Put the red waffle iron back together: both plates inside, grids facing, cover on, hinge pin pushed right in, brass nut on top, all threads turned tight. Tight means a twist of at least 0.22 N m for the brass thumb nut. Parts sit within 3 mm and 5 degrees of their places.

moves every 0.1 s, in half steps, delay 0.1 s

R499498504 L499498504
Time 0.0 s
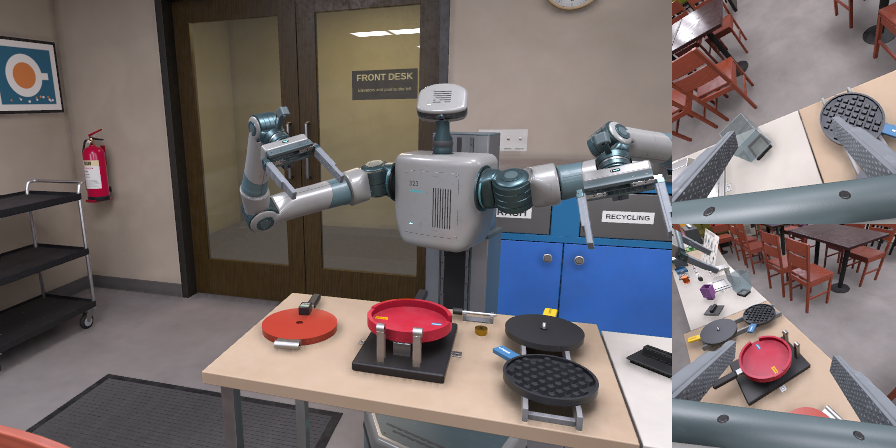C514 R489553560555553436418519445128e438586651 L643572493484566426413526542128e726543585

R499494504 L499494504
R499486504e501488498 L499486504e499488496
R499472502e501474498 L499470502e499474496
R501456502e501460498 L501456502e499458496
R501442502e501446498 L501440502e499448496
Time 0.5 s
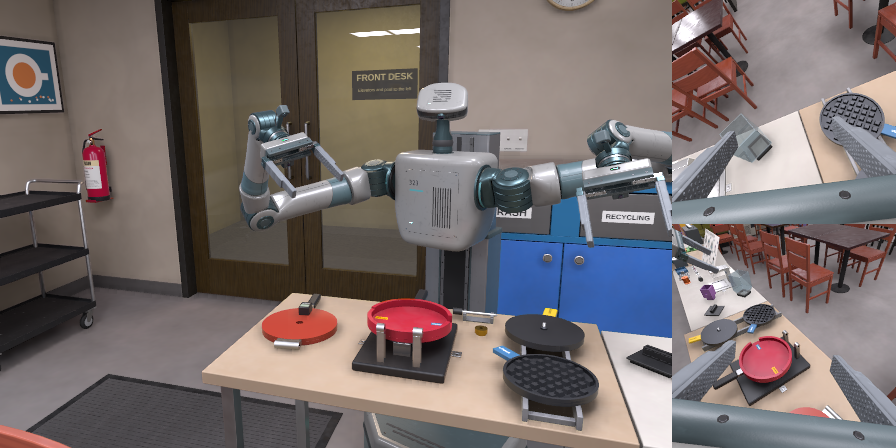C514 R489550560555553436418519445128e438583650 L643570493484566427413526542128e726540585

R501428504e501434496 L501428504e498442493
R499428504e501432496 L499426504e498440493
R499432504e501436498 L499430504e498440493
R499438504e500440500 L499436502e499440496
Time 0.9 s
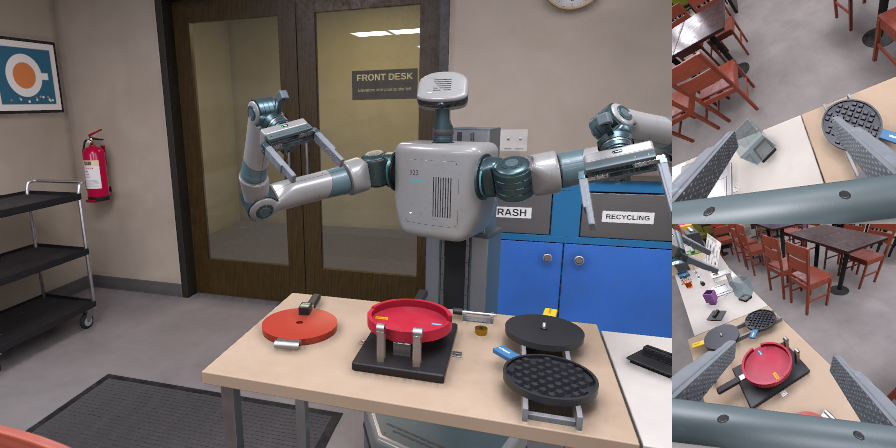C514 R489540560555553436418519445128e438573650 L643559493484566427413526542128e726530584

R499440504e500442500 L499438502e499442496
R499442504e500446500 L499442502e499444498
R501446504e501448498 L501446504e499450496
R501446504e501448498 L501446504e499448496
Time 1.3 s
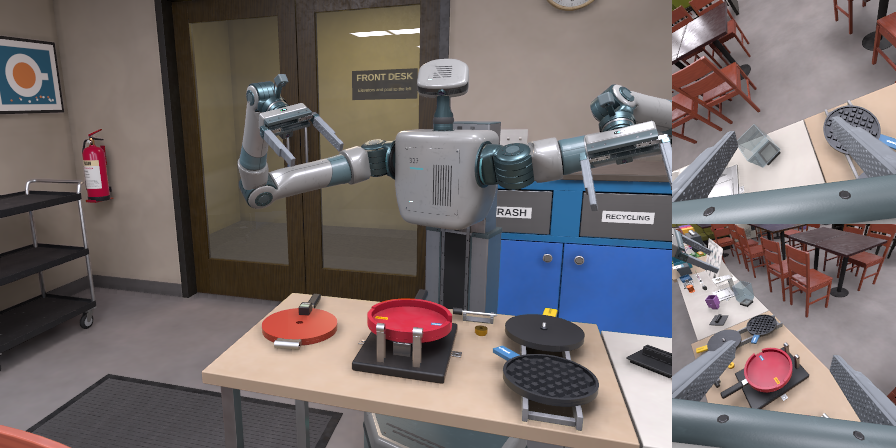C514 R489531560555553436418519445128e438564650 L643550493484566427413526542128e726521584

R501444502e500448500 L501444504e499446496
R499442502e500444500 L499440504e499444496
R499444504e500446500 L499442504e499444496
R499444504e500446500 L499442504e499444496
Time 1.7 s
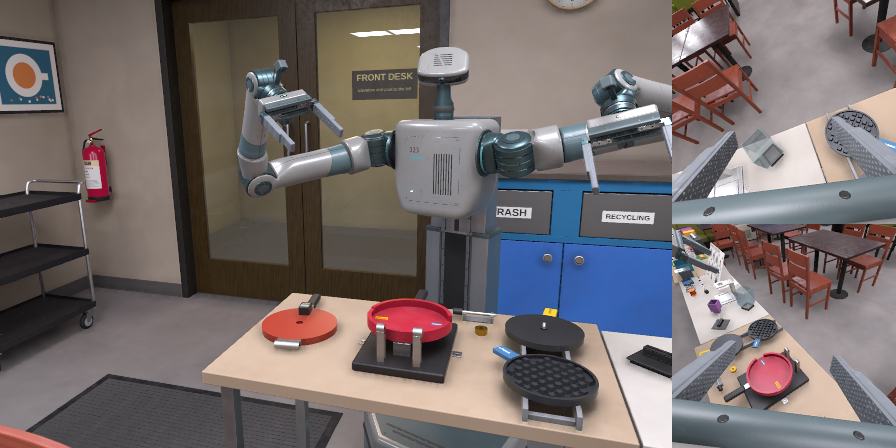C514 R489521560555553436418519445128e438555650 L643540493484566427413526542128e726513585

R499444504e500446500 L499444502e499444496
R499446504e500448500 L499446502e499446496
R499452504e502454501 L501452502e499448498
R501466504e501466502 L501464504e501458498
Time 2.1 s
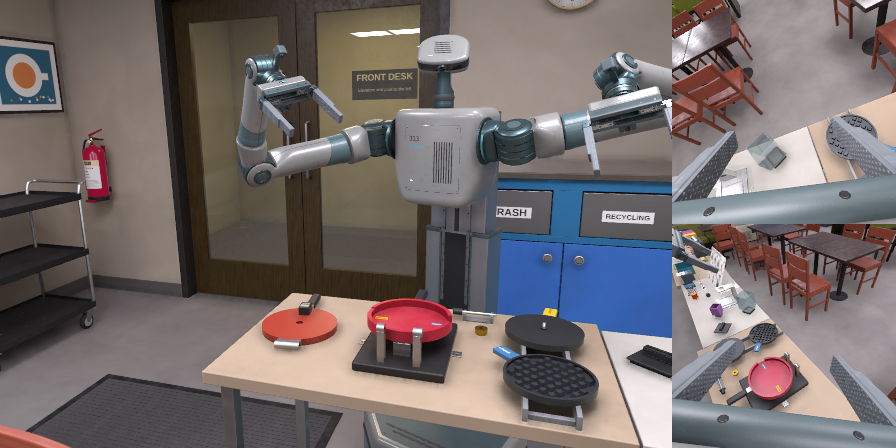C514 R489513560555553436418519445128e438547650 L643532493484566427413526542128e726504585

hold
L499490504
hold
hold
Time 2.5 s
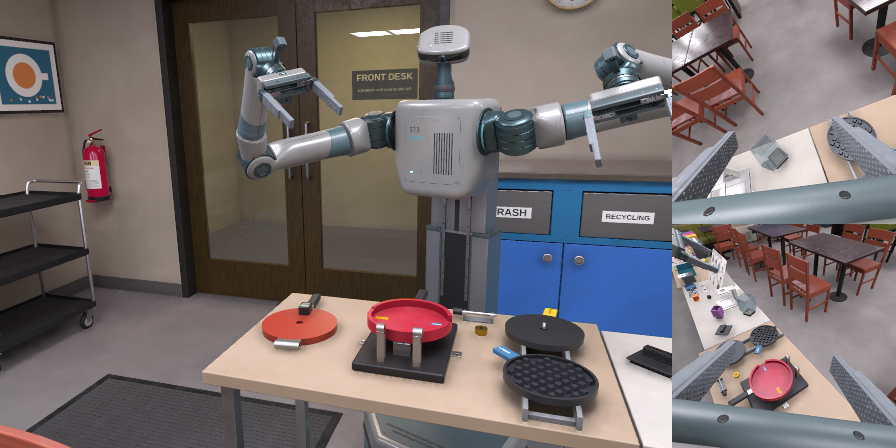C514 R489511560555553436418519445128e438545651 L643530493484566427413526542128e726501585

hold
R499496504
hold
B500498500
B498491500
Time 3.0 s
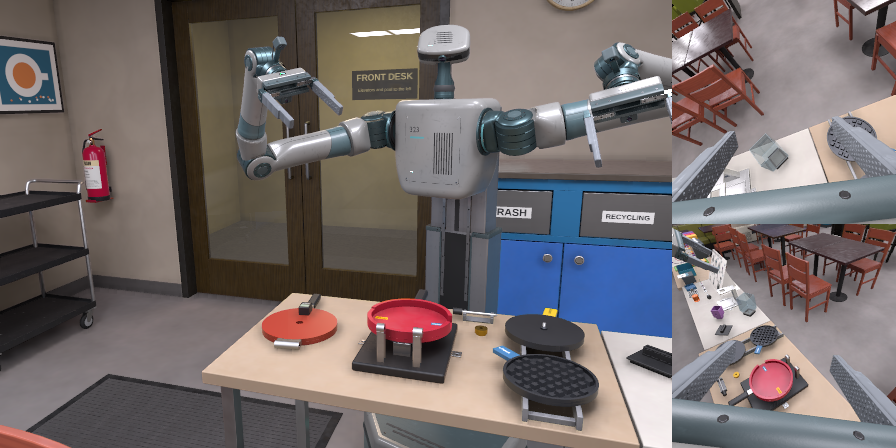C514 R489511560555553436418519445128e438544651 L643530493484566427413526542128e726501585

B496479500
B493466500
B490454501
B488445501
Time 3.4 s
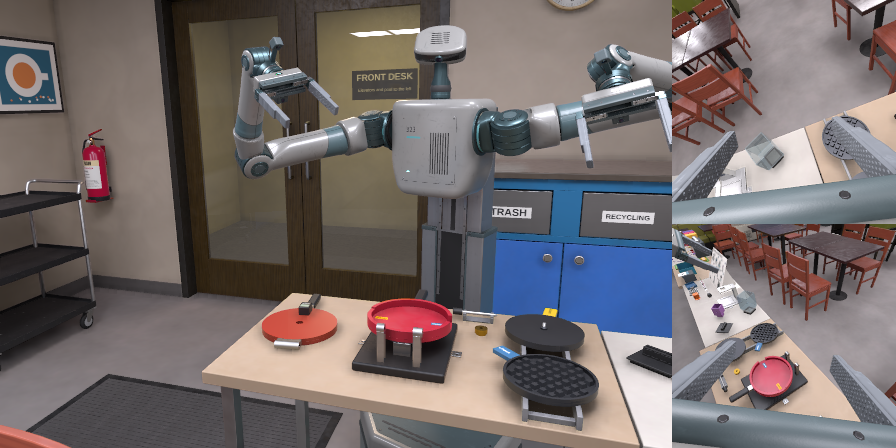C514 R481511569555553436418519445128e430545661 L635531503484566427413525542128e718501595

L498494508 B487439501
B487436500
B487435500
B487437500
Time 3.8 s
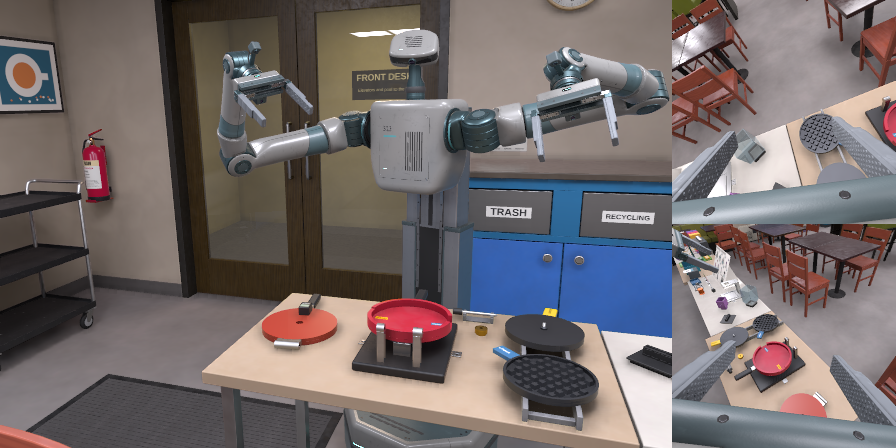C514 R466511588555553436418519445128e413544681 L620530522484566427413526542128e701501616

B488441501
B489448501
B491457500
B494468500
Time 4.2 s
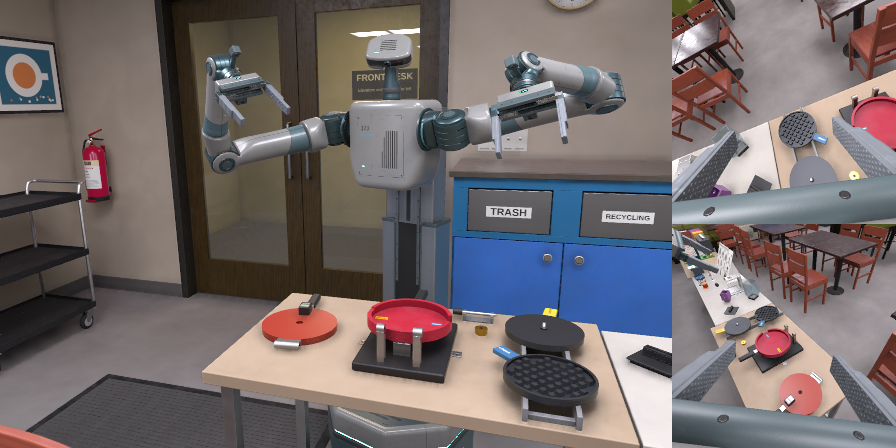C514 R449511609556553436419519445128e398544698 L603529542484566426413526542128e687501633

B497481500
hold
hold
hold
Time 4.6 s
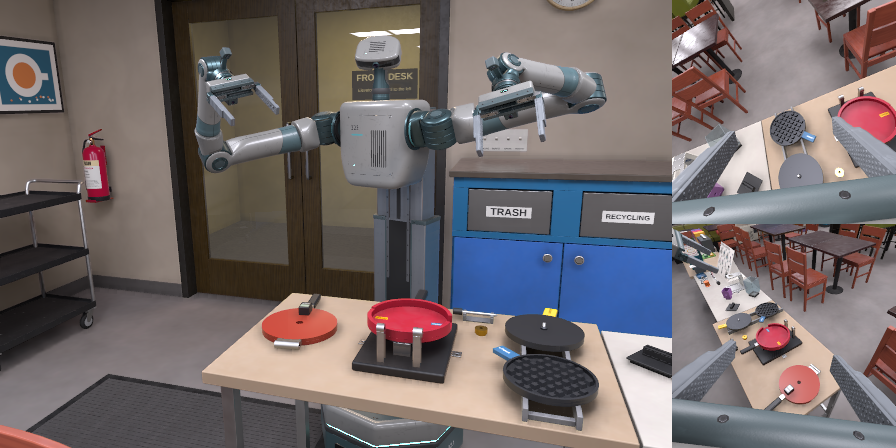C514 R446511612556553436419519445128e395544702 L600530546484566426413526542128e683501637

hold
hold
hold
hold
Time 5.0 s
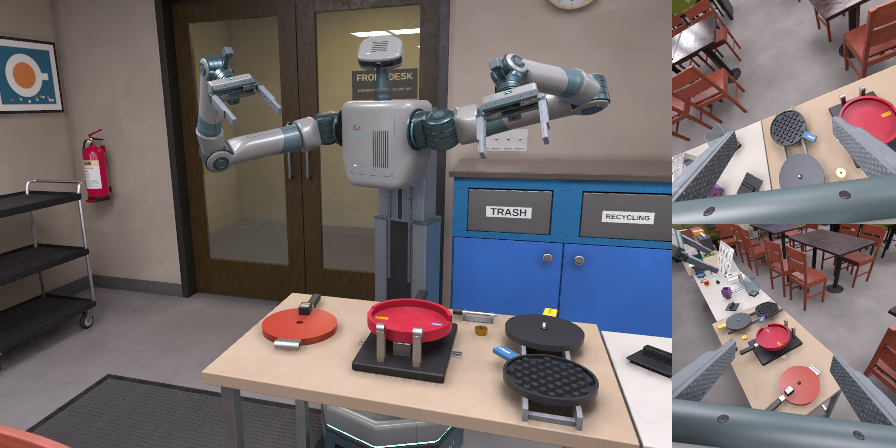C514 R446511612556553436419519445128e395544702 L600530545484566426413526542128e684501637

hold
hold
hold
hold
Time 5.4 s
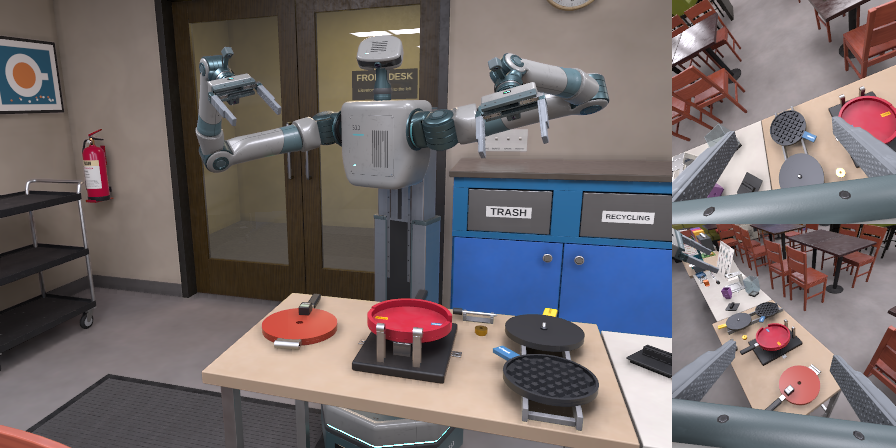C514 R446511611556553436419519445128e395544702 L600530545484566427413526542128e684501637

hold
hold
L499514496499496502500
L495534486501490502500
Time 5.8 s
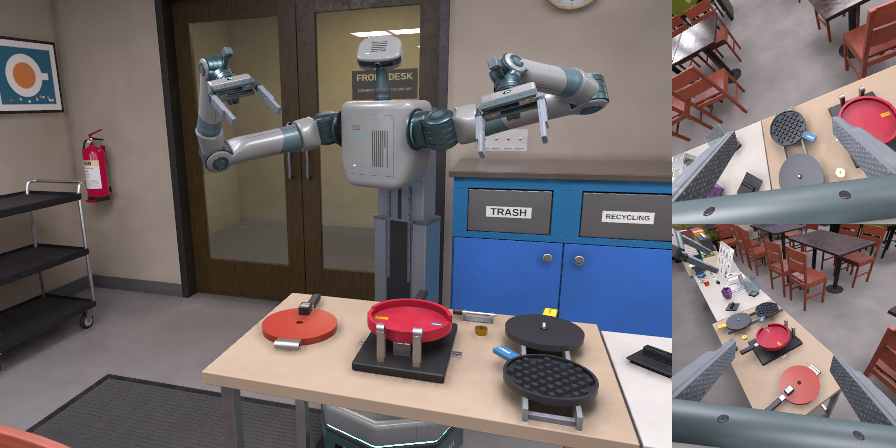C514 R446511611556553436419519445128e395544702 L600530545484566426413526542128e684501637

L490566475503480505500
L485594463505472505460
L482622453506464508460
L479638449506460510460
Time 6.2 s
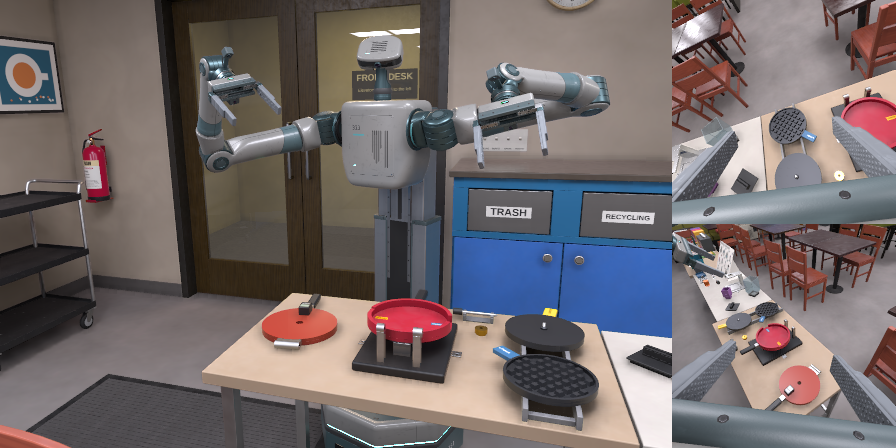C514 R446511611555553436419519445128e395544702 L599543540492567427407522531128e680504627

L478648446503456511500
L477650448503456511500
L476652450501456513500
L476654452501456513460
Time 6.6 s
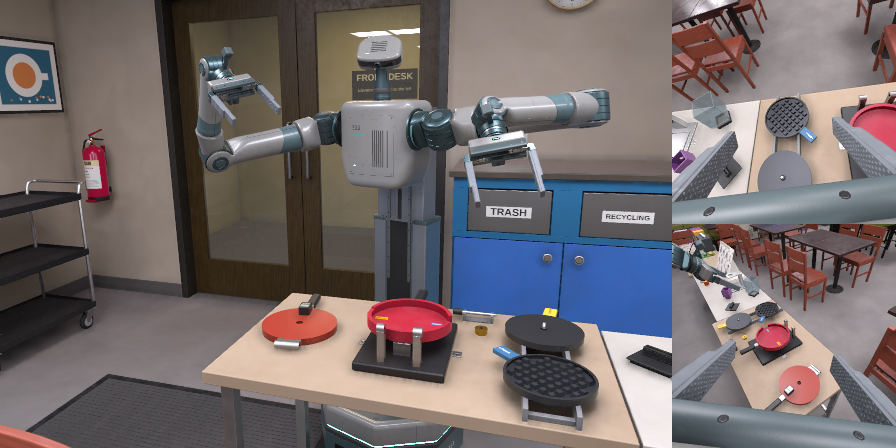C514 R446511611555553436419519445128e395544702 L596564531503569428402516511101e672515609

L476654452501456513460
L474654451501456513470
L475656454499458512500
L475656454499458510500
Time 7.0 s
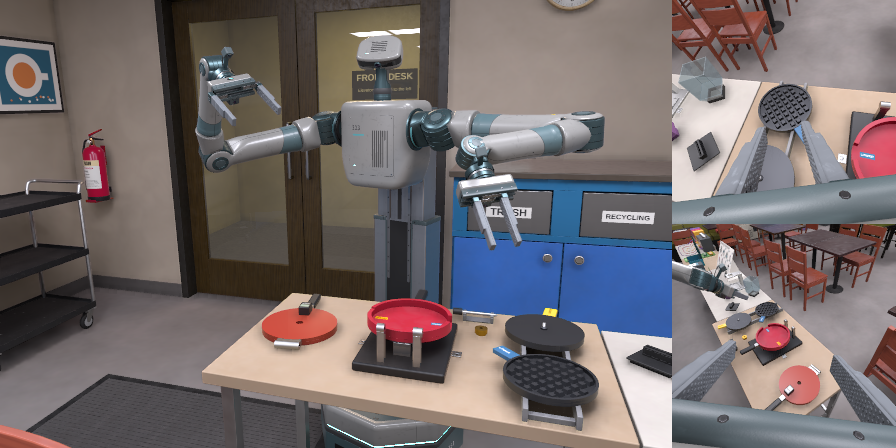C514 R446511611555553436419519445128e395544702 L592588523515570430401509488046e660532595

L475656454497460510500
L477652456497460510500e413612453
L482642460497466510500e419596463
L487624463496472507500
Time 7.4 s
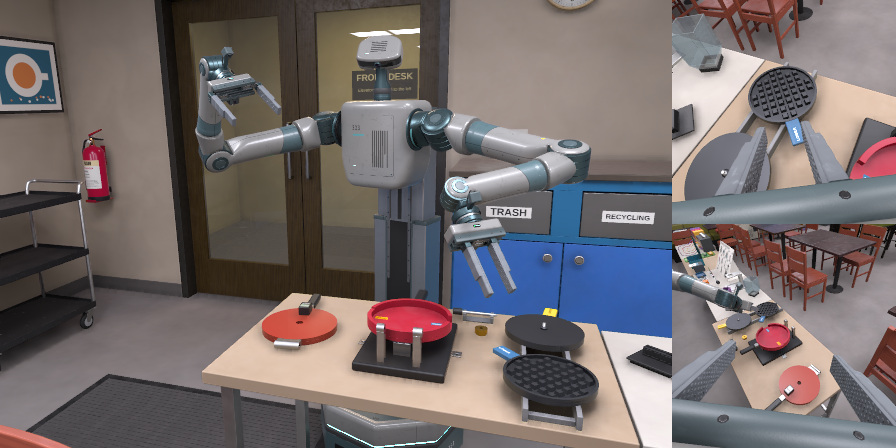C514 R446511611555553436419519445128e395544702 L588616515527571435407503464046e648549587

L494596469496482505500
L498570477497488503500
L502540486
hold
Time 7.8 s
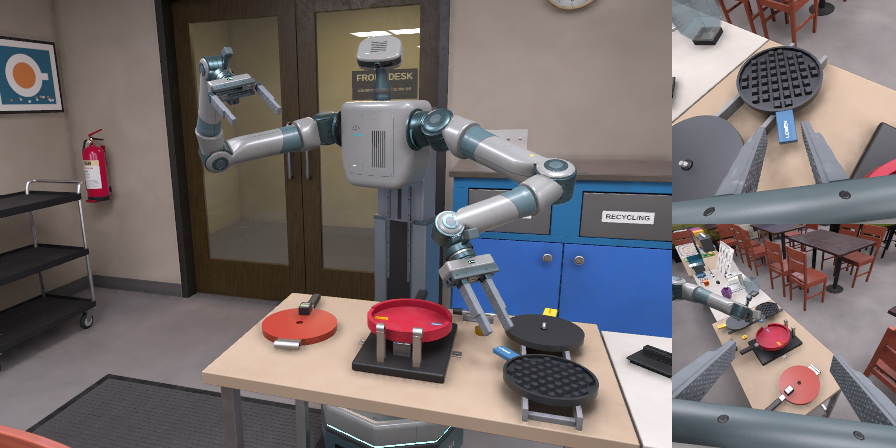C514 R446511611555553436419519445128e395544702 L587629510531571436410500456046e641558586

hold
hold
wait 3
L499494504
L498492506
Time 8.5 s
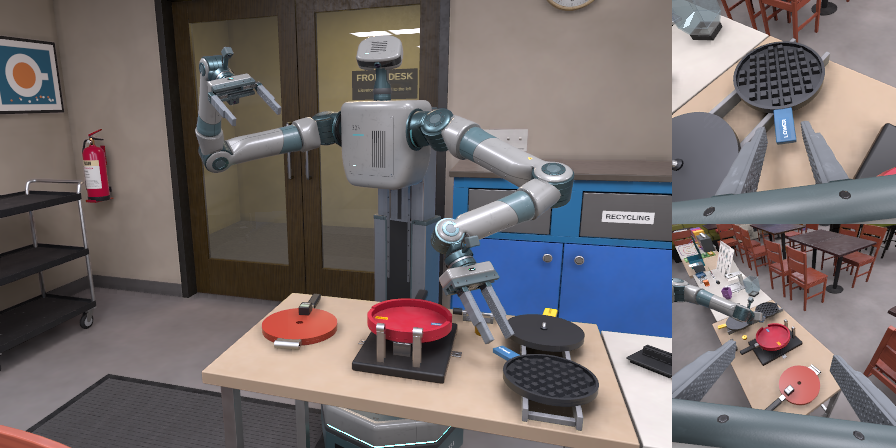C514 R446511611556553436419519445128e395544702 L587631510531571436410500456046e641558586

hold
hold
hold
hold
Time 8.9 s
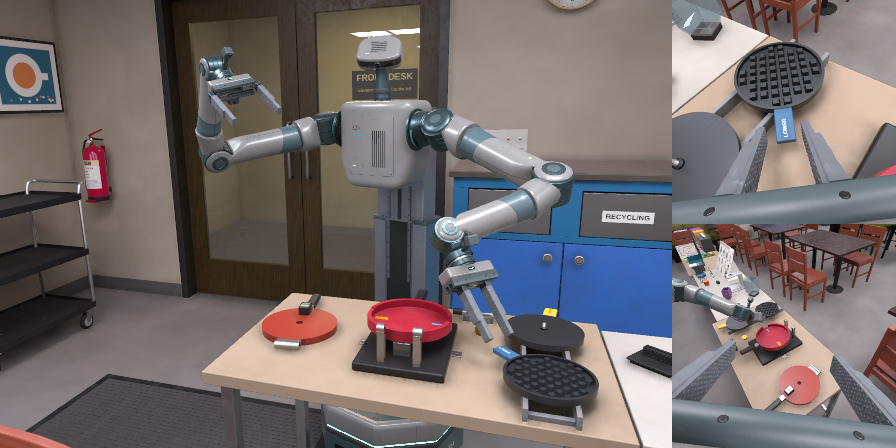C514 R446511611556553436419519445128e395544702 L587630510531571436410500456046e641558586

L504510495
L506524487
L509540482
L510544480
L509542482
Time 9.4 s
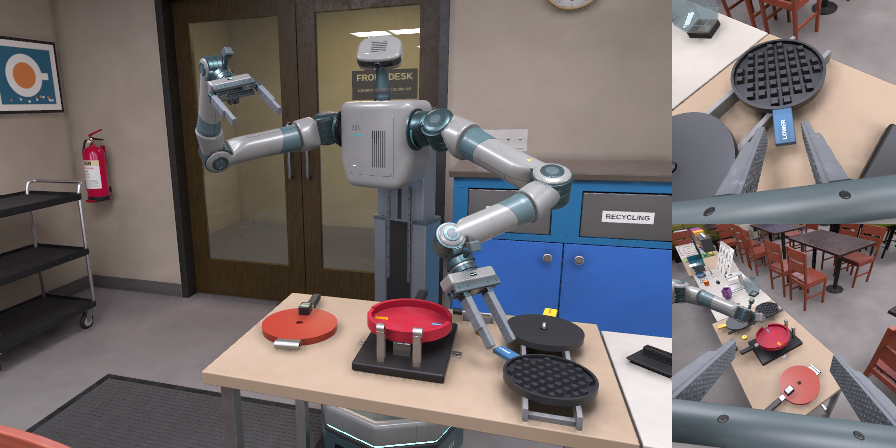C514 R446511611556553436419519445128e395544702 L588636507531571437410500456046e640560586

L508532486
L504518493
L502508499
hold
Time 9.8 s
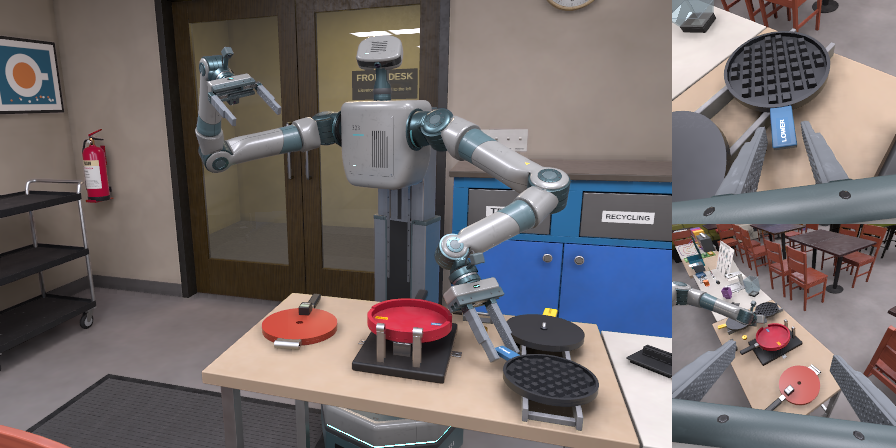C514 R446511611556553436419519445128e395544702 L589640505531571436410500456046e639562586

hold
hold
L499496502500500500460
L499496502500500500460
L499496502500500500460
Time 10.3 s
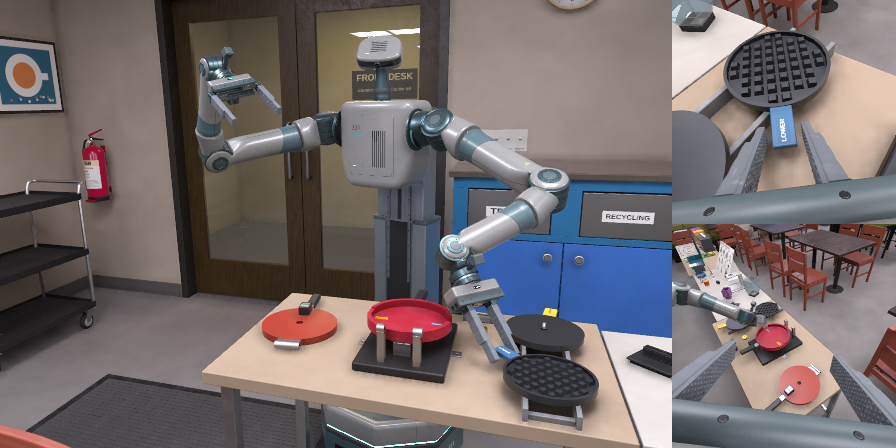C514 R446511611556553436419519445128e395544702 L589640505531571436410500456029e639562586

L499496502500500500490
L499496502500500500490
L499496502500500500490
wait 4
L498476499500506500500
L493456494500514500500
L480436482500532500500
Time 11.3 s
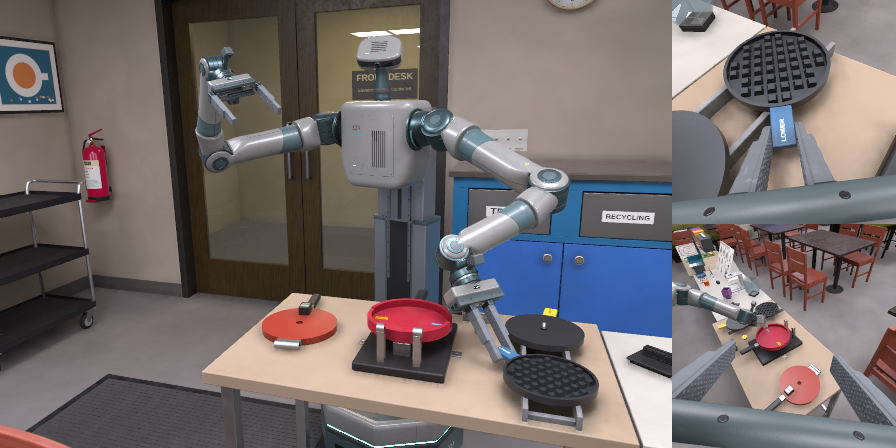C514 R446511611556553436419519445128e395544702 L589639505530571437410500457030e640560586

L466426472496550499500
L451424468496568499500
L444428468496578499500
L440434475496584499500
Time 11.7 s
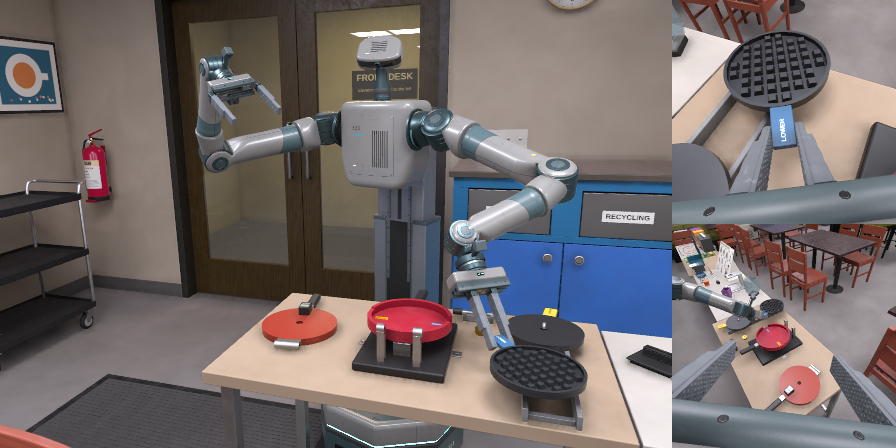C514 R446511611556553436419519445128e395544702 L584629501511572432401500483030e647551588

L438438483494586500500
L438444493494586500500
L441450502496584501500
L450456509496576501500e517462507
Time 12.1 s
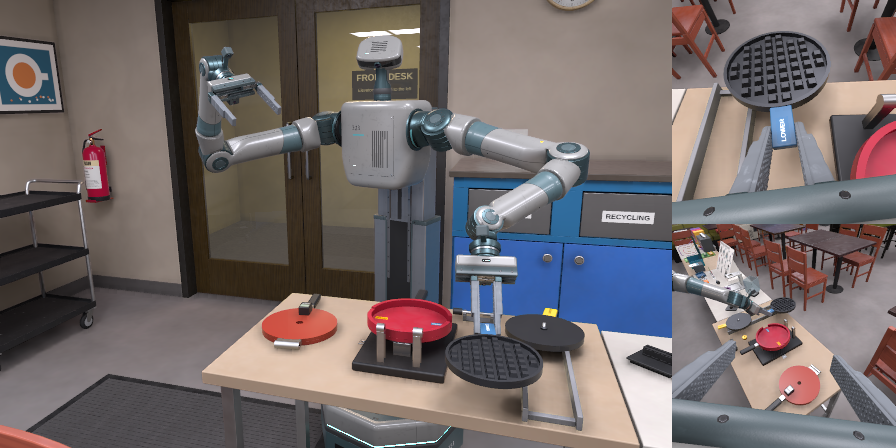C514 R446511611556553436419519445128e395544702 L573621498475573436407500536030e654543591

L459462514495566503500e512464503
L469466514495556503500e504474499
L472470517495552503500
L478472519495548503500
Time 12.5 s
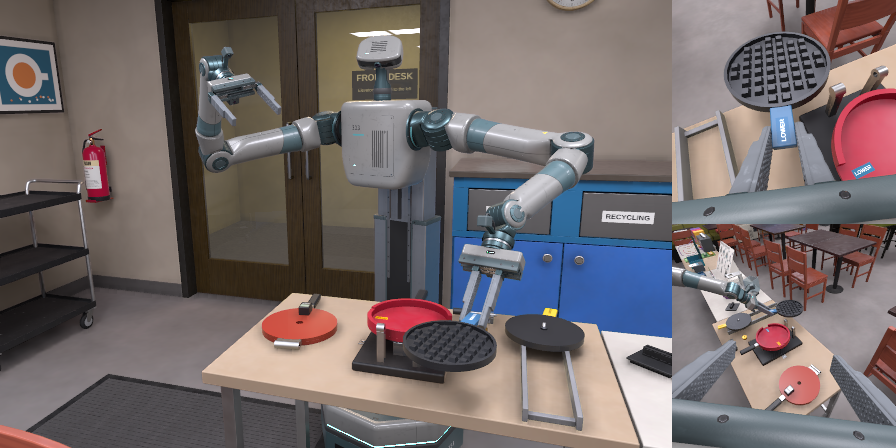C514 R446511611556553436419519445128e395544702 L568617500456572447423500564030e655537591

L482476522495548503500
L483478524495550503500
L486478527497554503500
L487478534497558503500e492524498
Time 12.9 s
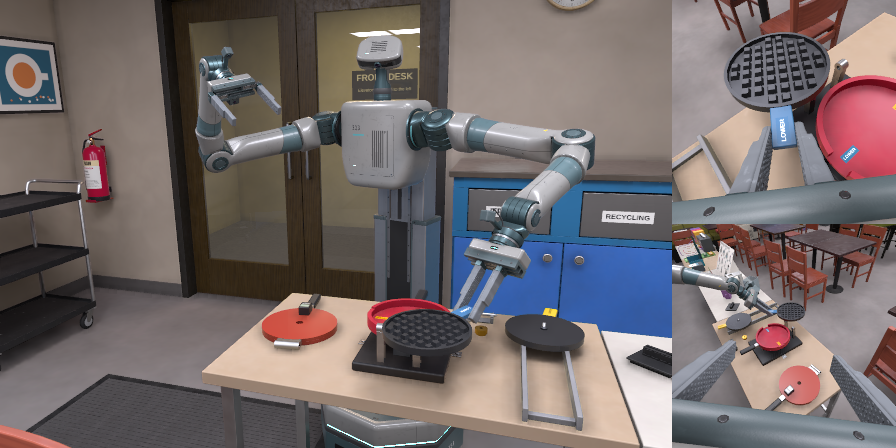C514 R446511611556553436419519445128e395544702 L565614503443572461444500583030e655537591

L489480540497562503500e486530492
L494484550496572505500e478534488
L501488558496578505500
L512496563498584506500
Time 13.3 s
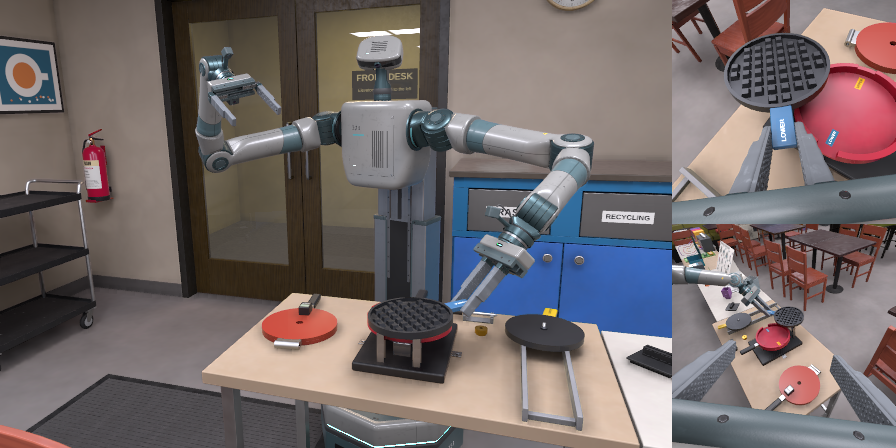C514 R446511611556553436419519445128e395544702 L564612509433572484476499597030e653541590

L518512563498582506500
L525534559499574504500
L524552548499560504500
L518558532499538502500
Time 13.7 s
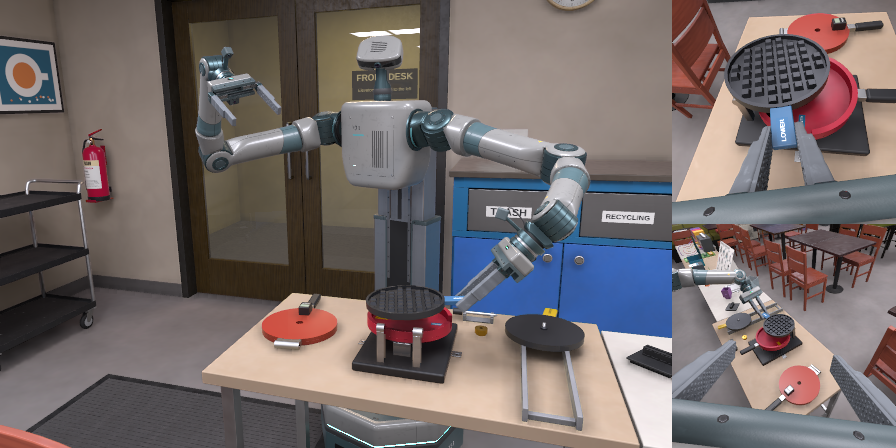C514 R446511611555553436419519445128e395544702 L567616519432571517524500597030e644548585

L509550519
L503532511
L502514507
hold
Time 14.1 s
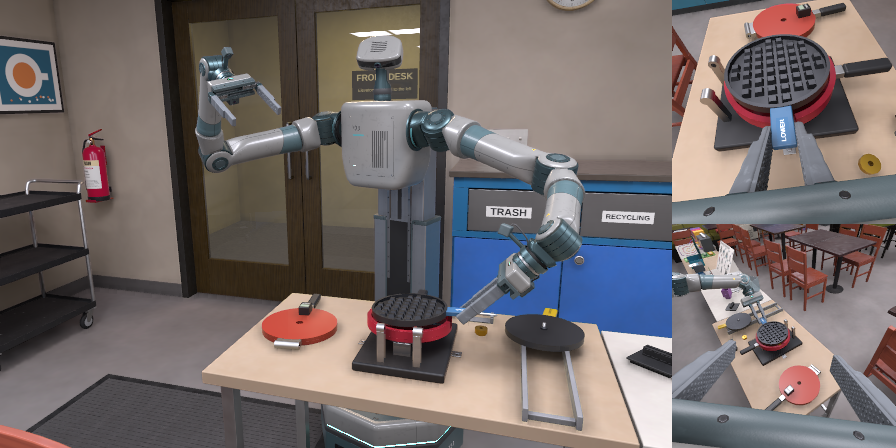C514 R446511611556553436419519445128e395544702 L568623521434571522532500595030e641552584

L499496504501500504500
hold
L499494504
hold
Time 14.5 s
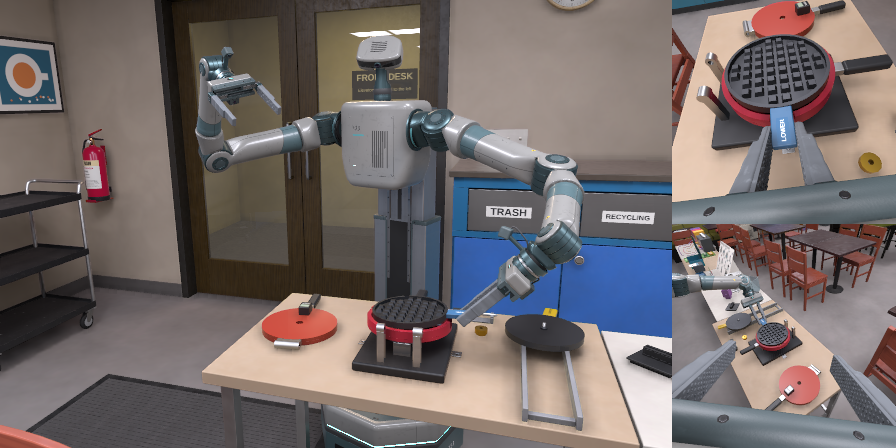C514 R446511611556553436419519445128e395544702 L568624521433571522532500595030e641552584

L499494504502500507500
L497492503503500511500
L497490503505500514500
hold
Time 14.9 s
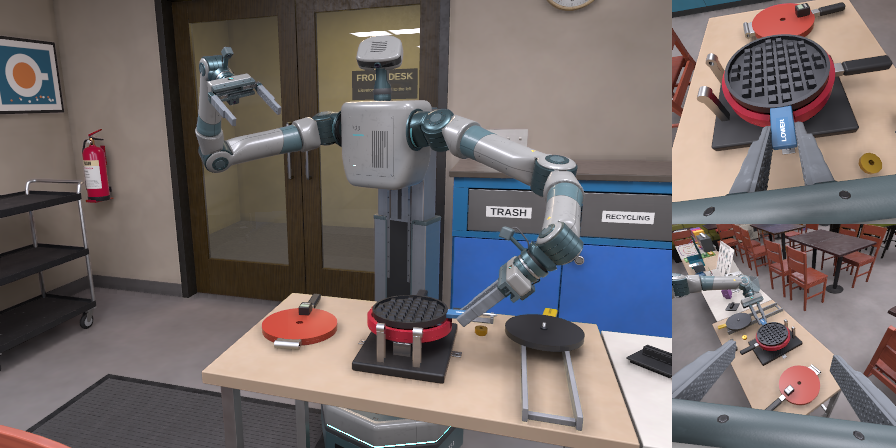C514 R446511611556553436419519445128e395544702 L568623521431569523532500595030e640553584

hold
hold
L499494504
hold
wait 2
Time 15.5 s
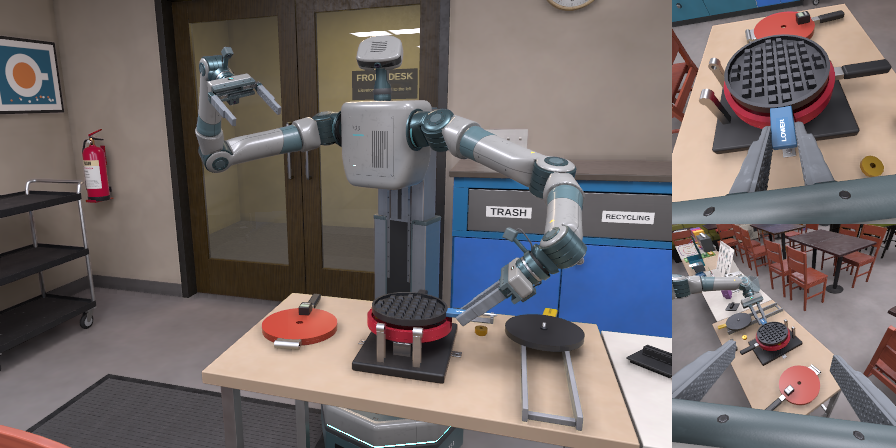C514 R446511611556553436419519445128e395544702 L568623521430567524532500595030e640554584

hold
hold
L498494506
hold
hold
L499494504
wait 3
L499496502
L499500502
L499504502
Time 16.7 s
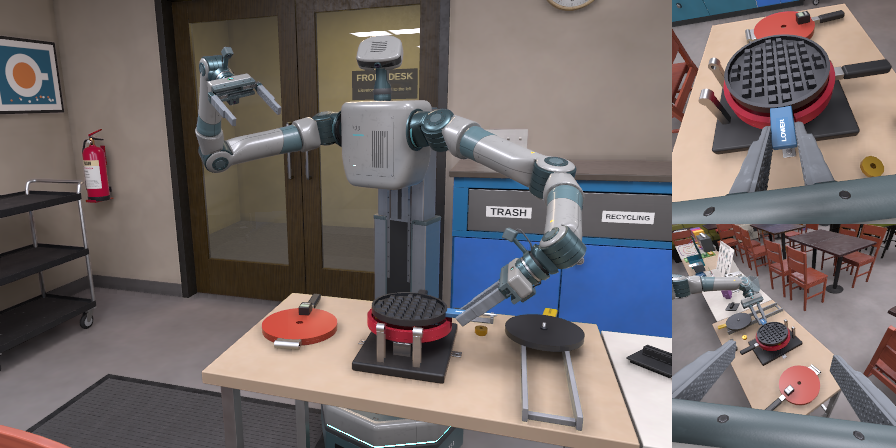C514 R446511611556553436419519445128e395544702 L568623521430567524532500595030e640554584

L499506504
L501508504
L499510504
L499510504
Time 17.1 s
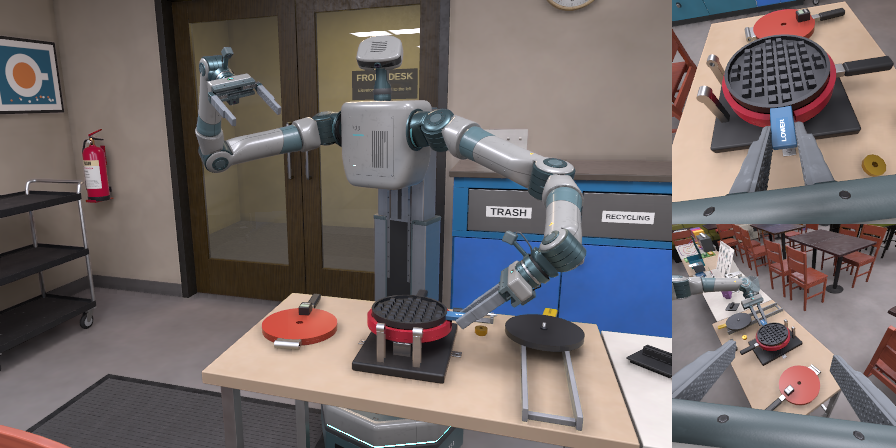C514 R446511611556553436419519445128e395544702 L568626521430567524532500595030e639555583

L499510504
L499510504
L499510504
L499510504
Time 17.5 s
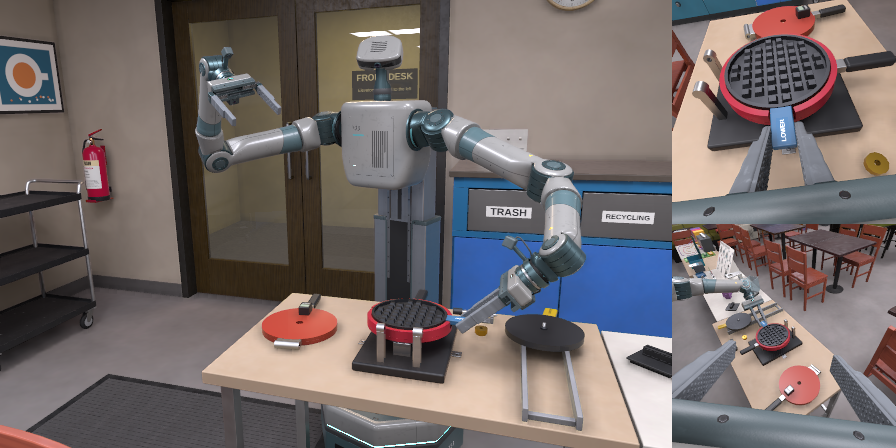C514 R446511611556553436419519445128e395544702 L568628521430567524532500595030e638556583

L499506504
L501502504
hold
hold
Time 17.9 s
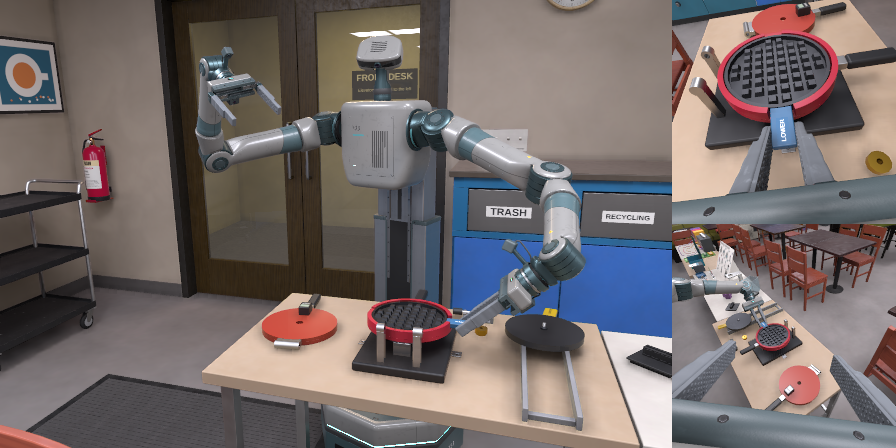C514 R446511611556553436419519445128e395544702 L568629521430567524532500595030e638557583

L499498504500502500512
hold
hold
L499498502500500500500
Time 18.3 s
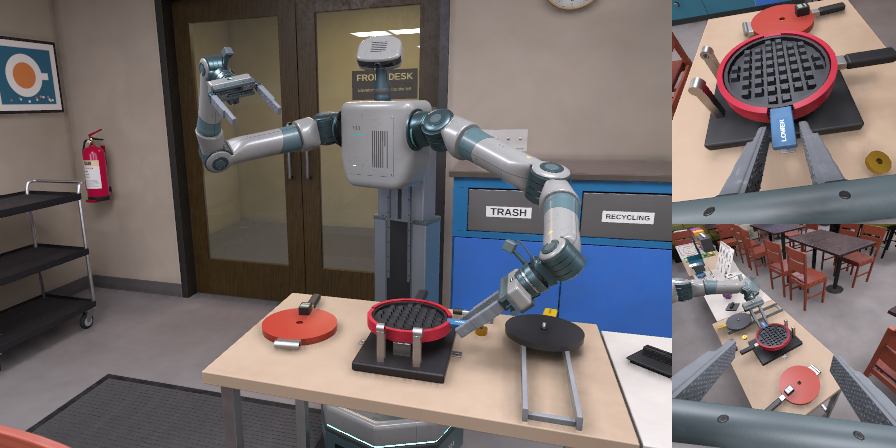C514 R446511611556553436419519445128e395544702 L568630521430567524533500595042e637557583

L501496502
L508482500
L517462498
L536432497498496499500
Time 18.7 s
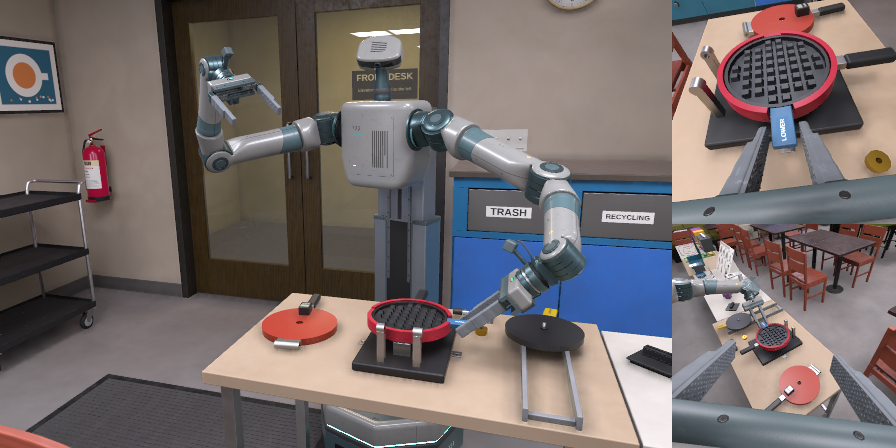C514 R446511611556553436419519445128e395544702 L569627520430567524532500595042e638556583

L555410503498488499500
L575410521499472498500
L588426541501454498500
L598448560500440500505
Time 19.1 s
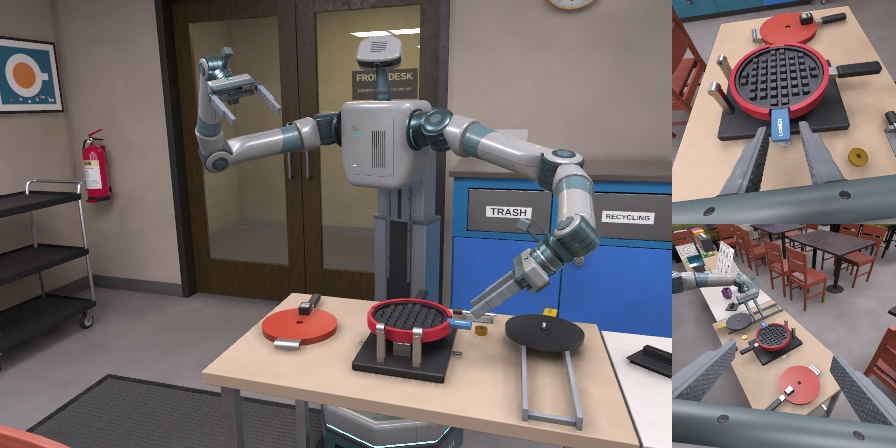C514 R446511611556553436419519445128e395544702 L579616522428568515521500598042e652545590

L603468572500428500500
L609486580501422498500e594310603
L620504585502416499500e571330603
L626516585503418497500e561374604
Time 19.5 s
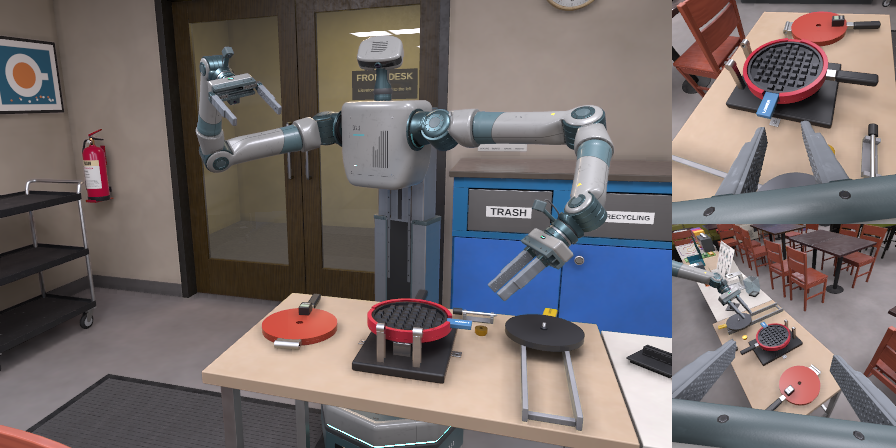C514 R446511612556553436419519445128e395544702 L594612533428568486482501598047e670516606

L623526580503424497500e552418597
L613528573503434497500e552458597
L603530570503440497500e553492600
L595532568503446497500
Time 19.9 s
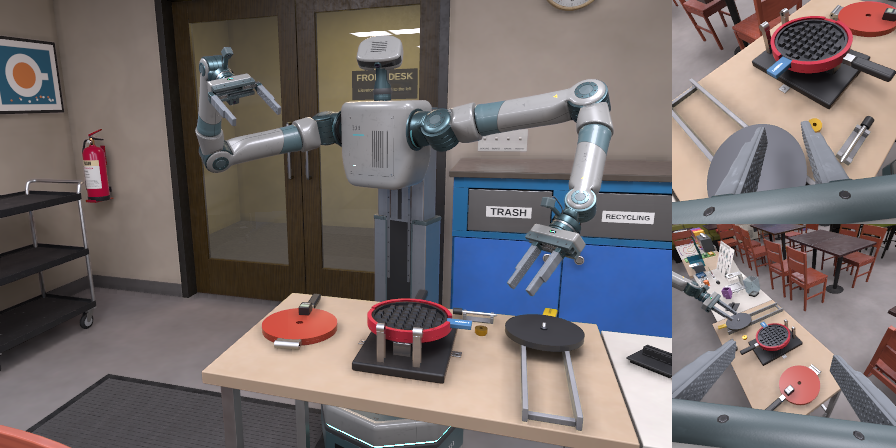C514 R446511611556553436419519445128e395544702 L612616544439569460446501584047e678506622

L590534566502448499500
L588536566502450499500
L586542565502450499500
L584550565502452499500
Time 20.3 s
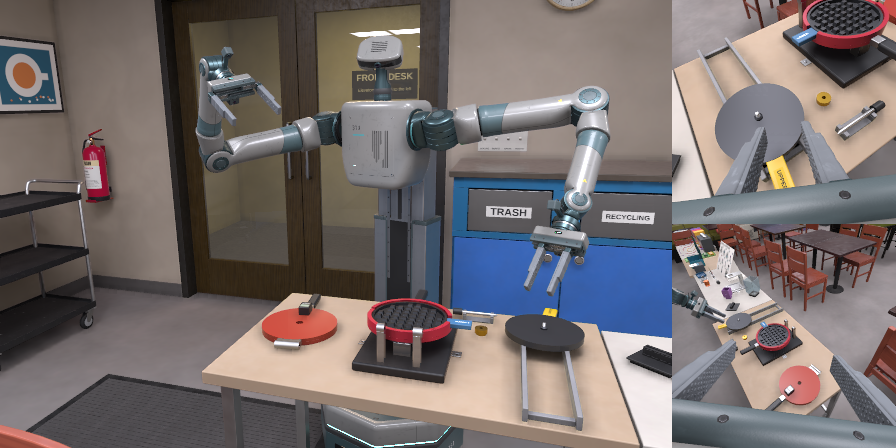C514 R446511611556553436419519445128e395544702 L628622555455570444422501563047e687513642

L568554554502458499500
L546552536502468501500
L526540520
hold
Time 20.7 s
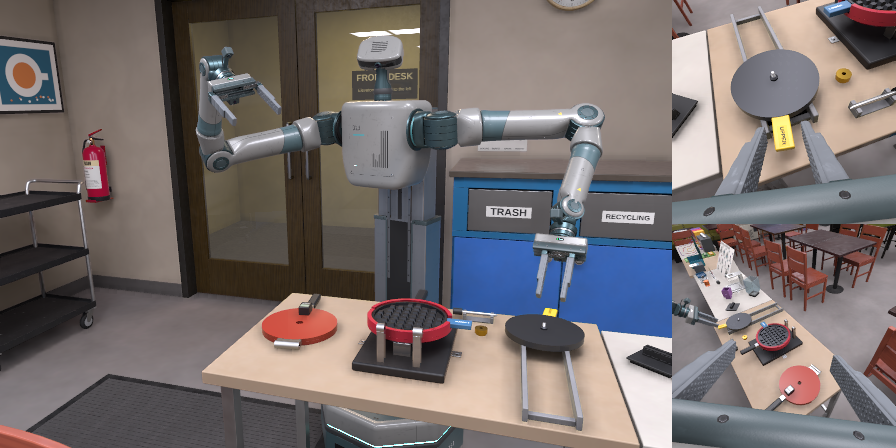C514 R446511611556553436419519445128e395544702 L636630561465570438413500549047e691525657

hold
hold
hold
hold
hold
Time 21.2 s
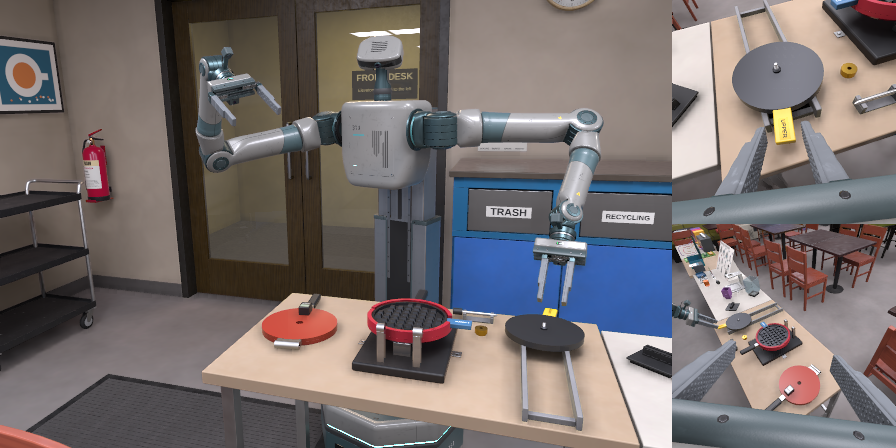C514 R446511611556553436419519445128e395544702 L636631561465570438413500549047e691526657

hold
L500498500
hold
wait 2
L497510495
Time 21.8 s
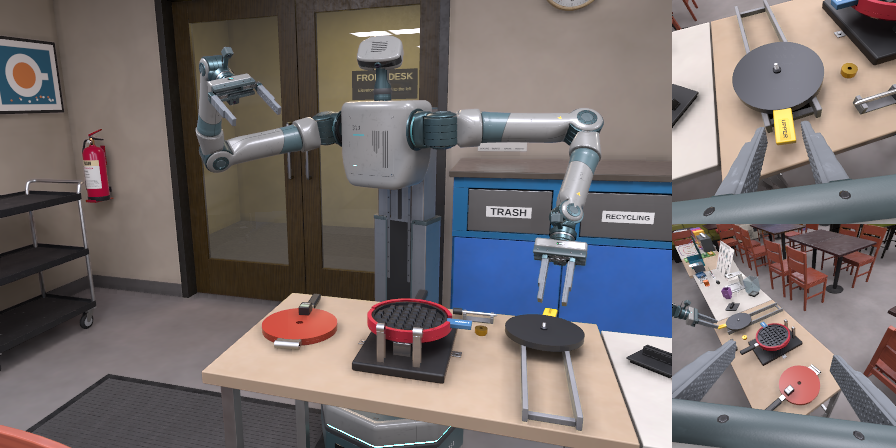C514 R446511611556553436419519445128e395544702 L636631561465570438413500549047e691526657

L492524490
L490536483
L488542482
L490538483
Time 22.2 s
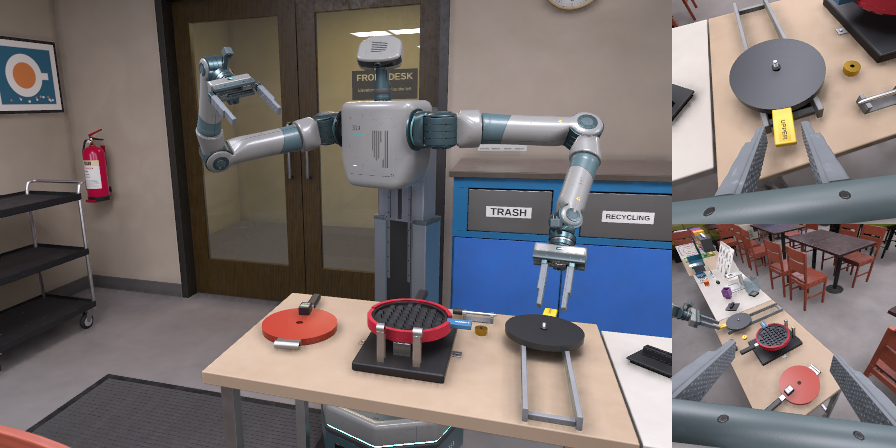C514 R446511611556553436419519445128e395544702 L635637558465570438413500549047e691531655

L491530489
L495518495
L498508499
hold
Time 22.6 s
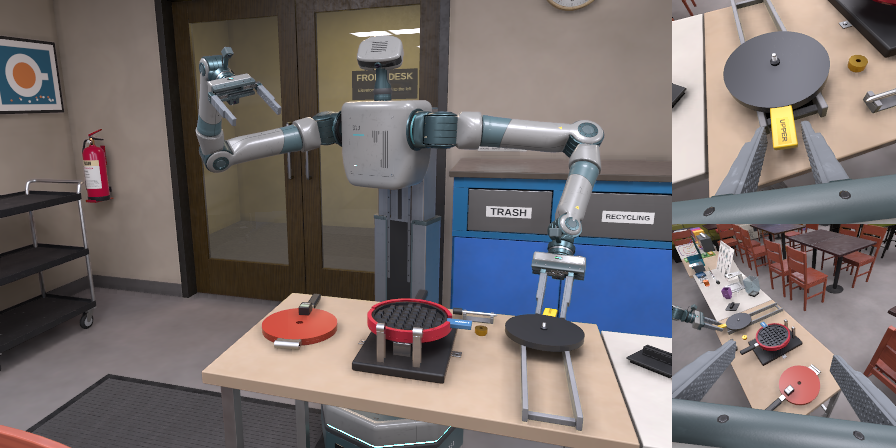C514 R446511611556553436419519445128e395544702 L634640556465570438413500549047e690536653

hold
L499498502500500500460
L499498502500500500460
L499498502500500500465
hold
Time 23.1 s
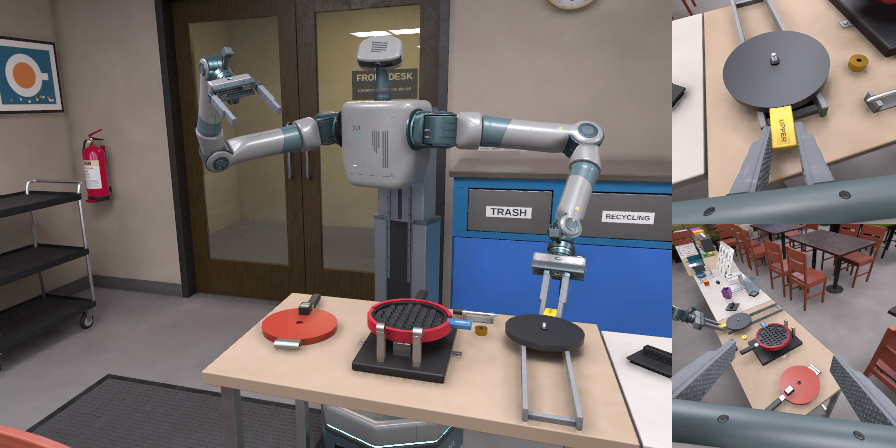C514 R446511611556553436419519445128e395544702 L634640556465570438413500549030e690536652

hold
hold
L499480502
L499460502
L499428502
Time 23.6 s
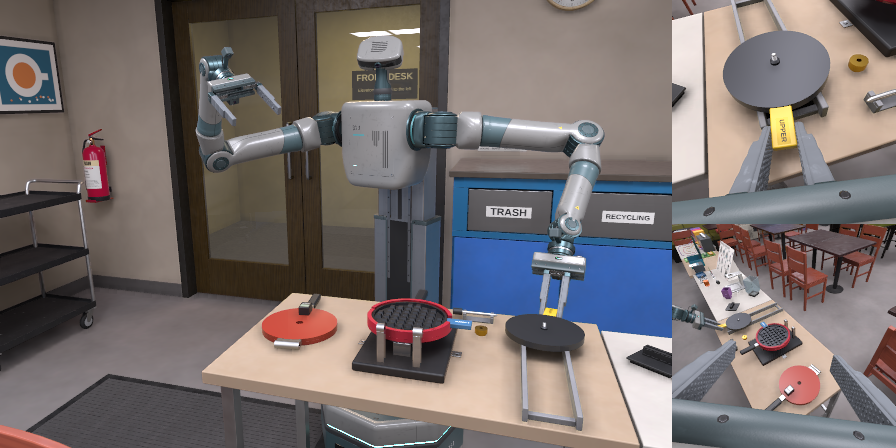C514 R446511611556553436419519445128e395544702 L634639556466572439413500549030e690533651

L497400503498500501500
L499382504
L499382504
L499400502e496424515
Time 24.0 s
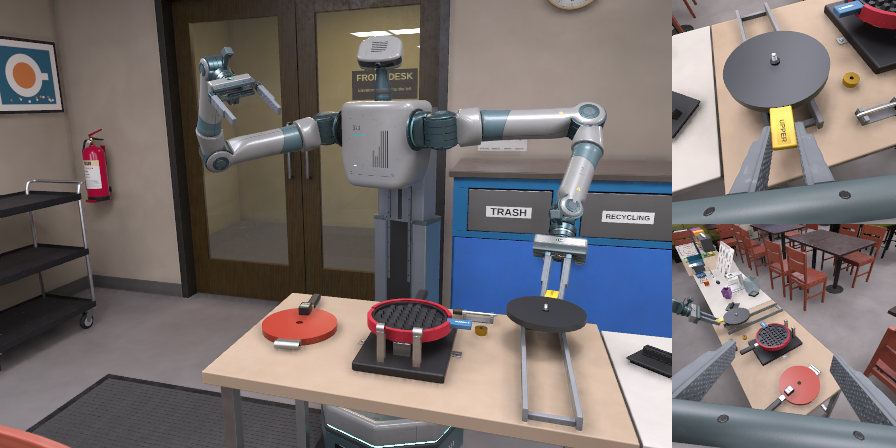C514 R446511611556553436419519445128e395544702 L634623557466572439412500548030e690517651

L498424499e495448511
L498452499
hold
hold
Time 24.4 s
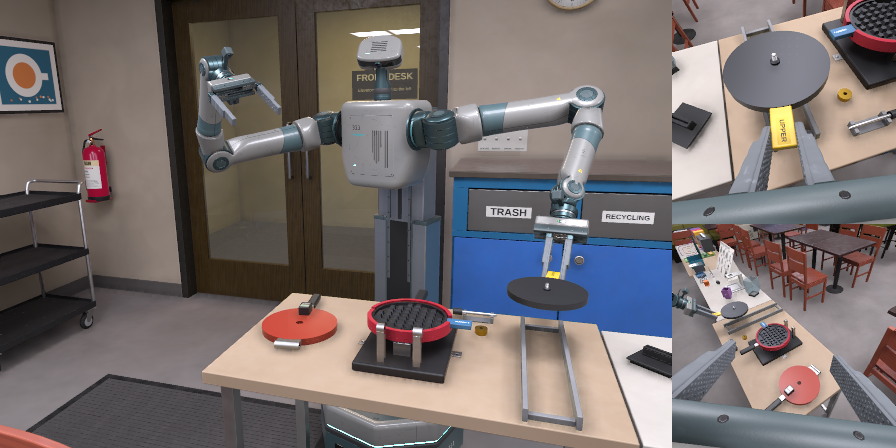C514 R446511611555553436419519445128e395544702 L634615557466572439413500549030e689509652

hold
hold
hold
L501494502495500503500 B497502496
B490508484
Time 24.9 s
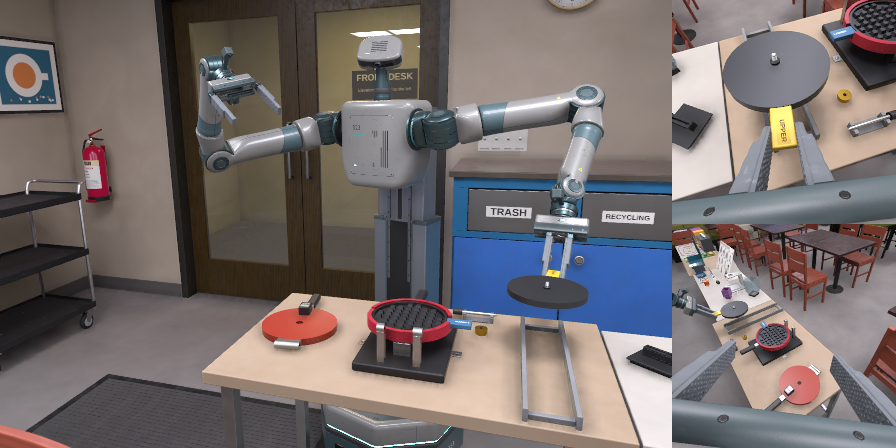C514 R446511611556553436419519445128e395544702 L634614556466572439413500549030e689509652

L501494502 B479517466
B468526450
B460532439
L507496504495500503500 B457535433
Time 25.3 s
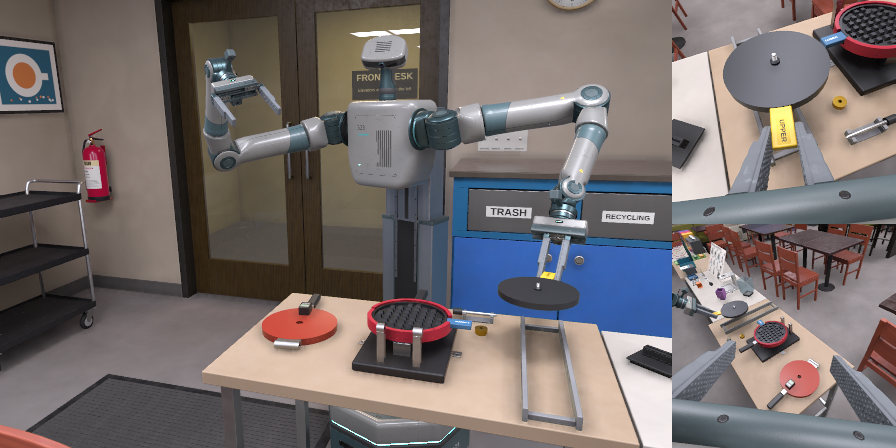C514 R446511626549553430413519454128e409544726 L627614551459571443418500558030e694509638

B457535432
B461533437
B467527447
B477520461
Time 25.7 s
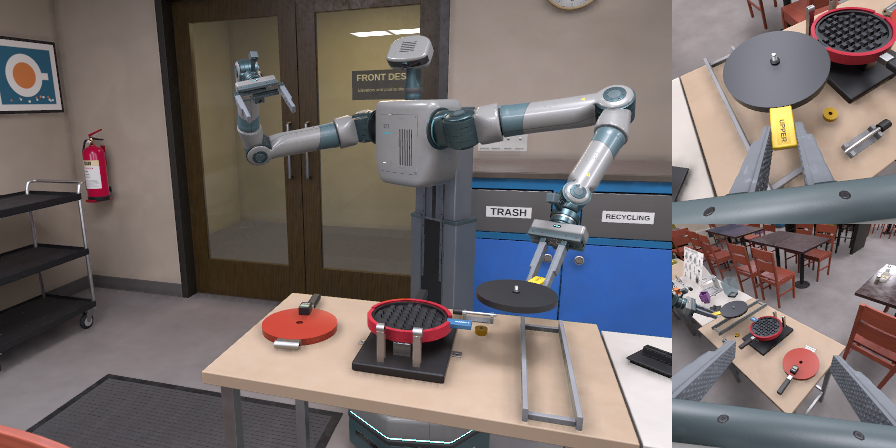C514 R454511652533553422406519473128e433544754 L616614542448571452432500573030e698510617

B488510479
hold
hold
hold
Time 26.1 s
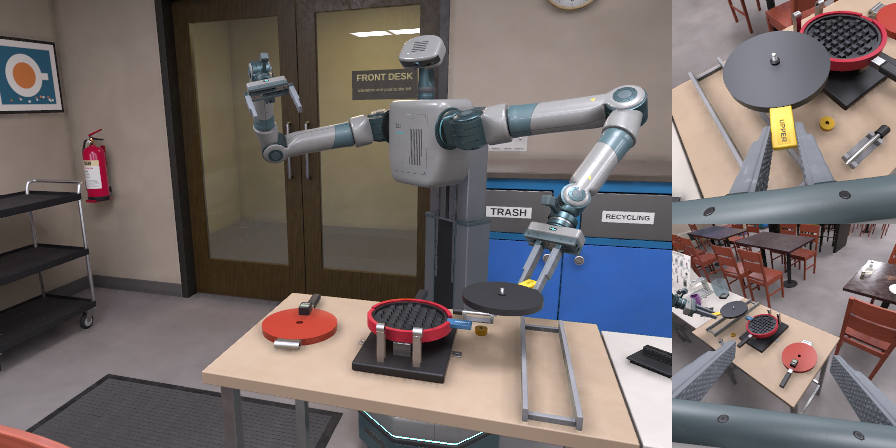C514 R455511657530553421405519477128e438545760 L613614541446571454435500576030e698510613

L501494502
hold
hold
hold
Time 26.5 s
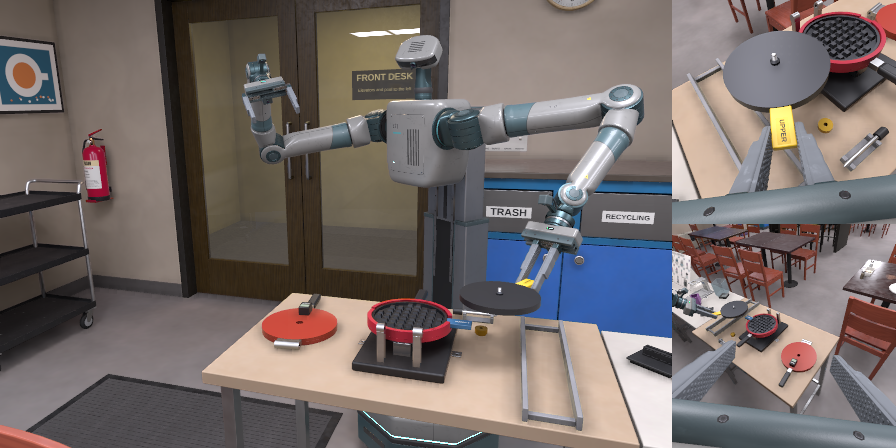C514 R455511657530553421405519476128e438544760 L613614541446571454435500576030e698510613

hold
L497494503497498503500
R501498504 L485494494497490503500
L465494484497478503500
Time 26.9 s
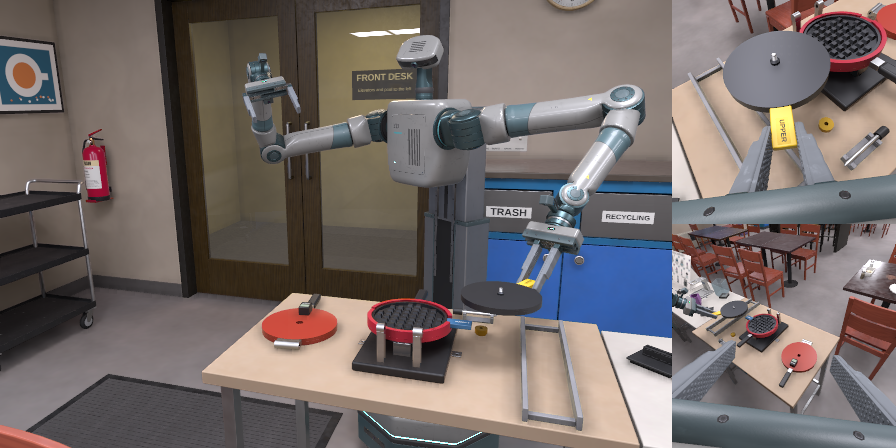C514 R454511657530553421405519476128e438544760 L612614541447571453434500575030e698511613

L434492469499462502500e481568457
L406490457499448504500e455588423
L383486449497434503500e415578373
Re501500498 L371484448496426505500e371574342
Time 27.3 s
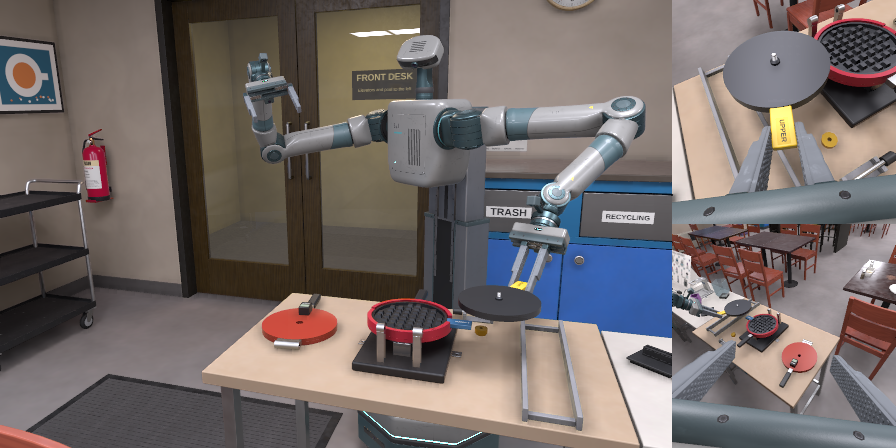C514 R455511657530553421405519476128e438544759 L602615536459572444419500559030e693523603

L370482454495422505500e331550325
L374482461495424505500e297532326
L379484473495426503500e274516340
L381486482495426503500e255502360
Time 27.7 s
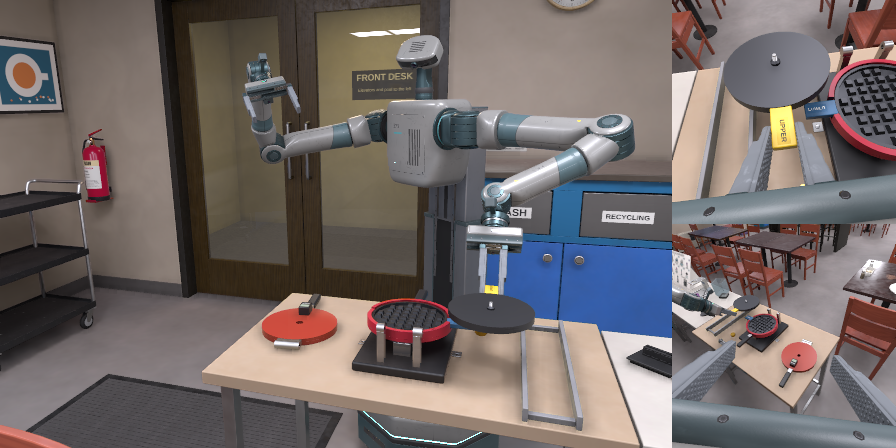C514 R455511656530553421405519476128e438544759 L583613528486571431402499519030e665529576

L380488490496424501500
L379488496496424501500
L376490505496422501500
L369494516496420501500
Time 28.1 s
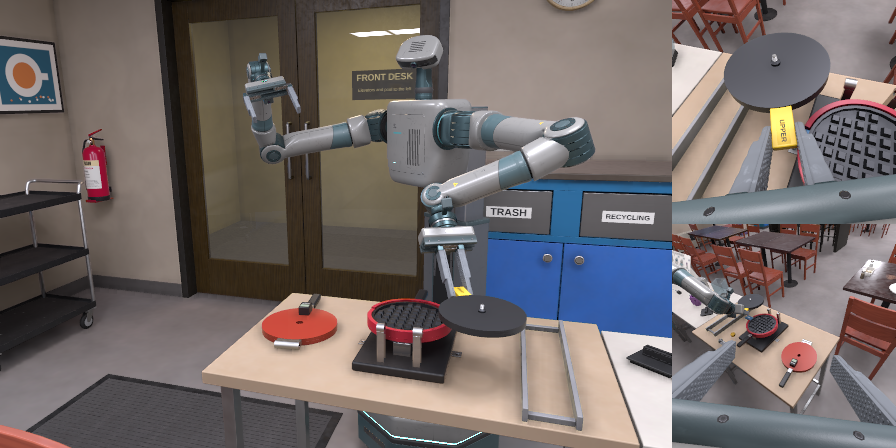C514 R455511657530553421405519476128e438544760 L562612525520571433404499471030e626528560

L364500527496418501500
L357502537496418499500
L357508545496420499500e253536538
L360512550498426499500e271530555
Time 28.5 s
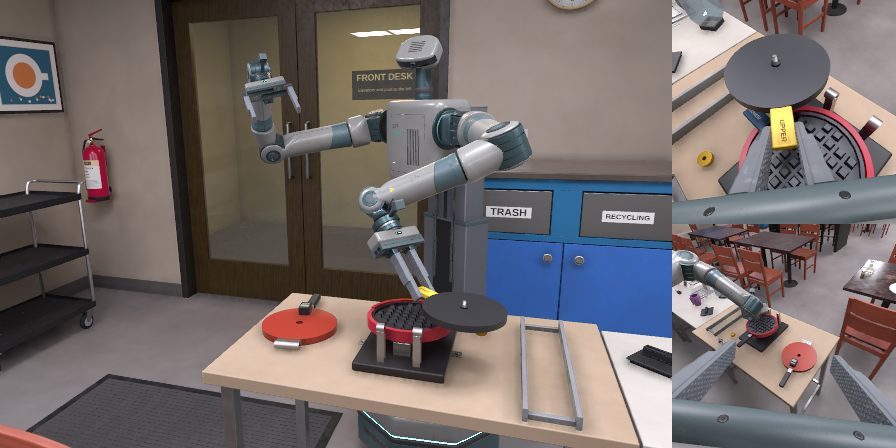C514 R455511657530553421405519477128e438544760 L541613529548571449428499431030e587532560

L368514551496434499500e283528571
L381518546496444499500e308534580
L393524541496450499500
L414530534496462501500
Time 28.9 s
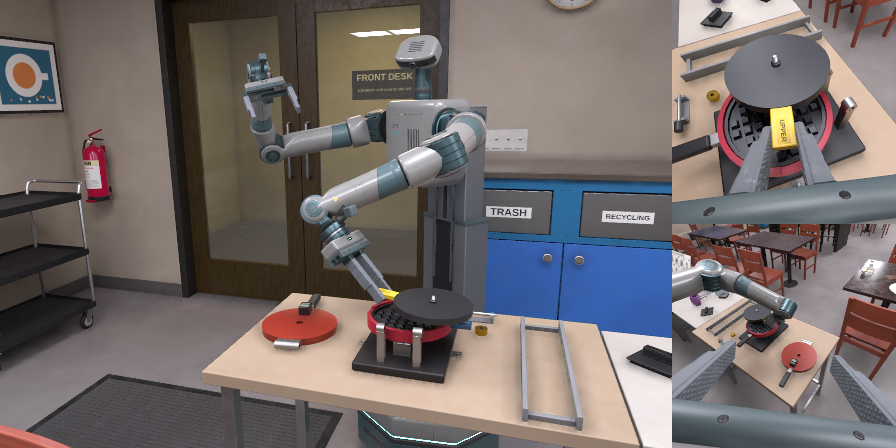C514 R455511657530553421405519476128e438544760 L523616535562571467453500412030e557536571

L441536525496474499500
L469532516496486499500
L487520509
hold
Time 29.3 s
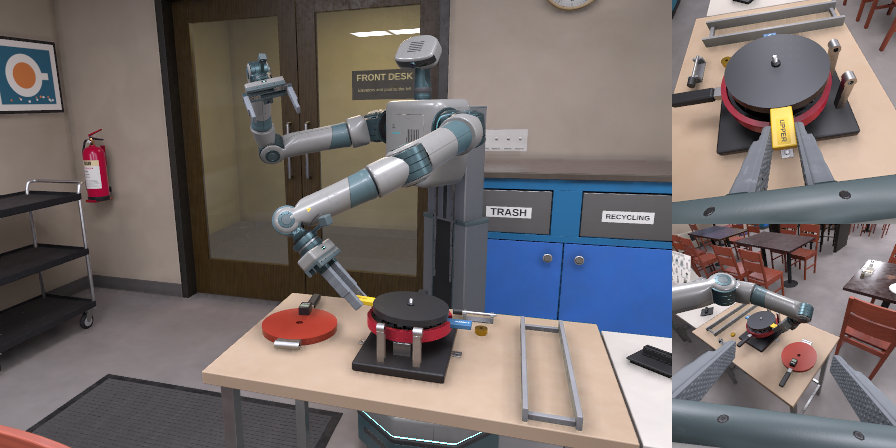C514 R454511657530553421405519476128e438544760 L513622539566571476467498406030e545543579

hold
L503496503499500496500
L503496503500498494500
hold
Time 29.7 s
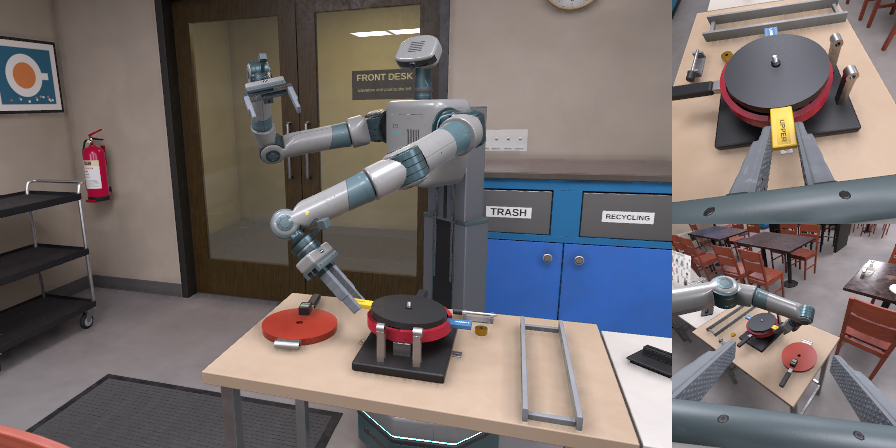C514 R455511657530553421405519476128e438544760 L513623539566571476468498405030e544543579

hold
L503494503499500496500
hold
hold
hold
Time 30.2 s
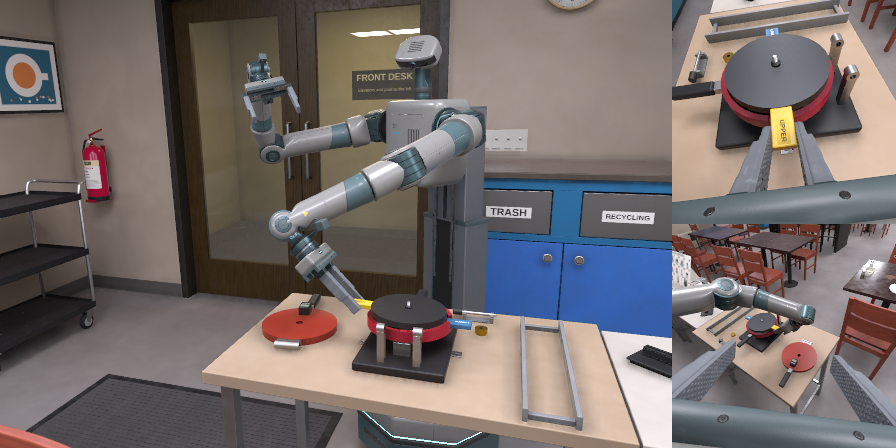C514 R455511657530553421405519476128e438544760 L512623539567571477468499405030e543544580

L507492504498500491500
L509492507497500489500
L509492507497500489500
hold
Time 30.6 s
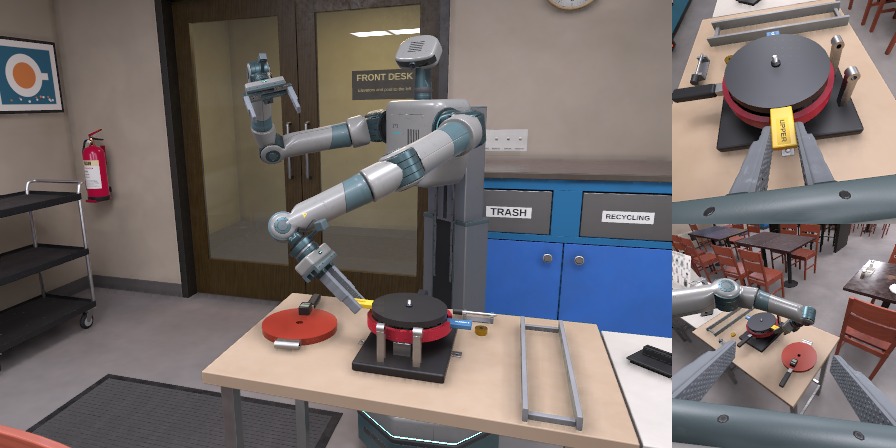C514 R455511657530553421405519476128e438544760 L513623539570568477468500405030e542545581

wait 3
L503494503
L505494504
L507494504
hold
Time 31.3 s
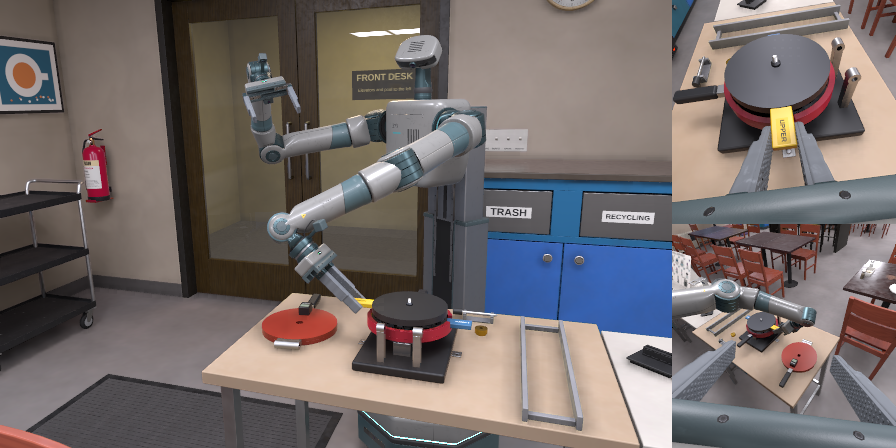C514 R455511657530553421405519476128e438544760 L513623540570568477468500405030e542545581

hold
hold
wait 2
L501496502
L499500502
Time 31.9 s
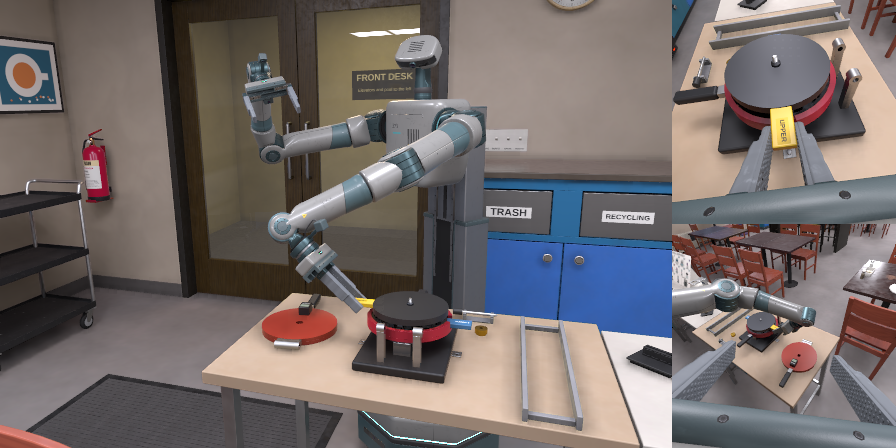C514 R455511657530553421405519476128e438544760 L514623540570568477468500405030e542545581

L501504502
L501506502
L503508503
L503508503
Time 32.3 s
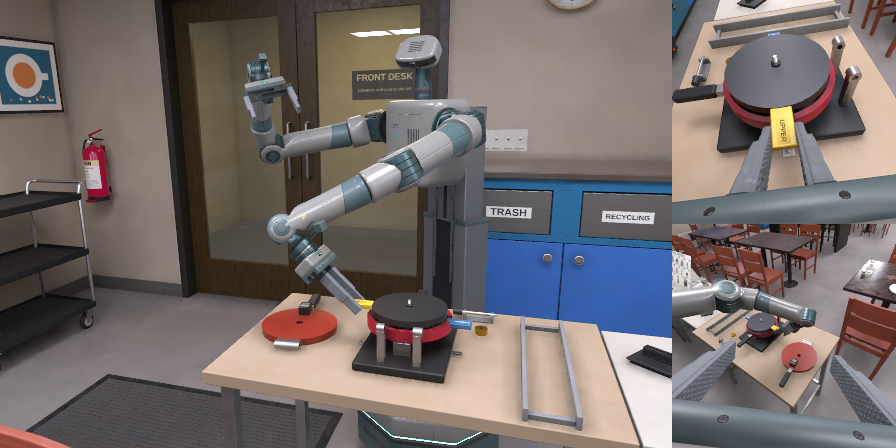C514 R455511657530553421405519476128e438544760 L513624539570568477468500405030e541546582

L505508504
L505504504
hold
hold
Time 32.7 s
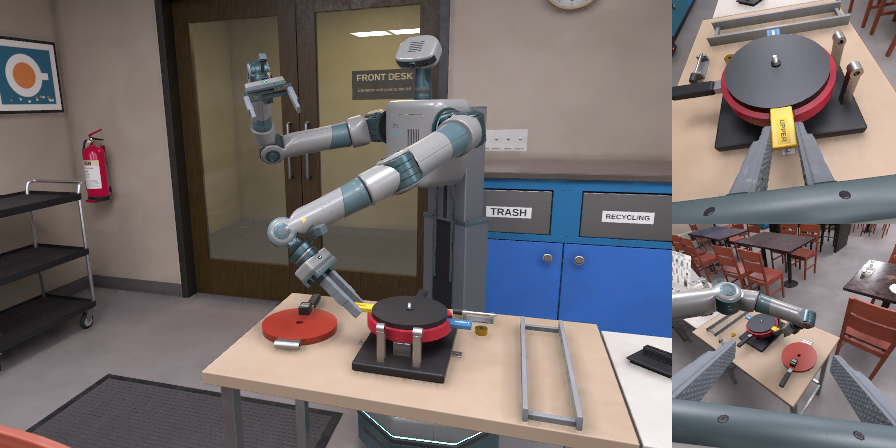C514 R455511657530553421405519476128e438544760 L513626540570568476468500405030e541547583

L503496503
hold
hold
hold
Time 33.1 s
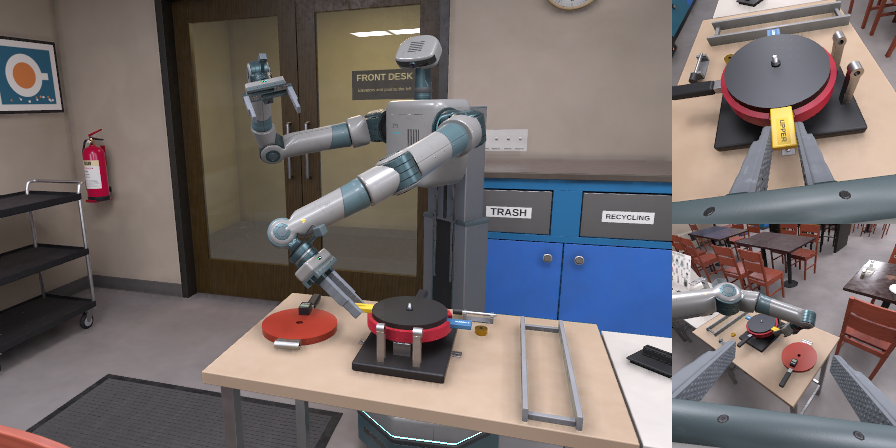C514 R455511657530553421405519476128e438544760 L513626540570567476468500405030e541547583

L503498503500500500512
hold
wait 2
L499488504
L492472506
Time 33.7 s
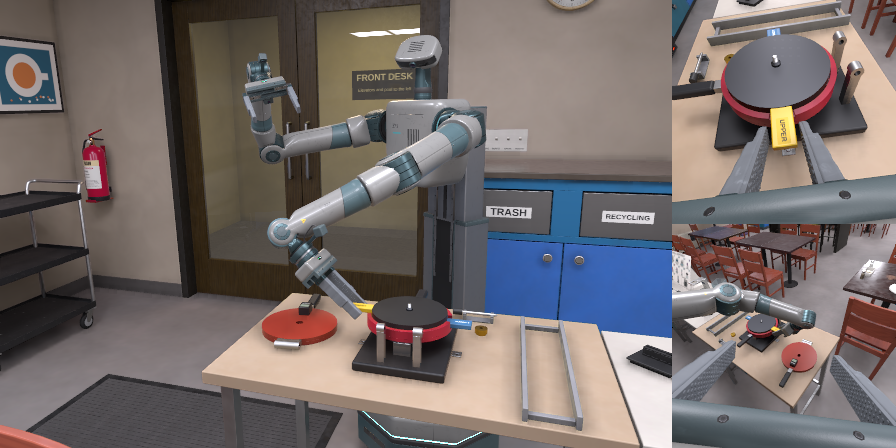C514 R455511657530553421405519476128e438544760 L513626540570567477468500405042e541547583

L482448505500504500500
L474426503500508500500
L476420483500520500500
L482426453500538500500e512444480
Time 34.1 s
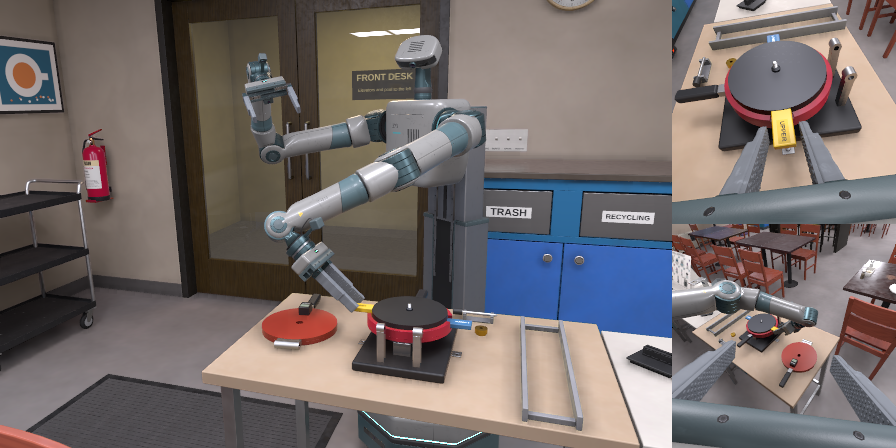C514 R455511657530553421405519476128e438544760 L510618540569567475466500406042e540542582

L488446424499558498500e527446470
L489462404499572498500
L482478400499580498500
L473486403499584498500
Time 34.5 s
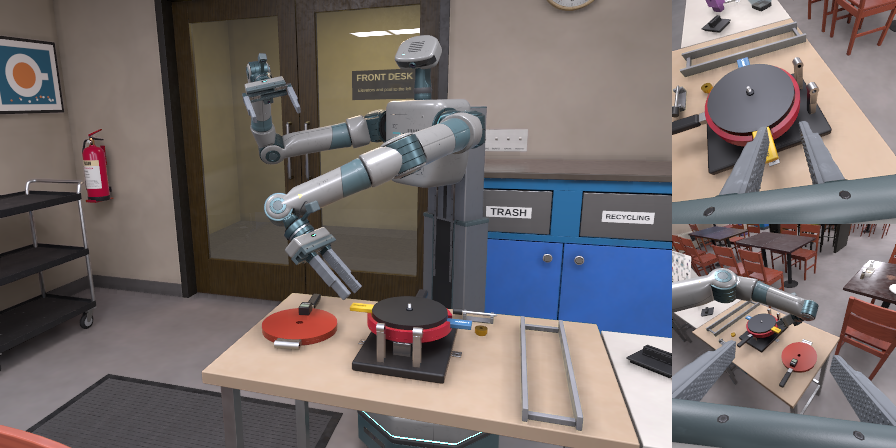C514 R455511657530553421405519476128e438544760 L507610528559567455440500420042e547533576

L462494413497586497515
L454496425496586499500
L446500441496586499500e561476467
L438502456498586499500e558476470
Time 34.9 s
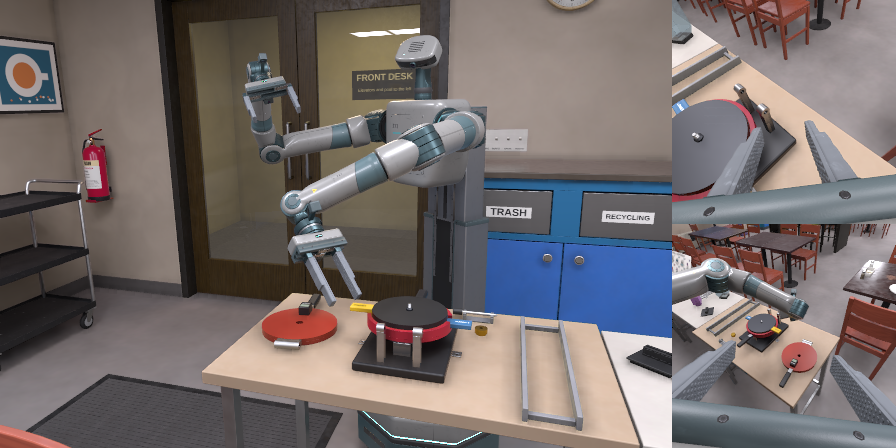C514 R455511657530553421405519476128e438544760 L500609513530565430408500461057e557529570

L431506473498586499500
L427510488498586501500
L428512507496586501500
L429514526498584501500e565510476
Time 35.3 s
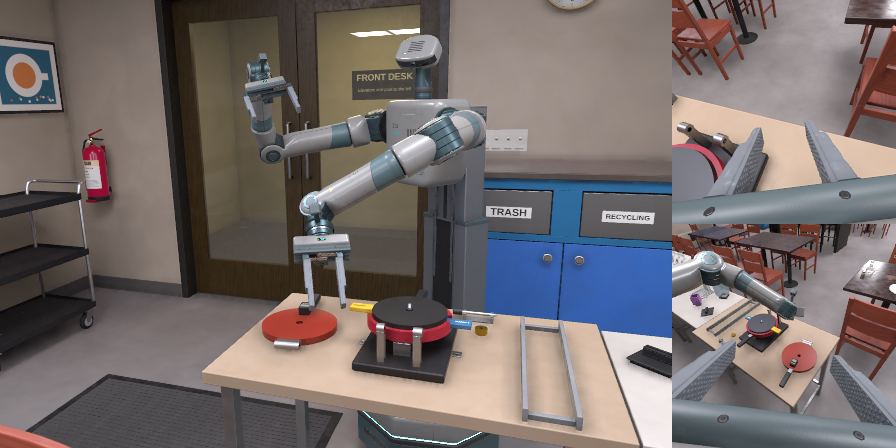C514 R455511657530553421405519476128e438544760 L489611509496564423400500506057e567526566

L430514543498584501500e568516477
L433516560498586501500
L439518577497586503500
L447518593497586503500
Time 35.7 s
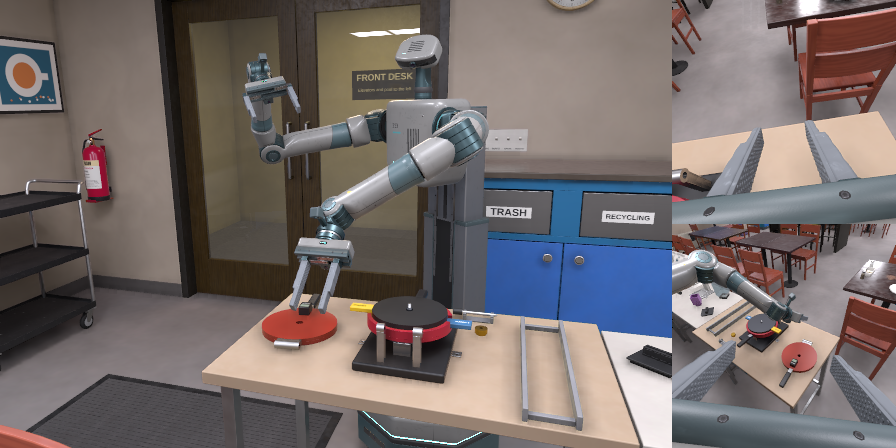C514 R455511657530553421405519476128e438544760 L478614517462563432413501550057e578528562

L458520609499586504500
L469522620499586504500
L484526634499586504500
L497528645499586504500
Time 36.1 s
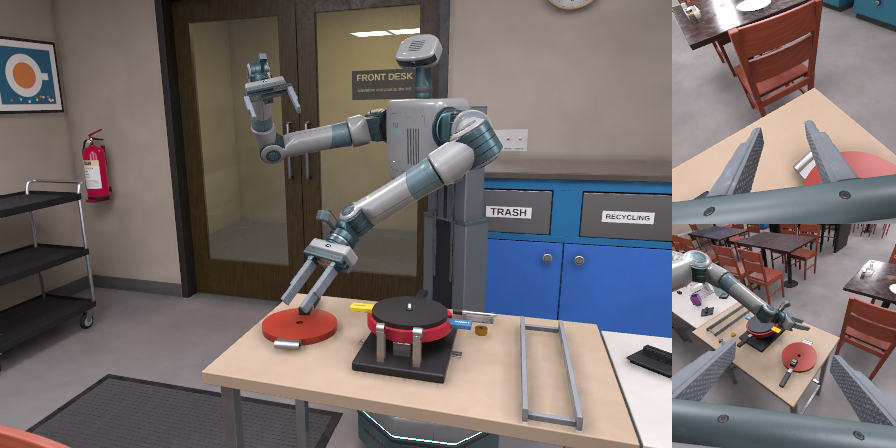C514 R455511657530553421405519476128e438544760 L472617531437561452440501580057e588529560

L511532655499586504500
L526534661499586504500
L539538660501582502500
L545540652501576502500
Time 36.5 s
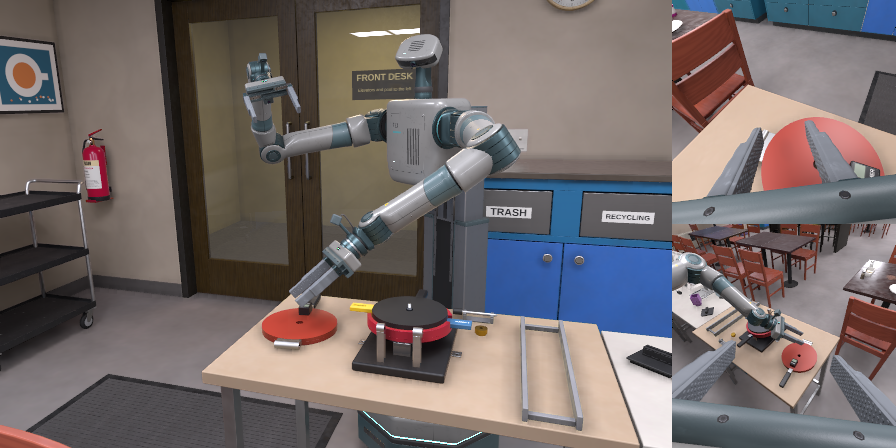C514 R455511657530553421405519476128e438544760 L474622555421560485482501598057e598533559

L542542626501562502500
L530540593501546502500
L519532559502528501500
L508518531502516501500
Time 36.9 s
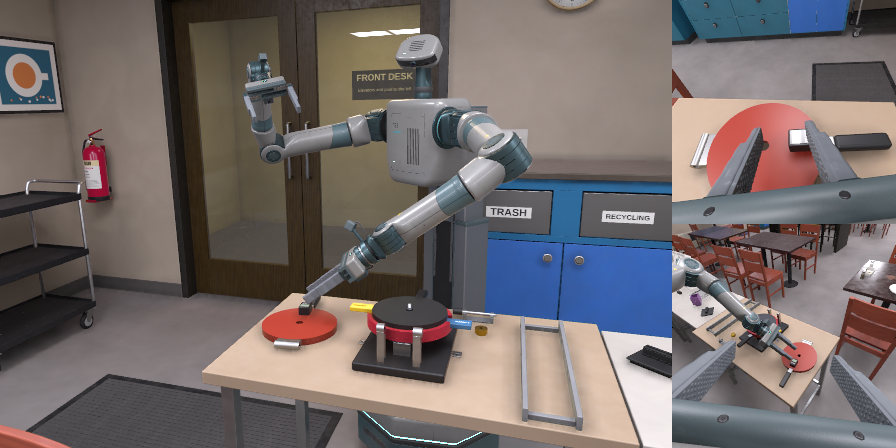C514 R455511657530553421405519476128e438544760 L479629574420559511514501599057e602539559

hold
hold
L501498502500500500500
hold
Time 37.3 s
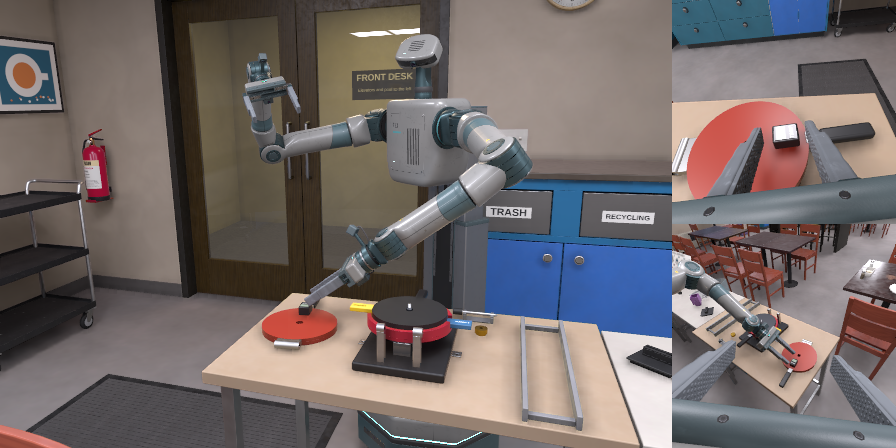C514 R455511657530553421405519476128e438544760 L480630576421559515519500598057e602540559

hold
hold
hold
hold
L498500501
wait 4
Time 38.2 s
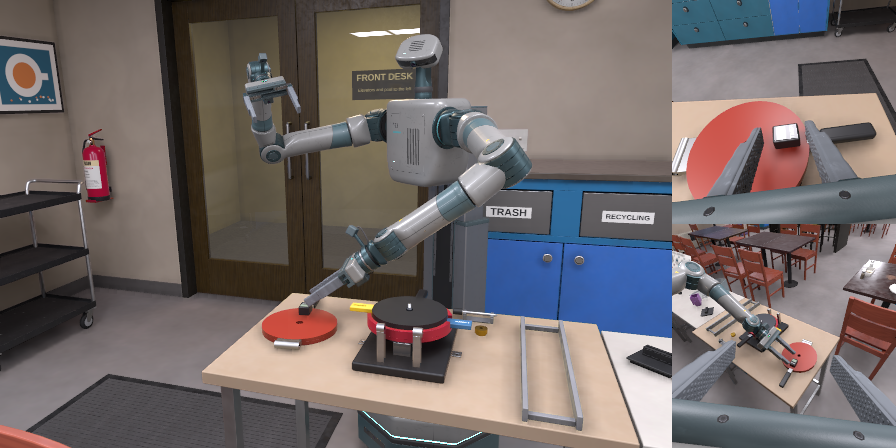C514 R455511657530553421405519476128e438544760 L480631576421559515518500598057e601540560

L495508505
L486520506
L479530509
L477534508
L479532507
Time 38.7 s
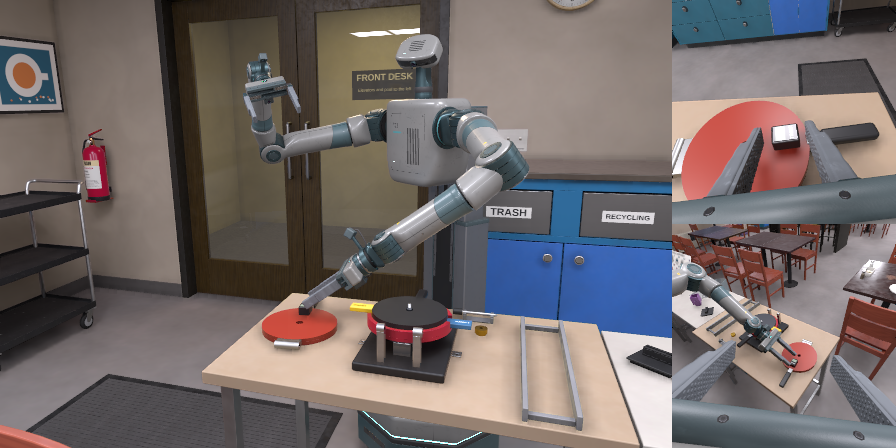C514 R455511657530553421405519476128e438544760 L477634577421559515519500598057e599544560

L484524506
L491514504
hold
hold
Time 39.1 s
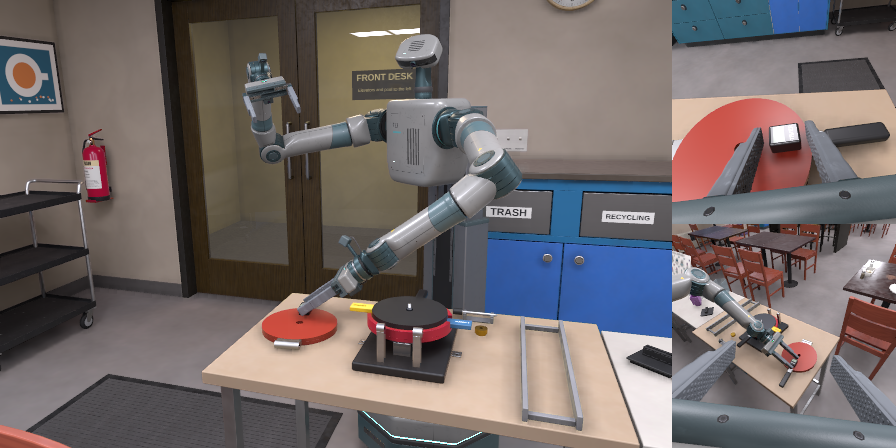C514 R455511657530553421405519476128e438544760 L475638577421559515519500598057e596547561

hold
hold
L501498502500500500460
L501498502500500500460
L501498502500500500460
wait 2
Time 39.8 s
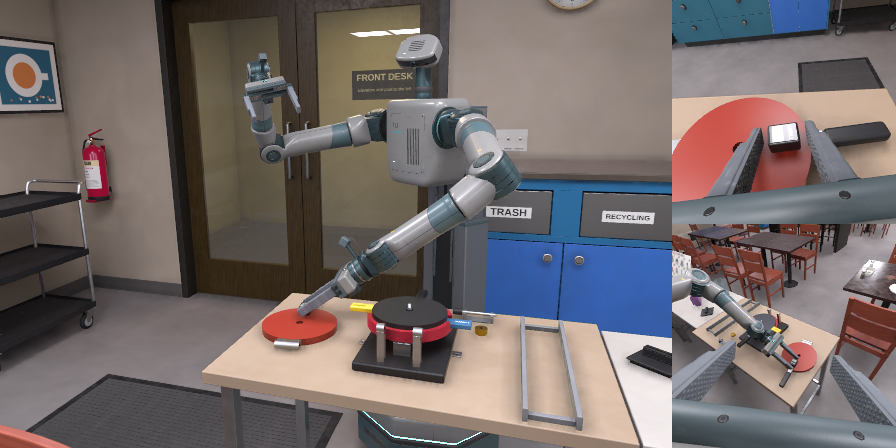C514 R455511657530553421405519476128e438544760 L475638577421559515518500598049e596547561

L499496502500500500461
hold
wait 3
L501482502
L501464502
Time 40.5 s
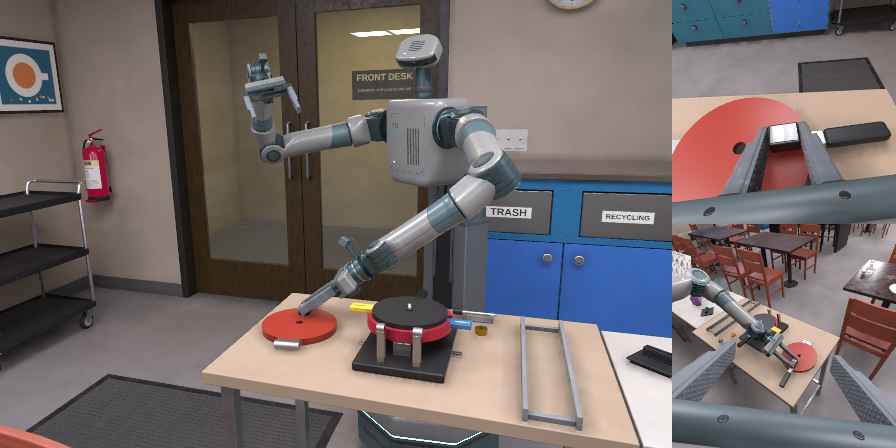C514 R455511657530553421405519476128e438544760 L475638577421559515518499598039e596547561

L502434501
L503412503498502501500
L503386503498504499500
L505372504498506499500
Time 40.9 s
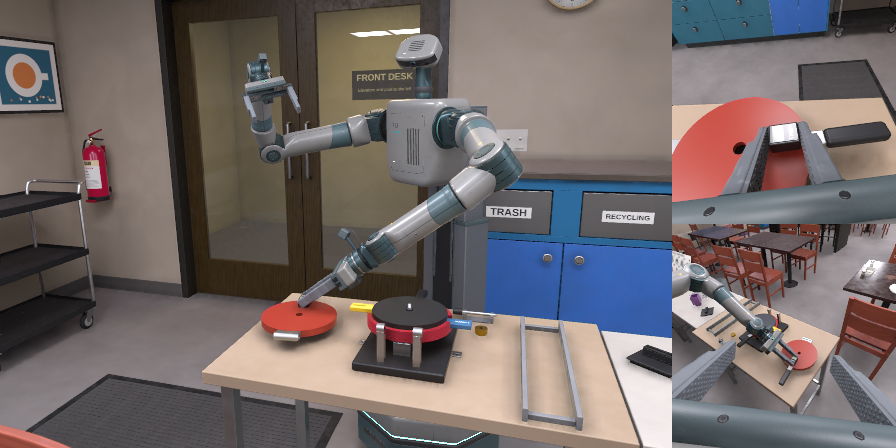C514 R455511657530553421405519476128e438544760 L475629577421559515519500598039e597536559

L506372502500506500500
L506384502500506500500
L504408501
L502432501
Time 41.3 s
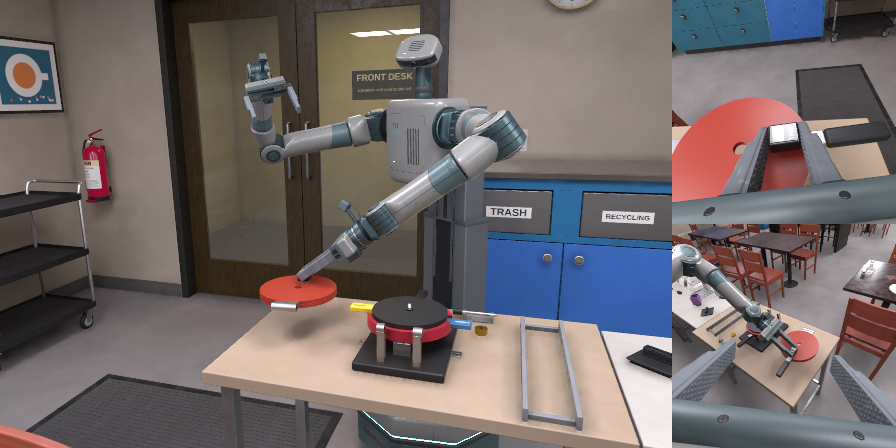C514 R455511657530553421405519476128e438544760 L475610577421559518522500598039e598519559

L501460502
hold
hold
hold
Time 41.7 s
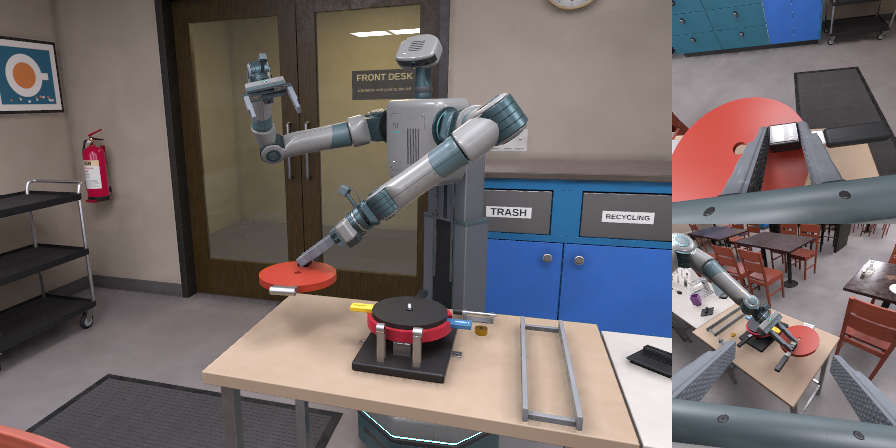C514 R455511657530553421405519476128e438544760 L475604577421559518522500597039e598514559

hold
B500503504
B502513514
B503527529
B504540544
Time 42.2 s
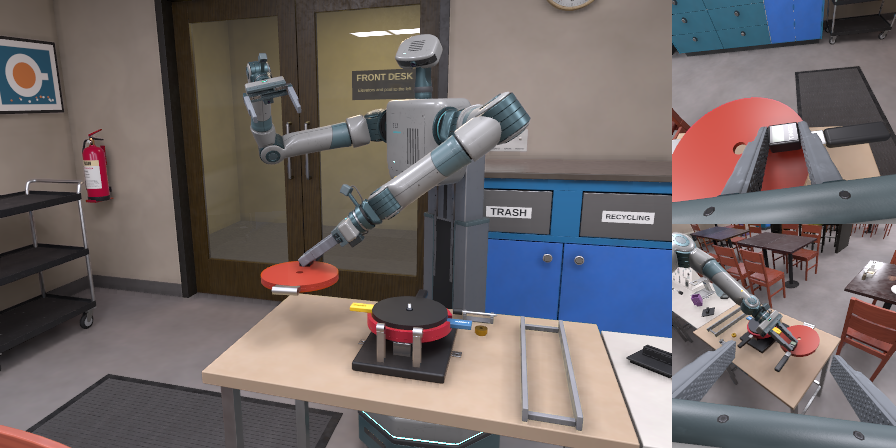C514 R458511650533552421406519472128e439544749 L482603570421560514518501598039e606514555

B504551556
B505560565
B505565569
B504564570
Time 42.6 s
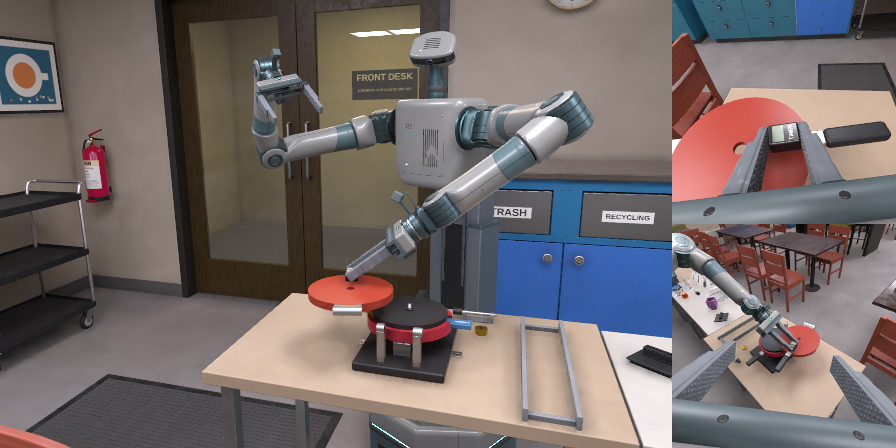C514 R483511610545553428411519458128e448544701 L518604536419559503503500600039e648514540

B504560567
B504554561
B503545550
B502533537
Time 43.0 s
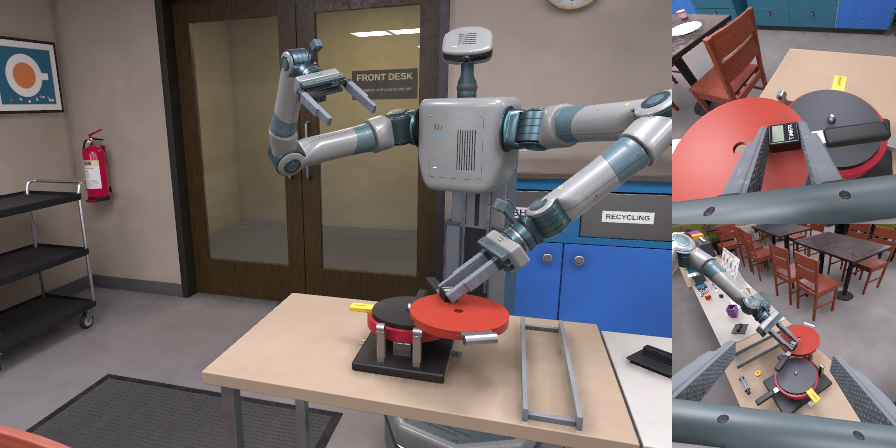C514 R522511568558553439421519441128e466544657 L572604502420559487483499599039e691514533

B502519521
hold
hold
L495496505498500499500
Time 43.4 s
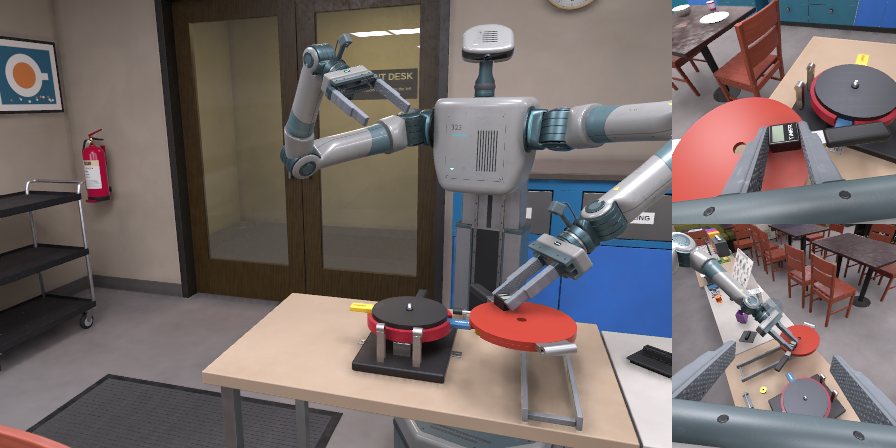C514 R530511561560553441423519439128e470544649 L582604498421559484479500598039e700514533

hold
hold
hold
hold
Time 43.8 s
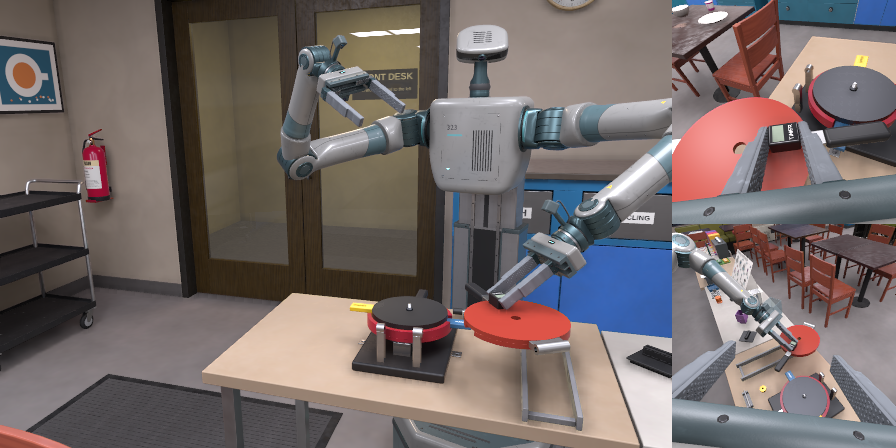C514 R529511562561553441423519439128e471544648 L581604498421559483480500598039e700514533

hold
hold
hold
hold
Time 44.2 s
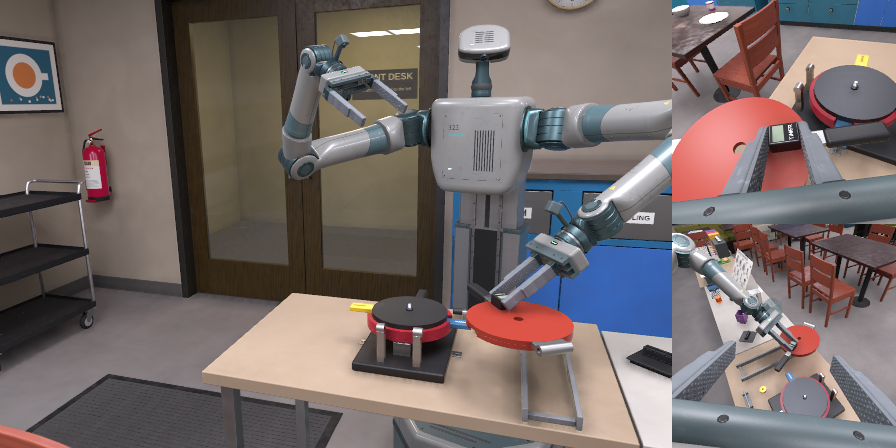C514 R529511562561553441423519439128e471544648 L581604498421559483480500598039e700514533

L501496502
hold
L498496506
L489496518500504500500
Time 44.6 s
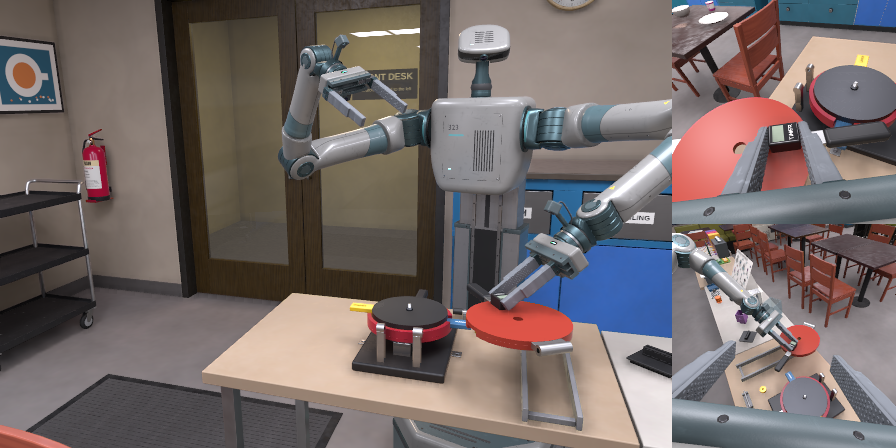C514 R529511562561553441423519439128e471544648 L581604498421559484480500598039e700514533

L473496536500510500500
L450496567498520499500
L428496596498530499500
L408498622498538499500
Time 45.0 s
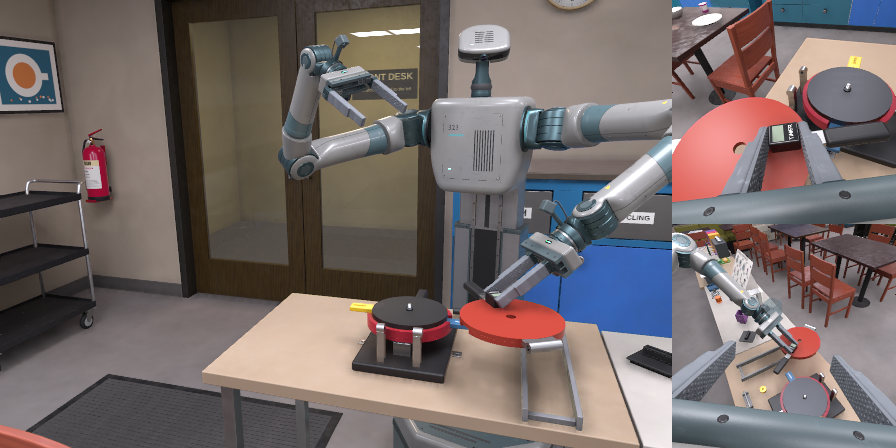C514 R529511562561553441423519439128e471544648 L575604506420559490488500599039e696514531

L396500637500544500500
L389502648500546500500
L388504650500546500500
L396510644500544500500
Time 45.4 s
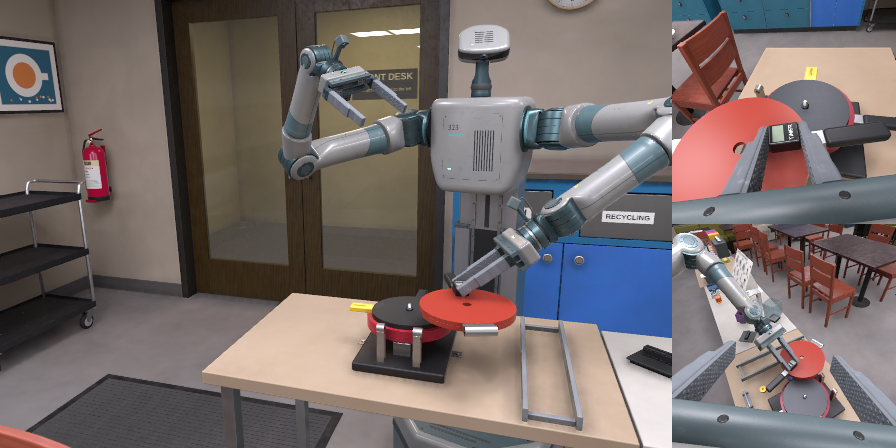C514 R529511562561553441423519439128e471544648 L560604524420559507509500600039e681514528

L409514628499540502500
L431522599499530502500
L454526568499520502500
L475520539
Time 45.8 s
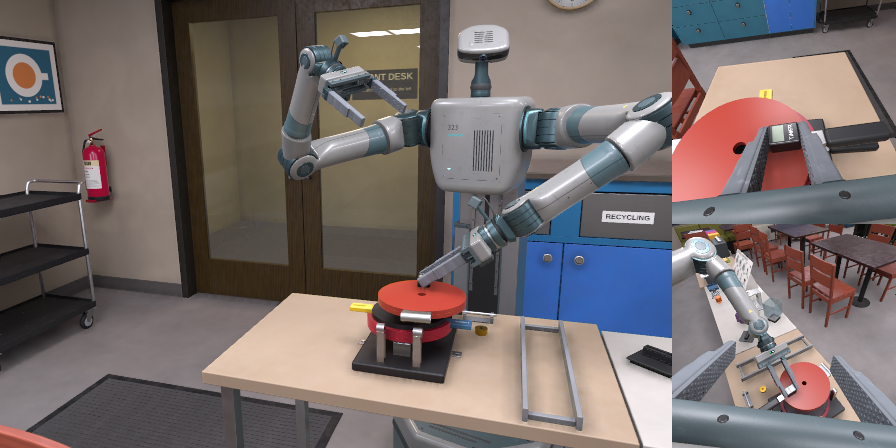C514 R529511562561553441423519439128e471544648 L546607543423559523529500596039e667518526

hold
L498502508500502500500
hold
hold
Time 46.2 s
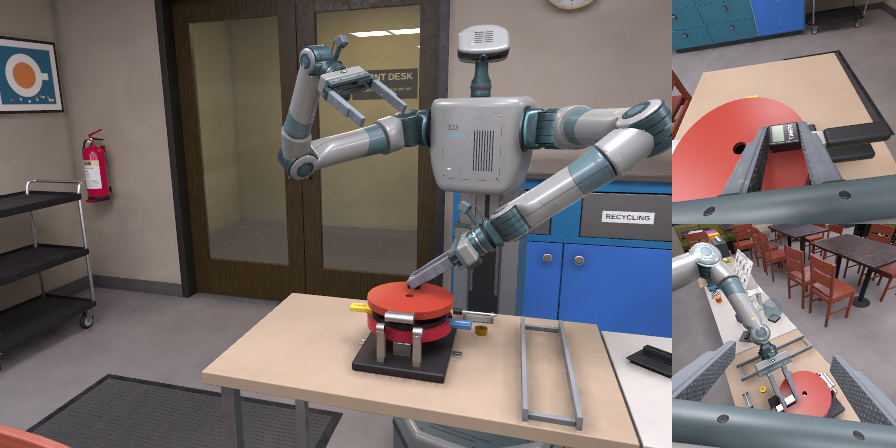C514 R529511562561553441423519439128e471544648 L544610546423559526532500595039e665520526

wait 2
L500498500
L500500500
L500504500
L502508501
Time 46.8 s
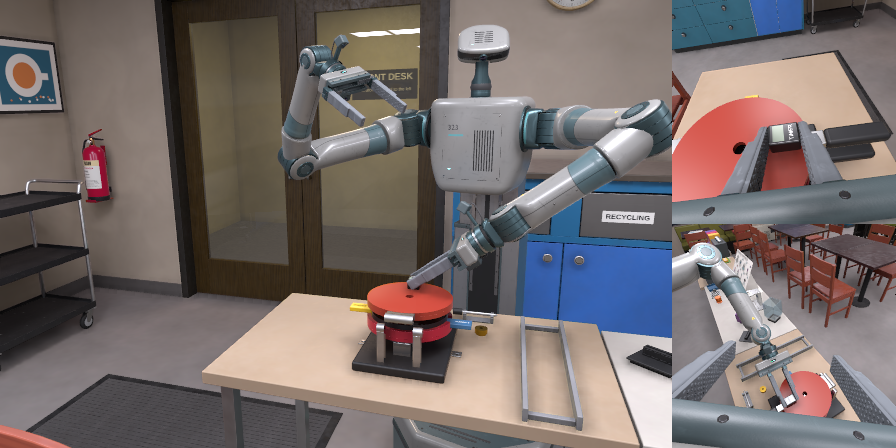C514 R529511562561553441423519439128e471544648 L544610546424559526532500595039e664520526

L502510501
L502510501
L501510502
L501510502
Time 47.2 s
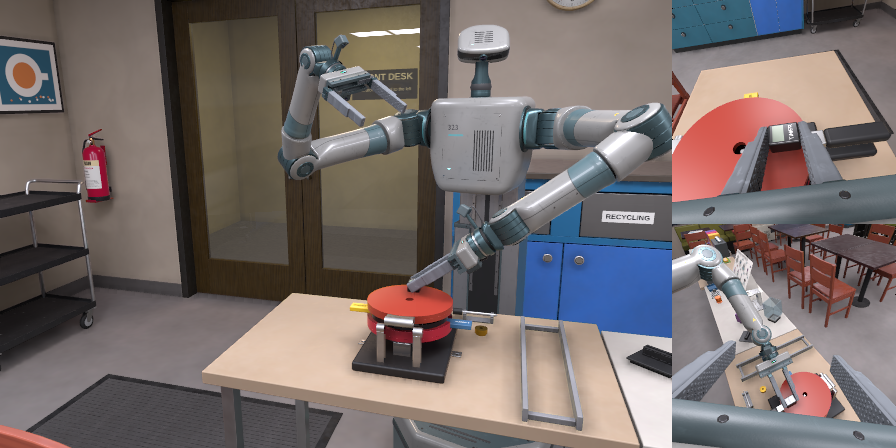C514 R529511562561553441423519439128e471544648 L544612546424559526532500595039e664522526

L501510502
L499510502
L499510502
L499510502
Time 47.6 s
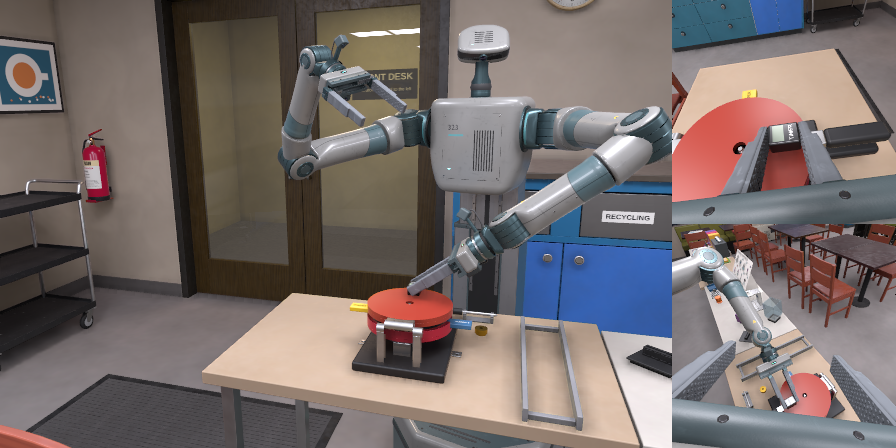C514 R529511562561553441423519439128e471544648 L544614546424559526532500595039e664524526

L501510502
L501510502
L502508501
hold
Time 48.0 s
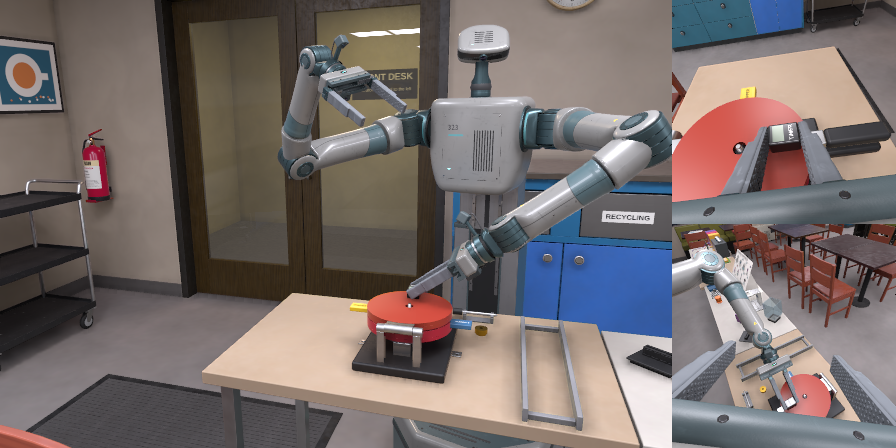C514 R529511562561553441423519439128e471544648 L544616546424559526532500595039e664526526

hold
hold
hold
L501500502500500500512
hold
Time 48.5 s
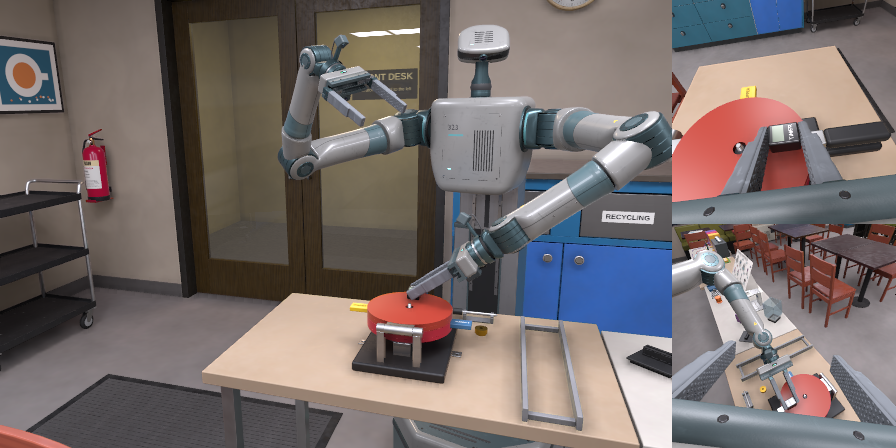C514 R529511562561553441423519439128e471544648 L544617546423559526532500595052e664526526

hold
hold
L506490502
L513476497
L528458495
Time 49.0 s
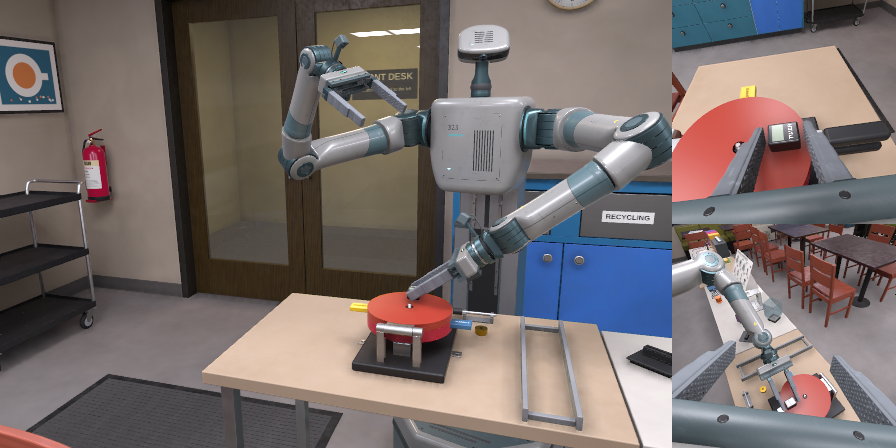C514 R529511562561553441423519439128e471544648 L544616546423559526532500595051e665525526

L549440497
L572442510
L595466532
L611502558500500500482
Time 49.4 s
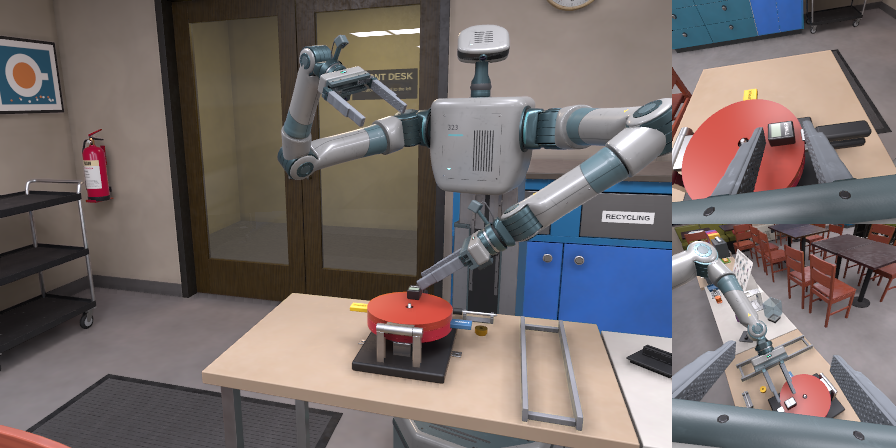C514 R529511562561553441423519439128e471544648 L556608547423559526532500595049e674517526

L616538578
L610564591500502500500
L600584596
L587594592
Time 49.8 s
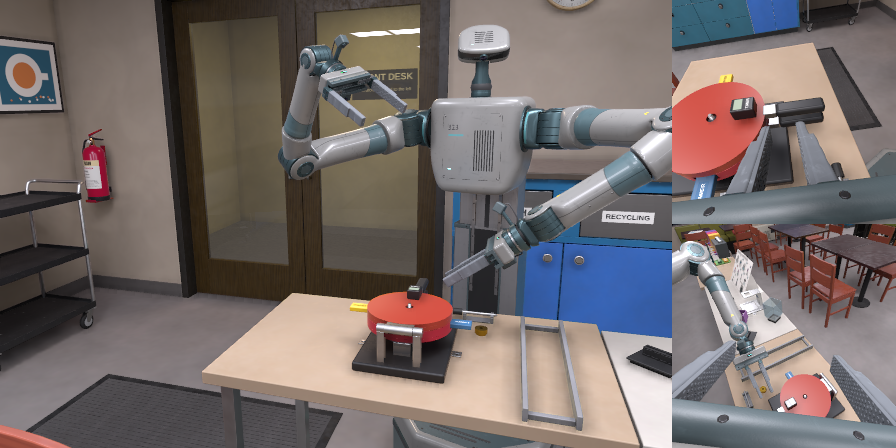C514 R529511562561553441423519439128e471544648 L573618561423559526532500595033e688524529

L568596585
L547588569
L524570550
L508550531e508562510
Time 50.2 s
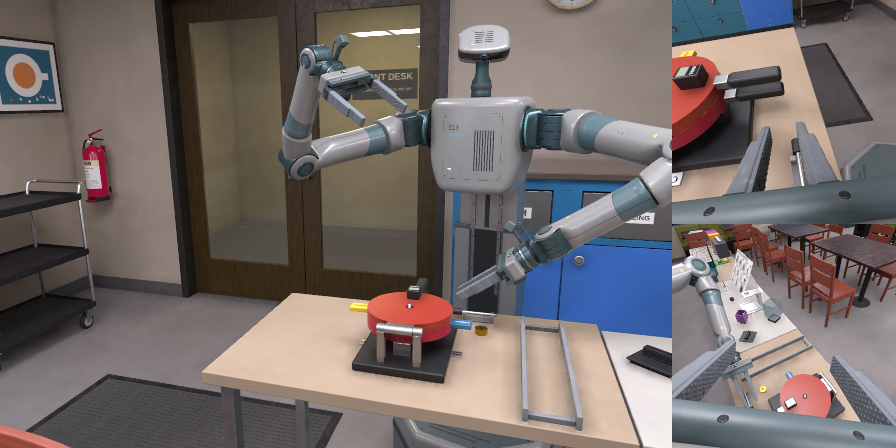C514 R529511562561553441423519439128e471544648 L580630570423559526532500595033e694538531

L499528518e500540506
Le501524504
hold
L501500502
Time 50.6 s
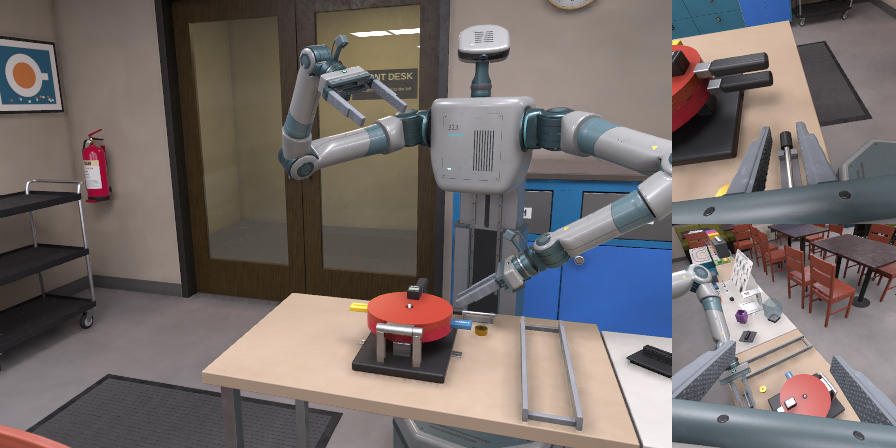C514 R529511562561553441423519439128e471544648 L580634572424559526532500595033e695543532

hold
hold
hold
L493506504
L486516506
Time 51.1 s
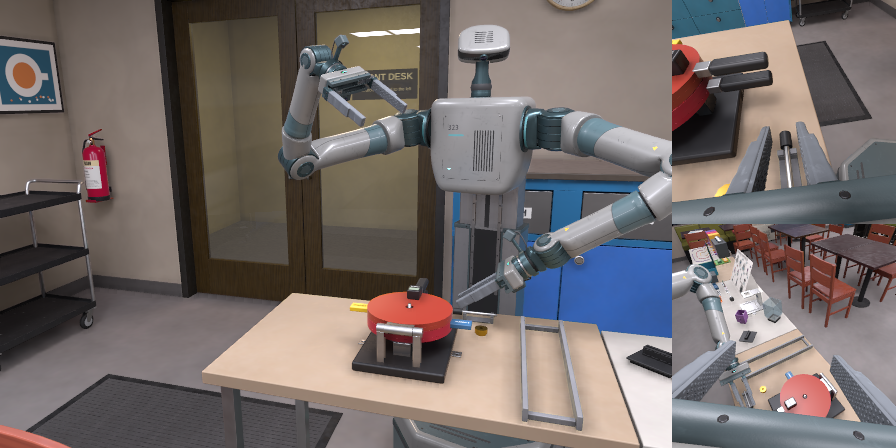C514 R529511562561553441423519439128e471544648 L580634572424559526532500595033e695543532

L481526507
L479530509
L483526508
L486520506
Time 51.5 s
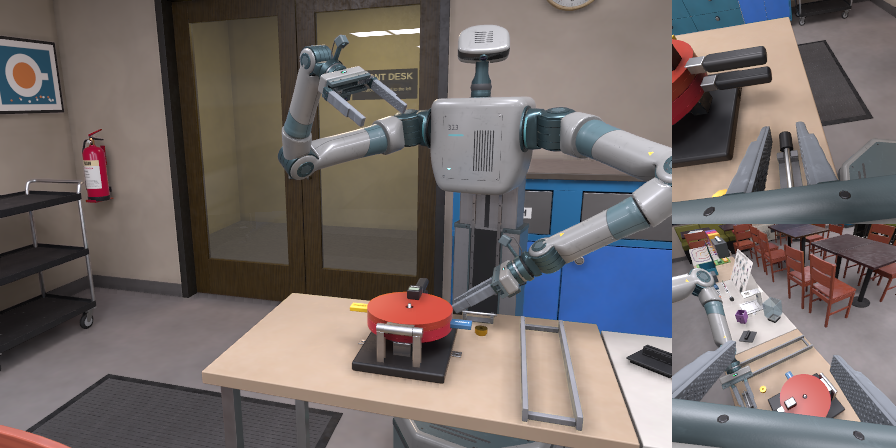C514 R529511562561553441423519439128e471544648 L576638573424559526533500595033e692548532

L493512504
hold
hold
hold
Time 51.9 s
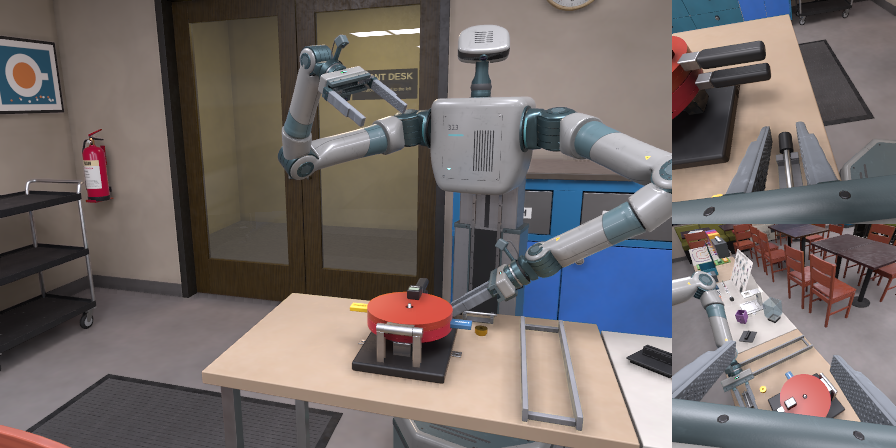C514 R529511562561553441423519439128e471544648 L575640574424559526532500595033e691549532

L501498502500500500467
hold
hold
hold
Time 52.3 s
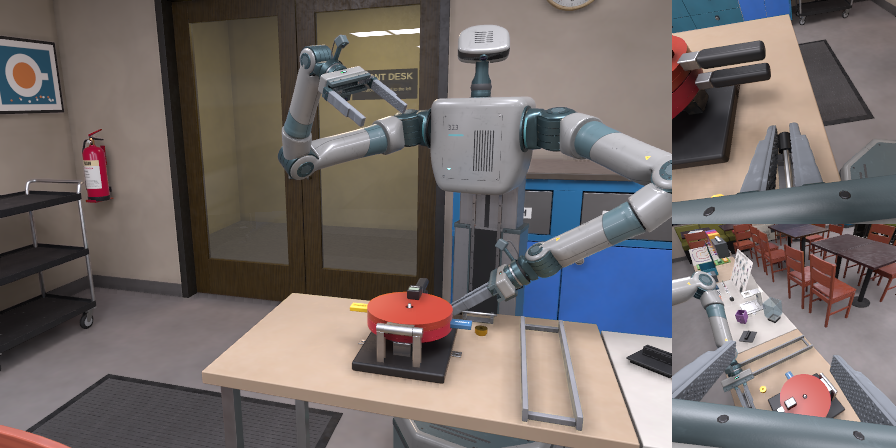C514 R529511562561553441423519439128e471544648 L575640574424559526533500595016e691549532

L499498502
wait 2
L499478502e494476492
L501452502e492456490
L501412502e492418483
L498382499e491388481
L486358492
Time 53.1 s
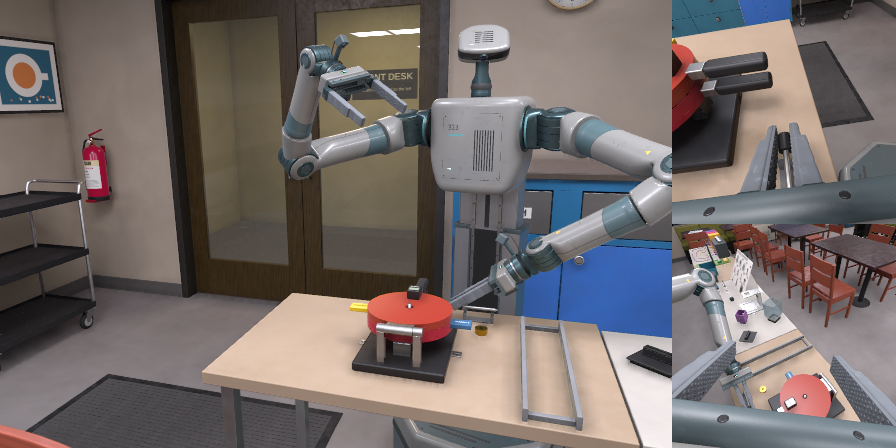C514 R529511562561553441423519439128e471544648 L576632574423559526532500595016e690540530

L466350480
L433362459
L403384438
L377410420
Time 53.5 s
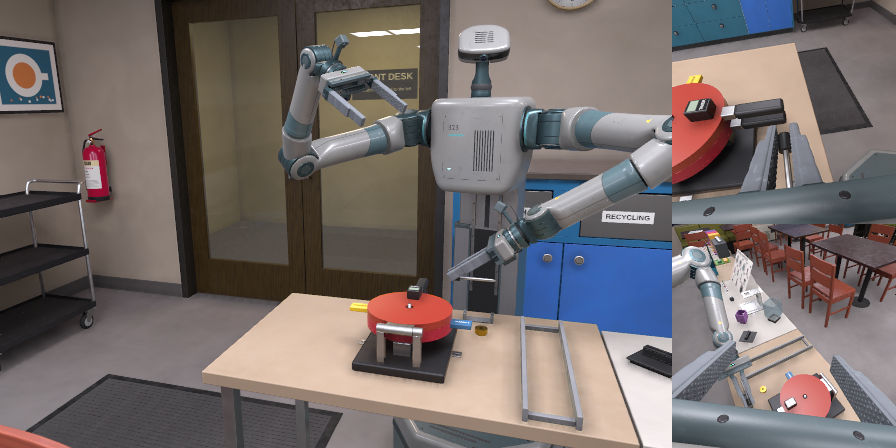C514 R529511562561553441423519439128e471544648 L570610570424559526532500595016e683518528

L362430412
L354446406
L352458405
L351470403
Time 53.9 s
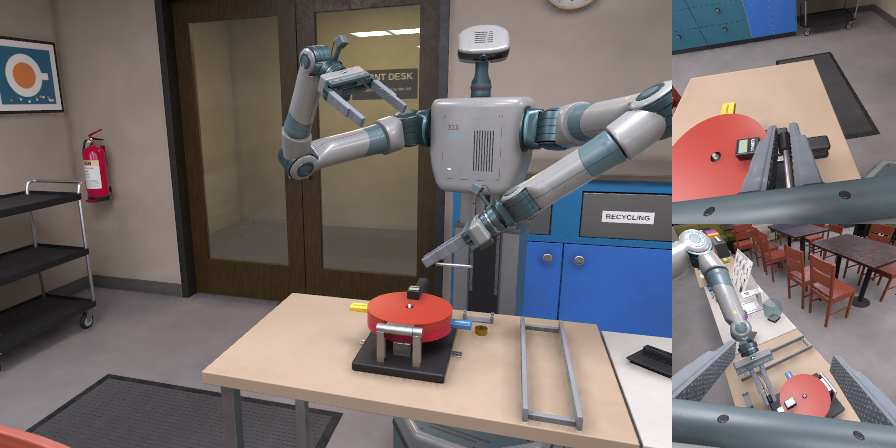C514 R529511562561553441423519439128e471544648 L545599554424559527533499594016e665508527

L349480402
L349492400
L349500400e356538518
L351512401e352556525
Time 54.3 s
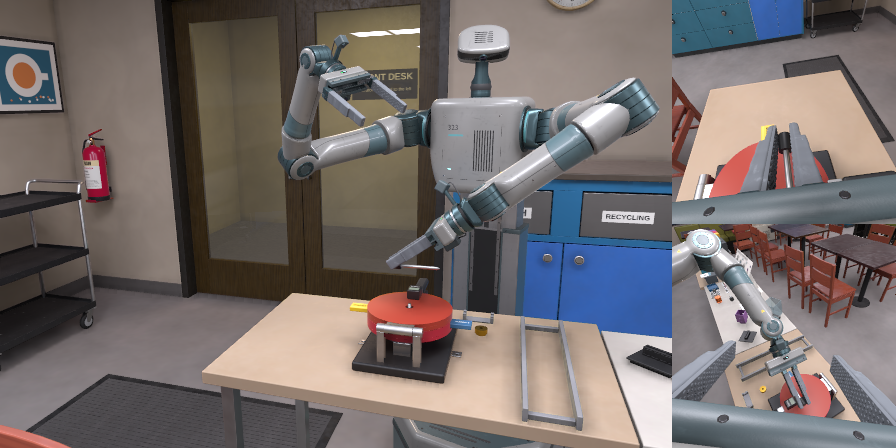C514 R529511562560553441423519439128e471544648 L522597538424559527533499594016e644510528

L352520403e345570536
L368534414e355586543
Re503502497 L386546425e366600548
L407560439e379616556
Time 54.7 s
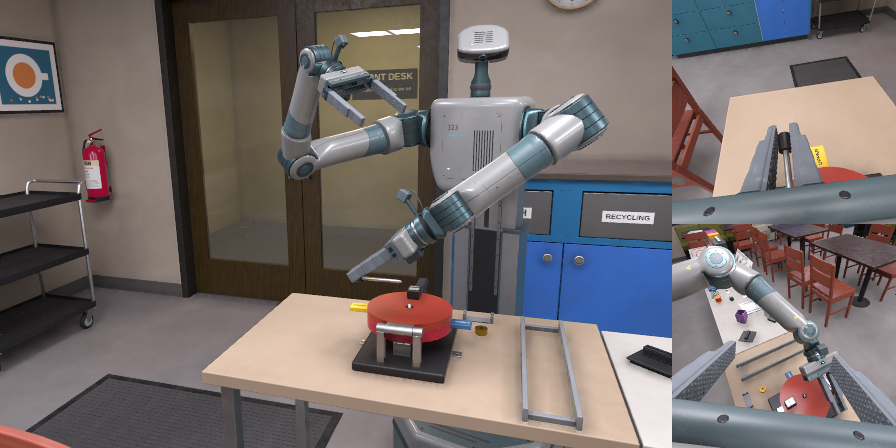C514 R529511562561553441423519439128e471544648 L502600525424559528534499594016e621521534

L434580455e399626557
L460596470498496501500e421626553
L483594485e447610543
L497576495e464584534
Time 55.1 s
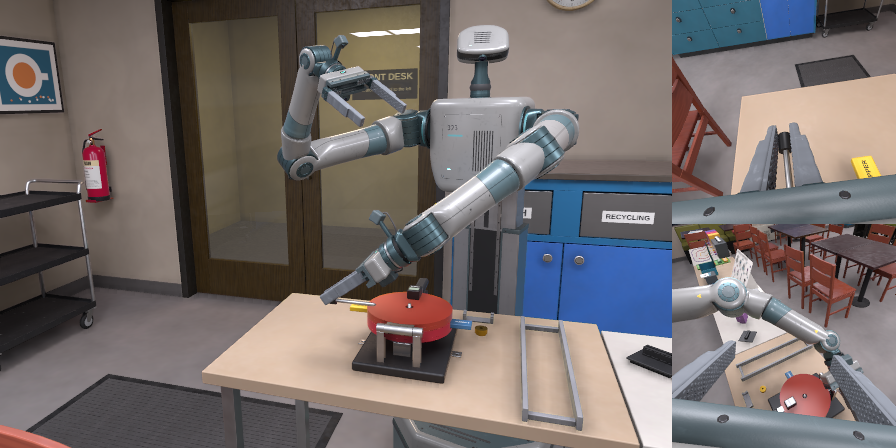C514 R529511562561553441423519439128e471544648 L491612517424559527533499594016e608538541

L502546501
hold
hold
hold
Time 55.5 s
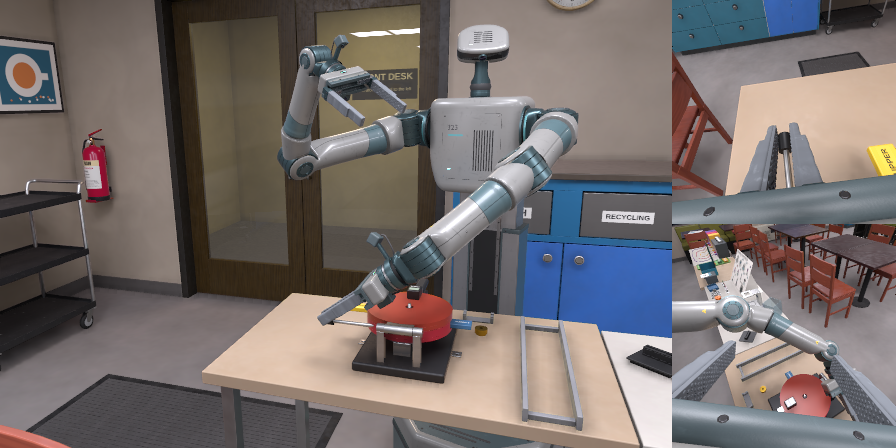C514 R529511562561553441423519439128e471544648 L490620517423559526532500595016e606544543

hold
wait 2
L506496502
L508496502
hold
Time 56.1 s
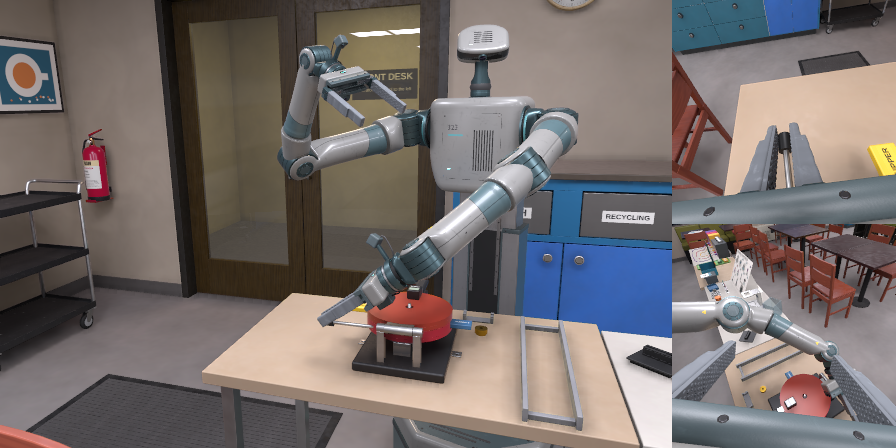C514 R529511562561553441423519439128e471544648 L491620517423559526532500595016e606543543

hold
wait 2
L508498502
L510498501
L515498500
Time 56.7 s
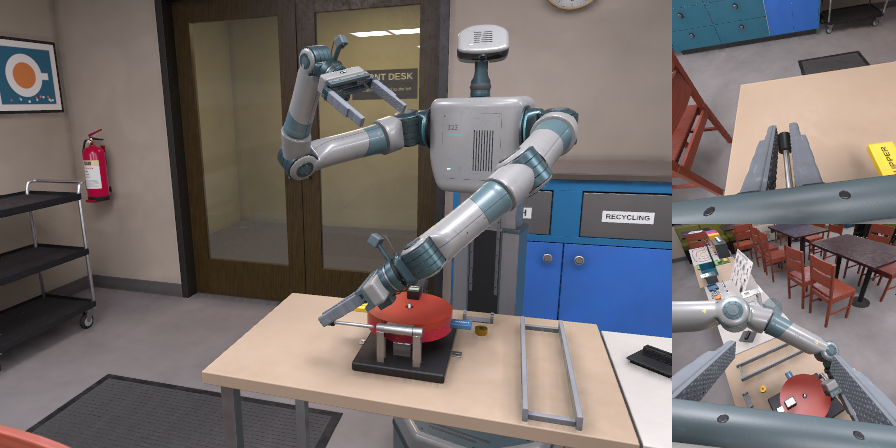C514 R529511562561553441423519439128e471544648 L491620517423559526532500595016e607543543

L517498498
L519498499
L519498497
L519498497
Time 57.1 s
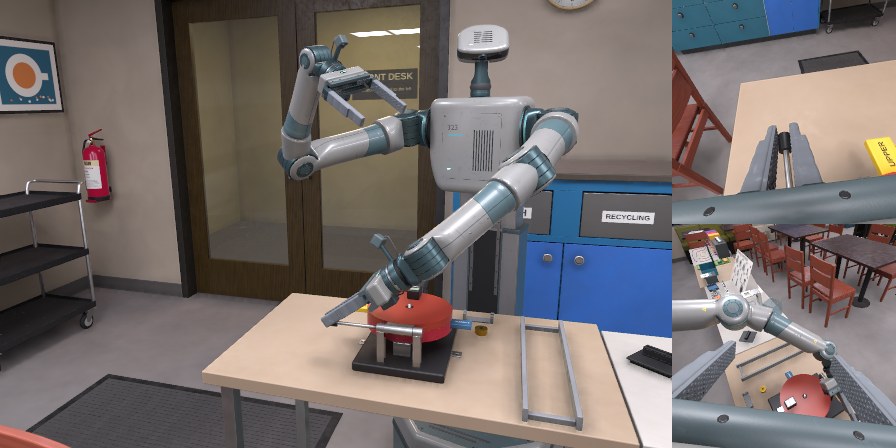C514 R529511562561553441423519439128e471544648 L493621516423559525532500595016e609542541

L518498497
L517498498500500500500
L515498498
hold
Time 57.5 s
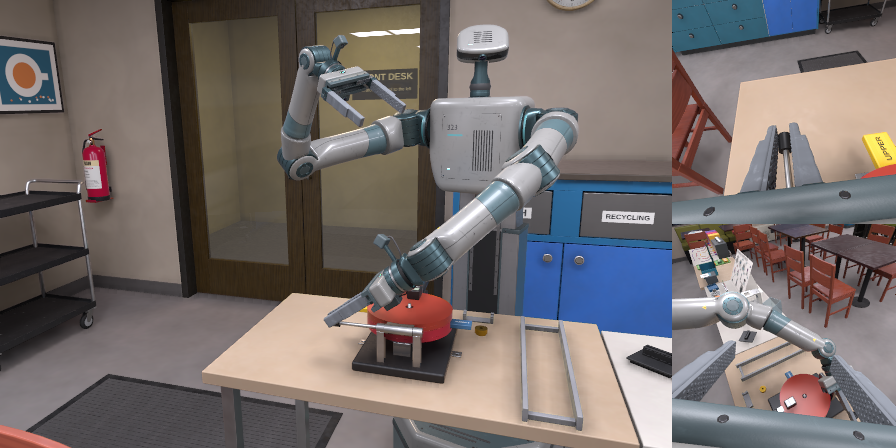C514 R528511562561553440423519439128e471544648 L494620516423559526532500595016e611542540

hold
hold
L518500495
L527502491
L541502486
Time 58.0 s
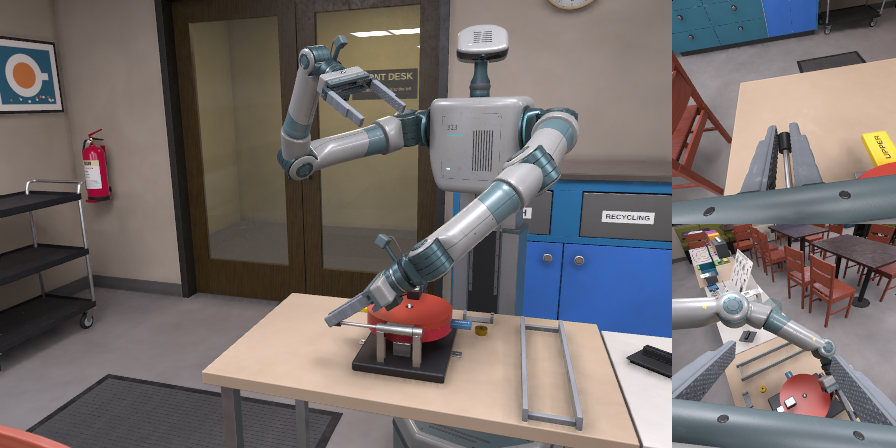C514 R528511562561553441423519439128e471544648 L494620516423558526533500595016e611542540

L553502481
L562500480
L567500477
L568500477
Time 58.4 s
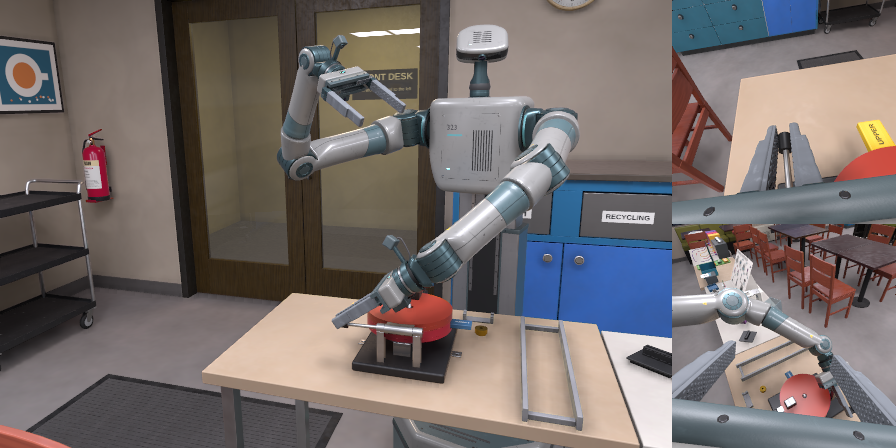C514 R529511562561553441423519439128e471544648 L501621513423558526532501595016e618541537

L568498479
L568498479e543488481
L566500479
L561500482
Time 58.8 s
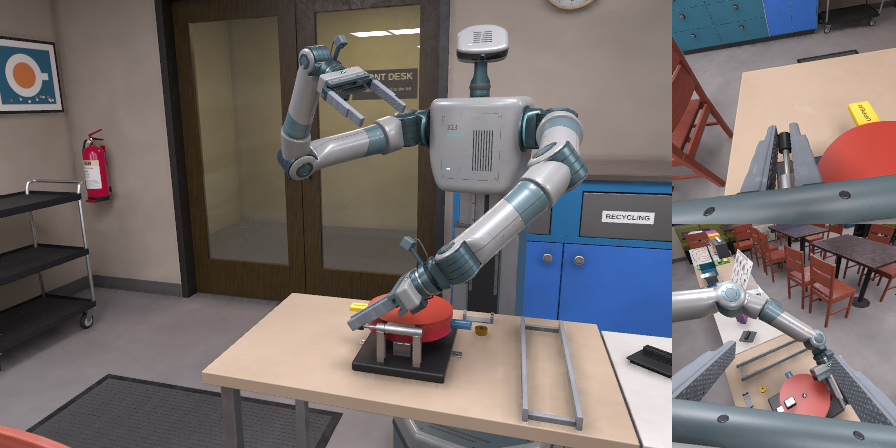C514 R528511562561553441423519439128e471544648 L509621511423558526533501595016e625539533

L550500485
L542500489
L534500491
hold
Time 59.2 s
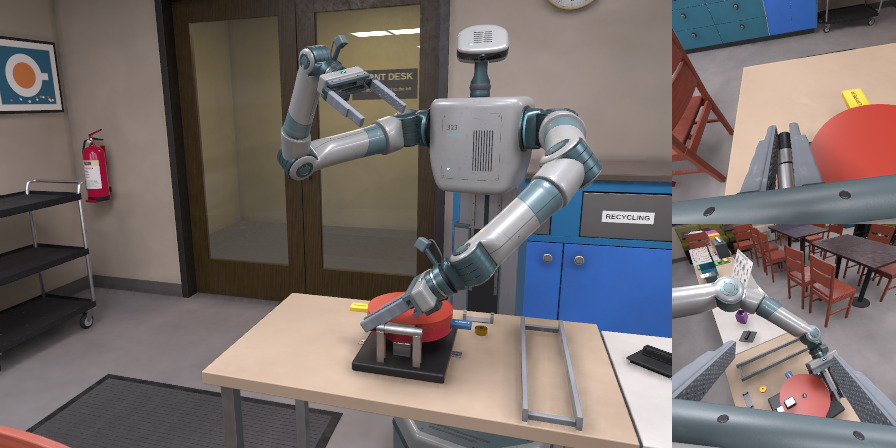C514 R529511562561553441423519439128e471544648 L514620509423558526532501595016e629538532

L527502493
hold
hold
L516502496
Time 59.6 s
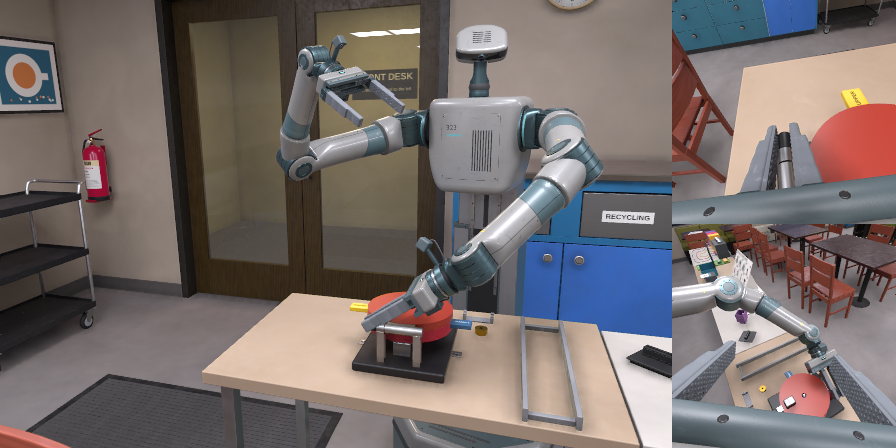C514 R528511562561553440423519439128e471544648 L514620509422558526532501595016e630538531

L509502498
L508502500
L509502498499500496512
hold
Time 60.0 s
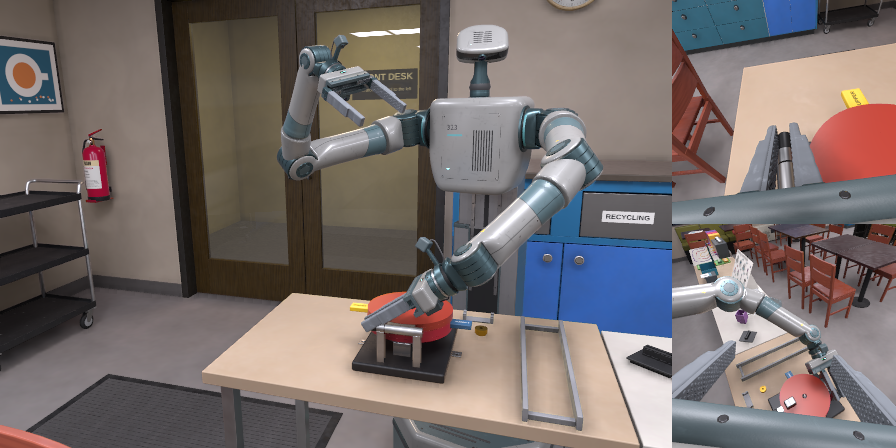C514 R529511562561553441423519439128e471544648 L514621509423558526532501595024e629539532

hold
hold
R501502502 L501496502
R510516501503494503500 L510482501
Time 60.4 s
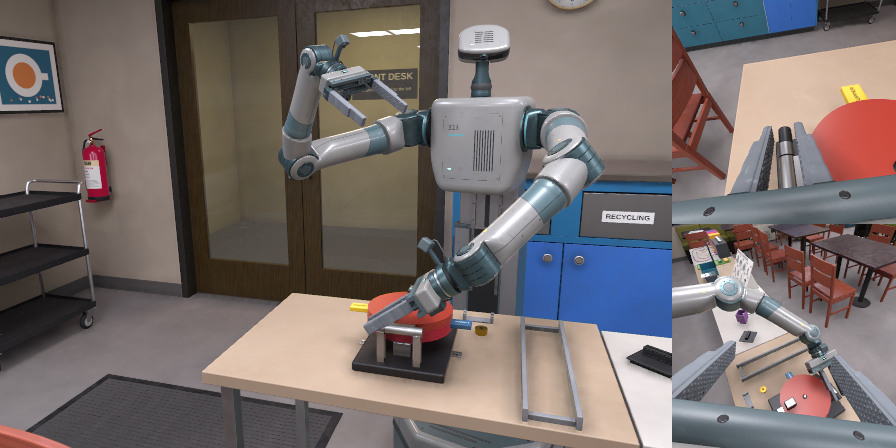C514 R529511562561553441423519439128e471544648 L515621508423559526532500595028e629538532

R525538499506488508500 L524464496
R545570496513478514500 L545434488
R562598492516472519460 L566412479499498502500
R575626490520464526460 L591398471501500504500e588424475
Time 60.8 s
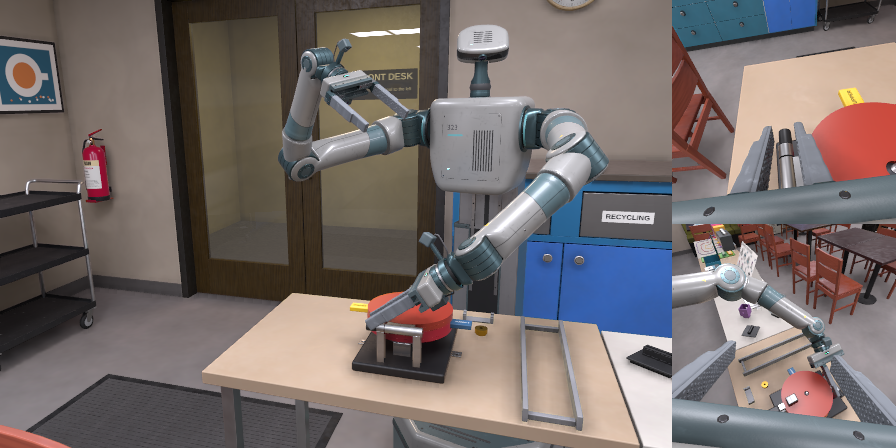C514 R533518561562558447427518434128e473546645 L518615507424559526532500595028e635531529

R584642488521458531460 L612394464503500505500e605426479
R586652489520456534461 L627398460504502507500e621446484
R586656489518454534500 L636408457504502507500e627462490
R584656488515456535500 L632422460504502507500e618480493
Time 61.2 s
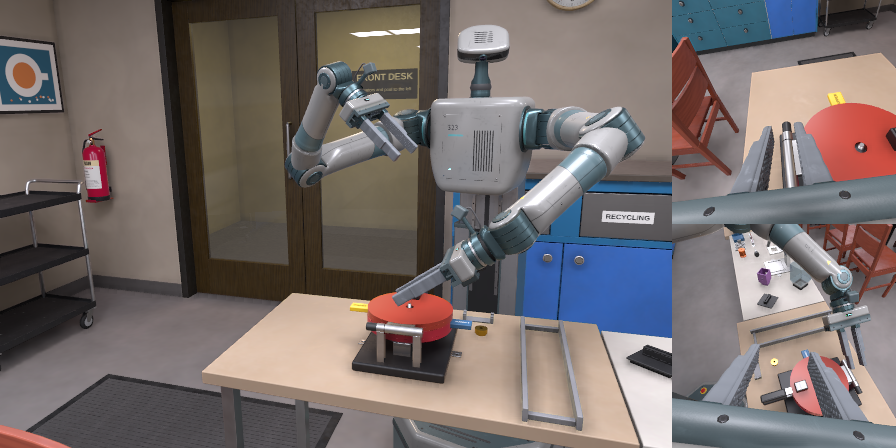C514 R545540559561572468440515421051e480551636 L535599501422557526531500595028e655520526

R582654487515454537500e553506442 L620434463502500507500e602484499
R578656488512456539500e553500444 L595450472
R576654488508456538500 L570464480501500504500
R574656487506456537500 L542480491501502502500
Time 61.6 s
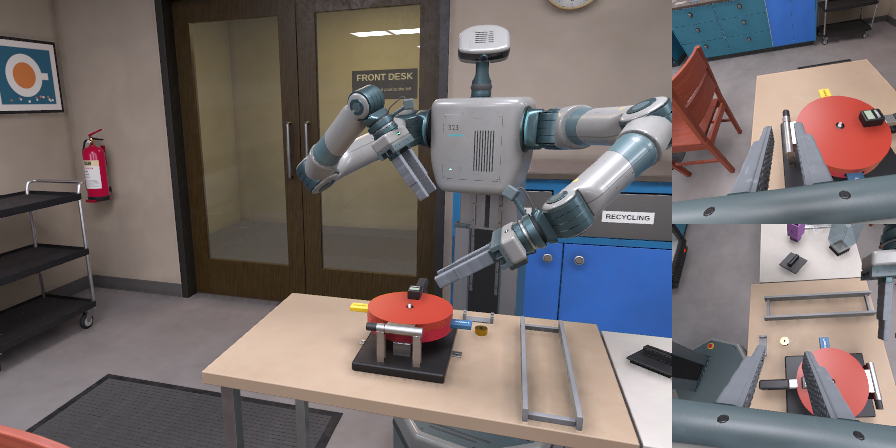C514 R558565557551585488459512410051e489552627 L554590495420553526531500595028e670517526

R573656485504456538500
R573656483502456538500
R571654482500458537500 L501496502
R569654482496458536500
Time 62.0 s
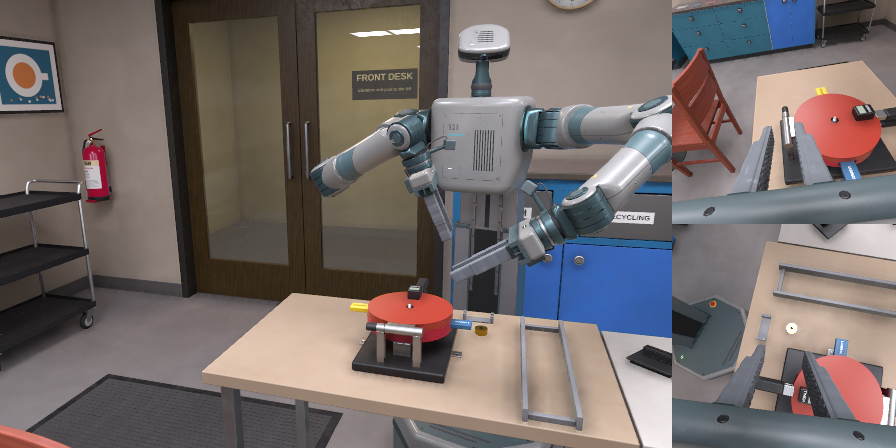C514 R570590554534594501480508402051e502556617 L557588494419553527532500595028e672517526

R569654482494458536500
R567654481492460535500
R565654481490460535500e599542463
R557644482490464530500e595546472
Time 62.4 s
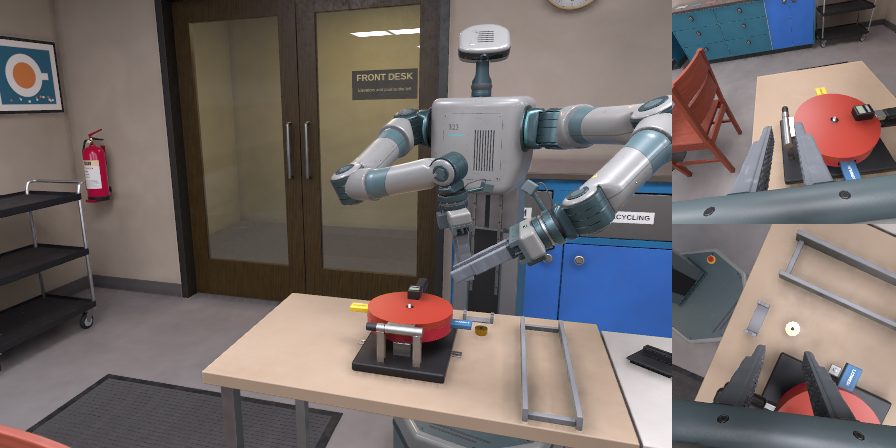C514 R581614550515599504501504400051e517561610 L558588494419553527532500595028e672517526

R548630484489470524500
R534604489491478516500
R521576493493486511500
R511544499
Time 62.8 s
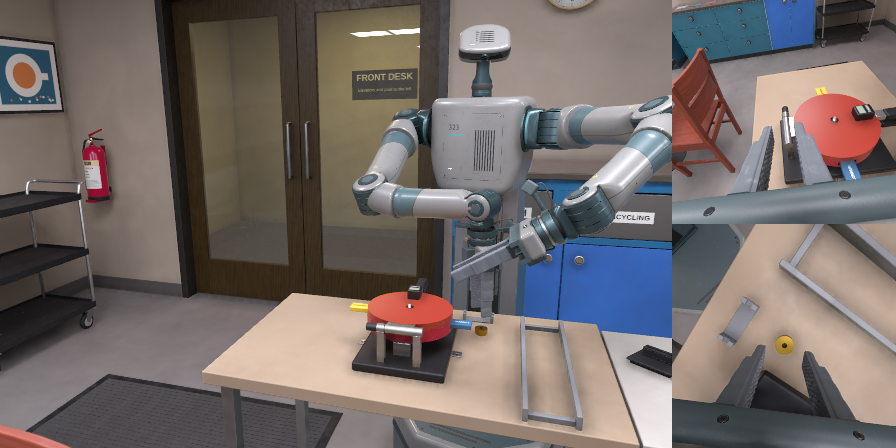C514 R589636547501600501518501402051e528567607 L558588494419553527532500595028e672517526

R504520499
hold
hold
hold
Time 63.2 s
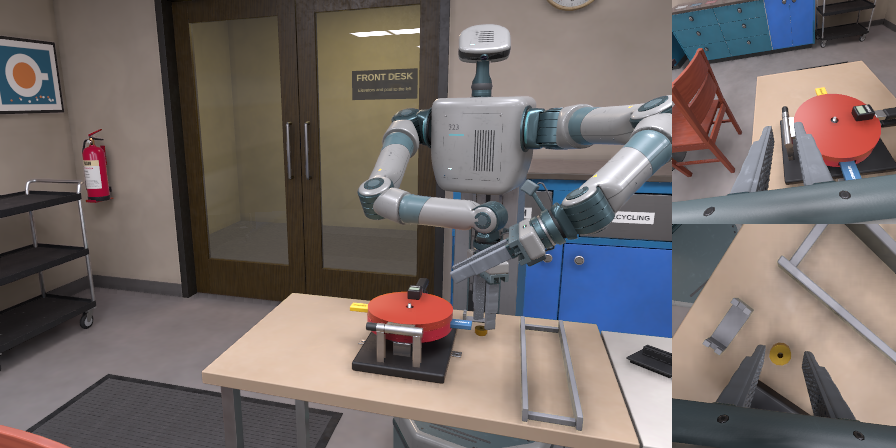C514 R589639547500600500519500402051e529568607 L557588494419553527532500595028e672517526

hold
hold
R499496504 L497498503
R498496506 L495498505
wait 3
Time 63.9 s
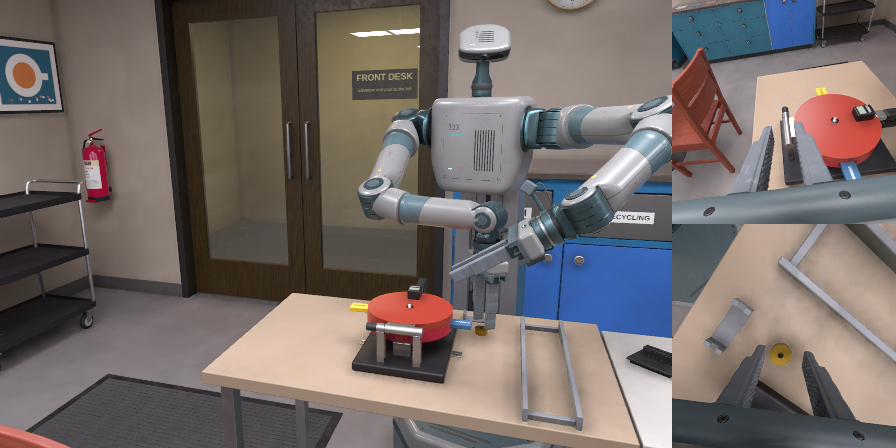C514 R589639547500600500519500402051e529568608 L557588494419553527532500595028e671517526

hold
R496512505
R492526508
R492534508
R494532507
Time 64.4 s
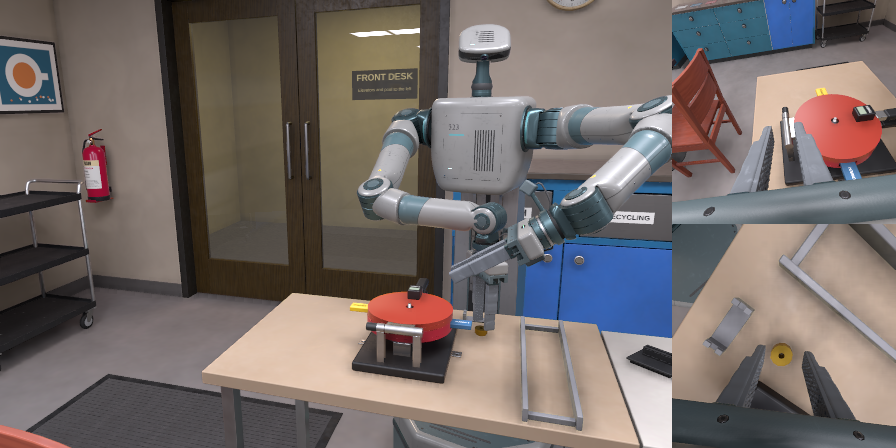C514 R589641548500600500519500402051e528570608 L557588494419553527532500595028e671517526

R497520503
R499510504
hold
hold
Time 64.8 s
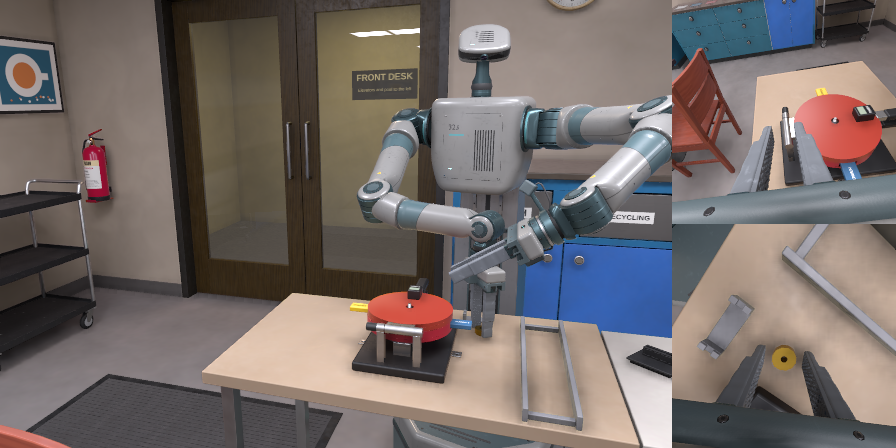C514 R588644548500600500519500402051e528571609 L557588494419553527532500595028e671517526

R499498502500500500460
R499498502500500500460
R499498502500500500470
hold
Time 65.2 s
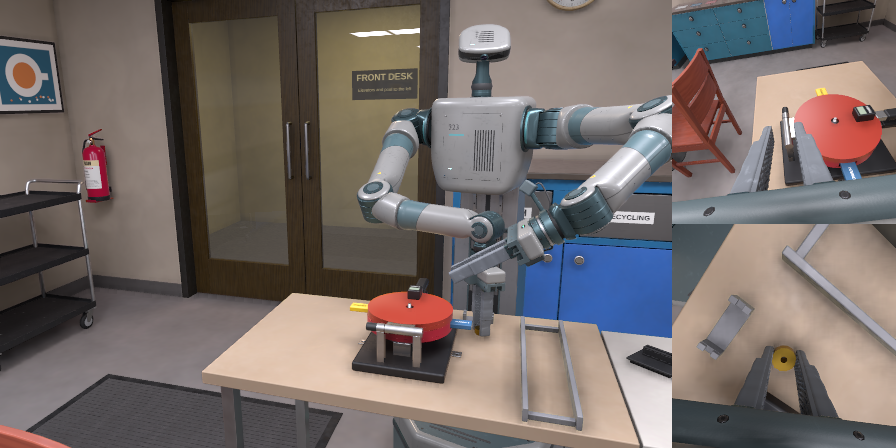C514 R588645548500600500519500402029e529571609 L557588494419553527532500595028e671517526

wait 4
R501480504
R499458502
R496426501500498500500
R488400497500494500500
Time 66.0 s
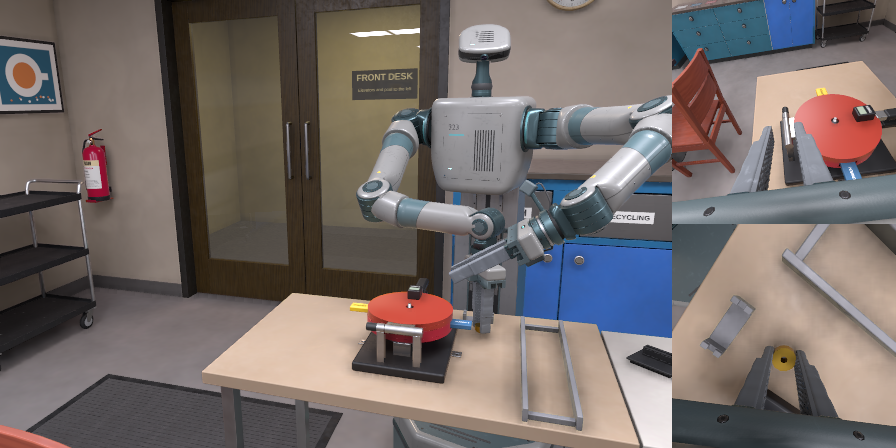C514 R588640548500600500519500402029e527569608 L557588494419553527532500595028e671517526

R468380489500484500500
R446370479500474500500e463424485
R416378466500460500500e455422490
R393394458502448501500
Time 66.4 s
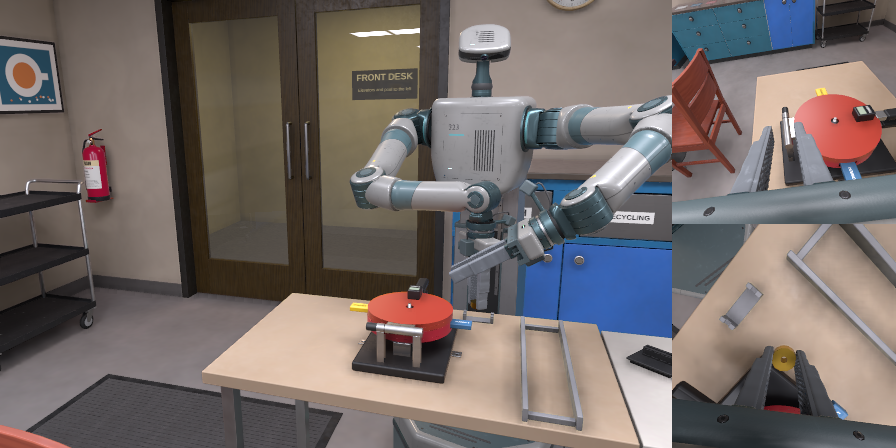C514 R579619544500600500534500406029e521558606 L557588494419553527532500595028e671517526

R375418449500438500500
R362438443500432500500
R357460440500428500500
R355478439499428502500
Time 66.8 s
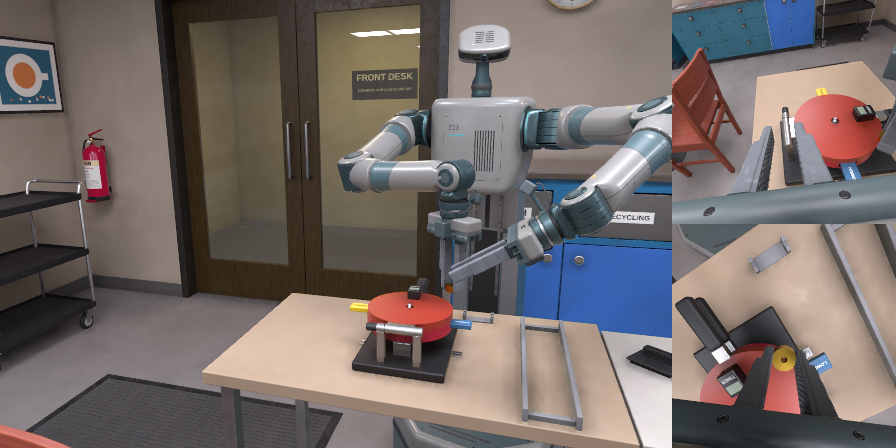C514 R561610536500600500561500421029e513547607 L557588494419553527532500595028e671517526

R366496444498432501500
R380512452498440501500
R414522466498456501500
R446528479498472501500
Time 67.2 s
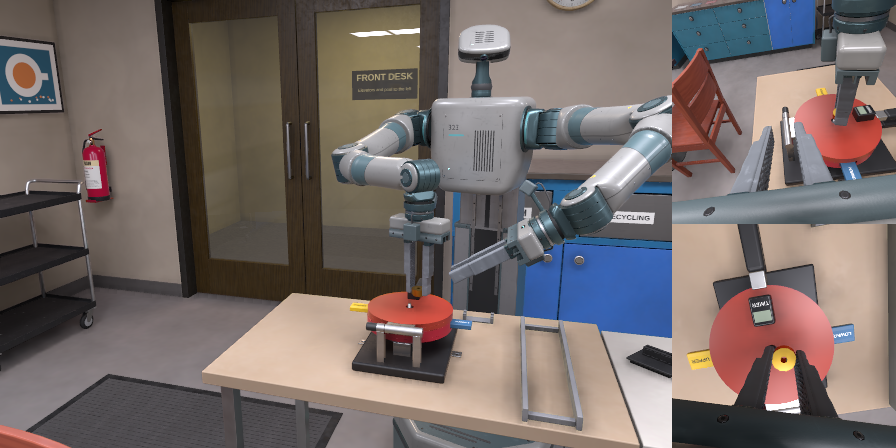C514 R542611527501600500584500445029e511543607 L557588494419553527532500595028e672517526

R472522490499484502500
hold
hold
hold
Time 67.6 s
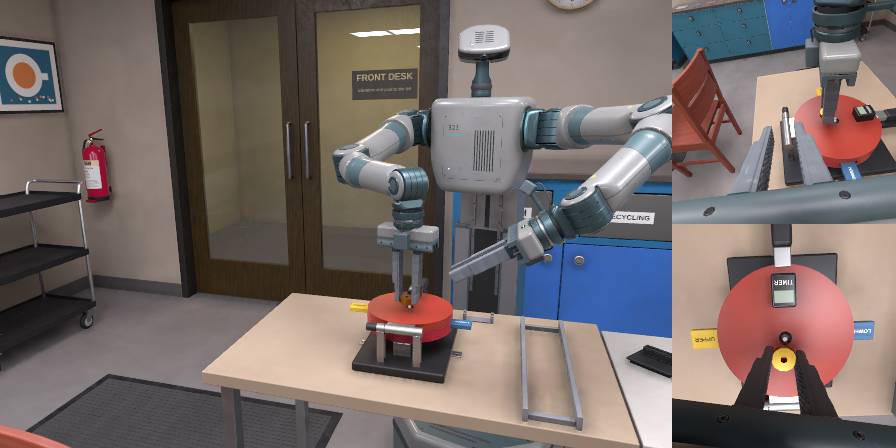C514 R538614526500600500587500451029e512544607 L557588494419553527532500595028e672517526

hold
hold
R505500514
R510502524
R514502531
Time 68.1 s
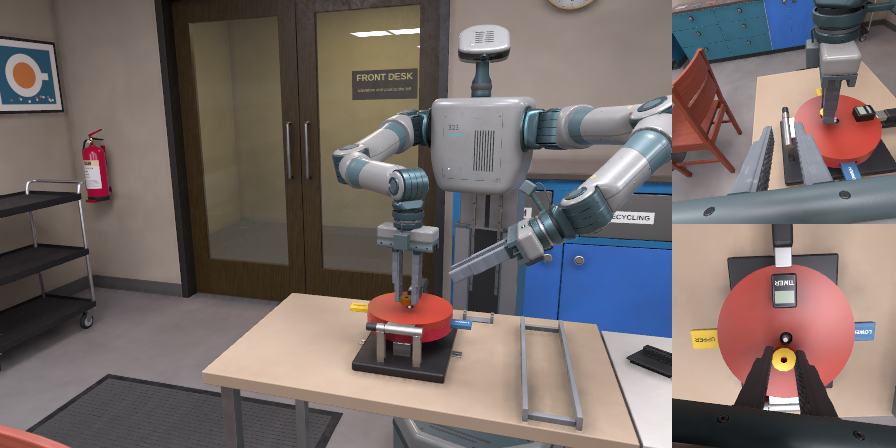C514 R539615527500600500587500451029e511544608 L557588494419553527532500595028e671517526

R514504531
R510504524
R505508514
R502508507
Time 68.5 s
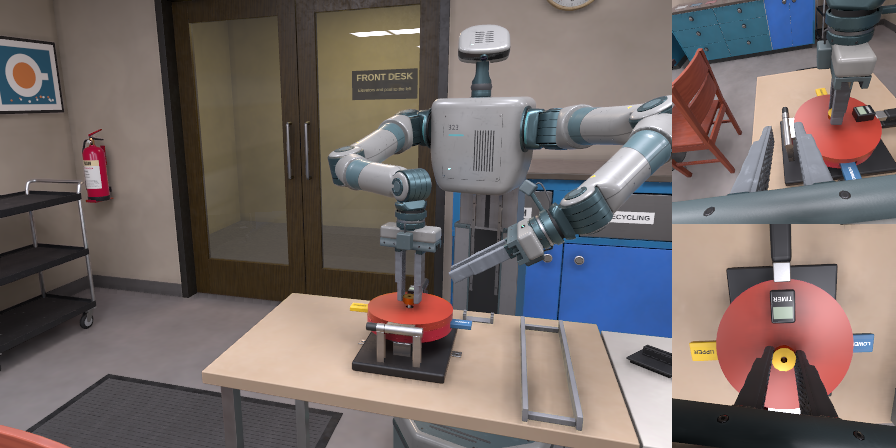C514 R541616530500600500587500451029e508546609 L557588494419553527532500595028e671517526

R501508504
hold
hold
hold
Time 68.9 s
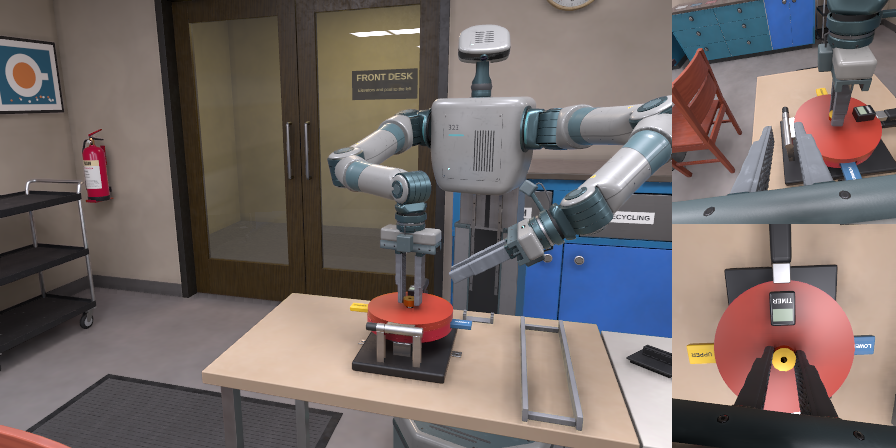C514 R541617530500600500587500451029e508546610 L557588494419553527532500595028e671517526

R499500504500544500500
R499500504500586500500e508518502
R499500504500622500500
R499500504500636500500
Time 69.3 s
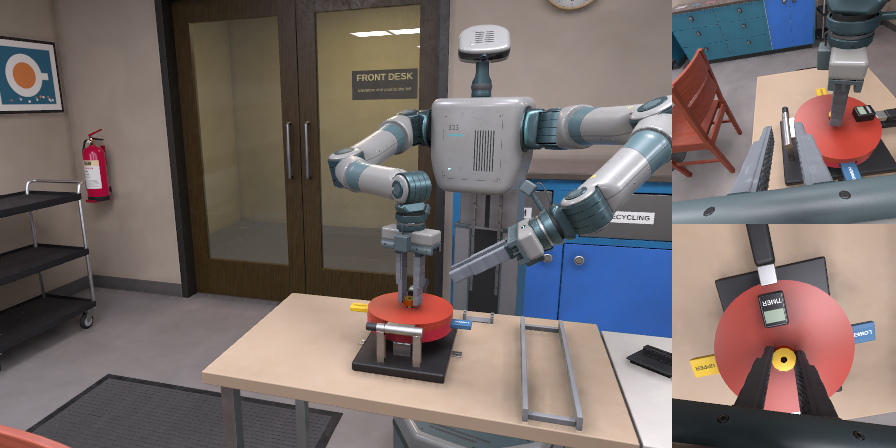C514 R541617530500600500566500425029e509548610 L557588494419553527532500595028e672517526

R499500504500642500500
R497500503500644500500
R497500503500644500500
R497500503500644500500e512524501
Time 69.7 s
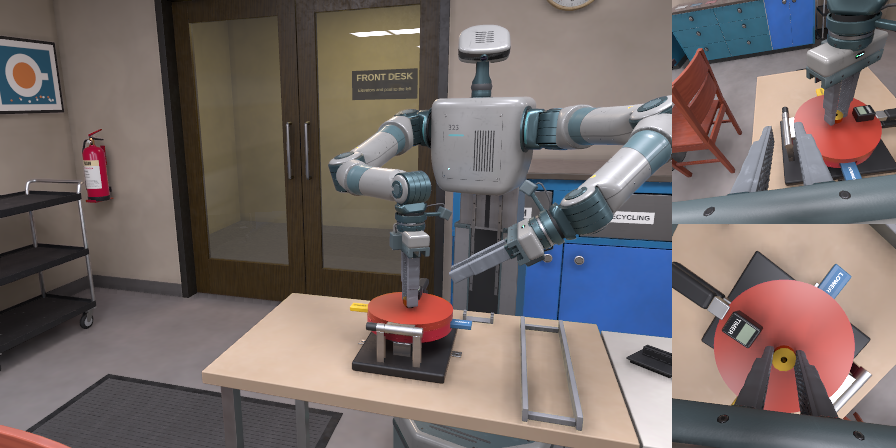C514 R541617530500600500496500400029e509550610 L557588494419553527532500595028e671517526

R496500505500644500500
R496502505500644500500
R497502503500642500500
R499502504500642500500
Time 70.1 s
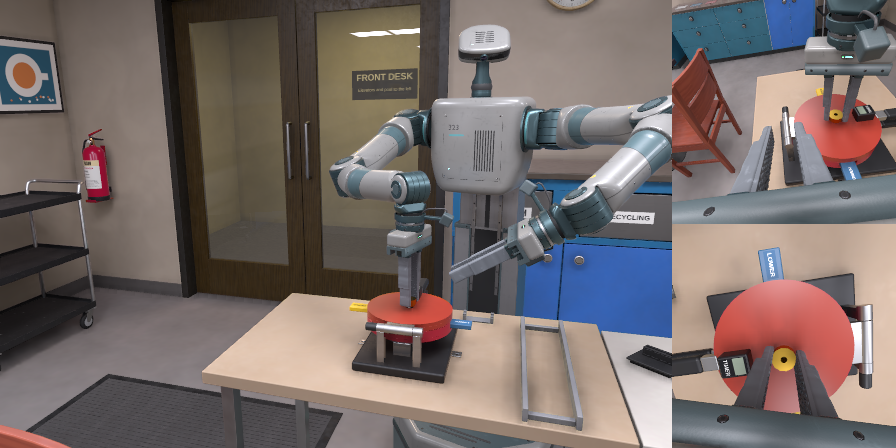C514 R540617530500600500421500438029e510554611 L557588494419553527532500595028e671517526

R499500504500642500500
R499500504500644500500e516526500
R499500504500644500500
R499500504500644500500
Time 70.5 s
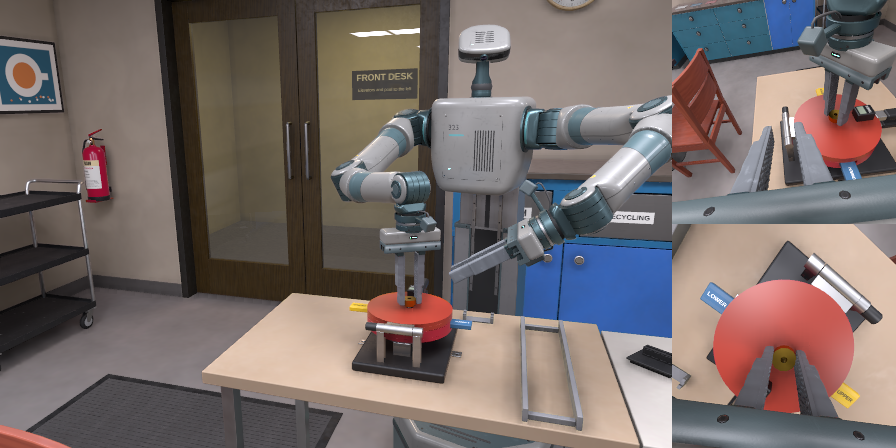C514 R540617530500600500400500501029e512557611 L557588494419553527532500595028e671517526

R499500504500644500500
R499500504500642500500
R499502504500642500500e523528498
R499502504500642500500
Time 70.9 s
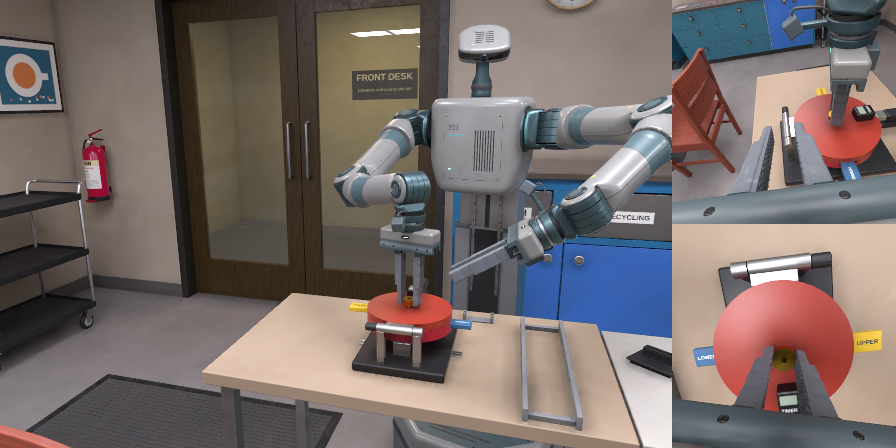C514 R540617530500600500429500571029e514561611 L557588494419553527532500595028e671517526

R499500504500644500500
R499500504500644500500
R499500504500644500500e530530498
R499500504500642500500
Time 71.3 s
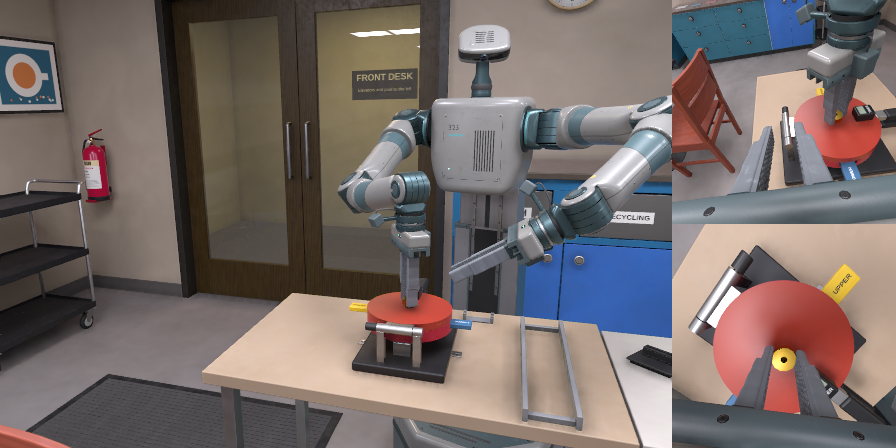C514 R540617530500600500499500600029e517565611 L557588494419553527532500595028e671517526

R499500504500642500500
R501500504500628500500
R501500504500554500500e502496499
R501502502500468500513
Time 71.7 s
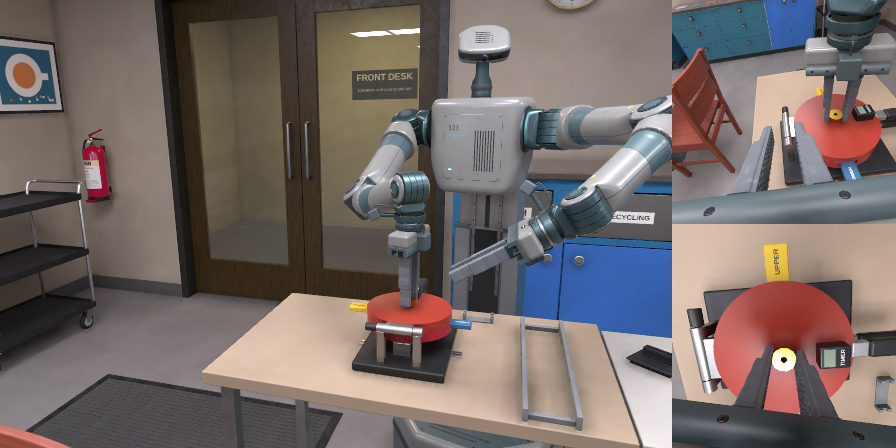C514 R540617530500600500561500579029e520569611 L557588494419553527532500595028e671517526

R499502504500398500500
R499498502500364500500
R499496504500352500500
R501496504500348500500
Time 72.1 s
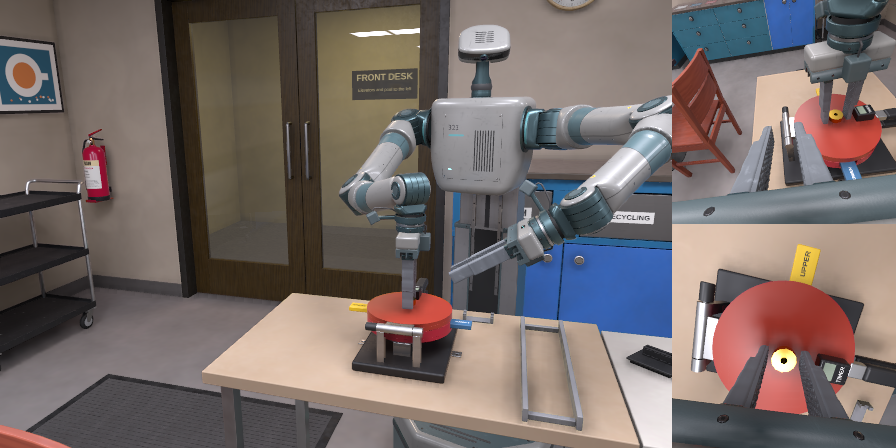C514 R540618530499600500494500600042e516564611 L557588494419553527532500595028e671517526

R499496504500346500500
R499498504500346500500
R498496501501346498500
R499498502501346498500
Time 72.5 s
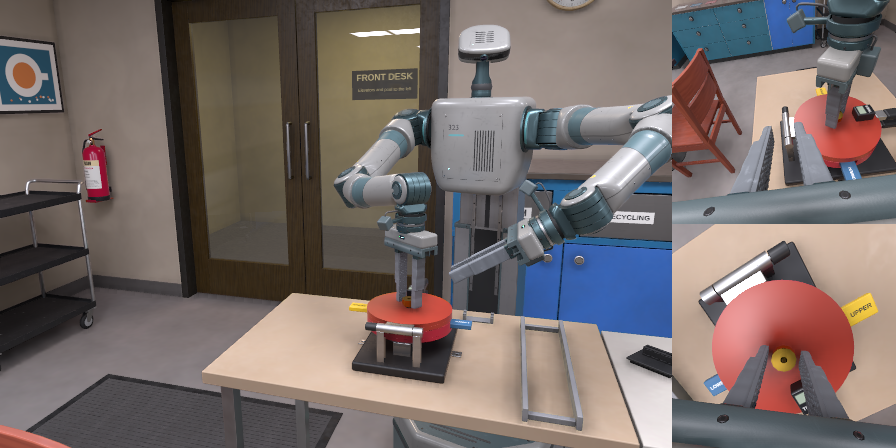C514 R540618530499600500422499563042e513559611 L557588494419553527532500595028e671517526

R499496502501346498500e495478496
R501498504500346500500
R501498504500346500500
R499498504500346500500
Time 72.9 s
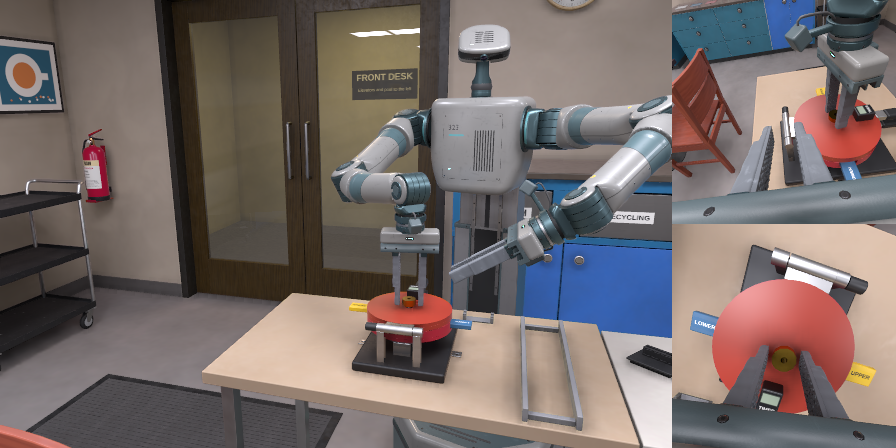C514 R540618530499600500401499485042e511555611 L557588494419553527532500595028e671517526

R499498504500348500500
R499498502500348500500
R499496502500346500500
R501498502501346498500
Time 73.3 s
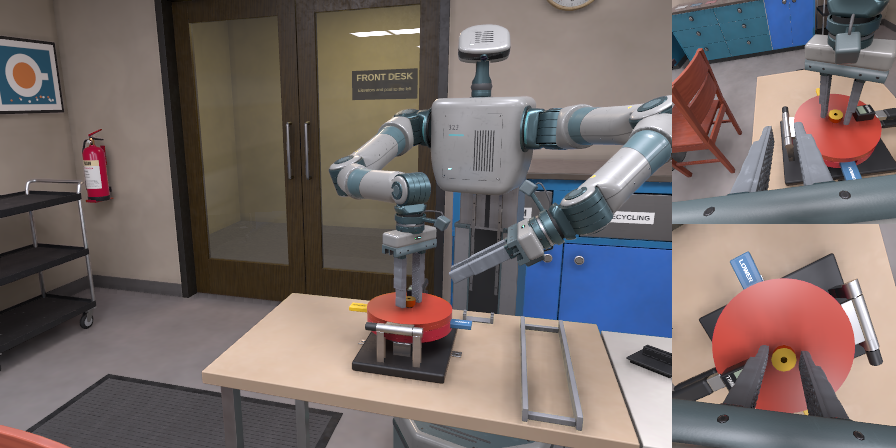C514 R540618530499600500436499424042e509551610 L557588494419553527532500595028e671517526

R499496504500346500500e499486496
R501496504500346500500
R499498504500346500500
R499498504500346500500
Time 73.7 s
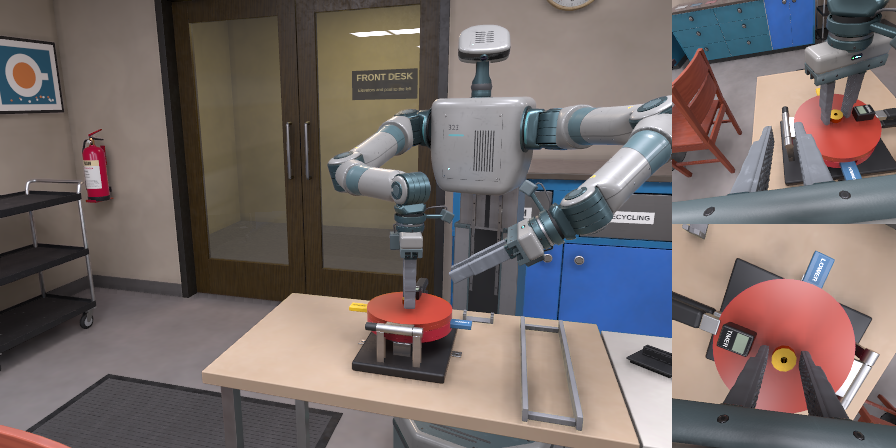C514 R540618531500600500523500403042e508549610 L557588494419553527532500595028e671517526

R499498504500346500500
R499496502500346500500
R501498504502346501500
R499498502500346500500
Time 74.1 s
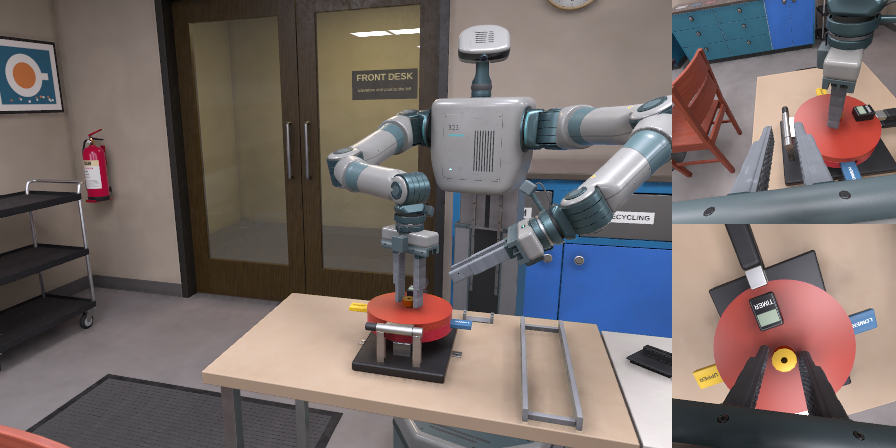C514 R540618531500600500588500452042e508546610 L557588494419553527532500595028e672517526

R501498502500346500500
R499496502500354500500
R499498504499392502500
hold
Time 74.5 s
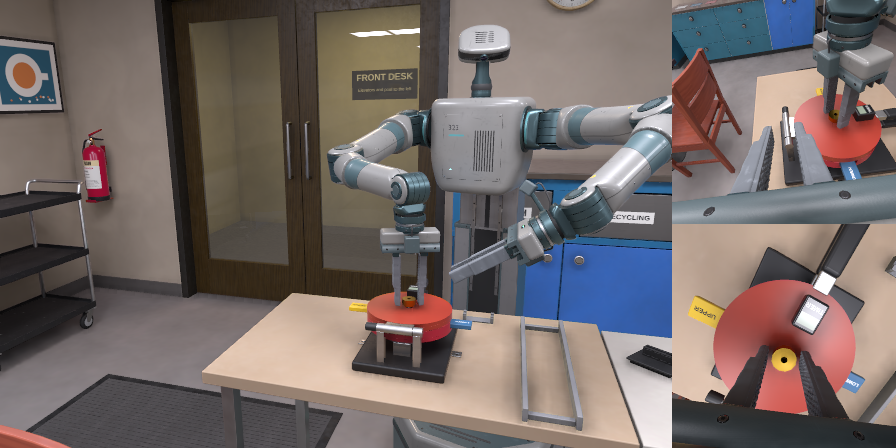C514 R540618530500600500598500522042e508544609 L557588494419553527532500595028e672517526

hold
R499498504500492500500
hold
hold
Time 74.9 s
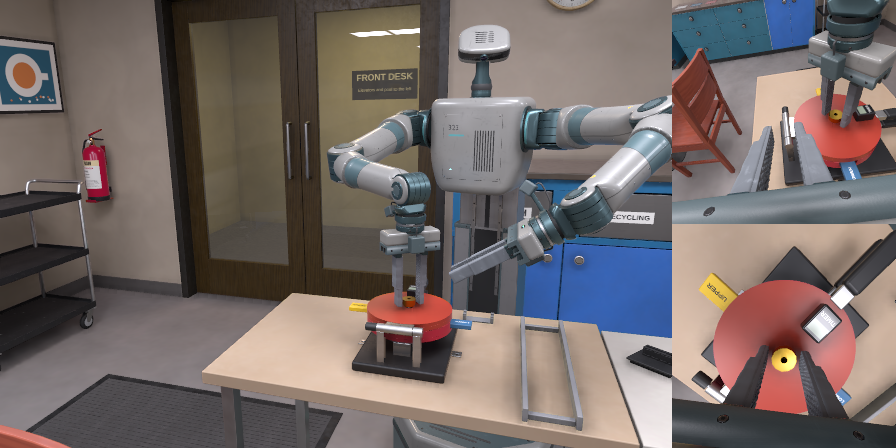C514 R540618530500600500596500528042e507543609 L557588494419553527532500595028e672517526

hold
R501498504500546500460e509514498
R501498504500592500460
R501498502500632500469
R499498502498646499500
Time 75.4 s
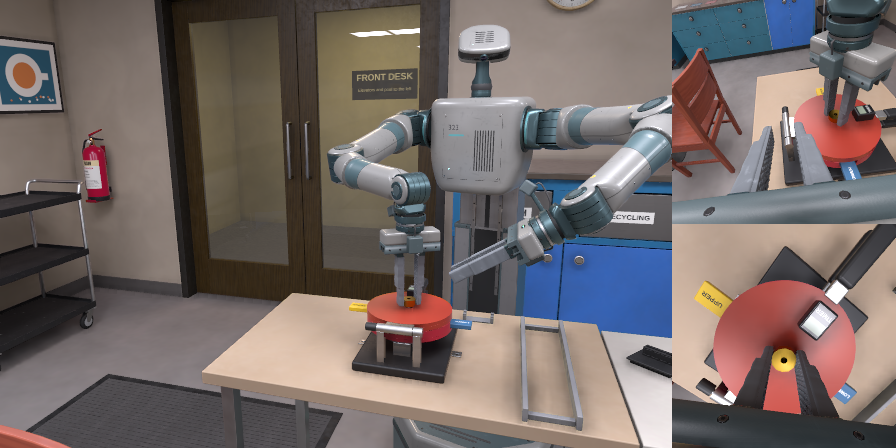C514 R540618530500600500600500502030e508545610 L557588494419553527532500595028e672517526

R499498502498652499500
R499498502498652499500
R499498504500654500500
R499498504500654500500
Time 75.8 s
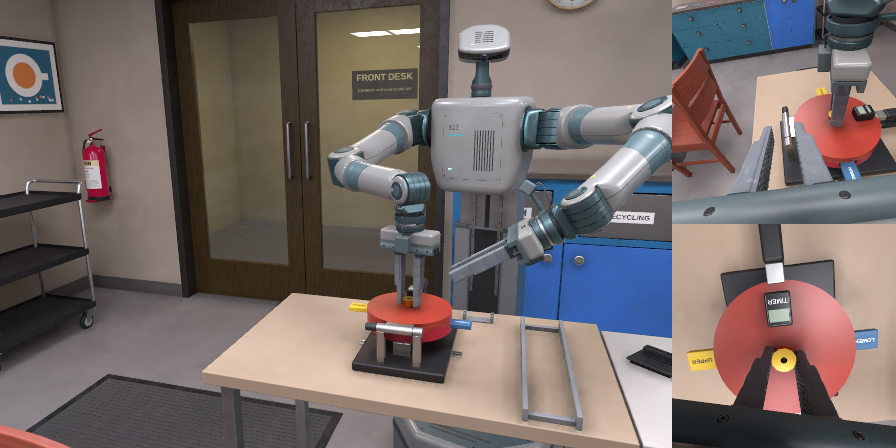C514 R540618530500600500570500429030e508547610 L557588494419553527532500595028e671517526

R499498504498654499500e508522500
R499498504498654499500
R499498504498654499500
R501498504498654499500
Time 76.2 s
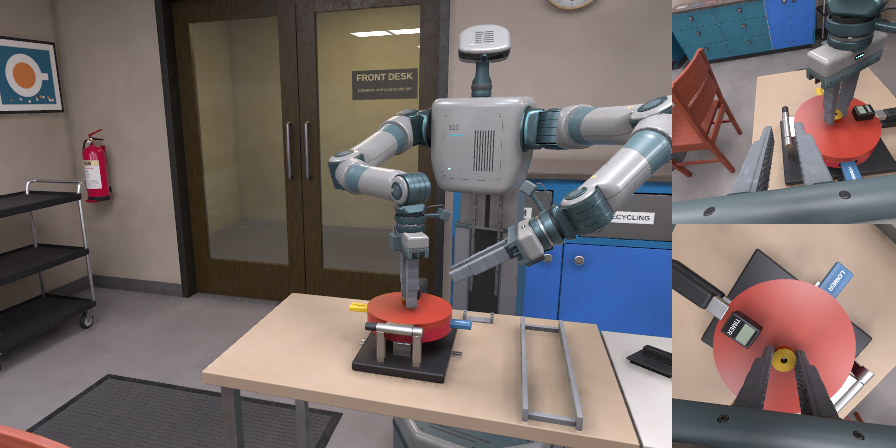C514 R540618530500600500484500401030e509550610 L557588494419553527532500595028e671517526

R501498504498654499500
R501498502498654499500
R501498502498654499500e515524498
R501498502498654499500
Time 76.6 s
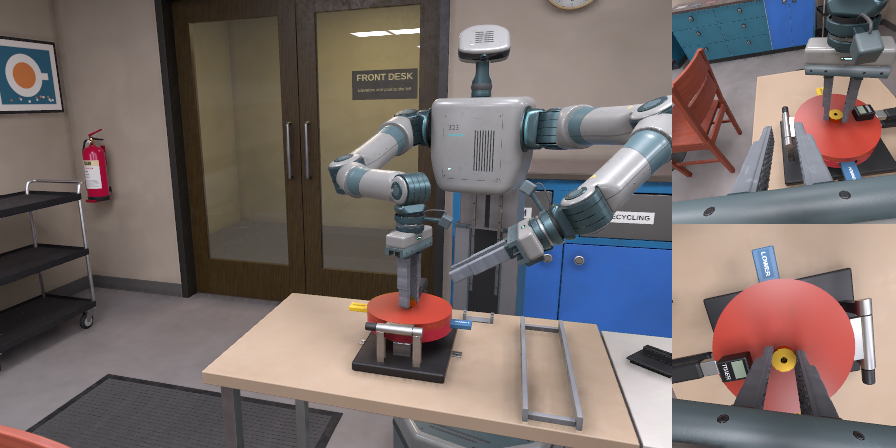C514 R540618530500600500416500445030e510552610 L557588494419553527532500595028e671517526

R501498502498654499500
R501498504498652499500
R499498504500652500500e519526499
R499498504500654500500
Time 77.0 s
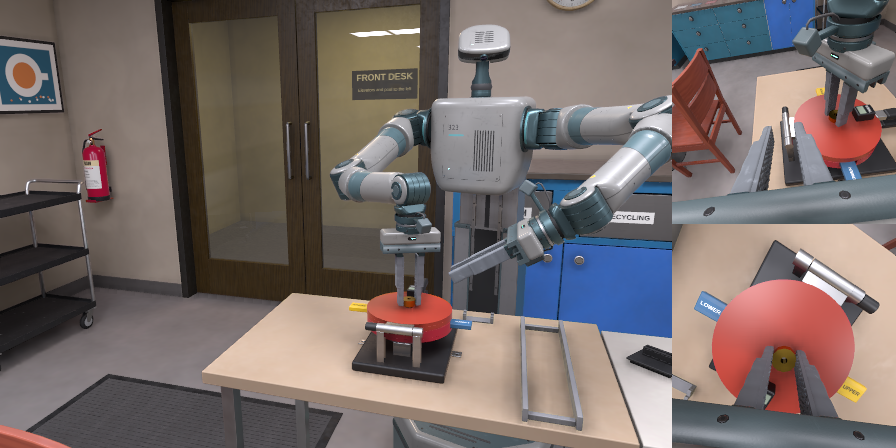C514 R540618530500600500403500524029e511556611 L557588494419553527532500595028e671517526

R499498504500654500500
R501498504498654499500
R501498504498654499500
R501498502498654499500
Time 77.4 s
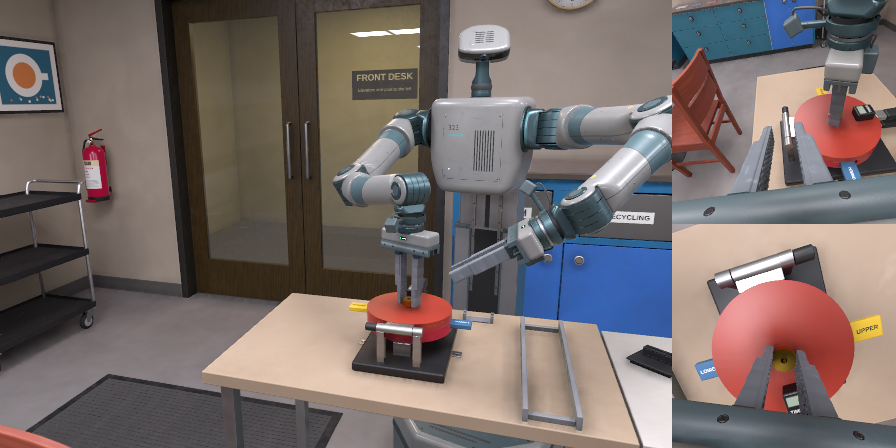C514 R540618531500600500452500588029e513561611 L557588494419553527532500595028e672517526

R501498502498654499500e528530497
R501498502498654499500
R499498502498654499500
R499498502498638499500
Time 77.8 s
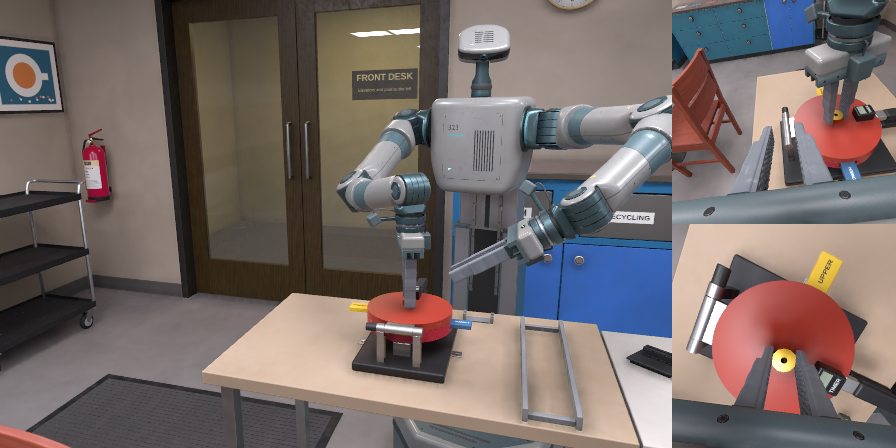C514 R540618531500600500523500597029e517565611 L557588494419553527532500595028e672517526

R499498502498562499500
R499498502498472499513
R499498504498400499500
R499498504500364500500
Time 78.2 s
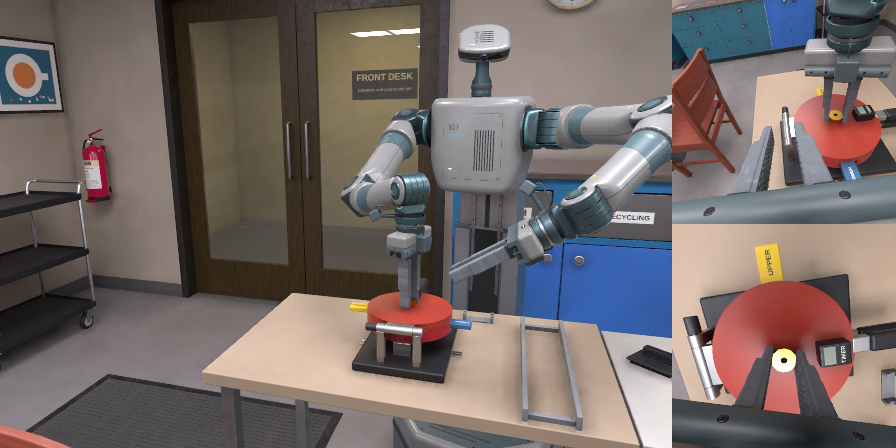C514 R540618530500600500542500591042e517566611 L557588494419553527532500595028e671517526

R499498504500350500500e485472496
R499496502500348500500
R499498504500346500500
R499496504500346500500
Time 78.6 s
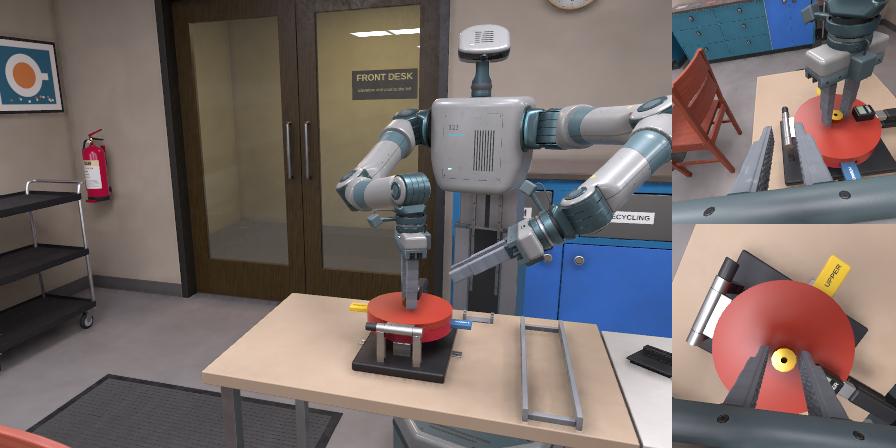C514 R540618530500600500463500593042e514561611 L557588494419553527532500595028e671517526

R499498504500346500500
R499498504500346500500
R499498502500346500500
R501498504500346500500e495480496
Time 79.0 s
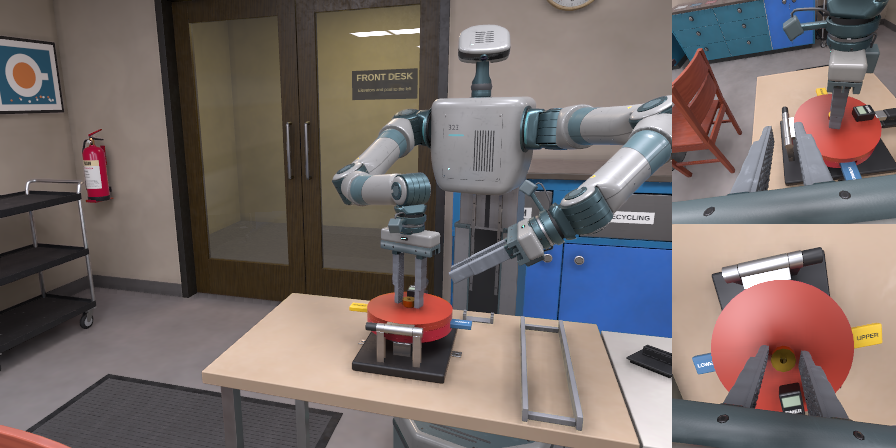C514 R540618530499600500411499545042e511556611 L557588494419553527532500595028e671517526

R501496504501346498500
R501498504501348498500
R499498504500346500500
R499496502500346500500
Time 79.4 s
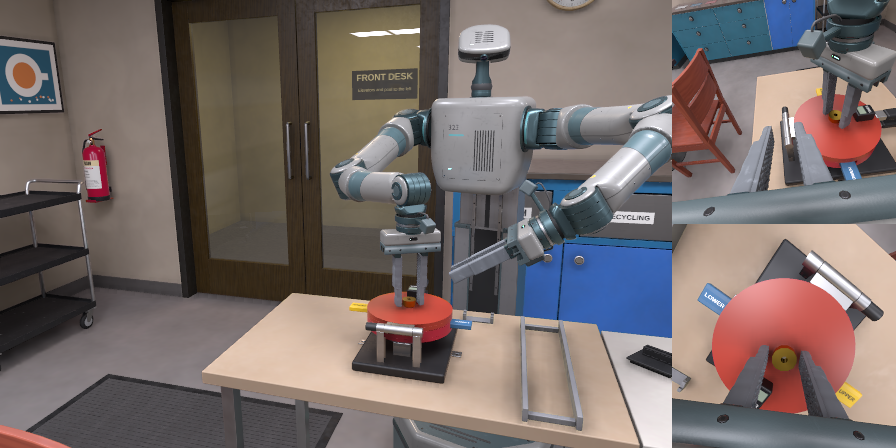C514 R540618531500600500411500455042e510553611 L557588494419553527532500595028e671517526

R499496502500346500500
R501498502500346500500
R499498504500346500500e502488494
R499498504500346500500
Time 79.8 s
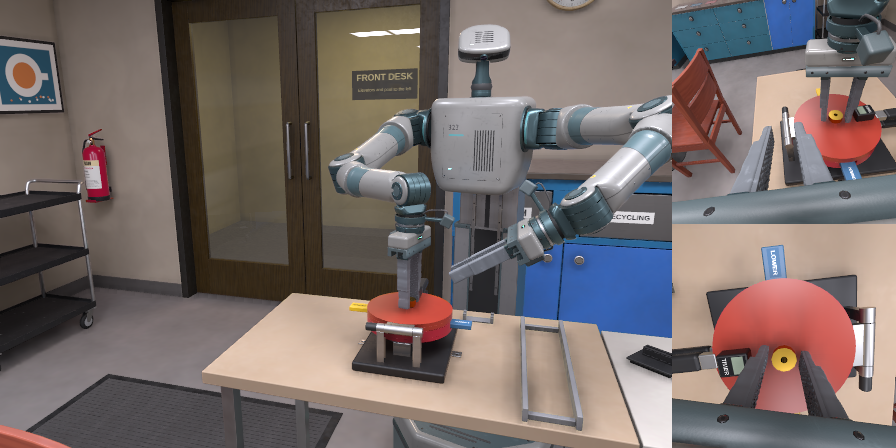C514 R540618530499600500463500407042e509550610 L557588494419553527532500595028e671517526

R499498504500346500500
R499496504500346500500
R501496502500346500500
R499496502500346500500
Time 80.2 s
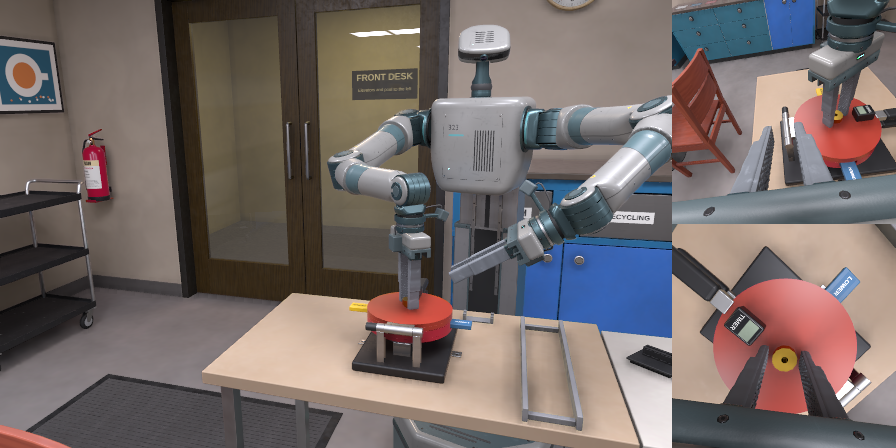C514 R540618530500600499544500410042e508547610 L557588494419553527532500595028e671517526

R501498504502348501500
R499498504500348500500
R499498504500346500500
R499498504500354500500
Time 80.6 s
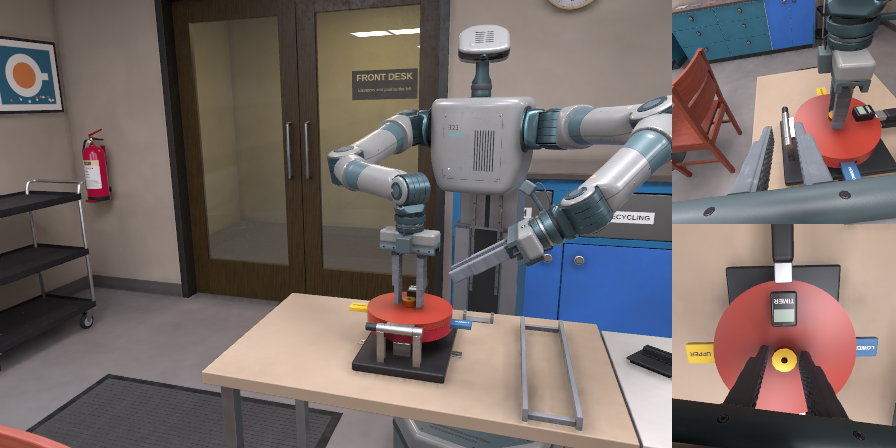C514 R540618530500600500596500471042e507545610 L557588494419553527532500595028e671517526

R499498504500392500500
R501498502500438500500
hold
hold
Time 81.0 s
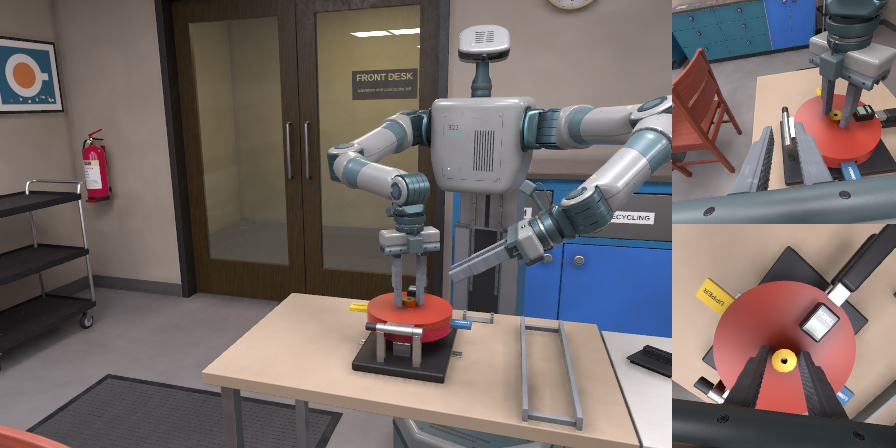C514 R540618530500600500596500528042e507543609 L557588494419553527532500595028e671517526

hold
hold
R499498504500546500460e506510500
R499498504500592500460
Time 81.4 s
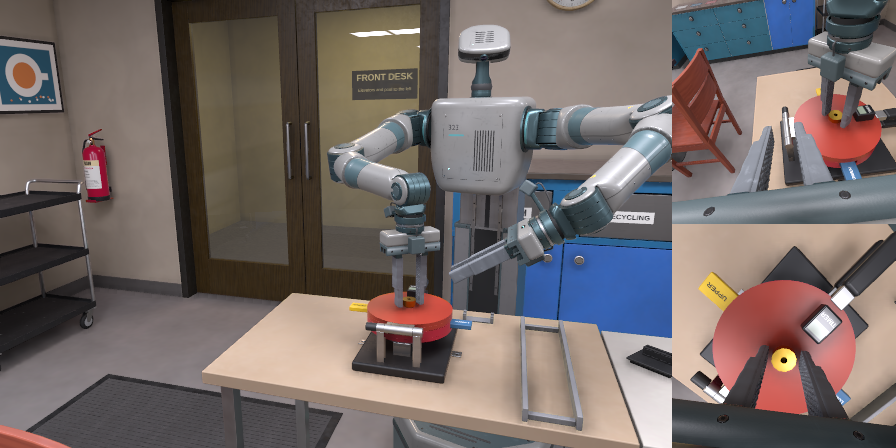C514 R540618530500600500597500525037e508543609 L557588494419553527532500595028e671517526

R499498504500630500463
R499498504500646500500
R499498504500652500500
R499498504500654500500e511520497
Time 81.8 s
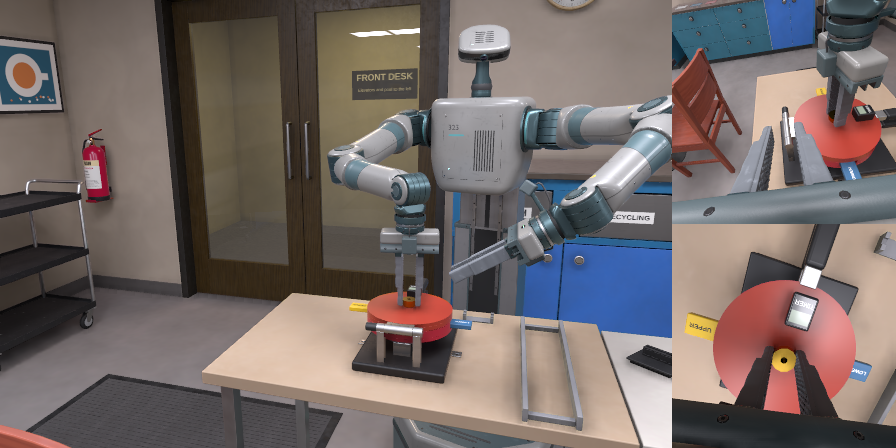C514 R540618530500600500589500454029e508545610 L557588494419553527532500595028e672517526

R499498504500654500500
R499498504500654500500
R499498504500654500500
R499498504500654500500
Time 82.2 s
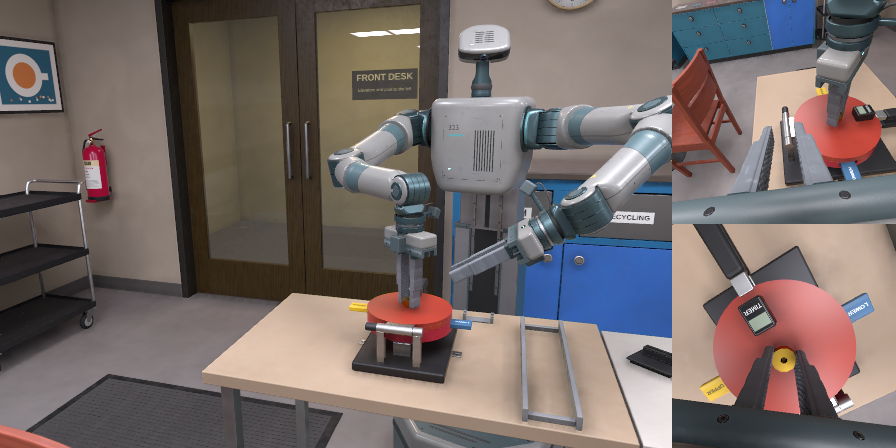C514 R540618530500600500536500407029e508548610 L557588494419553527532500595028e671517526

R499498504500654500500
R499498504500654500500e513524499
R499498504500654500500
R501498504500654500500
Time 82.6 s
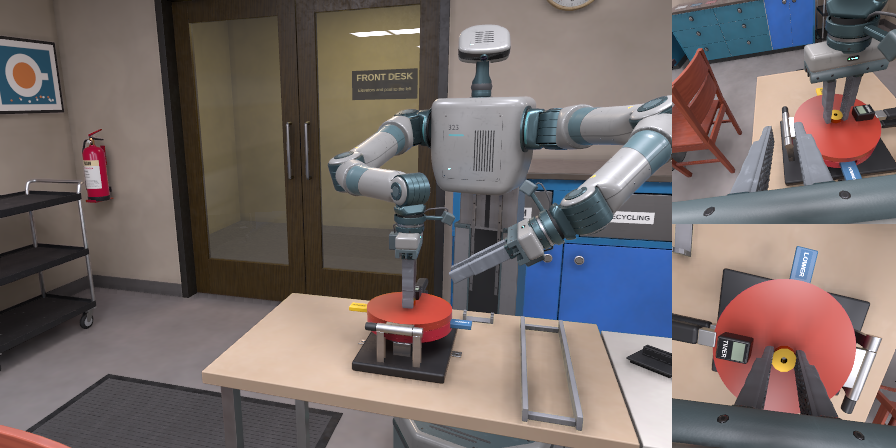C514 R540618530500600500446500416029e509551610 L557588494419553527532500595028e671517526

R501498504500654500500
R501498504500654500500
R501498504500654500500
R501498504500654500500e519526497
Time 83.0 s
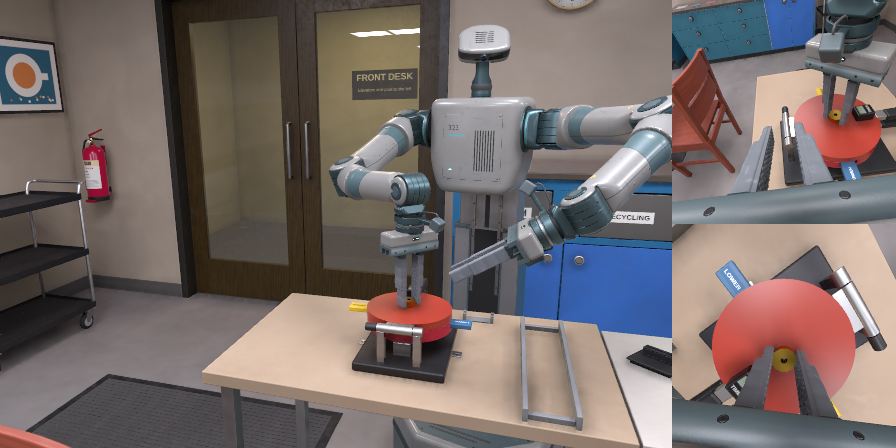C514 R540618530500600500404500473029e510554611 L557588494419553527532500595028e672517526

R501498504500654500500
R499498502498654499500
R499498502500654500500
R499498502500654500500
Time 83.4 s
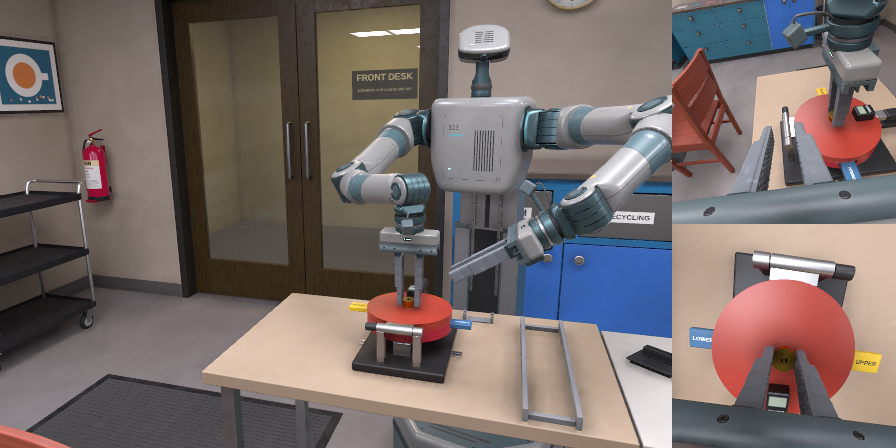C514 R540618531500600500415500553029e512558611 L557588494419553527532500595028e672517526

R499498504500654500500
R501498504500652500500e525530499
R501498504500654500500
R501498504500654500500
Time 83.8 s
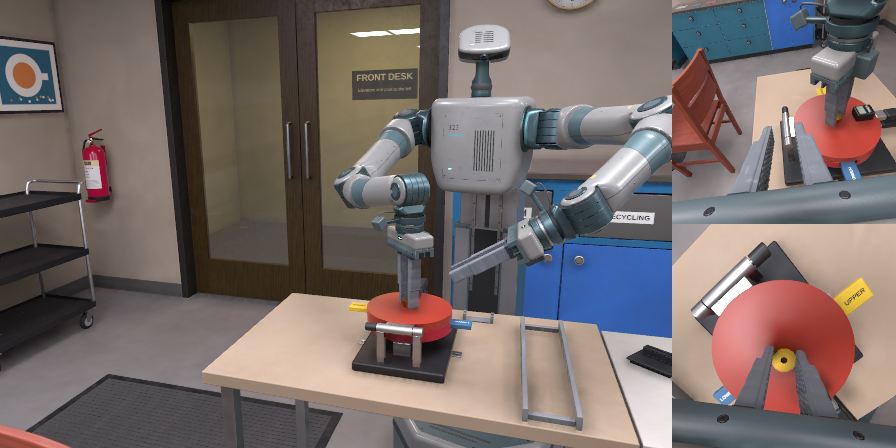C514 R540618530500600500481500598029e515563611 L557588494419553527532500595028e671517526

R501498504500654500500
R501498504500638500500
R501498502500562500500
R501498502500472500513
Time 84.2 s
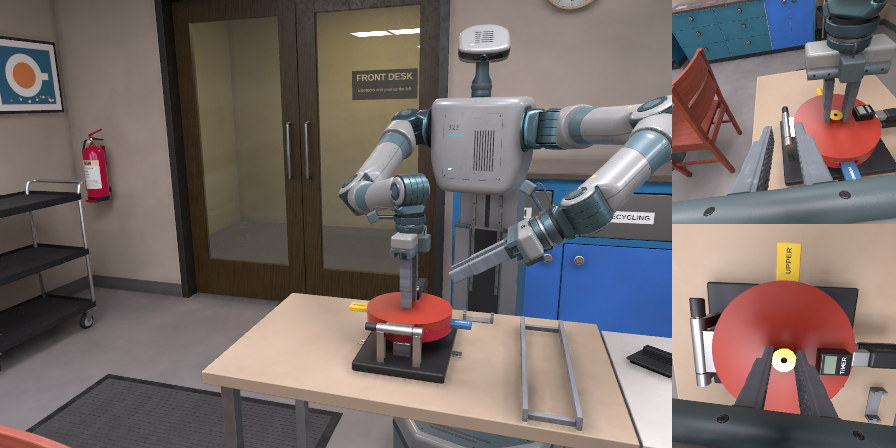C514 R540618531500600500557500582029e518567612 L557588494419553527532500595028e671517526

R499498502500400500500
R497498503500364500500
R497498503500352500500
R499498504498348499500e485474496
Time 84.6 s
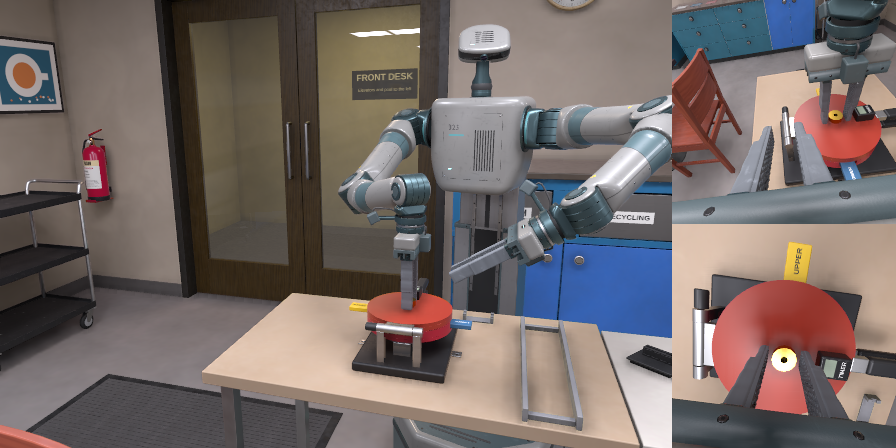C514 R540618530500600500514500599042e515563611 L557588494419553527532500595028e671517526

R499498504500346500500
R499496504500346500500
R501496504500346500500
R501496502500346500500
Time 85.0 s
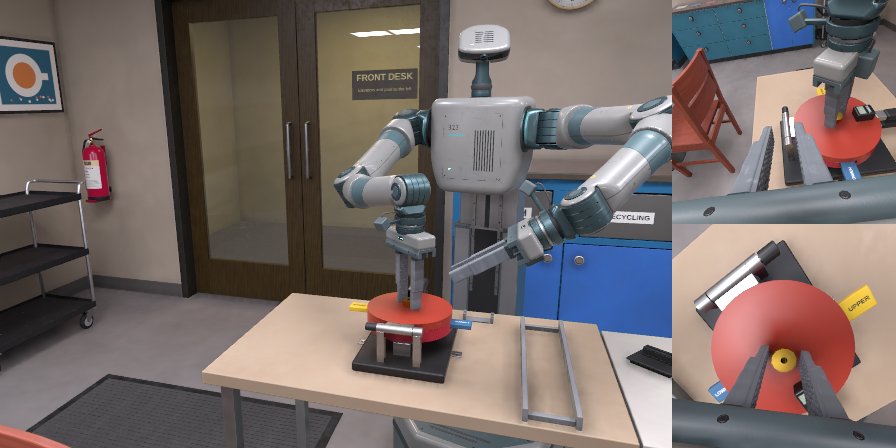C514 R540618530500600500436500577042e512558611 L557588494419553527532500595028e671517526

R499498504500346500500
R499498504500346500500e495480496
R499498504500346500500
R501498504501346498500
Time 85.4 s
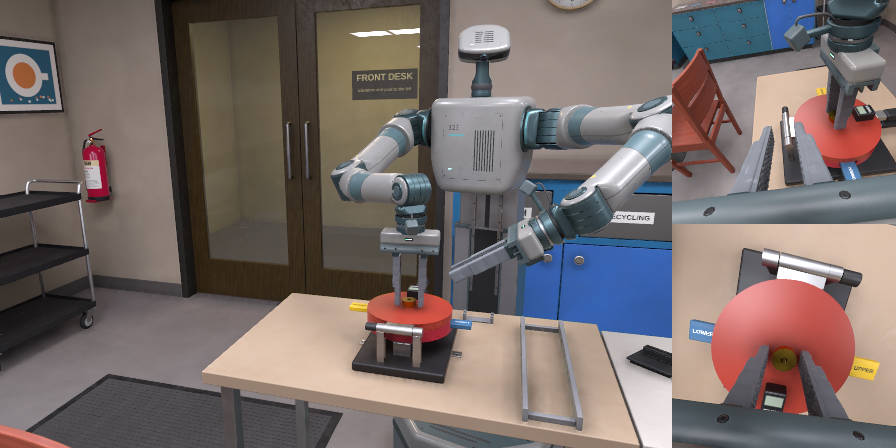C514 R540618530499600500400499505042e511555611 L557588494419553527532500595028e671517526

R499498502500346500500
R499496502500346500500
R499498502500346500500
R501498504500346500500
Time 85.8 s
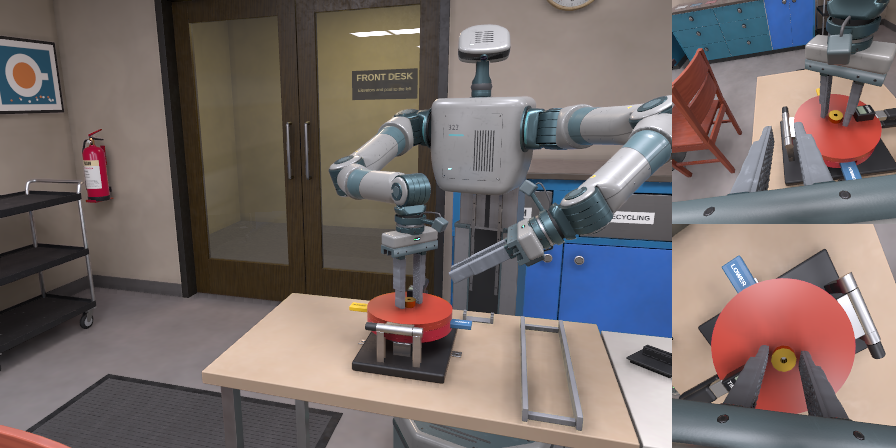C514 R540618530499600500437499423042e509551610 L557588494419553527532500595028e671517526

R499496504500346500500
R499496504500346500500e502486494
R499498504500346500500
R499498502500346500500
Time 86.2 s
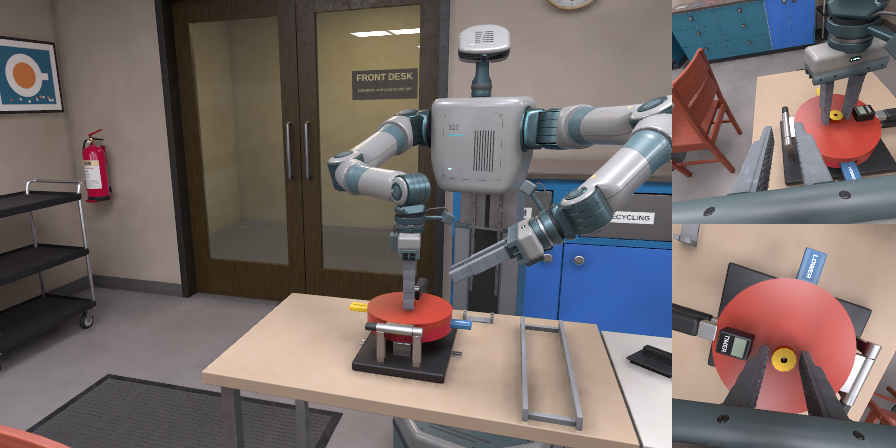C514 R540618530500600499514499401042e508548610 L557588494419553527532500595028e671517526

R499498504500348500500
R501498504502348501500
R501498504500346500500
R501498502500346500500
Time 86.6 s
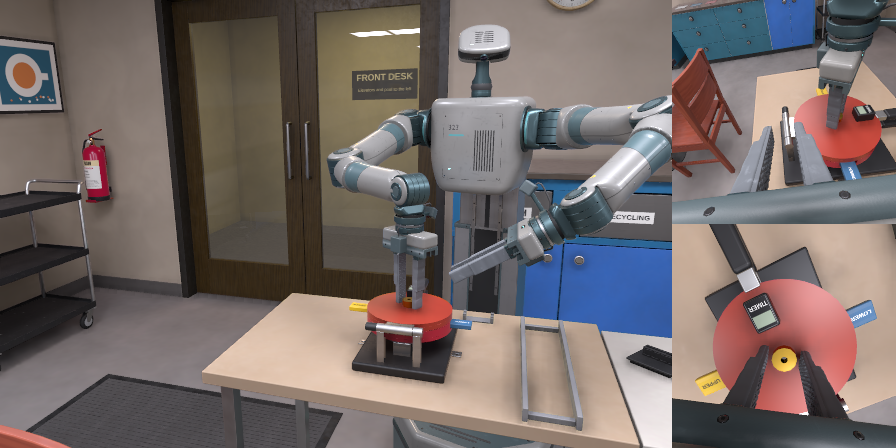C514 R540618531500600500582500443042e508546610 L557588494419553527532500595028e671517526

R499496502500346500500
R499496504499354502500
R499498504500392500500
R499498504
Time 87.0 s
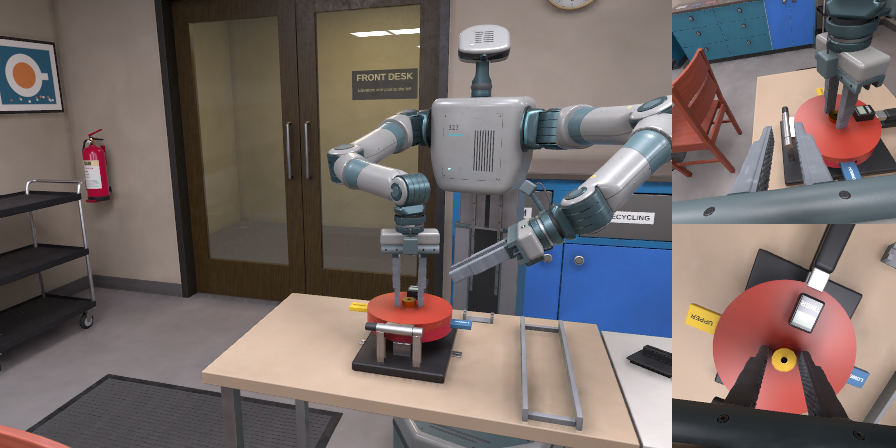C514 R540618530500600500598500518042e507543610 L557588494419553527532500595028e671517526

R499498504500474500500
hold
hold
hold
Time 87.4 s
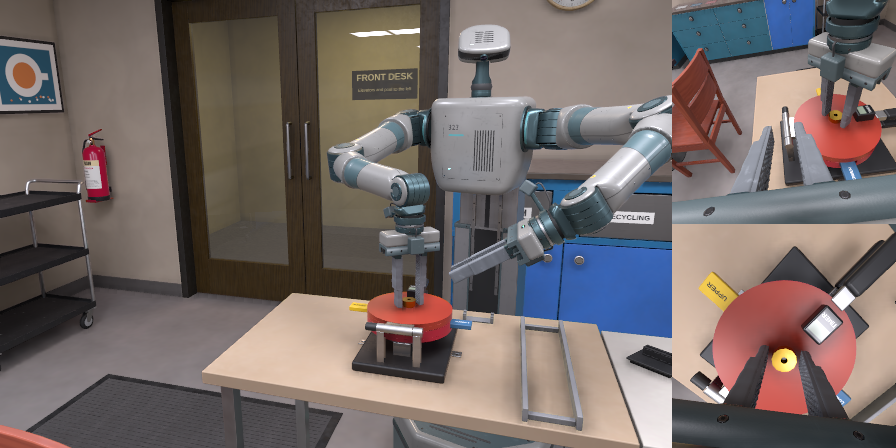C514 R540618531500600500596500529042e507543610 L557588494419553527532500595028e671517526

R499498502500546500460e509514498
R499498502500592500460
R499498504500632500463
R499498504500646500500
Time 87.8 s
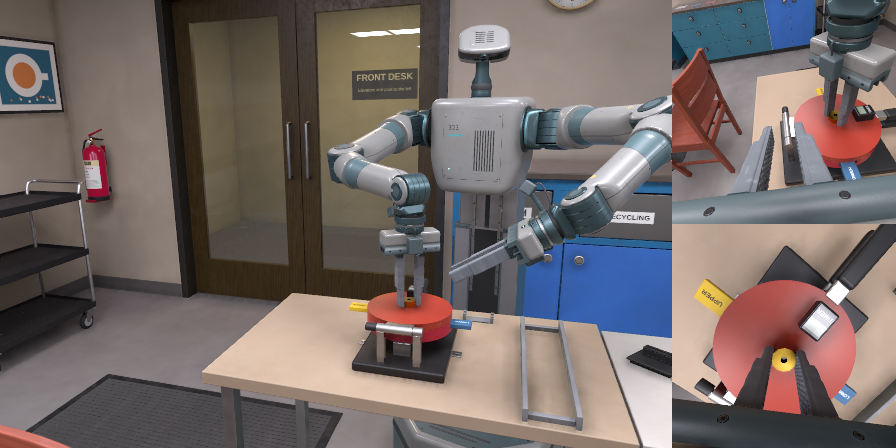C514 R540618530500600500600500503029e508545610 L557588494419553527532500595028e671517526

R499498504500652500500
R499498504500652500500
R499498504500654500500
R499498504500654500500e511520499
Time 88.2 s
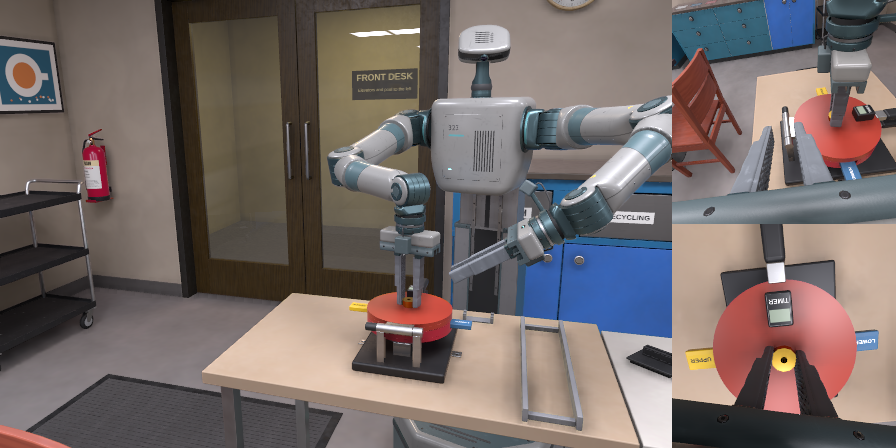C514 R540618530500600500571500429029e508546610 L557588494419553527532500595028e672517526

R499498504500654500500
R501498502500654500500
R501498502500654500500
R501498502500654500500
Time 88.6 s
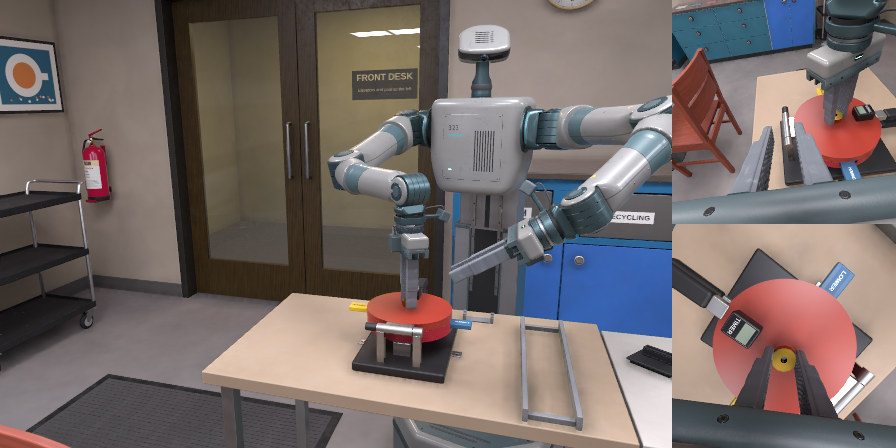C514 R540618530500600500496500400029e509549610 L557588494419553527532500595028e672517526

R501498502500654500500
R501498504500654500500e515526500
R501498504500654500500
R501498504500654500500
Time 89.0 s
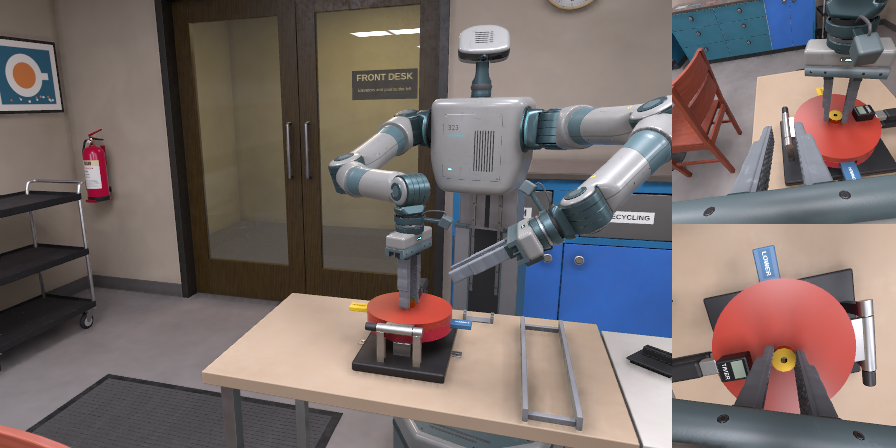C514 R540618530500600500423500436029e510553611 L557588494419553527532500595028e671517526

R501498504498654499500
R499498504500654500500
R499498504500654500500
R499498502500654500500
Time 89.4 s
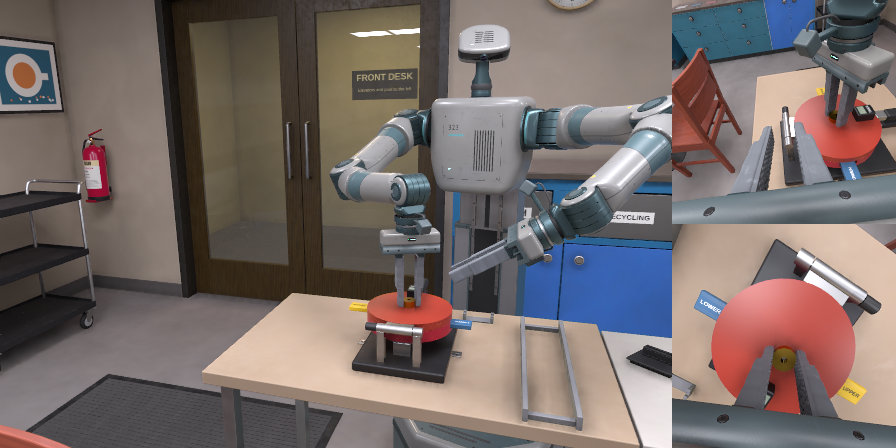C514 R540618531500600500403500524029e511556611 L557588494419553527532500595028e672517526

R499498502500654500500
R499498502500654500500e523530500
R499498502500654500500
R501498504500654500500
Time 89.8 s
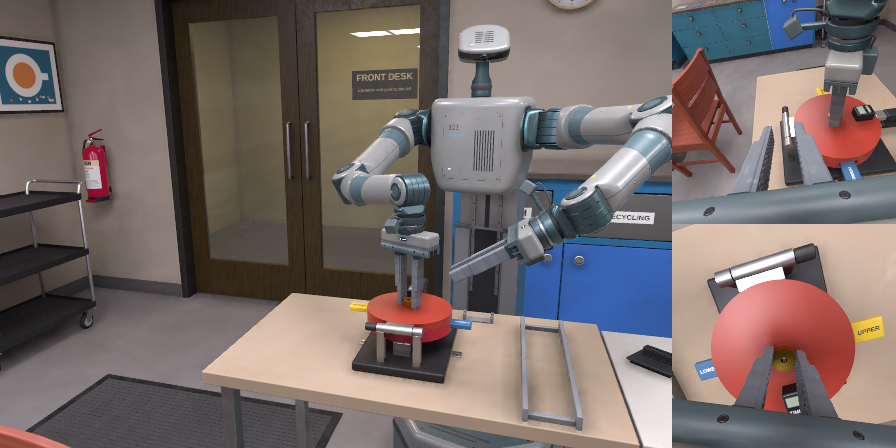C514 R540618530500600500443500582029e513560611 L557588494419553527532500595028e671517526

R501498504500654500500
R501498504500654500500
R501498504500654500500
R501498504500638500500
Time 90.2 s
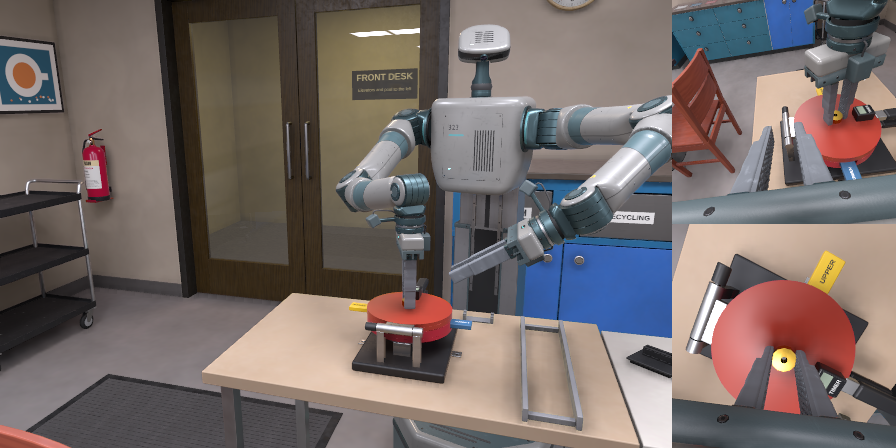C514 R540618530500600500522500597029e516565611 L557588494419553527532500595028e671517526

R501498504500562500500
R501498504500474500513
R501498504500404500500
R499498504499368502500e489476495
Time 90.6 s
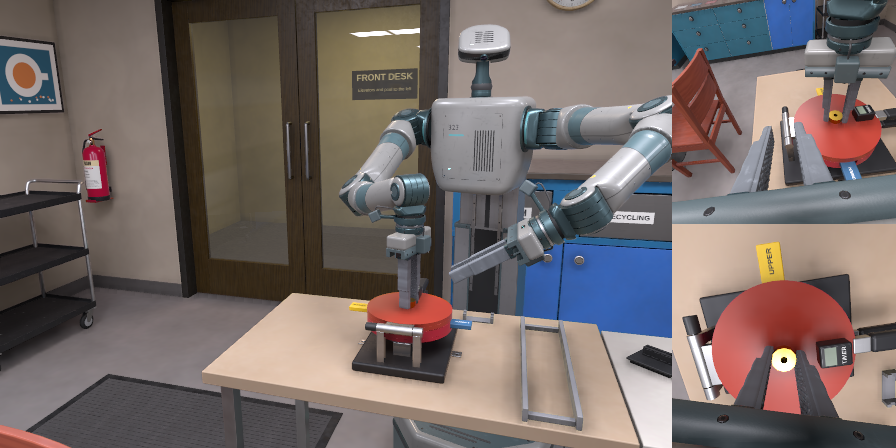C514 R540618531500600500550500587042e516565612 L557588494419553527532500595028e671517526

R498498501500356500500
R499498502500352500500
R497498503500350500500
R499496504500350500500
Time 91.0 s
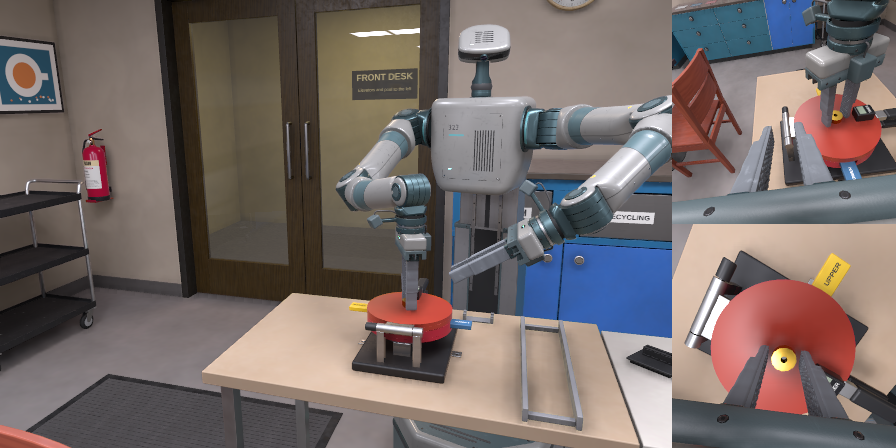C514 R540618530500600500476500597042e514561611 L557588494419553527532500595028e671517526

R499498504500350500500
R501498502500350500500
R501498502501350498500
R499498504501350498500e495480496
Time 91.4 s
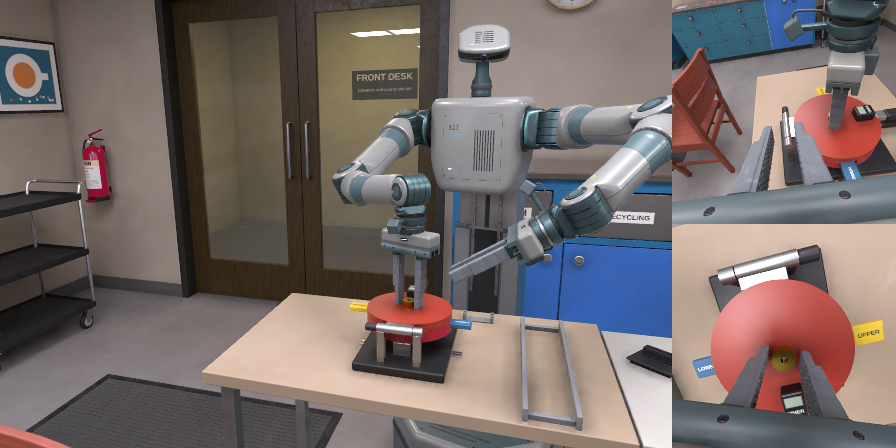C514 R540619530499600500408499540042e511556611 L557588494419553527532500595028e671517526

R499496504500350500500
R499498504500350500500
R499496504500350500500
R499496502500350500500
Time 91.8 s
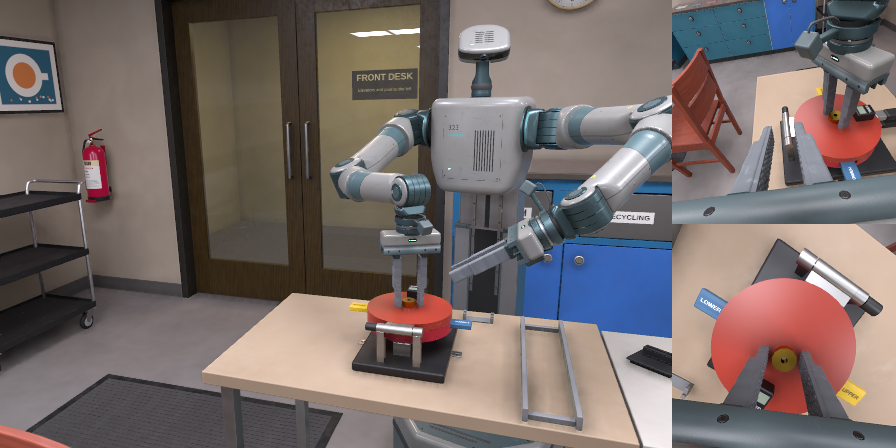C514 R540618531499600500408499461042e510553611 L557588494419553527532500595028e671517526

R499498502500350500500
R501498504500350500500
R501498504500350500500e502488494
R501498504500350500500
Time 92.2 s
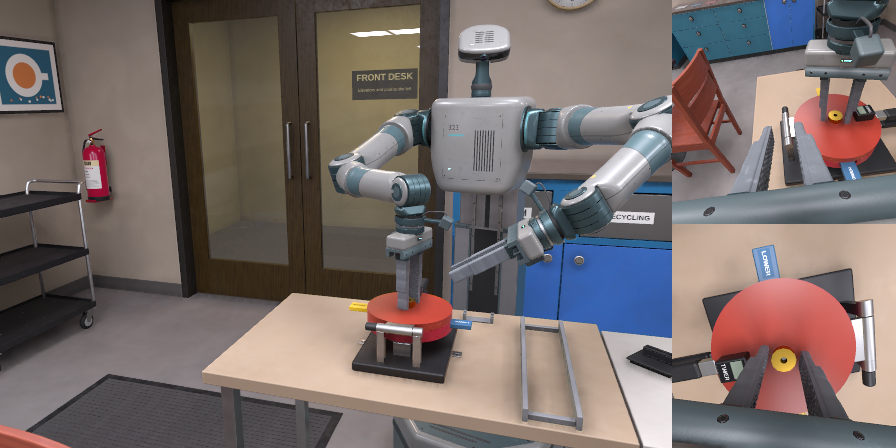C514 R540618530499600500455499411042e509550610 L557588494419553527532500595028e671517526

R499498504500350500500
R499496502500350500500
R499496502500352500500
R499498504502358501500
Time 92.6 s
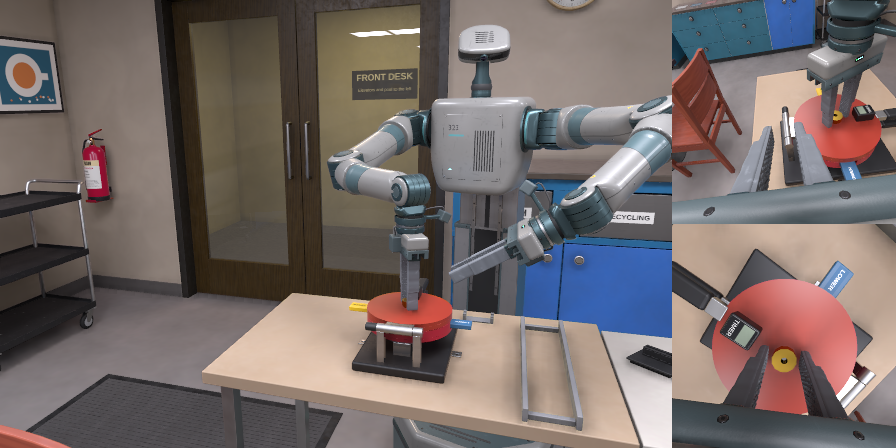C514 R540618530500600499534499406042e508547610 L557588494419553527532500595028e671517526

R499498504500396500500
R499498504500438500500
hold
hold
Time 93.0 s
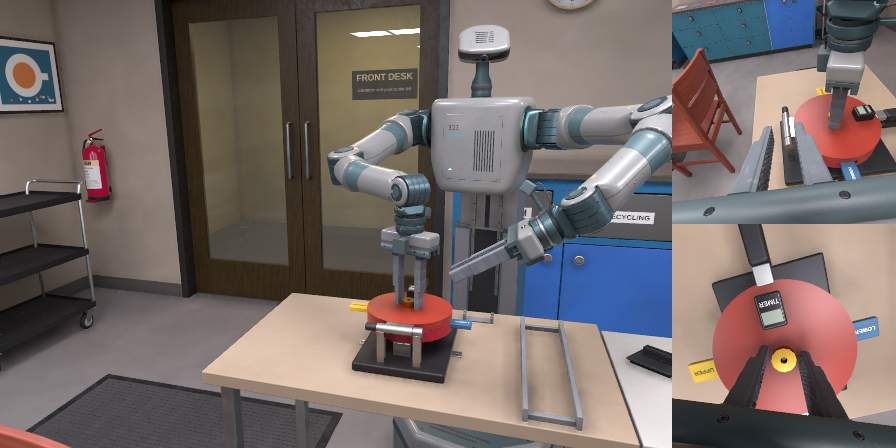C514 R540618530500600500578500437042e507546610 L557588494419553527532500595028e672517526

hold
hold
R501498502500530500460
R501498502500560500460
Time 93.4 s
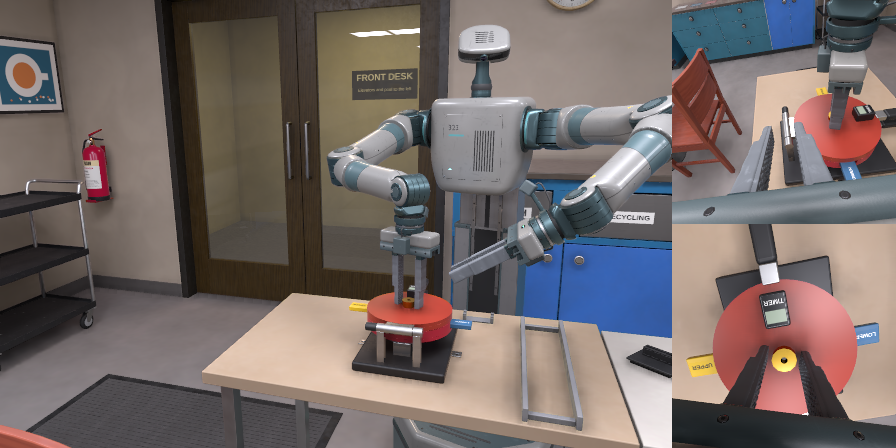C514 R540618530500600500577500437040e508546610 L557588494419553527532500595028e672517526

R501498502500586500460
R499498504500596500500e511516497
R499498504500600500500
R499498504500600500500
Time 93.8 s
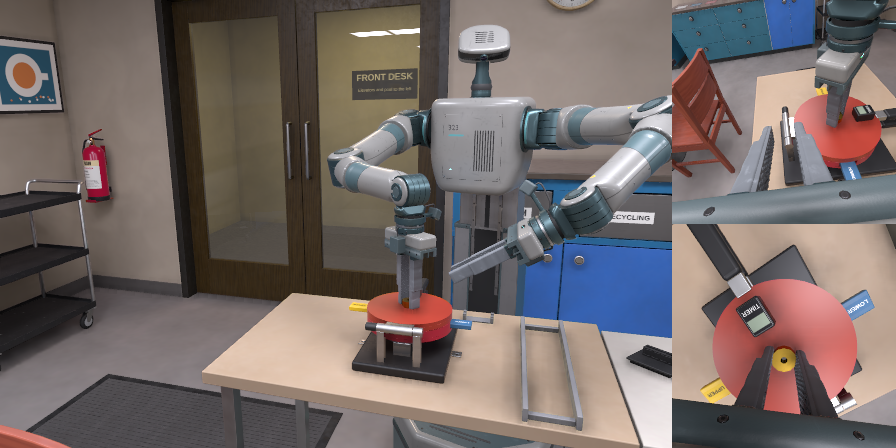C514 R540618530500600500533500406029e508547610 L557588494419553527532500595028e671517526

R499498504500600500500
R501498504500600500500
R501498504500600500500
R501498502500600500500
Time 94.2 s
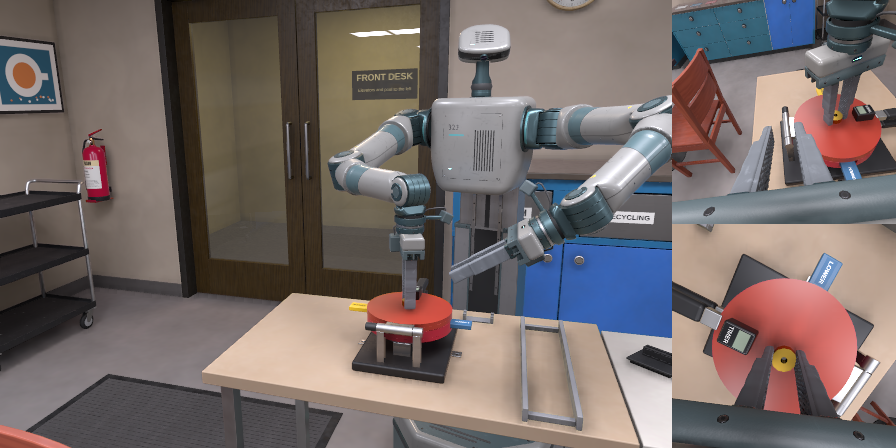C514 R540618530500600500486500401029e509549610 L557588494419553527532500595028e671517526

R501498502500600500500
R501498502498600499500
R501498504498600499500
R499498504498600499500e511522497
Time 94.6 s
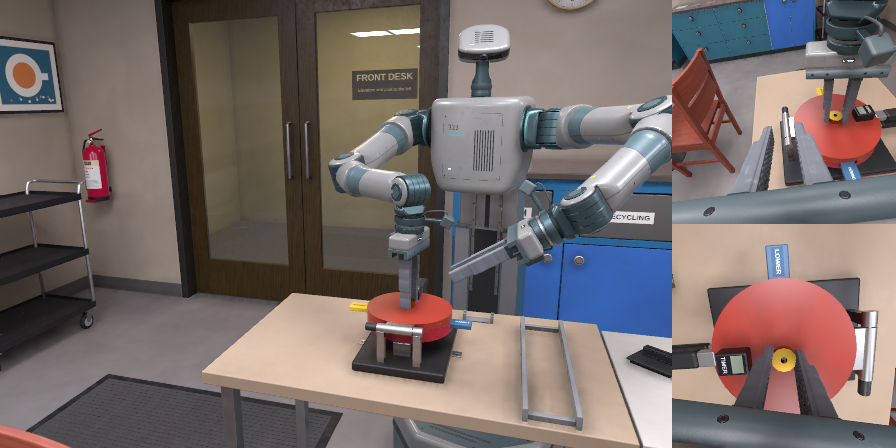C514 R540618530500600500437500422029e509551610 L557588494419553527532500595028e671517526

R499498504498600499500
R499498504498598499500
R499498502498598499500
R501498502498600499500
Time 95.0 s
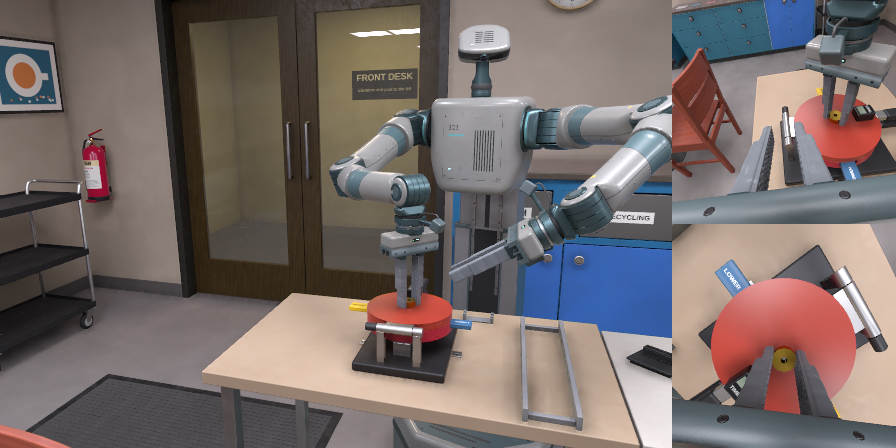C514 R540619530500600500404500471029e510554611 L557588494419553527532500595028e672517526

R501498502498600499500
R501498502498600499500
R499498502498600499500
R499498502498600499500
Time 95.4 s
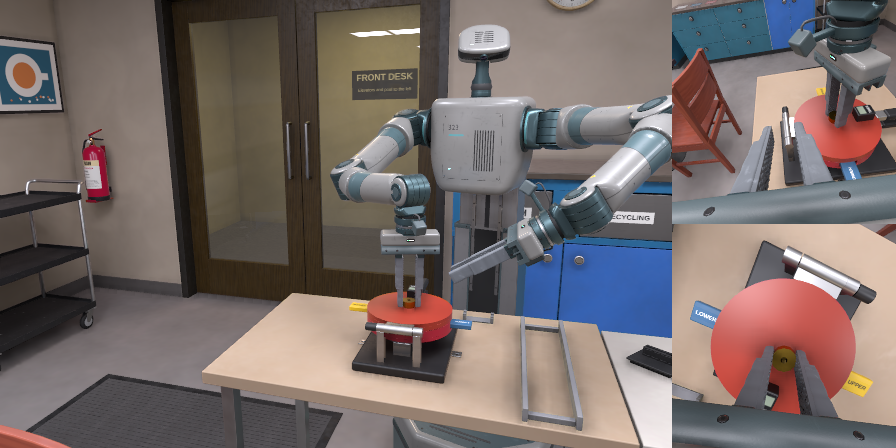C514 R540619530500600500402500518029e511556611 L557588494419553527532500595028e671517526

R499498504498600499500
R499498504498600499500
R499498502498600499500
R499498502498600499500
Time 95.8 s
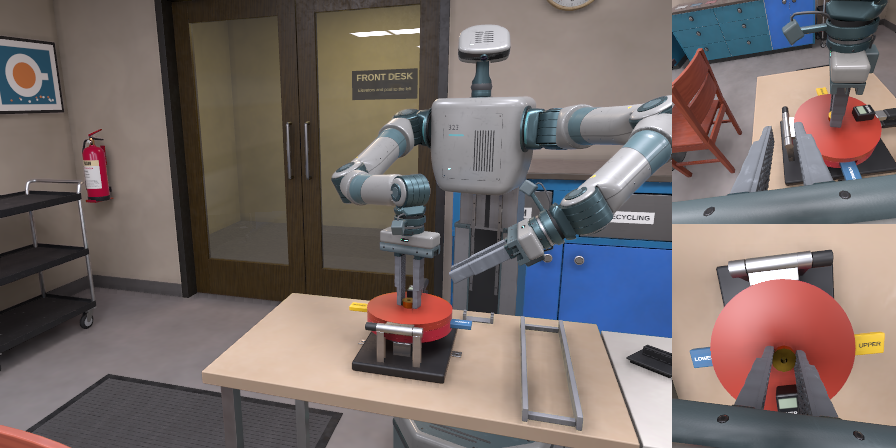C514 R540619531500600500425500566029e512558611 L557588494419553527532500595028e672517526

R499498502498600499500
R501498502498600499500e517522498
R501498502498600499500
R501498502498600499500
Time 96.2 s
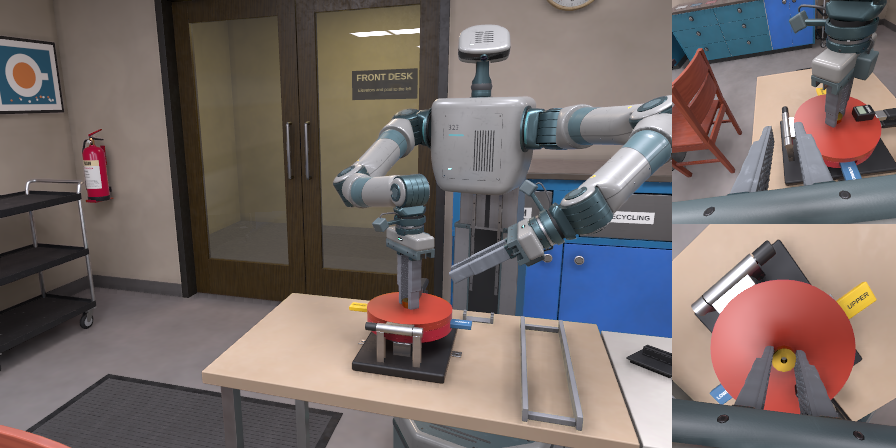C514 R540619530500600500470500595029e514561611 L557588494419553527532500595028e671517526

R501498502498600499500
R499498504498600499500
R499498504500600500500
R499498504500494500500
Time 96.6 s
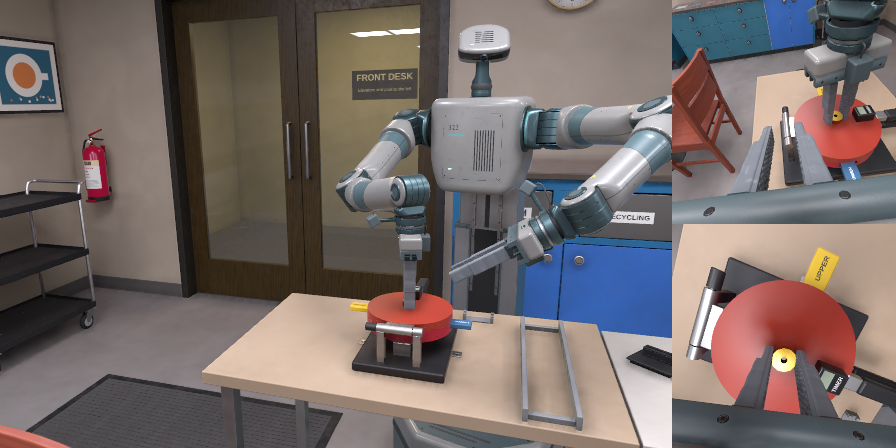C514 R540619530500600500522500598029e515564612 L557588494419553527532500595028e671517526

hold
hold
hold
hold
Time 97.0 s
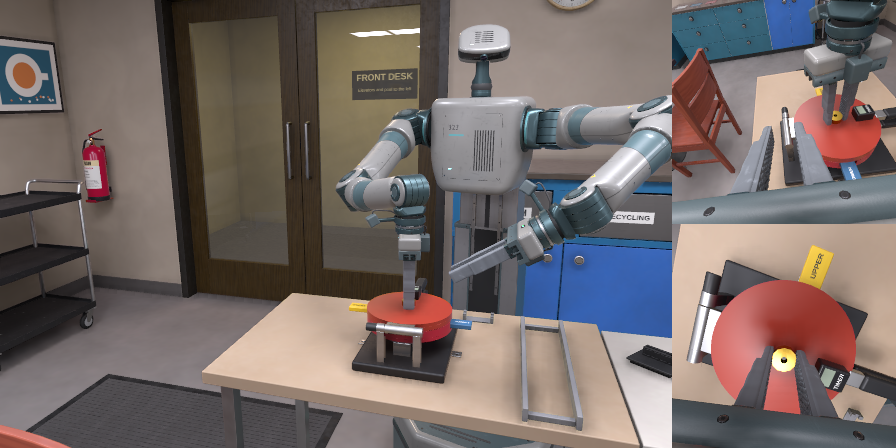C514 R540619530500600500510500600029e515563611 L557588494419553527532500595028e671517526

R501498504500506500500
R499498504500520500500
R499498504500522500500
hold
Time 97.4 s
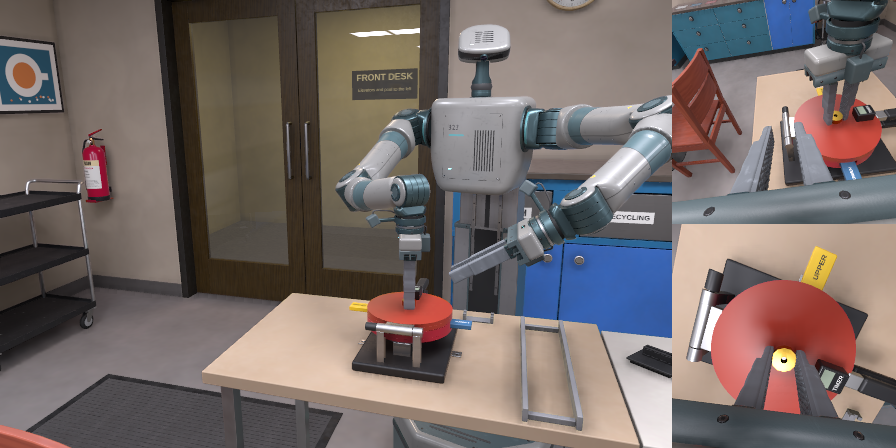C514 R540619530500600500514500599029e515563611 L557588494419553527532500595028e671517526

hold
hold
hold
R499498504500506500519
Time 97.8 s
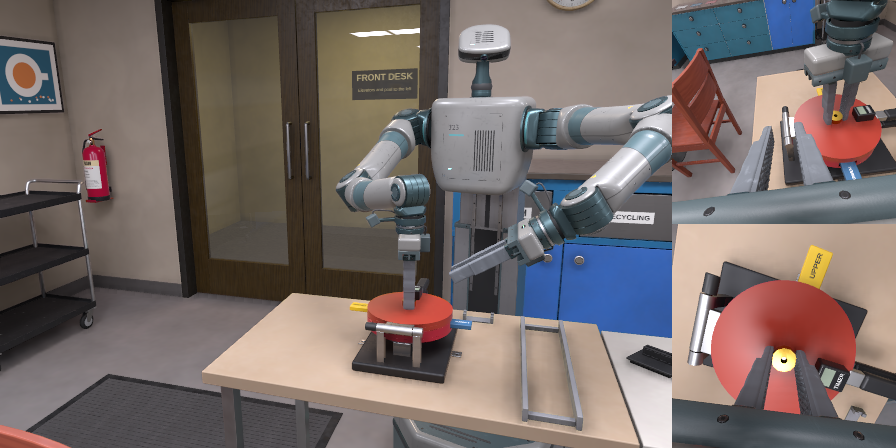C514 R540619530500600500516500599029e515563611 L557588494419553527532500595028e672517526

hold
hold
hold
R501494502
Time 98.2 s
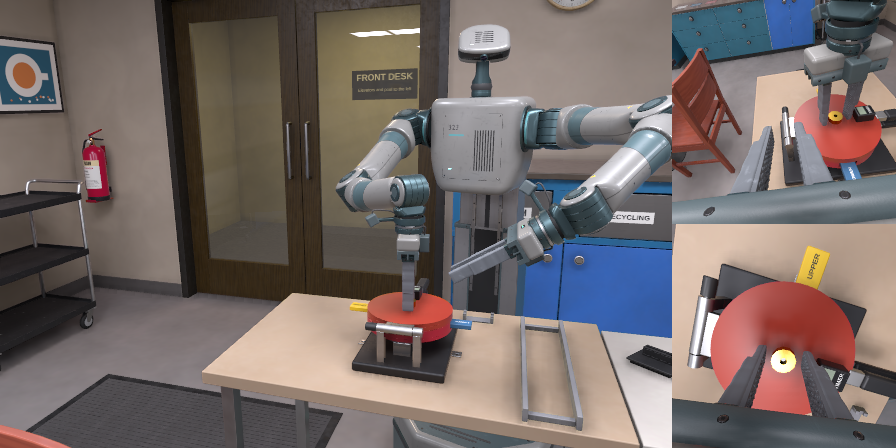C514 R540619531500600500518500598048e515563611 L557588494419553527532500595028e671517526

R499478504
R501460504
R504446509
R510440517e483462495
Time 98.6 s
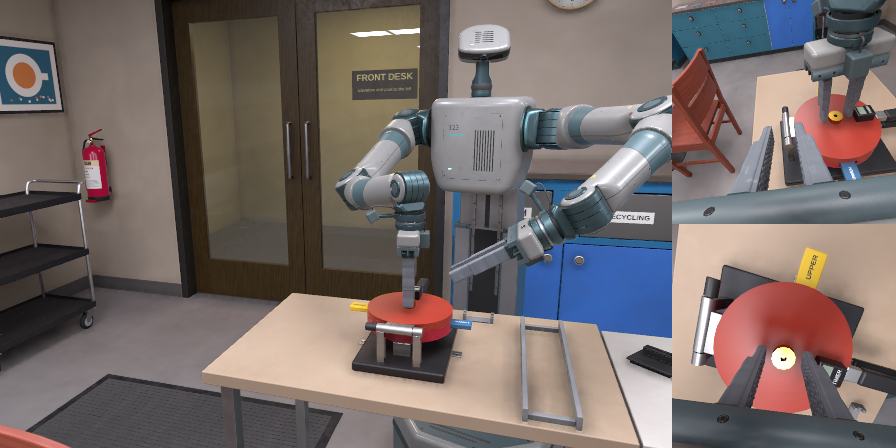C514 R540613531500600500519500598048e514561611 L557588494419553527532500595028e671517526

R522432533e466450501
R532424550e455438506
R541418561e450428509
R543420568e452424509
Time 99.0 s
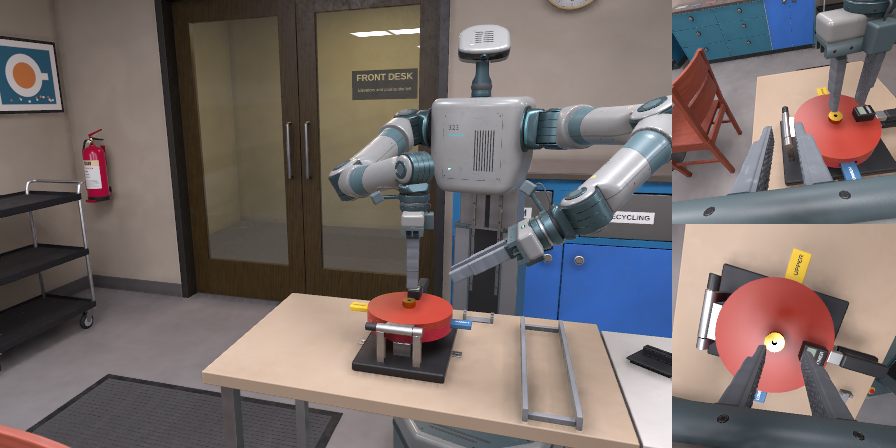C514 R544603536500600499519501598048e508553612 L557588494419553527532500595028e671517526

R539432561e461426506
R532446550e472434503
R520466533e483452502
Re494472498
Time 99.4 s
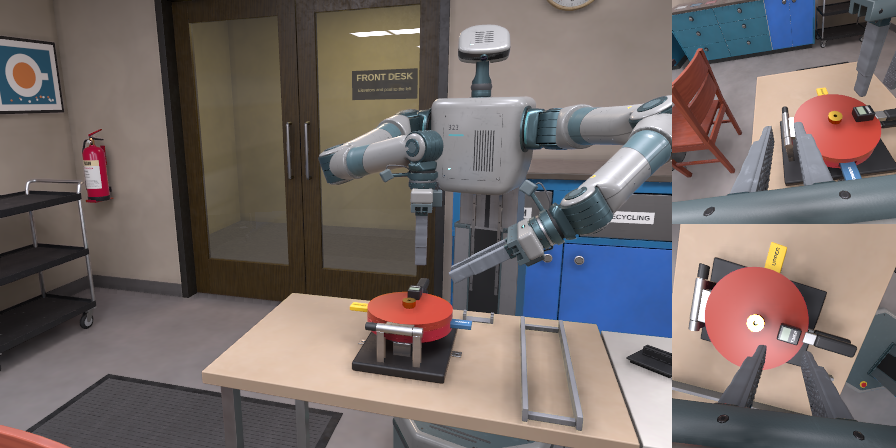C514 R550594544500600499519501598048e502542613 L557588494419553527532500595028e671517526

hold
hold
hold
hold
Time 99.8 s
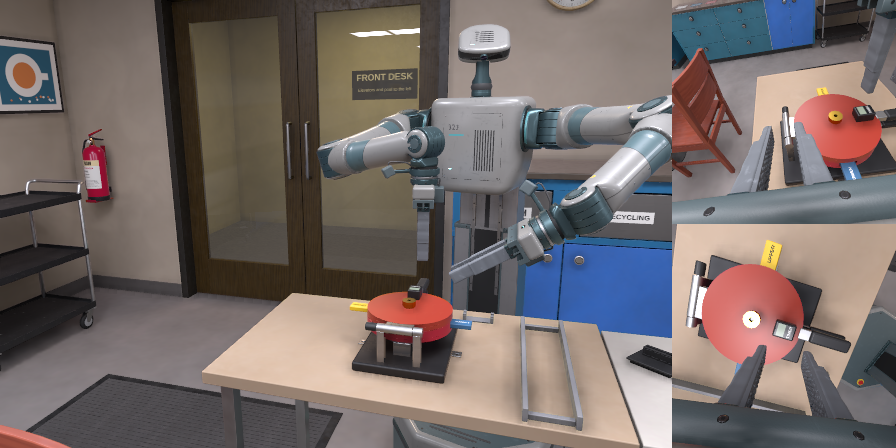C514 R550594545500600500519500598048e501541613 L557588494419553527532500595028e671517526

hold
hold
hold
hold
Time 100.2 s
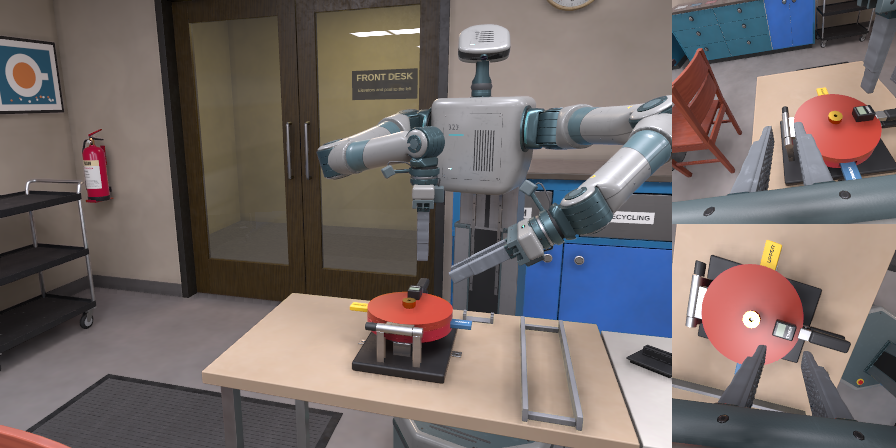C514 R550594545500600500519500598048e501541613 L557588494419553527532500595028e671517526

hold
hold
hold
hold
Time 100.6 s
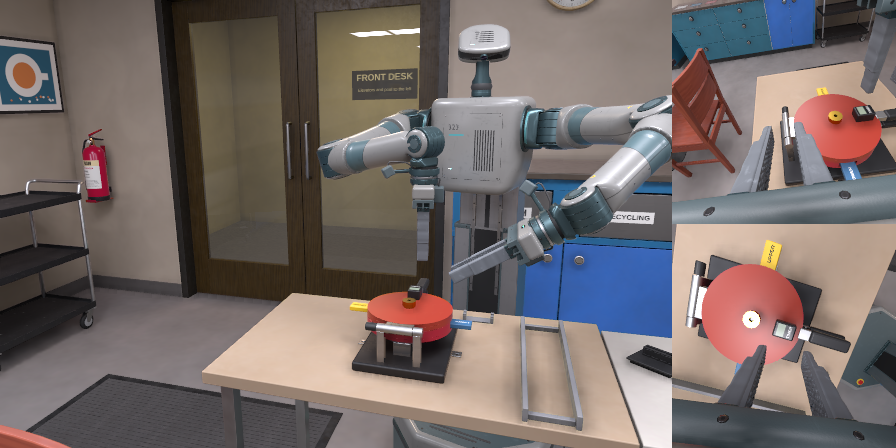C514 R550594545500600500519500598048e501541613 L557588494419553527532500595028e671517526

done
